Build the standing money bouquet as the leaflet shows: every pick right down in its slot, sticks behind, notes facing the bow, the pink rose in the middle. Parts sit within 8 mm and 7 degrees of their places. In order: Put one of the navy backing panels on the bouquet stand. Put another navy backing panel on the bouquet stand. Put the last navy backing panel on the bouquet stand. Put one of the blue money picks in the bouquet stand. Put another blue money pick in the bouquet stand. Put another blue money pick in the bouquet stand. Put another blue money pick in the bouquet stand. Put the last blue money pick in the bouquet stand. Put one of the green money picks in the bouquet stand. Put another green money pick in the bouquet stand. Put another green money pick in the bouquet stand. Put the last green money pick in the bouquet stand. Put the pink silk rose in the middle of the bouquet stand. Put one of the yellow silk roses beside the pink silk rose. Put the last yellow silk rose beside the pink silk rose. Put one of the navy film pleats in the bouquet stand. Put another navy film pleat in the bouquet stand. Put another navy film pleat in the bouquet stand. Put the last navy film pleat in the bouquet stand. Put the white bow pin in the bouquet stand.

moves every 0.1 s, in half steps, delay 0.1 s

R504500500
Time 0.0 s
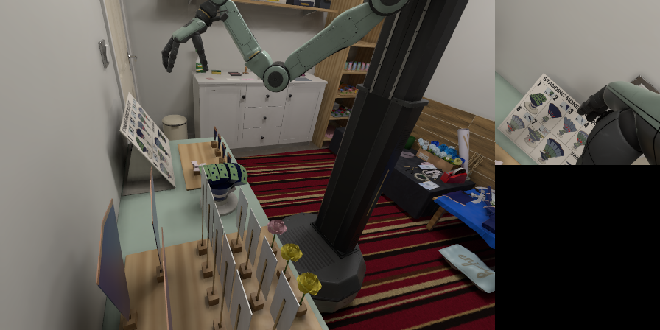C533 R443549487500600500410500456115t519487648i527625649m505626650r484626645e531551492

hold
Ri501500500m501500500r500488501
Ri502500500m502500500r500451492
Ri503500500m502500500r502430465
Rm502500500r503439437
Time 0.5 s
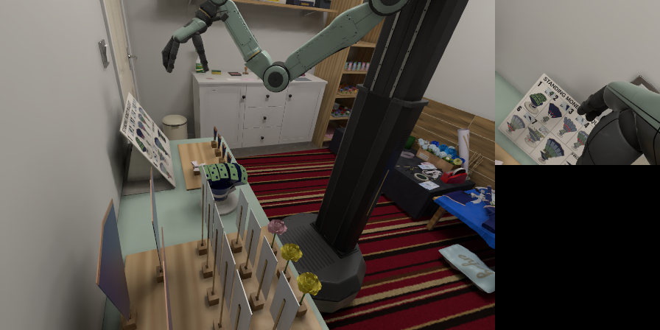C533 R443549487500600500410500456115t519487648i529625649m507626650r483578637e531551492

Rr504471444
hold
Rr500500491
hold
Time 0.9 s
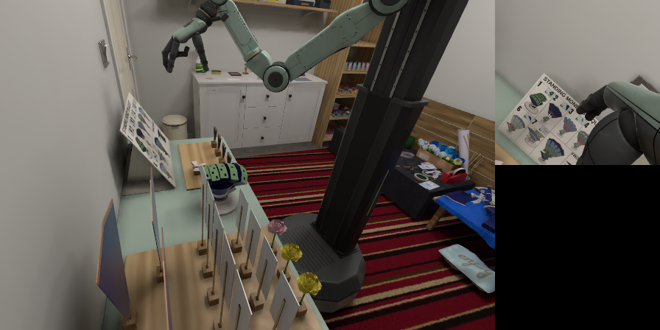C533 R443549487500600500410500456115t519487647i530625649m508626650r487549581e531551492

R502496501
R502484501e490474493
R504468502e491458491
R504454502e489448492
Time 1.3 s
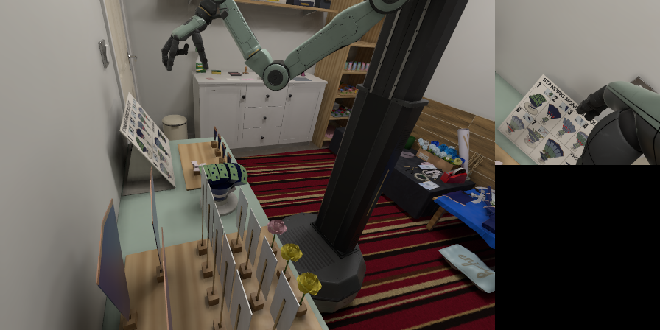C533 R442545487500600500410500456115t519487647i530625649m508626650r487549580e531547492

R504450500e486446492
R504452502e487448491
R502460501e490452490
R502464501e491452491
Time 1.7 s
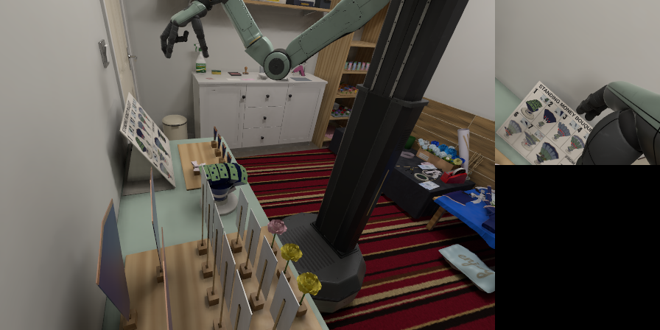C533 R443535487500600500410500456115t519487647i530625649m508626650r487549580e530538492

R504462502e491450491
R504460502e491450491
R504470500e494456490
R504486500e494472490
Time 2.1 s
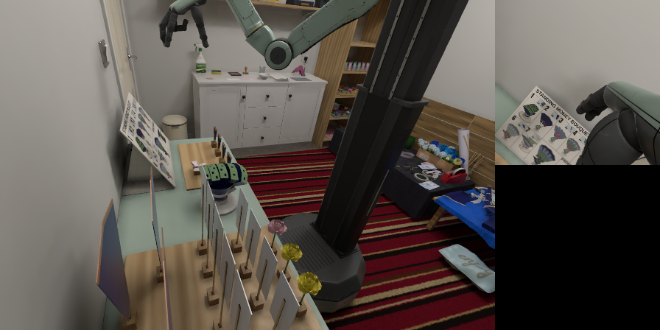C533 R443527487500600500410500456115t519487647i530625649m508626650r487549580e531529492

R502498501
hold
hold
hold
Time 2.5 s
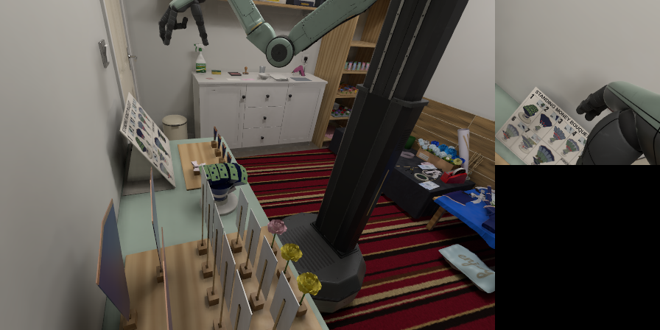C533 R442527487500600500410500456115t519487647i530625649m508626650r487549580e531528492

hold
B500500503
B500500508
B500500515
B500500522
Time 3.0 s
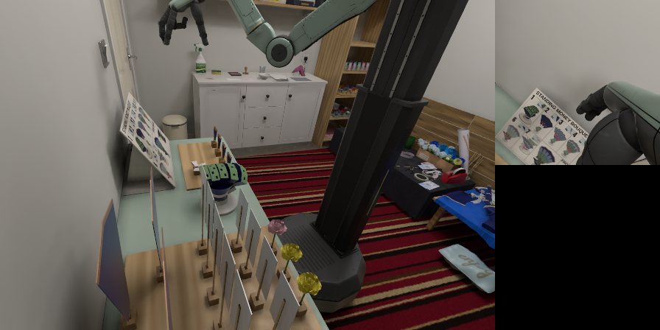C533 R442527484500600500411500455115t519487647i530625649m508626650r487549580e531528490

R504500498 B500500529
B500500535
B500500541
B500500546
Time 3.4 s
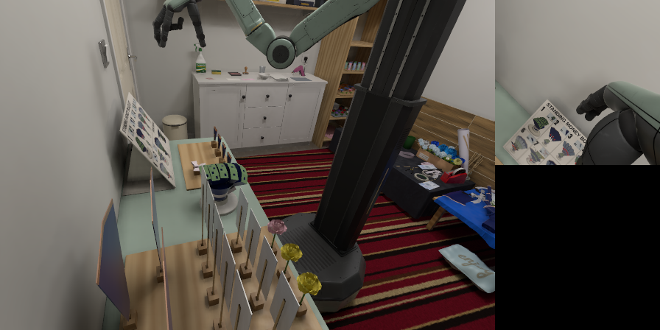C533 R443527467500600500416500446115t519487647i530625649m508626650r487549580e531528481

R504500501 B500500551
B500500556
R503500500 B500500559
R503500500 B500500562
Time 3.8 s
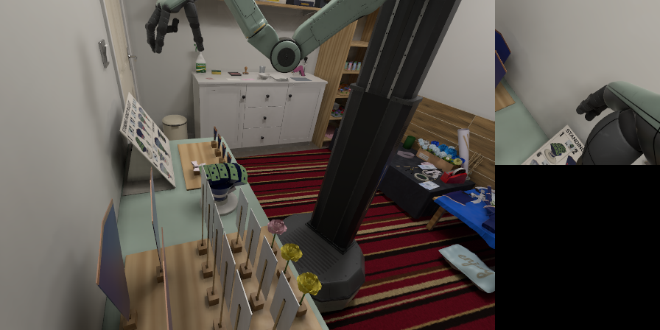C533 R448527438500600500425500434115t519487647i530625649m508626650r487549580e532529465

B500500565
B498500570
B498500569
B499500566
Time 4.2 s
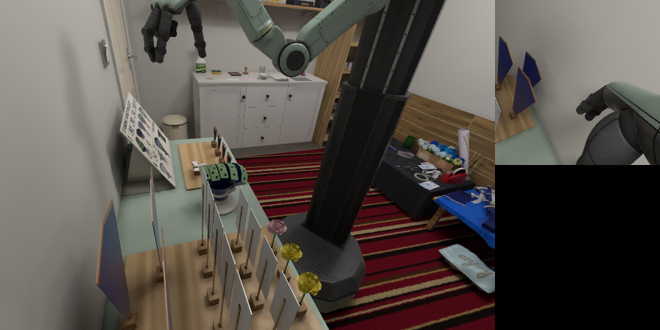C533 R458527407501600499440500420115t519487647i530625649m508626650r487549580e540530446

B500500567
B501500567
B501500565
B501500563
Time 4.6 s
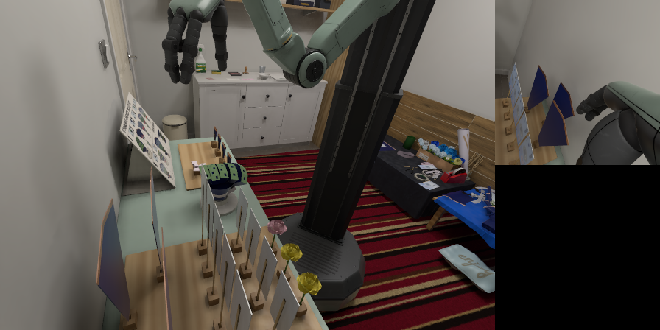C533 R483526372499600501458500409115t519487647i530625649m508626650r487549580e550530430

B501500559
B500500555
B500500551
B501500546
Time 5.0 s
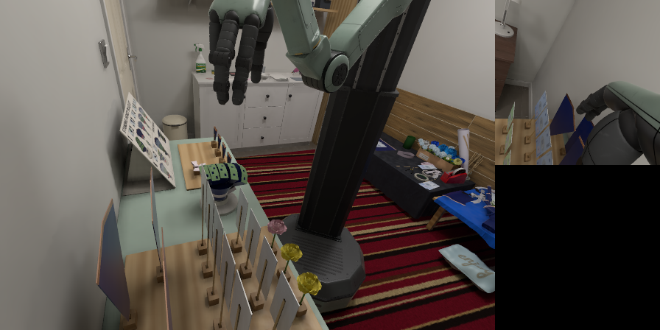C533 R501527350501600500474501403115t519487647i530625649m508626650r487549580e560530418

B501500541
B500500535
B499500529
R494502503 B499501523
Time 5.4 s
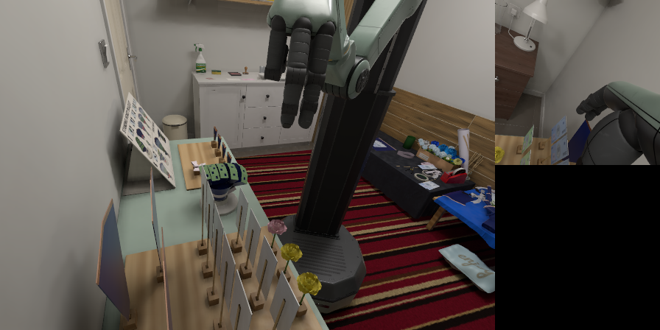C533 R520526337499600500486500401115t519487647i530625649m508626650r487549580e568530412

R496502502 B500501516
R502500504 B500501509
B502501501
B509501489
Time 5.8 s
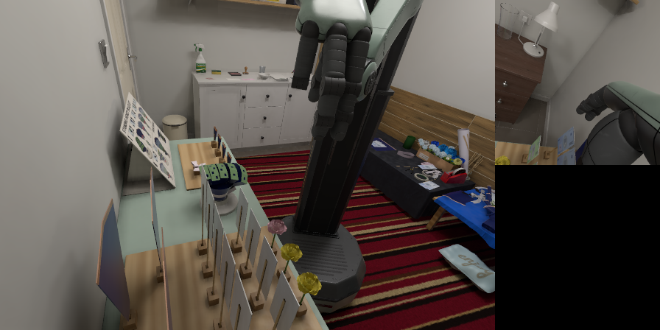C533 R525527333500600500490500400115t519487647i530625649m508626650r487549580e570530410

B519500474
R498504496 B529499458
R495506494 B536499449
R496504497 B541498444
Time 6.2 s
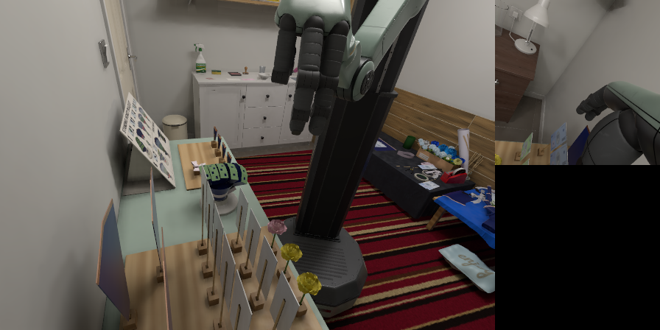C533 R512526333500600500482500402115t519487647i530625649m508626650r487549580e561530404

B542498443
B539498447
B533498455
B524499466
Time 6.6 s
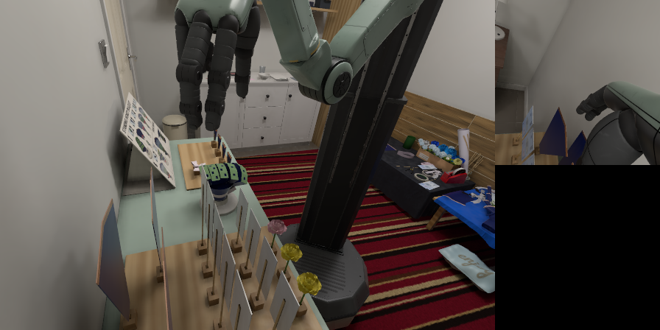C533 R485527334500600500467501406115t519487647i530625649m508626650r487549580e546530398

R507498502 B513499482
hold
R511496502
hold
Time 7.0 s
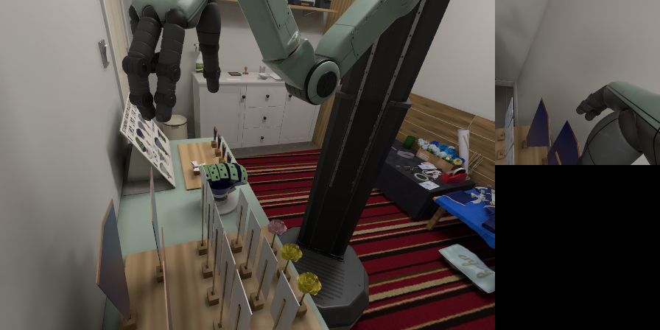C533 R477527336500600500462500408115t519487647i530625649m508626650r487549580e543530397

hold
hold
hold
hold
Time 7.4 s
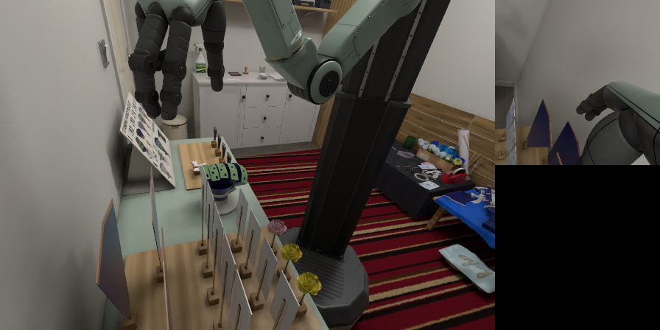C533 R478527336500600500462500407115t519487647i530625649m508626650r487549580e544530397

hold
hold
hold
R505502502 E492500
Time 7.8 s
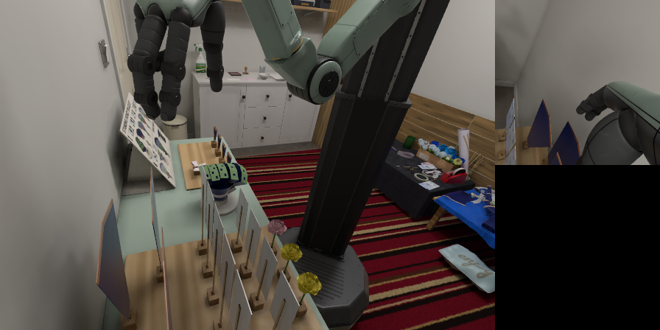C533 R479526336500600500462500407115t519487647i530625649m508626650r487549580e544530397

E469500
E436500
E403500
E381500
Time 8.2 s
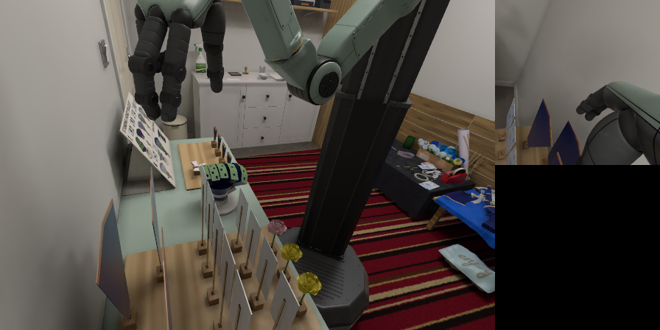C533 R478527336500600500462500407115t519487647i530625649m508626650r487549580e544530397

E375500
E386500
E412500
E447500
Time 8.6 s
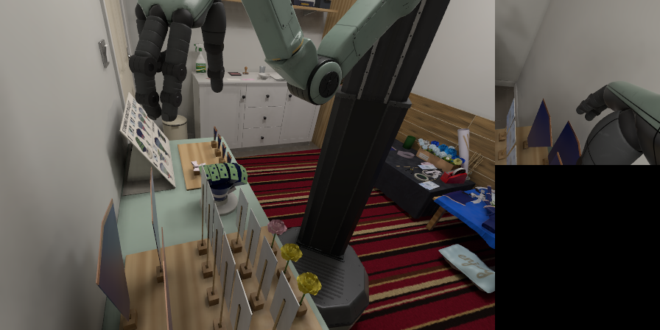C533 R478527336500600500462500407115t519487647i530625649m508626650r487549580e544530397

hold
hold
hold
hold
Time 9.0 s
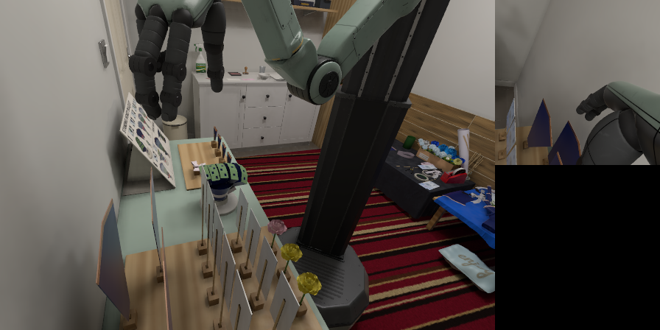C533 R479527336500600500462500407115t519487647i530625649m508626650r487549580e544530397

hold
hold
R497496503500510500500t500502501i500495501m500498500
R487498505499520502500t500505501i500492501m500494500
R477518508499528502500t500509501i500490500m500491500
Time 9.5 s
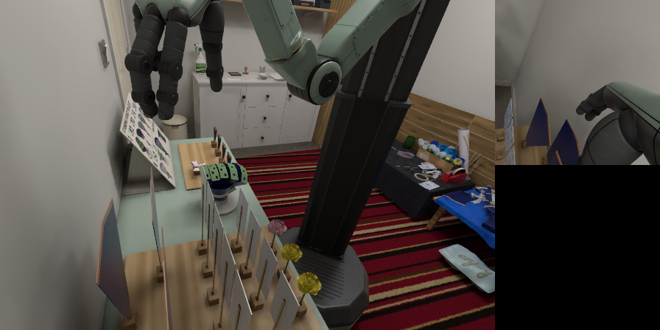C533 R477526337500600500455500411114t520488648i530620650m508624650r487549580e544531397

R469540511499534502500t500511501i500490500m500490500
R464550513499536502500t500510501i500490500m500489500
R462554512499538502500t500506500i500490500m500489500
R462558512498538504500t500504499i500489500m500489500
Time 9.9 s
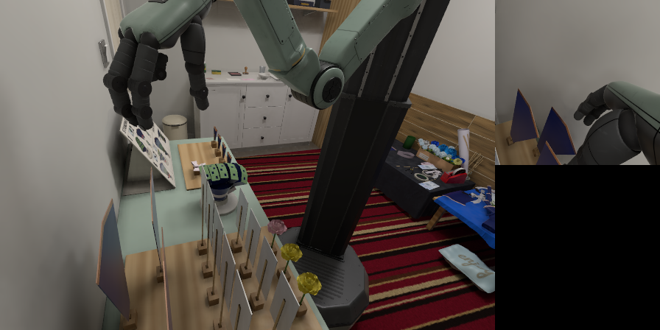C533 R468537339500600499433500426088t520502651i530607650m508610650r487549580e548535399

R462558512498536504500t500502498i500489500m500489500
R461560514498536504500t500506499i500489500m500489500
R464560513498538504500t500509500i500489500m500489500
R465562511499538502500t500510500i500489500m500489500
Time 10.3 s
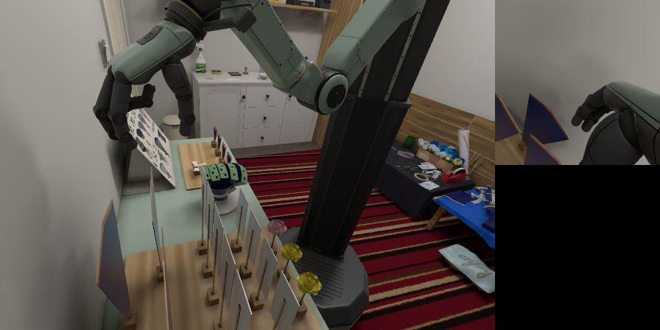C533 R459549342499600498415498448068t520507649i530593650m508596650r487549580e552538401

R467560510501534503500t500511500i500489500m500489500
R477554508500526504500t500511500i500489500m500489500
R489546506500516504500t500511500i500489500m500489500
R497526503499508502500t500511500i500494500m500489500
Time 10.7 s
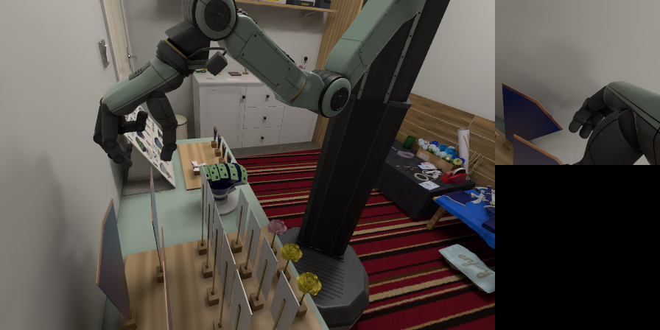C533 R452561343498600499406497466041t520520649i530580650m508583650r487549580e554540401

R502508501t500511500i500494500m500495500
Rt500511500m500495500
Rt500511500
Rt500503499i500497499m500496499r500500499
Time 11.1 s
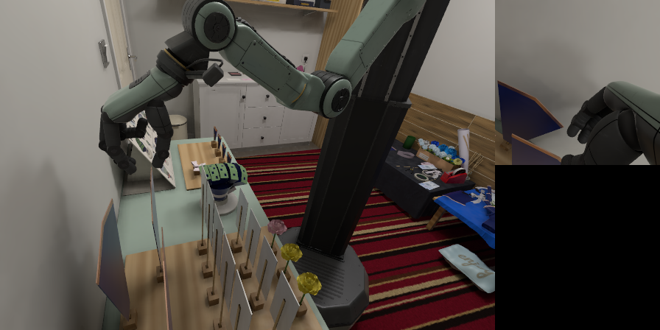C533 R452562343497600499406497467022t520533649i530574650m508575650r487549580e554540401

Rt501512496i499493497m500492497r500500497
R506500501t500502500i501500500m500499500r500500499
R508500501t500502500i501500500m501500500
Rt500508498i500497499m500497499r500500499
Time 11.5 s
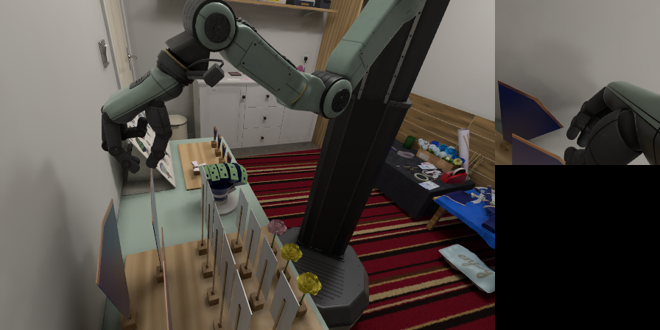C533 R452562343497600499406497467013t520539648i531571649m508572649r487549579e554540401

Rt499498501i500502501m500502501r500500501
Rt499498501i500503501
hold
R508510501501500503500
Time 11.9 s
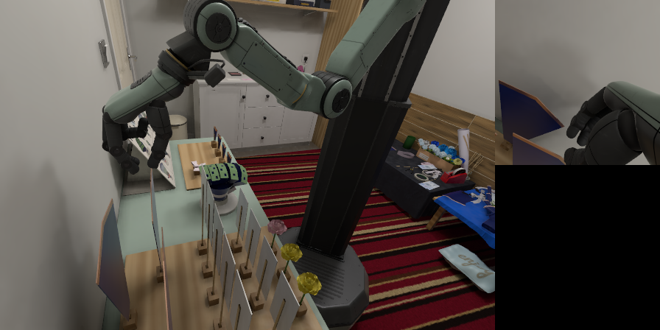C533 R452562343497600499406497467015t519539648i531573650m508573650r487549579e555540402

R514530502500502504500
R514548502
R509560499
R503562499
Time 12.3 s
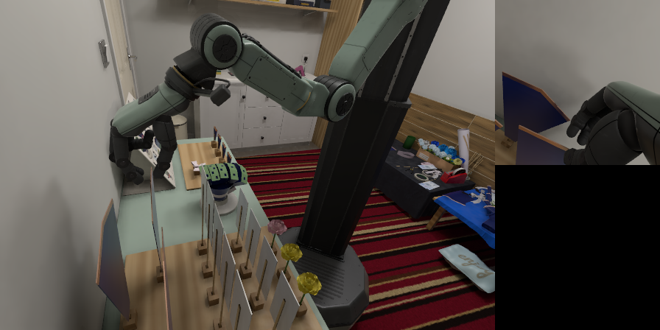C533 R454571343496600499406496468016t519539648i531573650m508573650r487549580e559543403

R502556501
R502534501
R504514502
hold
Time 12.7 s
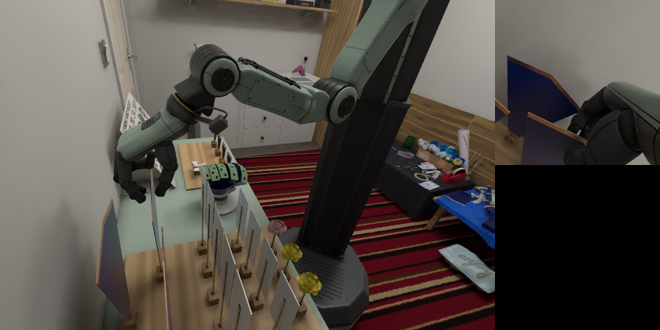C533 R454580343496600499406496467016t519539648i531573650m508573650r487549580e560545404

hold
hold
Rt500503500i500497500m500496500
Rt500505500i500495500m500495500
Ri500495500m500494500
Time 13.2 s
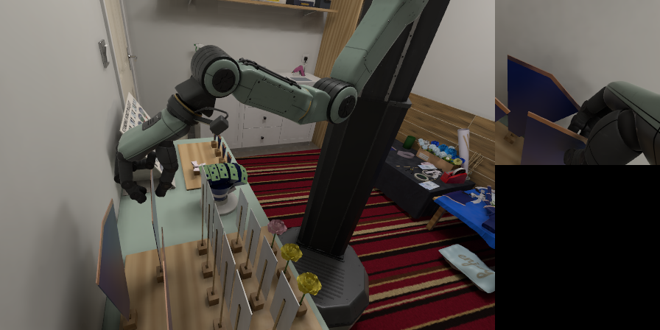C533 R454580343496600499406495468013t519540648i531572650m508572650r487549580e560545405

Rt500504500i500495500m500494500
Rt500504500i500495500m500494500
Ri500495500m500495500
Rt500504500i500495499
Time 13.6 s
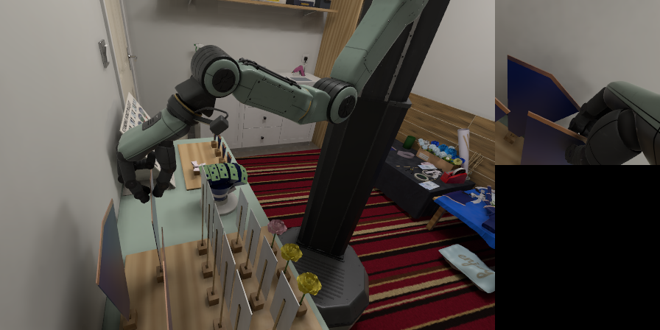C533 R454580343496600499406495468001t519545649i531566650m508564650r487549580e560545405

Rt500501500i500499500m500498499
Rt501505498i499498499m500497498r500500498
Rt501506498r500500496
R504490500t501507498i499497499m500496498
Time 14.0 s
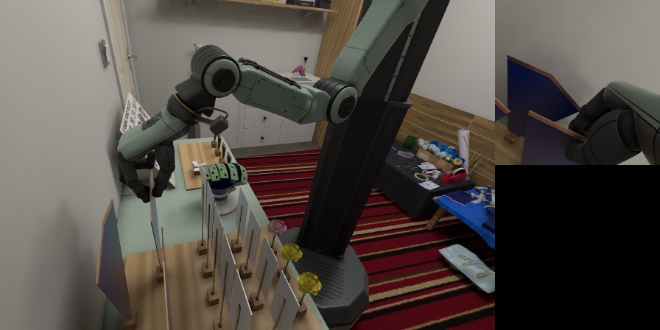C533 R454580343496600499406495468000t519546648i531564650m508563650r487549579e560545405

R504472500r500500496
R503460499r500500497
R504462502r500500497
R504472502t500506498r500500497
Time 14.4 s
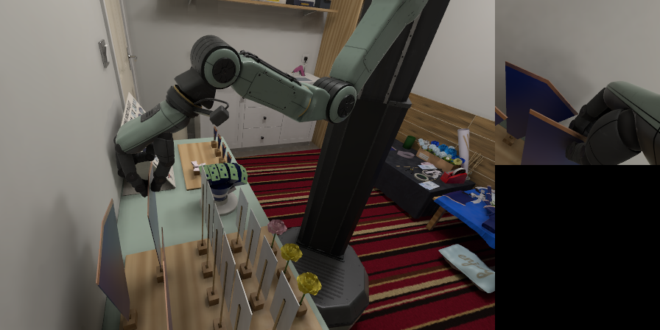C533 R454574343495600499406495468000t520546648i531564650m509563650r487549574e559544404

R502488501
Rr500501497
hold
hold
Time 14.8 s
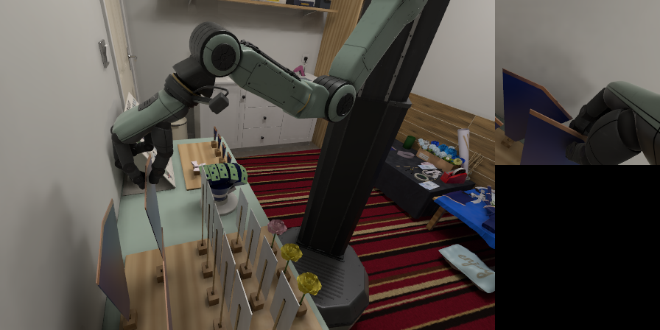C533 R453571343496600499406495467000t520546648i531564650m509563650r487549570e558543403

R505476513r499502499
R504454530501498498500
R504446556500498496500
R505450579501498494500
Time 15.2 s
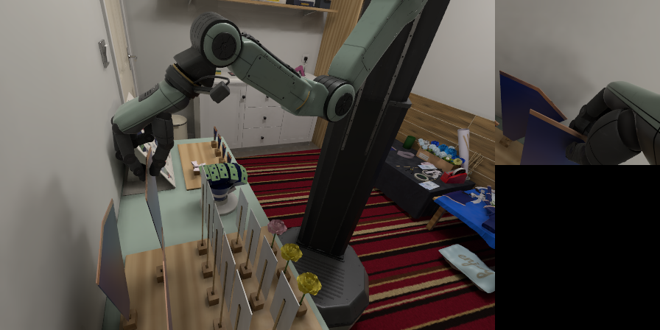C533 R454565348496600499406496467000t520546648i531564650m509563650r486551569e557543405

R504452591503498493500
R505454596503498493500
R505456596503498493500
R505458596503498493500
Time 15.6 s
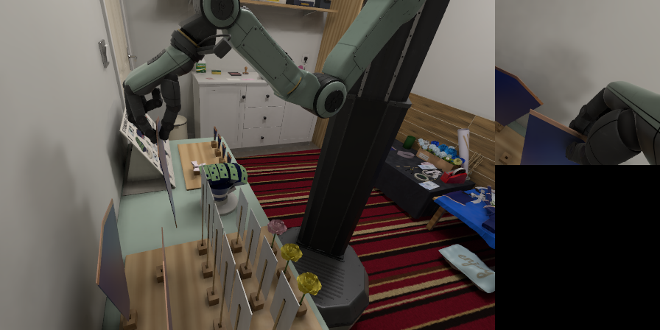C533 R454554367501600500406501466000t520546648i531564650m509563650r486551569e553543413

R504458597501498494500
R504458597501498494500
R503460599503498493500
R503462599503498493500
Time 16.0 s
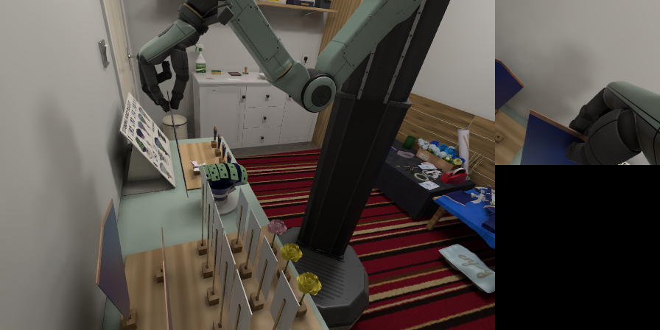C533 R455545388505600500407505464000t520546648i531564650m509563650r486551569e548541421

R505468596501498492500
R505478589501498494500
R507496566502498496500
R509516539
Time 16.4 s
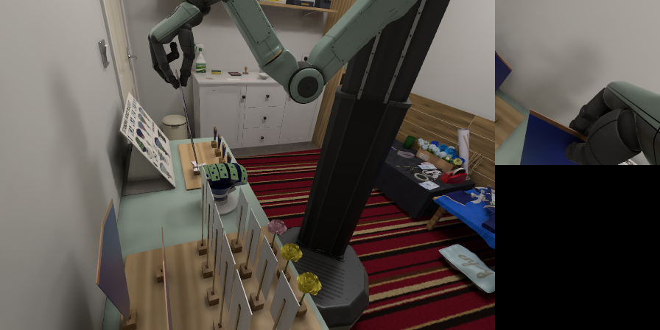C533 R455539408509600501408509463000t520546648i531564650m509563650r486551569e544539430

R508516517
R505506504
hold
R502500501501500498500
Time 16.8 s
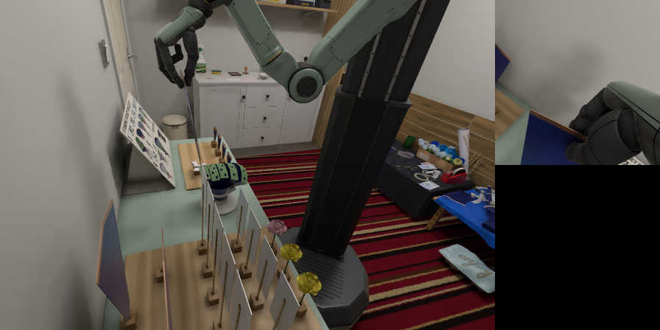C533 R456542411510599502408510462000t520546648i531564650m509563650r486551569e546540431

hold
hold
R503502503
R502506505
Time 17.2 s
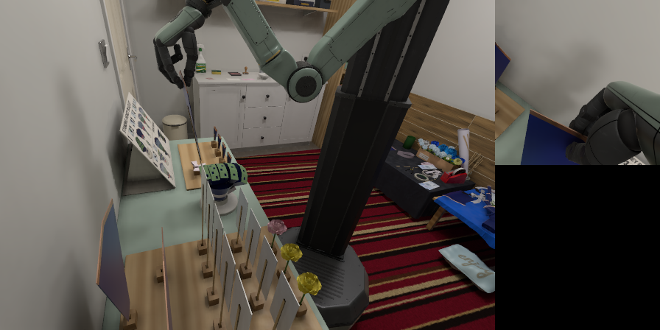C533 R456542411511599502408511462000t520546648i531564650m509563650r486551569e545540431

R504510506
R505512504
R505514504
R506514502
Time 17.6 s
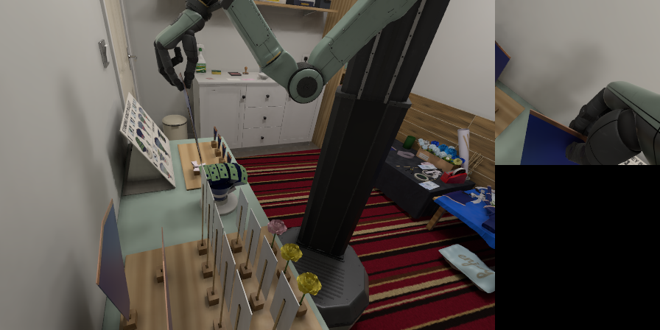C533 R456544411511599502408511462000t520546648i531564650m509563650r486551569e546541431

hold
R506502502
hold
R504500502
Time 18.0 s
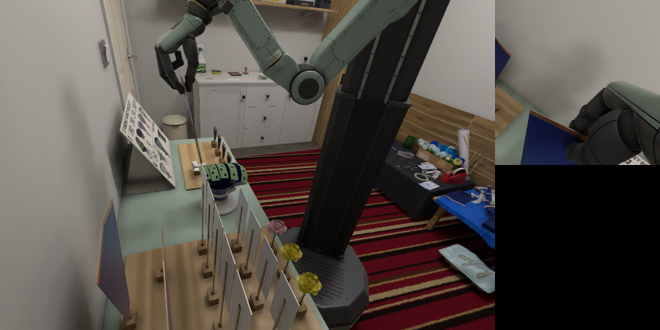C533 R456546412511599502408511462000t520546648i531564650m509563650r486551569e547542431

R504502502
R506512502
R509522504
R509524504
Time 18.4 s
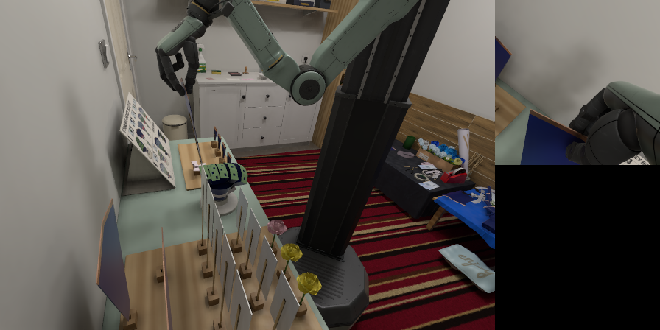C533 R457548412511599502408511462000t520546648i531564650m509563650r486551569e549543431

R507522503
R506514502
hold
hold
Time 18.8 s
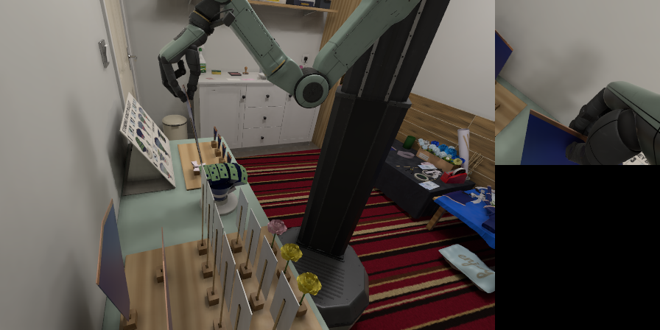C533 R457551412511599502408511462000t520546648i531564650m509563650r486551569e551544431

Rt500503499i500499499m499498499
Rt500501500i500499500m500499500
Rt500499500i500501500m500501500
hold
Rt500499500i500502500m500502500
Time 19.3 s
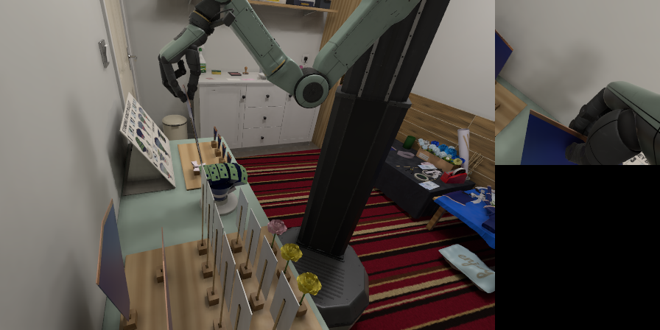C533 R457551412511599502408511462000t519545649i531565650m509564650r486551569e551544431

Rt500499500i500502500m500502500
Rt500495500i500505500m500505500
Rt500493500i500508500m500509500r500498505
Rr500499506
Rt500498500r500499507
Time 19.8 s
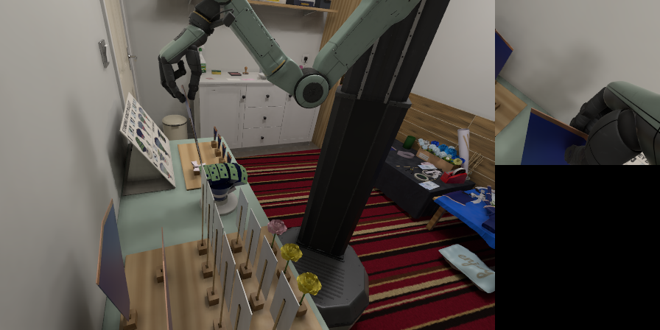C533 R457551412511599502408511462012t519540649i531571650m509571650r486550571e551544431

Rr501499506
hold
R502488501r500499503
R500466500
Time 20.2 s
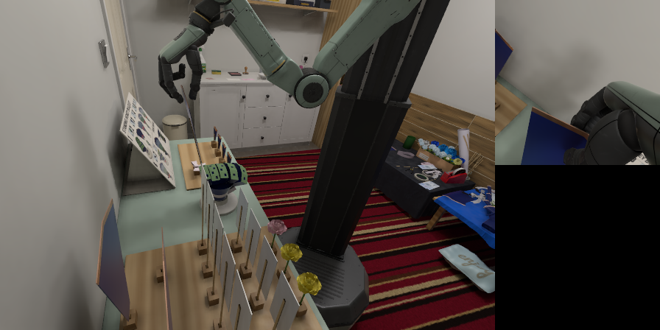C533 R457551412511599502408511462016t519539649i531574650m509574650r487549579e550544431

R497442492499500502500
R494428478
R495444450499500502500
R498478419499502502500
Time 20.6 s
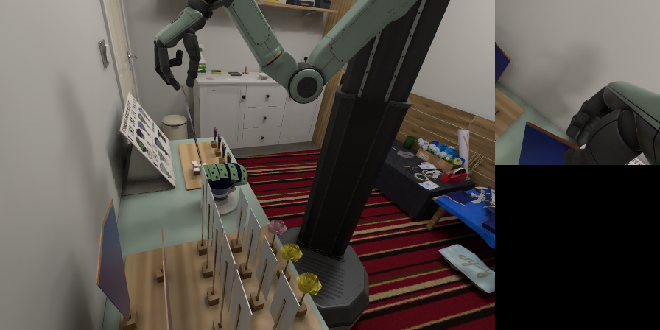C533 R455539408510600502408510462016t519539649i531574650m509574650r486549579e543538428

R498508399500502504500
R495522395499502506500
R494528397
R492528401498500506500
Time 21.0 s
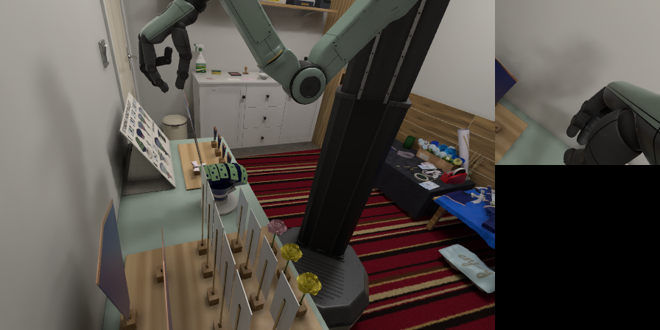C533 R454541386507600502407508464016t519539649i531574650m509574650r486549580e544538417

R491530400498502506500
R491532398498502506500
R493530399499502506500
R493532399499502506500
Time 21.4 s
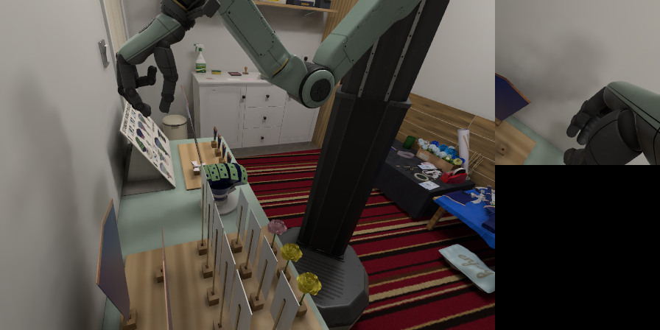C533 R451547364505600501407505465016t519539649i531574650m509574650r486549580e546536407

R493532399497500507500
R492532401497500507500
R492532401498502506500
R492532401498502506500
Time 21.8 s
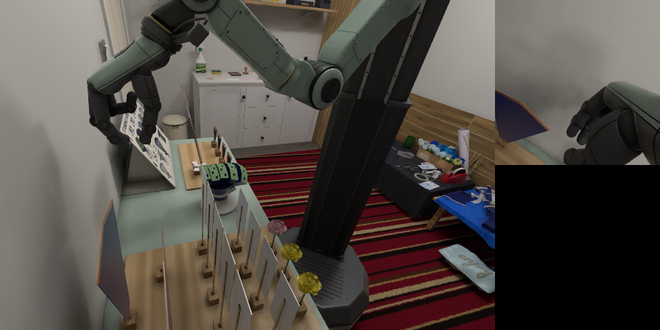C533 R448554342502600500406502466016t519539649i531574650m509574650r486549580e547532396

R494534404497502507500
R492530407496502509500
R492522423496500509500
R496520448497500507500
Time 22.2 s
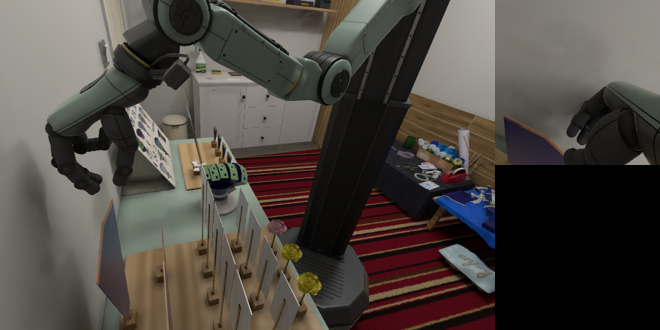C533 R445560320498600499406498467016t519539649i531574650m509574650r486549580e546525386

R500518474
hold
R502494501496500505500
hold
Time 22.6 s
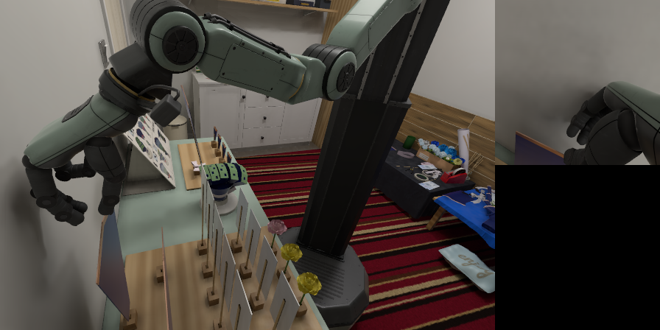C533 R445565315497600499406497467016t519539649i531574650m509574650r486549580e546524385

hold
R498494499
R499512497
R499522497497500507500
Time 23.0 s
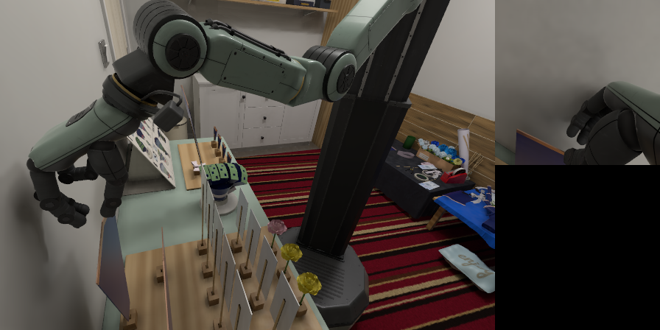C533 R445568315497600499406497467016t519539649i531574650m509574650r486549580e546525385

R499522497
R498516499495500507500
R498504499
R497488497495500507500
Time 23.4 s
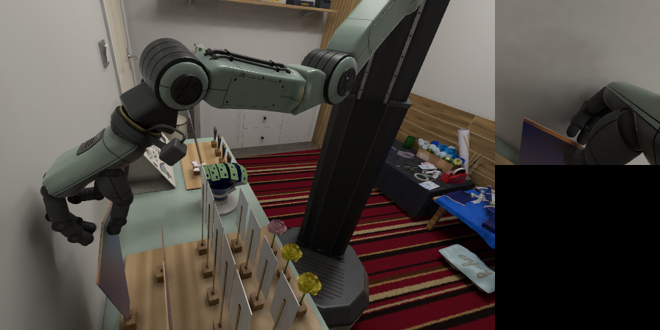C533 R444578315496600499406496467016t519539649i531574650m509574650r486549580e547527386

hold
hold
hold
hold
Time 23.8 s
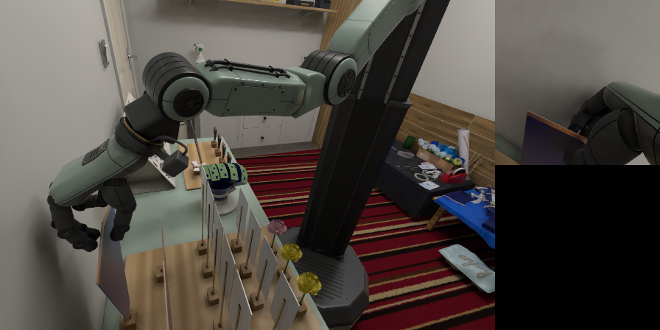C533 R445580315496600499406496467016t519539649i531574650m509574650r486549580e548527386

hold
R493462495
R492460494
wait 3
Rt500503500i500496500m499496500
Rt500505500i500495500m499494500
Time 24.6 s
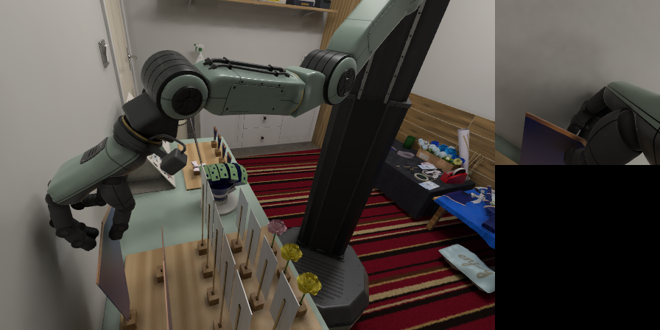C533 R444580315496600499406496467016t519539649i531574650m509574650r486549580e547527386

Ri500494500m500494500
Rt500504500i500494500m500494500
Rt500504500i500494500m500494500
Rt500504500i500494500m500495500
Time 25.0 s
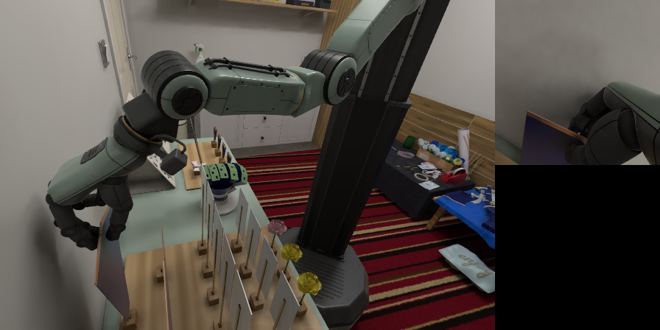C533 R444580315496600499406496467003t519544649i531567650m508566650r486549580e547527386

Rt500504500
Rt500502499i499498499m500499499
Rt501506498i499497498m500497498r500500498
Rr500500496
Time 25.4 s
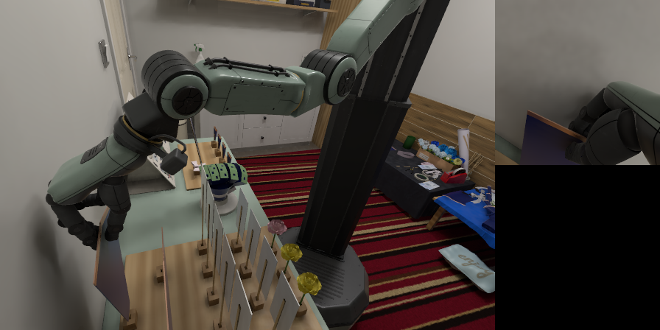C533 R444580315496600499406496467000t519545649i531563650m508564650r486549580e547527386

R494454493t501507498i499496499m500496498
R493438495r500500496
R495428496495500507500r500500497
R495430496r500501497
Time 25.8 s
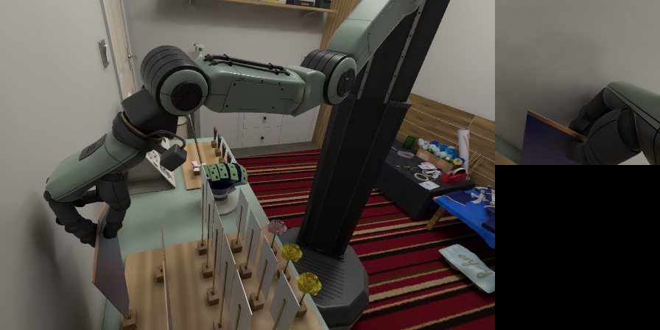C533 R444576315496600499406496467000t520546649i531563650m509563650r486549575e547526386

R496442494i500497499r500501497
R496458494
Rr500501497
R497472497
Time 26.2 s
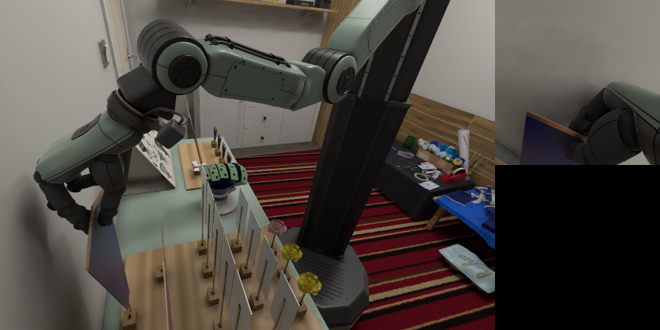C533 R444571315496600499406495467000t520546649i531563650m509563650r486550571e547526385

hold
hold
R499474497
R501478498
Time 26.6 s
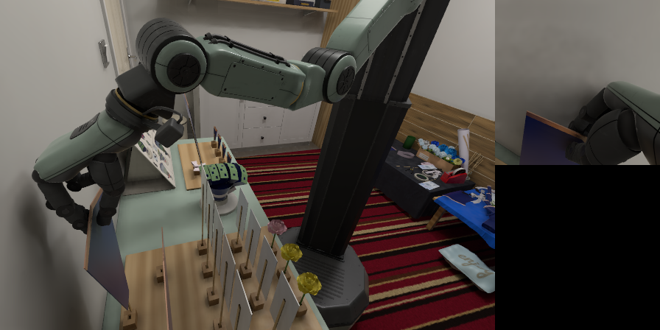C533 R444570315496600499406496467000t520546649i531563650m509563650r486550570e547526385

hold
hold
hold
R499464522496500500500
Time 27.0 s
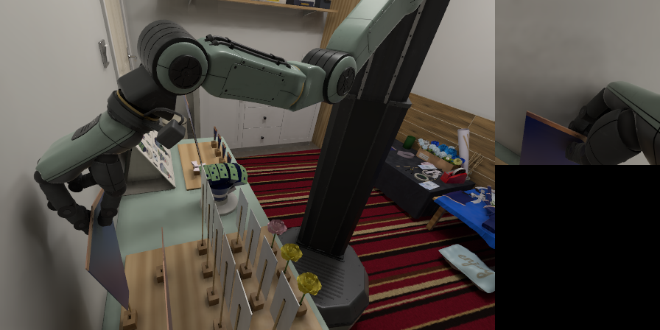C533 R444571315496600499406495467000t520546649i531563650m509563650r486550570e547526386

R497452547493500497500
R495454576491500496500
R492458599488502493500
R492464610487502490500
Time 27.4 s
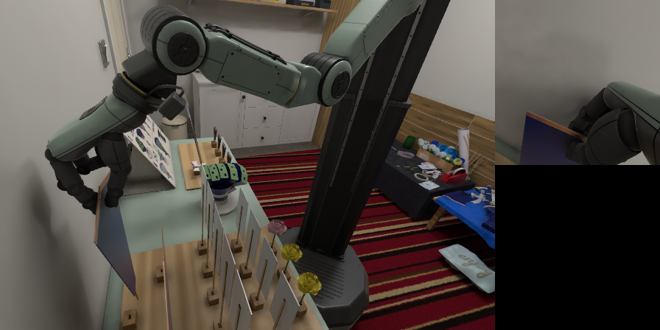C533 R444566328500600495405499468000t520546649i531563650m509563650r486550569e546531395

R491464612489500491500
R491468612489500491500
R491472612489502491500
R491476612489502491500
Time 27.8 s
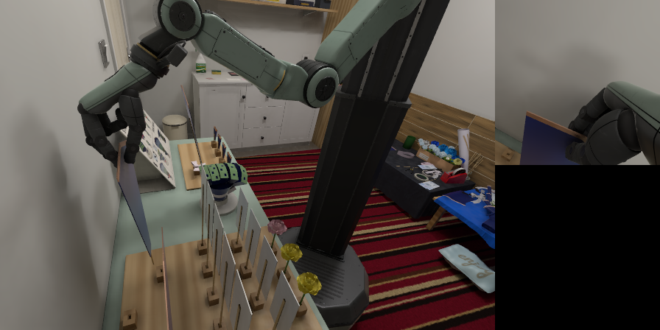C533 R442560351508599485405503469000t520546649i531563650m509563650r486550569e545536408

R490480613491500490500
R488484614491500490500
R488486614491502492500
R488486614492502492500
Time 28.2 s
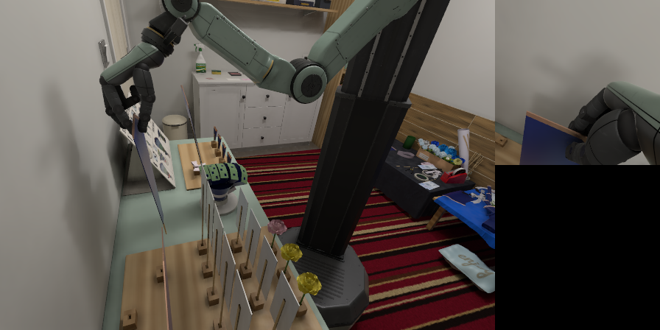C533 R439556375514597478405507469000t520546649i531563650m509563650r486550569e541536421

R486488614492500492500
R487488612492500492500
R487490612494502493500
R487490612493502495500
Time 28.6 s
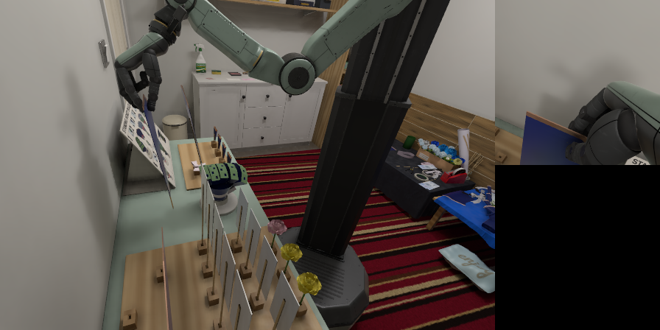C533 R436554399519594472405510469000t520546649i531563650m509563650r486550569e537533434

R488490610493502495500
R488490610495502496500
R487486612496500498500
R489484611496500500500
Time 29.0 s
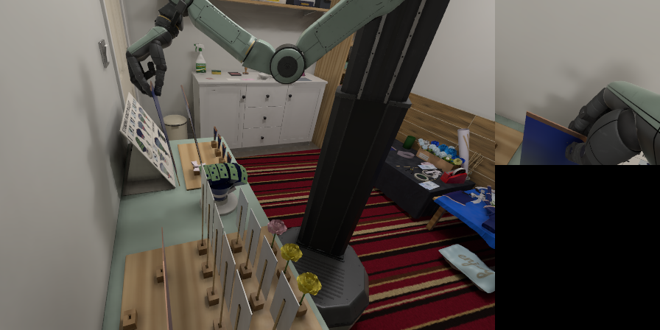C533 R433552423522592468406512469000t520546649i531563650m509563650r486550569e533528447

R494482611496502500500
R509482611496502500500
R527482605496500500500
R554480582499498502500
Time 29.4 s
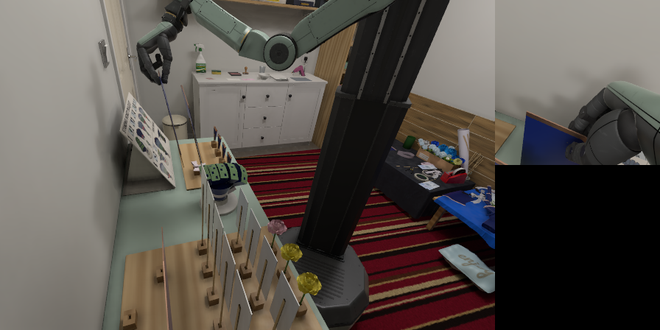C533 R433549447524590464406513469000t520546649i531563650m509563650r486550569e532523460

R572472550502498505500
R564476493507498505500
R546484444509500504500
R527504433508500501500
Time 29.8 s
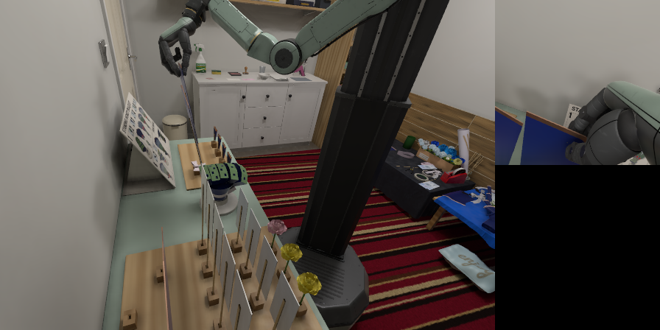C533 R445545453521592467406510469000t520546649i531563650m509563650r486550569e539532459

R512518451504500500500
R505514478501500498500
R505504498t502507498m499497499
hold
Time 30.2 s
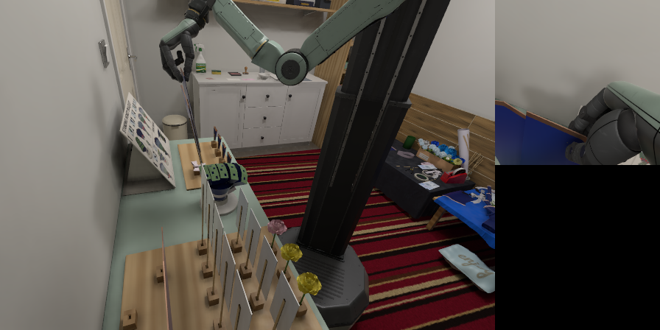C533 R447547444521593470405512470000t520546649i531563650m509563650r486550569e541534455

hold
hold
hold
R502500501
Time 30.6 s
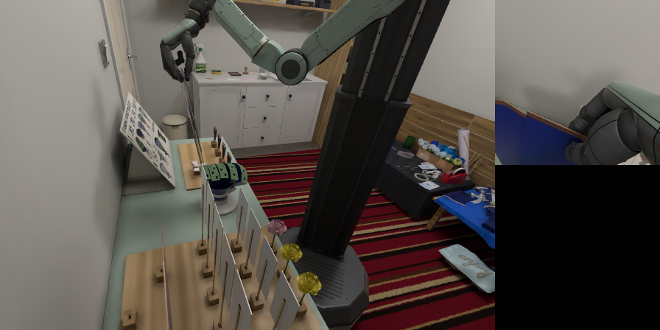C533 R448547444521593470405512469000t520546649i531563650m508563650r486550569e541534455

R502500501
hold
hold
R504502500
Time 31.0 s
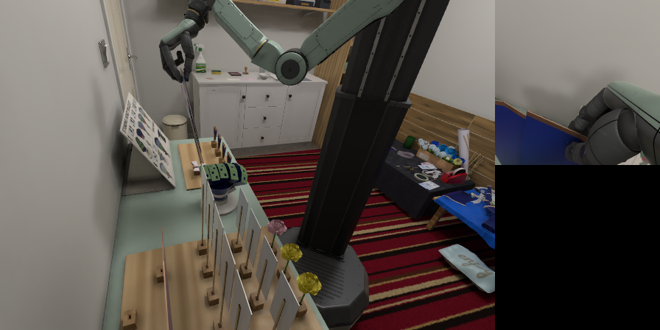C533 R447547444521593470405512469000t520546649i531563650m508563650r486550569e541534455

R506506501
R506508501
R506510501
R507512499
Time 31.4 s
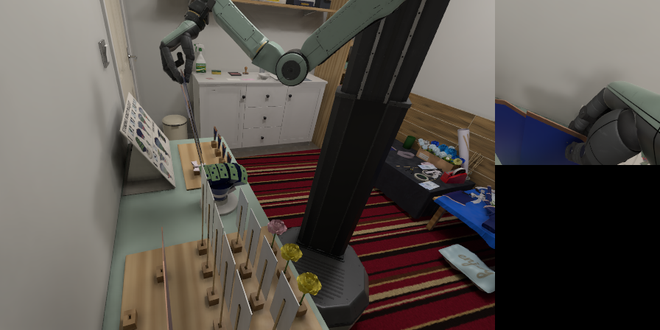C533 R448549444521593470405512469000t520546649i531563650m508563650r486550569e542535454

R510514498
R507508499
hold
hold
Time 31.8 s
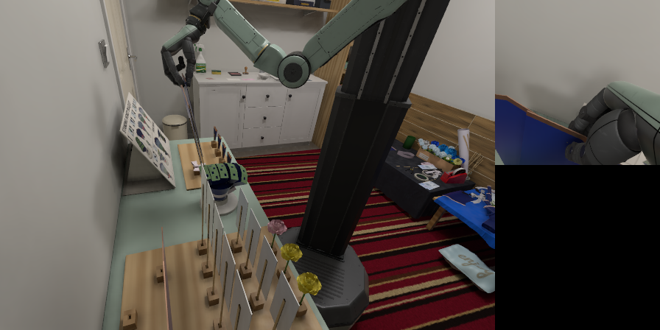C533 R449551443521593470406512469000t520546649i531563650m508563650r486550569e543536454

hold
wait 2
R505498504
hold
hold
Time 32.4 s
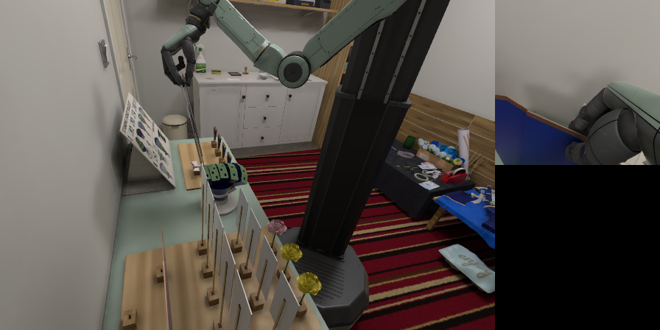C533 R449551443521593470405512469000t520546649i531563650m508563650r486550569e543536454

hold
R507512499
R511522496
R511526494
R509522495
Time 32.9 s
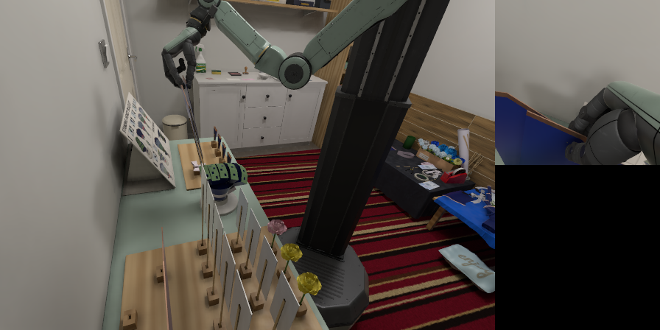C533 R449554442521593470405512469000t520546649i531563650m508563650r486550569e545538453

R507512499
hold
hold
Rt500504499i499499500m500499500
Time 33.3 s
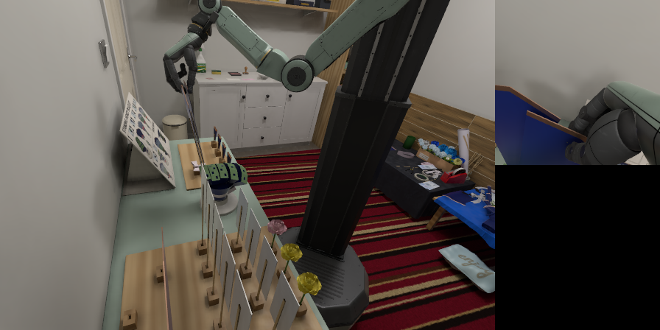C533 R450556442521593470406512469000t520546649i531563650m508563650r486550569e546539452

Rt500501500i500499500m500499500
Rt500499500i500501500m500501500
hold
Rt500499500i500502500m500502500
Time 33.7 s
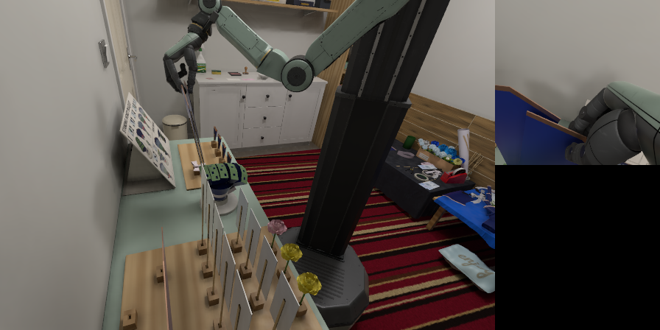C533 R450556442521593470405512469000t520545649i531564651m508564650r486550569e546539452

Rt500499500
Rt500495500i500505500m500505500r500500501
R504500502t500492500i500509500m500509500r500499505
Rt500494500i500509500r500499506
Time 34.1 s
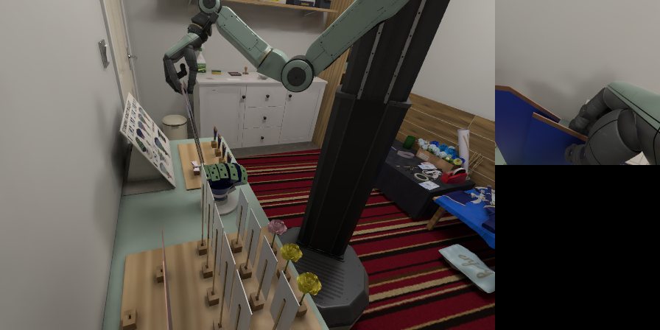C533 R450556442521593470405512469009t520541649i531568650m508569650r486550571e546539452

Rt500498500i500505500m500505500r500499506
Rr500499505
Rr500499504
R499488506
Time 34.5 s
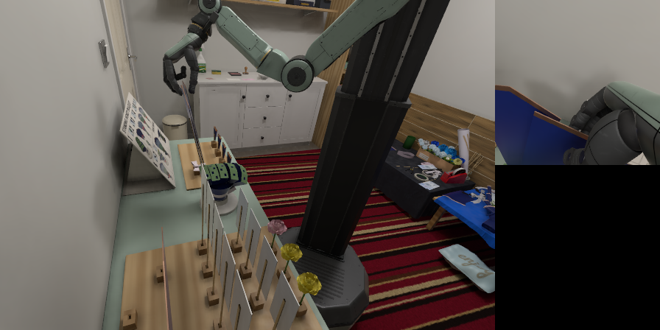C533 R450556442521593470406512469016t520538649i531574651m508574650r486549578e546539452

R494466513
R492444509
R491428496501500503500
R497432466505498504500
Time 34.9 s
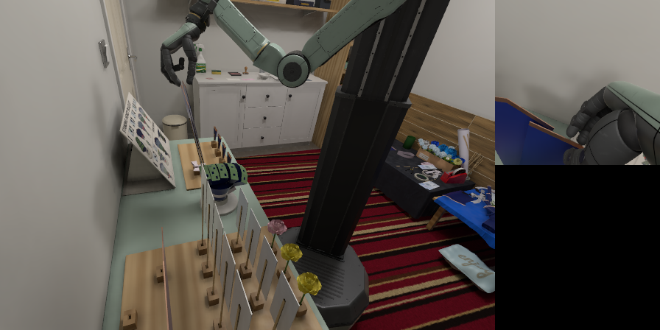C533 R448545442520593470405511470016t520538649i531574651m508574650r486548579e541534454

R509452428505498504500
R515472400506500502500
R516482392507500503500
R516488392505498504500
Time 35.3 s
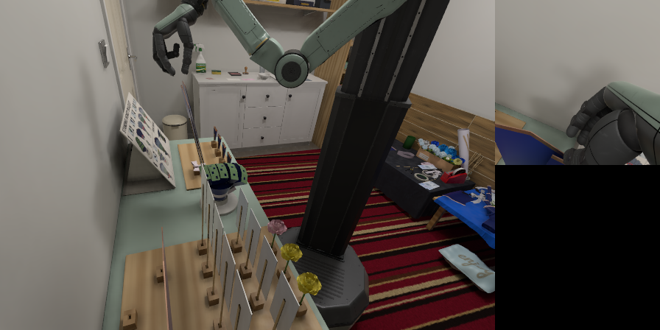C533 R449538423518595475405510470016t520539649i531574651m508574650r486548579e539535444

R515494393505498504500
R517500394505500504500
R522508394505500504500
R523514395504498506500
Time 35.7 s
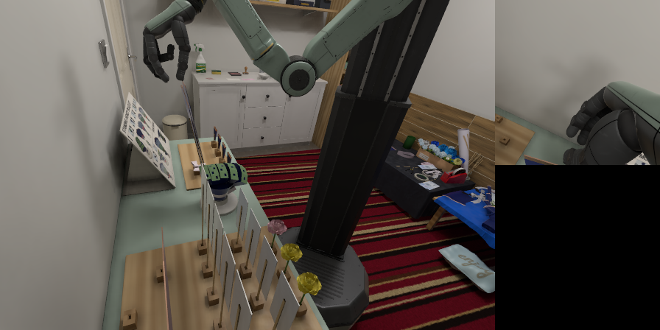C533 R452538399515597479405508470016t520539649i531574651m508574650r486548579e542538430

R525518395506498507500
R525520395506500507500
R527524396505498504500
R527524396504498506500
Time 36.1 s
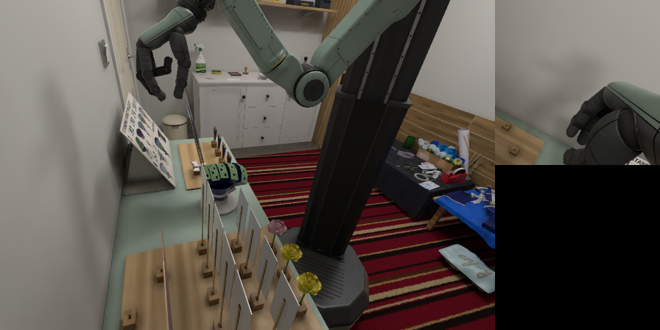C533 R457542376511598484405506469016t520539649i531574651m508574650r486548579e548540418

R527524396504500506500
R527526396506500507500
R526526398506498507500
R524526397504498506500
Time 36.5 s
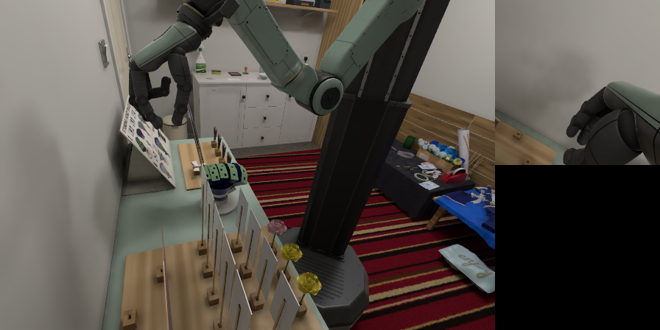C533 R462548353507599489405503468016t520539649i531574651m508574650r486548579e553541407

R525524397504500506500
R527526396506500507500
R527526396506498507500
R524528397505498509500
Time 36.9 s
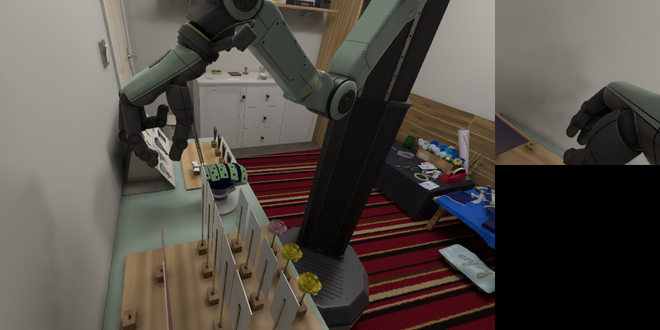C533 R466554330504600493405501468016t520539649i531574651m508574650r486548579e557539395

R524528397503500508500
R526530400504500506500
R524530404504498506500
R521530420504498506500
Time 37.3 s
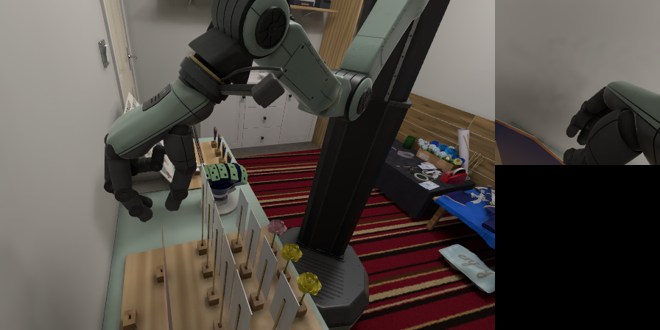C533 R471561308499600498406499467016t520539649i531574651m508574650r486548579e560534384

R517530446502500505500
R510522472500500504500
R505510493
hold
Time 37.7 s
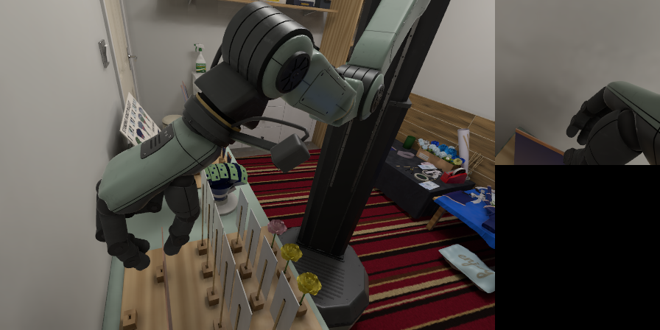C533 R472566300497600499406497467016t520539649i531574651m508574650r486548579e561532380

hold
hold
R504518500
R506536501
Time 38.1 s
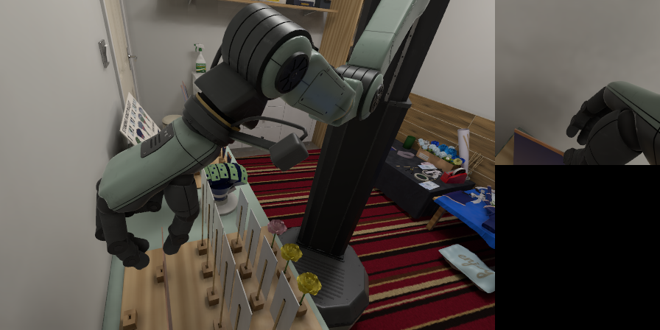C533 R472567300497600499406497467016t520539649i531574651m508574650r486548579e561532380

R506548502
R506550502499500502500
R506544502
R506532502
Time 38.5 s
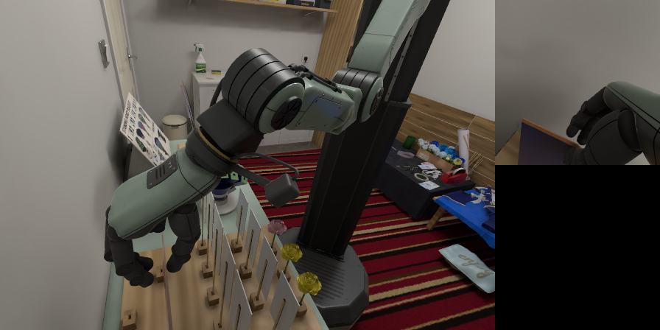C533 R472578300497600499406496467016t520539649i531574651m508574650r486548579e563534382

R506516502
R506506502
hold
hold
Rt500504500i500495500m500495500
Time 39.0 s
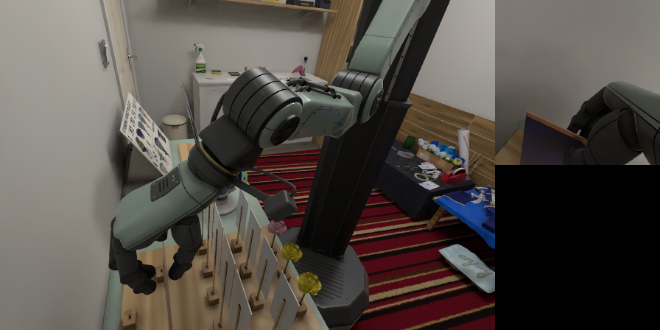C533 R473580300496600499406496467016t520539649i531574651m508574650r486548579e563535382

Rt500506500i500493500m500494500
Ri499493500m500494500
Rt500505500i499492499m500494499
Rt500505500m500494499
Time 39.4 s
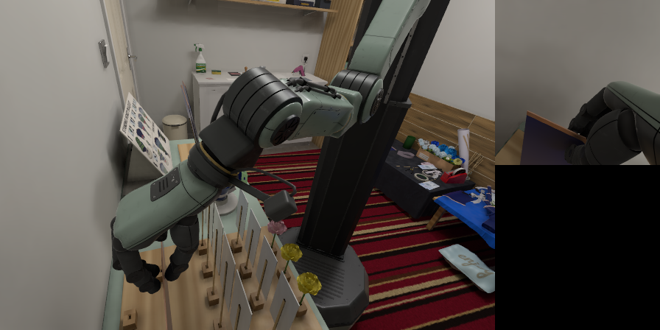C533 R473580300496600499406496467003t520544649i531566651m508567650r486548579e563535382

Rt500505500m500495500
R504490502t500501500i500499500m500500499
R504472502t500505498i500497499m500499499r500500499
R502462501t500507497i499496498m500498498r500500496
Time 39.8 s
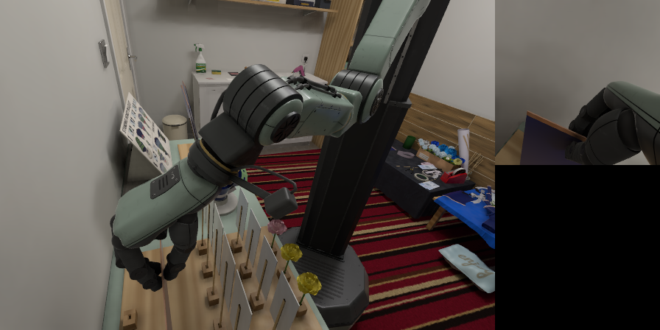C533 R472577300496600499406496467000t520546649i531563650m508565650r486548579e563535382

R502462501t501508498i499495499m500496499
R504472502t501507498i499496499r500500496
Rr500500497
Rr500501497
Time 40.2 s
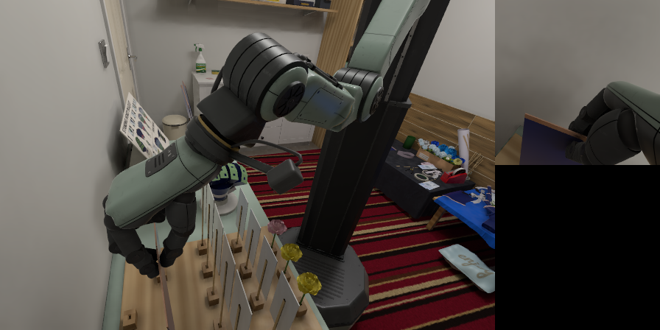C533 R472571300496600498406496467000t520546649i531562650m509564650r486548574e562534381

R504500500r500501497
hold
Rr500501497
R505496504
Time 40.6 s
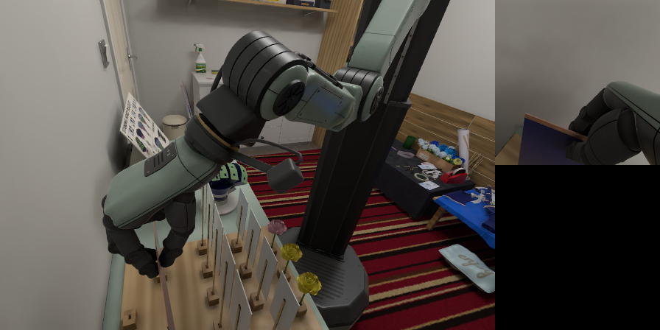C533 R472571300496600499406496467000t520546649i531562650m509564650r486550571e562534381

R504474511504500502500
R504448521507500503500
R505430539511502505500
R507424560513502506500
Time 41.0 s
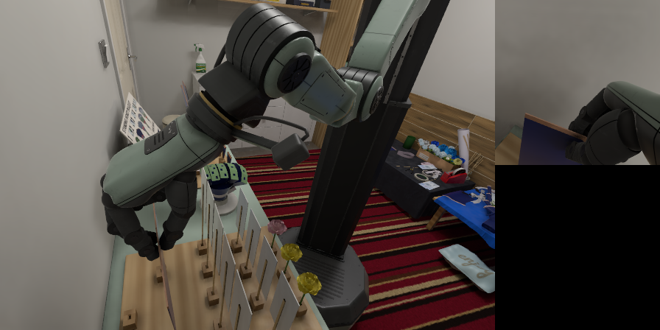C533 R472561305494600503405496468000t520546649i531562650m509564650r486550569e562533381

R507422570515502506500
R505422574517502507500
R504426576519502506500
R504428576519502506500
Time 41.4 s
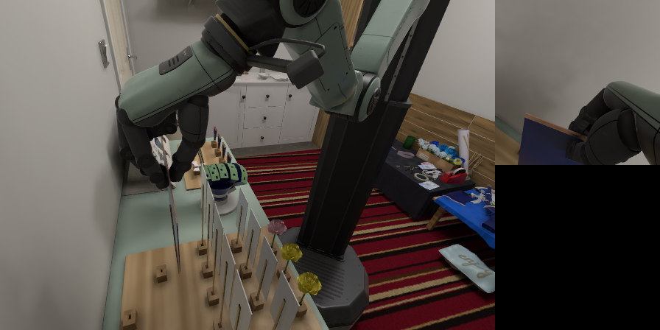C533 R472545322489598514405494468000t520546649i531562650m509564650r486550569e561535383

R505430579517504505500
R506430583517504505500
R505432585517502505500
R505436585517502505500
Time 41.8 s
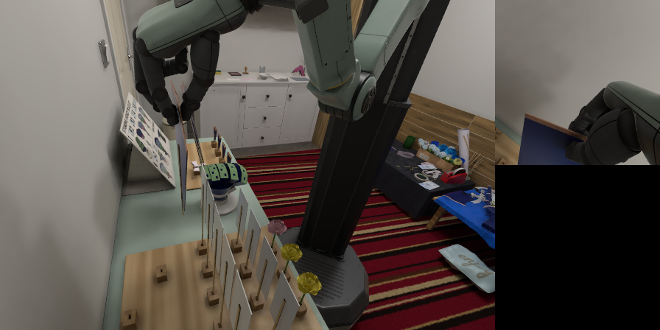C533 R473529340485596525405493470000t520546649i531562650m509564650r486550569e559534385

R507450590518504503500
R509470595518504499500
R513506597514504493500
R513540592509504489500
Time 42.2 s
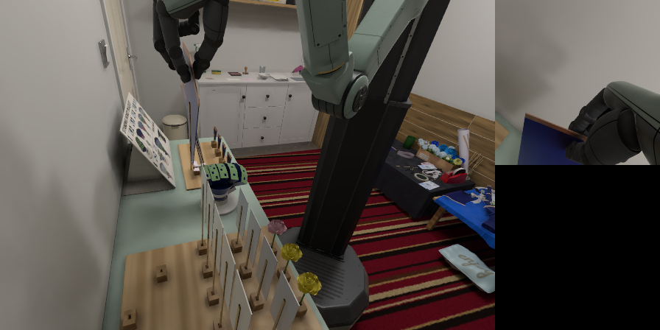C533 R474524360486593535404497471000t520546649i531562650m509564650r486550569e557536390

R503564584506504487500
R491572577501502487500
R481570564500500489500
R478564551499500491500
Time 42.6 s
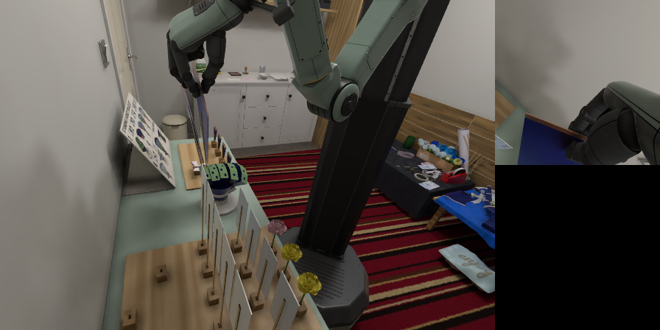C533 R472538377495593537404506473000t520546649i531562650m509564650r486550569e559543402

R484554537499500493500
R492540523
R500520511
R505506504
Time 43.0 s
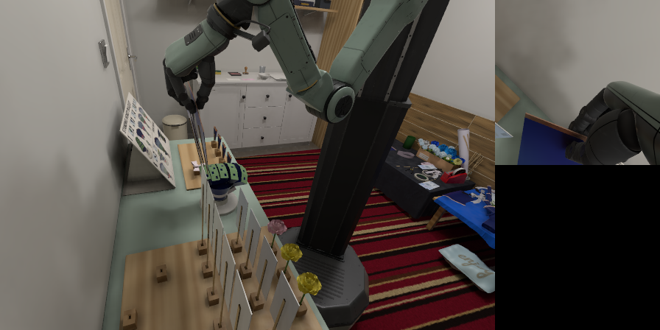C533 R469547383499593536404509473000t520546649i531562650m509564650r486550569e560546408

hold
hold
hold
hold
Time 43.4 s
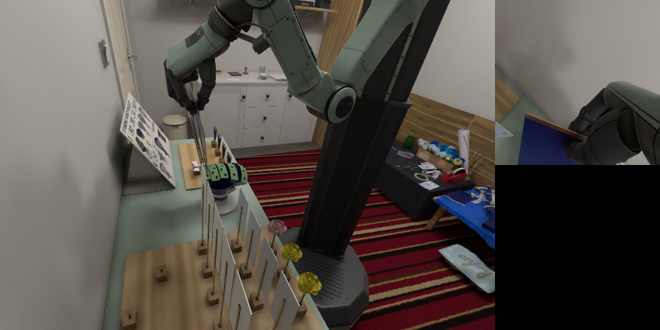C533 R469547383498593536404509473000t520546649i531562650m509564650r486550569e561546408

R503500503
R504502506
R504506506t502507498m499496498r500501500
R505510504
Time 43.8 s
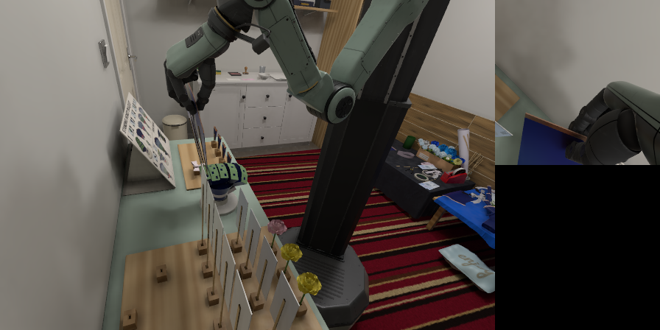C533 R469548383498593536404509473000t520546649i531562650m509564650r486550569e561546408

R504514506
R504514506
R505508504
hold
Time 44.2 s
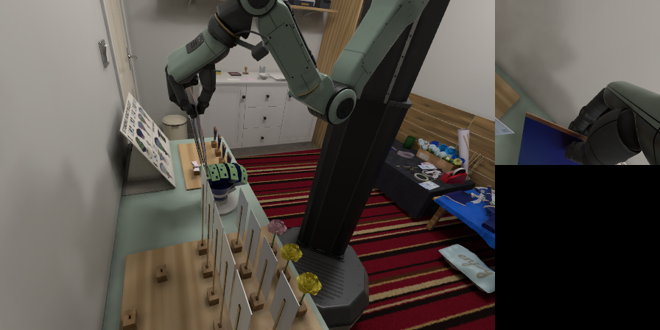C533 R469551384498593536404509473000t520546649i531562650m508564650r486551569e562547409

R504500502
hold
R504502502
R505512504
R506522507
R508526508
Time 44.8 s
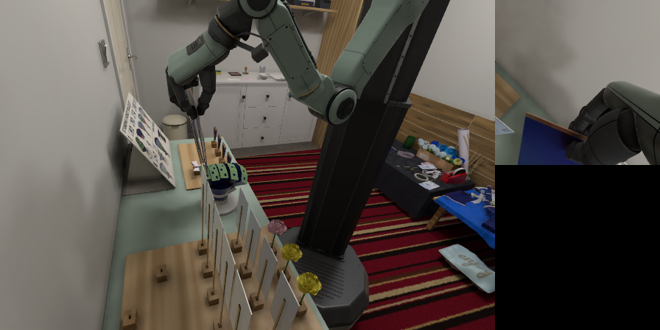C533 R469552385498593536404509473000t520546649i531562650m508564650r486551569e564548410

R508524508
R505514504
R504504502
hold
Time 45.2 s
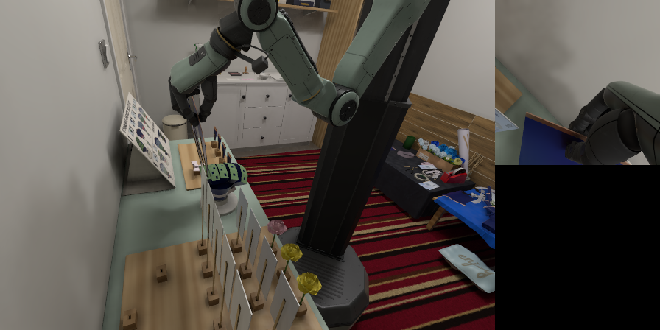C533 R470556386498593536404509473000t520546649i531562650m508564650r486551569e565549412

hold
Rt501504499i500498499m500499499
Rt500499500i500499500m500499500
Ri500501500m500501500
Rt500499500
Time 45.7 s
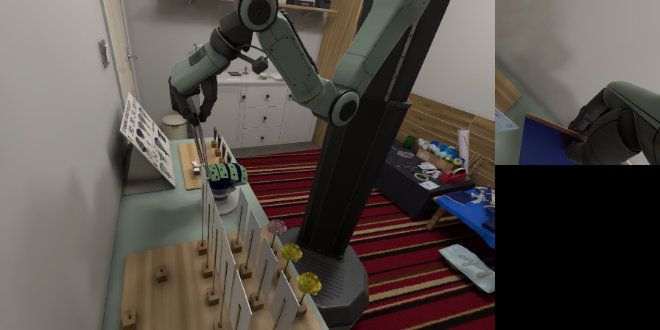C533 R470556386498593536404509473000t520545649i531563650m508564650r486551569e565549412

Ri500502500m500502500
Rt500499500i500502500m500502500
Rt500495500i500505500m500505500
Rt500492500i500511500m500508500r500498505
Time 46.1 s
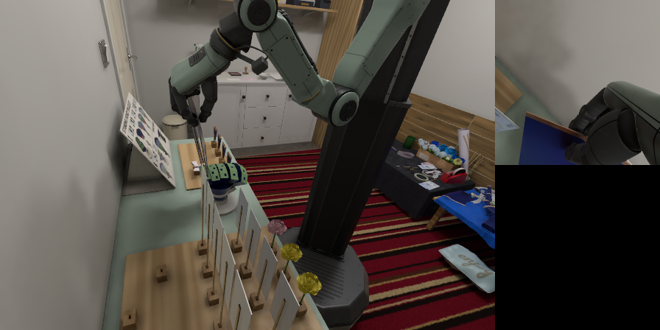C533 R470556386498593536404509473003t520543649i531565650m508567650r486551569e565549412

Rt500495500i500509500r500499506
Rr500499507
Ri500501500r500499506
hold
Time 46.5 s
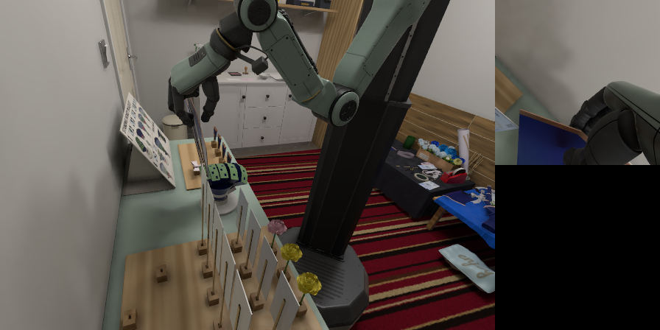C533 R470556386498593536404509473016t520538649i531574650m508574650r486549577e565549412

R504488495
R503466488
R505448474497500501500
R511438459
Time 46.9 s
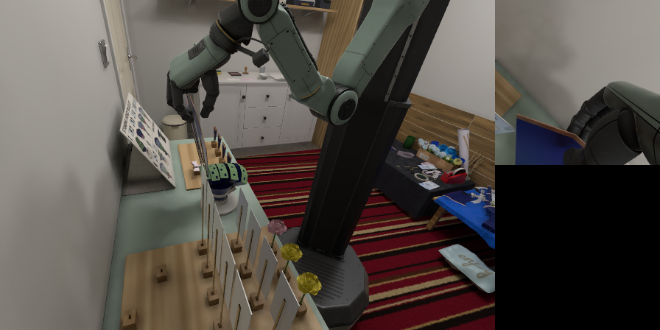C533 R470550383498594535404508473016t520538649i531574650m508574650r486549579e562547409

R521460441495498502500
R530502426488496502500
R537538418486496503500
R538554416486498503500
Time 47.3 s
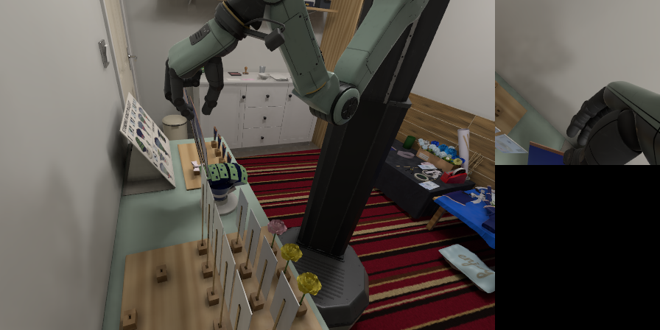C533 R475548367496596528405505470016t520538649i531574650m508574650r486549579e564546403

R535560419486498503500
R533564423486496503500
R532566426485496504500
R529566432485496504500
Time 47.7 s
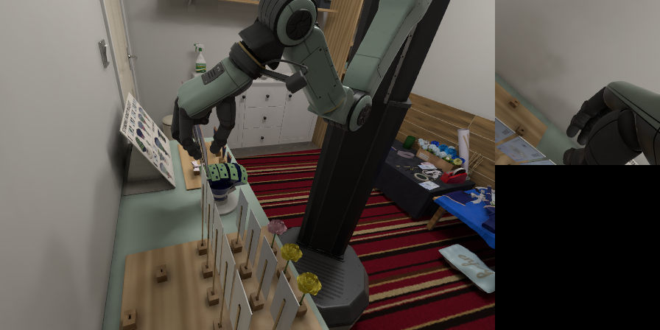C533 R481562350494598519405500468016t520538649i531574650m508574650r486549579e573550403

R525564447488496503500
R518554468490498502500
R510538487
R503516497
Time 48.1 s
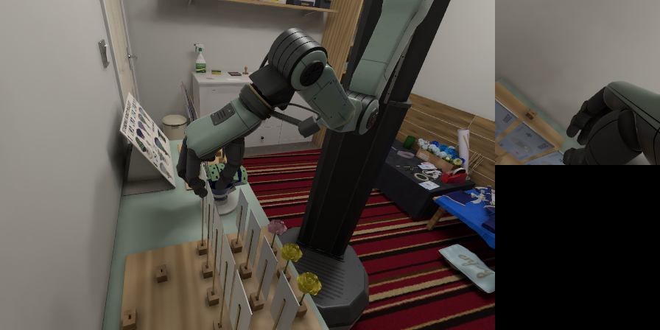C533 R484573341492599512406497467016t520538649i531574650m508574650r486549579e578552405

R504504502
hold
hold
hold
hold
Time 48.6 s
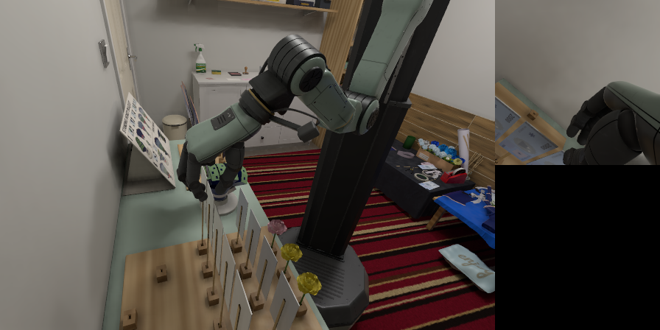C533 R484574341492599512406497467016t520538649i531574650m508574650r486549579e578552405

R504502500
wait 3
R502518505
R502538510
R502550512
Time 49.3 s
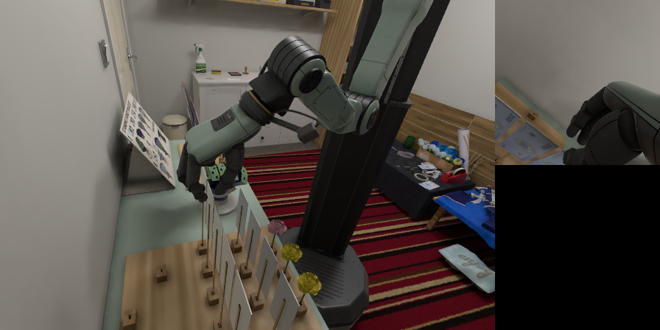C533 R484576342492599512406497467016t520538649i531574650m508574650r486549579e579553407

R502550512499500502500
R502542510
R503532508499498502500
R503518503
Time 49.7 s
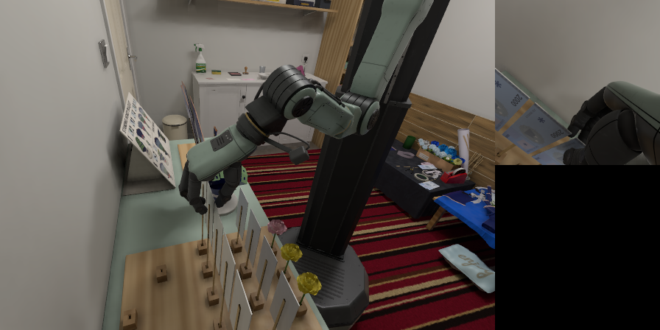C533 R483586344492599512406496467016t520538649i531574650m508574650r486549579e581554410

R504506502
hold
hold
Rt500504500i500497500m500498500
Rt500507500i500494500m500495500
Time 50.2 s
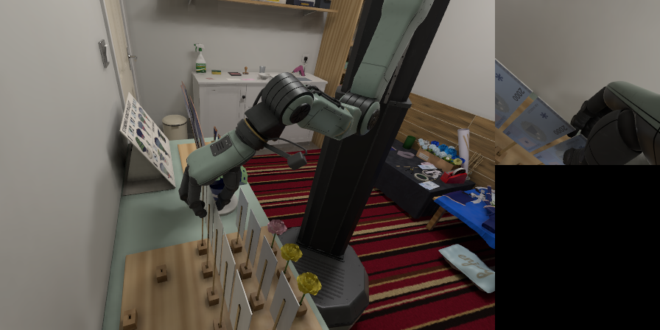C533 R483587344492599512406496466015t520539649i531573650m508573650r486549579e581555410

hold
Rt500506500i500494500m500495500
Rt500506500i500494500m500495500
Rt500505500i500494500m500495500
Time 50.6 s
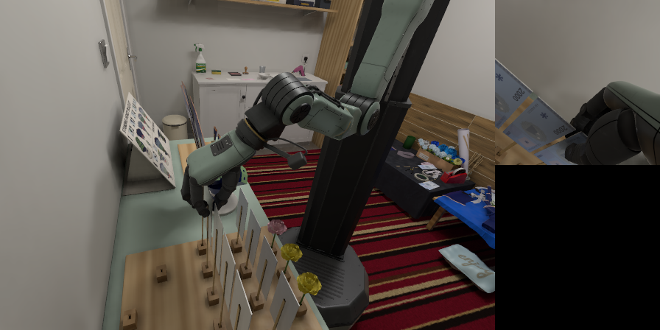C533 R483587344492599512406496466001t520547649i531566651m508567650r486549579e581555410

R504498500t500504499m500495500
R504482500t500505498i499497499m500499499
R503466497t501510497i499496498m500498498r500500497
R503462497502500501500i499497498
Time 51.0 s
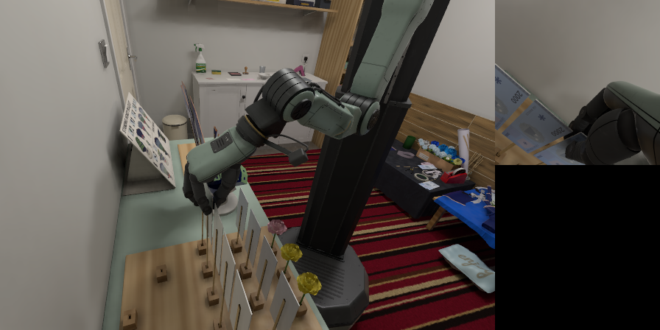C533 R483584344491599511406496466000t519548649i531564651m508566650r486549579e581554409

R503468497i499496498m500496498r500500496
R503482497r500500497
Rr500500497
R504500502r500501497
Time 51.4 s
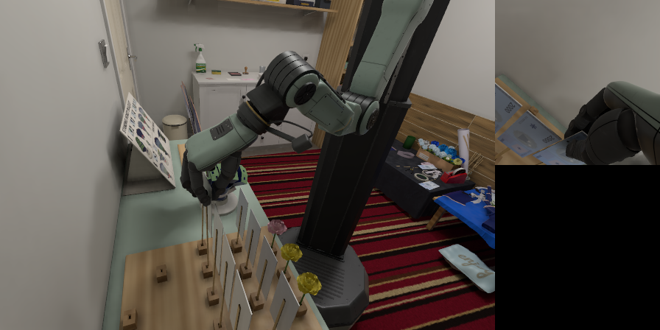C533 R483579343491599512406496466000t520549649i531564650m509566650r486549574e580553408

Rr500501497
R506498501
R522482505499500502500r500501497
R539464510497500503500
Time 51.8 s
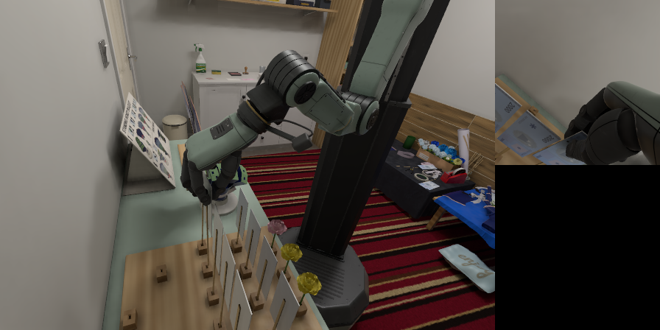C533 R484577344491599512406495466000t520549649i531564650m509566650r486550571e580554408

R560454523497500503500
R568450540495500502500
R545452563496502500500
R512456584496502498500
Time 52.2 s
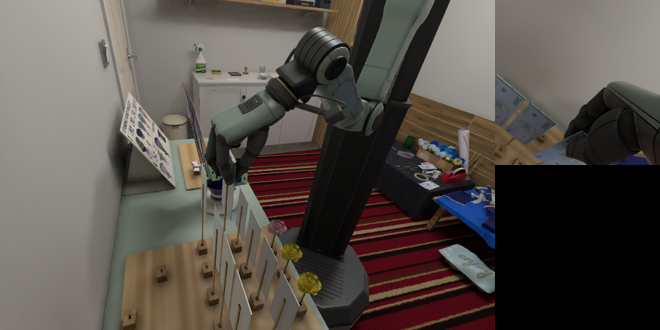C533 R495566352489599508406492467000t520549649i531564650m509566650r486550569e587557415

R488462593495502496500
R480468598495502496500
R479470600495504496500
R481470601495504496500
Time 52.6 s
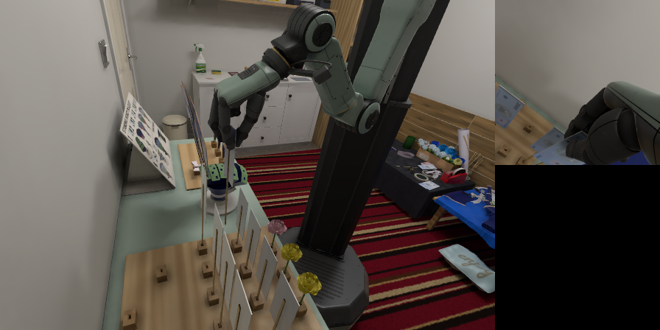C533 R491559373491600503405493469000t520549649i531564650m509566650r486550569e587558422

R479472600495502496500
R473476599495502496500
R469478598495504496500
R469478598495504496500
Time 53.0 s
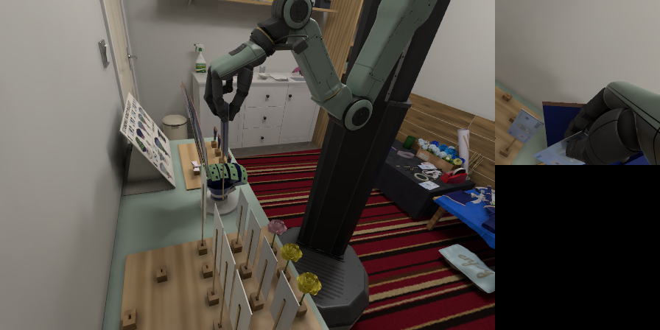C533 R485553394495600499405495471000t520549649i531564650m509566650r486550569e581557427

R469478598496504498500
R468480600496504498500
R468484600494504498500
R466486599494504498500
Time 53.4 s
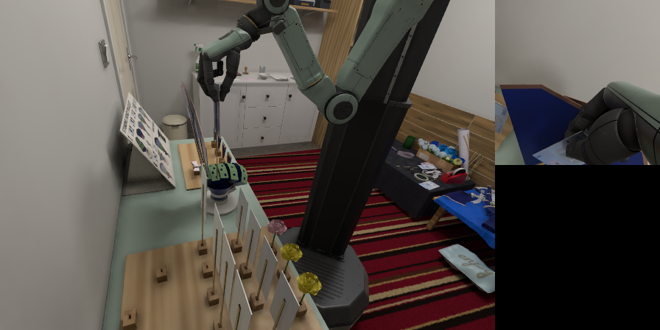C533 R478548416497600494404495473000t520549649i531564650m509566650r486550569e573555434

R464492593494502498500
R467498586494502498500
R480512561496504498500
R492522534
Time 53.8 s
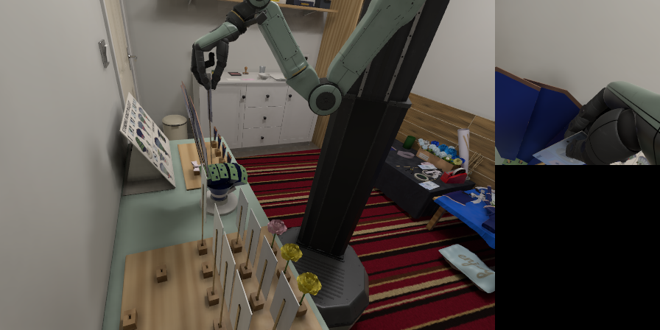C533 R470548433499599490403496475000t520549649i531564650m509566650r486550569e566552441

R501518513499502502500
hold
hold
hold
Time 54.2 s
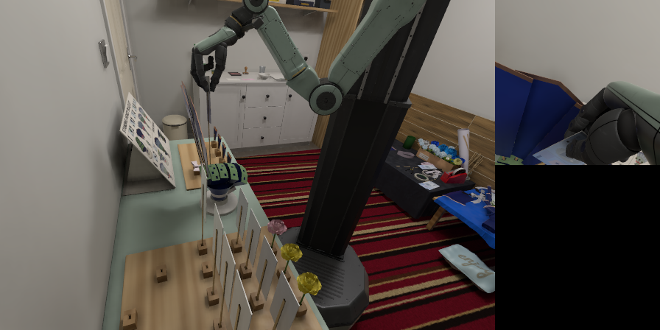C533 R470550434498599490403496476000t520549649i531564650m509566650r486550569e568553442

hold
hold
R505504504
R505508504
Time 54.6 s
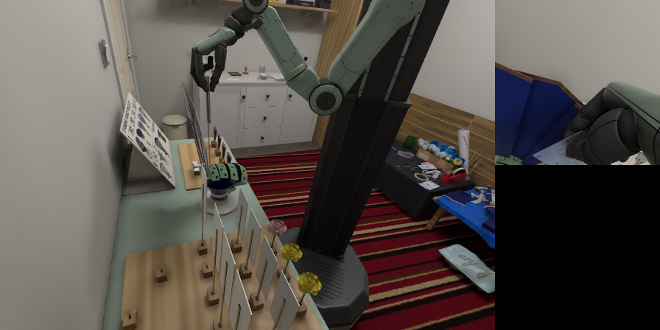C533 R470550435498599490403496476000t520549649i531564650m509566650r486550569e568553442

R506510502
R506512501
R504514500
R504514500
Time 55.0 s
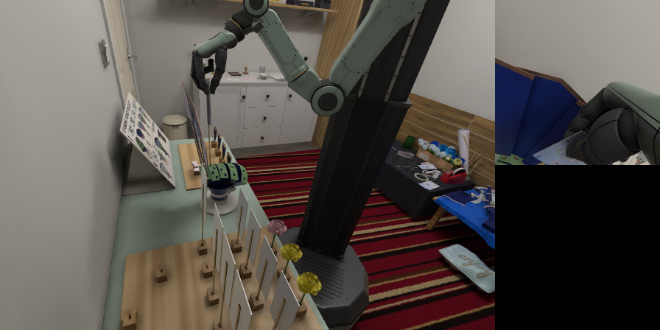C533 R470553434498599490403496476000t520549649i531564650m509566650r486550569e570554441

R506510501
hold
hold
hold
hold
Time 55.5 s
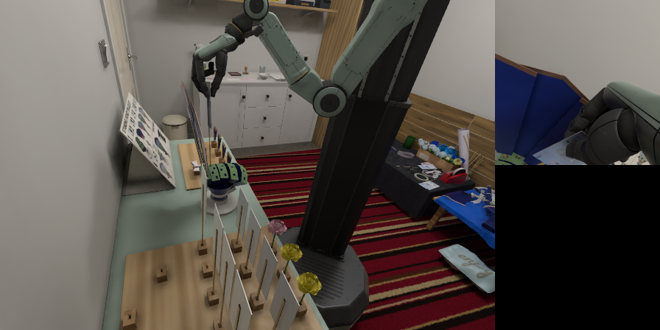C533 R470554434498599490403496476000t520549649i531564650m509566650r486550569e571554441

Rt502509497i499496499m499495498
R503500503
hold
hold
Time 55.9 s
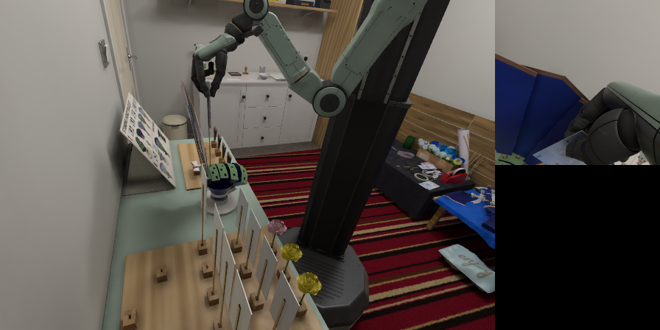C533 R470554434498599490403496476000t520549649i531564651m508566650r486550569e571554441

hold
R498512499
R494524493
R493528491
R494524493
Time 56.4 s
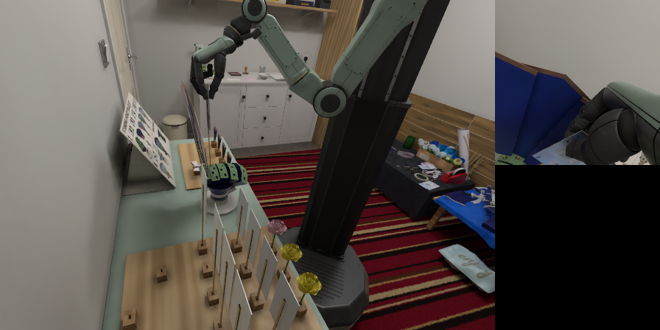C533 R469557433498599490403496476000t520549649i531564651m508566650r486550569e572554440

R497514497
hold
hold
hold
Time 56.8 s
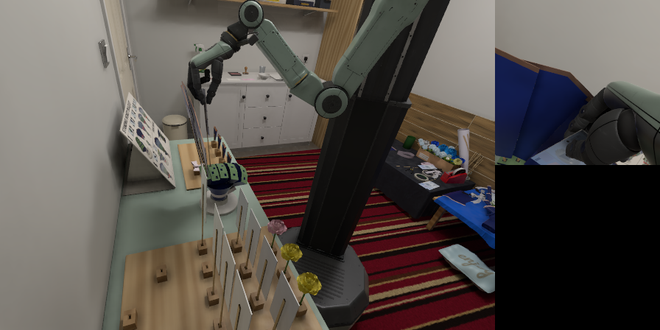C533 R468559432498599490403496476000t520548649i531565651m508566650r486550569e572555440

Rt501504499i499498499m500498499
Rt500501500i500499500m500499500
Rt500499500i500501500m500501500
Rm500501500
Rt500499500i500501500m500502500
Rt500499500i500502500
R504502502t500495500i500505500m500505500r500500501
Rt500492499i500508499m500507499r500499505
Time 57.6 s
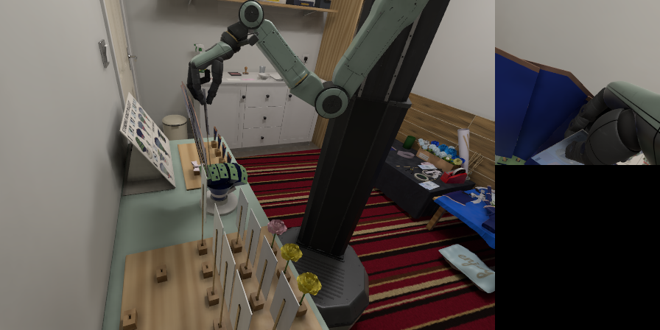C533 R468559432498599490403496476002t520547649i531567651m508568650r486550569e572555440

Ri500506499r500499507
Rm500502500r500499507
Rt500499500r500499505
Rr500499503
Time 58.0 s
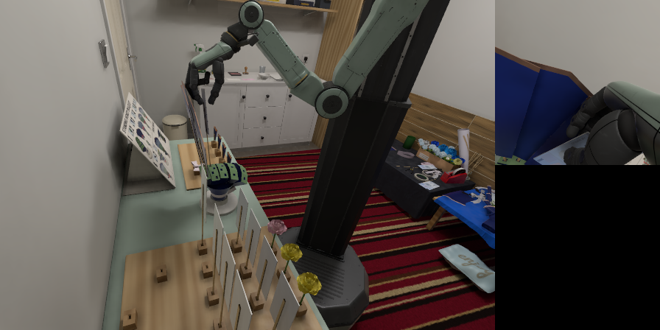C533 R468560432498599490403496476015t519539648i531573650m508574650r486549577e572555440

R505490504m500499500r500499502
R504472506
R504450506i499499500
R502426501502500501500
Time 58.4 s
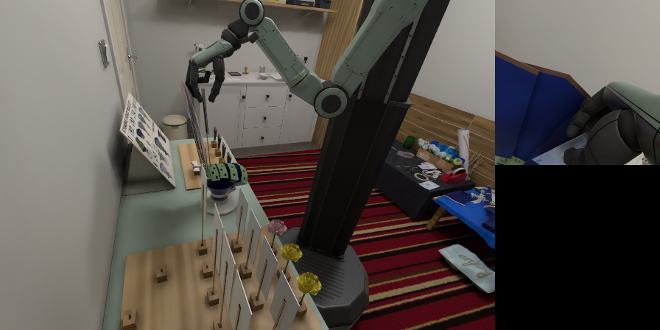C533 R468555432498599490403495476014t520539649i531573650m508573650r486548579e569553441

R511428474506498502500
R527454433512498503500
R537478405515498504500
R541492394515496506500
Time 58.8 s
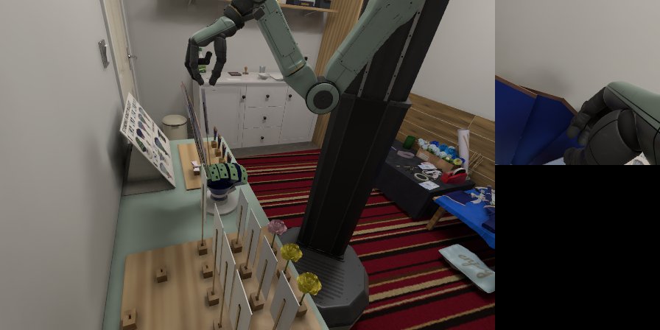C533 R471543423496600496403495475014t520539649i530572650m508573650r486548579e565552435

R540500396513496506500
R538504397514496504500
R533506397514496504500
R532512396514498504500
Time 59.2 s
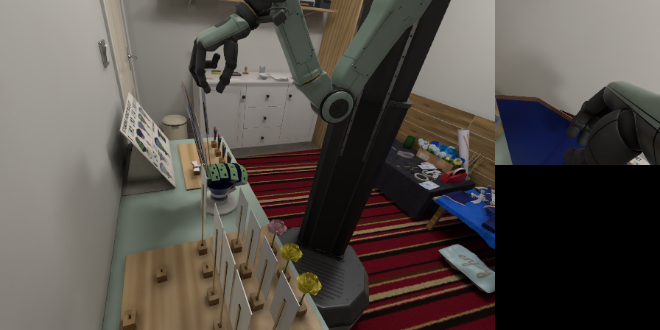C533 R478542400492599507404494472014t520539649i530572650m508573650r486548579e570553423

R529518393514498504500
R525522391513496506500
R519530395513496506500
R510540400514496504500
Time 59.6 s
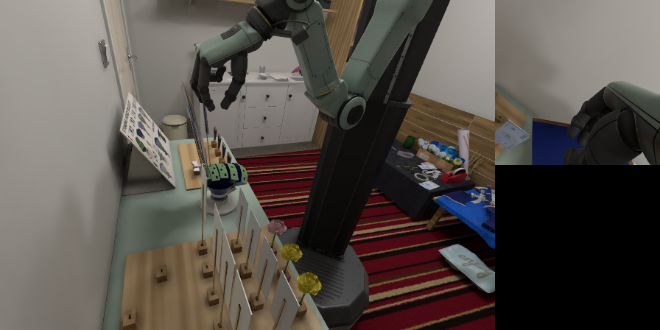C533 R483546377488598518405494470014t520539649i530572650m508573650r486548579e575553412

R503554408514498504500
R500568415514498504500
R498580429512498503500
R493586449512498503500
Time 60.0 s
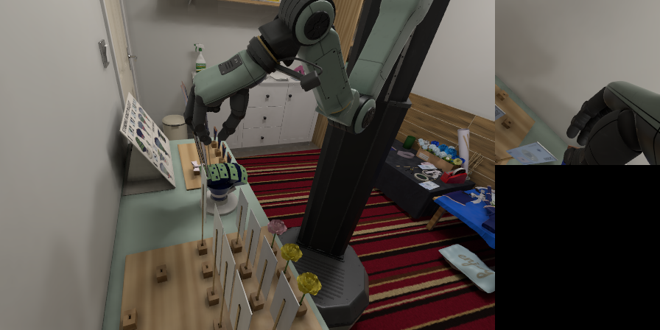C533 R483559358486595529405496468014t520540649i530572650m508573650r486548579e577552405

R491580470509498504500
R494564489506498502500
R497542501
R500520504
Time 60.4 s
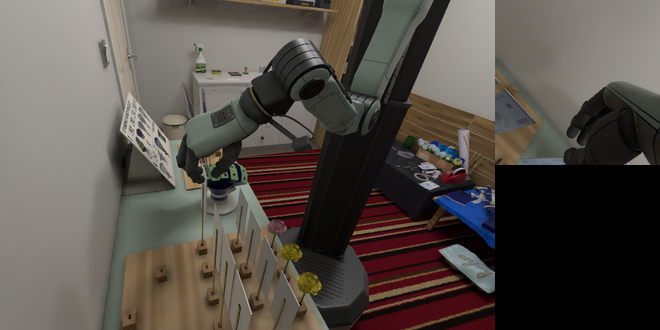C533 R481575352485592536406497467014t520540649i530572650m508573650r486548579e579552405

hold
hold
hold
R504500502
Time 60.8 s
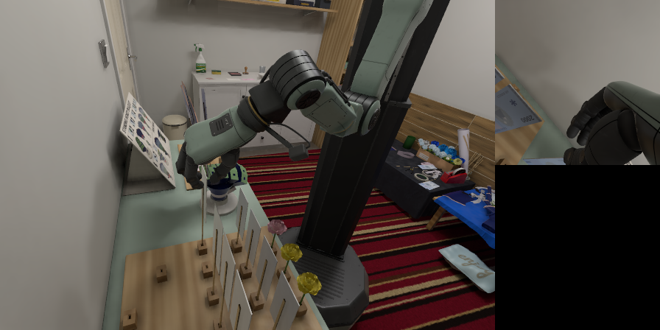C533 R480576352484592535406497467014t520540649i530572650m508573650r486548579e579553405

R503502503
R499518513
R496534524
R495544533
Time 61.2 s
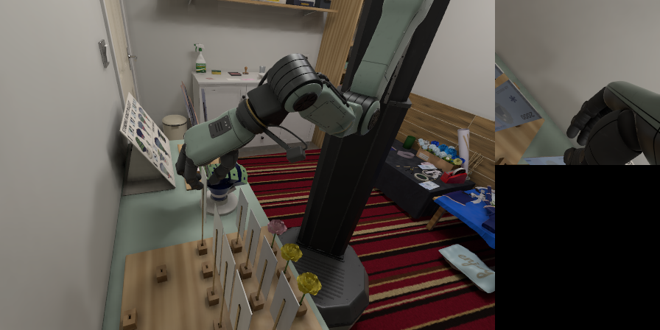C533 R479580355484592535406497467014t520540649i530572650m508573650r486548579e580553407

R494548534499500502500
R494544530
R497532523
R501518513
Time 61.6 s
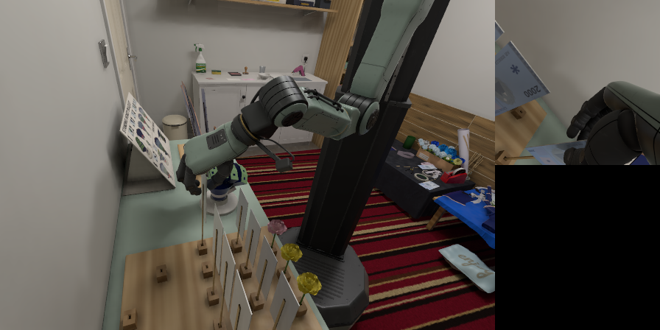C533 R477589361484592535406496467014t520540649i530572650m508573650r486548579e582555412

hold
hold
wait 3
R505500498
hold
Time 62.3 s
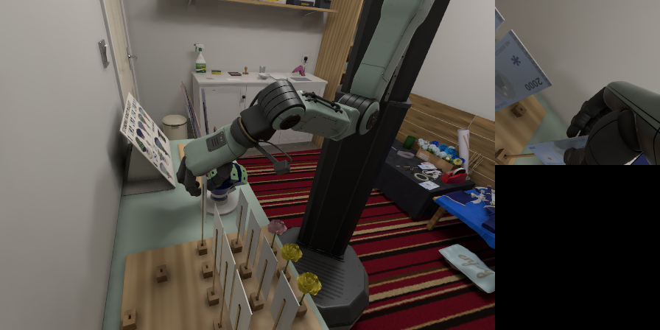C533 R477589361484592535406496467014t520540649i530572650m508573650r486548579e582555413

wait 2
Rt500503500i500498500m500497500
Rt500505500i500496500m500495500
Rm500495500
Rt500505500i500496500m500495500
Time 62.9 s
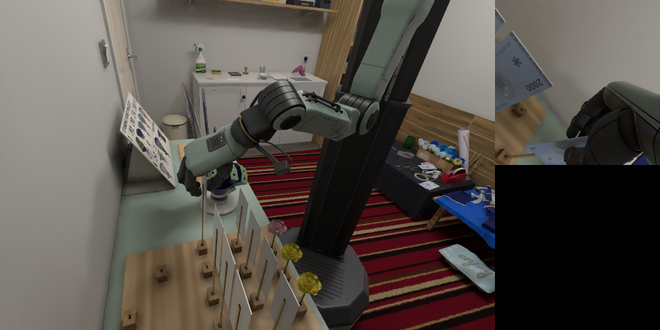C533 R477589361484592535406496467008t520543649i530570650m508569650r486548579e582555413

Rt500504500i500496500m500495500
Rt500504500i500496500m500495500
Rt500505500i500495500m500499500
Rt500502499i501500500m500499499
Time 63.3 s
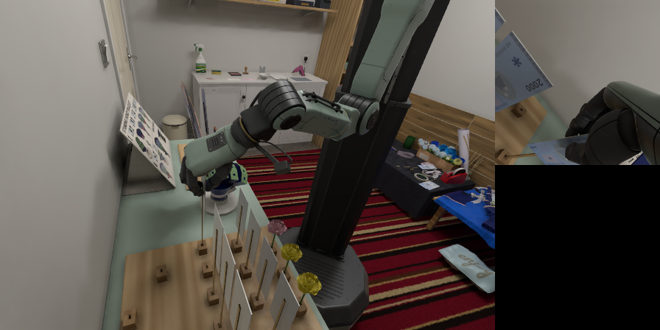C533 R477589361484592535406496467000t520546649i530565650m509565650r486548579e582555413

Rt500505498i500499499m499497498r500501499
Rt501506498m499496498r500500496
R506492492504500502500t500507498i499497499m499496499
R511476479509500504500r500500496
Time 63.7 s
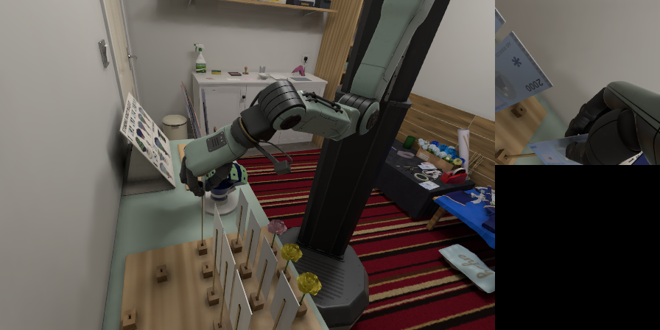C533 R477589361484592535406496467000t520547649i531565650m508565650r486548577e582555412

R513466469513500506500r500500497
R513466469513500506500r500501497
R509476478509500504500r500501497
hold
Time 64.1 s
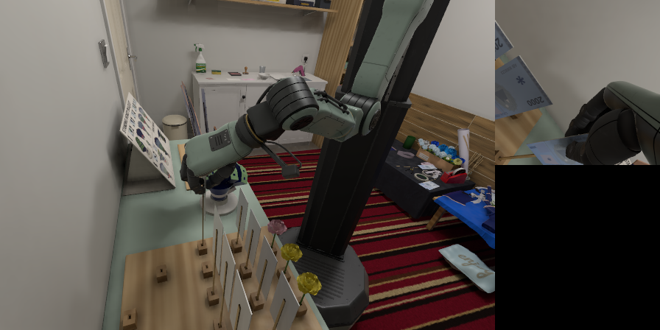C533 R479582355480588543406495466000t520548649i531565650m508564650r486549573e581553406

Rr500501497
hold
hold
R522486490504500502500
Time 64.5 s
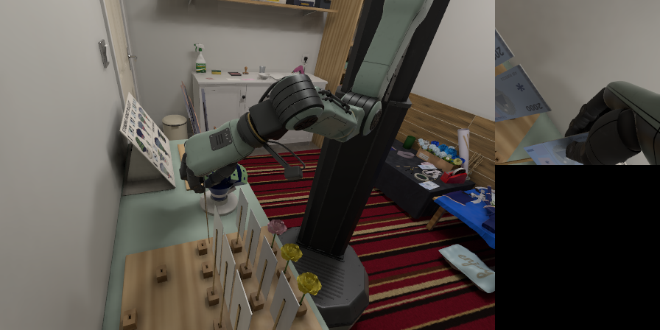C533 R479581355480588543406496466000t519548649i531565650m508564650r486550570e580553406

R539470484508498508500
R555456500509496510500
R561450526510494511500
R550442552509494508500
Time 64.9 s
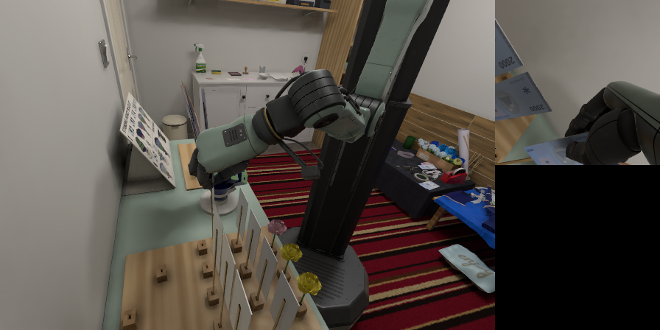C533 R487574355475585547407492464000t519548649i531565650m508564650r486550569e586555408

R531440570508494506500
R511442581507496503500
R495448583506496501500
R483452584507496499500
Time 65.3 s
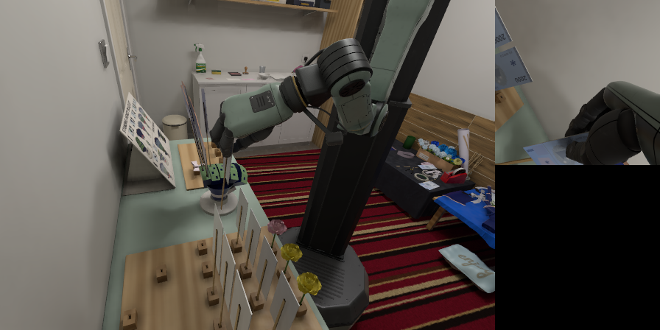C533 R491561370469581550409490459000t519548649i531565650m508564650r486550569e590558416

R474456585507498499500
R470464581507498499500
R468476574506498501500
R479500554504498502500
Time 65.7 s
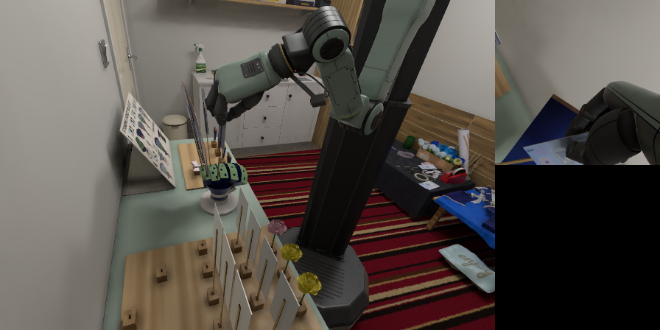C533 R485552388469579552410493456000t519548649i531565650m508564650r486550569e588558419

R490518533
R500518515
R505508504502500501500
R505502498
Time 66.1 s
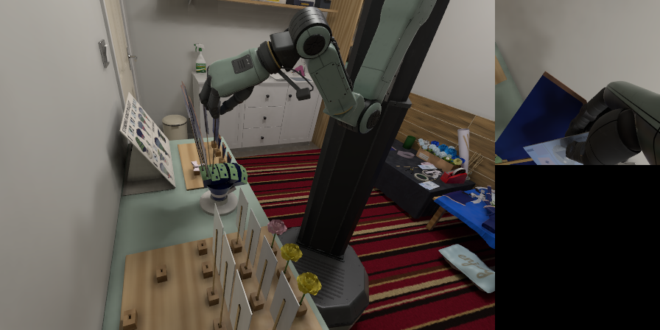C533 R482554395468579553411494456000t519548649i531565650m508564650r486550569e589558422

hold
hold
hold
R504504502
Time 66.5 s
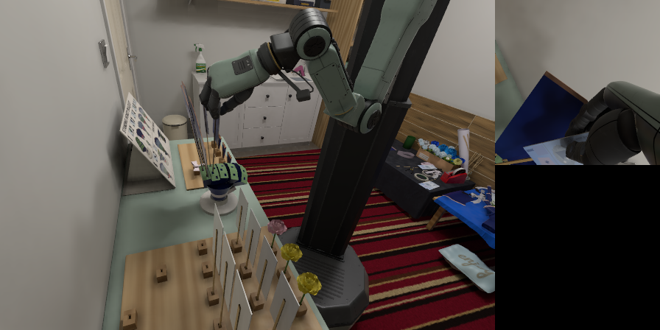C533 R482554394468578553411494456000t519548649i531565650m508564650r486550569e589558422

R504506502
R504510502
R503512503
R503514503
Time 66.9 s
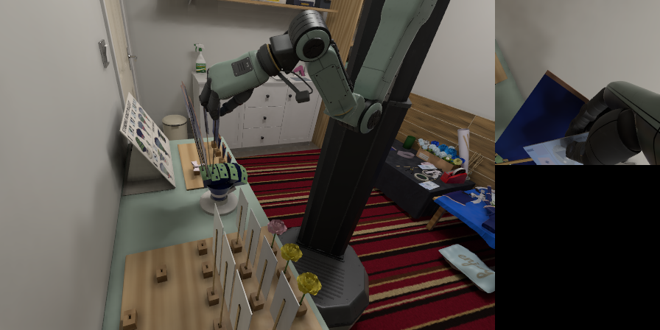C533 R481555395468578553411494456000t519548649i531565650m508564650r486550569e590559423

R505516504
R506512502
hold
hold
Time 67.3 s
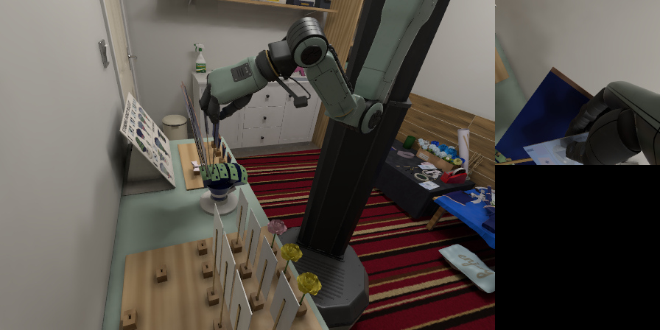C533 R481558395468578553411494456000t519548649i531565650m508564650r486550569e591559424

R502512501
R500524504
R502528505
R500524504
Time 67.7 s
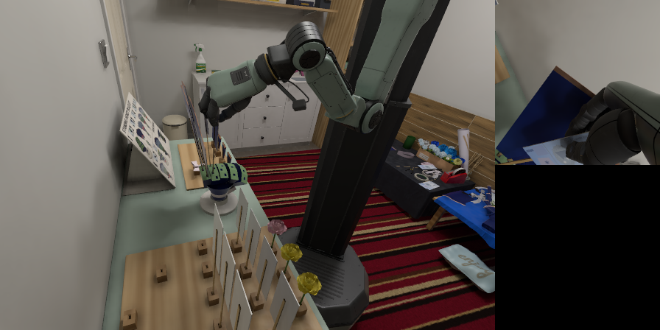C533 R481561396468578553411494456000t519548649i531565650m508564650r486550569e593559425

hold
R504506502
hold
hold
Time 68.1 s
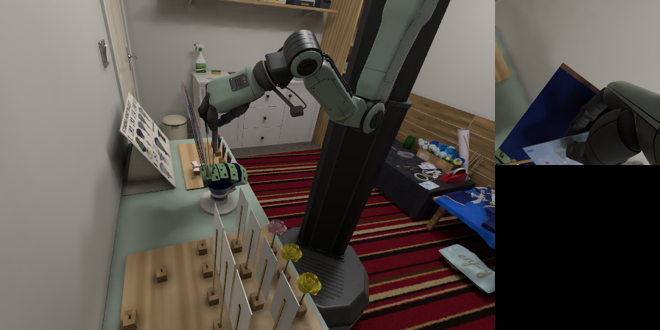C533 R480563396468578553411493456000t519547649i531565650m508564650r486551569e593559425

Rt501504499r500501500
Rt500501500i500499500m500499500
Rt500499500i500501500m500501500r500499500
Rr500499500
Rt500499500i500501500m500501500
Rt500499500i500502500m500502500
Rt500497500i500503500m500504500
Rt500493500i500507500m500509500r500500503
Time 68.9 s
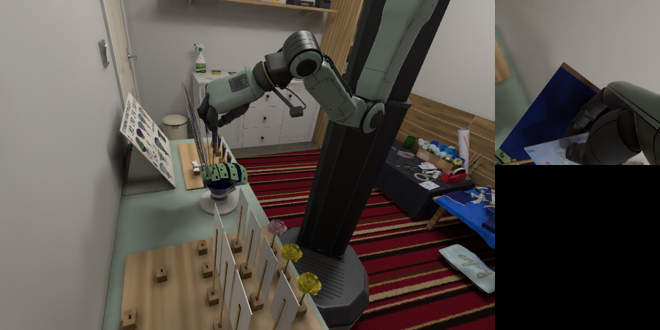C533 R480563396468578553411494456002t519545649i531567650m508566650r486550569e593559425

Rt501494500i500505500m500507500r500499506
Rm500504500r500499507
Rr500499506
Rr500500504
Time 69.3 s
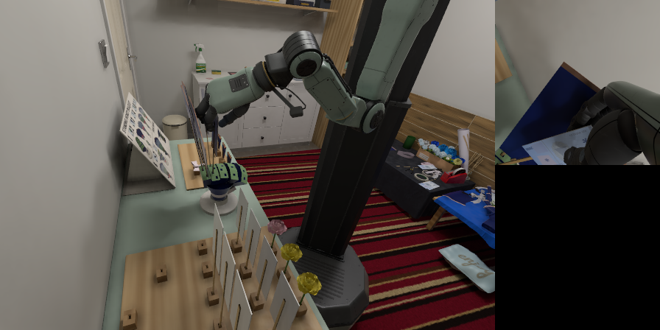C533 R480563396468578553411494456014t520539649i531572650m508573650r486549576e593559426

R505498498r500500503
R509484489
R515468476
R519448460
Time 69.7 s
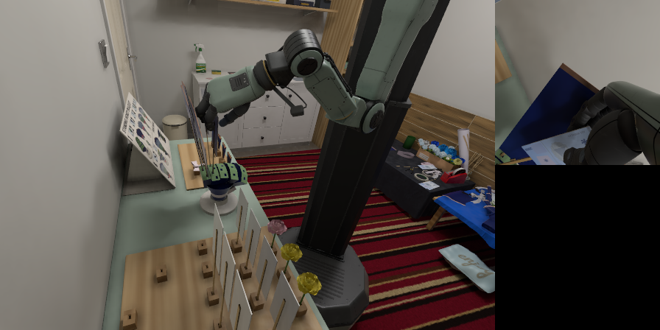C533 R481561395468578553411494456014t520539649i531572650m508573650r486548579e592559424

R522436444498500499500
R525452426489502495500
R525480411478504491500
R520504402471504486500
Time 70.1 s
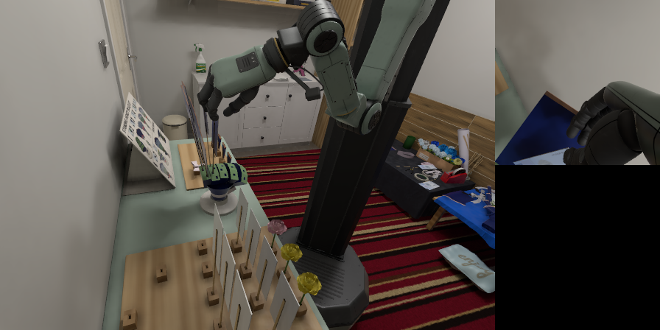C533 R485550381470582549410493457014t520539649i531572650m508573650r486548579e584556414

R513522399470504485500
R507534403470504485500
R505540407470504485500
R505544408467504486500
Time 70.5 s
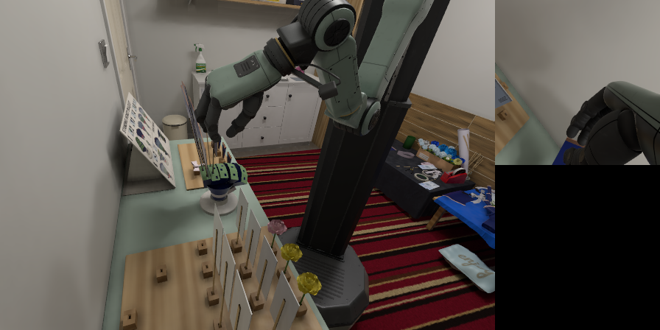C533 R488556358482594530408494461014t520539649i531572650m508573650r486548579e579553406

R505548408467504486500
R503550412469504487500
R503552423471502487500
R502548444476502490500
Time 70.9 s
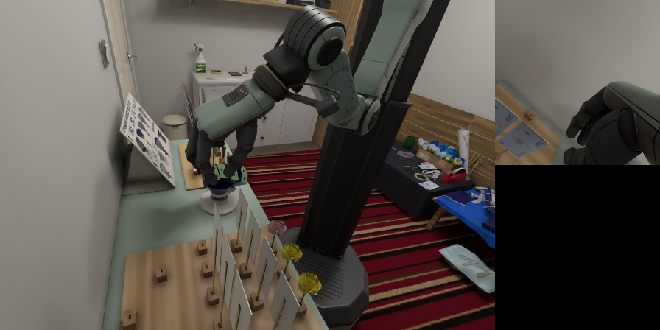C533 R488566337493599509406496465014t520539649i531572650m508573650r486548579e577551403

R503540468483502495500
R503524488
hold
R504502502
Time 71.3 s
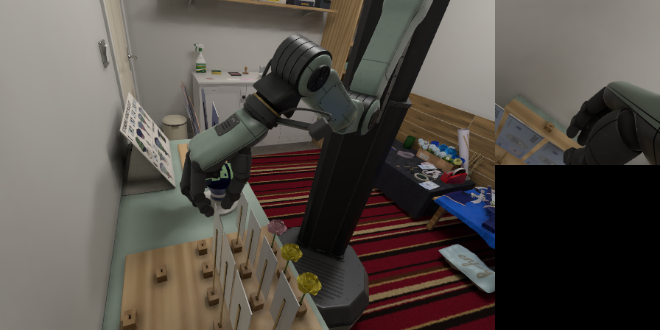C533 R488573331497600499406497467014t520539649i531572650m508573650r486548579e578552404

hold
hold
hold
R504528502
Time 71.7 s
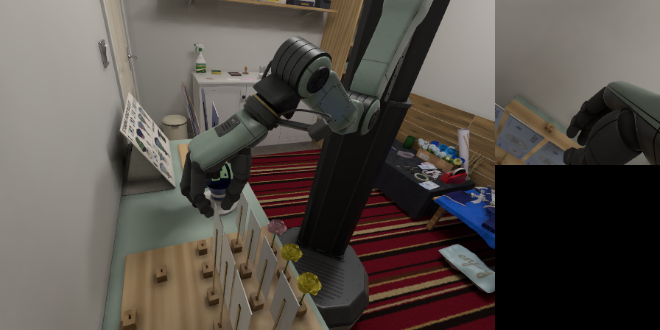C533 R488574331497600499406497467014t520539649i531572650m508573650r486548579e578552404

R504556502
R506564502
R504554500
R504532500499500502500
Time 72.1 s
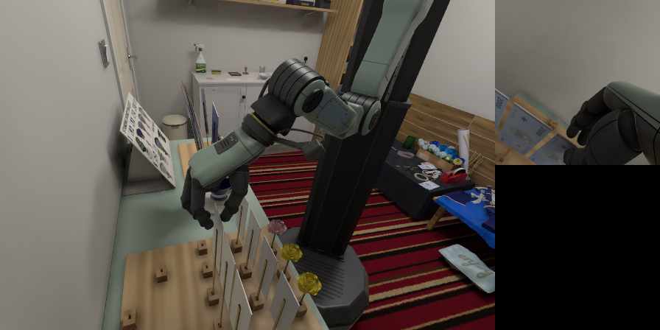C533 R488584331497600499406497467014t520539649i531572650m508573650r486548579e580553406

hold
hold
hold
Rt500502500i500499500m500498500
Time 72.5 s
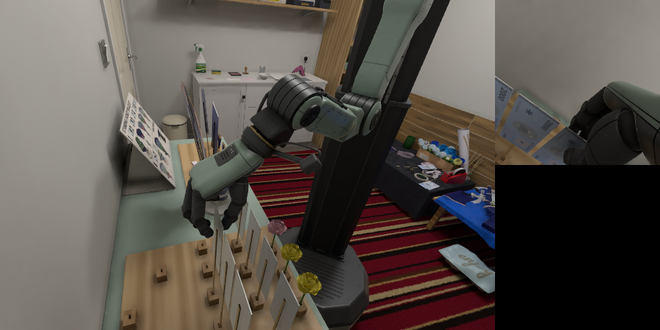C533 R488587331496600499406496467014t520539649i531572650m508573650r486548579e581554407

Rt500506500i500495500m500495500
Rm501495500
Rt500505500i500495500m501494500
Rt500505500i500495500m500494500
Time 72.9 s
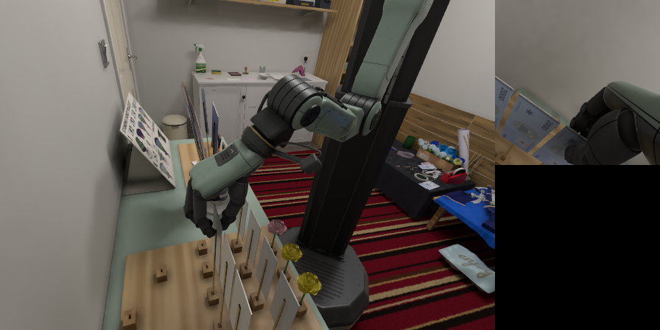C533 R488587331496600499406496467004t520545649i531568650m508568650r486548579e581554407

Rt500505500i500495500m500494500
R504498500t500501499i500499499m500498499
R503484499t500505498i499498499m500498498r500500499
R502466501t500507497m499498498r500500496
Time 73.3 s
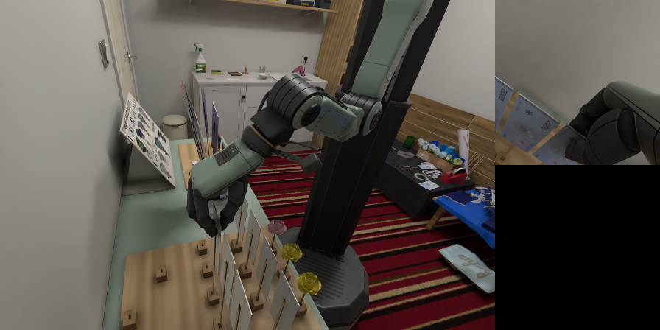C533 R488585331496600499406496467000t520547649i531565650m509564650r486548579e580553407

R502460501
R503468499i500497499r500500496
R503480499r500500497
Rm500497499r500500497
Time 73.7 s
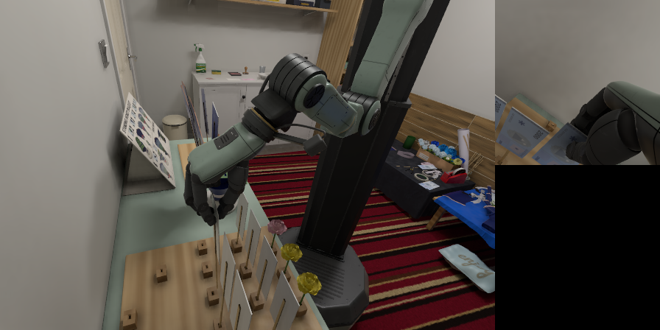C533 R488578331496600499406496467000t520548648i531565650m508564650r486549574e579552405

Rr500501497
hold
R505498504r500501497
R506482518497500501500
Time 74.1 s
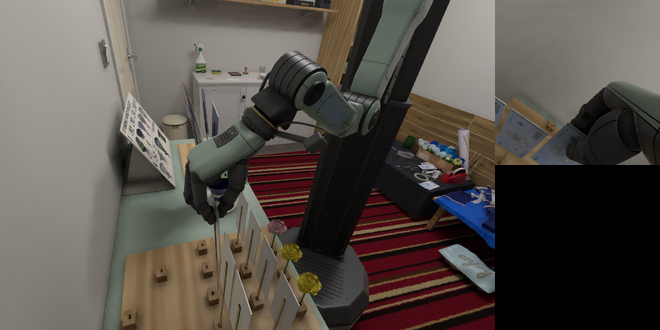C533 R487578331496600499406496467000t520548648i531565650m508564650r486550571e579552405

R508464536495500502500
R513456562493500501500
R517456581492500503500
R519458593492502503500
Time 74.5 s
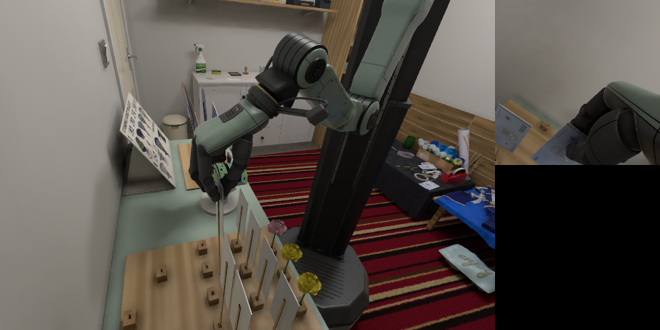C533 R489569343494600493406493467000t520548648i531565650m508564650r486550570e582555413

R520462596492502503500
R517464597492500503500
R515468598494500504500
R512470599492502503500
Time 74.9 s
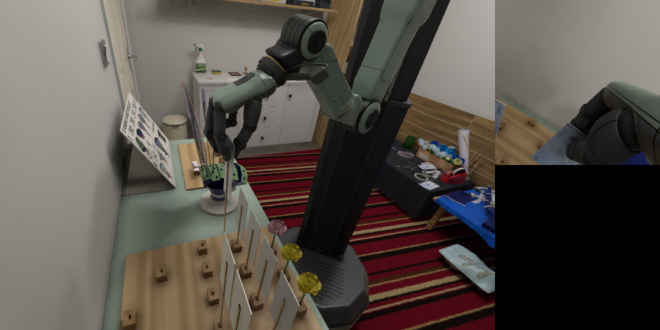C533 R492560364491599487406487468000t520548648i531565650m508564650r486550570e589559423

R509472600493502501500t501505499i499497499r500501499
R506474603493500501500
R502478603491500501500
R497482603490500498500
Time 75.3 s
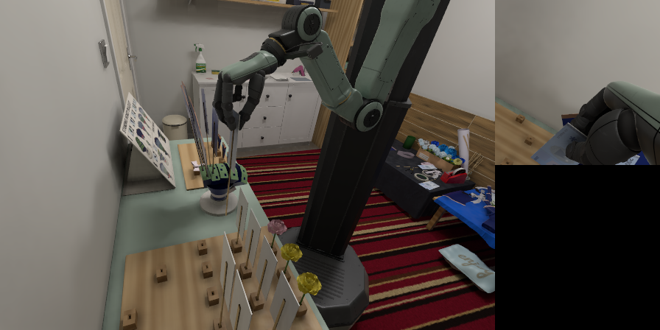C533 R492554385490597480406484470000t520548649i531565650m508564650r486551569e594560431

R490484605491500496500
R483488606492500494500
R478492606492500494500
R475492604492500494500
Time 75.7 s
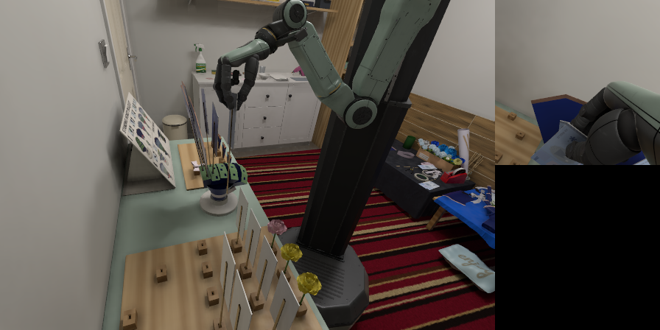C533 R489550407493596472406485470000t520548649i531565650m508564650r486551569e590559435

R470494605491500492500
R468496604491500492500
R465500602491500492500
R464504600491500490500
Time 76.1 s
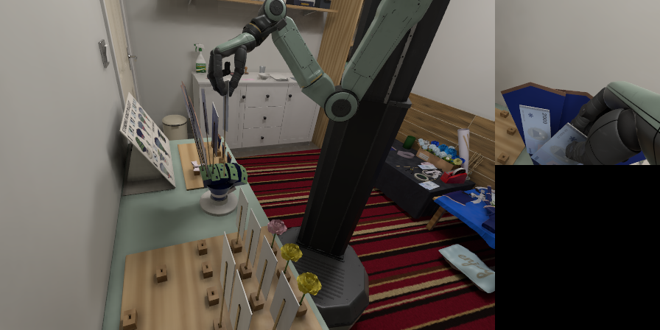C533 R481549429499593465405488471000t520548649i531565650m508564650r486551569e578556444

R463506597491498490500
R457510595492498492500
R451514590492500492500
R445520577492500492500
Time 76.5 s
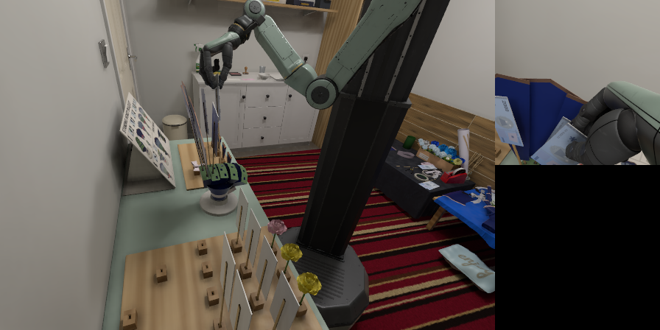C533 R471551449506591458405493470000t520548649i531565650m508564650r486551569e566550455

R447526562492500494500
R462530538494500498500
R480532515498502499500
R495520502500502500500
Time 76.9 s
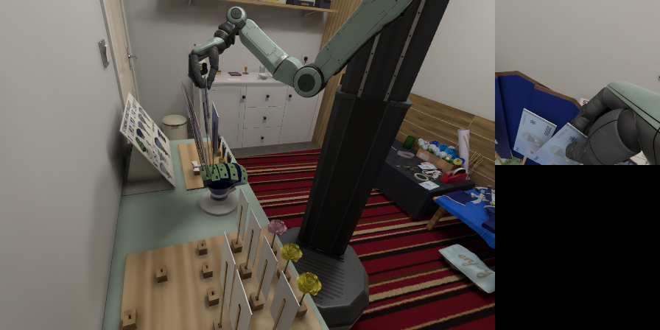C533 R462557458510588453405495470000t520548649i531565650m508564650r486551569e559545461

hold
R504500500
hold
hold
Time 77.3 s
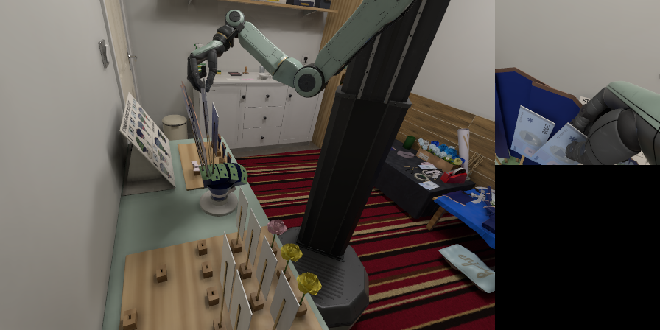C533 R462558458510588454405495470000t520548649i531565650m508564650r486551569e559545461

hold
R503500503
R503500503
hold
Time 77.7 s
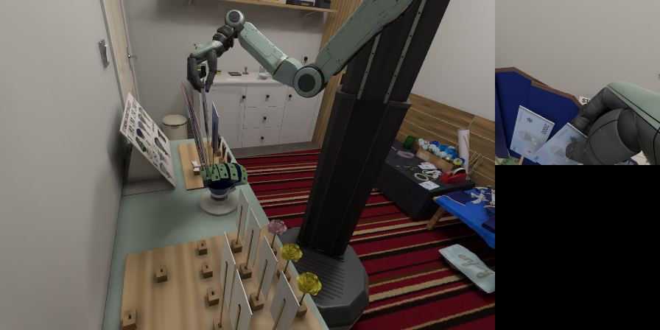C533 R462558458510588454405495470000t520548649i531565650m508564650r486551569e559545461

hold
R504502502
R504504500
R506508501
R507510499
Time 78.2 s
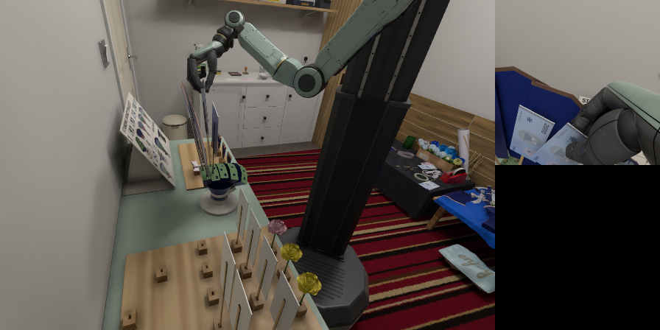C533 R462559458510588454405495470000t520548649i531565650m508564650r486551569e560546460

R508512497
R506514496
R505510498
hold
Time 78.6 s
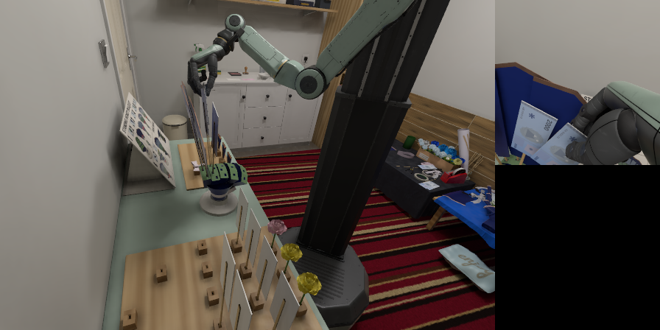C533 R462562457510588454405495470000t520548649i531565650m508564650r486551569e561546459

hold
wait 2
R505510498
R504520491
R505524489
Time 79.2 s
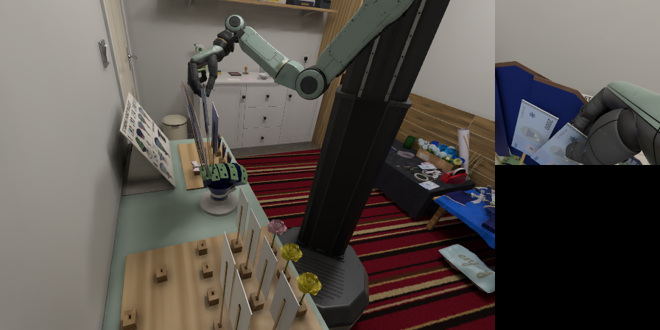C533 R463563456510588454405495470000t520548649i531565650m508564650r486551569e562547458

R504520491
R504512495
hold
hold
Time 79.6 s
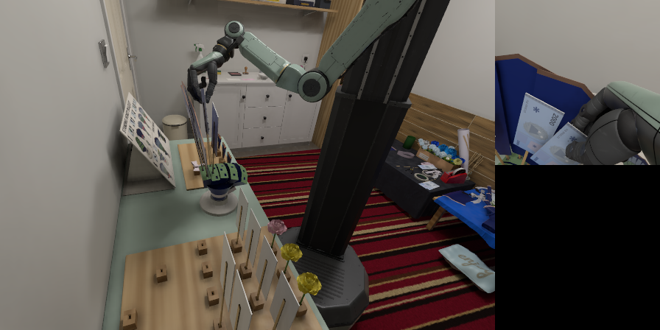C533 R463566454510588454405495470000t520548649i531565650m508564650r486551569e563548457

Rt500503499i500498499m500499499
Rt500501500i500499500m500499500
Rt500499500i500501500m500501500
Rt500499500m500501500
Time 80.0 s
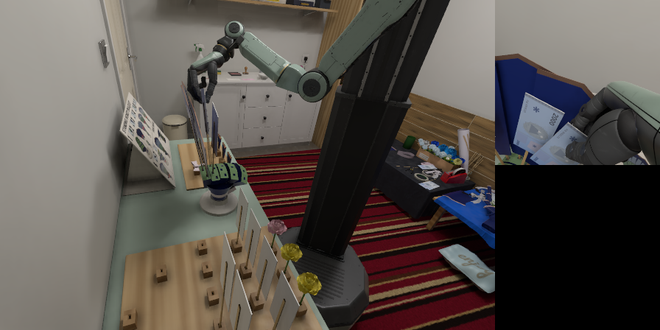C533 R463566454510588454405495470000t520547649i531565650m508565650r486551569e563548457

Rt500499500i500502500m500502500
Rt500499500i500502500
Rt500495500i500505500m500505500r500500501
Rt500494500i500506500m500506500r500498505
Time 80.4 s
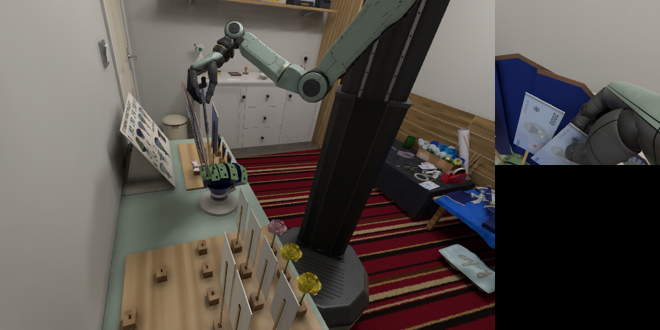C533 R463567454510588454405495470003t519545649i531568650m508567650r486551569e563548457

Rr500499506
Rm500503500r500499507
Rr500499506
hold
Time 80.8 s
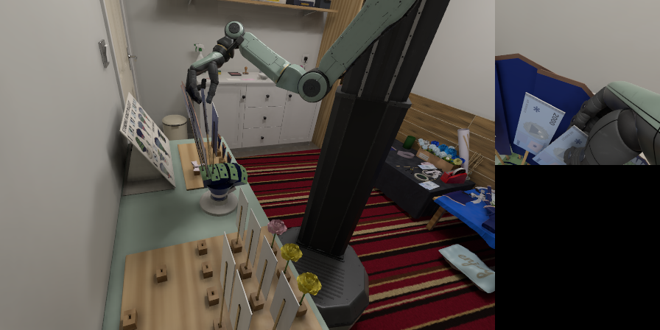C533 R463567454510588454405495470013t519540649i531573650m508573650r486549577e563548457

R503492508
R500476515r500500501
R498456521
R497434523502500501500
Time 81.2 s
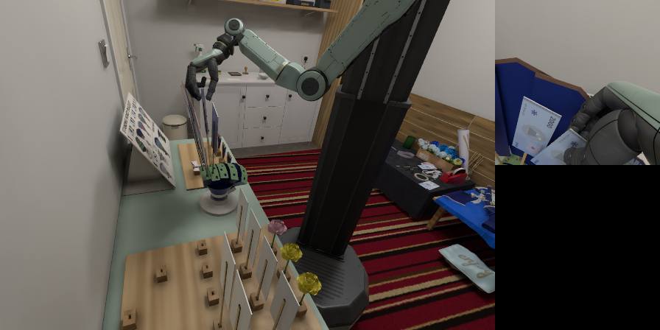C533 R462561456510588454405495470013t520540649i531573650m508573650r486548579e561546459

R504426495506500501500
R519434451511498500500
R532448416511498500500
R536458402511500500500
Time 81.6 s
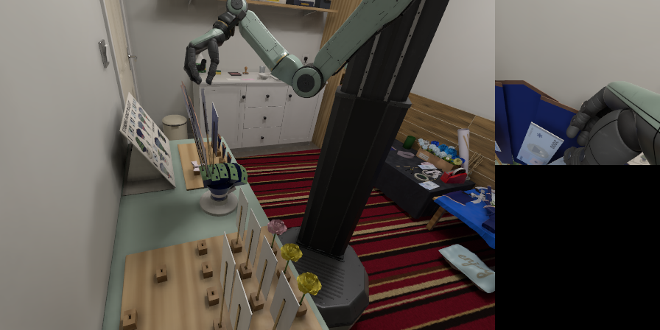C533 R465547448510591460405497469013t520540649i531573650m508573650r486548579e558546456

R534466401511498500500
R534476401509498499500
R533482403510498498500
R533488399512498498500
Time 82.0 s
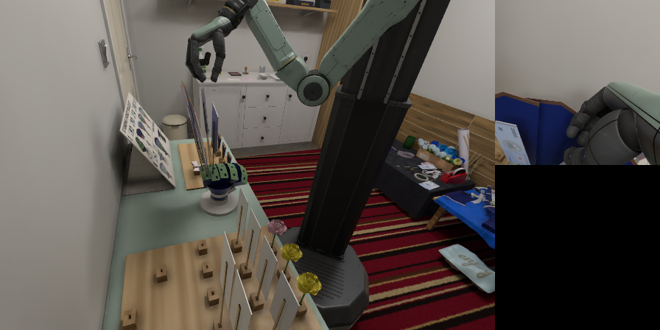C533 R471541426510594469405500469013t520540649i531573650m508573650r486548579e560549445

R533492397511498500500
R533498397509498499500
R533504397509498499500
R533508399509498499500
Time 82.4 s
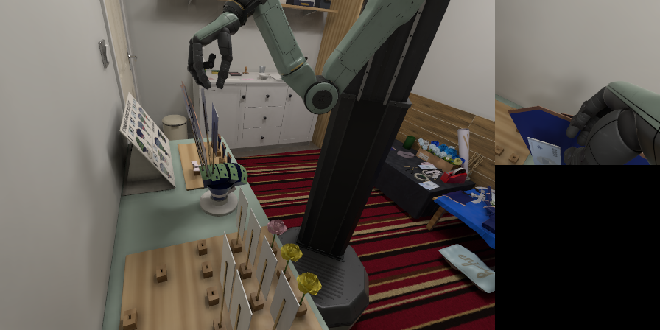C533 R478541403510597477405503468013t520540649i531573650m508573650r486548579e562550433

R530514400508500501500
R529520397508500501500
R529524397507498503500
R526526398507498505500
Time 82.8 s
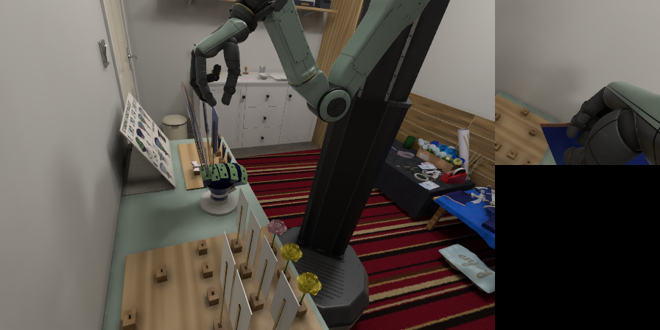C533 R483545380510598484405504468013t520540649i531573650m508573650r486548579e567552422

R524530399507500505500
R523532401507500505500
R521536400504498506500
R521538400504498506500
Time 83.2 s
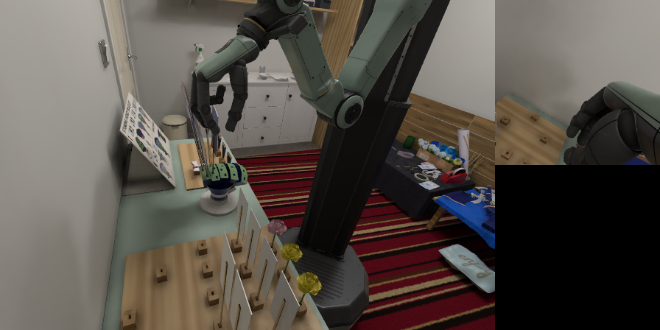C533 R487552358506599489406503467013t520540649i531573650m508573650r486548579e572552413

R520538402506500507500
R518538401506500507500
R518542401504500506500
R518542401503500508500
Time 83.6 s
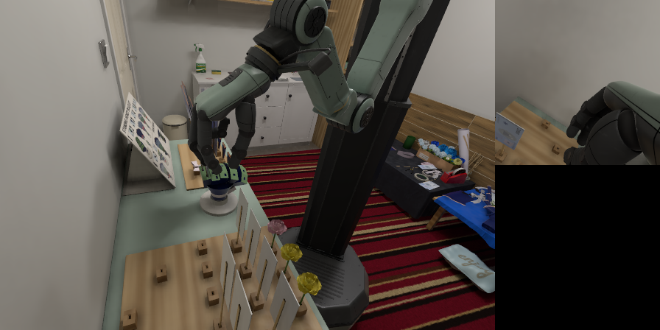C533 R491561336503600494405501467013t520540649i531573650m508573650r486548579e575551404

R519542406503500508500
R519544410504498506500
R515542426504498506500
R509538449
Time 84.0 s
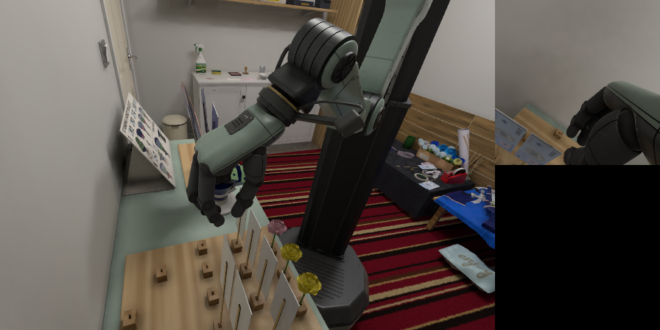C533 R494570317498600499406498466013t520540649i531573650m508573650r486548579e577548396

R505526474501500503500
R503512493
hold
hold
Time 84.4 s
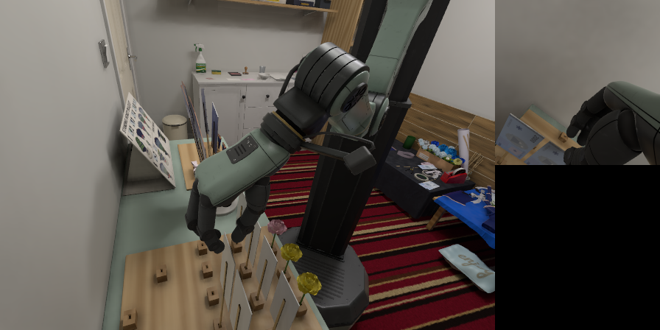C533 R494573313497600500406497466013t520540649i531573650m508573650r486548579e577548394

hold
R504530502
R504556502
R504564502
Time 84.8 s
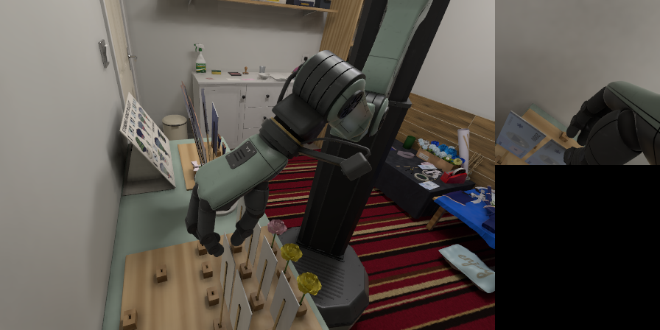C533 R494579313497600499406497466013t520540649i531573650m508573650r486548579e578549395

R504552502497500501500
R504530502
R506510502
hold
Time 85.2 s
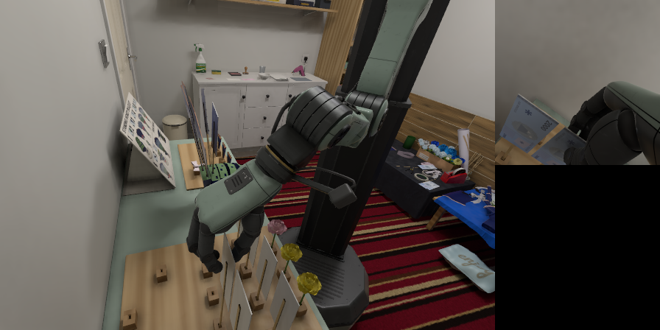C533 R494587313497600498406497467013t520540649i531573650m508573650r486548579e579550397

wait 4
R504500500
hold
hold
hold
Rt500504500i500497500m500496500
R504500500t500506500i500495500m500495500
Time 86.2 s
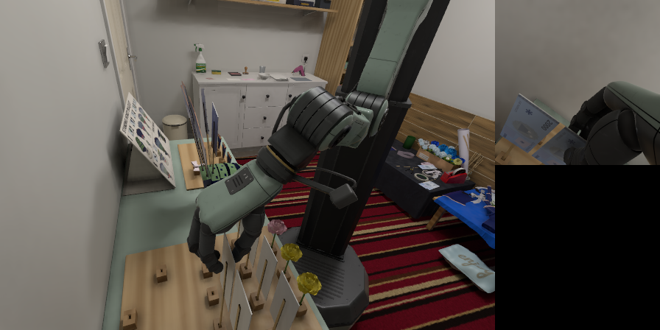C533 R494587313497600498406497467012t520540649i531572650m508572650r486548579e579550397

Ri500495500m500495500
Rt500505500i500495500m500495500
Rt500505500i500495500m500495500
Rt500505500i500495500m500495500
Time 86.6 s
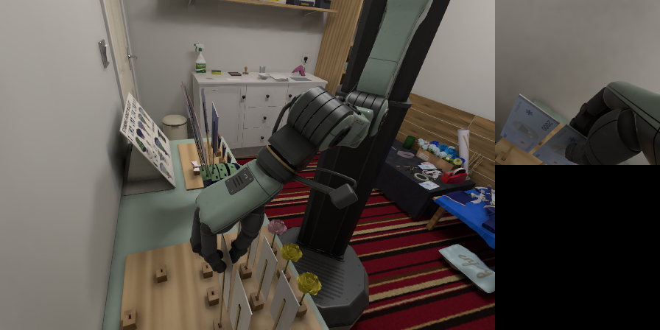C533 R494587313497600498406497467000t520547649i531566650m508566650r486548579e579550397

R504490502t500502499i499499499m500499499
R502474501t500506497i499498498m500498498r500500498
R502464501r500500496
R503462499t501507498i499496500m500496499
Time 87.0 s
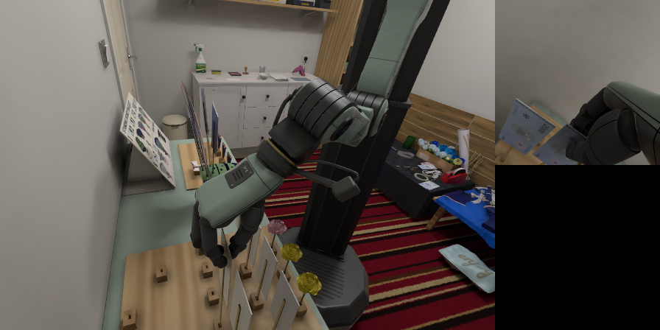C533 R494582313497600498406496467000t520548648i531565649m508565650r486548577e579549396

R503474499i499496500r500500496
R504488500r500500497
R504498502r500501497
Rr500501497
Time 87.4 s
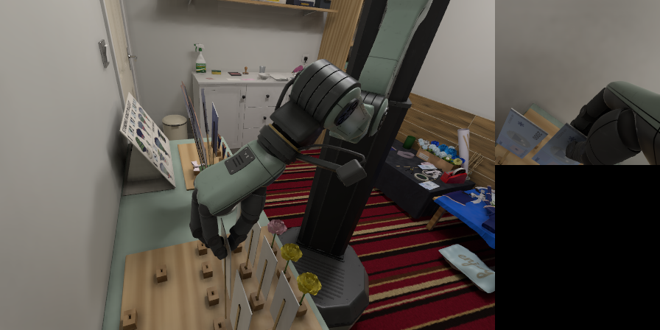C533 R494578313497600498406497467000t520548649i530565650m509564650r486549573e578549395

R504500500
R503490508r500501497
R502470520
R503458545
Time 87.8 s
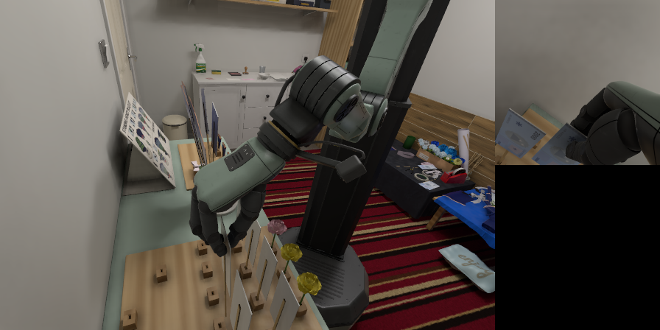C533 R493575315497600498406496467000t520548649i530565650m509564650r486550570e578549396

R502456571499500502500
R500458587
R500460591
R500464596502500501500
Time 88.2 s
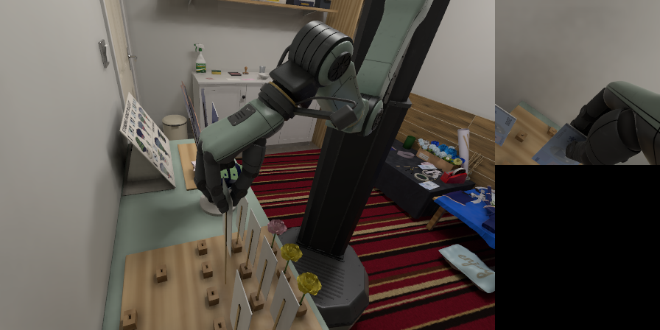C533 R493565333496600497406495467000t520548649i530565650m509564650r486550569e579552404

R500466596
R498466595502500501500
R500466596
R500466596
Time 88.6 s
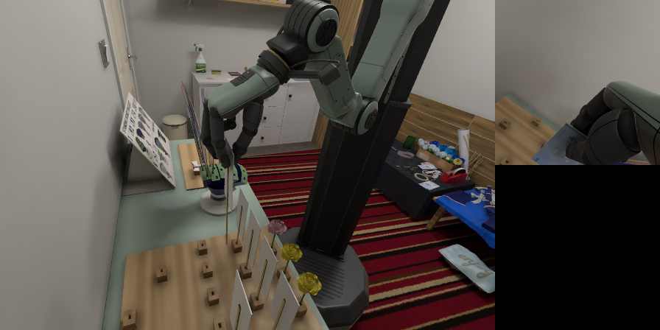C533 R492557353495600497406494466000t520548649i530565650m509564650r486550569e581555413

R499468598500500500500
R498468597
R498470597
R493470597503500499500
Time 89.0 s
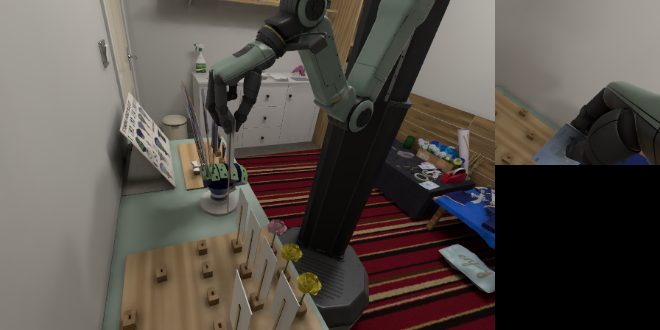C533 R491550374494600496406494466000t520548649i530565650m509564650r486550569e580556420

R490474598
R486476598502500496500
R483480600
R475484598502498496500
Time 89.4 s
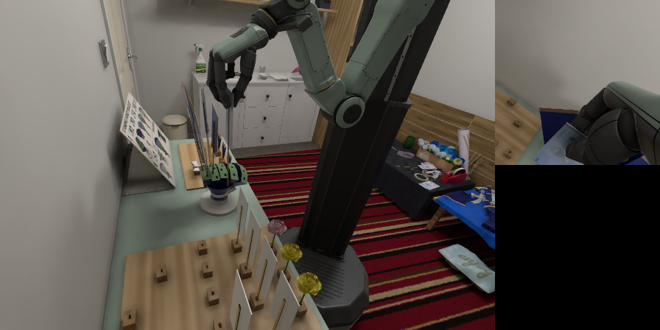C533 R487544395496600497406495466000t520548649i530565650m509564650r486550569e575555426

R467490597502498496500
R458496587502500496500
R450506572499500497500
R454516552
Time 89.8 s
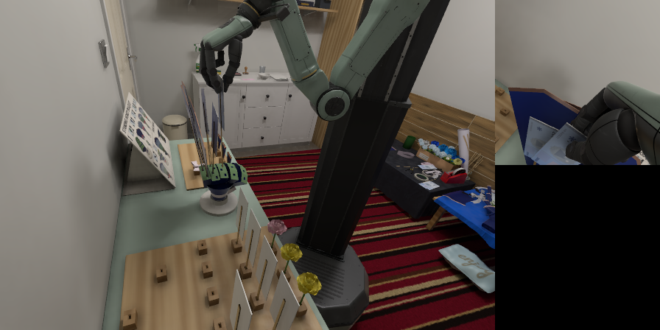C533 R478543414499600496407498464000t520548649i530565650m509564650r486550569e567553434

R470526530
R487524514
R500512504
hold
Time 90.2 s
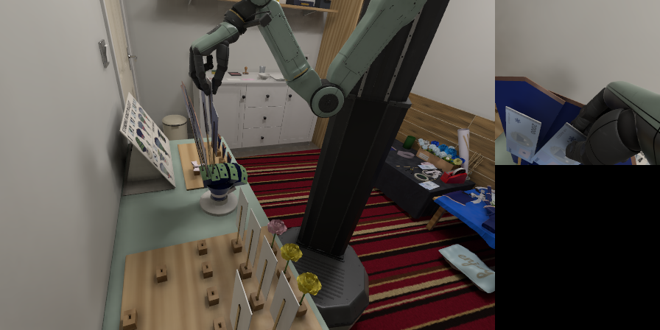C533 R473548418499600496407498464000t520548649i530565650m509564650r486550569e566552435

hold
hold
R504502502
hold
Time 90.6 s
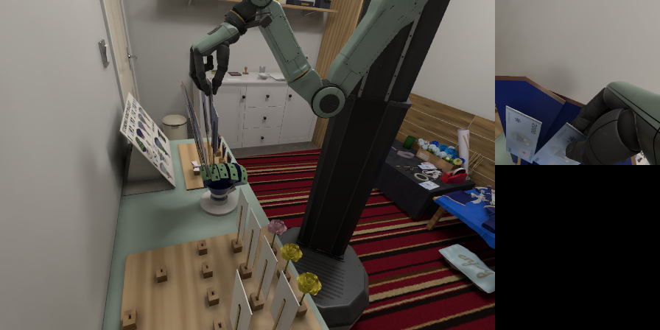C533 R473548418499600497407498465000t520548649i530565650m509564650r486550569e567553435

hold
hold
R503504503
R501508503
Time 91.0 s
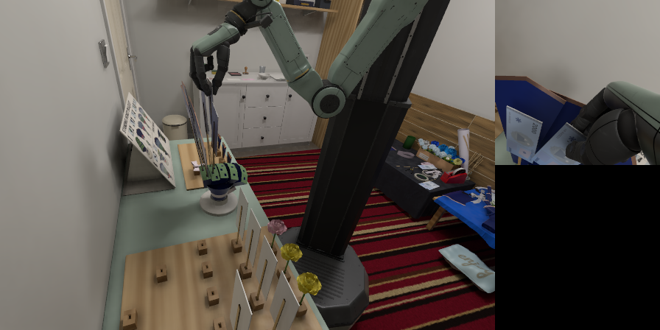C533 R473548418499600497407498465000t520548649i530565650m509564650r486550569e567553435

R502510501
R504512500
R506514502
R506516502
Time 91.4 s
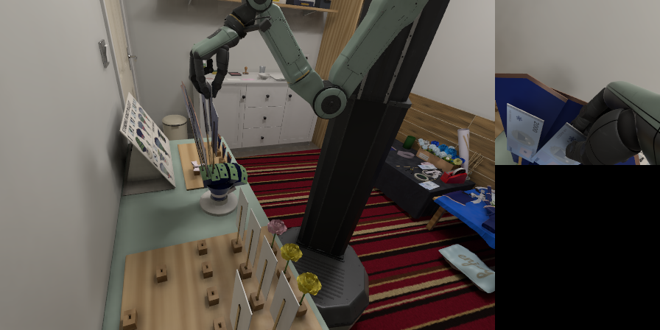C533 R473550418499600497407498464000t520548649i530565650m509564650r486550569e569553435

hold
hold
hold
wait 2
R503500503
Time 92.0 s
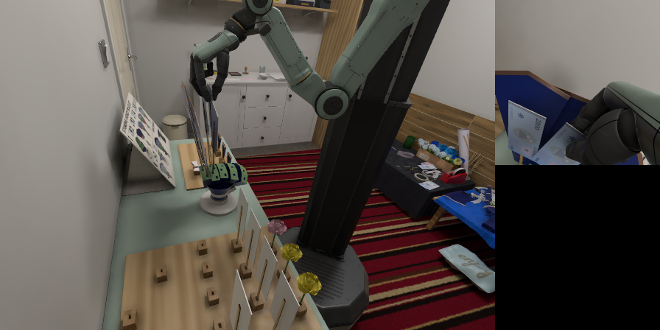C533 R473552418499600497407498465000t520548649i530565650m509564650r486550569e570554435

hold
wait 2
R506512502
R507524503
R507528505
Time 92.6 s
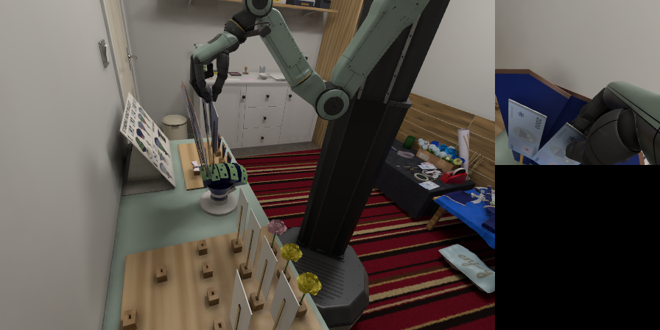C533 R473554418499600497407498465000t520548649i530565650m509564650r486550569e571554435

R505524504
R506514502
hold
R504504502
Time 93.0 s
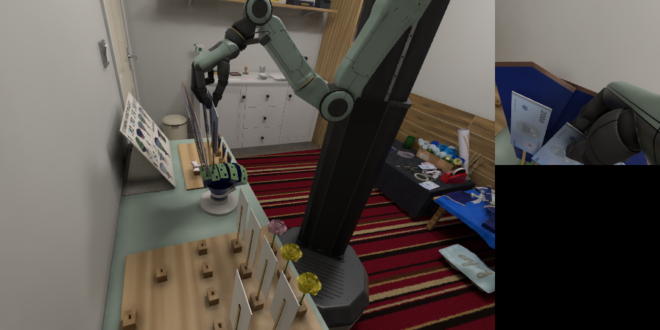C533 R473557418499600497407497465000t520548649i530565650m509564650r486550569e574555435

hold
Rt500505499i500498499m499498499r500501500
Rt500502500i500499500m500499500r500501500
Rt500499500i500501500m500501500r500499500
Rr500499500
Rt500499500i500501500m500501500
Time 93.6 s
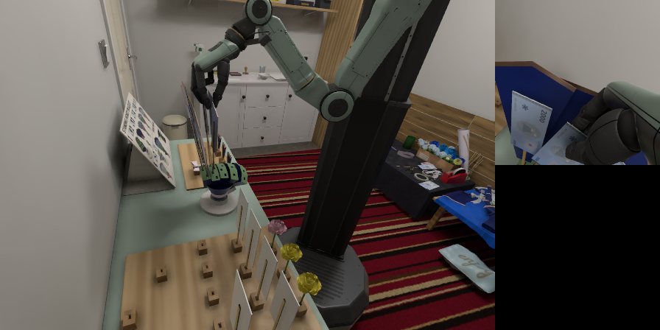C533 R473557418499600497407498465000t519546649i531566651m508565650r486550569e574555435

Rt500499500i500501500m500501500
Rt500497500i500503500m500503500
Rt500494500i500507500m500507500r500499503
Rm500507500r500499506
Ri500504500r500499507
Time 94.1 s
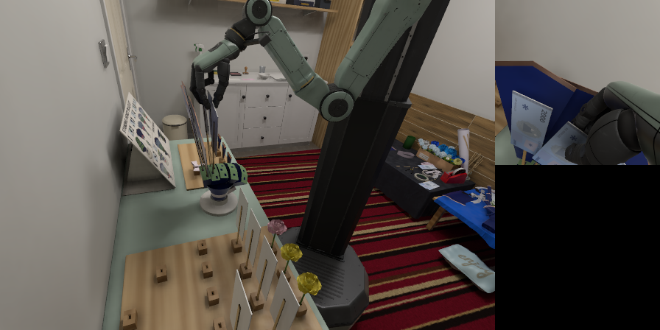C533 R473557418499600497407498465008t519542649i531570650m508570650r486549571e574555435

Rr500500507
hold
Rr500500503
hold
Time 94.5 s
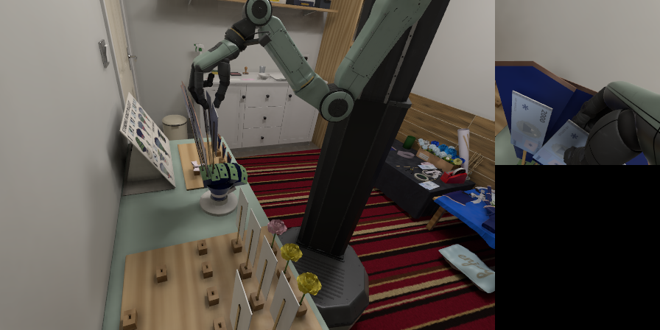C533 R473557418499600497407498465013t519540649i531572650m508573650r486549579e574555435

R503496503
R503478503
R504456502
R506438492
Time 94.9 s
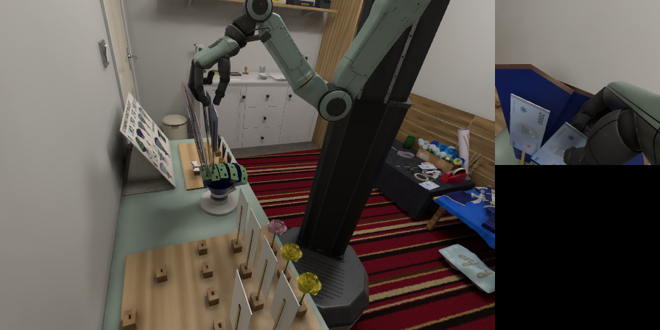C533 R473552418499600497407497465014t519540649i531573650m508573650r486549579e570554435

R511432474
R522452444
R531480418500500500500
R535500404
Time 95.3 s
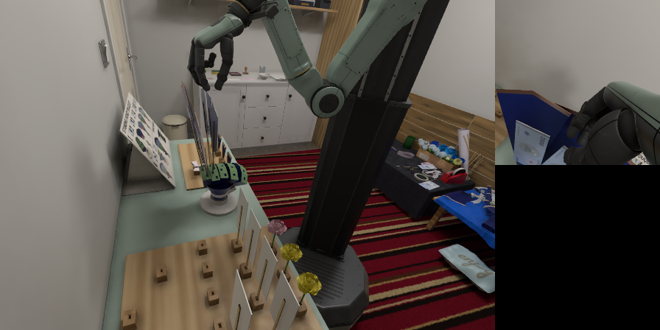C533 R477542407498600497406497465014t519540649i531573650m508573650r486549579e565552430

R534506399
R534512401500500500500
R530516404
R526520404499500502500
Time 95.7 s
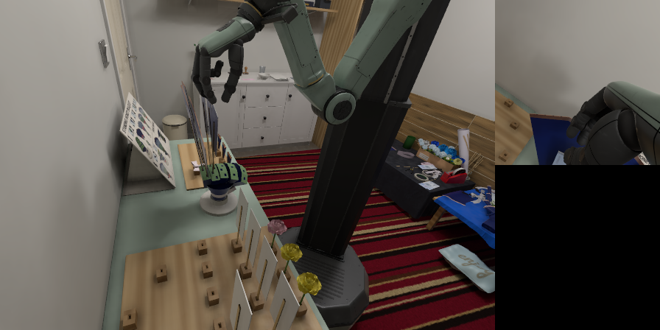C533 R483544385498600497406498465014t519540649i531573650m508573650r486549579e570553421

R527524403
R527526403500500500500
R526526404
R524526404499500502500
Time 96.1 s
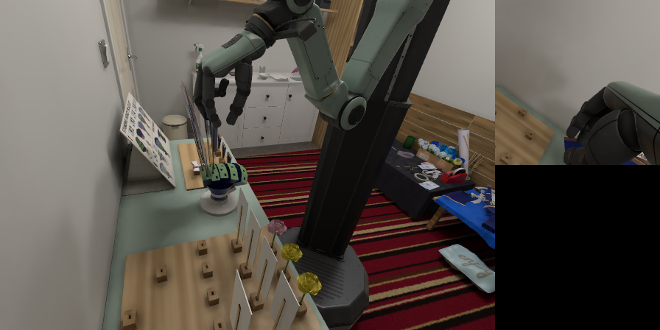C533 R488550364498600498406498466014t519540649i531573650m508573650r486549579e574553414

R521526405
R521528405499500502500
R522528403
R522528403
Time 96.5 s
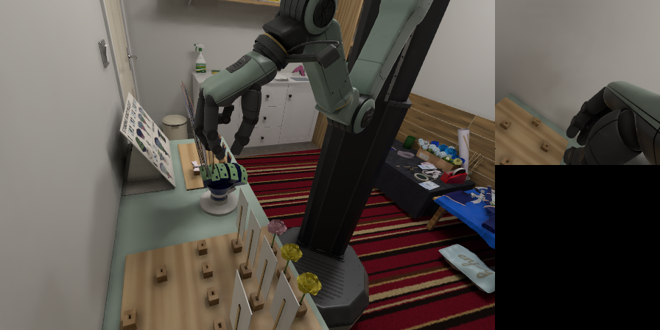C533 R492556342498600498406497466014t519540649i531573650m508573650r486549579e576552405

R521528405500500500500
R523530405
R521530405499502502500
R521530407
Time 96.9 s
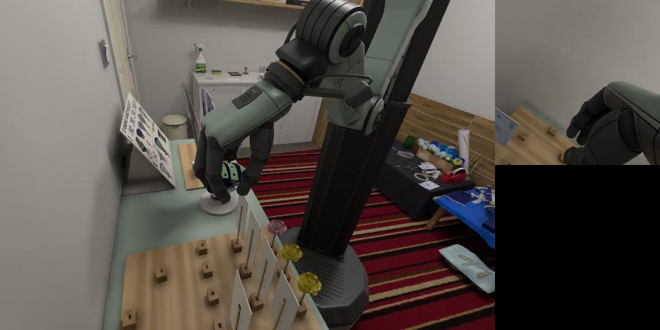C533 R496562321498600499406498467014t519540649i531573650m508573650r486549579e577548396

R521532407
R521534411
R517532420
R513532440
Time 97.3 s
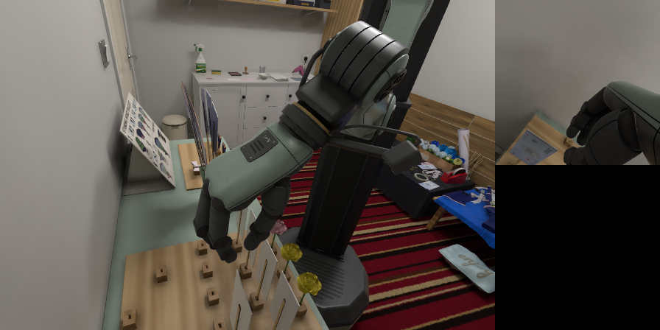C533 R500569301497600500406497467014t519540649i531573650m508573650r486549579e577543385

R509528465
R506518487
R503504499
hold
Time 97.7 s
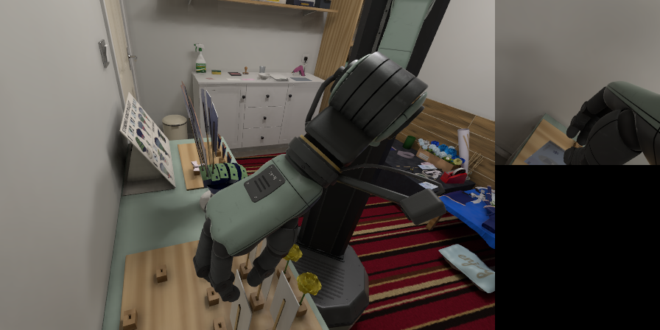C533 R501573296497600499406497467014t519540649i531573650m508573650r486549579e577542383

hold
R504530502
R504558502
R504564502
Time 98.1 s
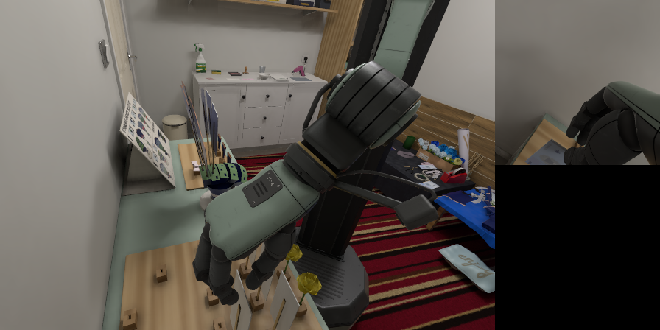C533 R500579296497600499406497467014t519540649i531573650m508573650r486549579e578543384

R504552502
R504530502499500502500
R504510502
hold
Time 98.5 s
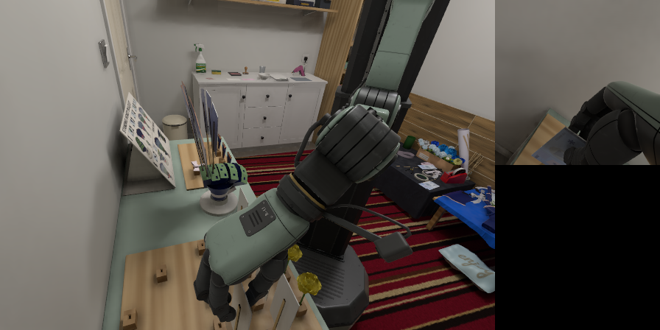C533 R500587296497600499406497467014t519540649i531573650m508573650r486549579e578544386

hold
Rt500503500i500497500m500497500
Rt500507500i500493500m500494500
hold
Rt500506499i500493499m500494499
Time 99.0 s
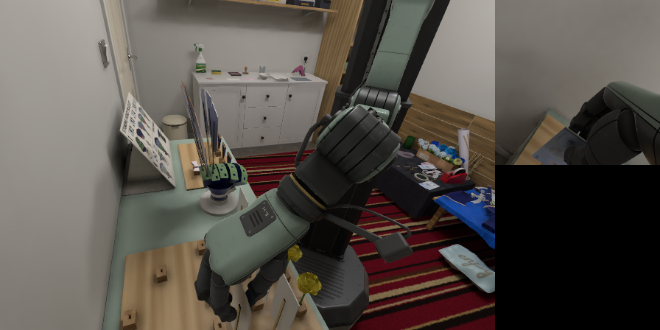C533 R500587296497600498406496467006t519544649i531568651m508569650r486549579e578544386

R504496502t500505499i500494499m500494499
R504482502i500497499m500498499
R502466501t501507498i499497499m499498499r500500497
R500460500
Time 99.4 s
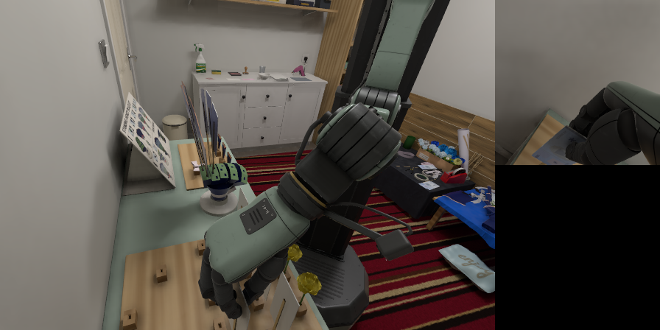C533 R500584296497600498406496467000t519547649i531564650m509565650r486549579e578544385

R502466501t501508498i499497499m499497499r500500496
R504482500r500500497
R504496500r500500497
Ri499496499r500500497
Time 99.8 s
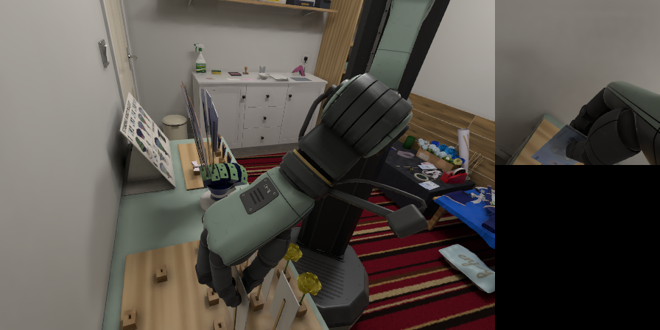C533 R500578296497600498406496467000t519548649i531564650m508566650r486549575e577543384

Rr500501497
R505498504
R504480515504500502500r500501497
R504460532507500503500
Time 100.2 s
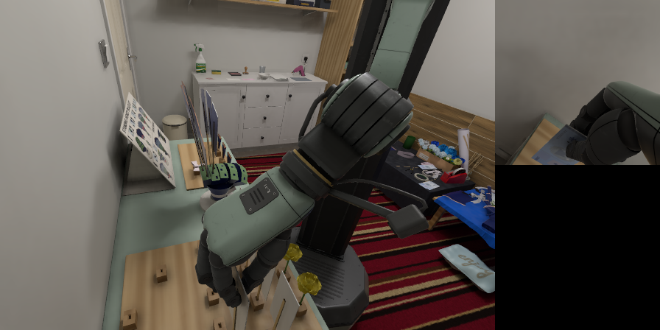C533 R500577296497600499406497467000t519548649i530564650m508566650r486550572e578543384

R501456559511502505500
R497462584515502504500
R496466596517500505500
R496470601519500506500
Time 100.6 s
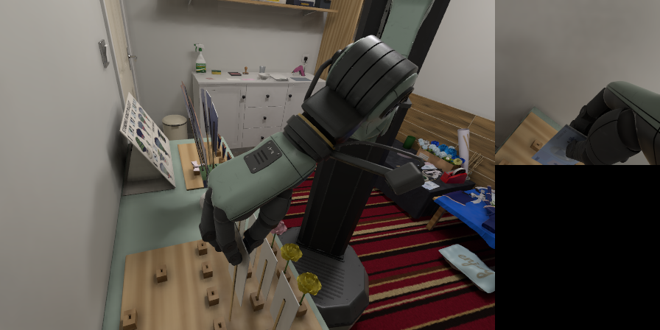C533 R498568311493600507406496467000t519548649i530564650m508566650r486550570e579546390

R496474601519502506500
R496476601517502505500
R496476601517502505500
R496476601519502506500
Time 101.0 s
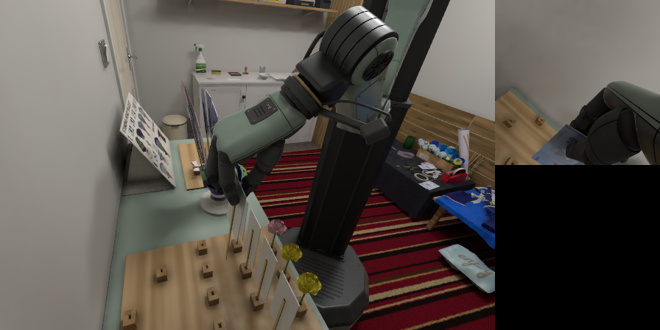C533 R497562333489598519406496467000t519548649i530564650m508566650r486550570e581551399

R495478602519502506500
R495480602519502506500
R495482602517502505500
R493486602517502505500
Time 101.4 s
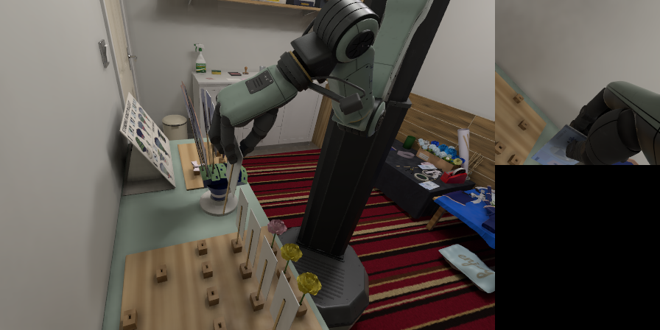C533 R494557356485594531405495468000t519548649i530564650m508566650r486550570e583554407

R488492595517502505500t500506497r500501500
R483500586515500504500
R486512564511500505500
R493522541507502503500
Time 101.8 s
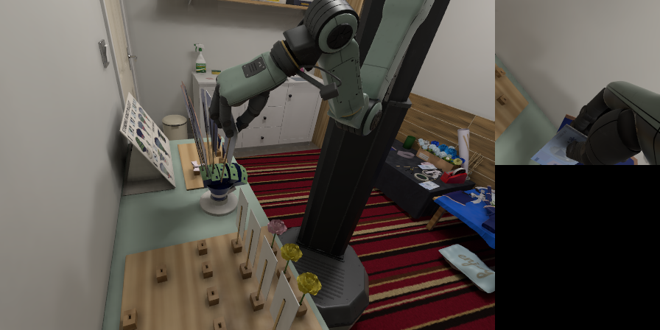C533 R491555376482590541405496468000t519548648i530564650m508565650r486551569e585556415

R498516519
R502506505504500502500
hold
R505500498
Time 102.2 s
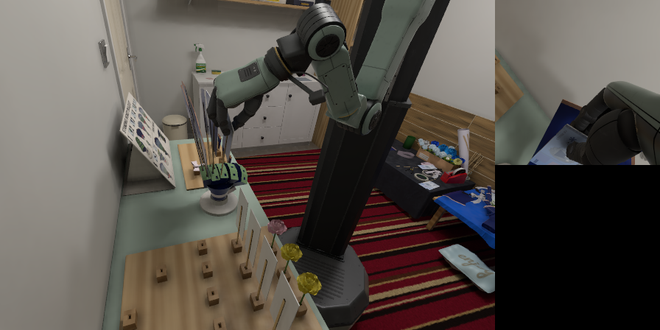C533 R489558380481588543405496468000t519548648i530563650m508565650r486551569e586557416

hold
hold
R505502498
hold
hold
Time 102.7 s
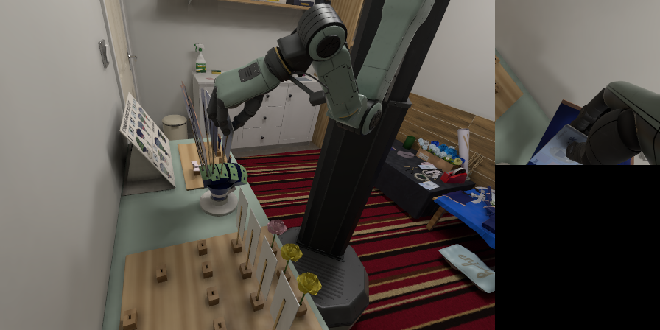C533 R490558380481588543405496468000t519548648i530563650m508565650r486551569e586557416

hold
R495504491
R485506485
R488504488
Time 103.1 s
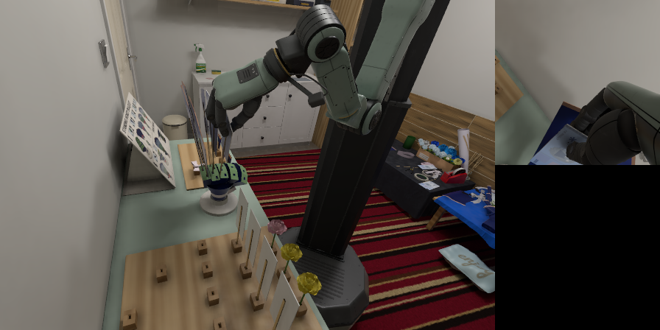C533 R487558378481588543405496468000t519548648i530563650m508565650r486551569e585556415

hold
hold
hold
hold
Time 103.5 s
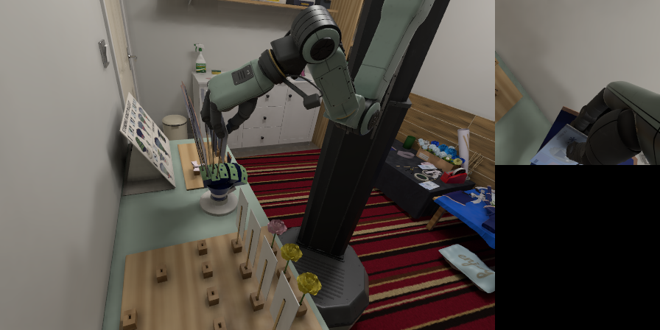C533 R487559378481588543405496468000t519548648i530563650m508565650r486551570e584556414

hold
R504504502
R503508503
R503508503
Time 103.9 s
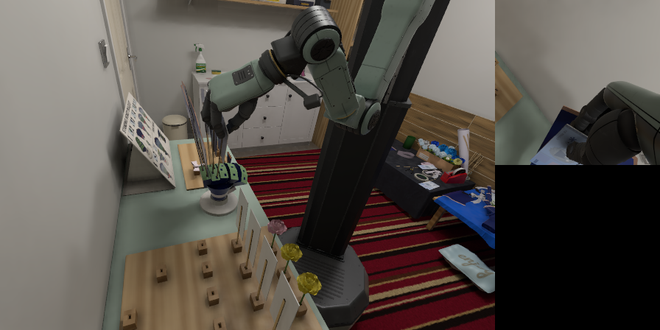C533 R487559378481588543405496468000t519548648i530563650m508565650r486551570e585556415

R504510506
R503514508
R503514508
R503508503
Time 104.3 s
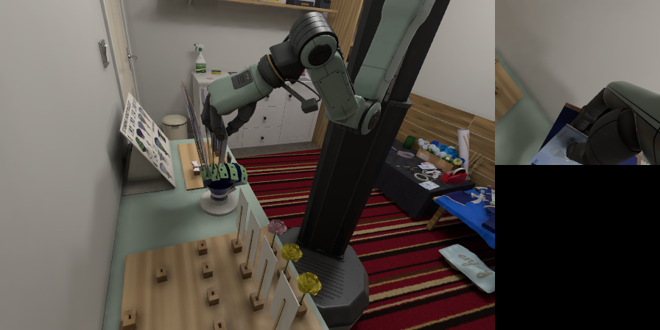C533 R486562379481588543405496468000t519548648i530563650m508565650r486551570e586557416

R504504502
hold
hold
R508510508
R510518517
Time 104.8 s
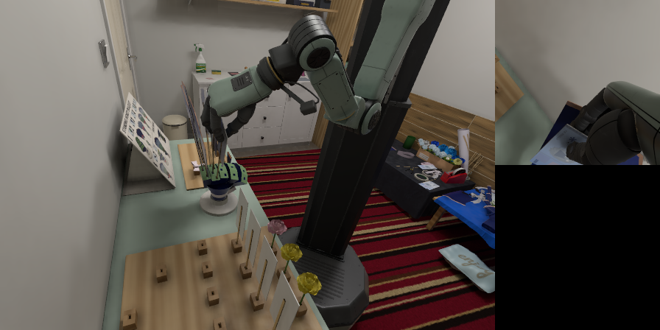C533 R486562380481588543405495468000t519548648i530563650m508565650r486551569e587557417

R511520520
R512518518
R509512510
hold
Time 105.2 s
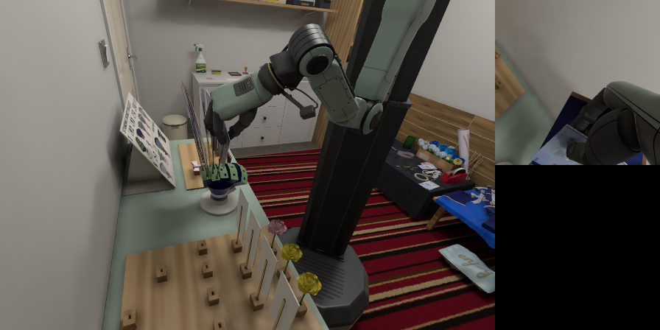C533 R488566384481588543405496468000t519548648i530563650m508565650r486551569e590558421

hold
hold
hold
R504502502
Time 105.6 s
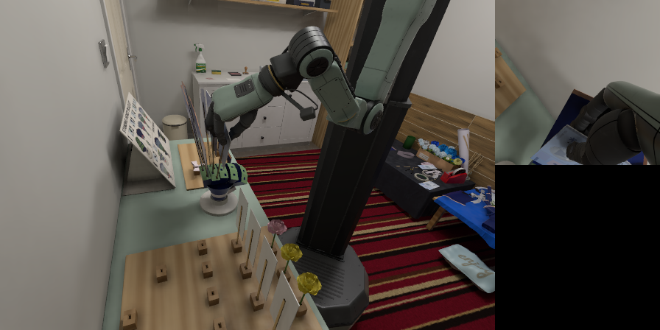C533 R488566384481588543405495468000t519548648i530563650m508565650r486551569e590558421

hold
R504504502t500506499i499496498m500497498
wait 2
Rt501505499i500497499m500498499
Rt500501500i500499500m500499500
Rt500499500i499500500m499500500
Ri499501500m500501500
Rt500499500i500501500
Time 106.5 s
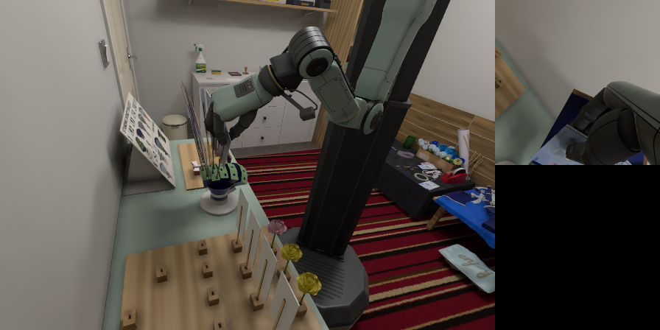C533 R488566384481588543405495468000t519546649i530564650m507565650r486551569e590558421

Ri500501500m500502500
R504500500t500497499i500503500m500503500
Rt500493499i500508500m500506500r500499503
Rt501494500r500499506
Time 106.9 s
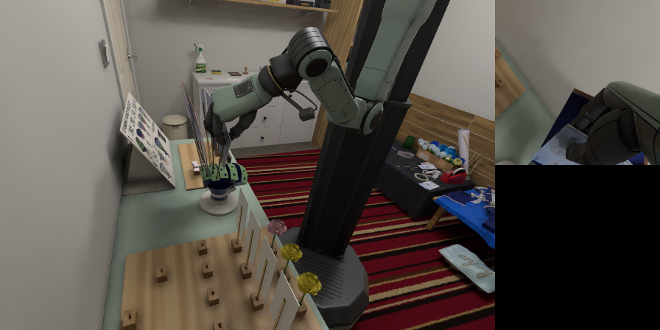C533 R487567384481588543405496468003t519545649i530566650m508568650r486551570e590558421

Ri501505500r500499507
R505498498r500499506
R508484492r500499504
R512468481r500499503
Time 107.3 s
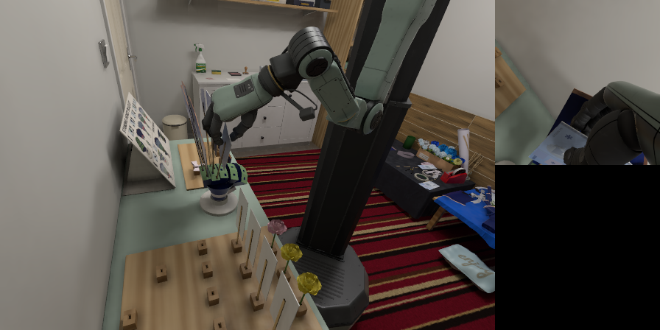C533 R488566384481588543405496468014t519539649i531572650m508572650r486549577e589558420

R520452463496500498500
R527446446493500497500
R535480433485498496500
R547526422477498492500
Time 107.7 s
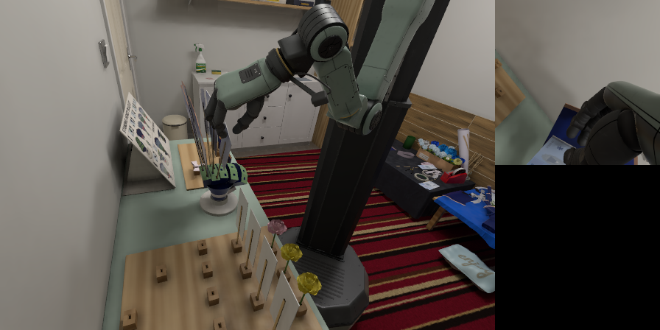C533 R492556374482590539405495468014t519539649i531572650m508572650r486548580e586556413

R549556425474498489500
R546568433472498488500
R541580439472498490500
R539588445472498490500
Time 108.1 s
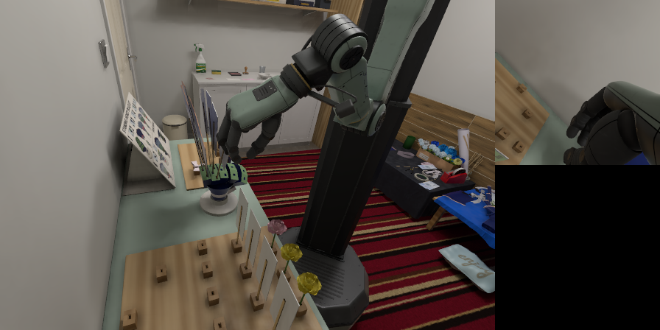C533 R501568357489597521406496467014t519539649i531572650m508572650r486548580e591558416

R537590450472498490500
R533586458473498491500
R525574472481498494500
R515556485488498497500
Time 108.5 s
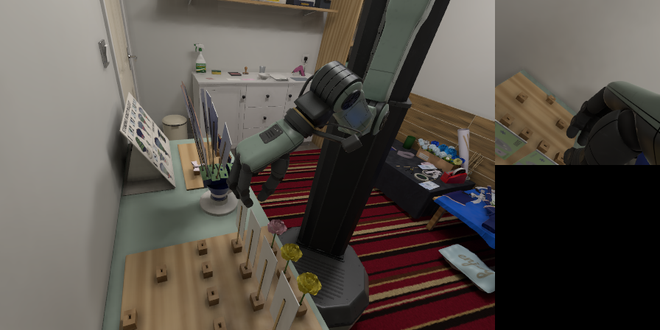C533 R508587346496600503406497467014t519539649i531572650m508572650r486548580e597559423

R509532493494500498500
hold
hold
hold
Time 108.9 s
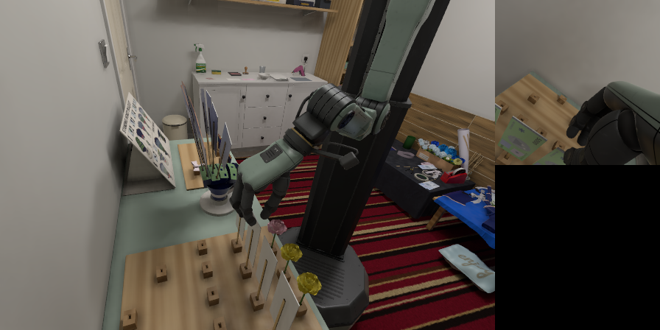C533 R509592345497600499406497467014t519539649i531572650m508572650r486548580e598560424

R504530502
R504558502
R504564502497500501500
R504554500
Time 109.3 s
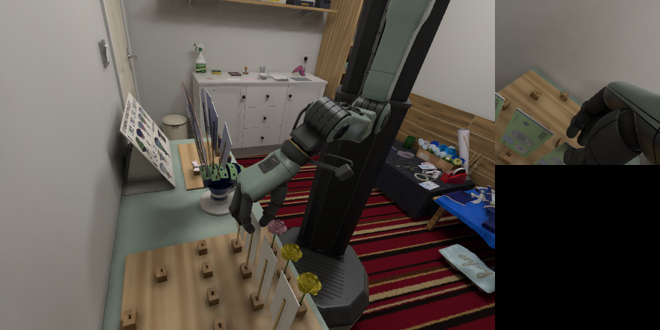C533 R509602345497600499406497467014t519539649i531572650m508572650r486548580e599560425

R506532501
hold
hold
R504502500
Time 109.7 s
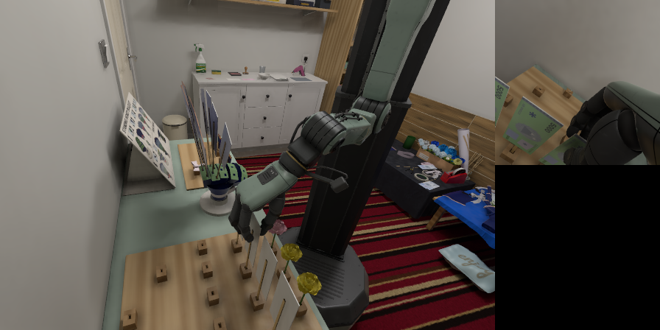C533 R509605345497600498406496467014t519539649i531572650m508572650r486548580e600560426

Rt500503500i500498500m500499500
Rt500506500i500495500m500496500
Rt500506500
Rt500506500i500495500m500496500
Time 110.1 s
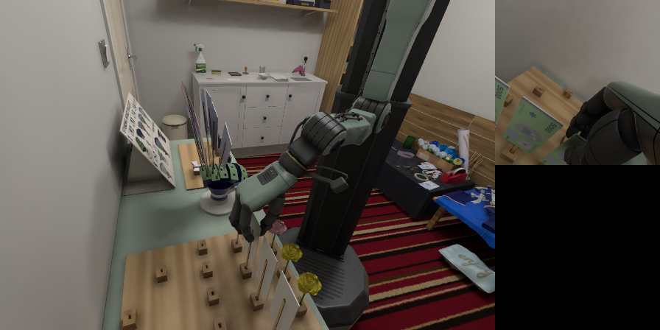C533 R509606345497600498406496467006t520544649i531568650m508569650r486548580e600560426

Rt500506500i500495500m500496500
Rt500505500i500495500m500496500
R504498500i500496500m500495500
R502482501t500504498i499498499m500500499
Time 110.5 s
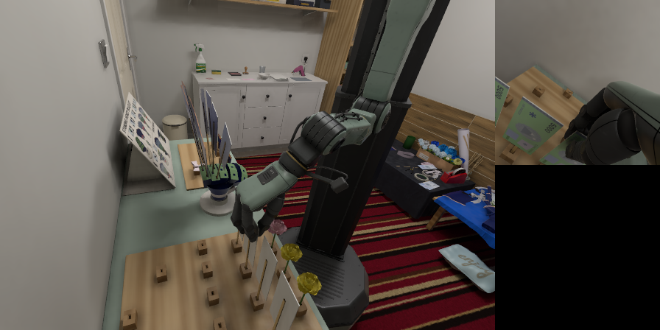C533 R509605345497600498406496467000t520547650i531564651m508566650r486548580e600560426

R502466501t501509497i499497498m500499498r500500498
R503462499r500500496
R503468499m500497499
R503482499i499496499m500496499r500500496
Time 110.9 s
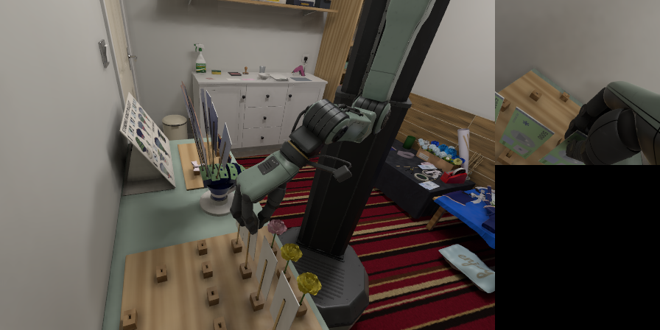C533 R508598345497600498406496467000t520549649i531565650m508567649r486548576e599560425

R504496500r500500497
Rr500500497
Rr500501497
R504498502
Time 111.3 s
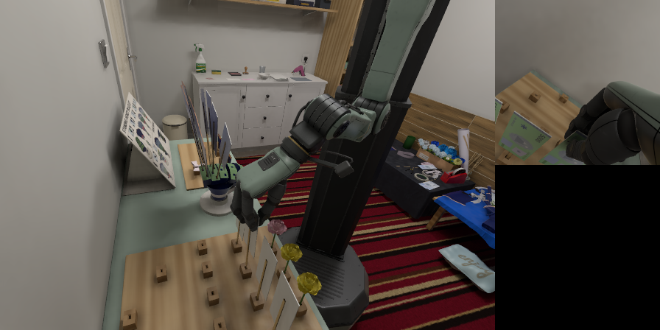C533 R508597345497600498406496467000t520549649i531565650m508566650r486549572e598560425

R498476504498500504500
R490450509497500507500r500501498
R482430521497498512500
R478420536497498516500
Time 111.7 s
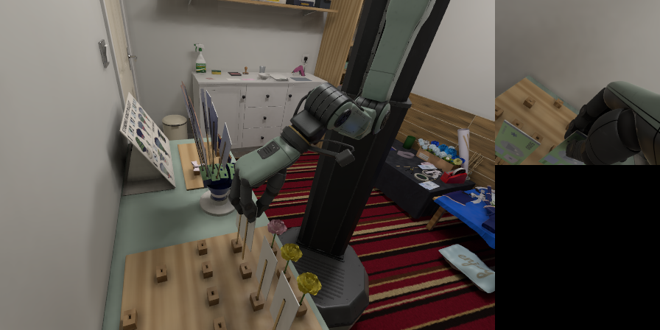C533 R505587347492600496406491466000t520549649i531565650m508566650r486550570e598560425

R487422555497500516500
R495430572497502516500
R503440584496502514500
R506450592495502511500
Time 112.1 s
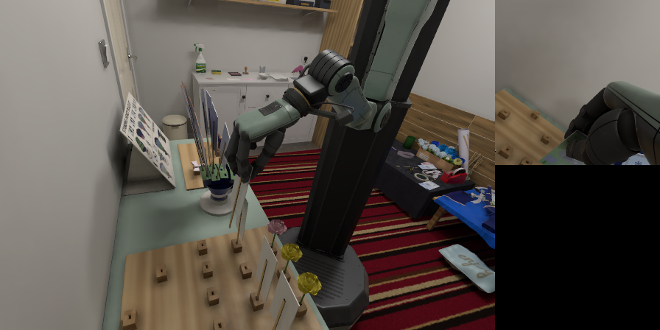C533 R502570362480598493408479467000t520549649i531565650m508566650r486550570e603561432

R506462598497504507500
R502472601496504505500
R498482597493502501500
R492490595493502497500
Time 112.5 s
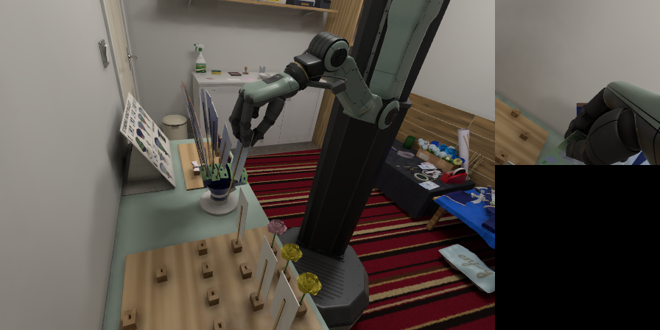C533 R501563383477597489408474470000t520549649i531565650m508566650r486550570e613560438

R490498589493502495500
R485502585491502496500
R483504584490502493500
R481506585490502493500
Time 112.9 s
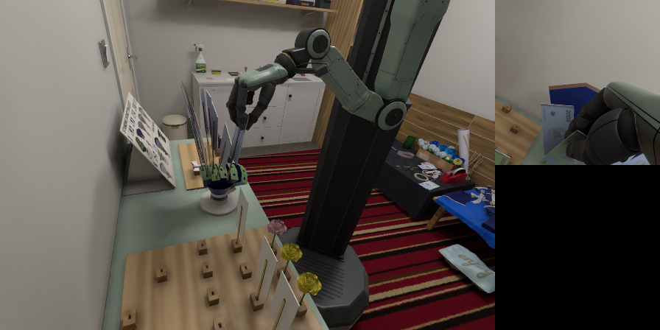C533 R498562401481596481407476472000t520549649i531565650m508566650r486550570e615560435

R476506586490502493500
R472510590488502493500
R470512596487502490500
R465514601485502489500
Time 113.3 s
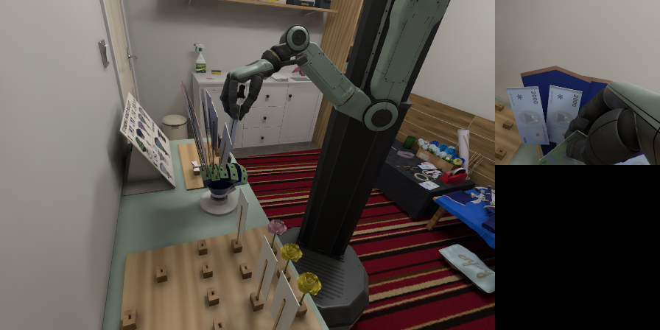C533 R491564420486595472406479475000t520549649i531565650m508566650r486550570e606561434

R463516602484502491500
R462520599484502491500
R464522593485502489500
R471528572489502491500
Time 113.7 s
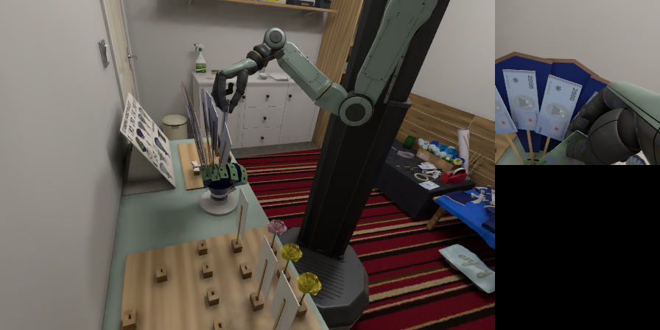C533 R482567440493591460404483478000t520549649i531565650m508566650r486550570e591559442

R484534541493502495500
R496530515496502498500
R502516505
hold
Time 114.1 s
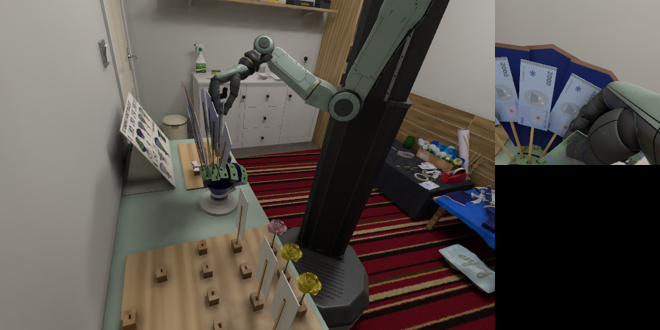C533 R480573446495590456403484480000t520549649i531565650m508566650r486550570e588558444

hold
hold
hold
hold
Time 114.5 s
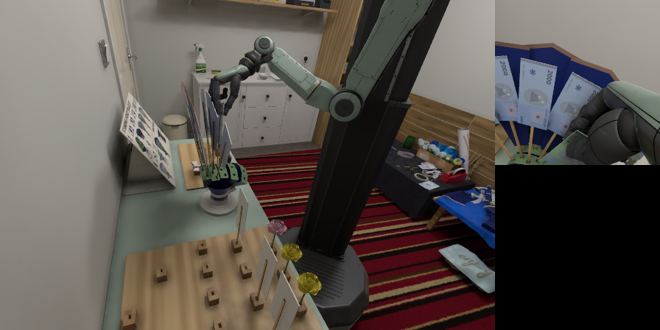C533 R480573446494590456403484480000t520549649i531565650m508566650r486550570e588559444

R505500504
hold
hold
hold
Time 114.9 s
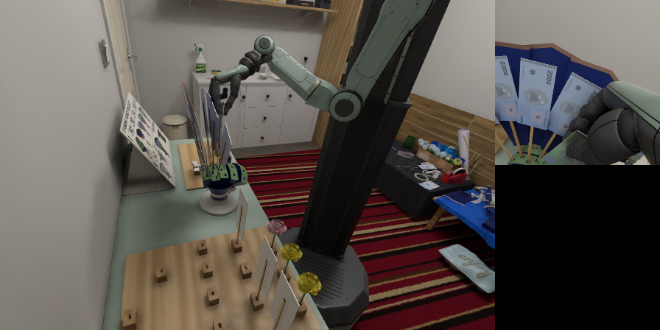C533 R480573446494590456403484480000t520549649i531565650m508566650r486550570e588558444

R506500502
R508500501
R509504499
R507508499
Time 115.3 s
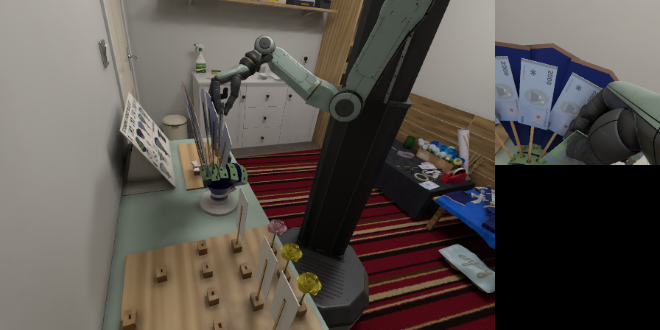C533 R480573445494590456403484480000t520549649i531565650m508566650r486550570e589559444

R505514498
R506516496
R505510498
R504504502
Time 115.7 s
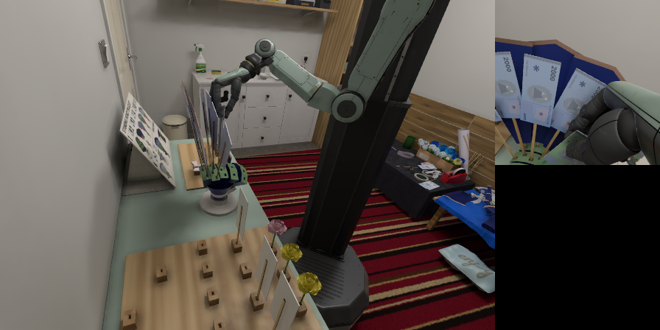C533 R481575444495590456403484480000t520549649i531565650m508566650r486550570e590559443

hold
hold
R503508499498502506500
R500516496495504511500
R501518494494506513500
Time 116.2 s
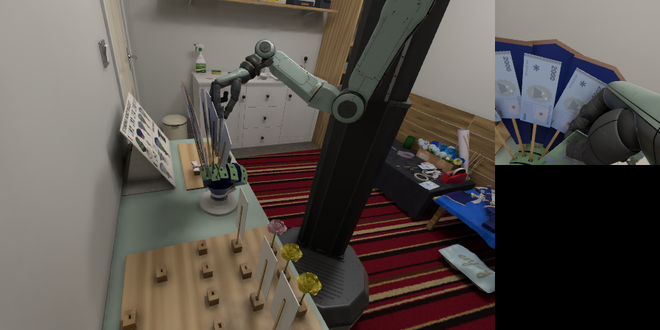C533 R480576444492589456404482481000t520549649i531565650m508566650r486550570e592559442

R500516496494506513500
R500516496495506511500
R499516497496506509500
R501510498497504507500
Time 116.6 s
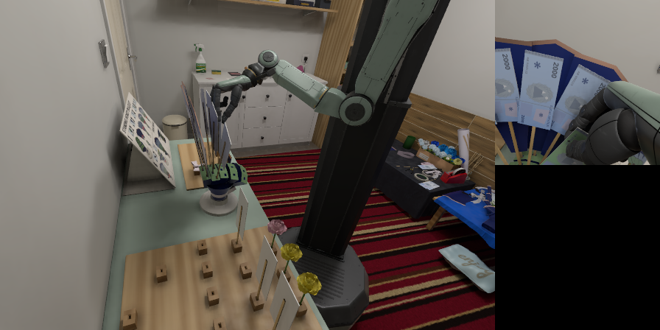C533 R479579442482587453405473486000t520549649i531565650m508567650r486550570e597560439

R504504502
hold
hold
Rt501505499i500497499m500497499
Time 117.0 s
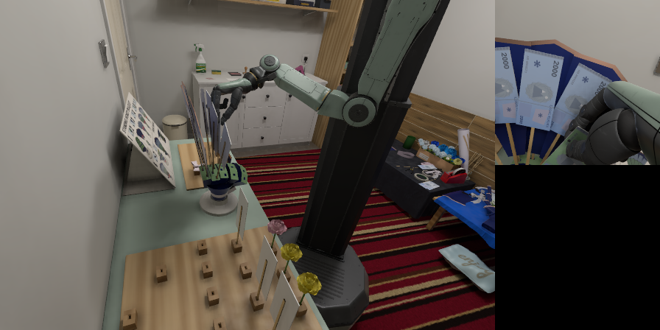C533 R478580442480586452405470487000t520549649i531565650m508567650r486550570e598560439

Rt500502500i500499500m500499500
Rt500499500i500501500m500501500
hold
Rt500499500i499501500m500501500
Rt500499500m500501500
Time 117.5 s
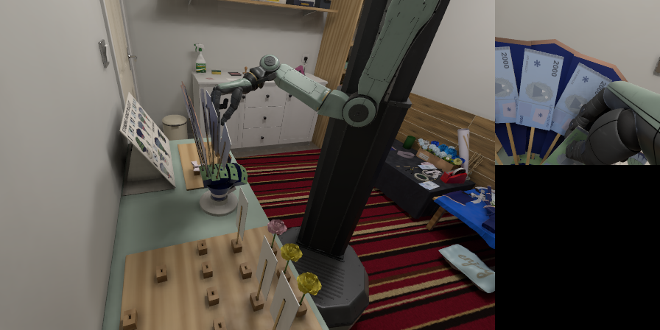C533 R478580442480586452405470487001t519547649i531567651m508568650r486550570e598560439

Rt500497500i500503500m500503500
Rt500492499i500506499m500506499r500499503
Rr500499506
Rm500503500r500499507
Rt500498500r500499506
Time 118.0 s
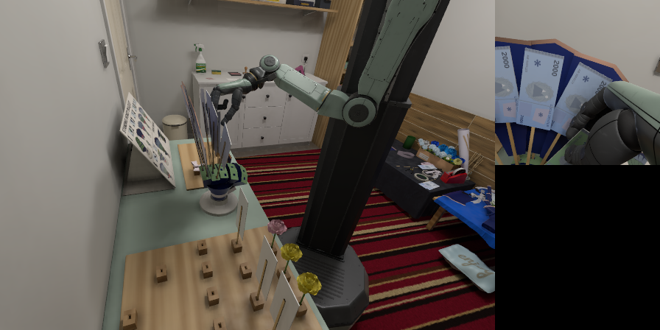C533 R478580442480586452405470487013t519541648i530572650m508574649r486549574e598560439

Rm500499500r500499504
R505498504m500499500
R504484511
R505466519r500500501
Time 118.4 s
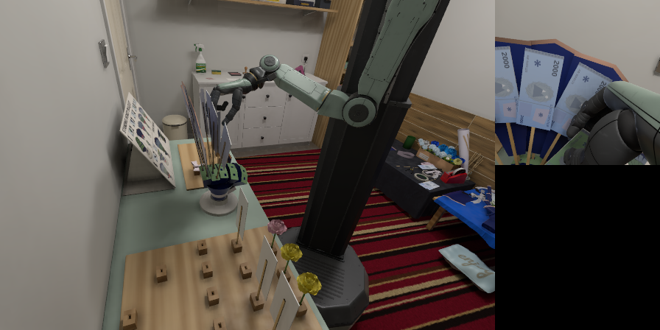C533 R478579442480586452405471487014t519539649i530573650m508573650r486548579e597560439

R508442523502500501500
R512428514506500501500
R530440471513498499500
R549466427520498500500
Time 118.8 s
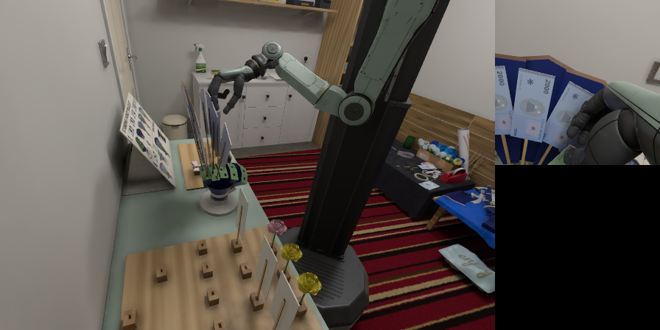C533 R480566444479587456405471486014t519539649i530573650m508573650r486548580e596560440

R556494404522498499500
R553512401522498499500
R548522409520498500500
R542526418517498501500
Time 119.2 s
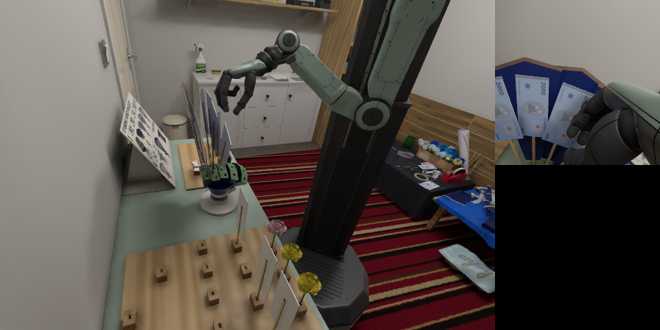C533 R490565424481594472405475480014t519539649i530573650m508573650r486548580e611561433

R539528423517498501500
R536528426516498498500
R536528426514498497500
R533528427515496500500
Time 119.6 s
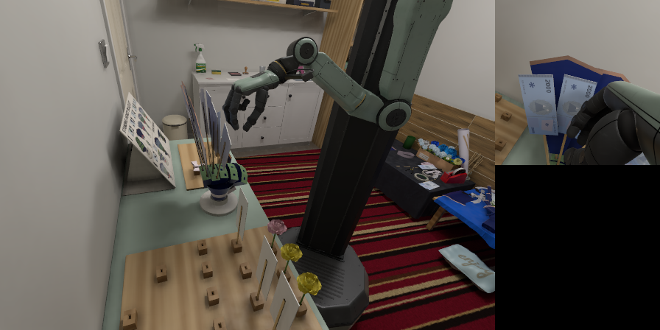C533 R498571408482597485405479476014t519539649i530573650m508573650r486548580e620560436

R532530426515496500500
R529530428513498499500
R530530426514498497500
R531530424516498498500
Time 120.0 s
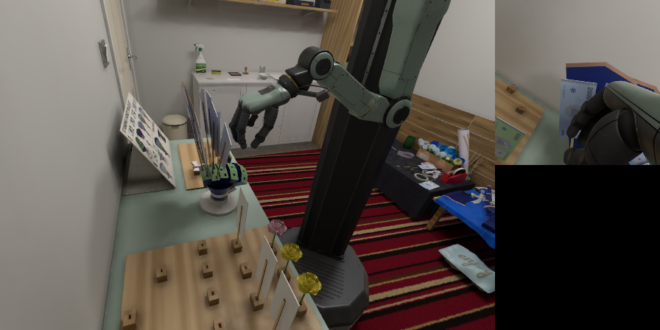C533 R504577392483598496405482473014t519539649i530573650m508573650r486548580e619560441

R526532420516498498500
R524536414517498496500
R514538410519496497500
R497540410519496495500
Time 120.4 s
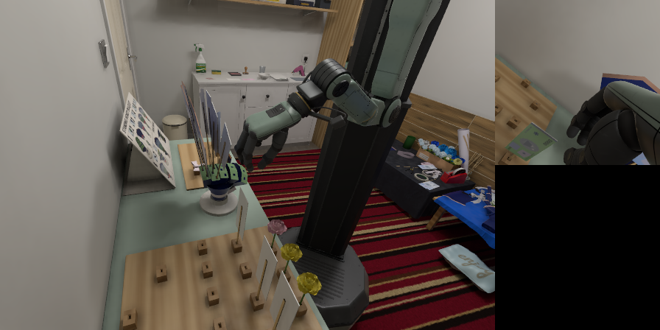C533 R508584375484598510406488470014t519539649i530573650m508573650r486548580e609561437

R483540419517498492500
R479538443512498492500
R485530470507498494500
R497514492
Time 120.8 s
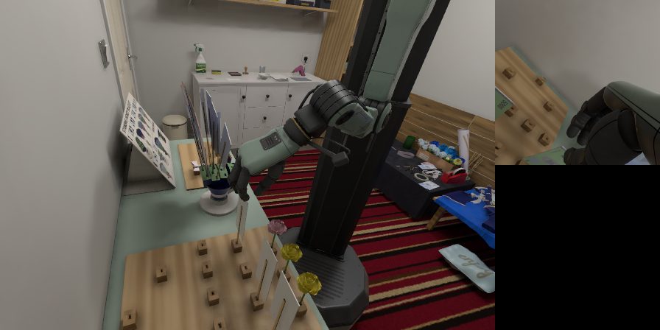C533 R504592360489597521406496467014t519539649i530573650m508573650r486548580e598560425

hold
hold
R504502500
R502510501
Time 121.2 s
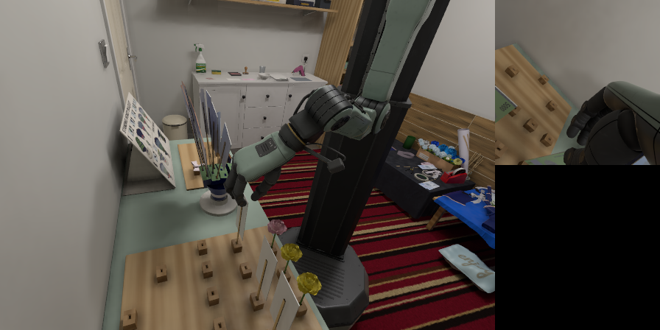C533 R504593360489597521406497467014t519539649i530573650m508573650r486548580e598560425

R501526509
R499540517
R499548522
R500550520499498502500
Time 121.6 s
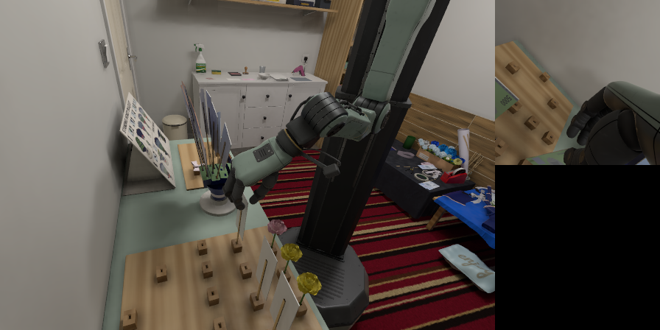C533 R503599362489597521406497467014t519539649i530573650m508573650r486548580e600560427

R500544515
R500530511
R502514505
hold
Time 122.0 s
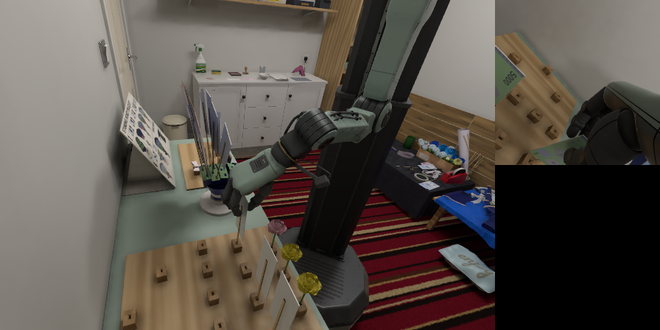C533 R502607365489597521406497466014t519539649i530573650m508573650r486548580e602560430

hold
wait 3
R505502498
hold
hold
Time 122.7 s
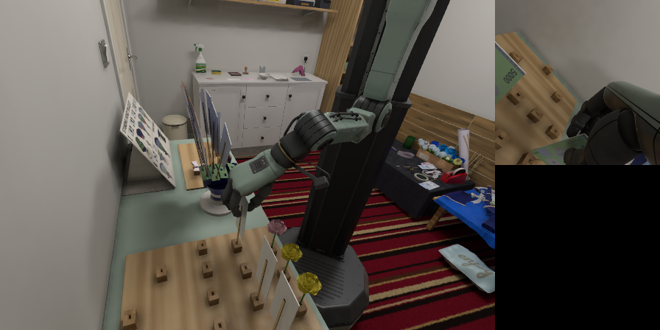C533 R502607365489597521406496466014t519539649i530573650m508573650r486548580e602560429

Rt500501500m500499500
Rt500504500i500496500m500496500
Rt500505500m500495500
Ri500495500m500495500
Rt500504500i500495500m500495500
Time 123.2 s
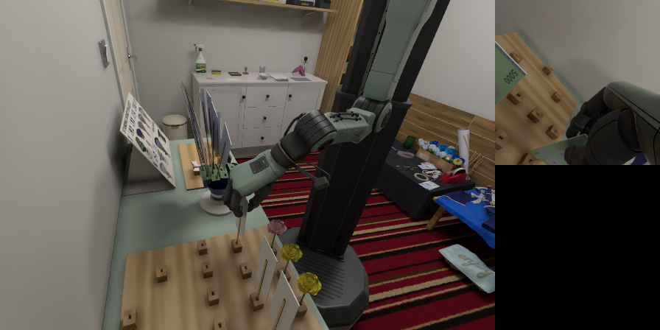C533 R502607365489597521406496466006t520544649i531569650m508568650r486548580e602560429

Rt500504500i500495500m500495500
Rt500504500i500495500m500495500
Rt500504500i500496500
Rt500503499i500499499m500499499
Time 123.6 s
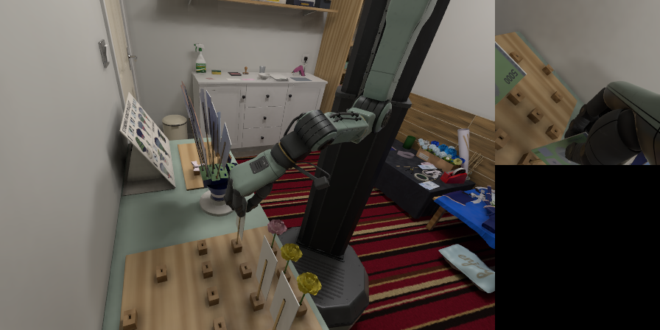C533 R502607365489597521406496466000t520546649i531564650m508564650r486548580e602560429

Rt501506497i499498498m499498498r500500497
R504502500r500500496
R505488493504500502500t501507498i499496499m500496499
R508470486507500503500m500496499r500500496
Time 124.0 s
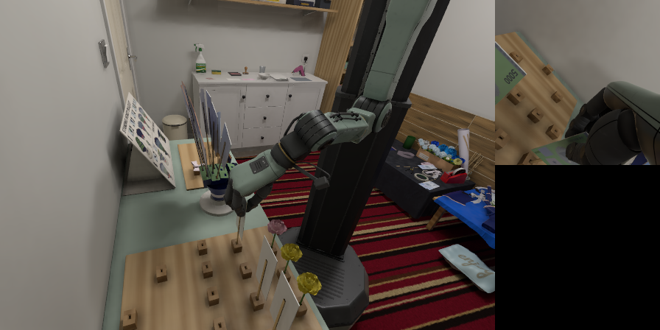C533 R502606364488597522406496466000t520547648i530564650m508564649r486548576e601560429

R508462482509500504500
R507468483509500504500r500500497
R507482490r500501497
R505494498
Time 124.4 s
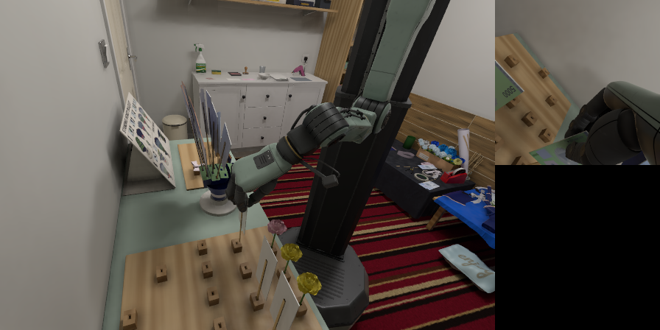C533 R503599361486595527406496466000t520547649i531564650m508563650r486548572e599560426

hold
Rt500507498r500501498
hold
R510484507501500503500
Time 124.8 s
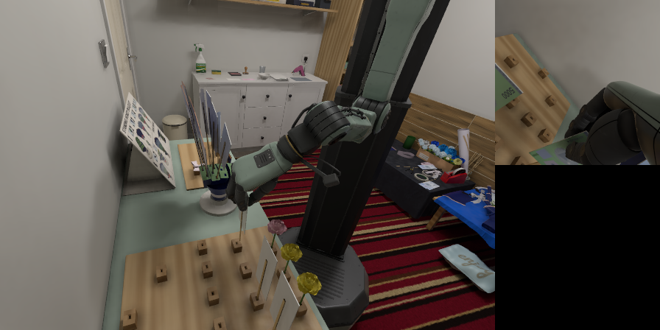C533 R503599361486595527406496466000t519547649i531564650m508563650r486550570e599560426

R517462516502498505500
R525450539502498510500
R529446565502498512500
R520446580502496512500
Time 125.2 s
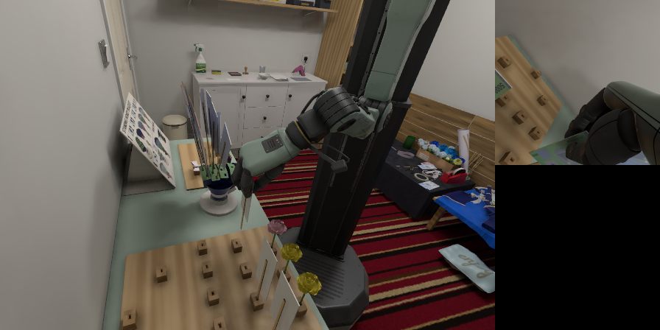C533 R506588370479594528407490464000t519547649i531564650m508563650r486550569e605561433

R504448587502496510500
R490452585503498508500
R480452583502500505500
R473454582502500505500
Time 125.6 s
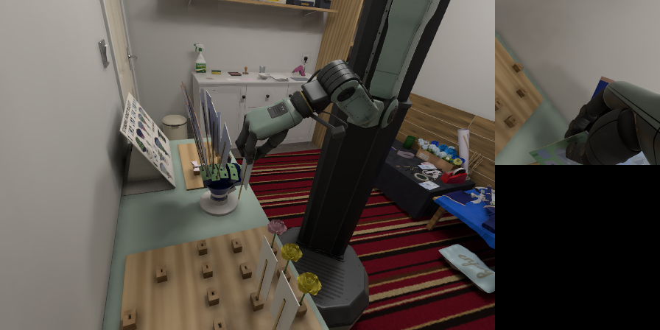C533 R503576388473592528409485462000t519547649i531564650m508563650r486550569e613560439

R468454580502498505500
R462460577505498504500
R458468571
R465492550
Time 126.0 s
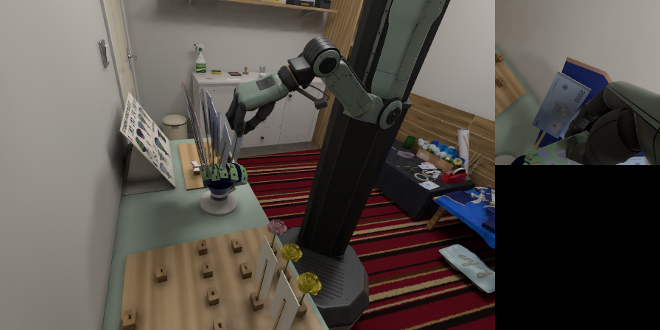C533 R494567405471591529410484460000t519547649i531564650m508563650r486550569e612560437

R478516530
R492520514
R502510505
hold
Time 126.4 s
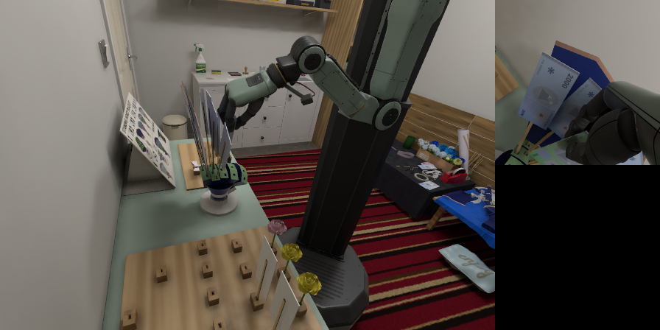C533 R491569409471591529410484461000t519547649i531564650m508563650r486550569e611560436

R506504501502500501500
R504504500
hold
R502506501
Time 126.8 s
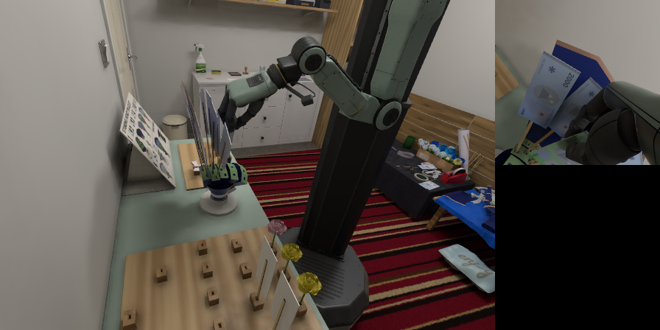C533 R491570409471591530410484460000t519547649i531564650m508563650r486550569e612560436

R501508503
R501510503
R502514501
R504516502
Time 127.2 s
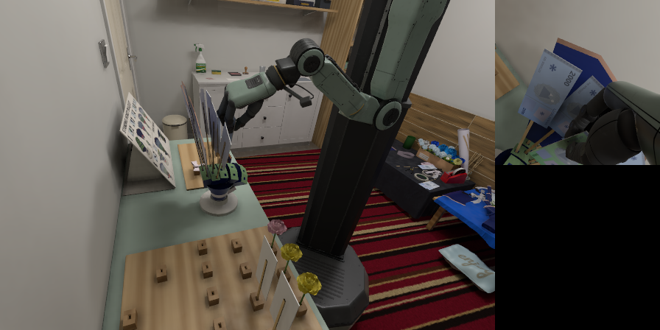C533 R490571410471591530410484460000t519547649i531564650m508563650r486550569e612560436

R504518502
R504514502
hold
hold
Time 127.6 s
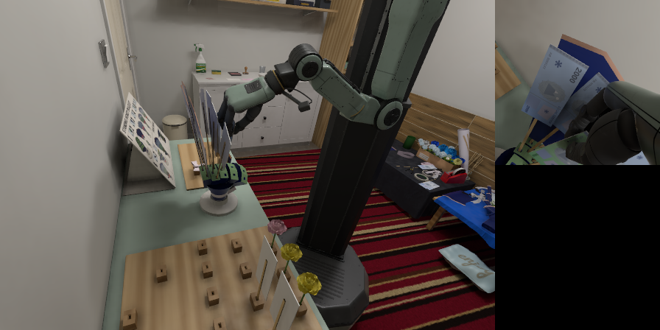C533 R490574410471591530410484460000t519547649i531564650m508563650r486550569e613560437

R502514501
R501526503
R501528503
R499524502
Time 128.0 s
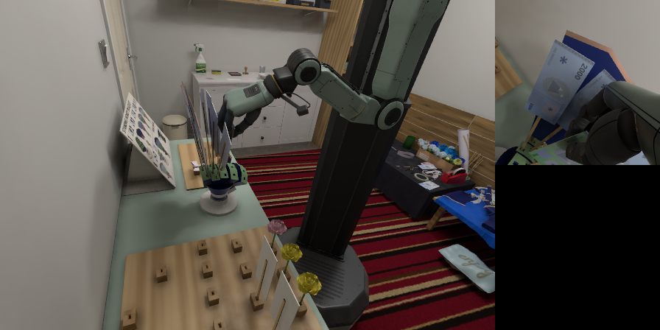C533 R489577410471591530410484460000t519547649i531564650m508563650r486550569e614560437

R502516501
hold
hold
hold
Rt501504499i500498499m500498499
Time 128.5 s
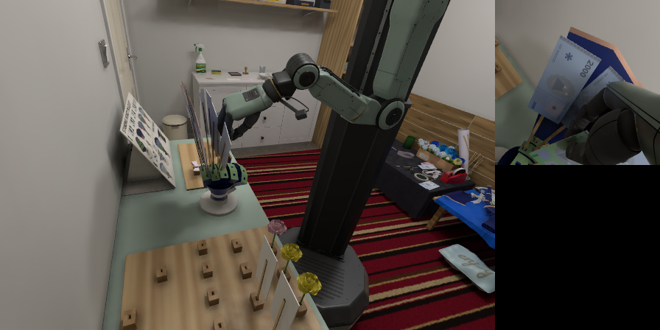C533 R489579410471591530410484460000t519547649i531564650m508563650r486550569e614560437

Rt500499500i500499500m500499500
Ri500501500m500501500
Rt500499500
Ri500502500m500502500
Rt500499500i500502500m500502500
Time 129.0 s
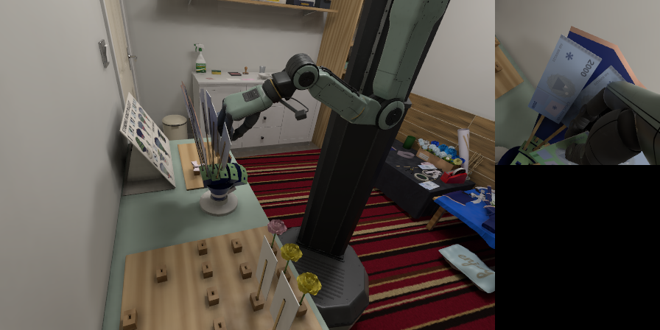C533 R489579410471591530410484460001t519545649i531565650m508564650r486550569e614560437

Rt500495500i500505500m500506500r500500501
Rt500493500i500507500m500508500r500499505
Rt500495500r500499507
Rt500498500r500499507
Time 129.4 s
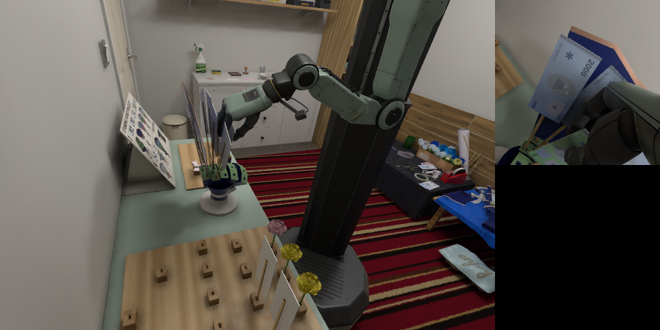C533 R489579410471591530410484460013t519539649i531572650m508572650r486549574e614560437

Rm500501500r500499505
Rr500500503
R508492497r500500502
R512476492
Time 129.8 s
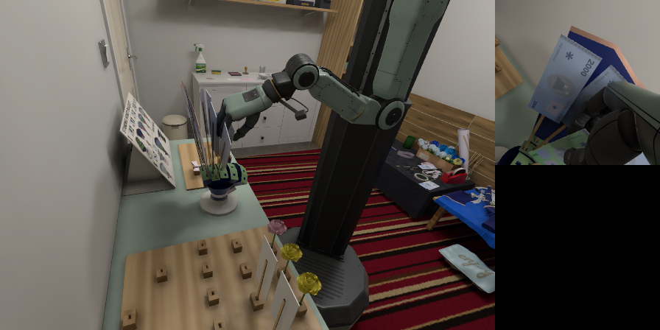C533 R489578410471591530410484460014t519539649i531573650m508573650r486549579e614560437

R518454484
R524432473
R536440457496500498500
R552474435490500493500
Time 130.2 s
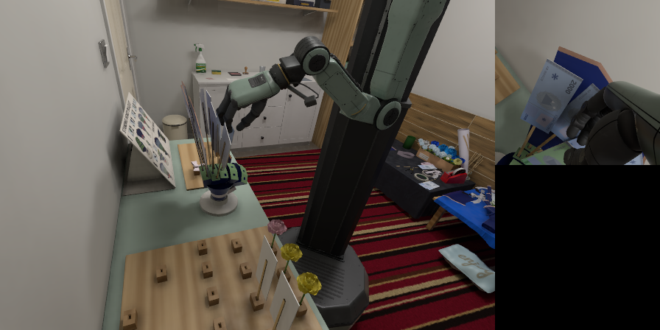C533 R494566404471591529410483461014t519539649i531573650m508573650r486548579e611560436

R560504421488502493500
R558522412489502491500
R549532406487500490500
R541536404487500490500
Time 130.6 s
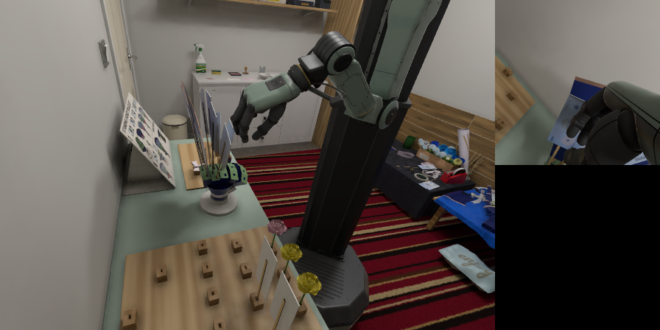C533 R505569385476595521408485463014t519539649i531573650m508573650r486548579e610561437

R535538404488500488500
R529536402488500488500
R524536399487500490500
R519536399489500491500
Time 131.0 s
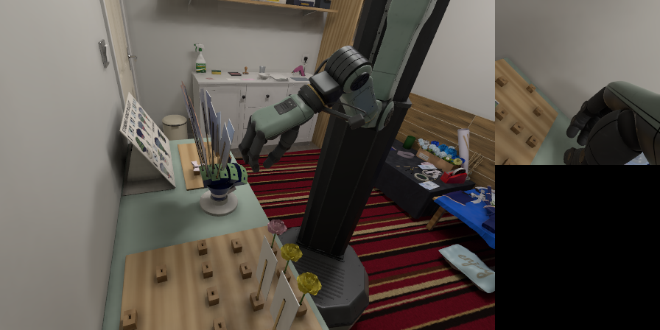C533 R511576363484598512407489465014t519539649i531573650m508573650r486548579e604561431

R517538400488500488500
R515538400488500488500
R513538403488500488500
R511538409487502490500
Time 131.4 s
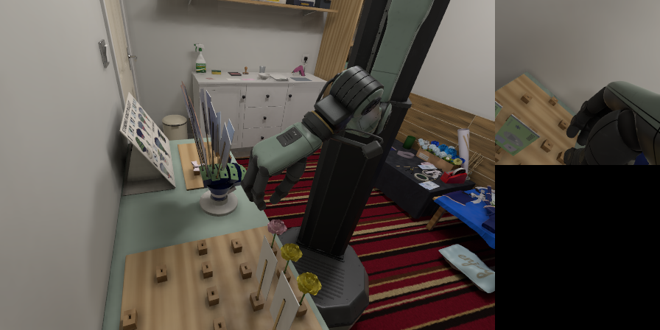C533 R514584341492600505406494466014t519539649i531573650m508573650r486548579e597559421

R508538425488502493500
R509538449492500494500
R507530473
hold
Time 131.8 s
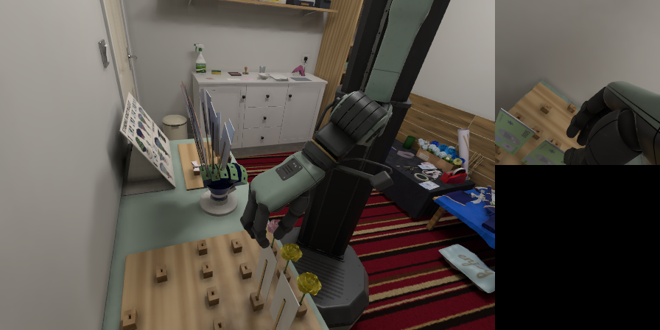C533 R515592329497600500406497467014t519539649i531573650m508573650r486548579e594558415

R504504500498500499500
hold
hold
R502530501
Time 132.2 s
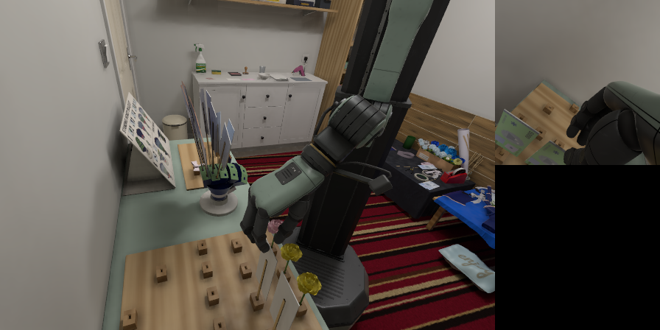C533 R515592329497600499406497467014t519539649i531573650m508573650r486548579e594558415

R502558501
R504564502
R504552502
R504532502499498502500
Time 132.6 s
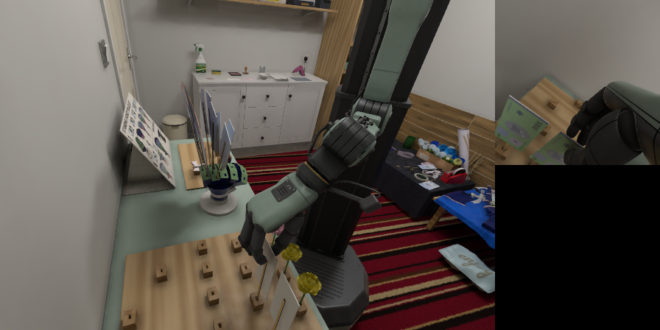C533 R514604329497600499406497467014t519539649i531573650m508573650r486548579e595559417

hold
hold
hold
Rt500502500i500498500m500498500
Rt500506500i500495500m500495500
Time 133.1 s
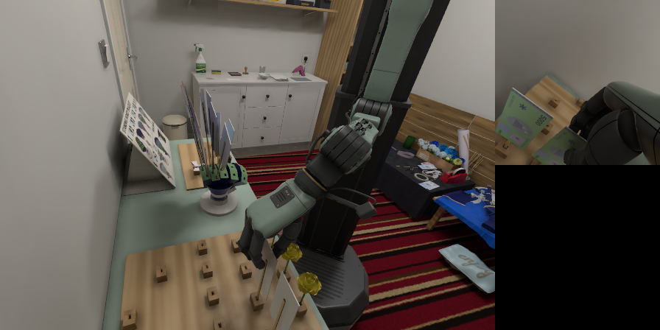C533 R514606329497600499406497466014t519539649i531573650m508573650r486548579e596559417

Ri500495500m500495500
Rt500505500i500494500m500495500
Rt500505500i500494500m500495500
Rt500505500i500494500m500495500
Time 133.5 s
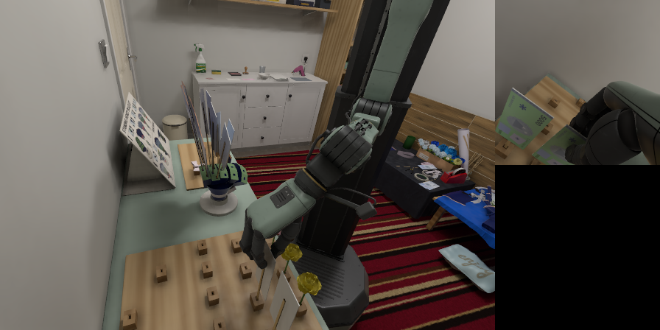C533 R514606329497600499406496466002t519545649i531567650m508567650r486548579e596559417

R504498500t500501499i500498499m500499499
R503484499t501505498i499498499m500498499r500500499
R501468498t501507497m500498498r500500496
R500462500i499498499
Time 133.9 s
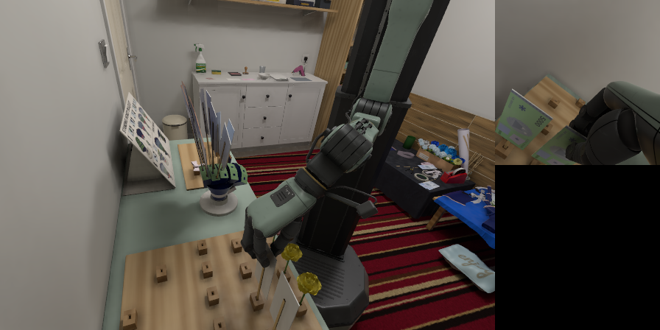C533 R514603329497600499406496466000t519547649i531564650m508565650r486549579e595559417

R502468501i499497499r500500496
R504482500r500500497
Rm499497499r500500497
Rr500501497
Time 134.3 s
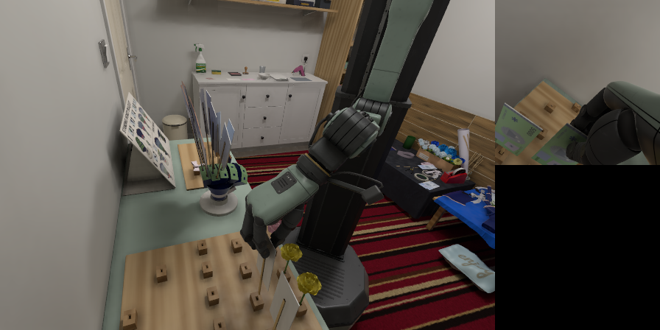C533 R514597329497600499406496466000t519548648i530564650m509565649r486549574e595558416

hold
R503498503r500501497
R504482517
R502466536497500501500
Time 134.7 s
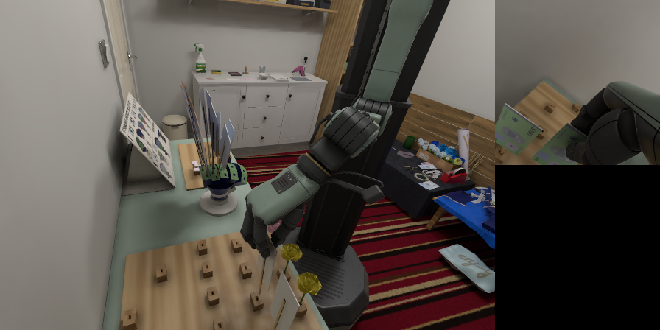C533 R514596329497600499406496466000t519548648i530564650m508565649r486550571e595558417

R501460564495500502500
R500462585495502502500
R500464596
R499468600497500501500
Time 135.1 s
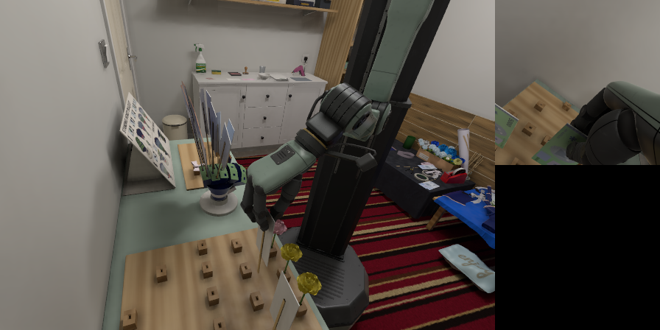C533 R513587344495600495406494467000t519548648i530564650m508565649r486550570e601560427

R497472599497500503500
R497472599497502503500
R497472599497502501500
R496474601497502501500
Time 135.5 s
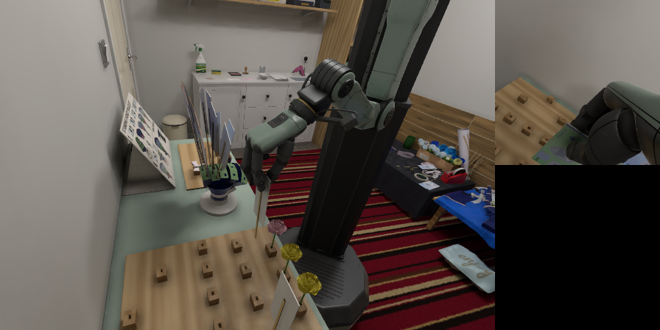C533 R511580366494599492406492467000t519548648i530564650m508565649r486550570e610561437

R496474601497500501500
R494476600497500501500
R492476599497502501500
R489476596497502501500
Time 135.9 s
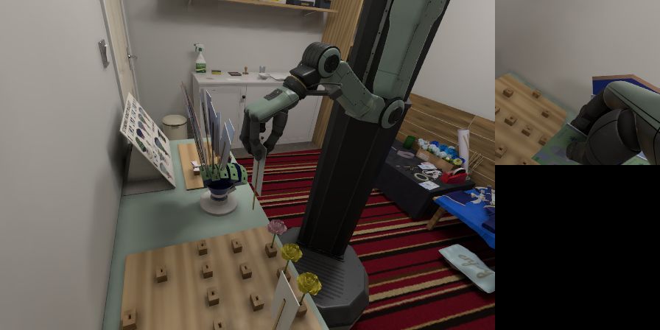C533 R509574387494599488406490468000t519548648i530564650m508565649r486550570e618560438

R486478594497502501500t500505499m500498499r500501499
R484482593497502501500
R479482593
R474482596498500499500
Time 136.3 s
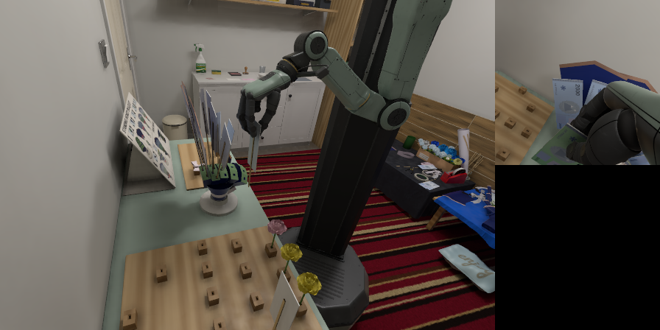C533 R505568407493599485406488469000t519548649i530564650m508565650r486551569e616560434

R468486595497500497500
R457488595497502497500
R443494578498502499500
R431500553497502501500
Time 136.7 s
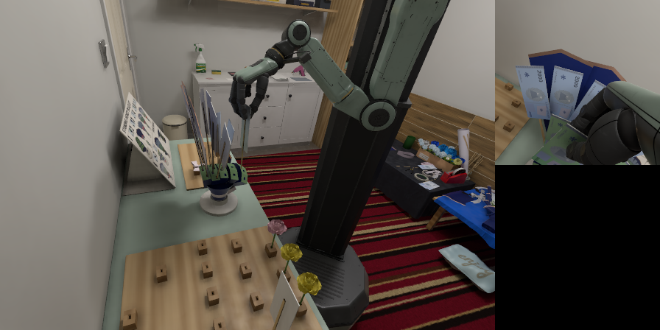C533 R496564427493598482405488470000t519548649i530564650m508565650r486551569e601560436

R438510528
R458522510499502502500
R482522501
R497510501
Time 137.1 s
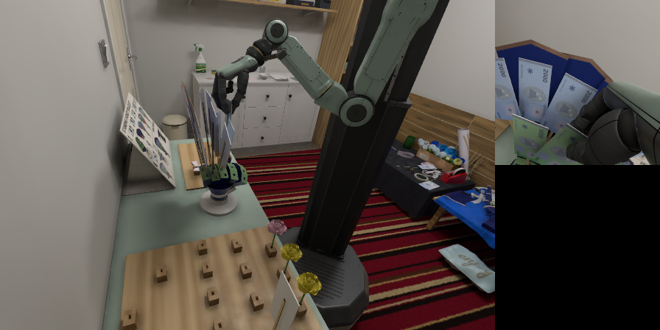C533 R484567432493598480405487470000t519548649i530564650m508565650r486551569e593560438

hold
hold
hold
hold
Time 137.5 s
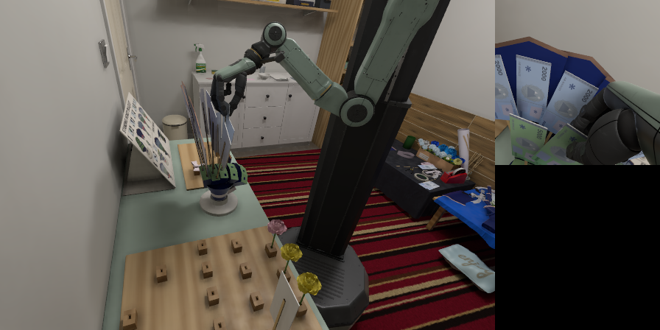C533 R484568432492598481405487471000t519548649i530564650m508565650r486551569e593560438

hold
R505502504
hold
hold
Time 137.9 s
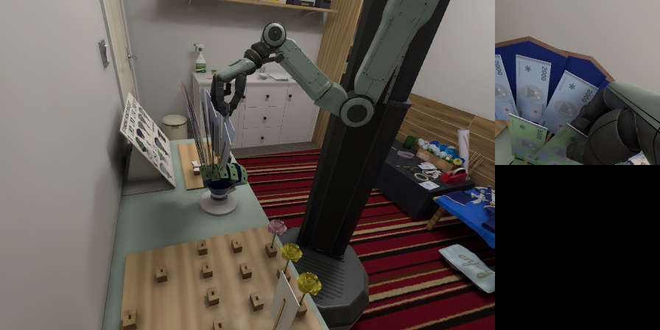C533 R484568432492598481405487471000t519548649i530564650m508565650r486551569e593560438

R503504503
R503506503
R504508502
R504510502
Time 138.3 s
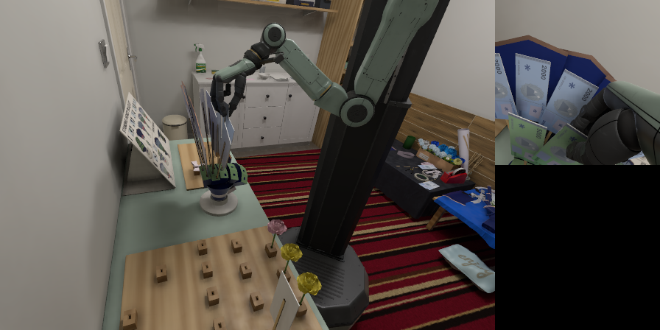C533 R483568432492598481405487471000t519548649i530564650m508565650r486551569e594560438

R504512502
R504516502
R504516502
R504510502
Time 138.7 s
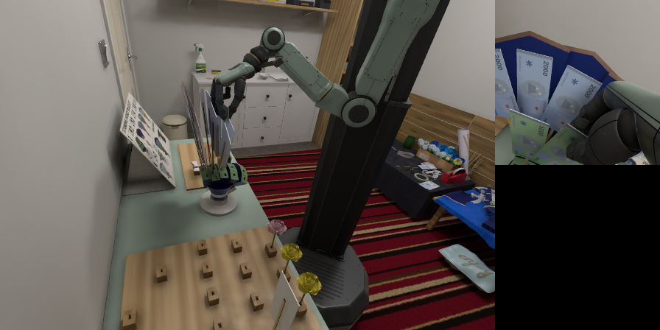C533 R483571432493598481405487471000t519548649i530564650m508565650r486551569e595560437

R504504502
hold
hold
R504514502
R504526500
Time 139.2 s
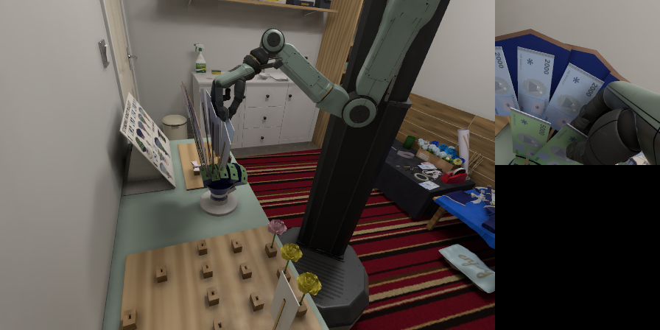C533 R483572432492598481405487471000t519548649i530564650m508565650r486551569e596560437

R505528498
R505522498
R504514500
hold
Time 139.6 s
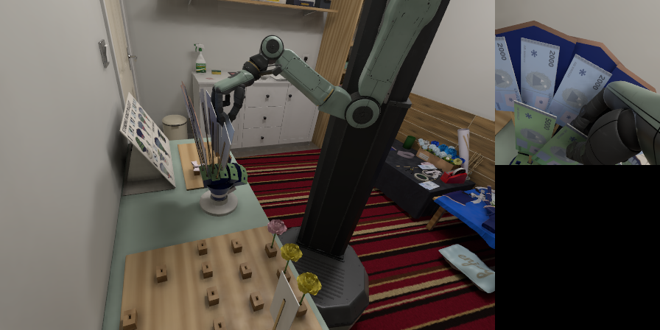C533 R483577431492598481405487471000t519548649i530564650m508565649r486551569e598560436

hold
Rt500503499i500498499m500499499
Rt500499500i500499500m500499500
Ri500501500m500501500
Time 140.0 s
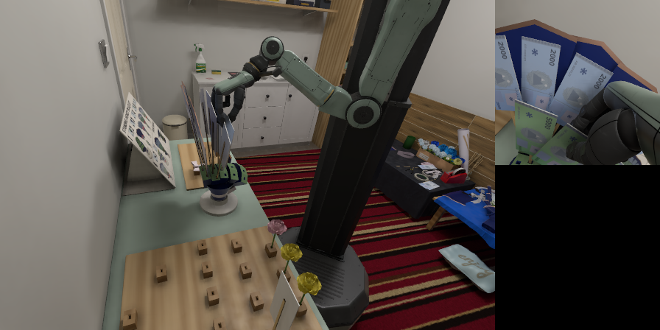C533 R483577431492598481405487471000t519547649i531564650m508565649r486551569e598560436

Rt500499500
Ri500502500m500502500
Rt500499500i500502500m500502500
Rt500495500i500505500m500505500r500500501
Rt500494500i500507500m500506500r500498505
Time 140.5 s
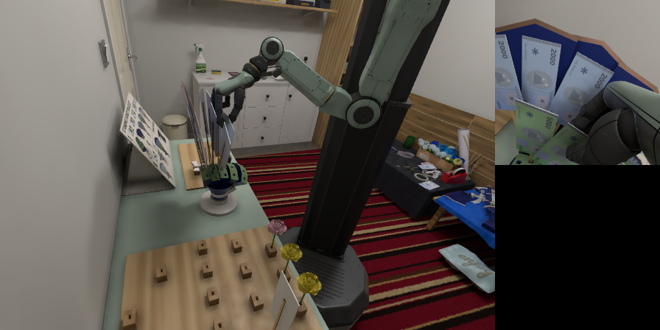C533 R483577431492598481405487471002t519546649i530566650m508567650r486551569e598560436

Rt501495500r500499506
Rr500499507
Rr500499506
hold
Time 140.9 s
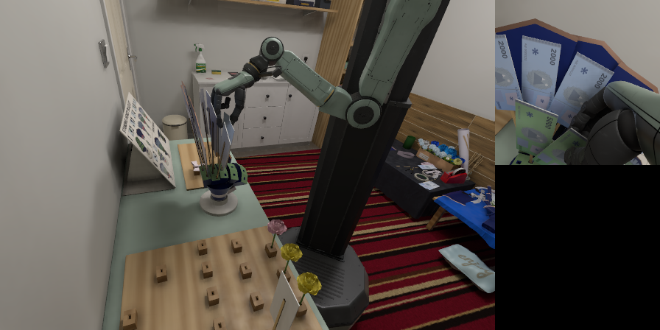C533 R483577431492598481405487471013t519540649i530573650m508573650r486549576e598560436

R504490506r500499503
R503468508
R510444507r500500501
R520430500
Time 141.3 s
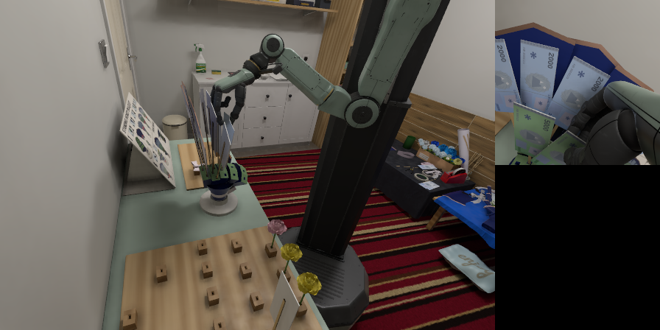C533 R484572431492598481405487471014t520540649i530573650m508573650r486548580e595560437

R536436476502500501500
R553462442504500502500
R559486419504500502500
R554500405504500502500
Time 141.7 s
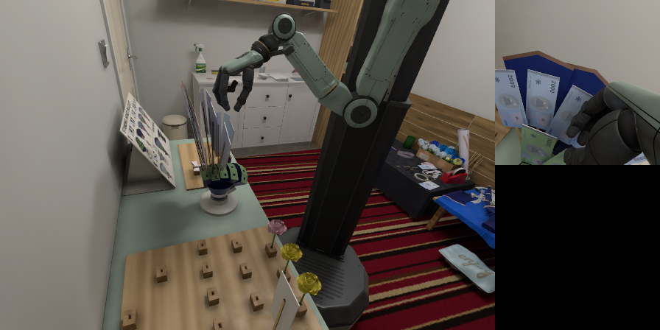C533 R491561423491598483405486471014t520540649i530573650m508573650r486548580e601560435

R544508403503498499500
R538516405503498499500
R533518408
R536520407503498499500
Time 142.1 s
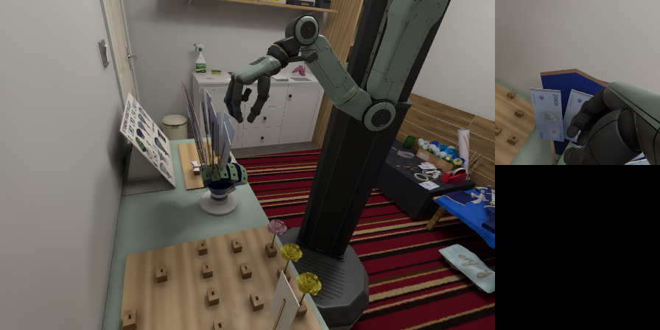C533 R500562402491599486405488470014t520540649i530573650m508573650r486548580e609561435

R537522405503498499500
R536526400503498499500
R533528399503498499500
R529528397
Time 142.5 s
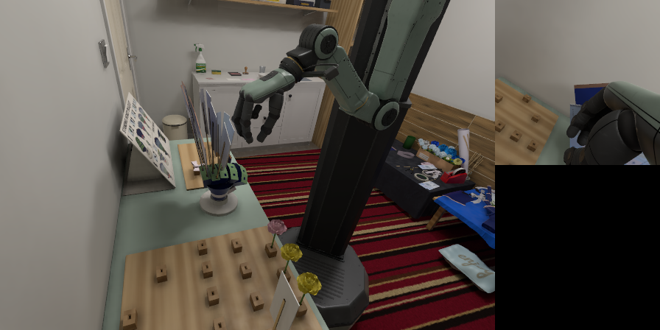C533 R507567381492599490405489469014t520540649i530573650m508573650r486548580e609561436

R528528399501498498500
R528530399503498499500
R526530398503498499500
R524530397503498497500
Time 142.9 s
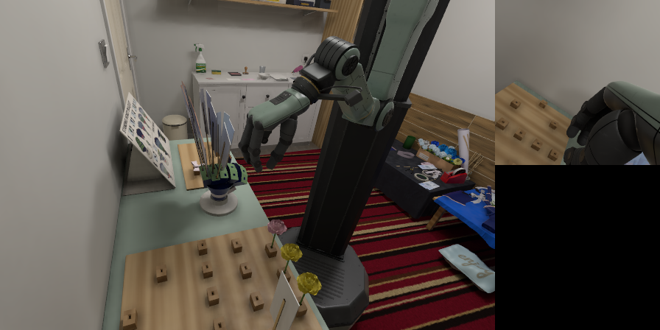C533 R512573359493599492406491468014t520540649i530573650m508573650r486548580e603560430

R524532397
R524534399503500497500
R523534401503498497500
R523534401503498499500
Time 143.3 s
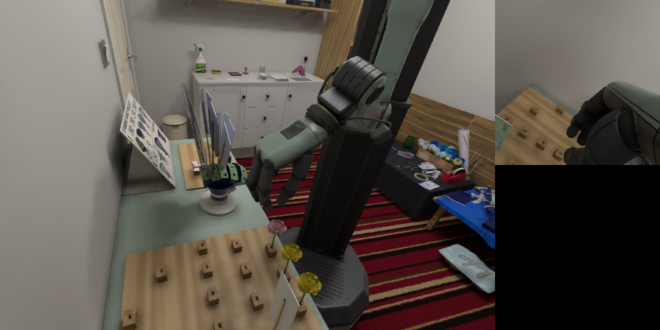C533 R517580336495600496405494468014t520540649i530573650m508573650r486548580e596559418

R524536404503498499500
R522536407
R519536421501500498500
R513534445501500498500
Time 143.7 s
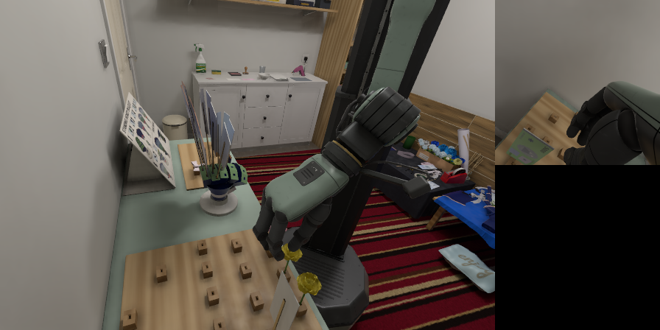C533 R521588315496600498406496467014t520540649i530573650m508573650r486548580e593555405

R507528468501498498500
R505516489
hold
hold
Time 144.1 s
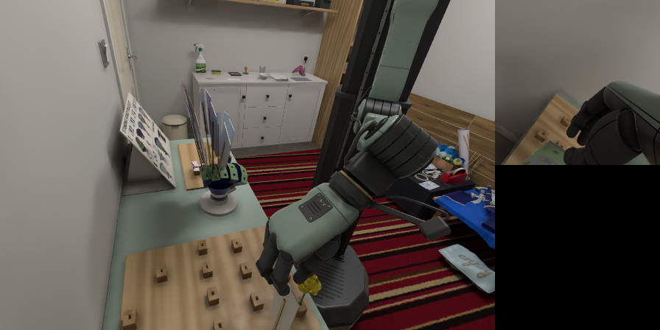C533 R522593309497600499406497466014t520540649i530573650m508573650r486548580e592554402

hold
R504530502
R502558501
R502564501
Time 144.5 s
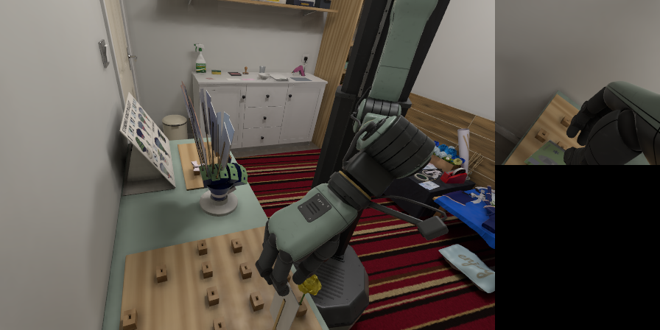C533 R522597309497600499406497466014t520540649i530573650m508573650r486548580e592555403

R504552502
R506530502
hold
R504502500
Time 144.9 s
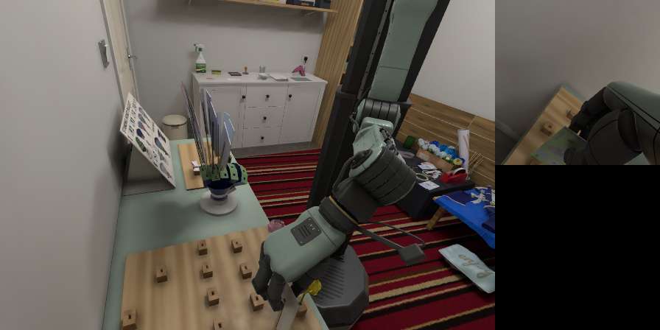C533 R521606309497600499406497466014t520540649i530573650m508573650r486548580e592555404

hold
Rt500502500i500498500m500499500
Rt500505500i500494500m500496500
hold
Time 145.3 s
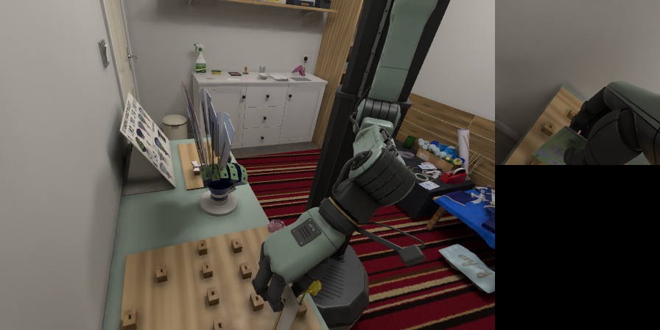C533 R521606309497600499406497466012t520541649i530572650m508572650r486548580e592555403

Rt500505500i500494500m500495500
Rt500504500i500494500m500495500
Rt500504500i500494500m500495500
R504498502t500504500m500495500
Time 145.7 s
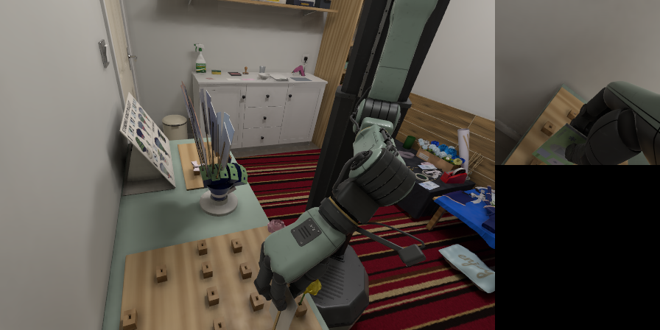C533 R521606309497600499406497466000t520546649i531565651m508566650r486548580e592555403

R504482502t500502499i500498499m500500499
R501466503t500507497i499497498m500499498r500501497
R502462501i499497498r500500496
R502468501t501507498i499496499m500497499
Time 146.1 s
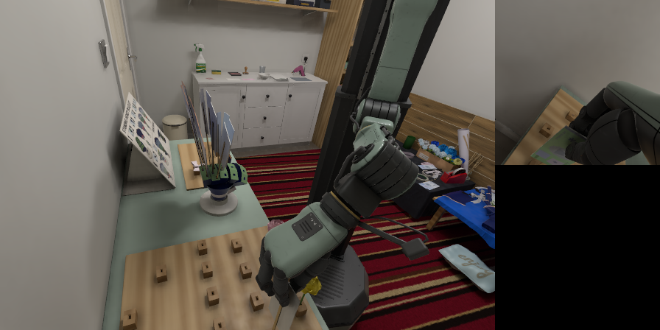C533 R521601309497600499406497466000t519547648i531563650m508566649r486549578e592555403

R504482500r500500497
Rr500500497
Rr500500497
Rr500501497
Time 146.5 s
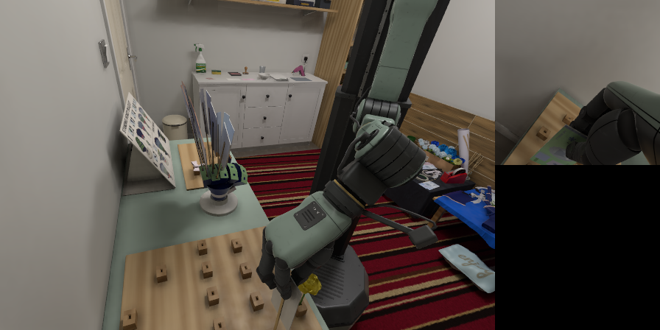C533 R521597309497600499406497466000t520547649i531563651m508566650r486548574e592555403

hold
Rr500501497
hold
R504500500
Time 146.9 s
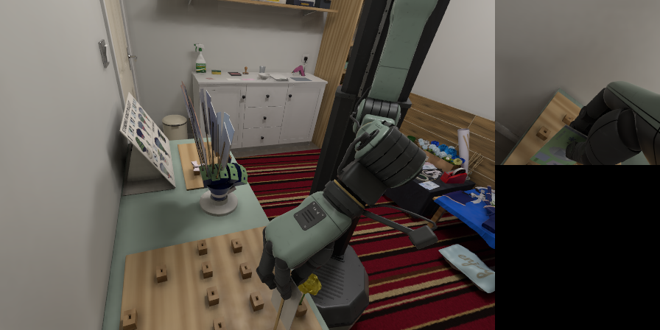C533 R521597309497600499406497466000t520547649i531563651m508566650r486550571e592555403

Rr500501499
hold
hold
R503482514501500503500
R500464530505502504500
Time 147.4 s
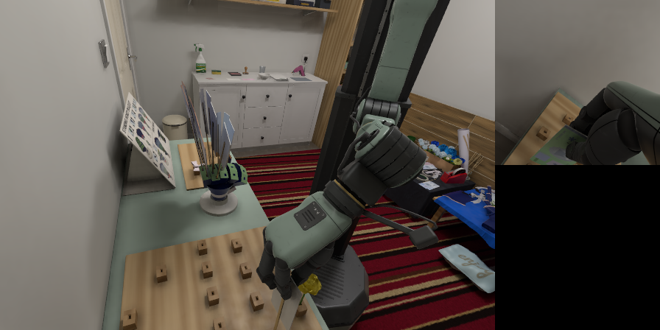C533 R521595310496600499406496466000t520547649i531563651m508565650r486551569e592555403

R495460557508504506500
R490466579509504508500
R488472593511504509500
R488474595511504509500
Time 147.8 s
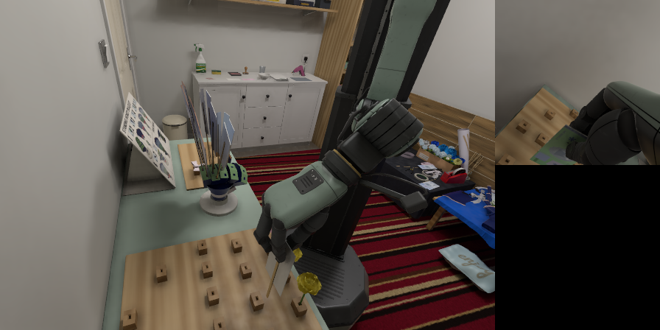C533 R518587326491599505405493469000t520547649i531563651m508565650r486551569e595557411

R486476594511504509500
R488480595511504509500
R487480597511504509500
R487480597511504509500
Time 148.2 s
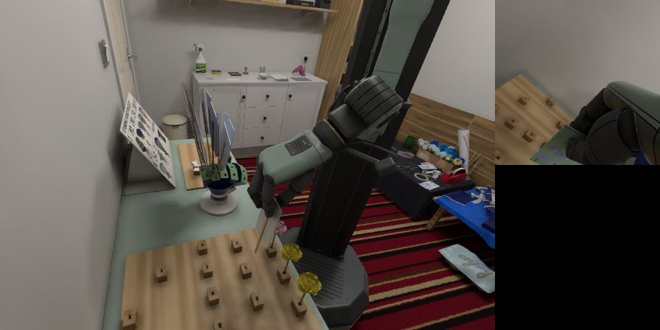C533 R514582347485598512405489471000t520547649i531563651m508565650r486551569e599560423

R485480596511504509500
R483482595511504509500
R483482595511504509500
R484484593511504509500
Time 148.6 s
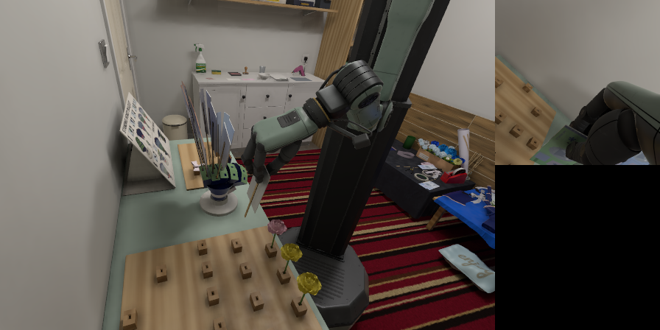C533 R509577369479596520405485472000t520547649i531563651m508565650r486551569e605561432

R479484593511504509500
R475484589511504509500
R470482581511504509500
R470484570511502509500
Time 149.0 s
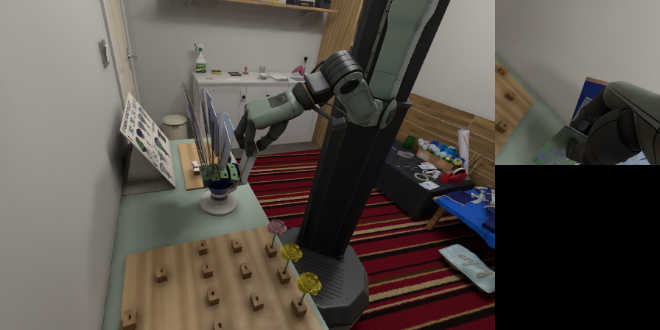C533 R502573388474593527406481473000t520547649i531563651m508565650r486551569e610560438

R475498553508502506500
R485512535507502505500
R495512517
R502506505502500501500
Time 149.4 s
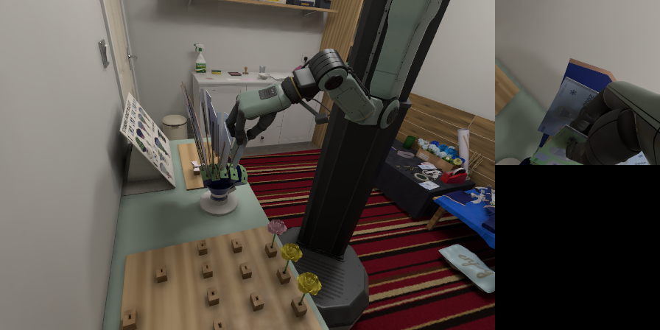C533 R497573397471590532406479473000t520547649i531563651m508565650r486551569e612560439

hold
R505502498
hold
hold
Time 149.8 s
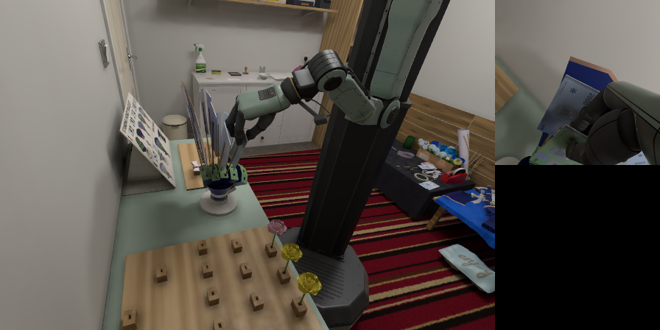C533 R497573397471590532406480473000t520547649i531563651m508565650r486551569e612560438

hold
R505504498t502507498m499497499
hold
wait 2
R504504502
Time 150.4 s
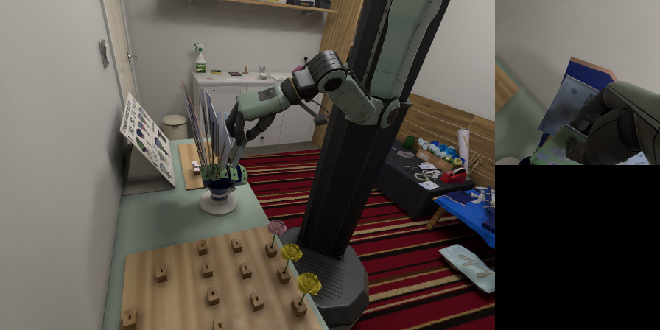C533 R497573397471590532406480473000t520547649i531563651m508565650r486551569e612560438

R500506504
R499510506
R500512504
R502514505
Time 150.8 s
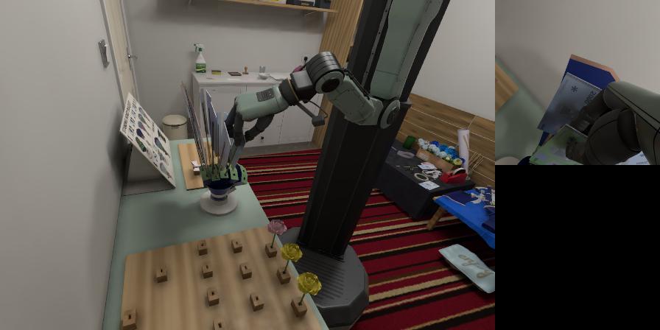C533 R496575398471590532406480473000t520547649i531563651m508565650r486551569e612560438

R502514505
R505512504
hold
R504502500
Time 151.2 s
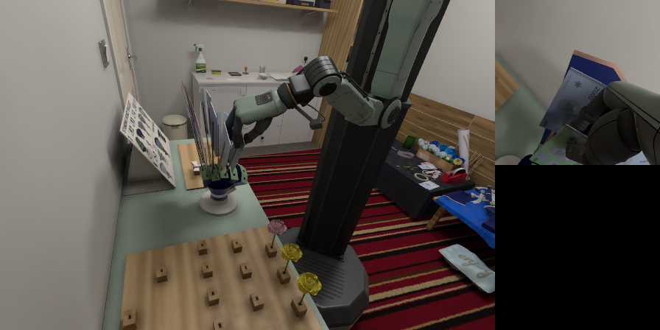C533 R496576399471590532406480473000t520547649i531563651m508565650r486551569e613560439

hold
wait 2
R504514502
R500524504
R499528506
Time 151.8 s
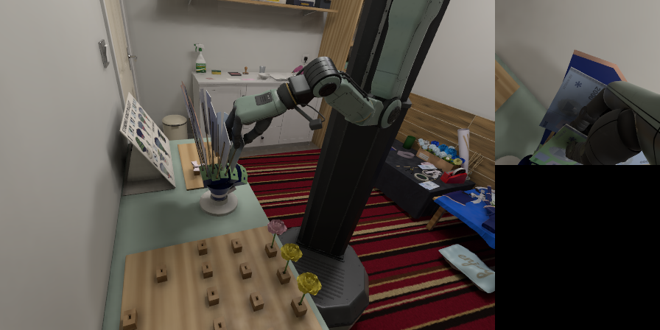C533 R496578399471590532406480473000t520547649i531563651m508565650r486551569e614560439

R499524506
R503514503
hold
hold
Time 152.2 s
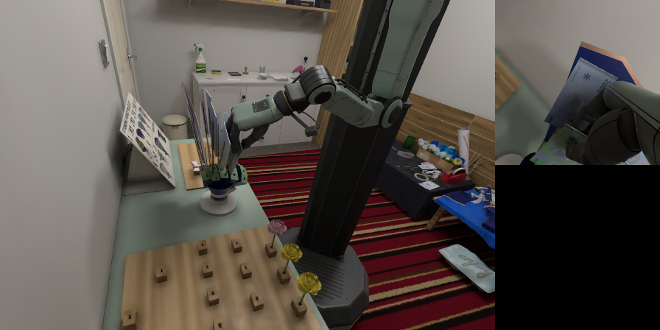C533 R495581400471590532406480473000t520547649i531563651m508565650r486551569e615560440

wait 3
Rt501503499i500498499m500499499
Rt500501500i500499500m500499500
Rt500499500i500501500m500501500
Rm500501500
Rt500499500i500502500m500502500
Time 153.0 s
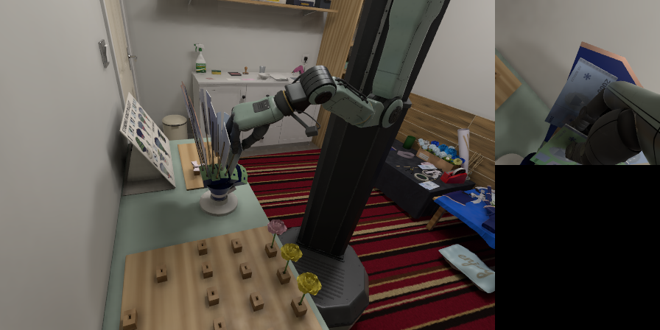C533 R495581400471590532406480473000t520546649i531563651m508566650r486551569e615560440

Rt500499500i500502500m500502500
Rt500495500i500505500m500505500r500500501
Rt500494500i500509500m500506500r500499505
Ri500507500m500504500r500499507
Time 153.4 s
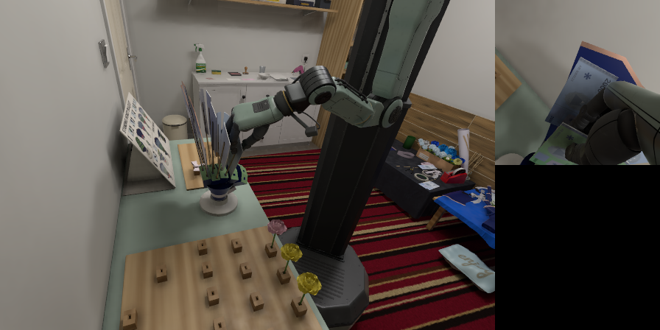C533 R495582400471590532406480473006t519543649i531567651m508570650r486550570e615560440

Rr500498507
Rr500499505
Ri500500499r500499503
R507496499r500500502
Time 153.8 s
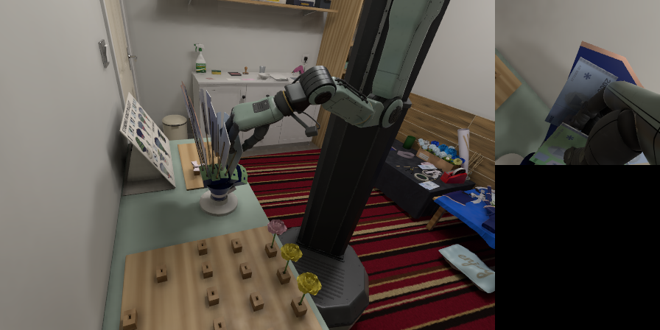C533 R495582400471590532406480473014t520540649i531573651m508572650r486548578e615560440

R511484494
R517466486r500500501
R520448478
R524450475497506501500
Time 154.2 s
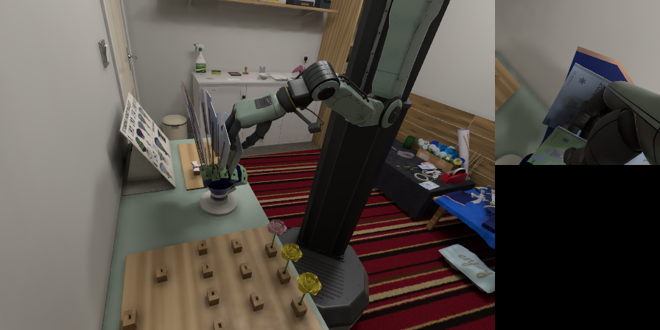C533 R497576398471590532406479473014t520540649i531573650m508572650r486548579e613560439

R526466474491516501500
R530484476488524502500
R530496476488526502500
R527504479490522502500
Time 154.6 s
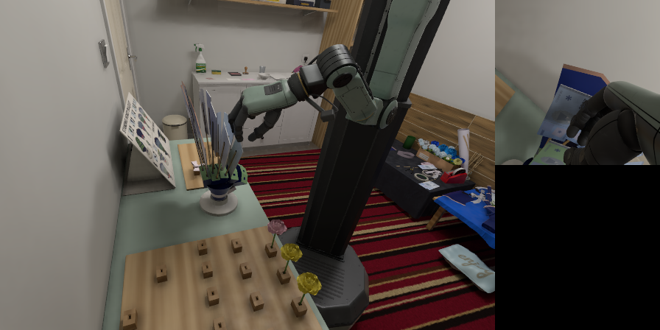C533 R502569393474592529404476487014t520540649i531573650m508572650r486548580e609561437

R522508483493516501500
R517508490496510500500
hold
R506502501
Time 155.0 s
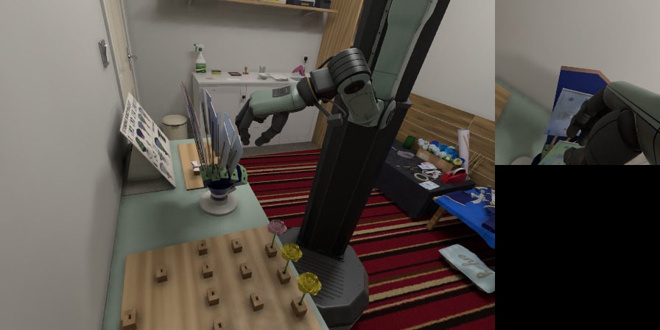C533 R505570389475593527403475498014t520540649i531573650m508572650r486548580e608561436

hold
hold
R516506489496510500500t500497500i500504500m500504500
R528512481490520502500t500493500i500507500m500507500
R535516474488526503500t500490500i500510500m500510500
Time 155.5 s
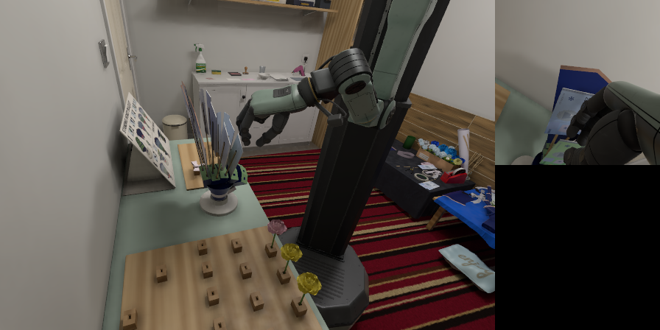C533 R507570388477594526403475504017t519538649i531574650m508574650r486548580e608561436

R539520469486530503500t500489500i500511500m500511500
R539526469483532504500t500488500i500511500m500511500
R538532473482532501500t500488500i500511500m500511500
R534538476482532501500
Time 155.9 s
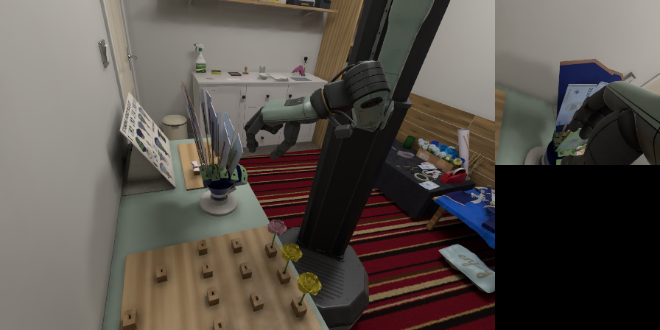C533 R514575382479596520408474529043t519525649i531588650m508588650r486548580e606561433

R531542478482534501500
R528548480482534501500
R525552482483532499500
R522554483483532499500
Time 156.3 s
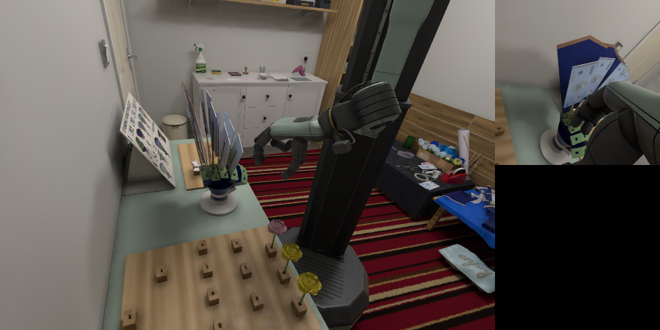C533 R520585377481598512419478555056t519519649i531593650m508593650r486548580e604561430

R520554483482532501500
R518556484482532501500
R518556484482532501500
R520556485483532499500
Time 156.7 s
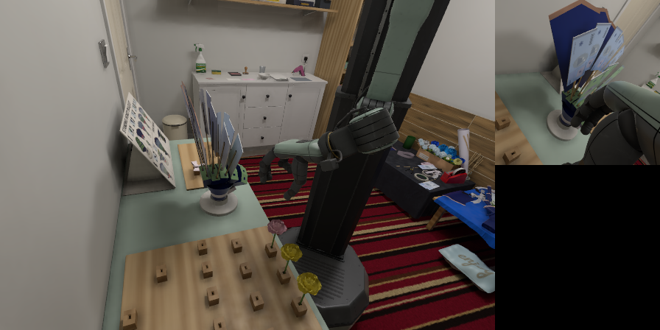C533 R523597373482598503436486575056t519518649i531593650m508593650r486548580e602560427

R520556485483532499500
R520554485485532500500
R518548484487530499500
R514542487489524500500
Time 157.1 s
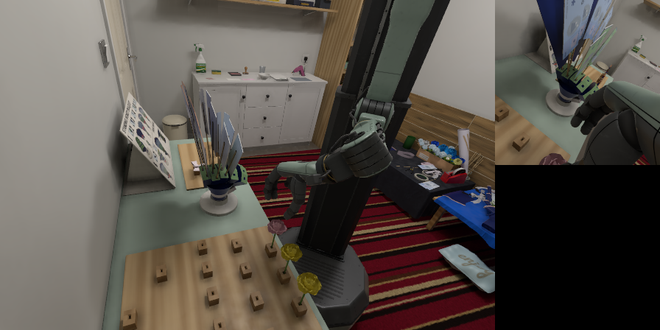C533 R527609369482598496456496590056t519518649i531593650m508593650r486548580e600560422

R509536493492518499500
R506520496
R505506498498502499500
R504500500
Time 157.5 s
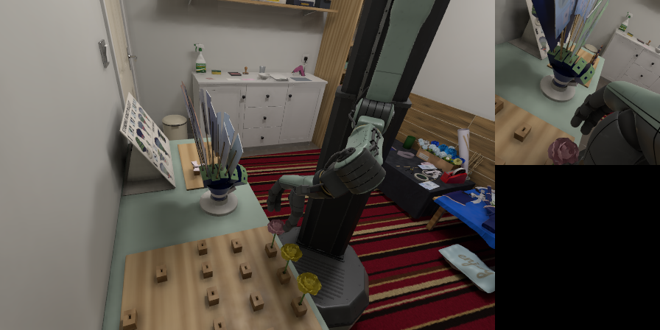C533 R528615367482598493467500594056t519518649i531593650m508593650r486548580e599559421

hold
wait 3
R504500502
hold
hold
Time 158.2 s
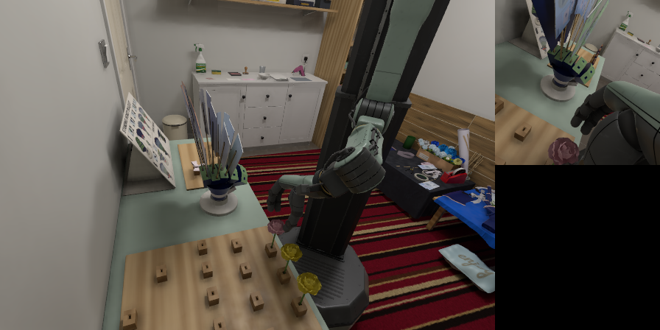C533 R528615368482598493467500594056t519518649i531593650m508593650r486548580e599560421

hold
R500520500
R496540498
R496542498498500499500
R496534498
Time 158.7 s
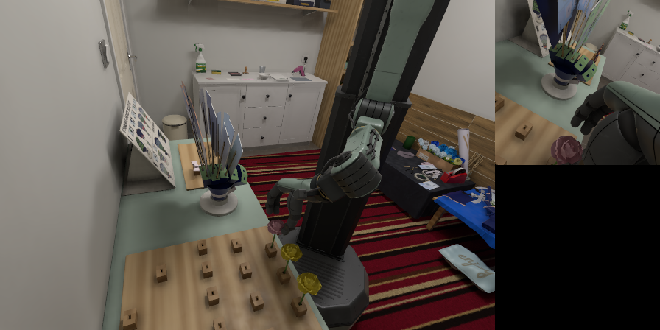C533 R527620367482598493466501594056t519518649i531593650m508593650r486548580e599559420

R500520500
hold
hold
Rt500504500i500499500m500499500
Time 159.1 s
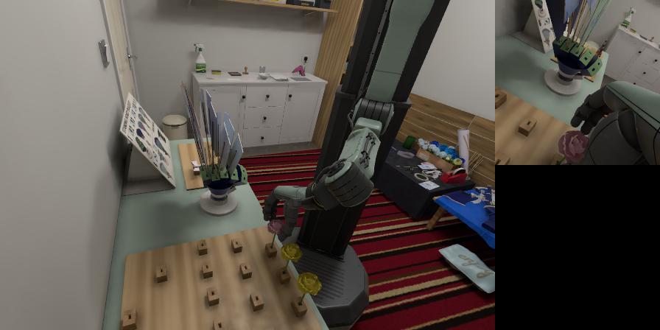C533 R526623367482598492467501594056t519518649i531593650m508593650r486548580e598559420

Rt500507500i500495500m500495500
hold
Rt500505500i500496500m500495500
Rt500504500i500496500m500495500
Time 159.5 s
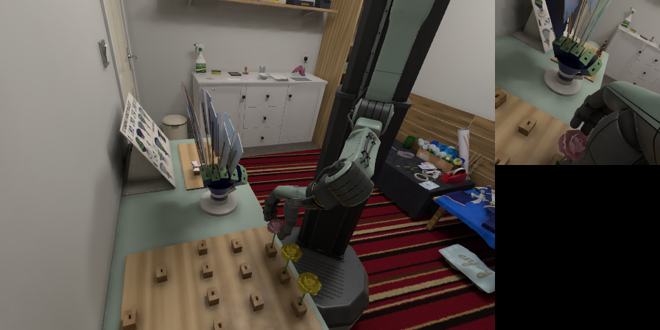C533 R526623367482598492466501594045t519524649i531589650m508589650r486548580e598559420

Rt500499500i500496500m500495500
Rm501500500
Ri500496501m500501500
Ri500496501
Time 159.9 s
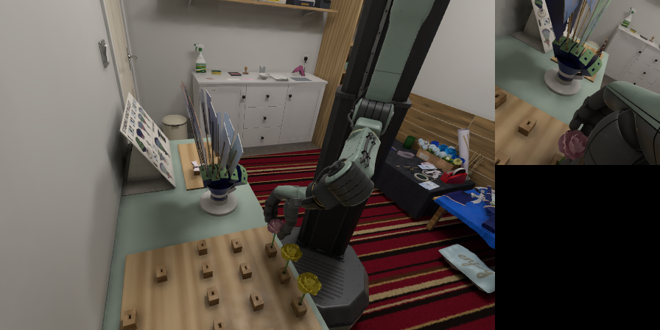C533 R526623367482598492466501594043t519523649i531585650m508587650r486548580e598559420

Ri500499500
Rt500506499m500497499r500500499
R504498502t501509499i499499499m500496499r500500496
R504484500
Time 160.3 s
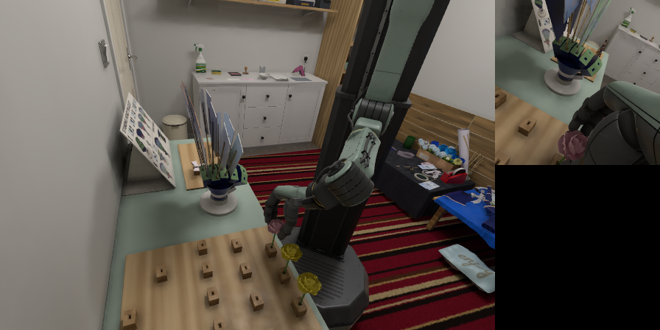C533 R526623367482598492466501594042t519524649i531585650m508587650r486548579e598559420

R503468499i499496499m500496499r500500496
R503462499t500506499r500500497
R504468500r500500497
R504482500r500501497
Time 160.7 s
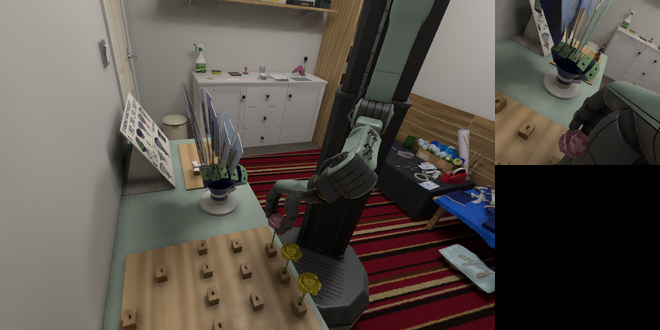C533 R526616367482598492466502594041t519525649i531584650m508586650r486548574e599559420

hold
Rr500501497
hold
R503498503
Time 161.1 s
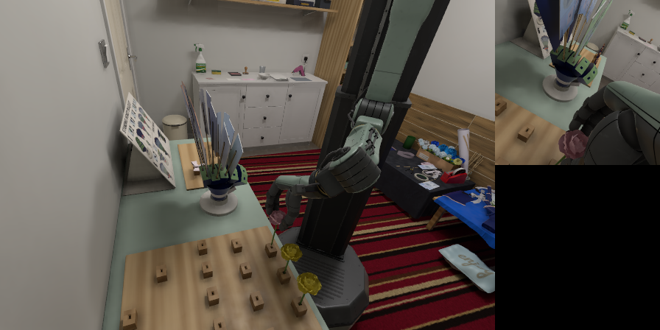C533 R526615367482598492466501594041t519525649i531584650m508586650r486550570e599559420

R500482515498500504500r500501499
R494464530498498506500
R484456552495498507500
R476456572496498509500
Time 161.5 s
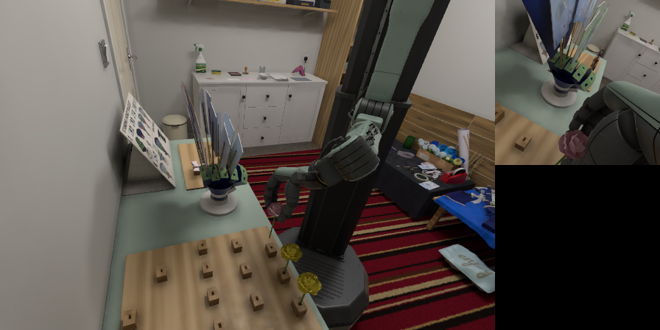C533 R523608373479597490465503594041t519525649i531584650m508586650r486550569e601560426

R473456584498500510500
R473454584498502510500
R471454583498502510500
R471456583500502511500
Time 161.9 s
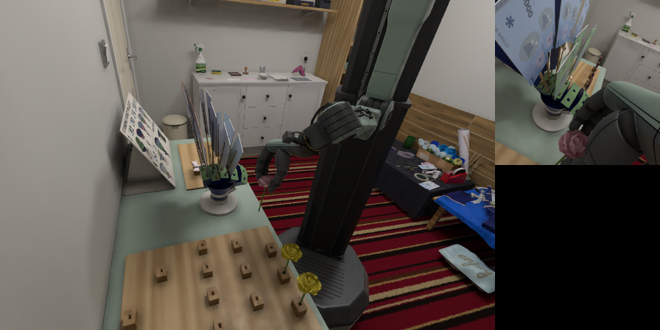C533 R515597392473596487465503594041t519525649i531584650m508586650r486550569e608561436

R473458584501502509500
R472458586501504509500
R469460587500504511500
R467462586500502511500
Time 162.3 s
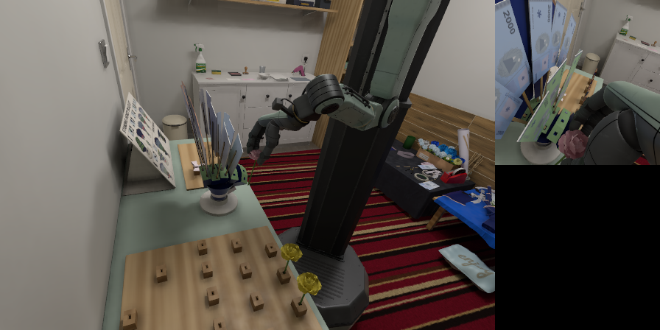C533 R508588410468594486467502594041t519525649i531584650m508586650r486550569e614560440

R469468582502502512500
R469480576502504510500
R474502554501502507500
R481518529499502506500
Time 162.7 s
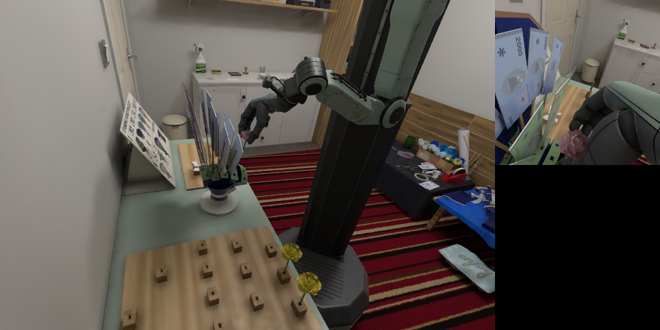C533 R501583426463592486467501595041t519525649i531584650m508586650r486550569e617560439

R493518512
hold
hold
hold
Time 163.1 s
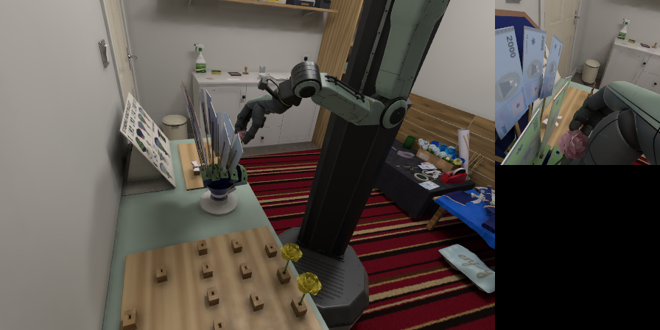C533 R499585427461591487468500595041t519525649i531584650m508586650r486550569e618560439

hold
hold
R502504501
hold
hold
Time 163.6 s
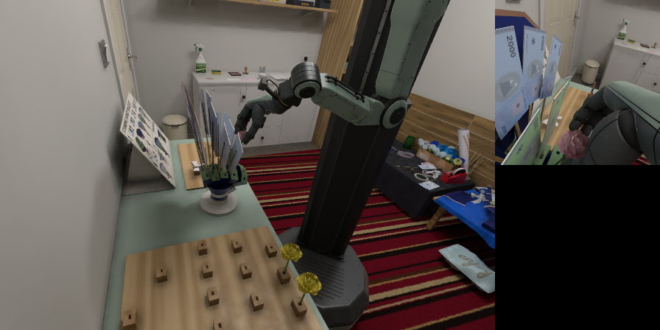C533 R499585427461591487468500595041t519525649i531584650m508586650r486550569e618560439

hold
R504510502
R502518501
R503518499
R503516499
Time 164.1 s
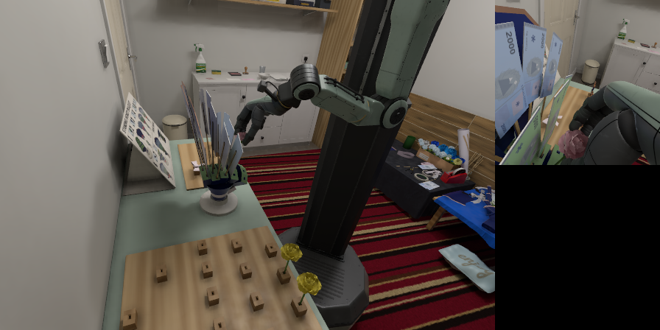C533 R498587427461591487468500595041t519525649i531584650m508586650r486550569e618560439

R500516500
R500516500
hold
R504506500
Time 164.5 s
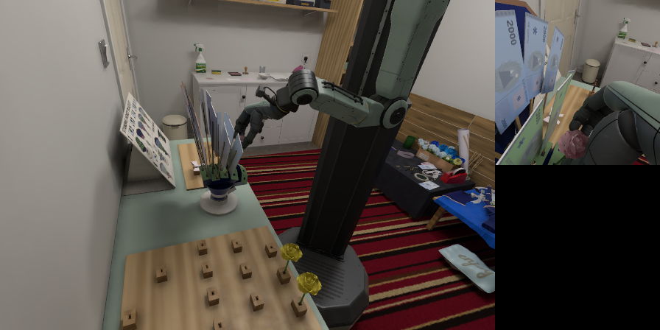C533 R498590427461591487468500595041t519525649i531584650m508586650r486550569e618560439

hold
hold
R502514501
R498524499
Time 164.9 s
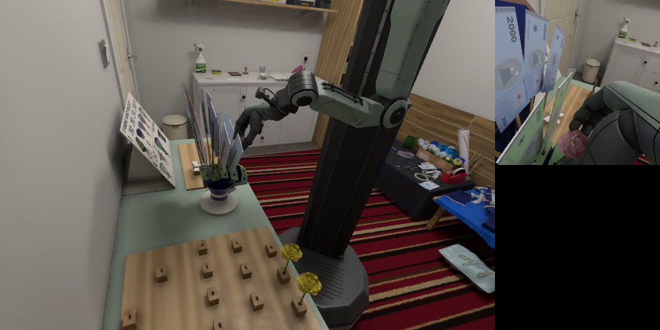C533 R498591427461591487468500595041t519525649i531584650m508586650r486550569e618560439

R499526497
R501524498
R503516499
hold
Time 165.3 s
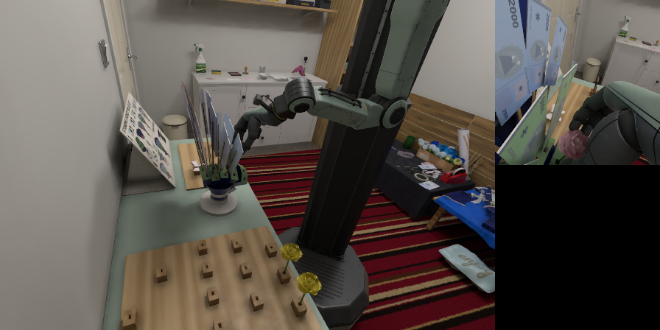C533 R497596426461591487468500595040t519525649i531584650m508586649r486550569e618560439

hold
hold
Rt500505500i500498500m500498500
Rt500502500i500499500m500499500
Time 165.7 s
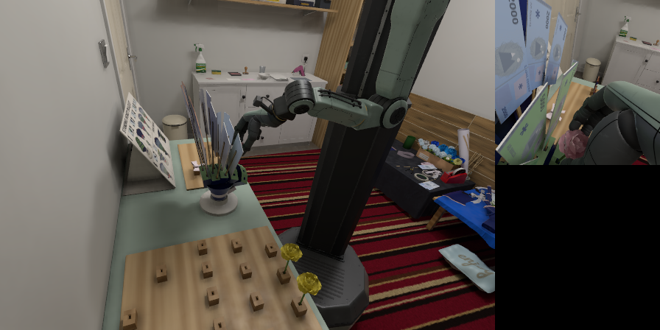C533 R497595426461591487468500595041t519525649i531584650m508586650r486550569e618560439

Rt500499500i500501500m500501500
hold
Rt500499500i500501500m500501500
Rt500499500i500501500m500501500
R504502502t500497500i500503500m500503500
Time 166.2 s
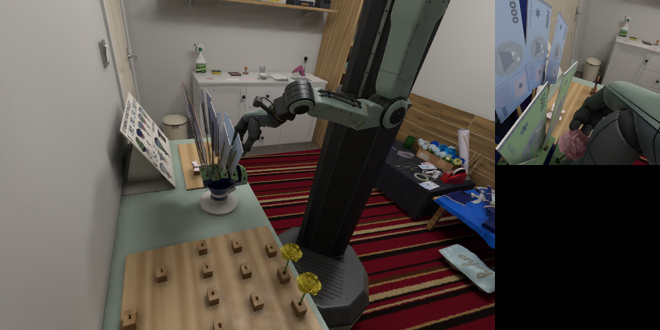C533 R497596426461591487468500595044t519523649i531585650m508587650r486550569e618560439

Rt500494500i500508500m500506500r500499503
Rt500495500r500499506
Rt500497500r500499507
Rr500499506
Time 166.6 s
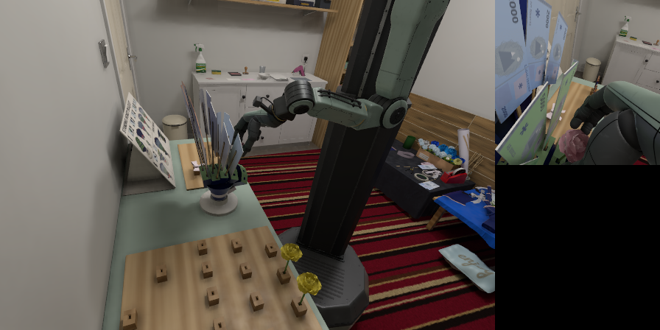C533 R497596426461591487468500595055t519518649i531593650m508593650r486549573e618560439

Rr500499504
R506498501r500499503
R514480504r500500502
R525462502
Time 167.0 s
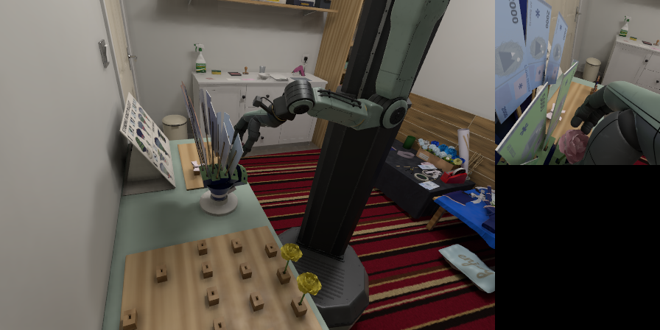C533 R497595426461591487468500595056t519518649i531593650m508593650r486548579e618560439

R538454483503498497500
R546456459504494495500
R550476430505490493500
R549498410508490492500
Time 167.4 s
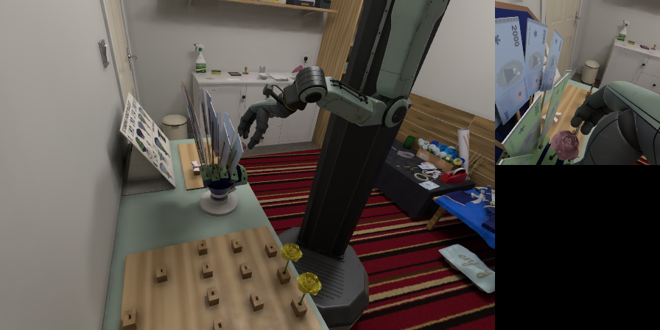C533 R505585421463592488466499594056t519518649i531593650m508593650r486549580e619560442

R547516401508490492500
R546526398506488492500
R544534402504488491500
R544538403504488491500
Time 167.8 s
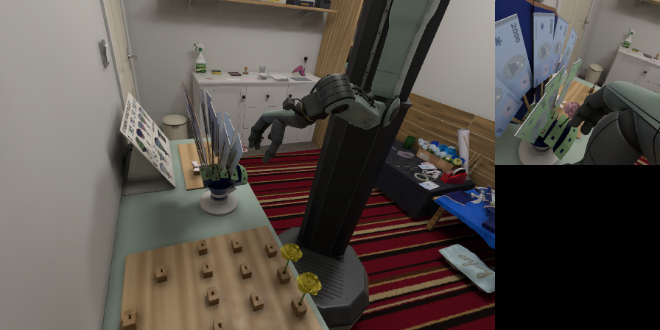C533 R514588400468594491459495591056t519518649i531593650m508593650r486549580e612560440

R544540403504488491500
R542540403503488493500
R540542402503486493500
R542544403503486493500
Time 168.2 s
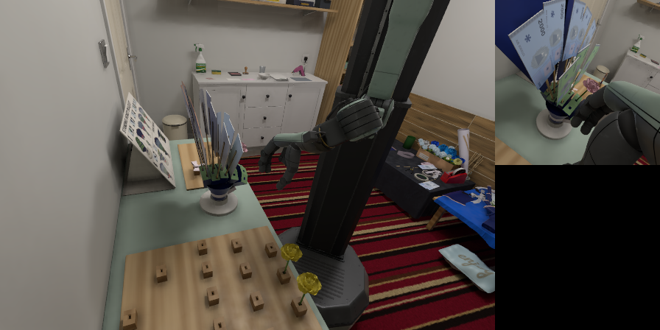C533 R523596380473596493451493587056t519518649i531593650m508593650r486549580e605561432

R541544404501486492500
R538546405501486492500
R537548409503488493500
R534548417502488494500
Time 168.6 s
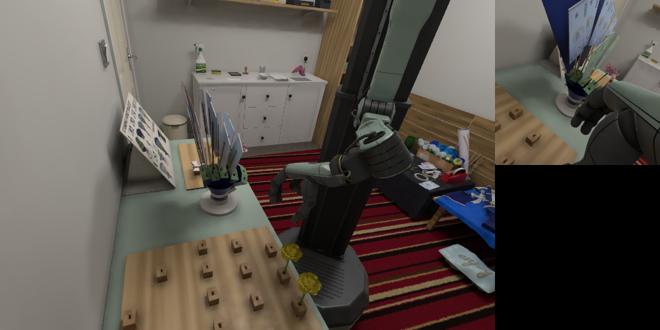C533 R531606360478597493442493581056t519518649i531593650m508593650r486549580e601560420

R524542439502490496500
R515536461500494496500
R508522482500496496500
hold
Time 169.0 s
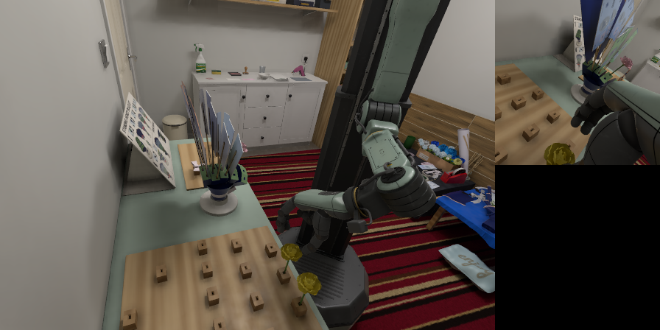C533 R535614348481598494438493578056t519518649i531593650m508593650r486549580e600558413

hold
hold
hold
R502522501497500501500
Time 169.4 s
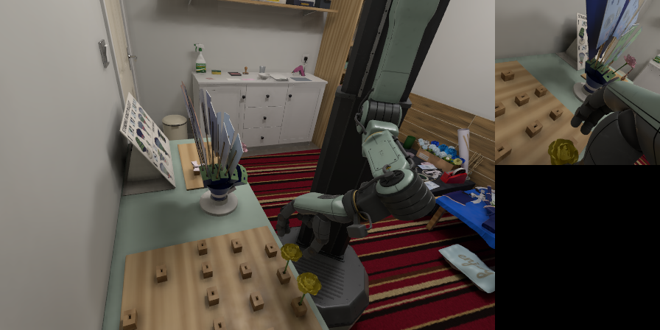C533 R535614348482598494437493577056t519518649i531593650m508593650r486549580e600558413

R497540501496500500500
R495542502
R497534501496500500500
R500520500
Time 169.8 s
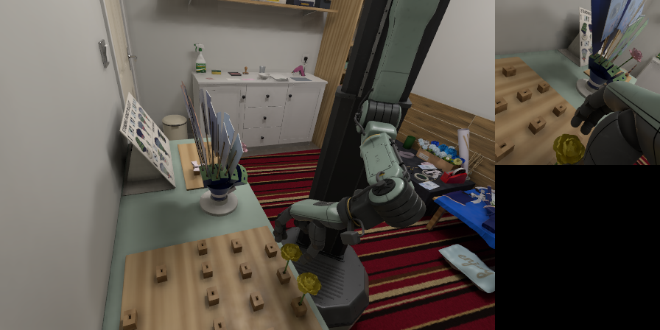C533 R533622348482598492437495577056t519518649i531593650m508593650r486549580e600558414

hold
R504500502
hold
hold
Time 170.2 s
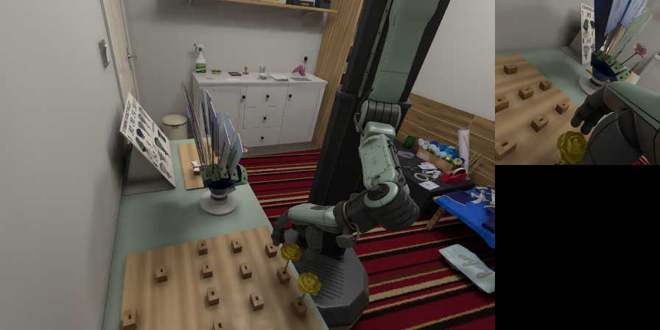C533 R533623348482598490437496578056t519518649i531593650m508593650r486549580e600558414

hold
R504500500
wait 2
R504500500t500502500i500498500m500499500
Rt500506500i500495500m500495500
hold
Rt500505500i500495500m500495500
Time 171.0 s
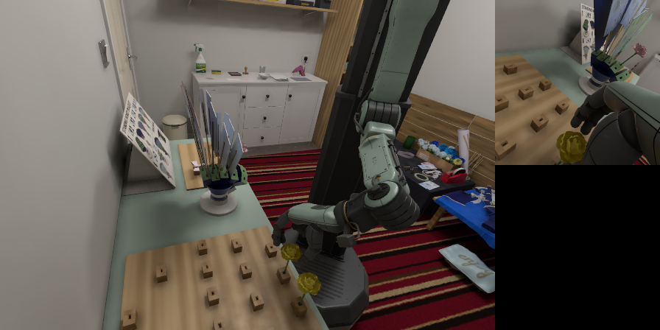C533 R533623348482598490437496578050t519521649i531590650m508591650r486549580e600558414

Rt500505500i500495500m500495500
Ri500495500m500495500
Rt500499500i500495500m500495500
Rt500502499i500499500m500499500
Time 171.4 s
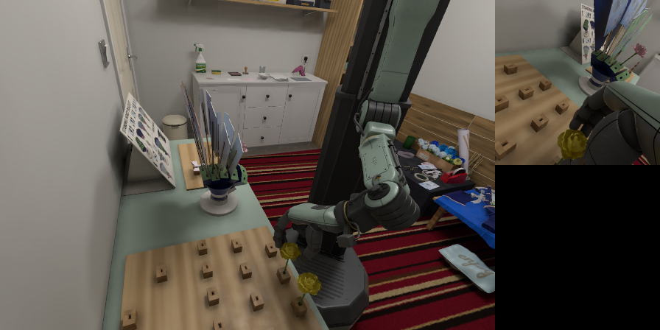C533 R533623348482598490437496578042t519524649i531585650m508586650r486549580e600558414

Rt501507499i500499500r500500498
Rt501511498m500499499r500500496
Rt501509499i499498499m500497499
Ri499497499m500496499r500500496
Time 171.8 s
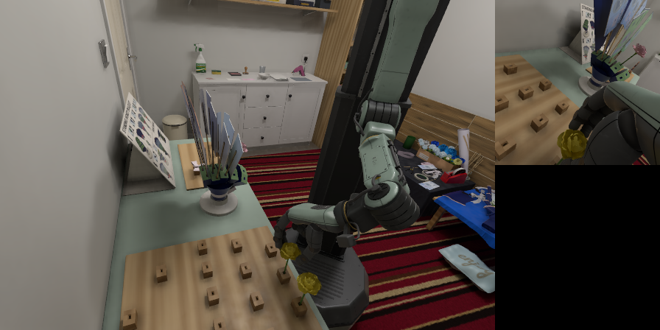C533 R533623348482598490437496578041t520525649i531585650m508586650r486549577e600558414

Rt500507499i499496499r500500497
Rr500500497
Rr500501497
R504498502
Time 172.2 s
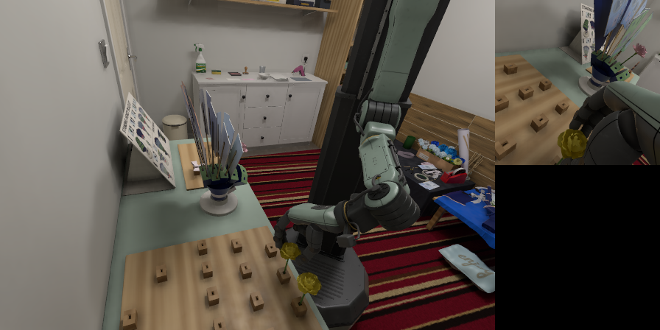C533 R533623348482598490437496578041t519525649i530585650m508586650r486549573e600558414

R504482502r500501497
R504466502
R504462502
R504468502
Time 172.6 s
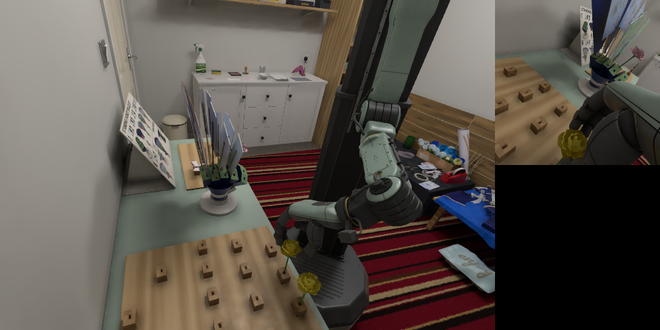C533 R533618348482598490437496578041t519525649i530585650m508586650r486550570e600559415

R502482501
R503496499
hold
hold
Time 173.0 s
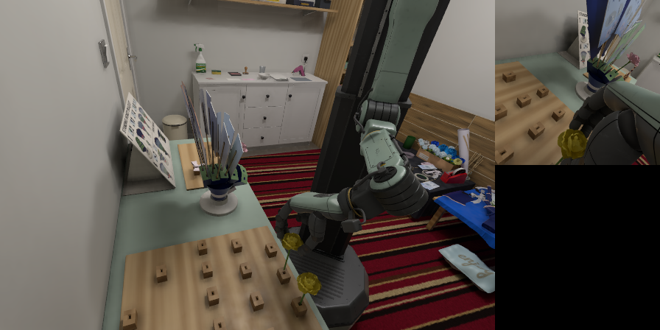C533 R533615348482598490437496578041t519525649i530585650m508586650r486550570e600559415

R499480517498500499500
R493460536494500498500
R487456560493500497500
R479456580491500496500
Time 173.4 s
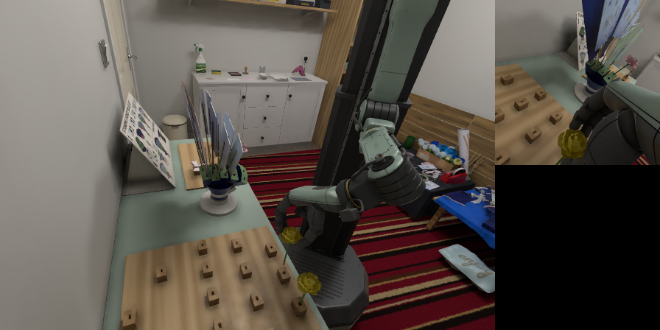C533 R531609353483598488437499578041t519525649i530585650m508586650r486550570e601560422

R475458589491500496500
R474460591491500496500
R473462593491500496500
R473464593493502497500
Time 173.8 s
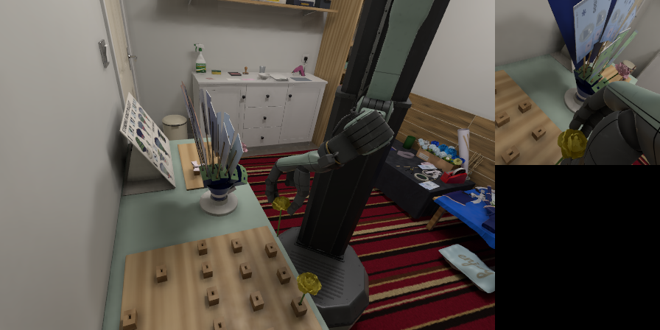C533 R525599372488597480437508577041t519525649i530585650m508586650r486550570e607561436

R473466593493502497500
R475466594493502497500
R476468592493500497500
R478470591494500499500
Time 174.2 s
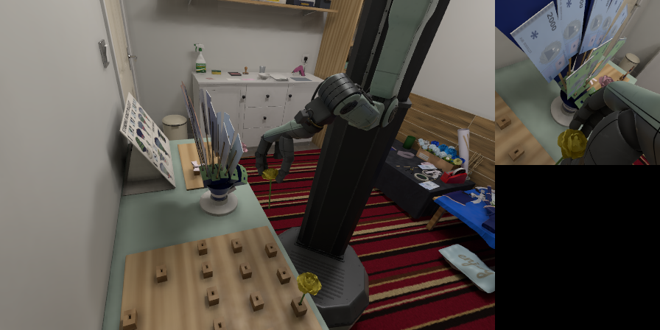C533 R518591392491596473437516576041t519525649i530585650m508586650r486550570e615560441

R481474590493502501500
R486478588492502503500
R489484587493502506500
R492490584494500508500
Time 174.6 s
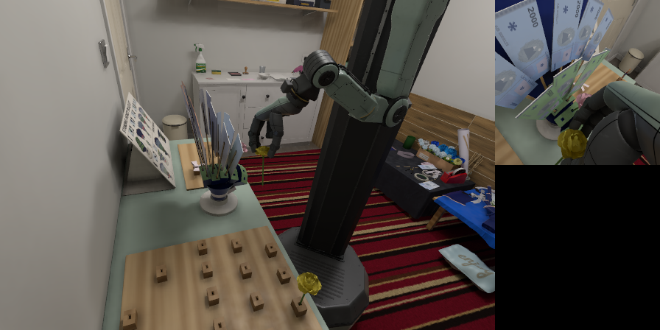C533 R514585411491594466437521575041t519525649i530585650m508586650r486550570e623559440

R493494582494500508500
R489500580492502509500
R484504578492502509500
R478508577492500509500
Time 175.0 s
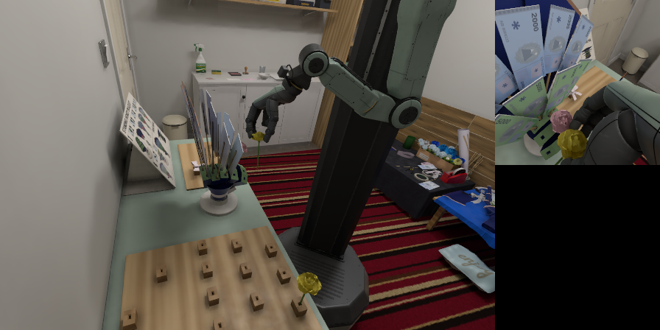C533 R511583428486591460436522573041t519525649i530585650m508586650r486550570e628558434

R465512576491500511500
R454514576491502511500
R444518565489502510500
R439522550489500510500
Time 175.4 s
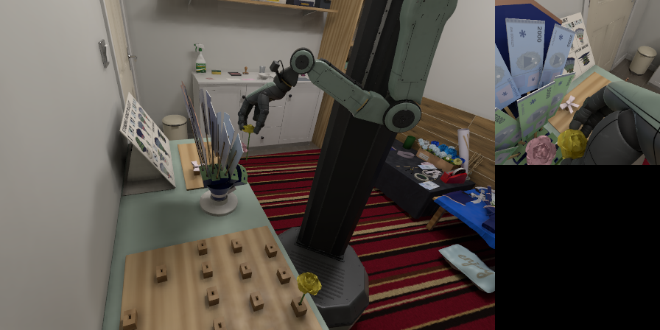C533 R501585443479586453434523572041t519525649i530585650m508586650r486550570e619560430

R451526527492500509500
R470528509
R489520500499502502500
hold
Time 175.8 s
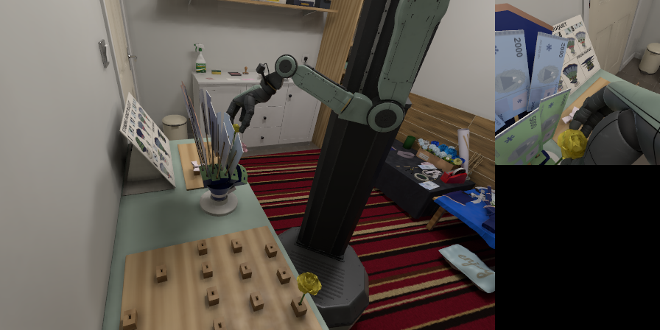C533 R491590448476582448433524570041t519525649i530585650m508586650r486550570e613560432

hold
R503502503
R503504503
R502512501
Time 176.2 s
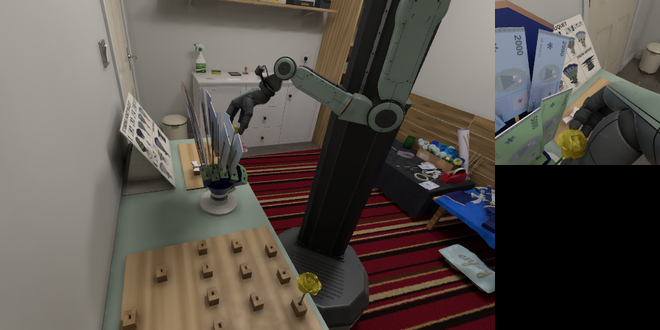C533 R491590448475582449433524570041t519525649i530585650m508586650r486550570e614560432

R503518497
R504518495
R503514497
R503514497
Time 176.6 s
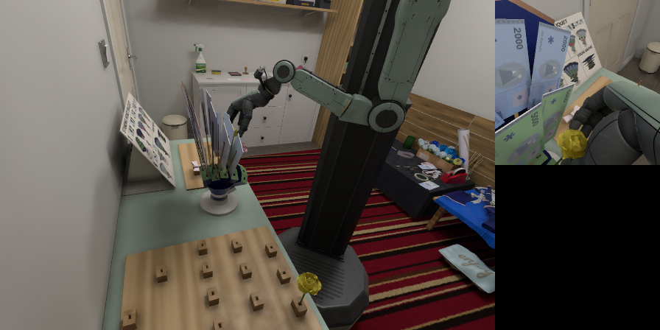C533 R491593447475582449433524570041t519525649i530585650m508586650r486550570e614560431

R503514497
R503510499
hold
hold
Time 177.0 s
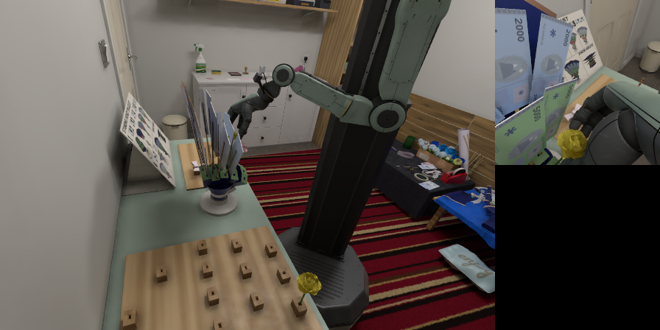C533 R490595446475582449433524570041t519525649i530585650m508586650r486550570e615560431

R506502502
hold
R505504504
hold
hold
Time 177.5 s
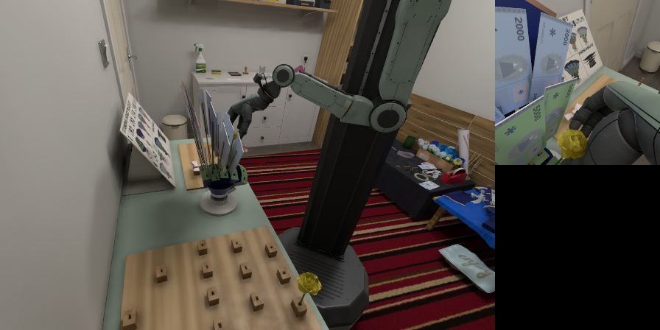C533 R490595446475582449433524570041t519525649i530585650m508586650r486550570e615560431

R505502504
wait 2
R505512498
R505524493
R504526491
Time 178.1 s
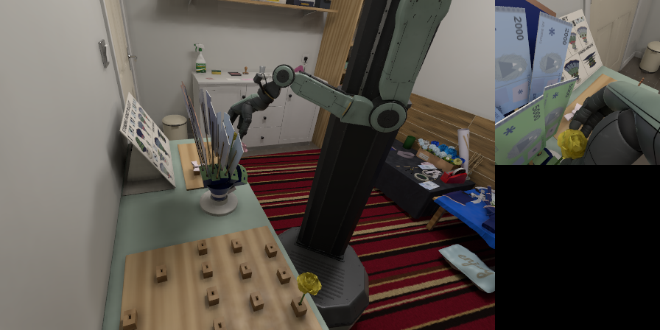C533 R490596445475582449433524570041t519525649i530585650m508586650r486550570e616560431

R504522491
R504514495
hold
hold
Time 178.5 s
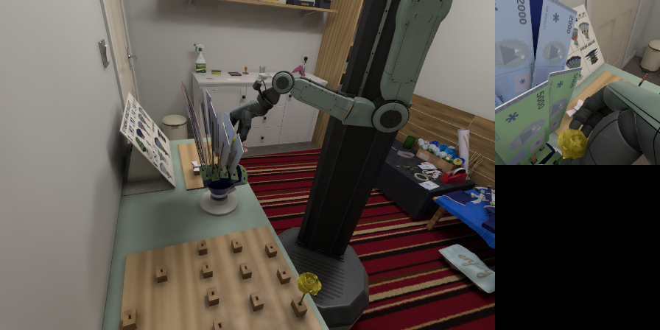C533 R490599443475582449433524570041t519525649i530585650m508586650r486550570e617560431

Rt500503500i500499500m500498500
Rt499500500i500499500m500499500
Rt500499500i500501500m500501500
hold
Rt500499500i500502500m500502500
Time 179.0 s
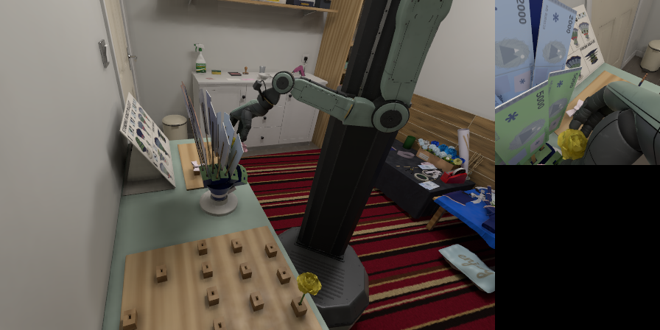C533 R490600443475582449433524570043t519524649i531586650m508587650r486550570e617560431

Rt500499500m500502500
Rt500495500i500505500m500505500r500500501
Rt500495500i500506500m500506500r500499505
Rr500499507
Ri500503500r500499507
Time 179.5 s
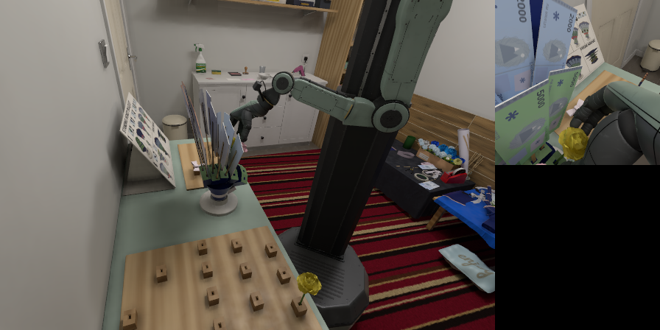C533 R490600443475582449433524570053t519519649i531592650m508592650r486549573e617560431

Rr500500505
Rr500500503
R507492509
R513472521
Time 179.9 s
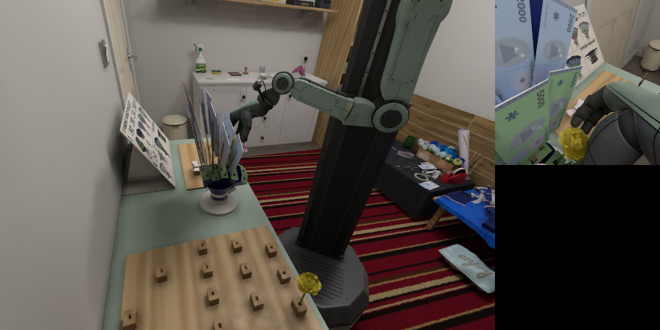C533 R491600443475582449433524570056t519518649i531593650m508594650r486549579e617560431

R523452518502500501500
R535440500507500499500
R540442472511502496500
R542456444511502494500
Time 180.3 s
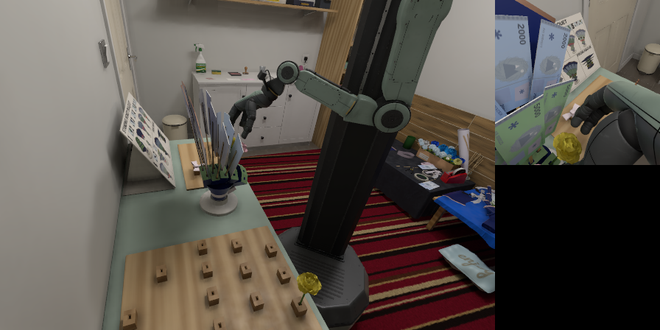C533 R495588445475584452434521572056t519518649i531593650m508594650r486549579e620560431

R540468426512502492500
R536480422510502491500
R531488422509500493500
R529494421509500495500
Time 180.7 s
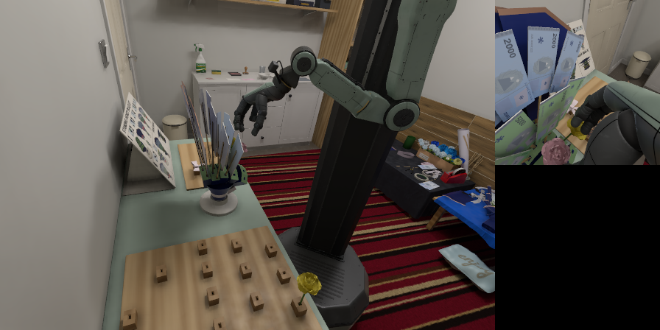C533 R503581429479589461437518575056t519518649i531593650m508594650r486549579e624559435

R530500419507500494500
R531506418507500494500
R532514416507498494500
R531520413509498495500
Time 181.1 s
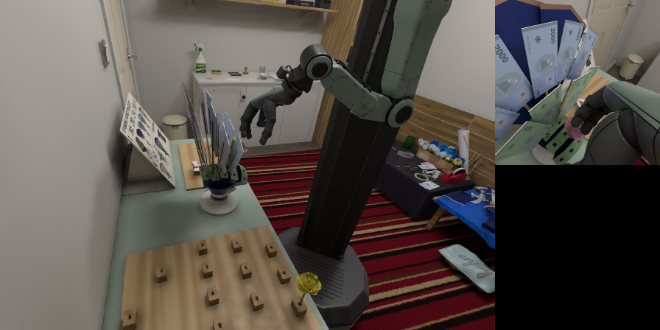C533 R509581413481593467438515577056t519518649i531593650m508594650r486549579e621559441

R533524412508500497500
R537528409506500496500
R538530405506498496500
R542534403507498499500
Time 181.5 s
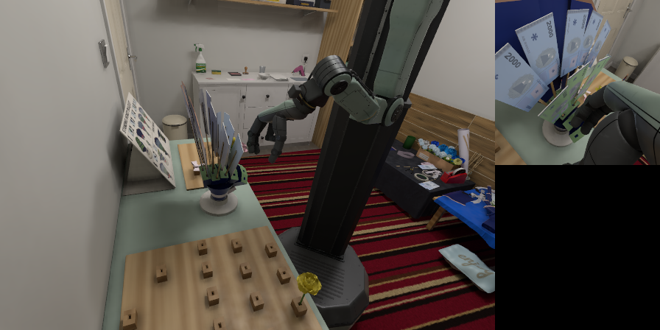C533 R515586394483595473439511578056t519518649i531593650m508594650r486549579e614560441

R543536399509498499500
R545538400507498499500
R544538402507498499500
R544538403507498499500
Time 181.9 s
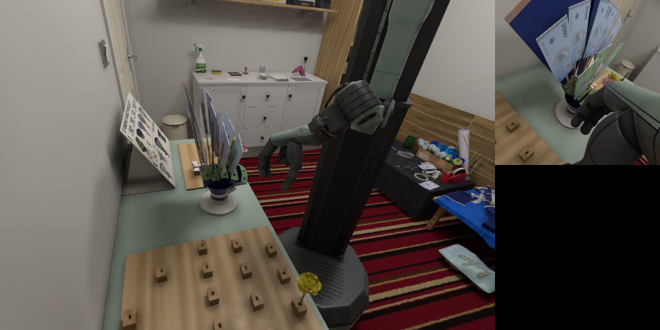C533 R524593374483596480438505579056t519518649i531593650m508594650r486549579e606561433

R544538402507498499500
R544538403507498499500
R546540404507498499500
R544540403506498501500
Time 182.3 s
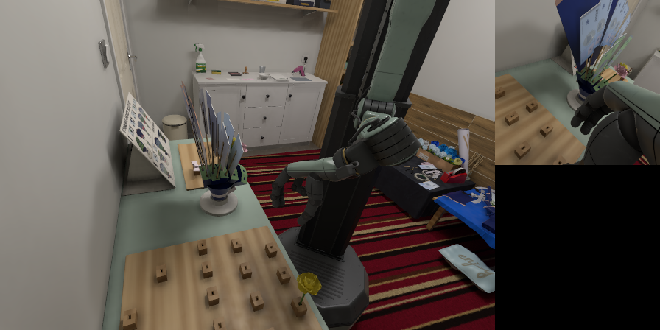C533 R532601353482597486438500578056t519518649i531593650m508594650r486549579e601559418

R542540407506498501500
R540540413507498499500
R534538425507498499500
R523536447
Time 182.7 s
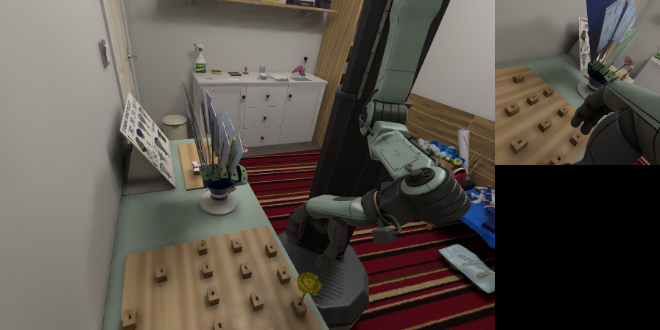C533 R540610333481598492437494578056t519518649i531593650m508594650r486549579e599554400

R513528471501500498500
R507512490
R504502500500498500500
hold
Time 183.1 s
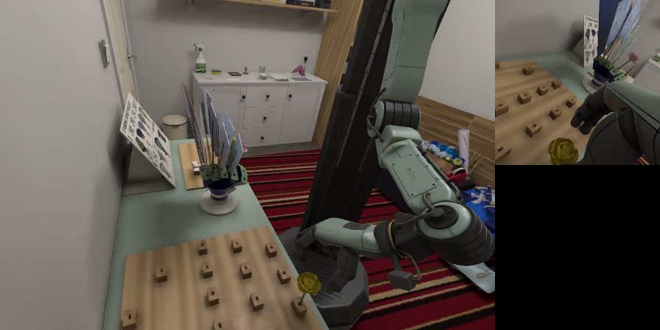C533 R542615328481598494437493578056t519518649i531593650m508594650r486549579e599552395

hold
hold
R503500499
R501500498
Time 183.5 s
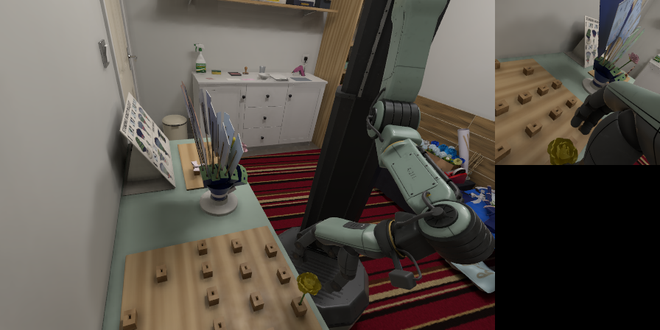C533 R542615328481598494437493577056t519518649i531593650m508594650r486549579e599553395

hold
hold
hold
R500520500498500499500
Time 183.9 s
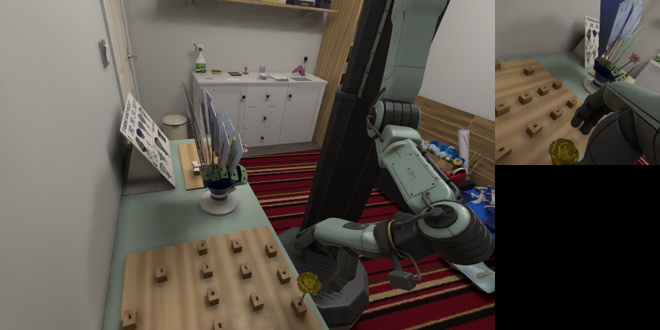C533 R542615327481598494437493577056t519518649i531593650m508594650r486549579e598552395

R496538500
R496542500498500499500
R497534501
R499518502497500501500
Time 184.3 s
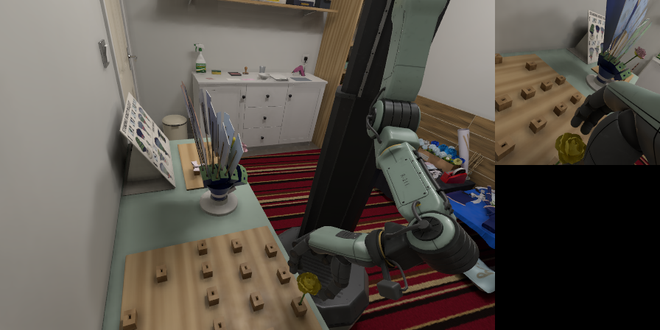C533 R540623327482598493437494577056t519518649i531593650m508594650r486549579e598552394

hold
R504500502
hold
Rt500502500i500498500m500498500
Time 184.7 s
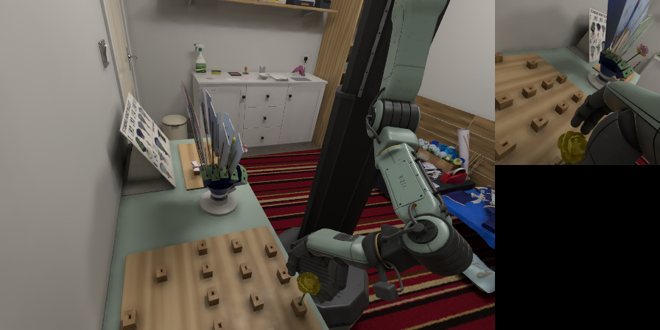C533 R540623327482598492437495577056t519518649i531593650m508594650r486549579e598552394

Rt500506500i500495500m500495500
Rm500495500
Rt500505500i500495500m500495500
Rt500504500i500495500m500495500
Rt500504500i500495500m500495500
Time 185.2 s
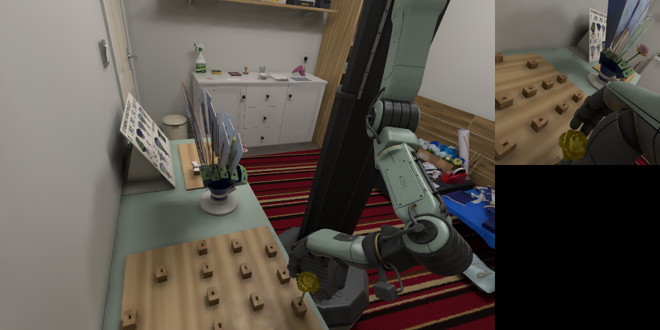C533 R540623327482598492437495577045t519524649i531588650m508588650r486549579e598552394

Rt500499500i500495500m500499500
Ri500495500
Rt500504499i500499500m500498499
Rt501510499m500496499r500500498
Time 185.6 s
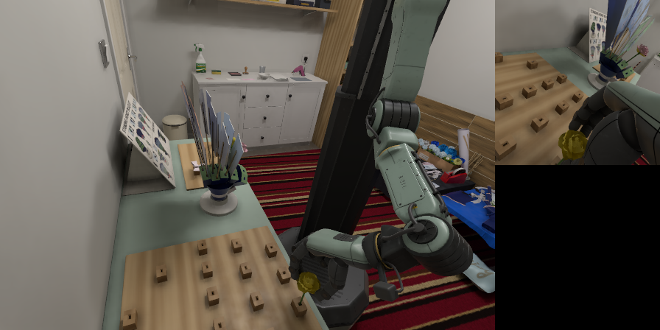C533 R540623327482598492437495577043t519522649i531582650m508586650r486549579e598552394

Rt501511498i500500499m500496499r500500496
Rt501506499m500497499
Rt500505499i499498499m500496499r500500497
R504498502i499497500r500500497
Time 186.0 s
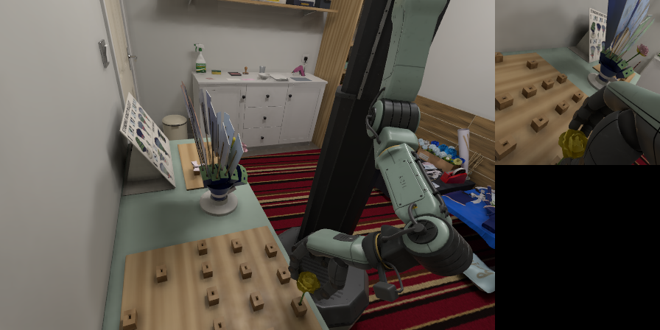C533 R540623327482598492437495577041t520525649i531584650m508586650r486549576e598552394

R504482502t500507499r500501497
R502466501r500501497
R502462501m500496499r500501497
R504468502
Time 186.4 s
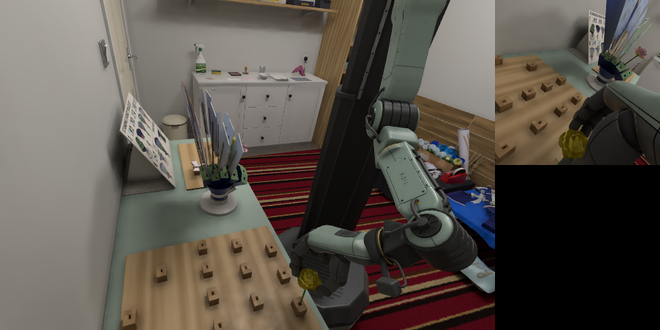C533 R540618327482598492437495577041t520525649i530584650m508586650r486550572e598553395

R504482502
Rr500501499
hold
hold
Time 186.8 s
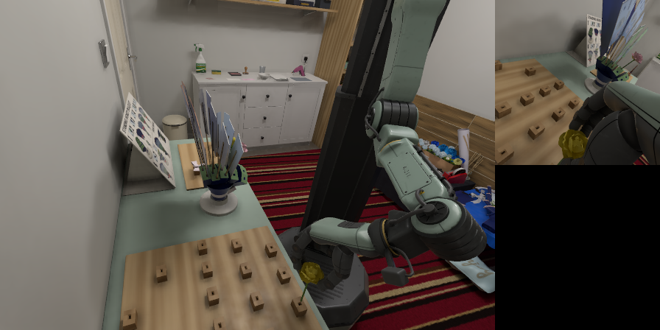C533 R540615327482598492437495577041t520525649i530584650m508586650r486551570e598553396

R498480514503500503500
R492462534506500507500
R480460561506500511500
R469466582509500515500
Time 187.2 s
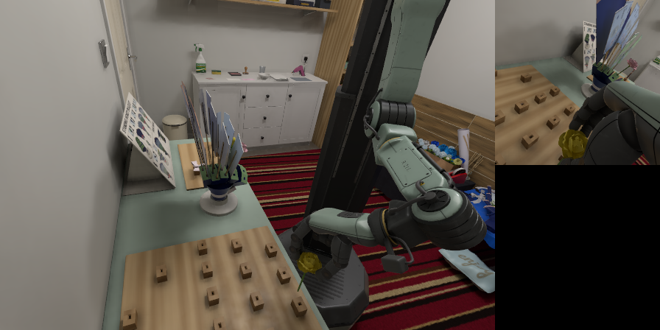C533 R537608334477597495437490577041t520525649i530584650m508586650r486551570e599555401

R465468592511500516500
R464470593511502516500
R466472594513504516500
R469472593513504514500
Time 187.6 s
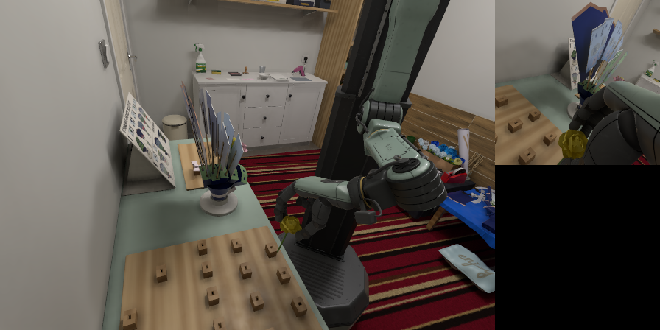C533 R528601355467595502439478576041t520525649i530584650m508586650r486551570e601559416

R471470594515504515500
R470468596514504517500
R468470595514506517500
R468472595515506515500
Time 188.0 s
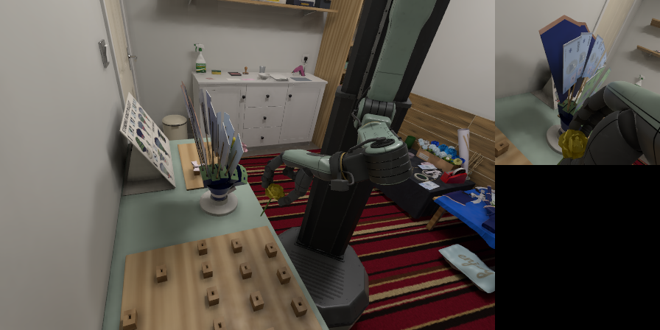C533 R519594376458590512445464575041t520525649i530584650m508586650r486551570e604560428

R469472593515504515500
R467476592513504514500t499507499i500497499
R466482590513504514500
R467490582513504514500
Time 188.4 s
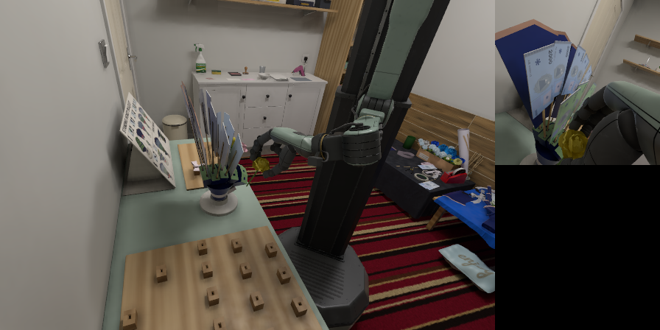C533 R511588396451584522451452573041t519525649i531584650m508586650r486551570e609560438

R474506561510504511500
R482520538506502507500
R493518517
R502508505501500503500
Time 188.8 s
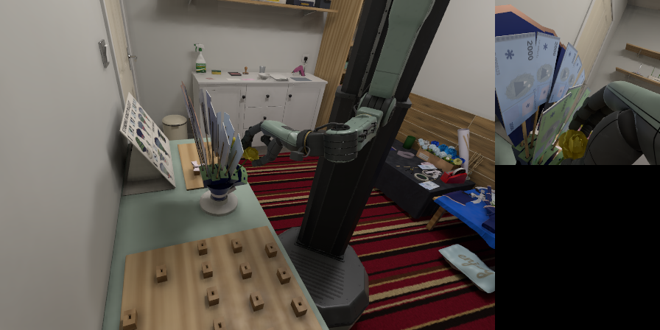C533 R505590406447581526454447571040t519525649i531583650m508586650r486551570e611560441

R504502500501500503500
hold
R504502500
R505508504
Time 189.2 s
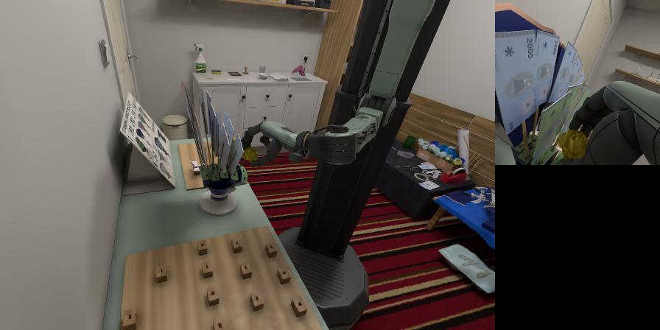C533 R505590406446580526454446571040t519525649i531583650m508586650r486551570e611560441

R503514508
R501516507
R500514504
R500514504
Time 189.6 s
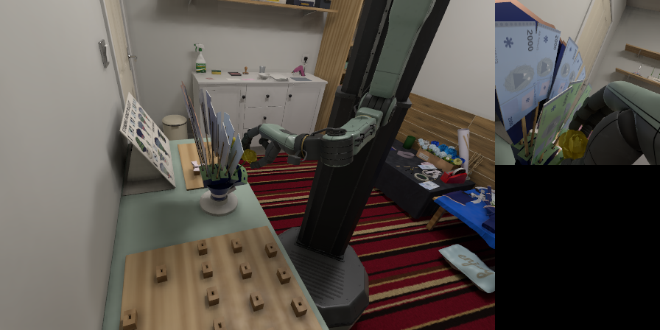C533 R505593407446580527454446571040t519525649i531583650m508586650r486551570e612560441

R498514504
R501510503
hold
hold
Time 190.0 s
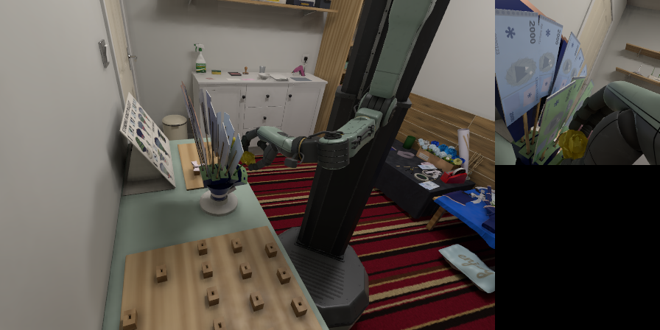C533 R504595408447580527454446571040t519525649i531583650m508586650r486551570e612560441

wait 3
R507500499
hold
hold
R504502500
hold
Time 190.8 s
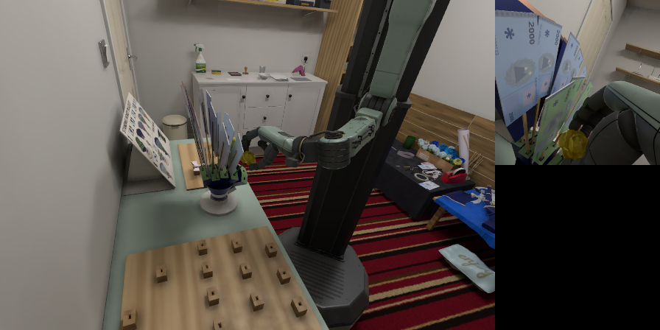C533 R504594408446580527454446571040t519525649i531583650m508586650r486551570e612560441

R502508501
R498518504t501507499m500495499
R496524505
R496526505
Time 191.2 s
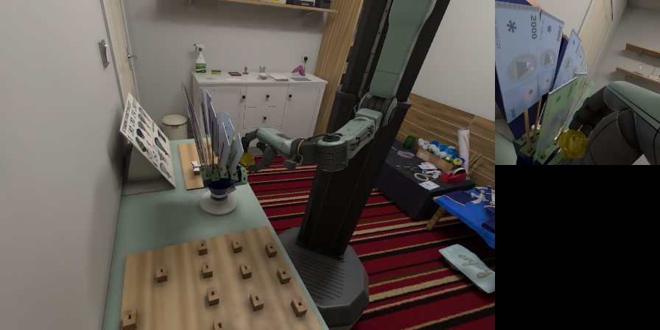C533 R503597408446580527455446571040t519525649i531583650m508586650r486551570e612560441

R498520504
hold
hold
R504504500t500505499i500498500m500497499
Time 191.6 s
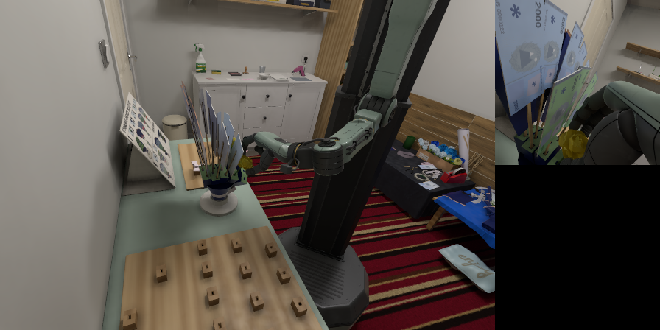C533 R502600409446580527455446571041t520525649i531584650m508586650r486551570e612560440

Rt500502500i500499500m500499500
Rt500499500i500501500m500501500
hold
Rt500499500i500501500m500501500
Rt500499500i500501500m500501500
Rt500497500i500503500m500503500
Rt500494500i500508500m500507500r500499503
Rt500495500m500506500r500498506
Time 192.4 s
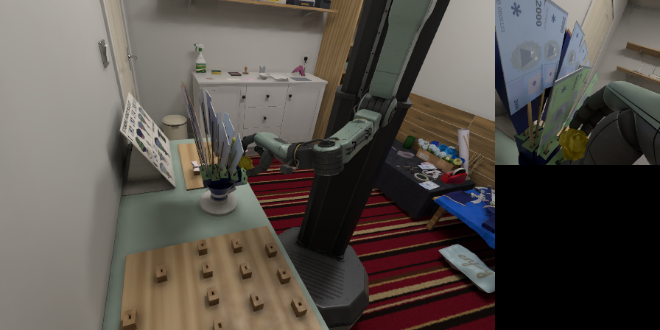C533 R502600409446580527454446571049t519521649i531588650m508590650r486551570e612560440

Rt500497500r500498507
Ri500502500r500499506
Rr500500504
R507498499
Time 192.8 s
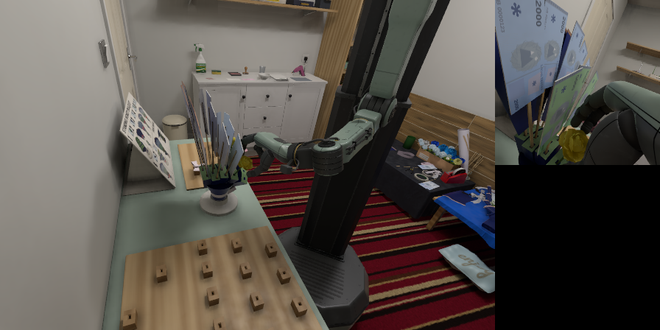C533 R502600409446580527454446571056t519518649i531593650m508594650r486549578e612560440

R516484494
R526466490t500501500r500500501
R534446486
R536430487
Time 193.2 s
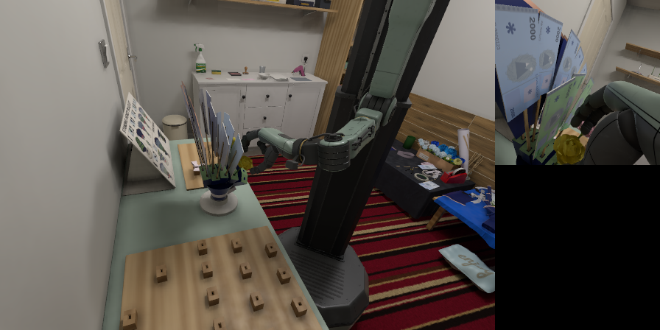C533 R506592407446580526454446571056t519518649i531593650m508594650r486549579e612560442

R526418496
R512410503
R501412503
R496418500
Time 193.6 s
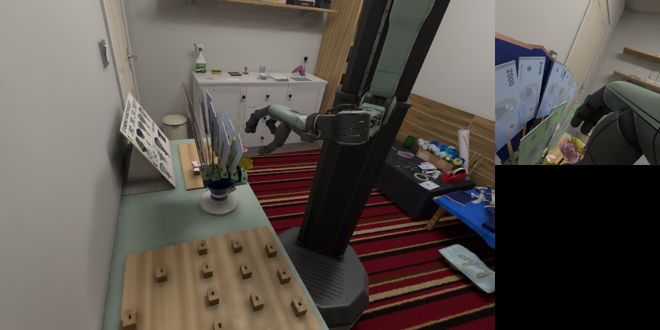C533 R509573406447581526454447571056t519519649i531593650m508594650r486549580e612560442

R494434499
R498454499
R503478499
R504494500
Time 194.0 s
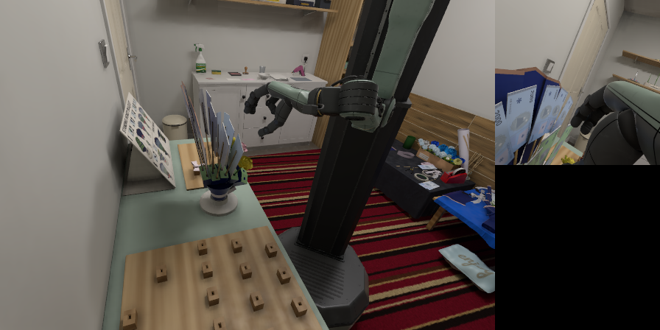C533 R507562406447580526454447571056t519519649i531593650m508594650r486549580e610560439

R504502500
hold
hold
hold
B498500499
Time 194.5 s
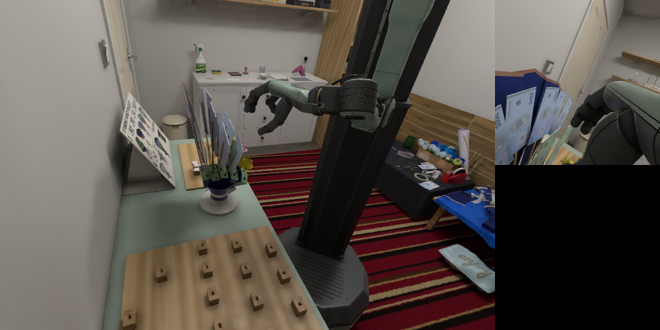C533 R507562406446580527454446571056t519519649i531593650m508594650r486549580e610560439

B489500494
B477500486
B466501472
R509498510 B458502463
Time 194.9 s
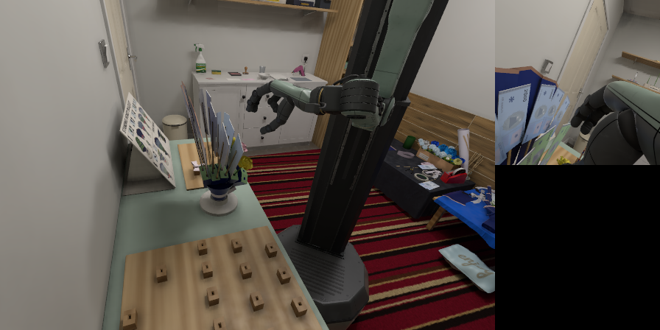C533 R510563415447580528455446571056t519519649i531593650m508594650r486549580e613560448

B450503460
B445504459
B444504460
B446504463
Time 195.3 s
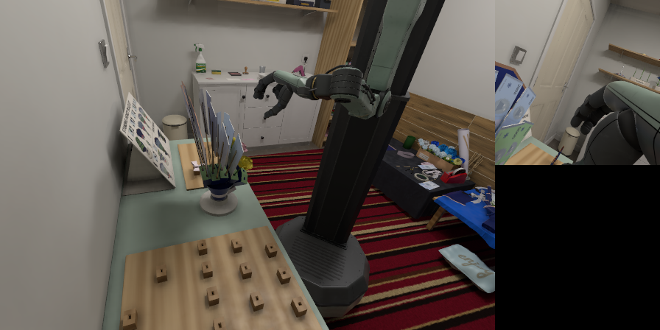C533 R516562448450580532462446575056t519519649i531593650m508594650r486549580e622560469

B449504467
B454504470
B464504478
B475503487
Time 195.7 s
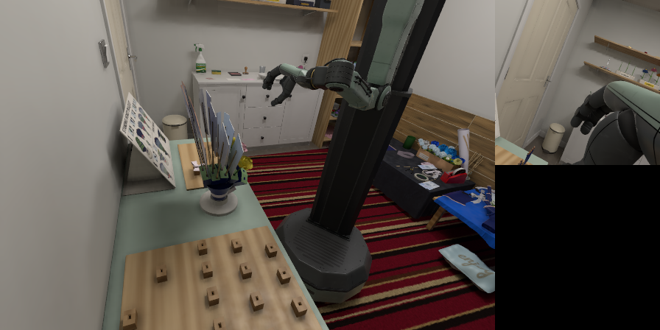C533 R524562475453580536470446579056t519519649i531593650m508594650r486549580e631560486

B487503497
hold
hold
hold
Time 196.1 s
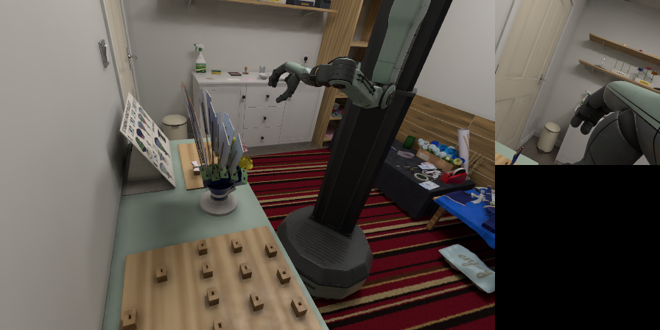C533 R527561477452580537470446579056t519519649i531593650m508594650r486549580e631561487

hold
hold
hold
hold
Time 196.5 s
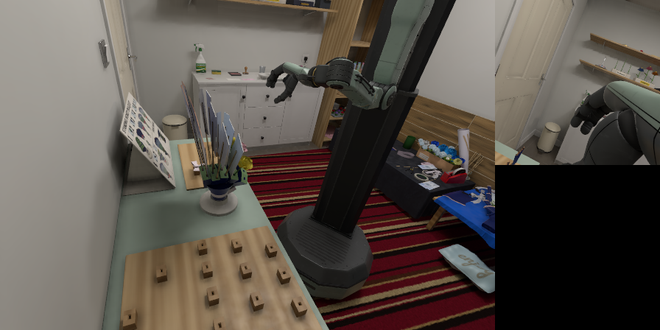C533 R525562478453580537470446579056t519519649i531593650m508594650r486549580e629561486

hold
hold
R514496503 B500500500
R518498502
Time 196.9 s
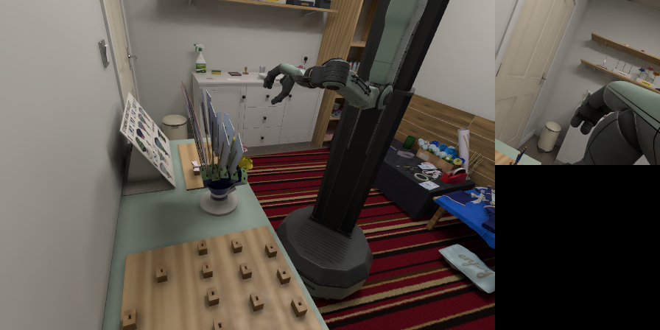C533 R522563478454581537470446579056t519519649i531593650m508594650r486549580e631561487

R523504499e483510484
R523514497e478522479
R517524497e474532476
R506536499e473538474
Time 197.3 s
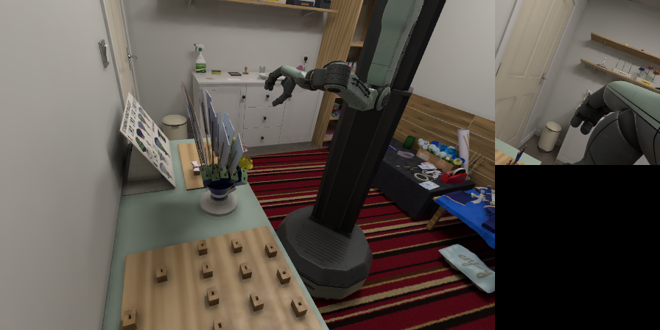C533 R525566478453580537470446579056t519519649i531593650m508594650r486549580e632564489

R500548500e473542474
R496558499e476542479
R496554499e478542479
R498546500e477542481
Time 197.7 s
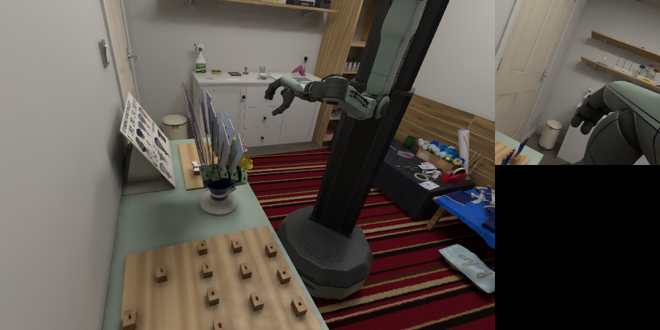C533 R525577478453580537470446579056t519519649i531593650m508594650r486549580e632573488

R500542498e479542481
R504542499e481542482
R506542499e481542484
R508542500e481542482
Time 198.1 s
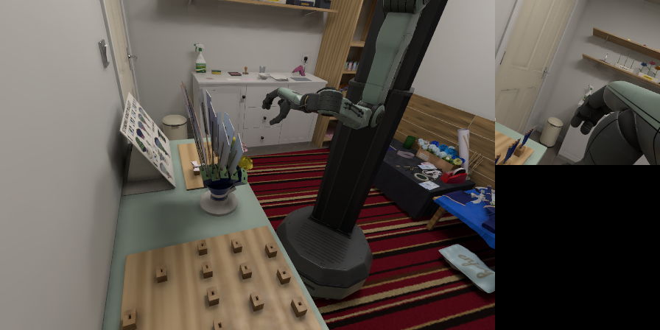C533 R524586478453580537470446579056t519519649i531593650m508594650r486549580e632583488

R510538500e479542481
R513540498e478542479
R511540498e476542477
R506542499e474542476
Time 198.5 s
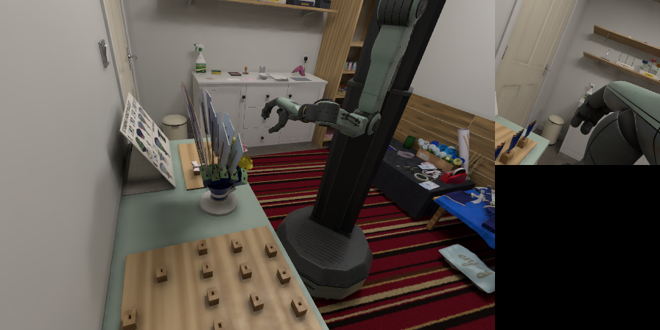C533 R525595478453580537470446579056t519519649i531593650m508594650r486549580e632592489

R502540498e474542476
R502542498e474542476
R502544498e476542479
R504544499e476542479
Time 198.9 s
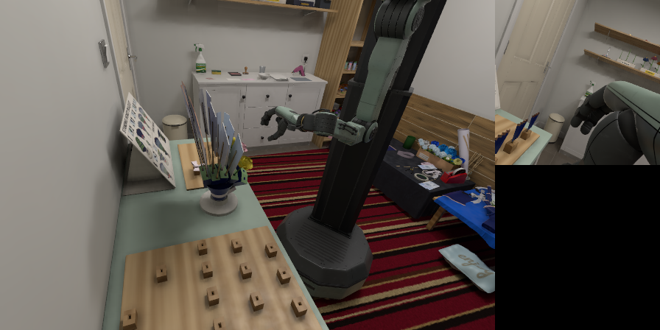C533 R524604478453580537470446579056t519519649i531593650m508594650r486549580e632601489

R506540499e476542479
R506540499e476542479
R506542499e476542479
R504544499e476542479
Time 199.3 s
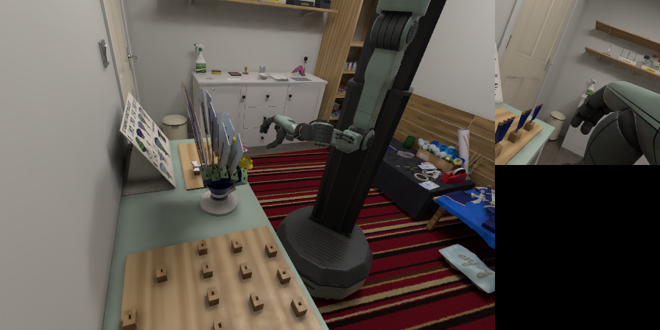C533 R525613478453580537470446579056t519519649i531593650m508594650r486549580e632610489

R502544498e476542479
R502542498e476542479
R504536499e476542479
R506526499e474540476
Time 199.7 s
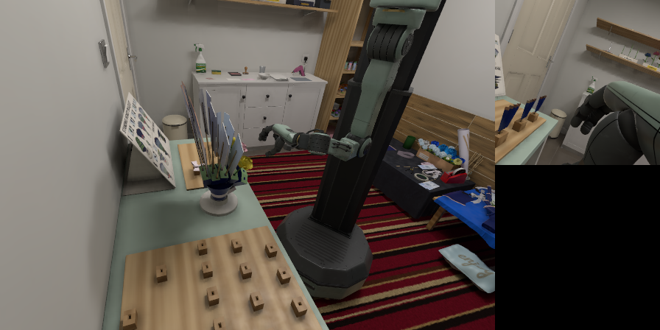C533 R525622478453580537470446579056t519519649i531593650m508594650r486549580e632619488

R504518499e476528477
hold
hold
hold
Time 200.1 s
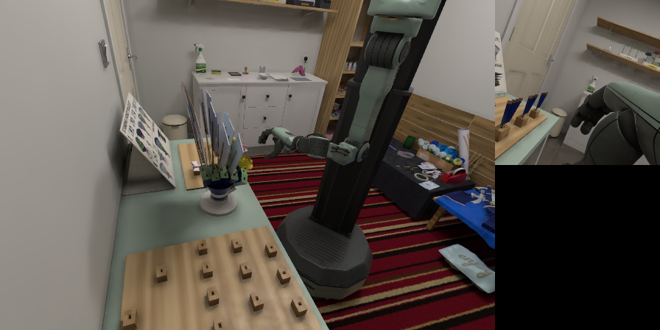C533 R525624478453580537470446579056t519519649i531593650m508594650r486549580e632622488

hold
R503494495501492496500t500501500i500499500m500498500
R502484490502482492500t500505500i500495500m500495500
R492484488500474488500t500508500i500492500m500491500
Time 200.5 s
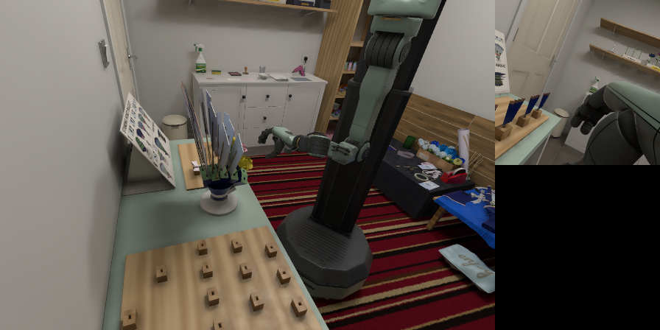C533 R524622476453581534463447576053t519520649i531592650m508592650r486549580e632622489

R482488490501470486500t500511500i500490500m500490500
R475490491501468486500t500511500i500489500m500489500
R471492490501466486500t500510500i500490500m500494500
R469492492501466486500t500503500i500495500m500494500
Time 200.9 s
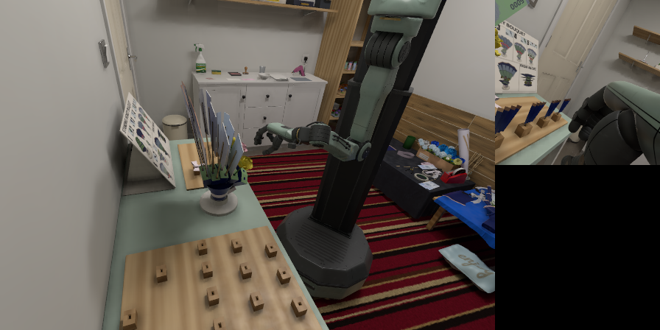C533 R518620474457587524440452564028t519532649i531579650m508580650r486549580e634622489

R469494492501466486500t500504500i500497500m500496500
R469494492501466486500t500501499m500498499
R469494494501466486500t500506498i499497499m500497498r500500497
R467494493501466486500t500502500i500499500m500499500r500499500
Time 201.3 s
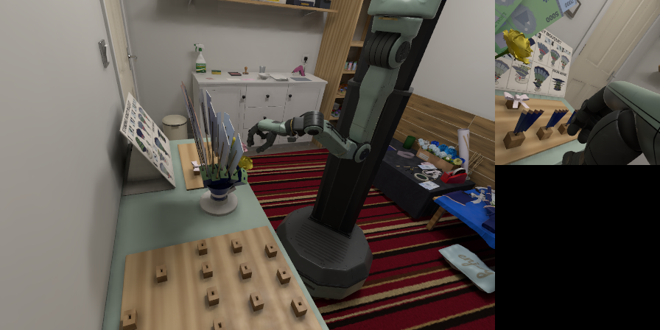C533 R511618472463592514420461546021t520536648i531576650m508576649r486549579e631622486

R467494493501466486500t500502500i500499500m500499500
R467494493501466486500t500503500i500498500m500498500r500500498
R465496491501466486500t500499500i500501500m500500501r500500501
R465496491501466486500i500501500
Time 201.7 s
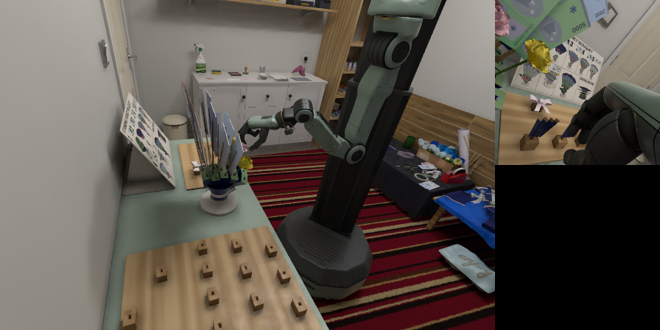C533 R503617470471596506407471523016t520539648i531574650m508574649r486548578e621622483

R467496493501466486500m500501501r500500502
R467496493501468486500
R465496491501468484500
R465498491501466484500
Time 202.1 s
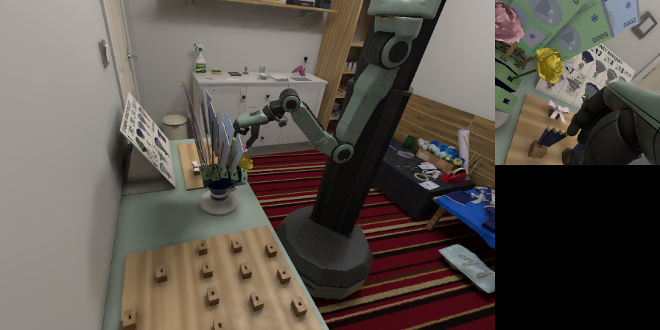C533 R495617467482598502402482498020t519537648i531576650m508575650r486548580e606620482

R467500491501466486500
R469504492499470485500
R471506492499472485500
R479512494500476490500
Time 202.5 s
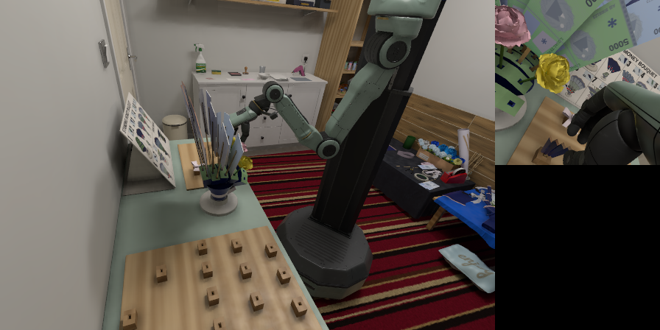C533 R488617465494600499404494474020t519537648i531576650m508575650r486548580e592616483

R487518495501484494500
R496514497501492496500
hold
hold
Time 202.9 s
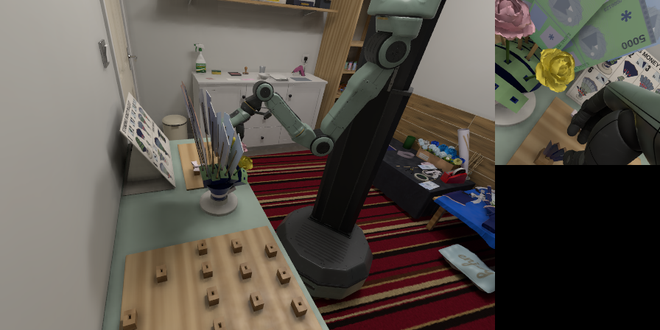C533 R486620465498600499406497466020t519537648i531576650m508575650r486548580e588614483

hold
hold
R502500500
R500500502
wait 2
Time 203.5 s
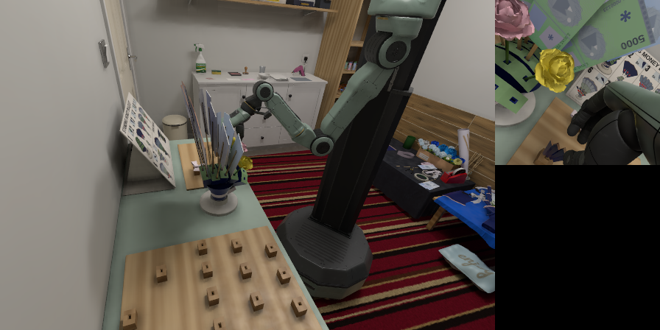C533 R486620465497600499406497466020t519537648i531576650m508575650r486548580e588614483

hold
R504524501
R502546502
R501550504500502500500
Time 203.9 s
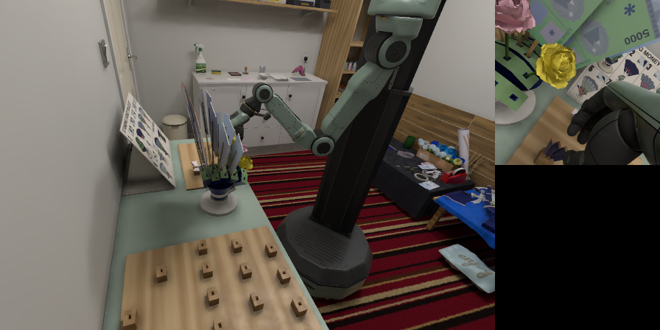C533 R485625465497600499406497466020t519537648i531576650m508575650r486548580e591615483

R502540502
R502524500
R502508500500500502500
hold
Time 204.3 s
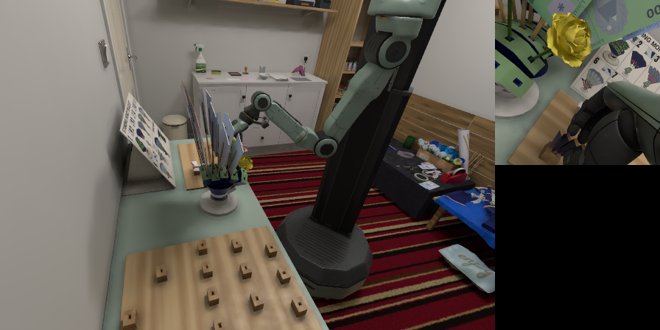C533 R485630465497600499406497467020t519537648i531576650m508575650r486548580e593616483

hold
Ri500499500m500497499
R504500501t500504500i500496500m500494499
hold
Ri500496500m500495500
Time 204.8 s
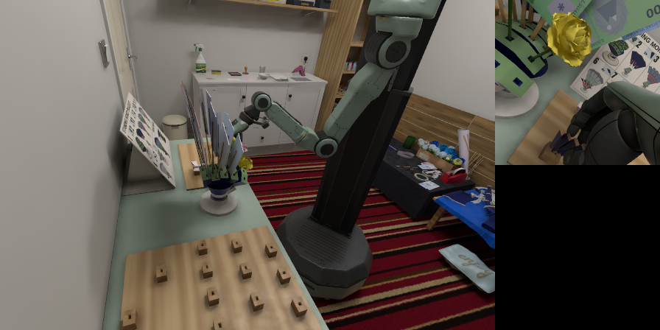C533 R485630465497600499406497467013t520539648i531573650m508570649r486548580e593616483

Rt500503500i500496500m500496500
Rt500503500i500496500m500496500
Ri500495500m500495500
Rt500503500i500495500m500495500
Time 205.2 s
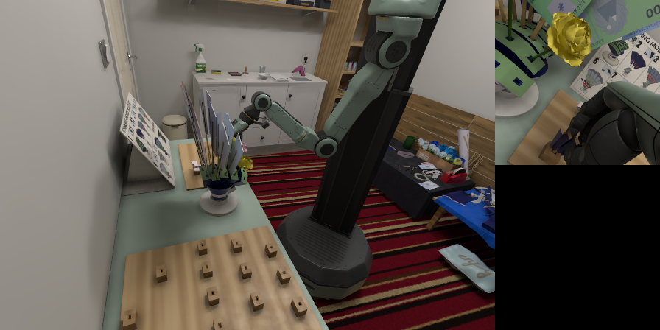C533 R485630465497600499406497467005t520542648i531568650m508566650r486548580e593616483

R502498500t500499500i500495500
R502482500t500501500i499500500m500499500
R504468501t500505498i499499499m499498498r500500498
R504462501t501508498r500500496
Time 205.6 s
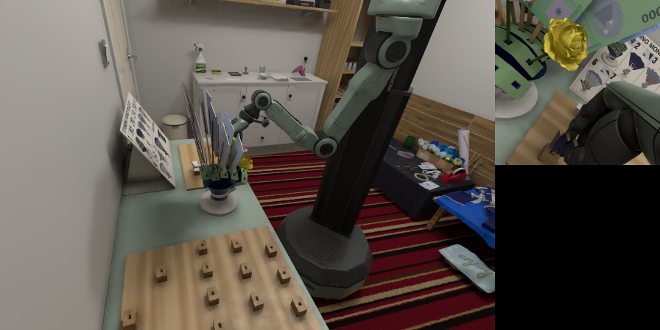C533 R485626465497600499406497467004t520541649i530566650m508564650r486548579e592616483

R502466500t501508498i500497499m500497498
R502480498r500500496
Rt500505499m500496499r500500497
Rr500500497
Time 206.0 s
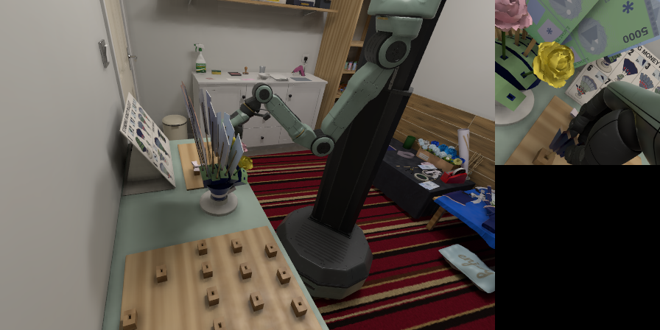C533 R485622465497600499406497467003t520543648i531566650m509564650r486548574e589615483

Rt500506499r500501497
R506498501
R520482502501500506500
R538466502502500513500t500506498r500501498
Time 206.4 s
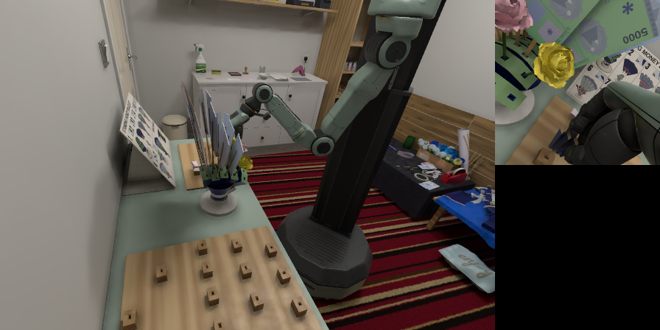C533 R486620465495600499406495467003t520543649i531566650m508564650r486549571e590615483

R566462499502502519500
R587466493503502523500
R595474476505502527500
R590480459507502528500
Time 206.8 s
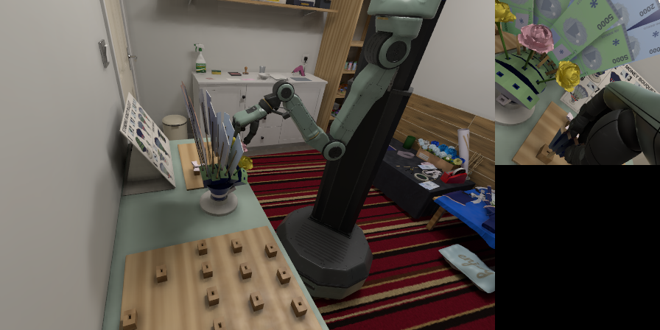C533 R502612463478597502408479468003t520543648i531566650m508564650r486550570e609621483

R572482445509502524500
R556480438512502523500
R542482433512502521500
R535482430511502518500
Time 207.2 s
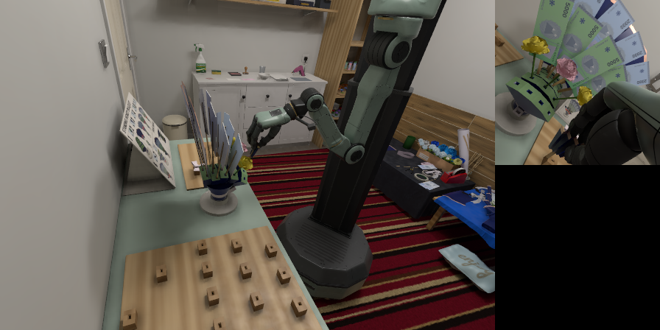C533 R513607451460591510412465468003t520543648i531566650m508564650r486550570e625622484

R533482429511502518500
R531482429511502518500
R527486426511502518500
R524488423511502518500
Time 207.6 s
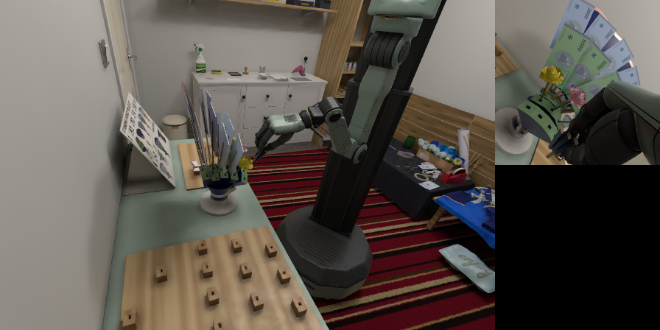C533 R519602436448584518417456466003t520543648i531566650m508564650r486550570e627622484

R521494417512502521500
R518500410514502523500
R514506409514502523500
R507514418512502523500
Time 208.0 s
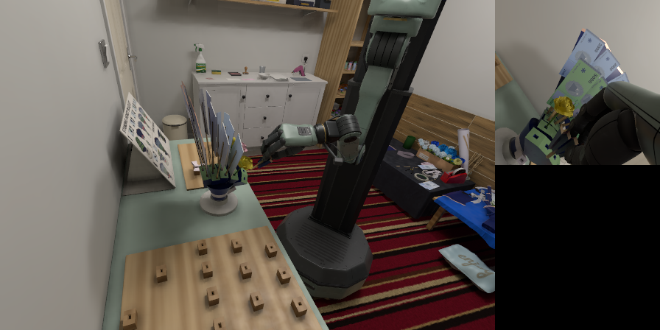C533 R521600418435571528424446463003t520543648i531566650m508564650r486550570e624622478

R495522446509502516500
R489528475506500509500
R493518493
R500508500500500502500
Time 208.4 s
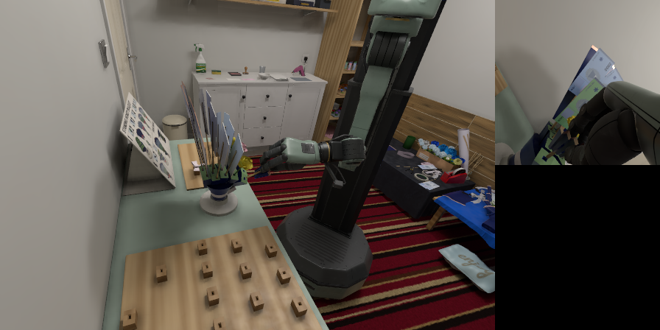C533 R519604410430564532429441461003t520543648i531566650m508564650r486550570e623622475

hold
hold
hold
hold
R504502501
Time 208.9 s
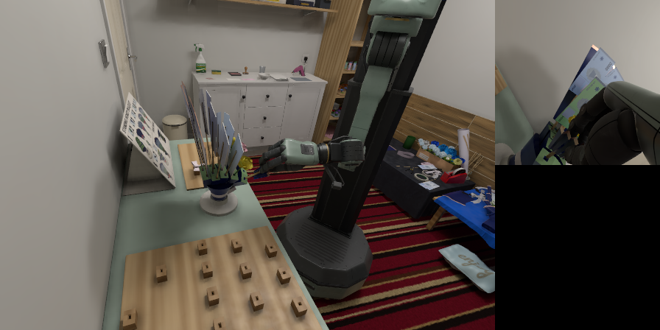C533 R519604410430564531429441461003t520543648i531566650m508564650r486550570e623622475

R502502502
R499506504
R497510504
R495512505
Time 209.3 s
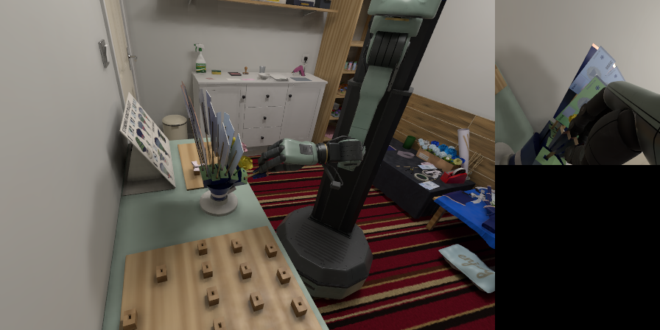C533 R518605411430564531429441461003t520543648i531566650m508564650r486550570e623622476

R495512505
hold
hold
R504502499
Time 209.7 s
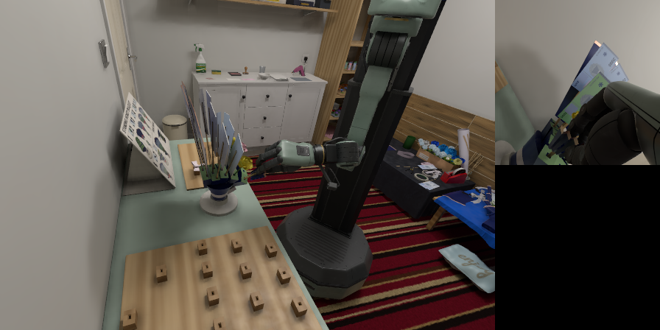C533 R516607412430564531429441461003t520543648i531566650m508564650r486550570e623622477

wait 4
R506502499
hold
hold
R504500499
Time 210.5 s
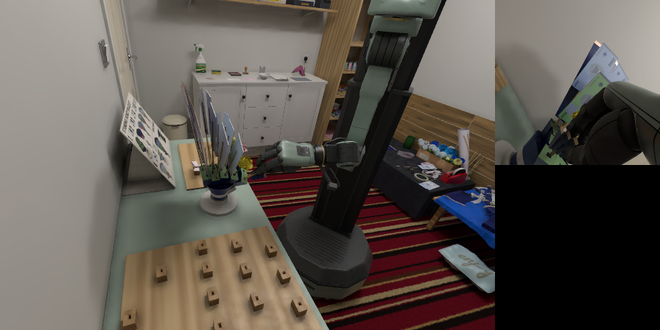C533 R517607412430564531429441461003t520543648i531566650m508564650r486550570e623622477

hold
R502504500499498504500
R497510504500496508500
R493514505502494511500
R491516504500494512500
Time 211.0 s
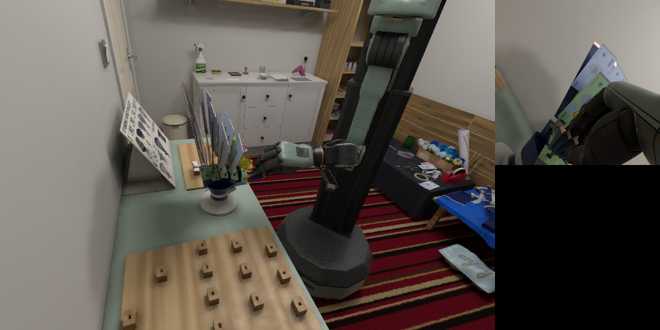C533 R515608412426560530433437459003t520543648i531566650m508564650r486550570e625622480

R491516504499494514500
R493514503500494512500
R498510502500494508500
hold
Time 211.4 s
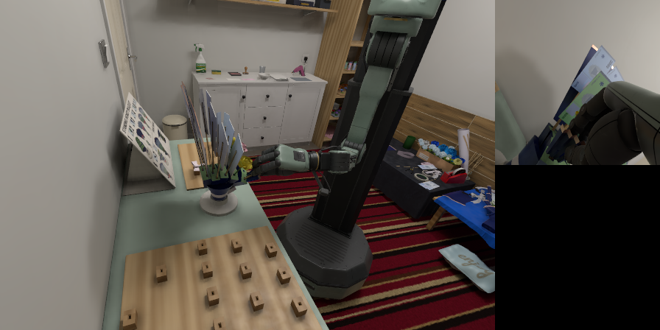C533 R513610413420554526441432457003t519543648i531566650m508564650r486550570e627622484

R502506500
hold
hold
Rt500503500i500499500m500498499
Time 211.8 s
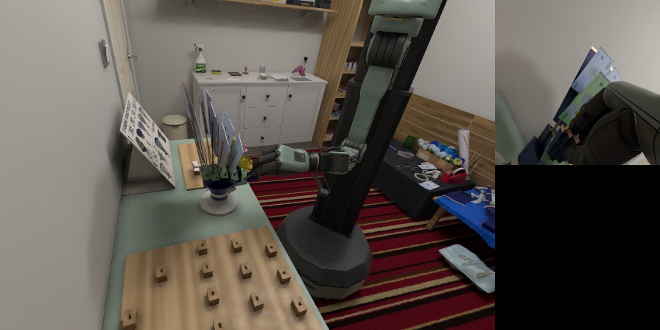C533 R513610413419553526441432457003t519543648i531566650m508564650r486550570e627622484

Rt500501500i500499500m500499500
Rt500499500i500501500m500501500
hold
Rt500499500i500502500m500501500
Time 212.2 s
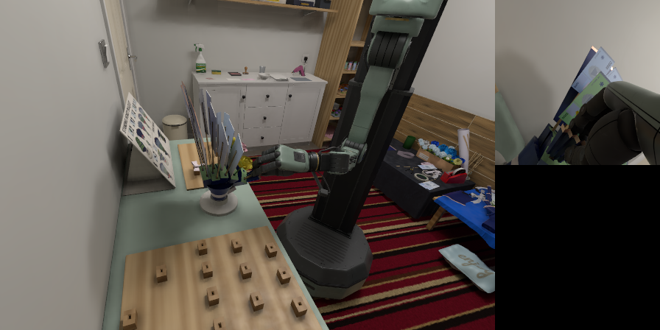C533 R513611413420553526441432457005t519542649i531567650m508566651r486550570e627622484

Rt500499500m500502500
R504500499500500502500t500495500i500505500m500505500r500500501
Rt500493500i500508500m500510500r500499505
Rm500509499r500499507
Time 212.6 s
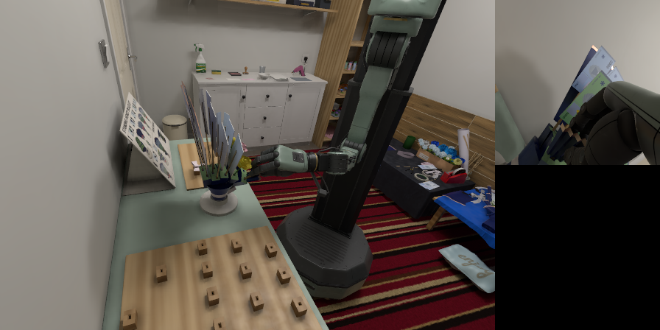C533 R512611413419553526441432457014t519538649i531572650m508571651r486550571e627622484

Rt500498500r500499507
Rt500501500r500499505
Rm500504501
R509496496r500500502
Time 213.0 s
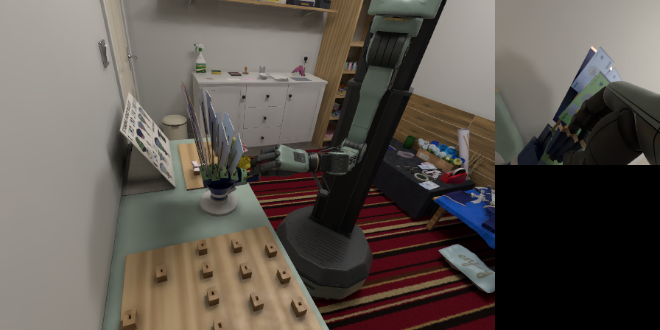C533 R513610413419553526441431457020t519536649i531576650m508574649r487548579e627622484

R524484491
R538466495499500496500
R546450514496500489500m499500500
R536450546493500482500m500499500
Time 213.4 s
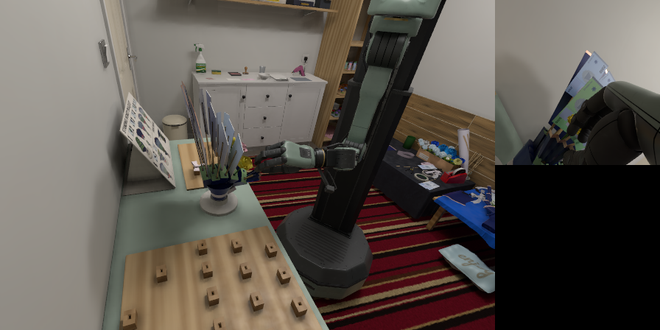C533 R519603414421556525439433458021t519537649i531576650m508577650r486549580e628622485

R516464581491498476500m500498500
R497482595491498476500
R486496589490500478500
R480506580492502478500
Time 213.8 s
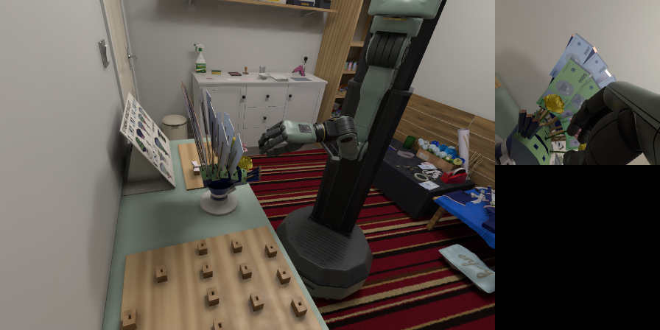C533 R519599432432571519428442462020t519537649i531576650m508576650r486549580e632622489

R477512575494500478500
R475514572494500480500
R473514570492500480500
R470514567492500480500
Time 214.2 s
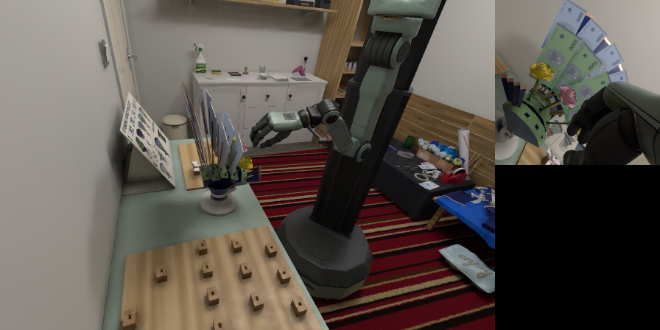C533 R513602448445582514420453464020t519537649i531576650m508576650r486549580e632622487

R466514567494500480500
R460518567493500476500
R447522569491500474500
R436524573491500472500
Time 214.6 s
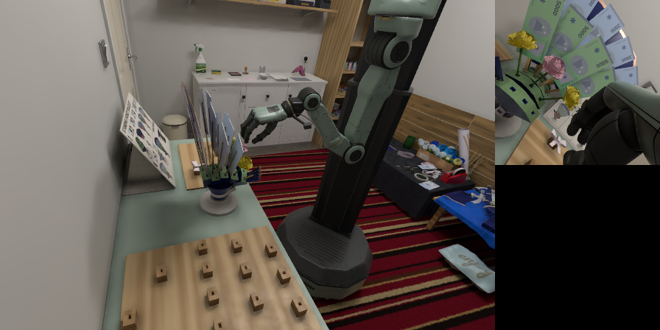C533 R504606463461592508413465466020t519537649i531576650m508576650r486549580e618622483

R428528573492500468500
R420530569492500468500
R419534565492500468500
R427536559494500470500
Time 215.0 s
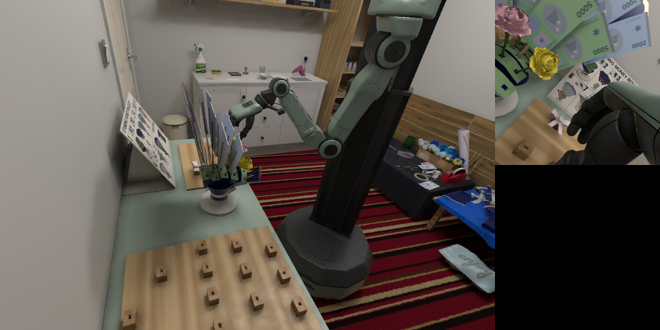C533 R487613478485599502407486466020t519537649i531576650m508576650r486549580e593616487

R446536542494500478500
R468532526497500487500
R490520510499502494500
R500506502
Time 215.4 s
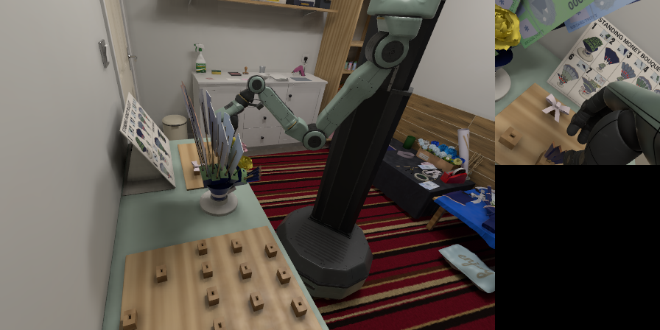C533 R479620484498600498406497466020t519537649i531576650m508576650r486549580e583612491

hold
hold
hold
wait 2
R502500500
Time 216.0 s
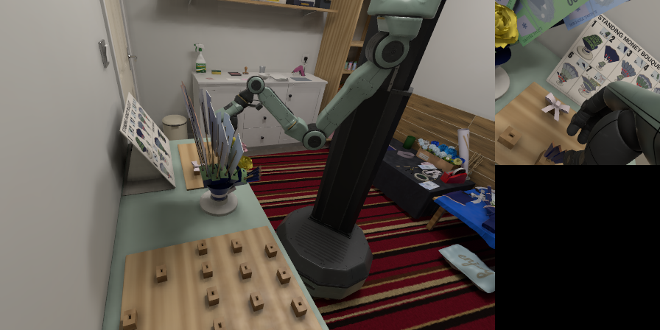C533 R479620484497600499406497467020t519537649i531576650m508576650r486549580e583612491

R502500500
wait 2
R502522500
R502544500
R502550500
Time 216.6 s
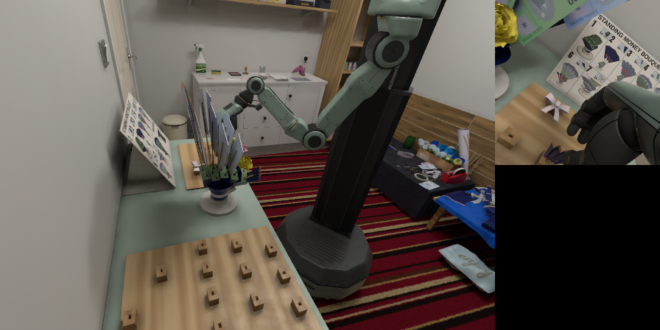C533 R478623484497600499406497467020t519537649i531576650m508576650r486549580e585613490

R504540501
R504524501
hold
hold
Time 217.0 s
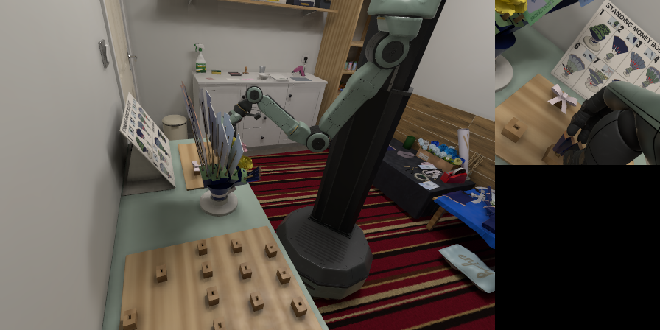C533 R478630484497600499406497467020t519537649i531576650m508576650r486549580e587614490

hold
Rt500503500i499495500m500496500
Rt500505500i499493500m500495500
Rm500495500
Rt500504500i500493499m500494500
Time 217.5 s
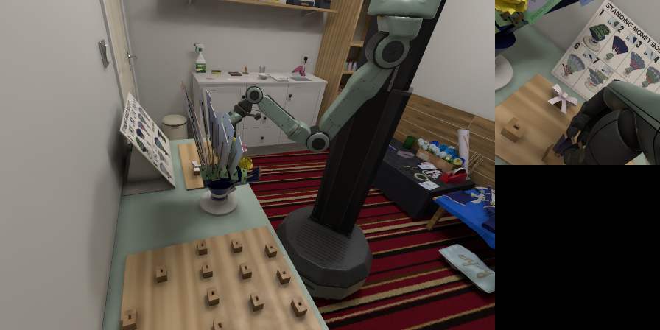C533 R478630484497600499406497467011t519541649i530570650m508571650r486549580e587614490

Rt500504500i500493500m500495500
Rt500504500i500494500m500494500
Rt500502500i500495500m500494500
Rt501503499i500498499m500498499r500500499
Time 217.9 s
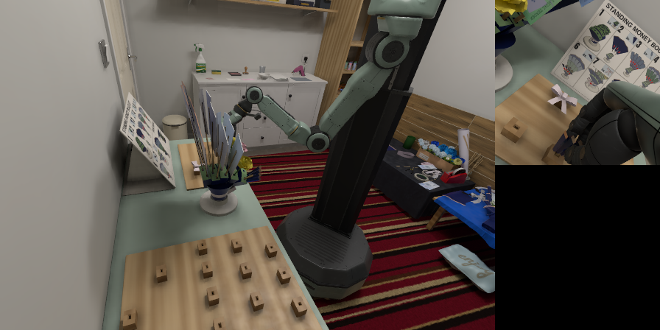C533 R478630484497600499406497467004t519542649i531564651m508565651r486549580e587614490

Rt501508497i499498498m500498498r500500496
Rm500499498
R504490501t500509498i499495499m500496499r500500496
R502472500i499494499m499495499r500500497
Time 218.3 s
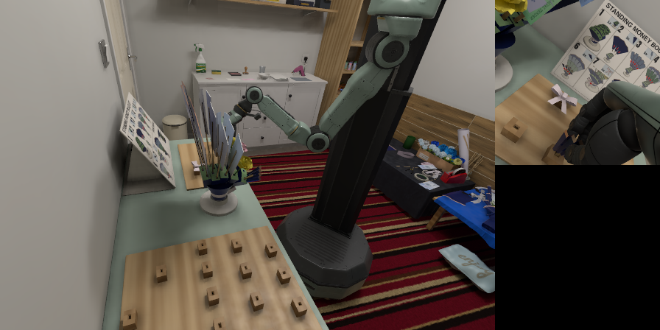C533 R478629484497600499406497467003t520544648i531565650m509566650r486549576e587614490

R502462500
R502462500t501508498r500501497
R502474500
Rr500501497
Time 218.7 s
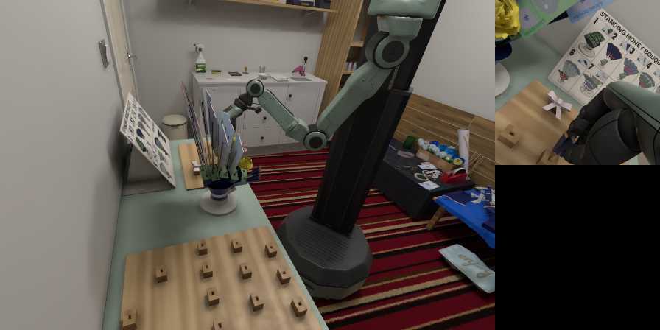C533 R478622484497600499406497467002t519543649i531564651m508565651r486550572e583612490

R504498501
Rr500501498
hold
R509488496499500504500
R521468486498500510500
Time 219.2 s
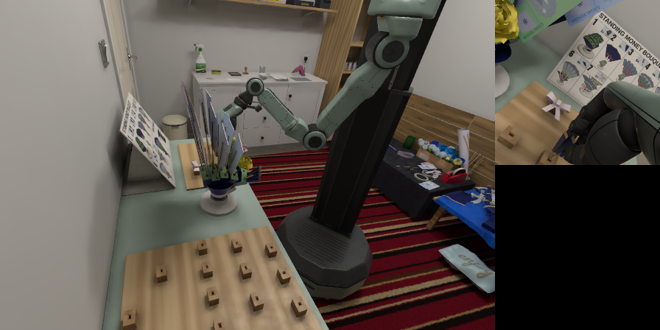C533 R478621484497600499406497467002t519543649i531564651m508565651r486551570e584612490

R543456470499502516500
R565454454497504524500
R578456440496504530500
R583462435496502530500
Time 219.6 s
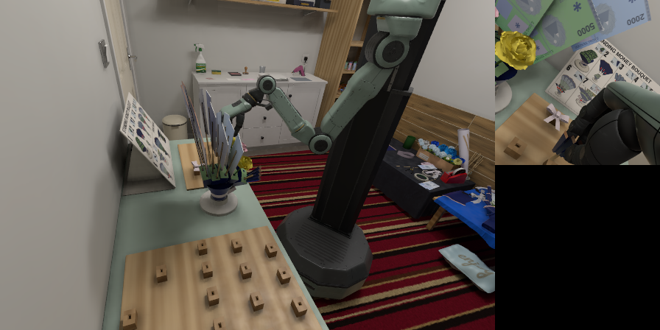C533 R488611476482598497407482469002t519543649i531564651m508565651r486551570e598618486

R581468431496502530500
R575474423496502530500
R567480420496502528500
R559484420497502524500
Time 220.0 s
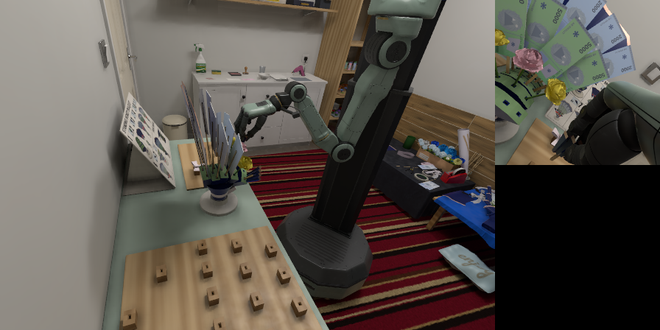C533 R503603460460591496413460472002t519543649i531564651m508565651r486551570e621622484

R549488420498502522500
R543492421498502520500
R539494420500502518500
R537492420501500516500
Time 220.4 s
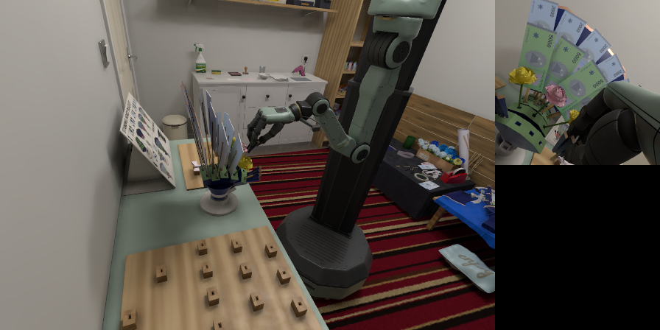C533 R512600444445584496420446474002t519543649i531564651m508565651r486551570e633622487

R537492420499500516500
R531496427499500516500
R516512444500500512500
R501522464500500508500
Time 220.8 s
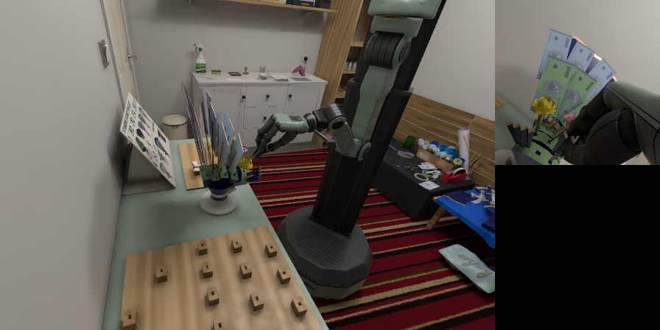C533 R518597428435576497427437475002t519543649i531564651m508565651r486551570e633622490

R499516484
hold
R506502499
hold
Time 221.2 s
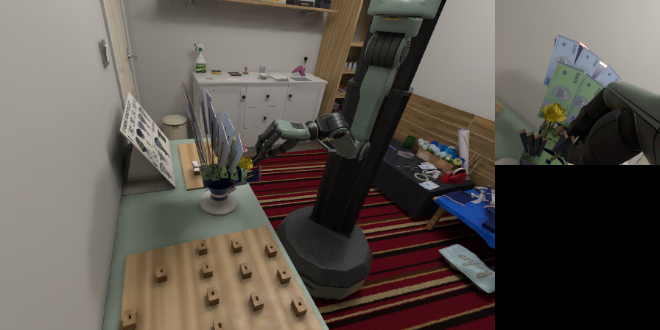C533 R517600425434575497428435475002t519543649i531564651m508565651r486551570e633622490

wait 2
R504504499
R507504497
R507504497
hold
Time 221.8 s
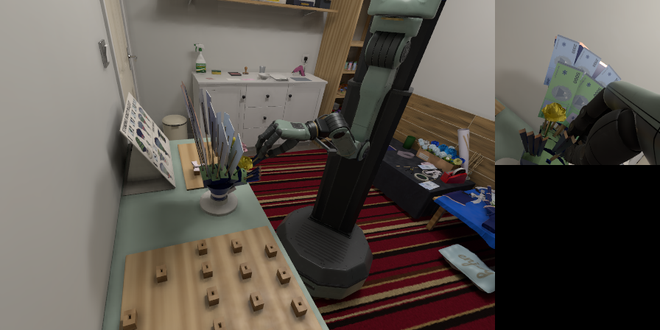C533 R517600425434575497428435475002t519543649i531564651m508565651r486551570e633622490

hold
R504506499
R502508498
R500510498
R498512498
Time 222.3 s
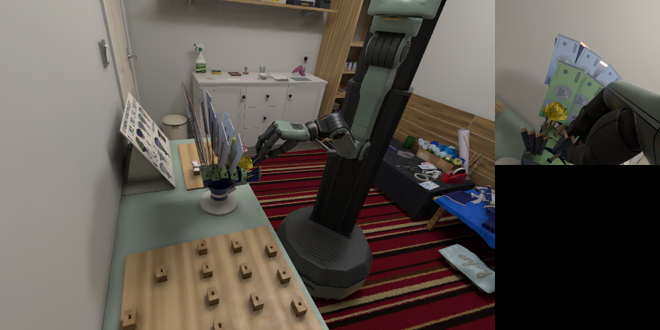C533 R516601425434575497428435475002t519543649i531564651m508565651r486551570e633622490

R496514499
R496514499
hold
hold
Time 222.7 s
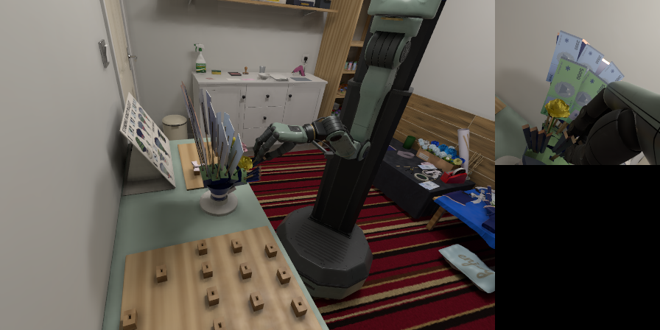C533 R515603425434575497428435475002t519543649i531564651m508565651r486551570e633622490

hold
hold
R496512497499500504500
R489522496499498506500
R486524497499498506500
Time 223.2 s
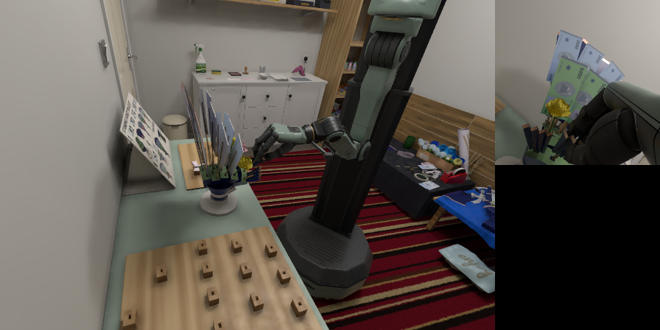C533 R513605424433574496429434475002t519543649i531564651m508565651r486551570e634622491

R488520498499500506500
hold
R503506496500500502500
hold
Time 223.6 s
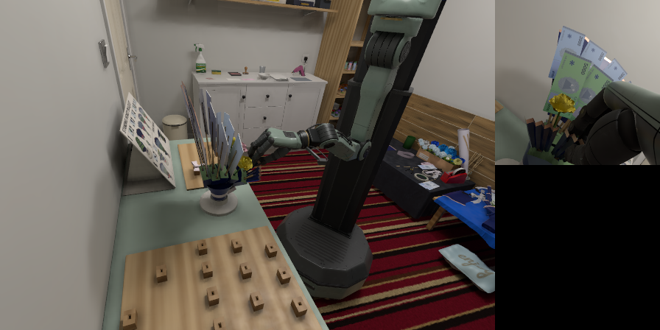C533 R511607424430571495432432475002t519543649i531564651m508565651r486551570e635622491

hold
Rt500506498i499497498m500497498
Rt500502499i500499499m500499499
Rt500499500i500501500m500501500
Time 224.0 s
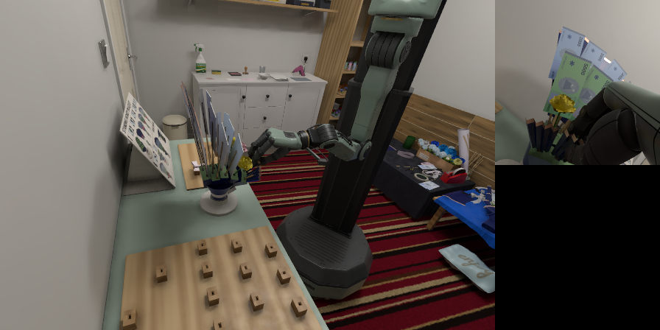C533 R511607424430571495432431475003t519543649i531564650m508565650r486551570e635622491

hold
R504504499t500499500i500501500m500501500
Rt500499500i500501500m500501500
Rt500497500i500503500m500503500
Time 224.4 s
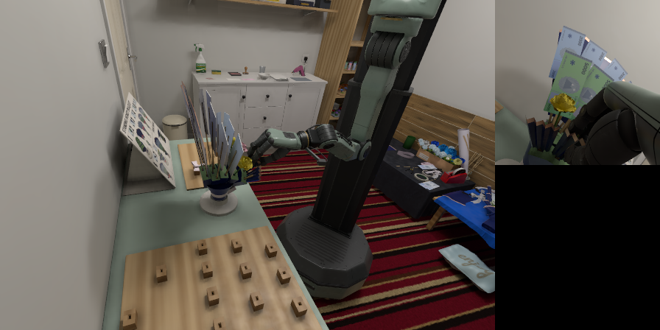C533 R510607424430571495432431475006t519541649i531566650m508567651r486551570e635622491

Rt500494500i500508500m500508500r500499503
Rt501493500i500510500m500509500r500499506
Rt501496500r500499507
Rt501500500i500504500r500499506
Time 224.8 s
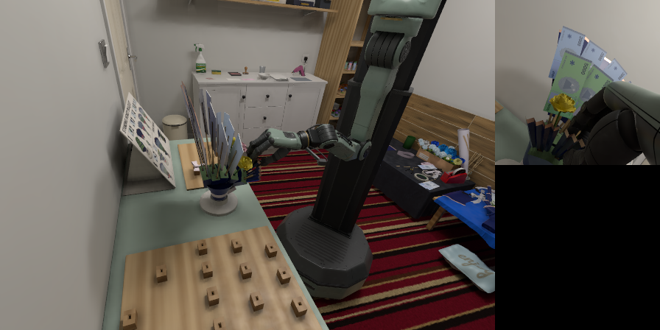C533 R511607424430571495432431475021t519535649i531575650m508575651r487550575e635622491

Rt500502500r500499504
R507500497m500500499
R518488500r500500502
R528472502r500500501
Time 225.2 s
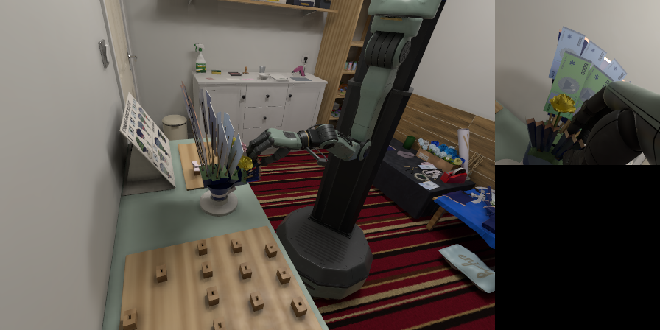C533 R512606424430571495432431475020t520537649i531576650m508576650r487549579e635622491

R531448510501500496500
R524430521500502492500
R496432542500504488500
R463446562503504486500
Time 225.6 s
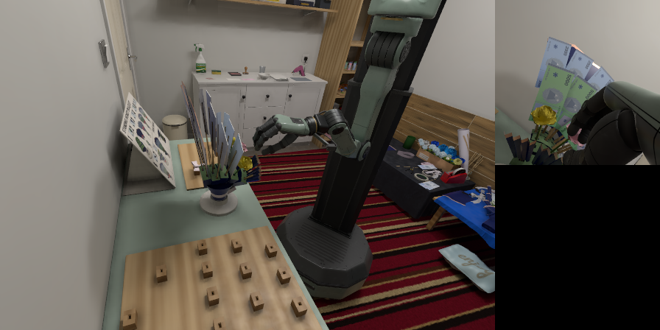C533 R515593430434575496428435476020t520537649i531576650m508576650r487549580e631622487

R448468573503502484500
R446488575502502482500
R447504579502500480500
R453514582502500480500
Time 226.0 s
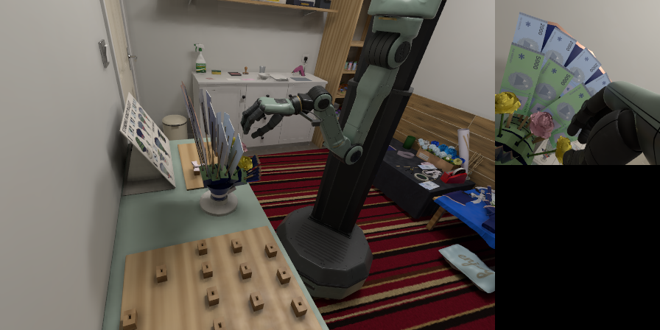C533 R502589447445583497420446475020t520537649i531576650m508576650r487549580e617622480

R458520585502500480500
R458528587502498478500
R453534588503498476500
R451540590501498476500
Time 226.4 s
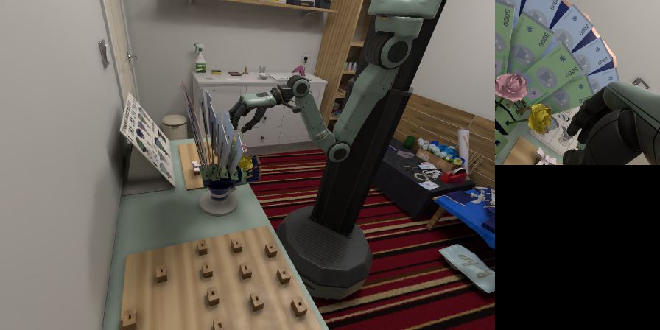C533 R493596466460592498412461472020t520537649i531576650m508576650r487549580e603619483

R453542588500496478500
R455544589502496478500
R454544586502498478500
R454544585503498476500
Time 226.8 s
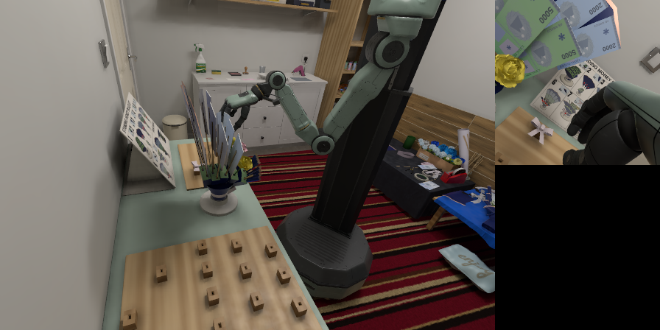C533 R482606485477597497408477469020t520537649i531576650m508576650r487549580e589615491

R455546583503498476500
R457548579502498480500
R466546567501498484500
R479540543502498488500
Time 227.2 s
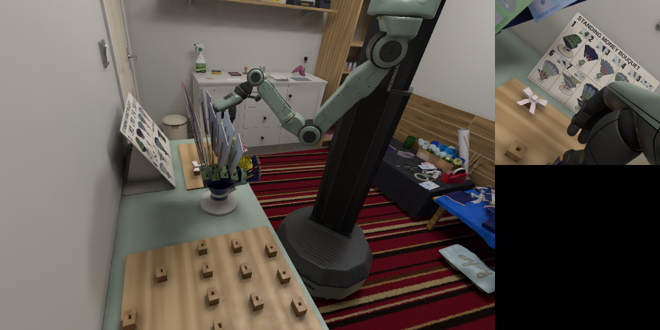C533 R473616502494600498406493467020t520537649i531576650m508576650r487549580e578608499

R489528522504500493500
hold
R502502500
hold
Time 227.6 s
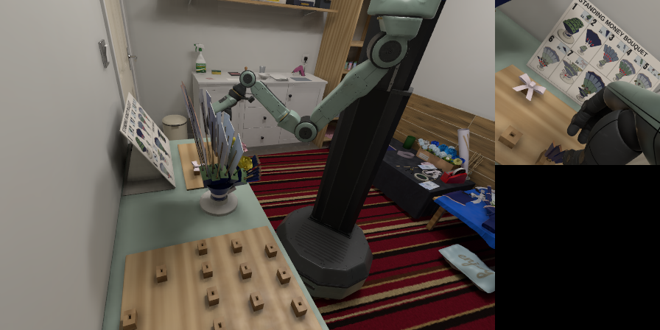C533 R471620505498600499406497466020t520537649i531576650m508576650r487549580e576607500

hold
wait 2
R502498500
hold
R502498502
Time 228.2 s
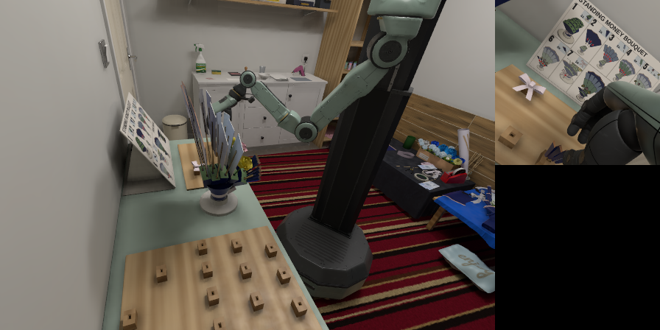C533 R471620505497600499406497467020t520537649i531576650m508576650r487549580e576607500

hold
hold
R504522501
R502544500
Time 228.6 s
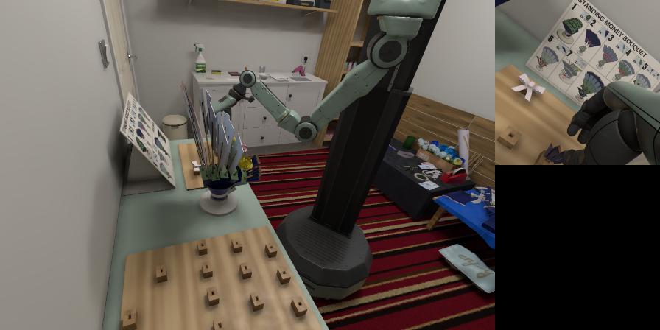C533 R471620505497600499406497467020t520537649i531576650m508576650r487549580e577607500

R502550500
R502540500
R504524501
hold
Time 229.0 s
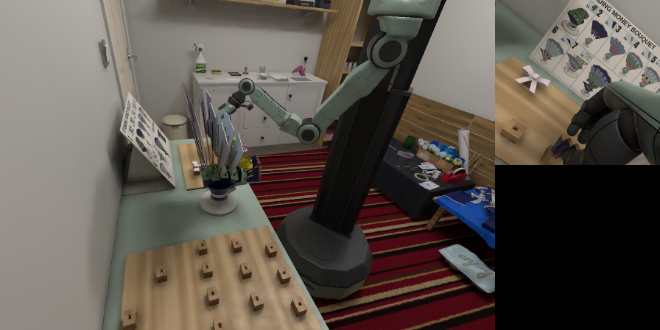C533 R471630505498600499406498466020t520537649i531576650m508576650r487549580e580609499

hold
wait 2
Rt500505499i500495499m500497500
Rt500506499i500494499m500495500
Rt500506500i500494500
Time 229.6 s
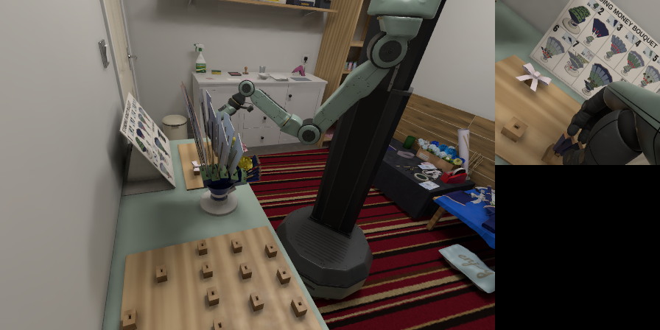C533 R471630505497600499406497467016t520539649i531574650m508575650r487549580e580609499

Ri500496500m500495500
Rt500503500i500496500m500495500
Rt500504500i500495500m500495500
Rt500505500i500495500m500495500
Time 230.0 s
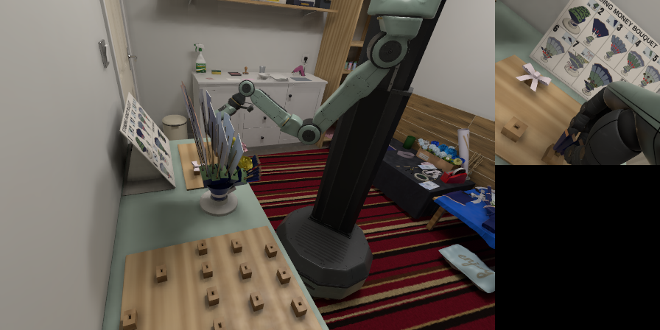C533 R471630505497600499406497467005t520544649i531568650m508568650r487549580e580609499

Rt500501500i500499500m500499500
Rt500505498i499499499m500499499r500500499
Rt500507497i499498498m500498498r500500496
R502490500
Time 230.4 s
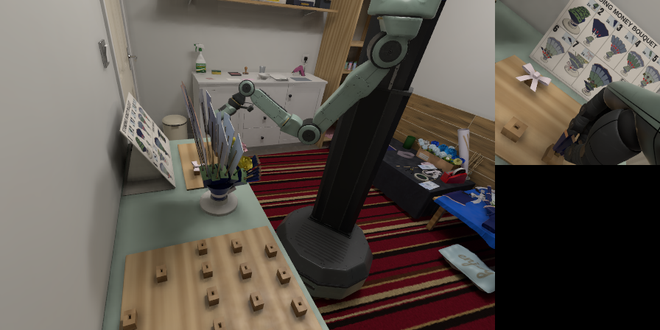C533 R471630505497600499406497467004t520544649i531567650m508567650r487549579e580609499

R502472500t501507498i499496499m500496499r500500496
R502462500r500500497
R504462501r500500497
R504474501r500501497
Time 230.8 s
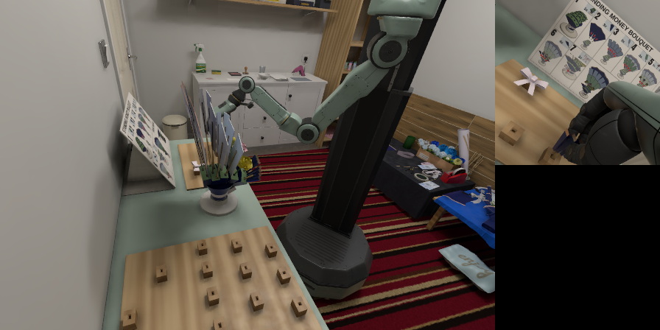C533 R471624505497600499406497467003t520545649i530567650m508567650r487549574e577608499

R504488501
Ri500496499r500501497
hold
hold
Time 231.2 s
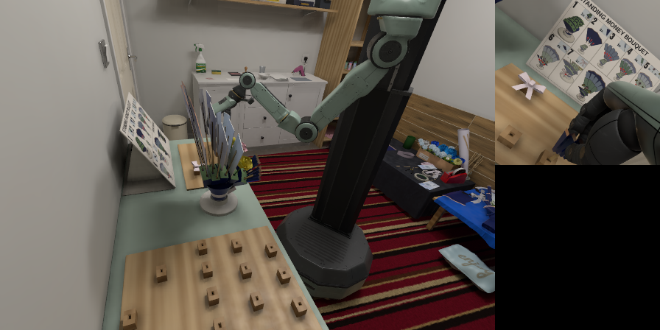C533 R471621505497600499406497467003t520545649i531566650m508566650r487550571e576607500

R502500500
R504496499
R515478489497500505500
R528460473492498511500
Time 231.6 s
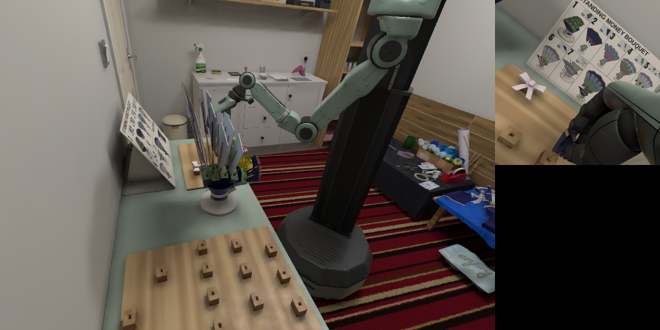C533 R471620504497600499406497467002t520545649i531566650m508567650r487550570e577608499

R545454450489498516500
R559458432486498520500
R567464422486498520500
R569468420484498519500
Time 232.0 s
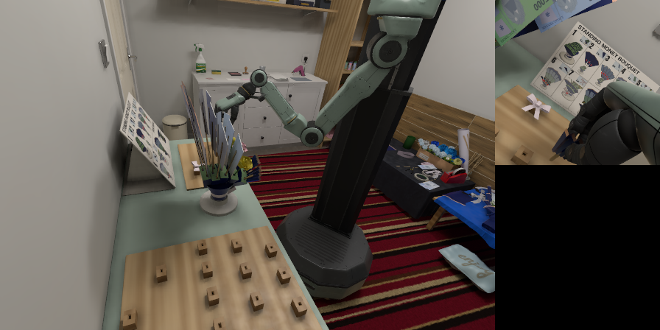C533 R480610492484598491408482466002t520545649i531566650m508567650r487550570e589614495

R568472418483498521500
R568474418483498521500
R570474416483496521500
R568474416483496521500
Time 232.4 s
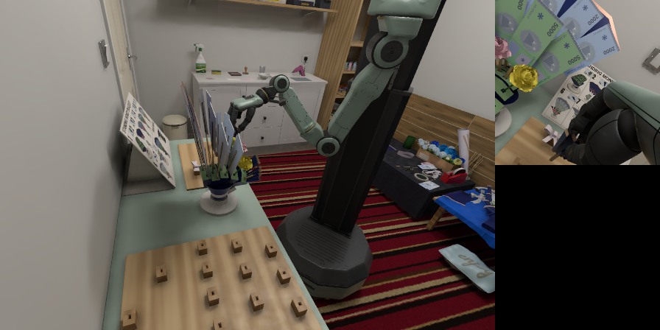C533 R494603473469593480413463468002t520545649i531566650m508567650r487550570e607620488

R565478413483496521500
R563482411483496521500
R555486411484496519500
R544494415484498517500
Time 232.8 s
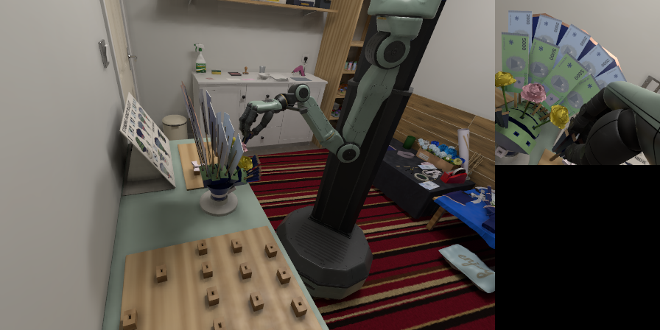C533 R507597454455584469420447471002t520545649i531566650m508567650r487550570e628622485

R524510433489498514500
R507522455494498511500
R500520478
hold
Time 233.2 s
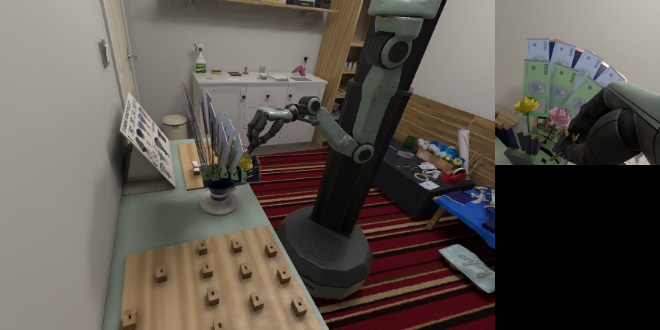C533 R510599441448577463426438474002t520545649i531566650m508567650r487550570e637622486

R504502501498500500500
hold
hold
hold
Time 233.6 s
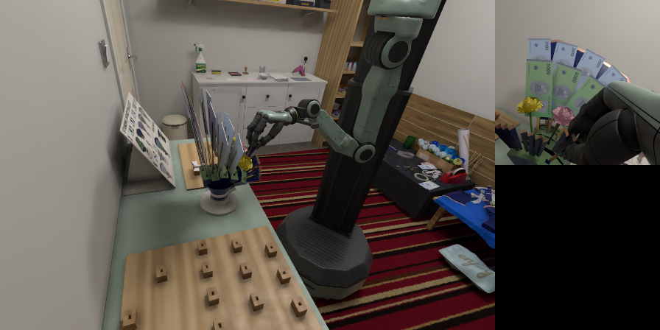C533 R510599441448577462426438475002t520545649i531566650m508567650r487550570e637622486

Rm499496498r500501499
hold
R504504499
hold
hold
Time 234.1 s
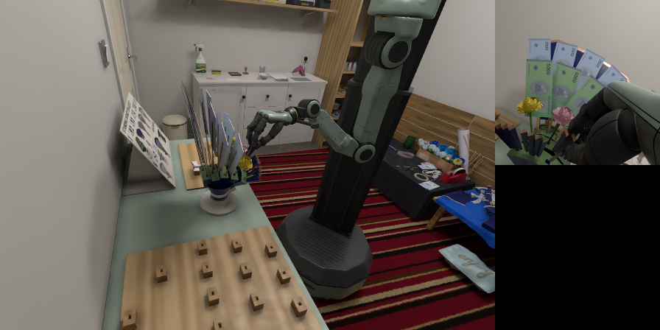C533 R510599441448577462426438475002t520545649i531566650m508566650r486551569e637622486

hold
R502504498
R501508494
R501510494
R499510496
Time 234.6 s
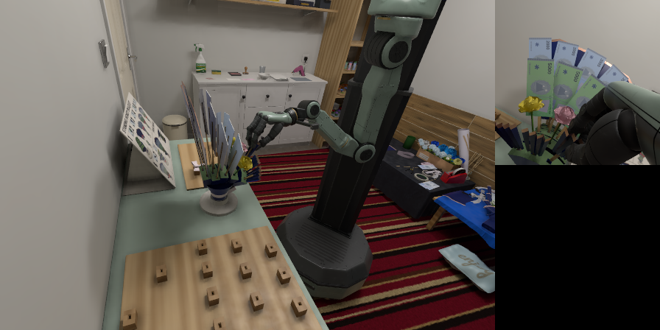C533 R510600440448577462426438475002t520545649i531566650m508566650r486551569e637622486

R497512495
R497514493
R501510496
hold
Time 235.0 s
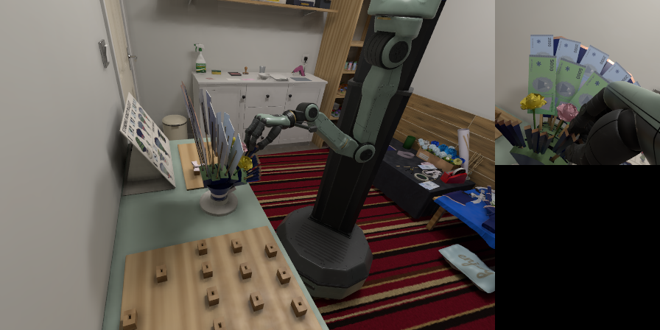C533 R509603439448577462426438475002t520545649i531566650m508566650r486551569e637622486

hold
R499512496
R491522492
R490526490
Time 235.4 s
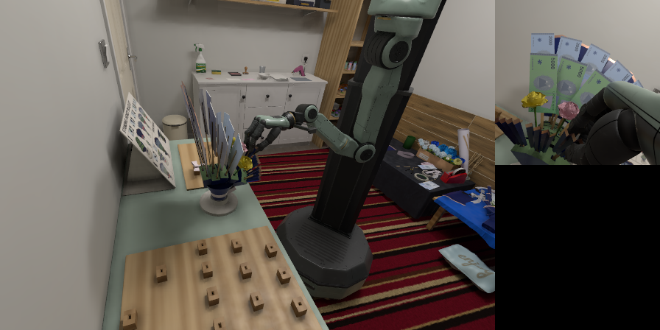C533 R507605438448577462426438475002t520545649i531566650m508566650r486551569e637622487

R493522493
R497512495
hold
hold
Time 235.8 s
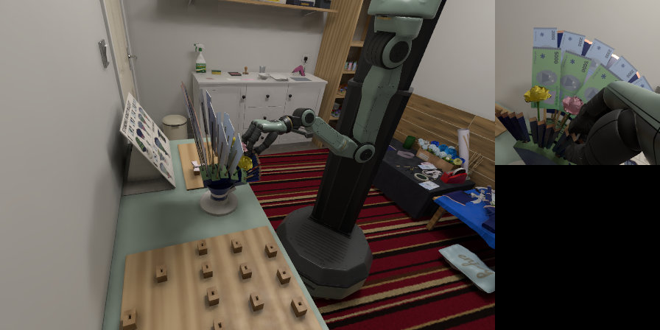C533 R506607437448577462426438475002t520545649i531566650m508566650r486551569e636622487

Rt501505499i499497499m500497499
Rt500502500i500499500m500499500
Rt500499500i500501500m500501500
hold
Rt500499500i500501500m500501500
Ri500501500m500501500
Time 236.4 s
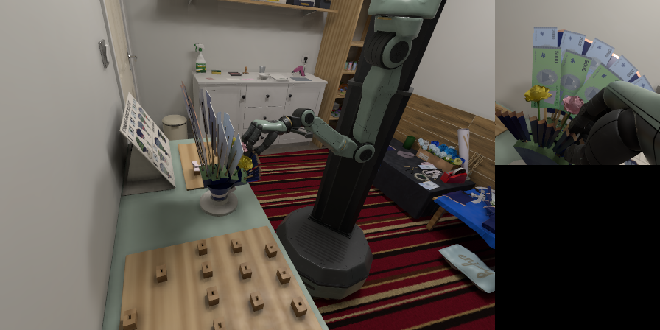C533 R506608437449577462426438475005t520543649i531567650m508567650r486551569e636622487

Rt500497500i500503500m500503500
Rt500494500i500508500m500507500r500499503
Rm500507500r500499506
Rr500498508
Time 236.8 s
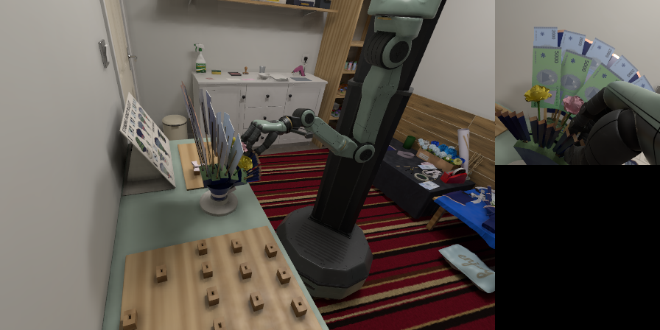C533 R506607437448577462426438475014t519539649i531572650m508572650r487550570e636622487

Rr500499506
Rr500499505
hold
hold
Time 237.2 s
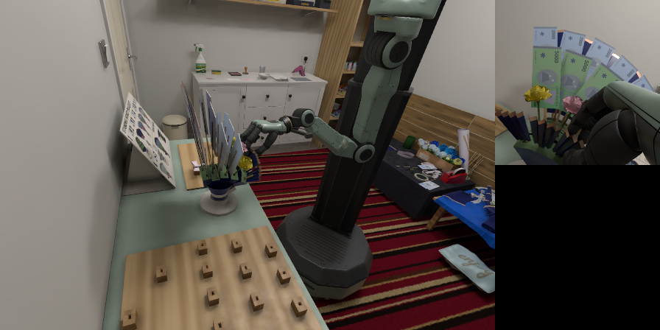C533 R506607437448577462426438475019t519537649i531576650m508575650r487549578e636622487

R506500501
R514484509
R523466519
R518456540503500496500
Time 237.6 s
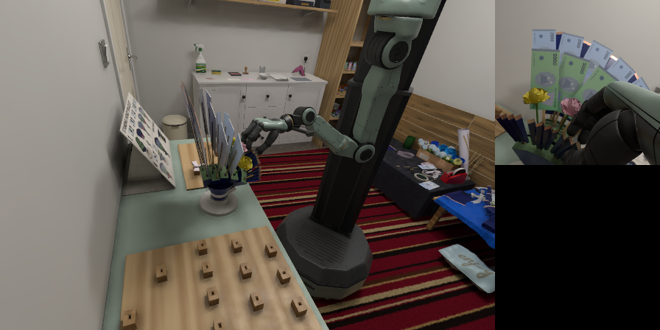C533 R508603439448577462426438475019t519537649i531576650m508575650r487548579e637622486

R508460561506500491500
R486480577509502487500
R467500589511502484500
R456512593512502482500
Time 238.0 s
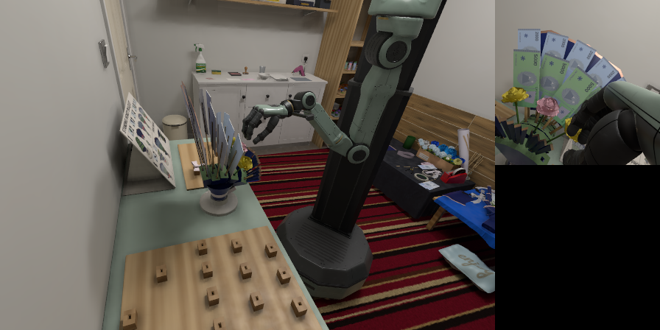C533 R506599455455583467421446472019t519537649i531576650m508575650r487548579e626622485

R453516592511502484500
R453518588513502484500
R454518586513502484500
R450520586511502484500
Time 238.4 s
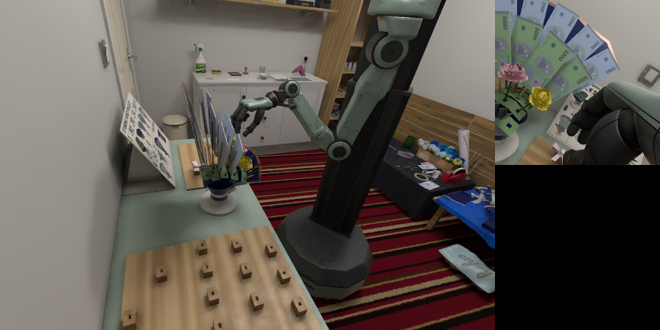C533 R495603475465590475415459468020t519537649i531576650m508575650r487548579e608620489

R448522585511504484500
R448520585513504484500
R450520586513502484500
R450520586511502486500
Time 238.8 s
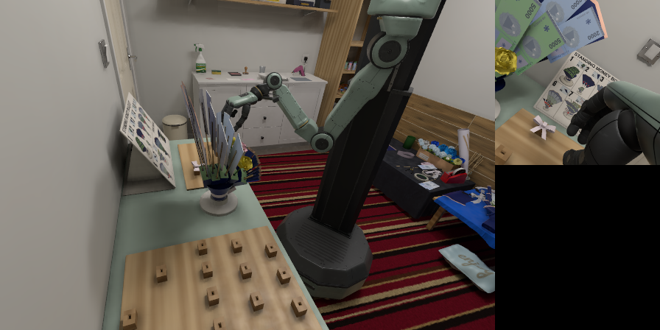C533 R483608494477596484410473466020t519537649i531576650m508575650r487548579e591615497

R450520584511502486500
R450522584513504484500
R450524584513504486500
R451526580513502486500
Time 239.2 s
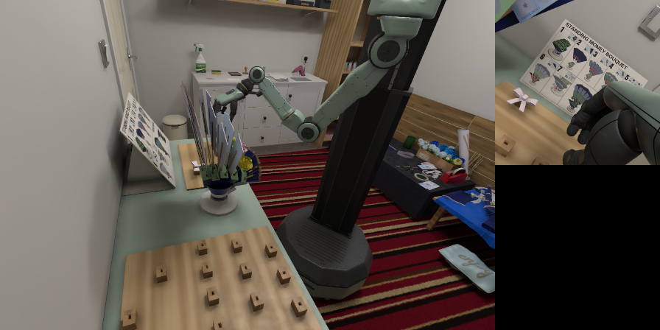C533 R472613513489599492407487466020t519537649i531576650m508575650r487548579e577607505

R457526573511502488500
R469528553508502491500
R483528531507502495500
R495518513
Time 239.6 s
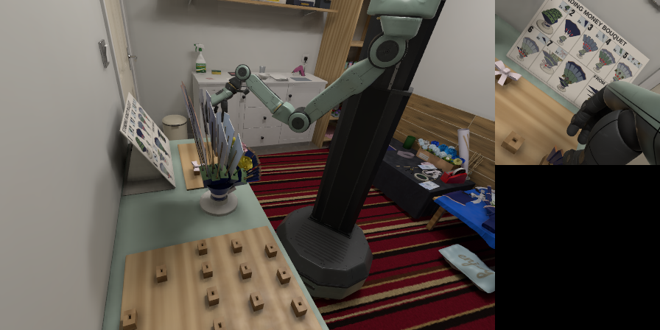C533 R464619525497600498406497466020t519537649i531576650m508575650r487548579e569600511

hold
hold
hold
R502500500500500500500
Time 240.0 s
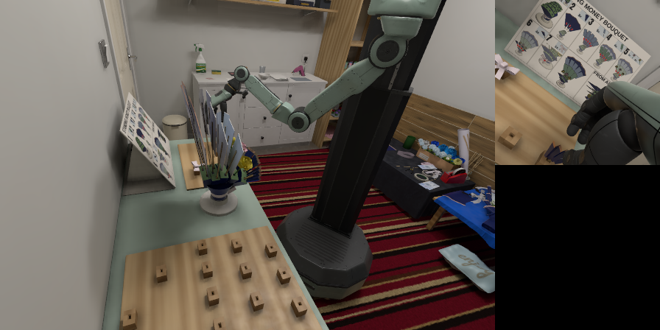C533 R464620526497600499406496467020t519537649i531576650m508575650r487548579e570600510

hold
R502512500
R502534500
R502546500
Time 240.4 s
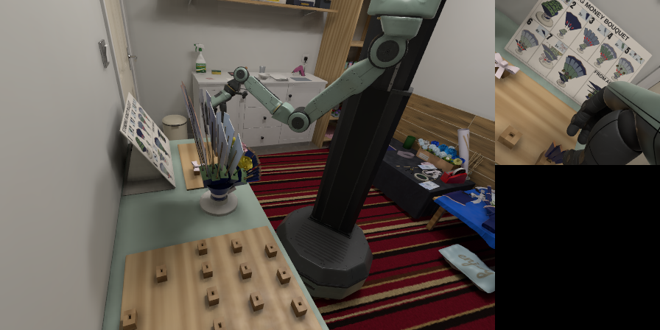C533 R464623526497600499406497466020t519537649i531576650m508575650r487548579e570601510

R502544498
R504532499500502500500
R504514501
hold
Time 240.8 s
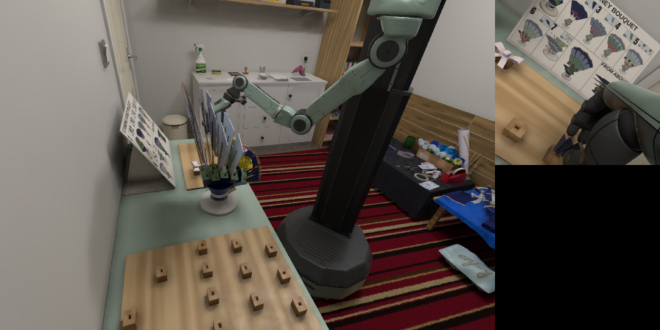C533 R463630526497600499406497467020t519537649i531576650m508575650r487548579e572602509

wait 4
R504498501
hold
hold
hold
Rt500505500i500495500m500496500
Rt500506500i500493500m500495500
Rt500506500m500495500
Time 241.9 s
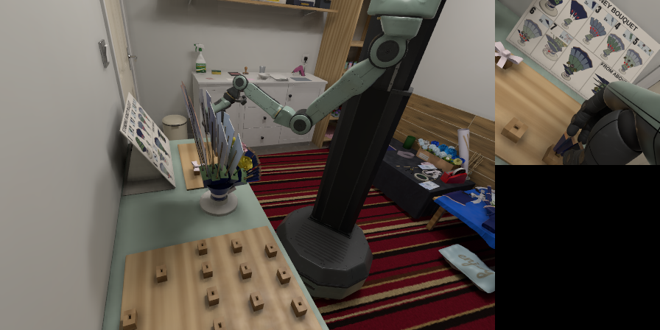C533 R463630526497600499406497467015t519539649i531573651m508573650r487548579e572602509

Rt500506500i499493500m500495500
Rt500505500i499493500m500495500
Rt500506500i500493500m500495500
Rt500503499i500497499m500499499
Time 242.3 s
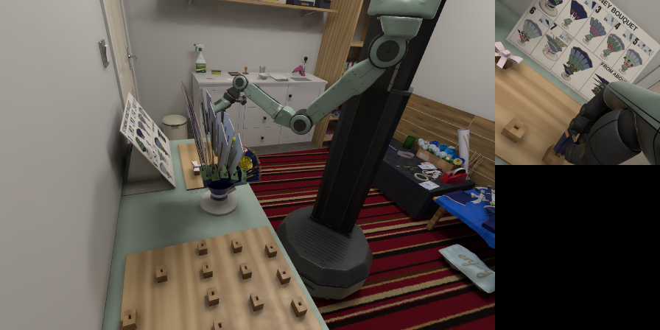C533 R463630526497600499406497467004t519544650i531566651m508568651r487548579e572602509

Rt501507497i499497498m500498498r500500499
Rt501509497i499497498m500497498r500500496
Rt501510497i499495498m500496498
R504488501t501509498r500500496
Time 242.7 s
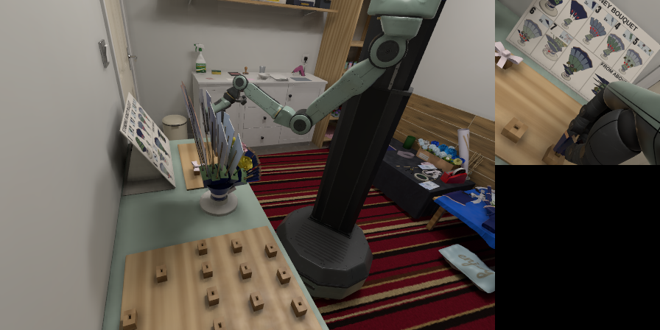C533 R463630526497600499406497467003t519545649i531566651m508568650r487549577e572602509

R504472501t501508498r500500497
R502462500r500500497
R502462500r500501497
R502472500
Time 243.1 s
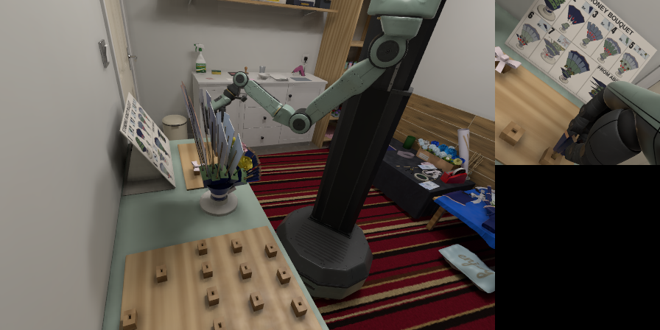C533 R463624526497600499406497467002t519545649i531565651m508568650r487549573e570601510

R504488501r500501497
hold
hold
R512480490493500503500m500496499r500501499
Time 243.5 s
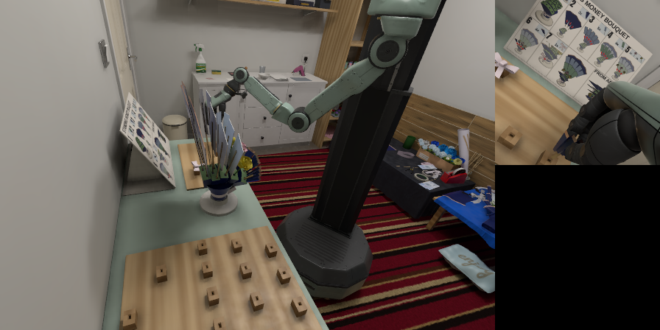C533 R463621526497600499406497467002t519545649i531565651m508568650r487550570e569600510

R523462476486498507500
R538460455482498511500
R550468437475498511500
R556474426473496513500
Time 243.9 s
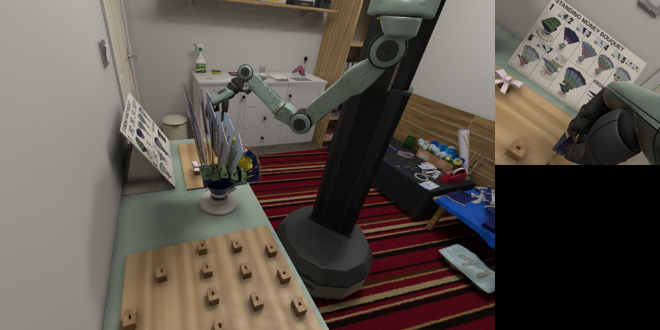C533 R469614517491599488406488467002t519545649i531565650m508568650r487551569e576605508

R558478424471496512500
R557482422471496512500
R557484422471496512500
R557486420471496512500
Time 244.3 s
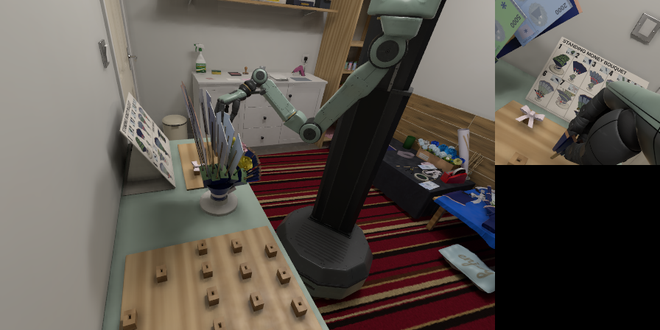C533 R480609500482593469409472469002t519545649i531565650m508568650r487551569e589613502

R557486420471496512500
R558488418471496514500
R556490417471496514500
R554492417473496513500
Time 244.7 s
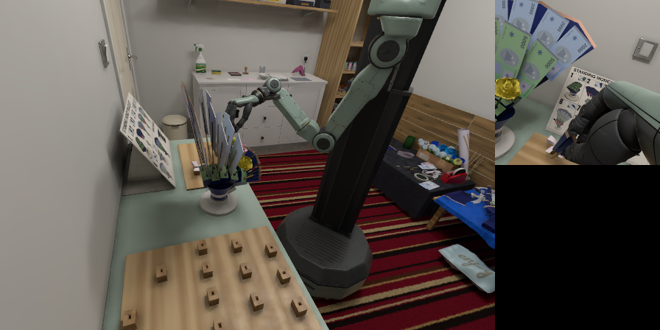C533 R491605481474582450414457474002t519545649i531565650m508568650r487551569e605619494

R552494417473496513500
R547500422473496513500
R539506428477498512500
R524516444484498507500t502509498
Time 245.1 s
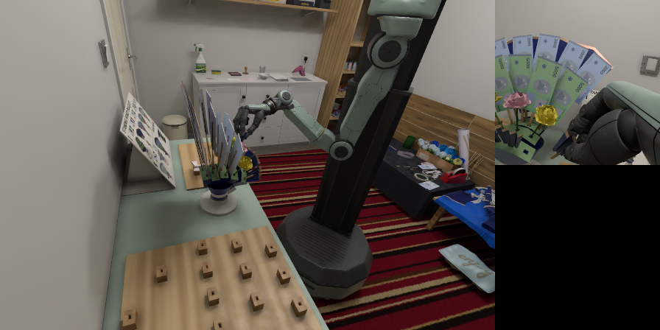C533 R501603462468569435419444481002t519545649i531565650m508568650r487551569e622622486

R512522462489498504500
R504516480
hold
hold
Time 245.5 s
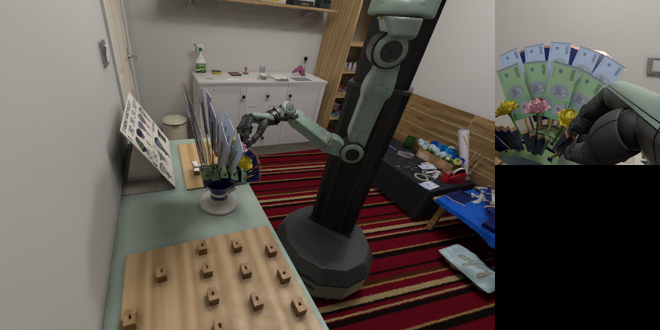C533 R503606455467564431421441484002t520545650i531565651m508568650r487551569e626622485

hold
hold
R502504500
R500508500
R501510496
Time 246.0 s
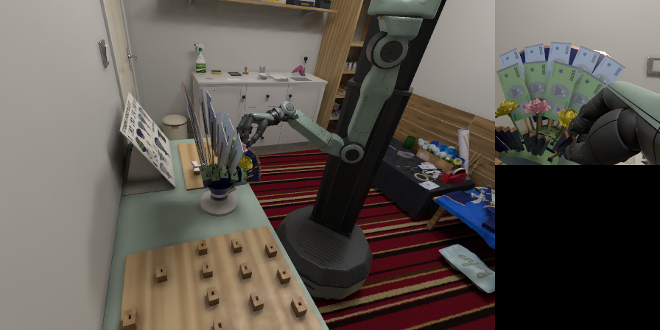C533 R502606455467564430421441484002t520545650i531565651m508568650r487551569e626622485

R501510494
R500512492
R500512492
R501508494
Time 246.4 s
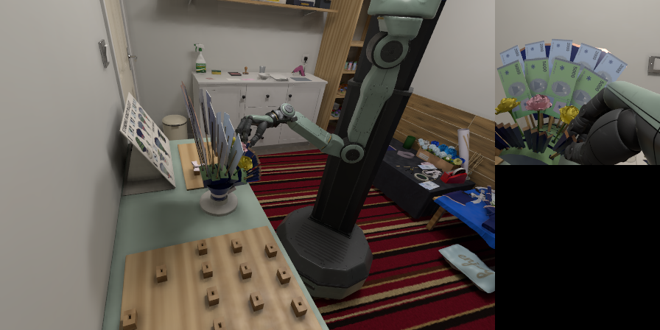C533 R502608453467564430421441484002t520545650i531565651m508568650r487551569e626622485

hold
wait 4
R504502503
hold
hold
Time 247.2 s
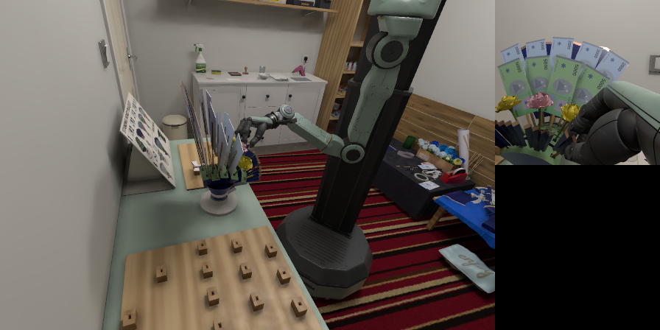C533 R502609453467564430421441484002t520545650i531565651m508568650r487551569e627622485

hold
R501506494497502505500
R500510490494506509500
R501514486492506511500
R501514486492506511500
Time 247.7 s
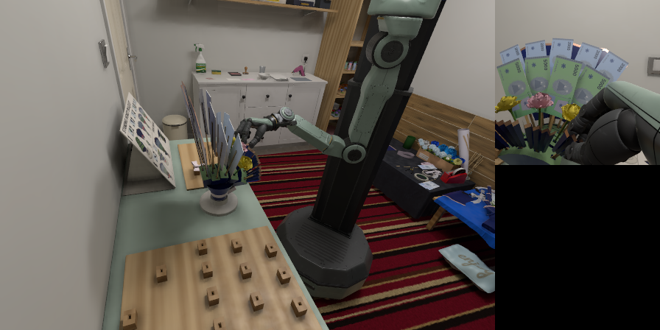C533 R501610451463560429423438488002t520545650i531565651m508568651r487551569e630622484

R498512487492506509500
R500512490492506509500t503509497m499495497
R501508494
hold
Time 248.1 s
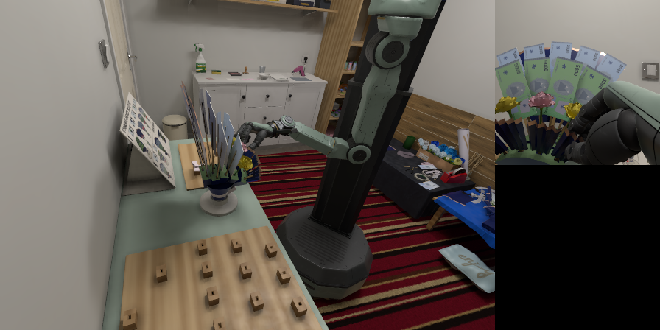C533 R500612448456554428427432495002t520546649i532566651m508568650r487551569e633622484

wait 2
Rt501504499i499497499m500498499
Rt500499500i500499500m500499500
Ri500501500m500501500
Rt500499500
Ri500501500m500501500
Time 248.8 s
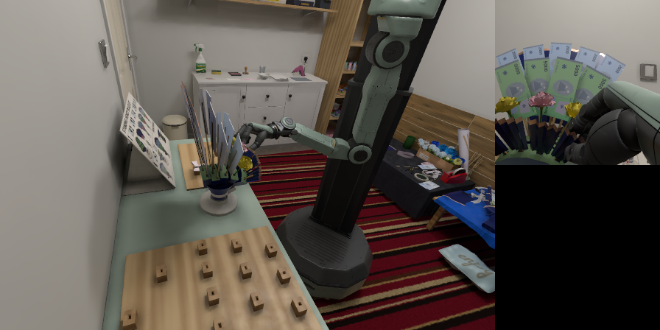C533 R500612448456553428427432495005t520544649i532567651m508568650r487551569e633622484

Rt500499500i500502500m500502500
Rt500495500i500505500m500505500r500500501
Rt500492499i499509499m500508499r500499505
Rr500498507
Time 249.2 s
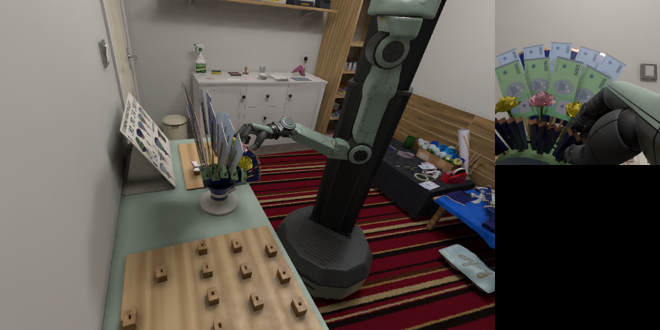C533 R500612448456553428427432495014t520540649i531572651m508573650r487550571e633622484

Rt500497500i499504500m500503500r500498508
Ri500501500
Rm500499500r500500503
R507496507m500499500r500500502
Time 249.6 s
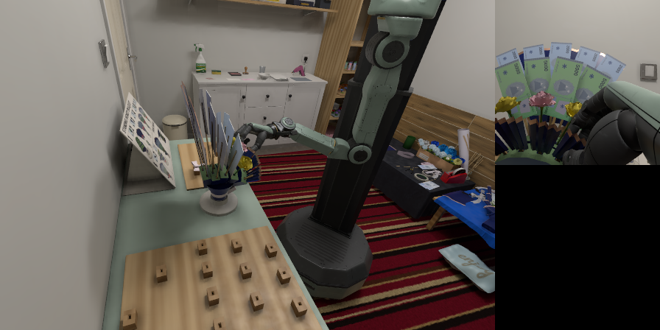C533 R500612448456553428427432495020t520536649i531576650m508577650r487548578e633622484

R513490517
R517480528
R517468538504496503500
R508468540509490506500
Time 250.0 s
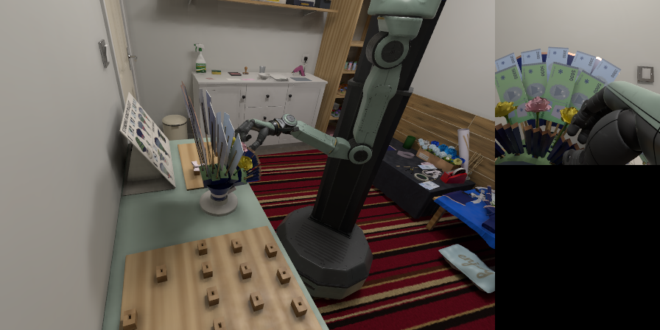C533 R502607454456554428427432493020t520537649i531576650m508576650r487548580e633622484

R494482538515484507500
R483494531518482510500
R480500527518482510500
R483502521517484508500
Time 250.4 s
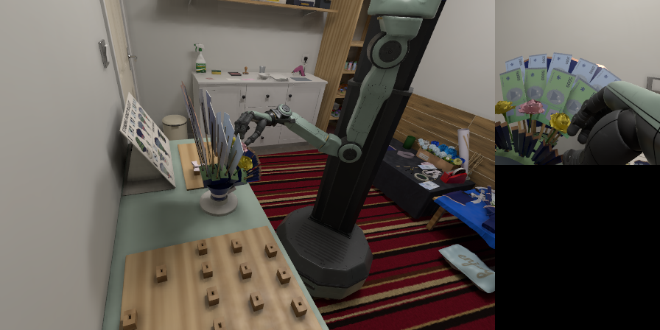C533 R499605460461560430434429476020t520537649i531576650m508576650r487548580e621622487

R489502516513488507500
R494502509507492506500
hold
R504502503
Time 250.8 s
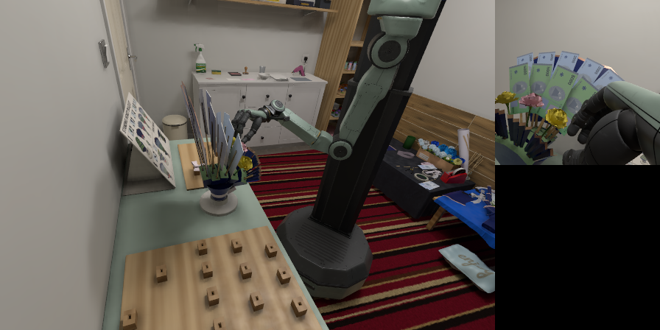C533 R497605463463563431439428467020t520537649i531576650m508576650r487548580e615621489

hold
hold
R494504507507494504500t500497500i500503500m500503500
R485508515513486507500t500494500i500506500m500506500
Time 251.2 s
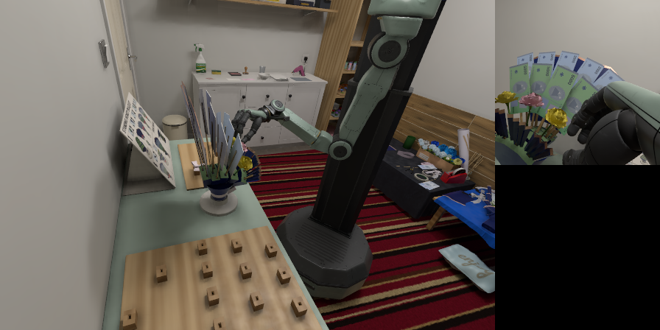C533 R497606463464564432440428465021t520536649i531576650m508576650r487548580e614621490

R476510520518482510500t500490500i500509500m500509500
R472514519522478511500t500489500i500510500m500511500
R472516517524476511500t500488500i500511500m500511500
R472516515524478511500t500489500i500511500m500511500
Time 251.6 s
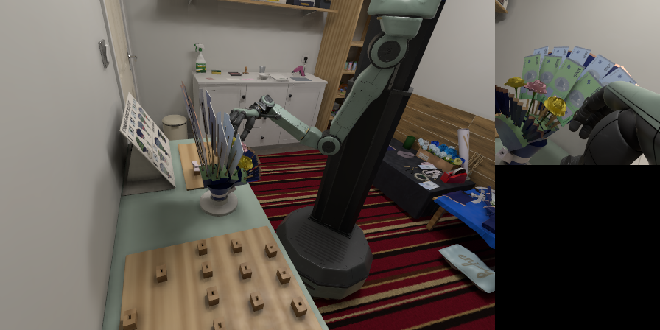C533 R490609467469571437453431445045t520524649i531588650m508589650r487548580e600618495

R473518513524478511500t500489500i500511500m500511500
R472520509524478511500t500489500i500511500m500511500
R471520504524478511500t500488500i500511500m500511500
R471520502524478511500t500488500i500511500m500511500
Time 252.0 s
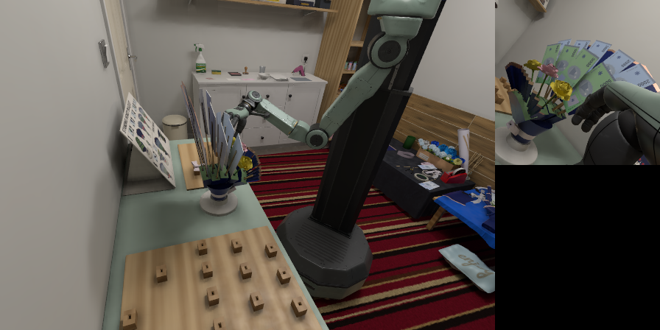C533 R483614469473580446470440426072t520511649i531602650m508602650r487548580e587613499

R474520499524478511500t500489500i500511500m500511500
R472520496524478511500i500507500m500507500
R471520494524478511500
R471520494524478511500
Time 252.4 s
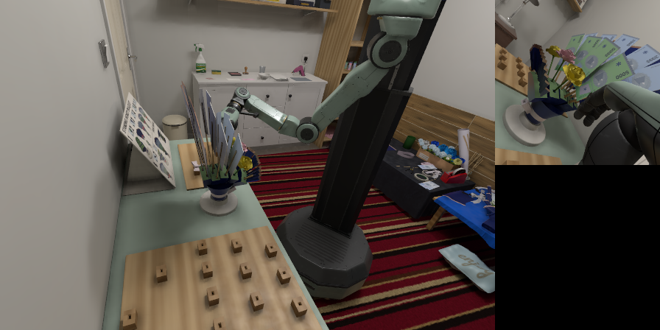C533 R476619469474586456488452413093t519500649i531612650m508612650r487548580e575606500

R469520492526478511500
R467518491526480511500
R466518489524480511500
R466520487524478511500
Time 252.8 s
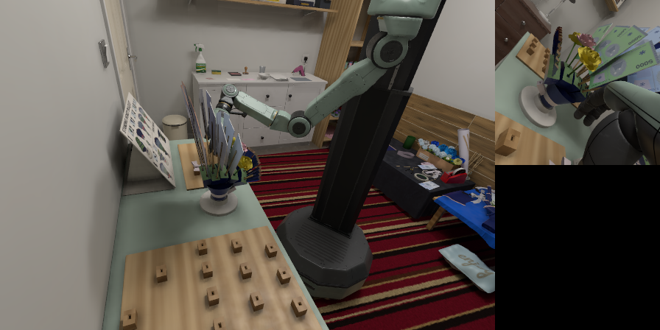C533 R468624467473591469507470405094t520499649i531612650m508612650r487548580e564599498

R466520487526478511500
R464520487526480511500
R464518487524480513500
R466514487522482513500
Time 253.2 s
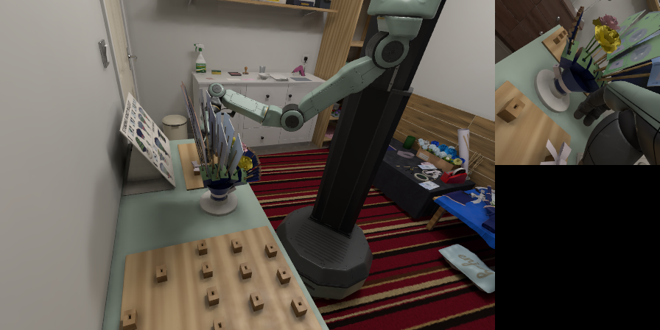C533 R459629465469593482525489404094t520499649i531612650m508612650r487548580e554590494

R473512490518486512500
R481512494512490511500
R491504496
R498490500501498504500
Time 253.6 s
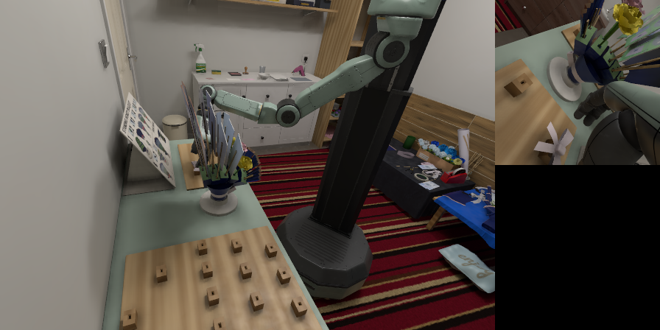C533 R454633464466593488533500406094t520499649i531612650m508612650r487548580e550586491

hold
hold
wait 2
R494476501
R492474500
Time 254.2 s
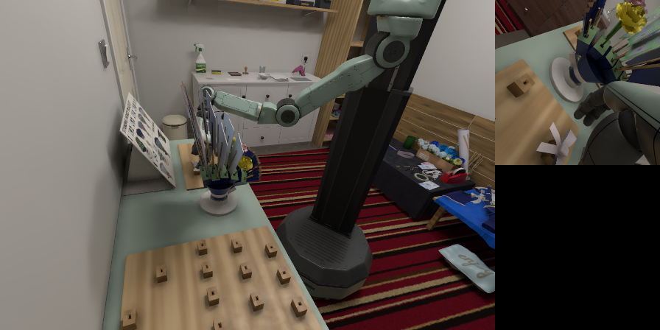C533 R455634464468594488534499406094t520499649i531612650m508612650r487548580e549585491

hold
hold
R484490497500500510500
R474500497500500512500
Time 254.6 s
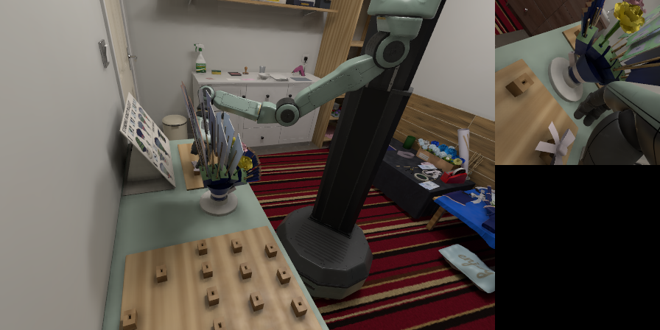C533 R454634464467594487534499406094t520499649i531612650m508612650r487548580e549584491

R472502496500500512500
R476496497500500512500
R484482499
hold
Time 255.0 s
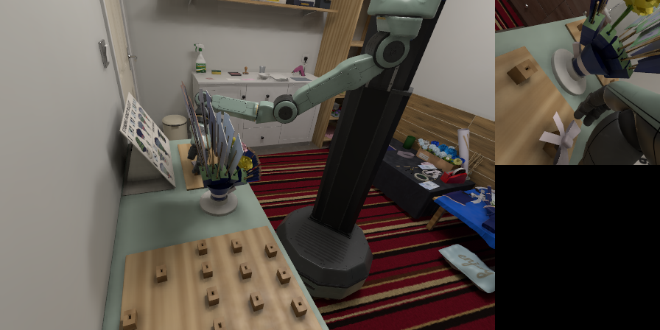C533 R451641463467593487534499406094t520499649i531612650m508612650r487548580e546581491

hold
hold
Rt500499500m500498500
Rt500503500i500497500m500495500
hold
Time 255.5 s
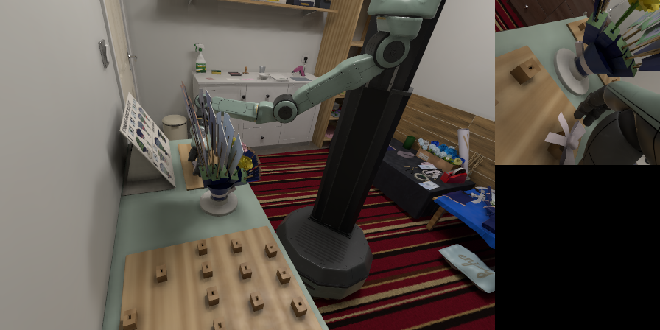C533 R451642463467594487534499406093t519499649i531612650m508611650r487548580e546582491

Ri500496500m500495500
Rt500502500i500497500m500495500
Rt500502500i500496500m500495500
Rm500495500
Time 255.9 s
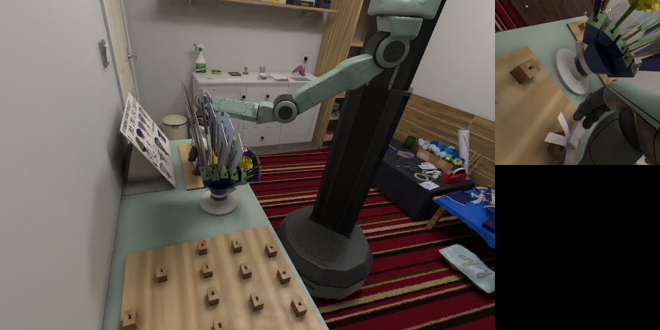C533 R451642463467594487534499406083t520503649i531607650m508604650r487548580e546582491

Rt500502500i500496500m500495500
Rt500502500i500496500m500495500
Ri500496500m500495500
Rt500502500i500496500m501500500
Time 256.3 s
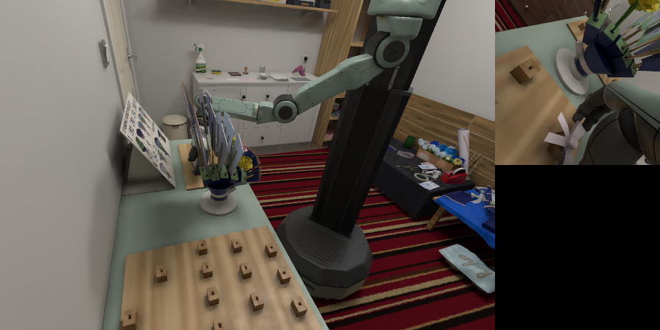C533 R451642462467594487534499406076t520505649i531603650m508599650r487548580e546582491

Rt500502500i500496500m500501500
R481456502i500496500
Rt500502500i500500499
Rt500502500i500501500
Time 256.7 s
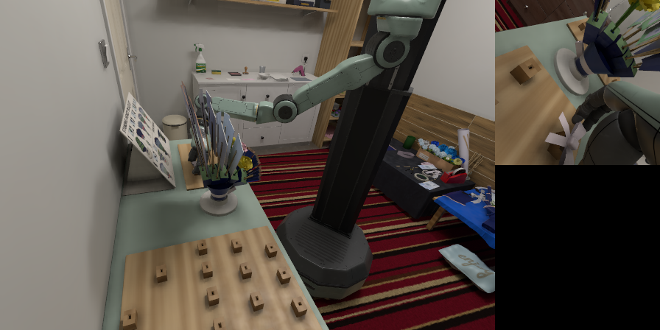C533 R451642462468594487534499406073t520507649i531599650m508600650r487548580e546581491

Rt500503500
hold
Rt500503500
R482450500
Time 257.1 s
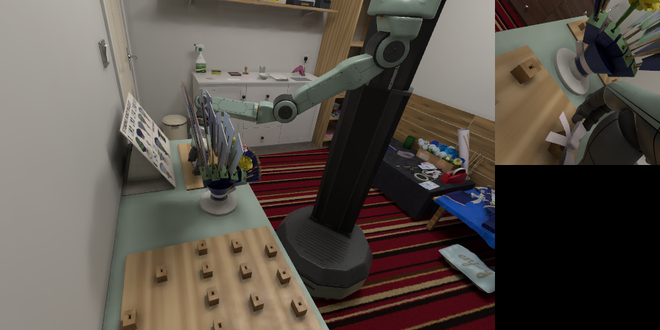C533 R451642463468594487534499406072t520509649i531601650m508601650r487548580e546581491

R484436501t500499500
R484422501500500512500t500502500i500498500m500497500r500500499
R485420501t500505500i499497500r500500496
R485424501
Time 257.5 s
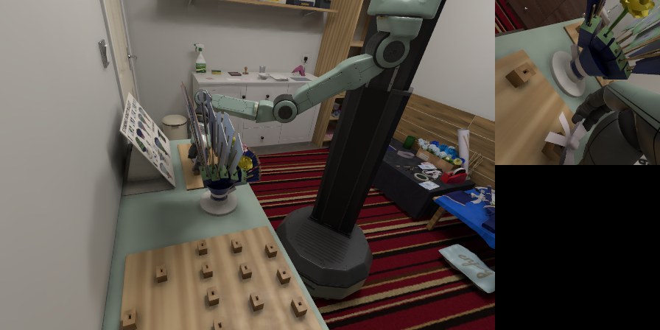C533 R451636463468594487534498406071t520510649i531600650m508600650r487548578e546581491

R488440500502500513500m500497499r500500496
Rt500505499i500497499m500496499r500500497
Rr500500497
R487464502t500506500i500497500r500500497
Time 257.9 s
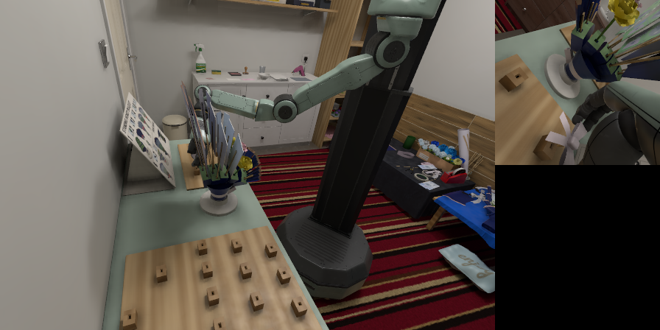C533 R451633462468594487534499406069t520510649i530599649m508599650r487548574e546581491

Rm500496500r500501497
R491464502500500512500
R503464505497500516500
R515462507494500517500t499506500r500501498
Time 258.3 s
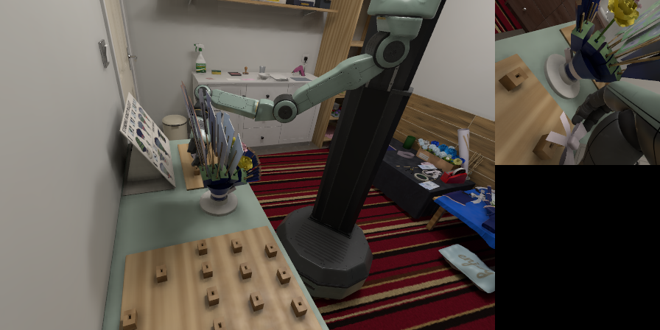C533 R452632463466593486534499406069t520510649i531598650m508599650r487549571e548583491

R525468509492498519500
R534480513491498523500
R540488516490498527500
R549496520488498528500
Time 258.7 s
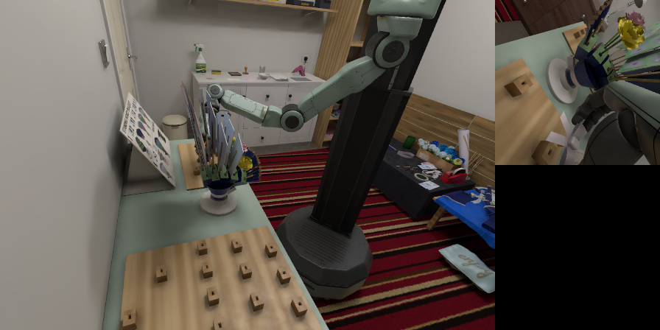C533 R458628465452586480536498407069t519510649i531598650m508599650r487550569e559595493

R561506523484496529500
R569514524483496533500
R569516522483496535500
R571520514485496536500
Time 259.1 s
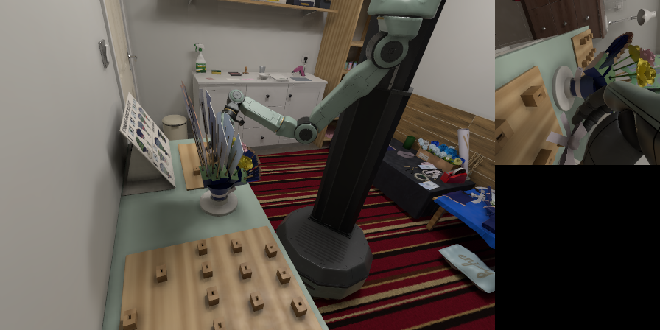C533 R471629470434569470539497408069t519510649i531598650m508599650r487550569e580610496

R572522507485496536500
R575522491487498534500
R578522467487500534500
R581518443489502533500
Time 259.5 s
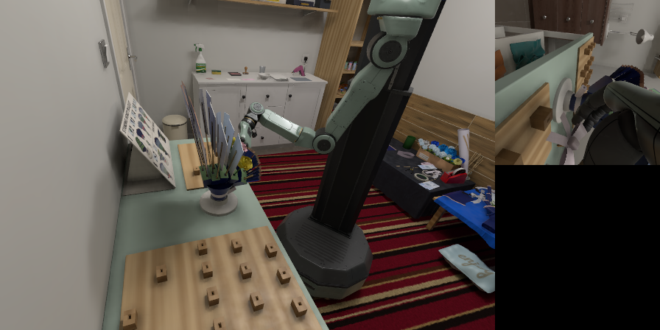C533 R486632467419546463541498409069t519510649i531598650m508599650r487550569e603619492

R577512424492504531500
R567506410494506529500
R558500404494506527500
R551496402495504524500
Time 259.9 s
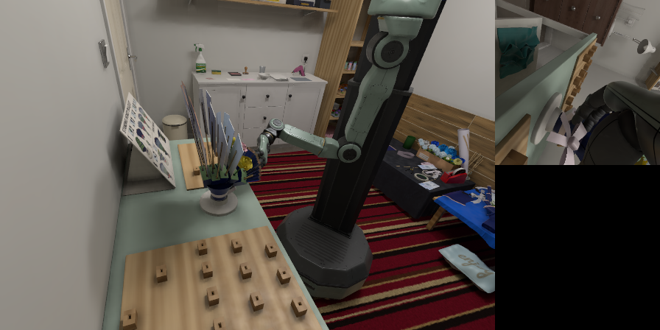C533 R500632448410526465536502407069t519510649i531598650m508599650r487550569e628622485

R542496404496504522500
R527500416496504520500
R507508438495502515500
R495512462496500509500
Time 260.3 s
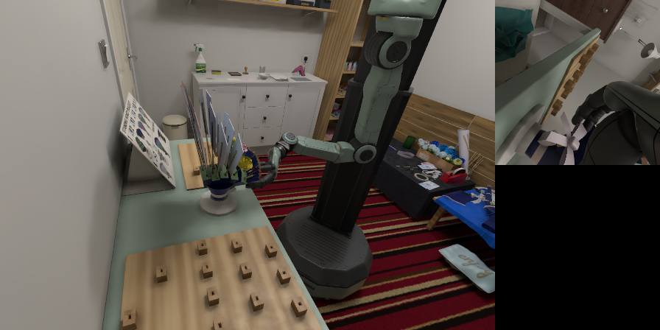C533 R504631431406512468532505405069t519510649i531598650m508599650r487550569e638622486

R497508483
R501504496
hold
hold
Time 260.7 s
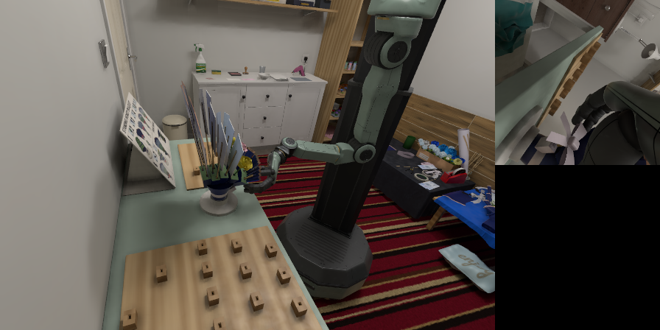C533 R504632429406510468533505406069t519510649i531598650m508599650r487550569e637622486

hold
hold
R504504499
Rt501507500i500498500m500496499r500501500
R504504499
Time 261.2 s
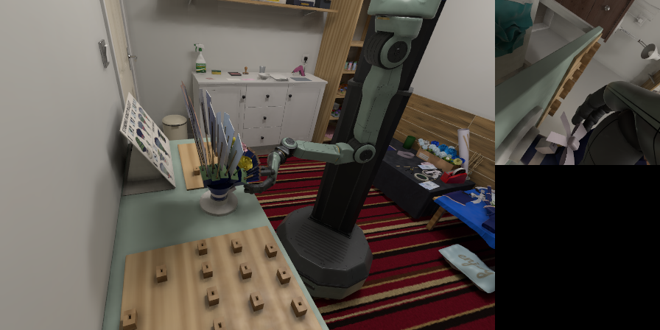C533 R504632428406510468533505406069t519510649i531598650m508599650r487550569e637622486

hold
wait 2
R502502500
R500504500
R496506499
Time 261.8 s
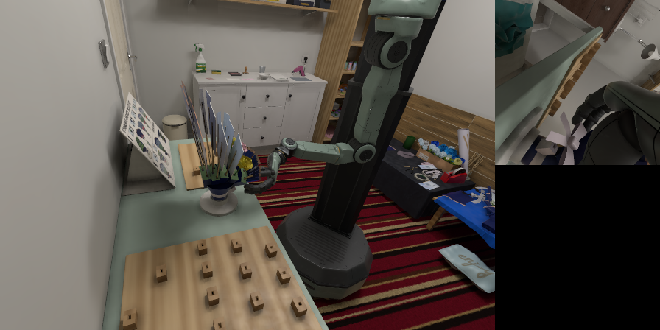C533 R504633428406510468533505406069t520510649i531598650m508599650r487551569e637622486

R494506499
R493506496
R491508496
R495506497
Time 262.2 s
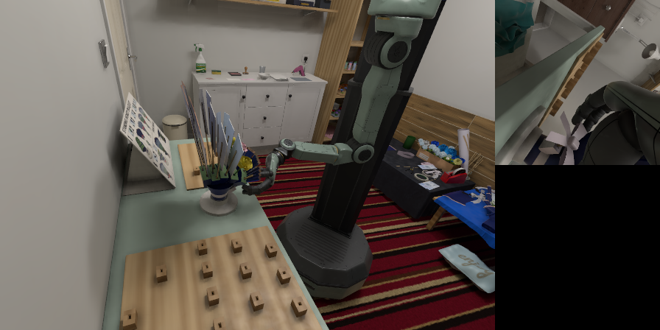C533 R501634428406510468533504406069t520510649i531598650m508599650r487551569e634622486

hold
hold
hold
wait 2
R506502501
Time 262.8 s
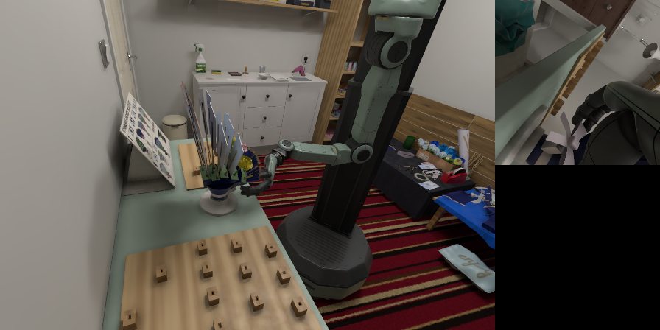C533 R501634427406510468533505406069t520510649i531598650m508599650r487551569e634622486

hold
Rt499507500i500498500
hold
hold
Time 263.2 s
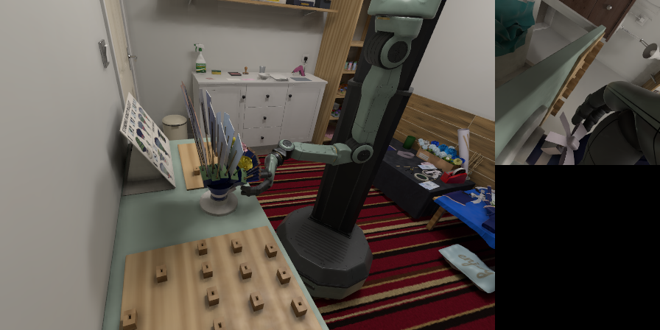C533 R501634428406510468533505406069t520510649i531598650m508599650r487551569e634622486

R489508494
R476514489
R482510490
hold
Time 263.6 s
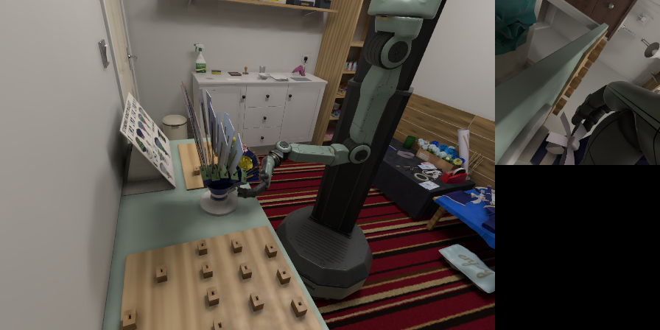C533 R497636426406510468533505406068t519511649i531598650m508598650r487551569e630622485

Rt501506500m500497500
hold
Rt501505500m500498500
Rt500502500m500499500
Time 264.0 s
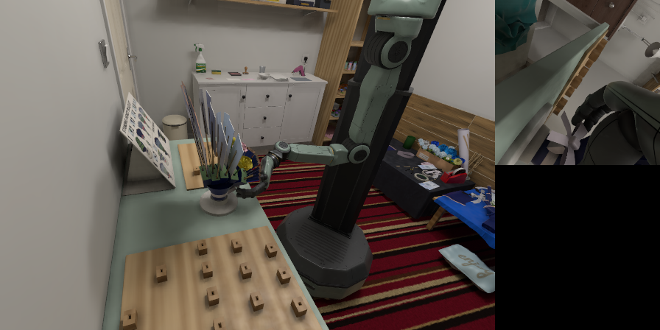C533 R497636426406510468533505406068t519511649i531597650m508598650r487551569e630622485

Rt499500500i500501500m500501500
Rt499499500
Ri500502500m500501500
Rt500499500i500502500m500502500
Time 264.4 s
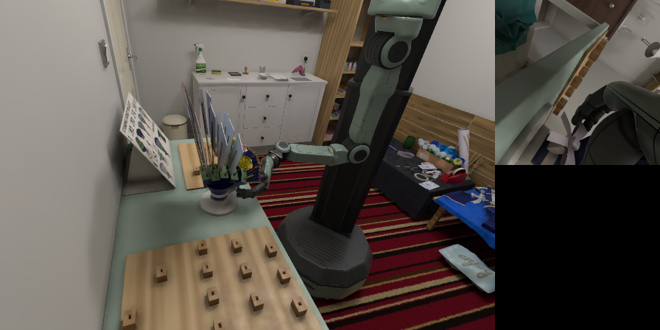C533 R497636426406510468533505406071t519509649i531598650m508599650r487551569e630622485

Rt500497500i500504500m500503500
Rt500493500i500508500m500508500r500499503
Rt501490500i500512500m500511500r500499506
Ri500510500m500510500r500499506
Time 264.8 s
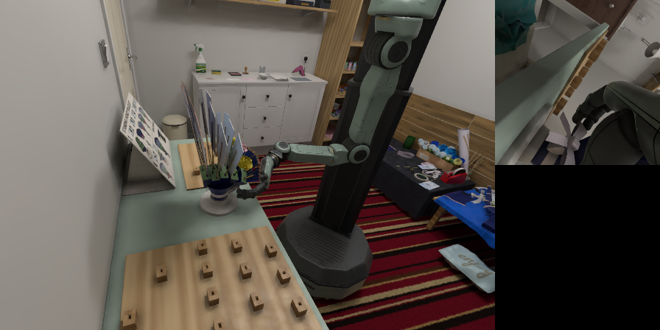C533 R497636426406510468533505406085t519503649i531606650m508607650r487550572e630622485

Rt501496500r500499506
Rt500500499r500498505
R506502501t500501500m500501500r500499504
R521500506
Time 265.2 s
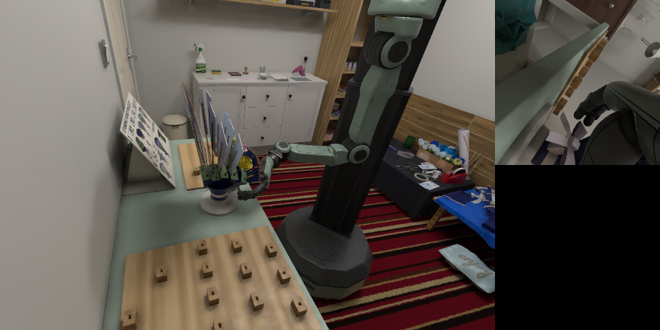C533 R497636426406510468533505406094t520499649i531612650m508612650r487548579e631622485

R538498512
R557496520
R569490530
R564482548
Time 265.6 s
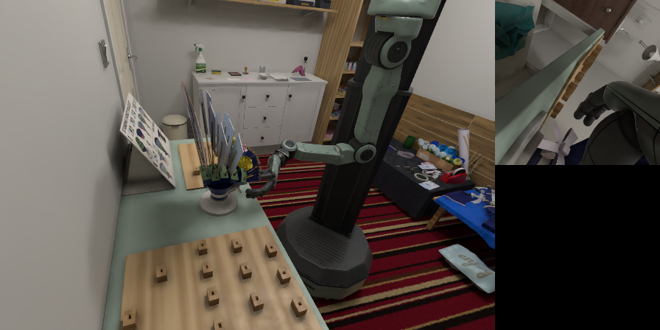C533 R508635430406511468533505406094t519499649i531612650m508612650r487549580e642621486

R548474563
R537470569
R530472565
R522478551
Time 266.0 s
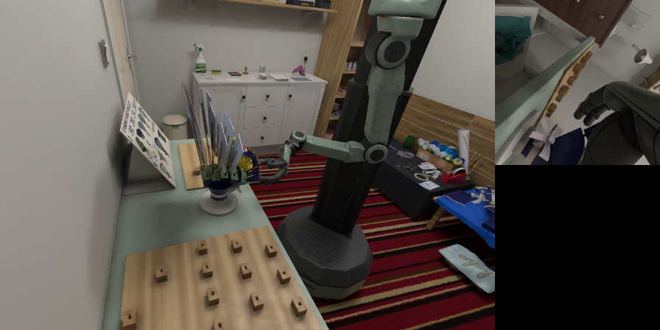C533 R517628444406510467533505406094t519499649i531612650m508613650r487549580e650620482

R517486536
R510494520
hold
hold
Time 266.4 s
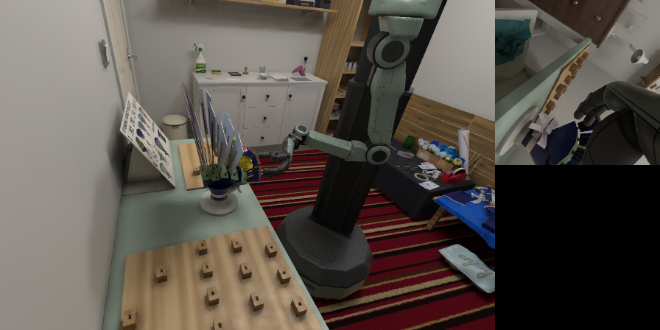C533 R519626449406510468533504406094t519499649i531612650m508613650r487549580e651619480

hold
hold
hold
hold
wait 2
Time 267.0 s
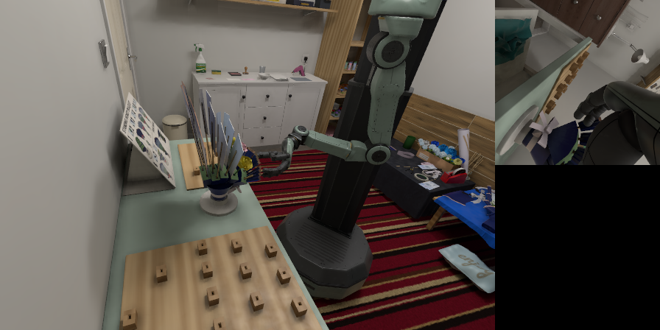C533 R519626449406510468533505406094t519499649i531612650m508613650r487549580e651619480

hold
hold
hold
hold
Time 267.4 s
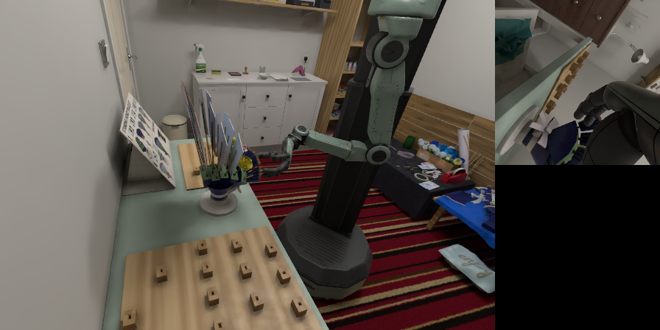C533 R519626449406510468533505406094t519499649i531612650m508613650r487549580e652619480

hold
hold
hold
hold
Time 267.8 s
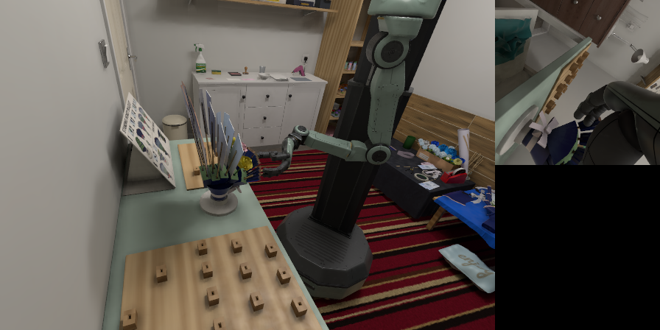C533 R519626449406510468533505406094t519499649i531612650m508613650r487549580e652619480

hold
hold
hold
hold
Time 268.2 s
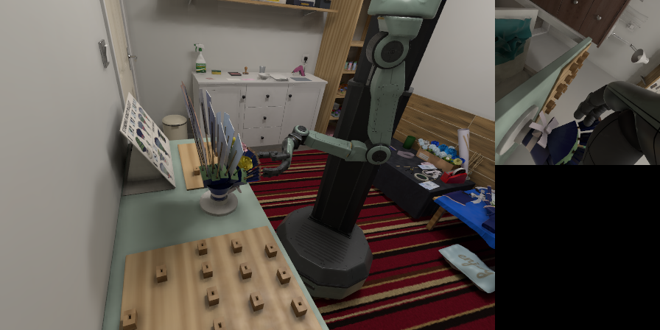C533 R519626449406510468533505406094t519499649i531612650m508613650r487549580e652619480

done
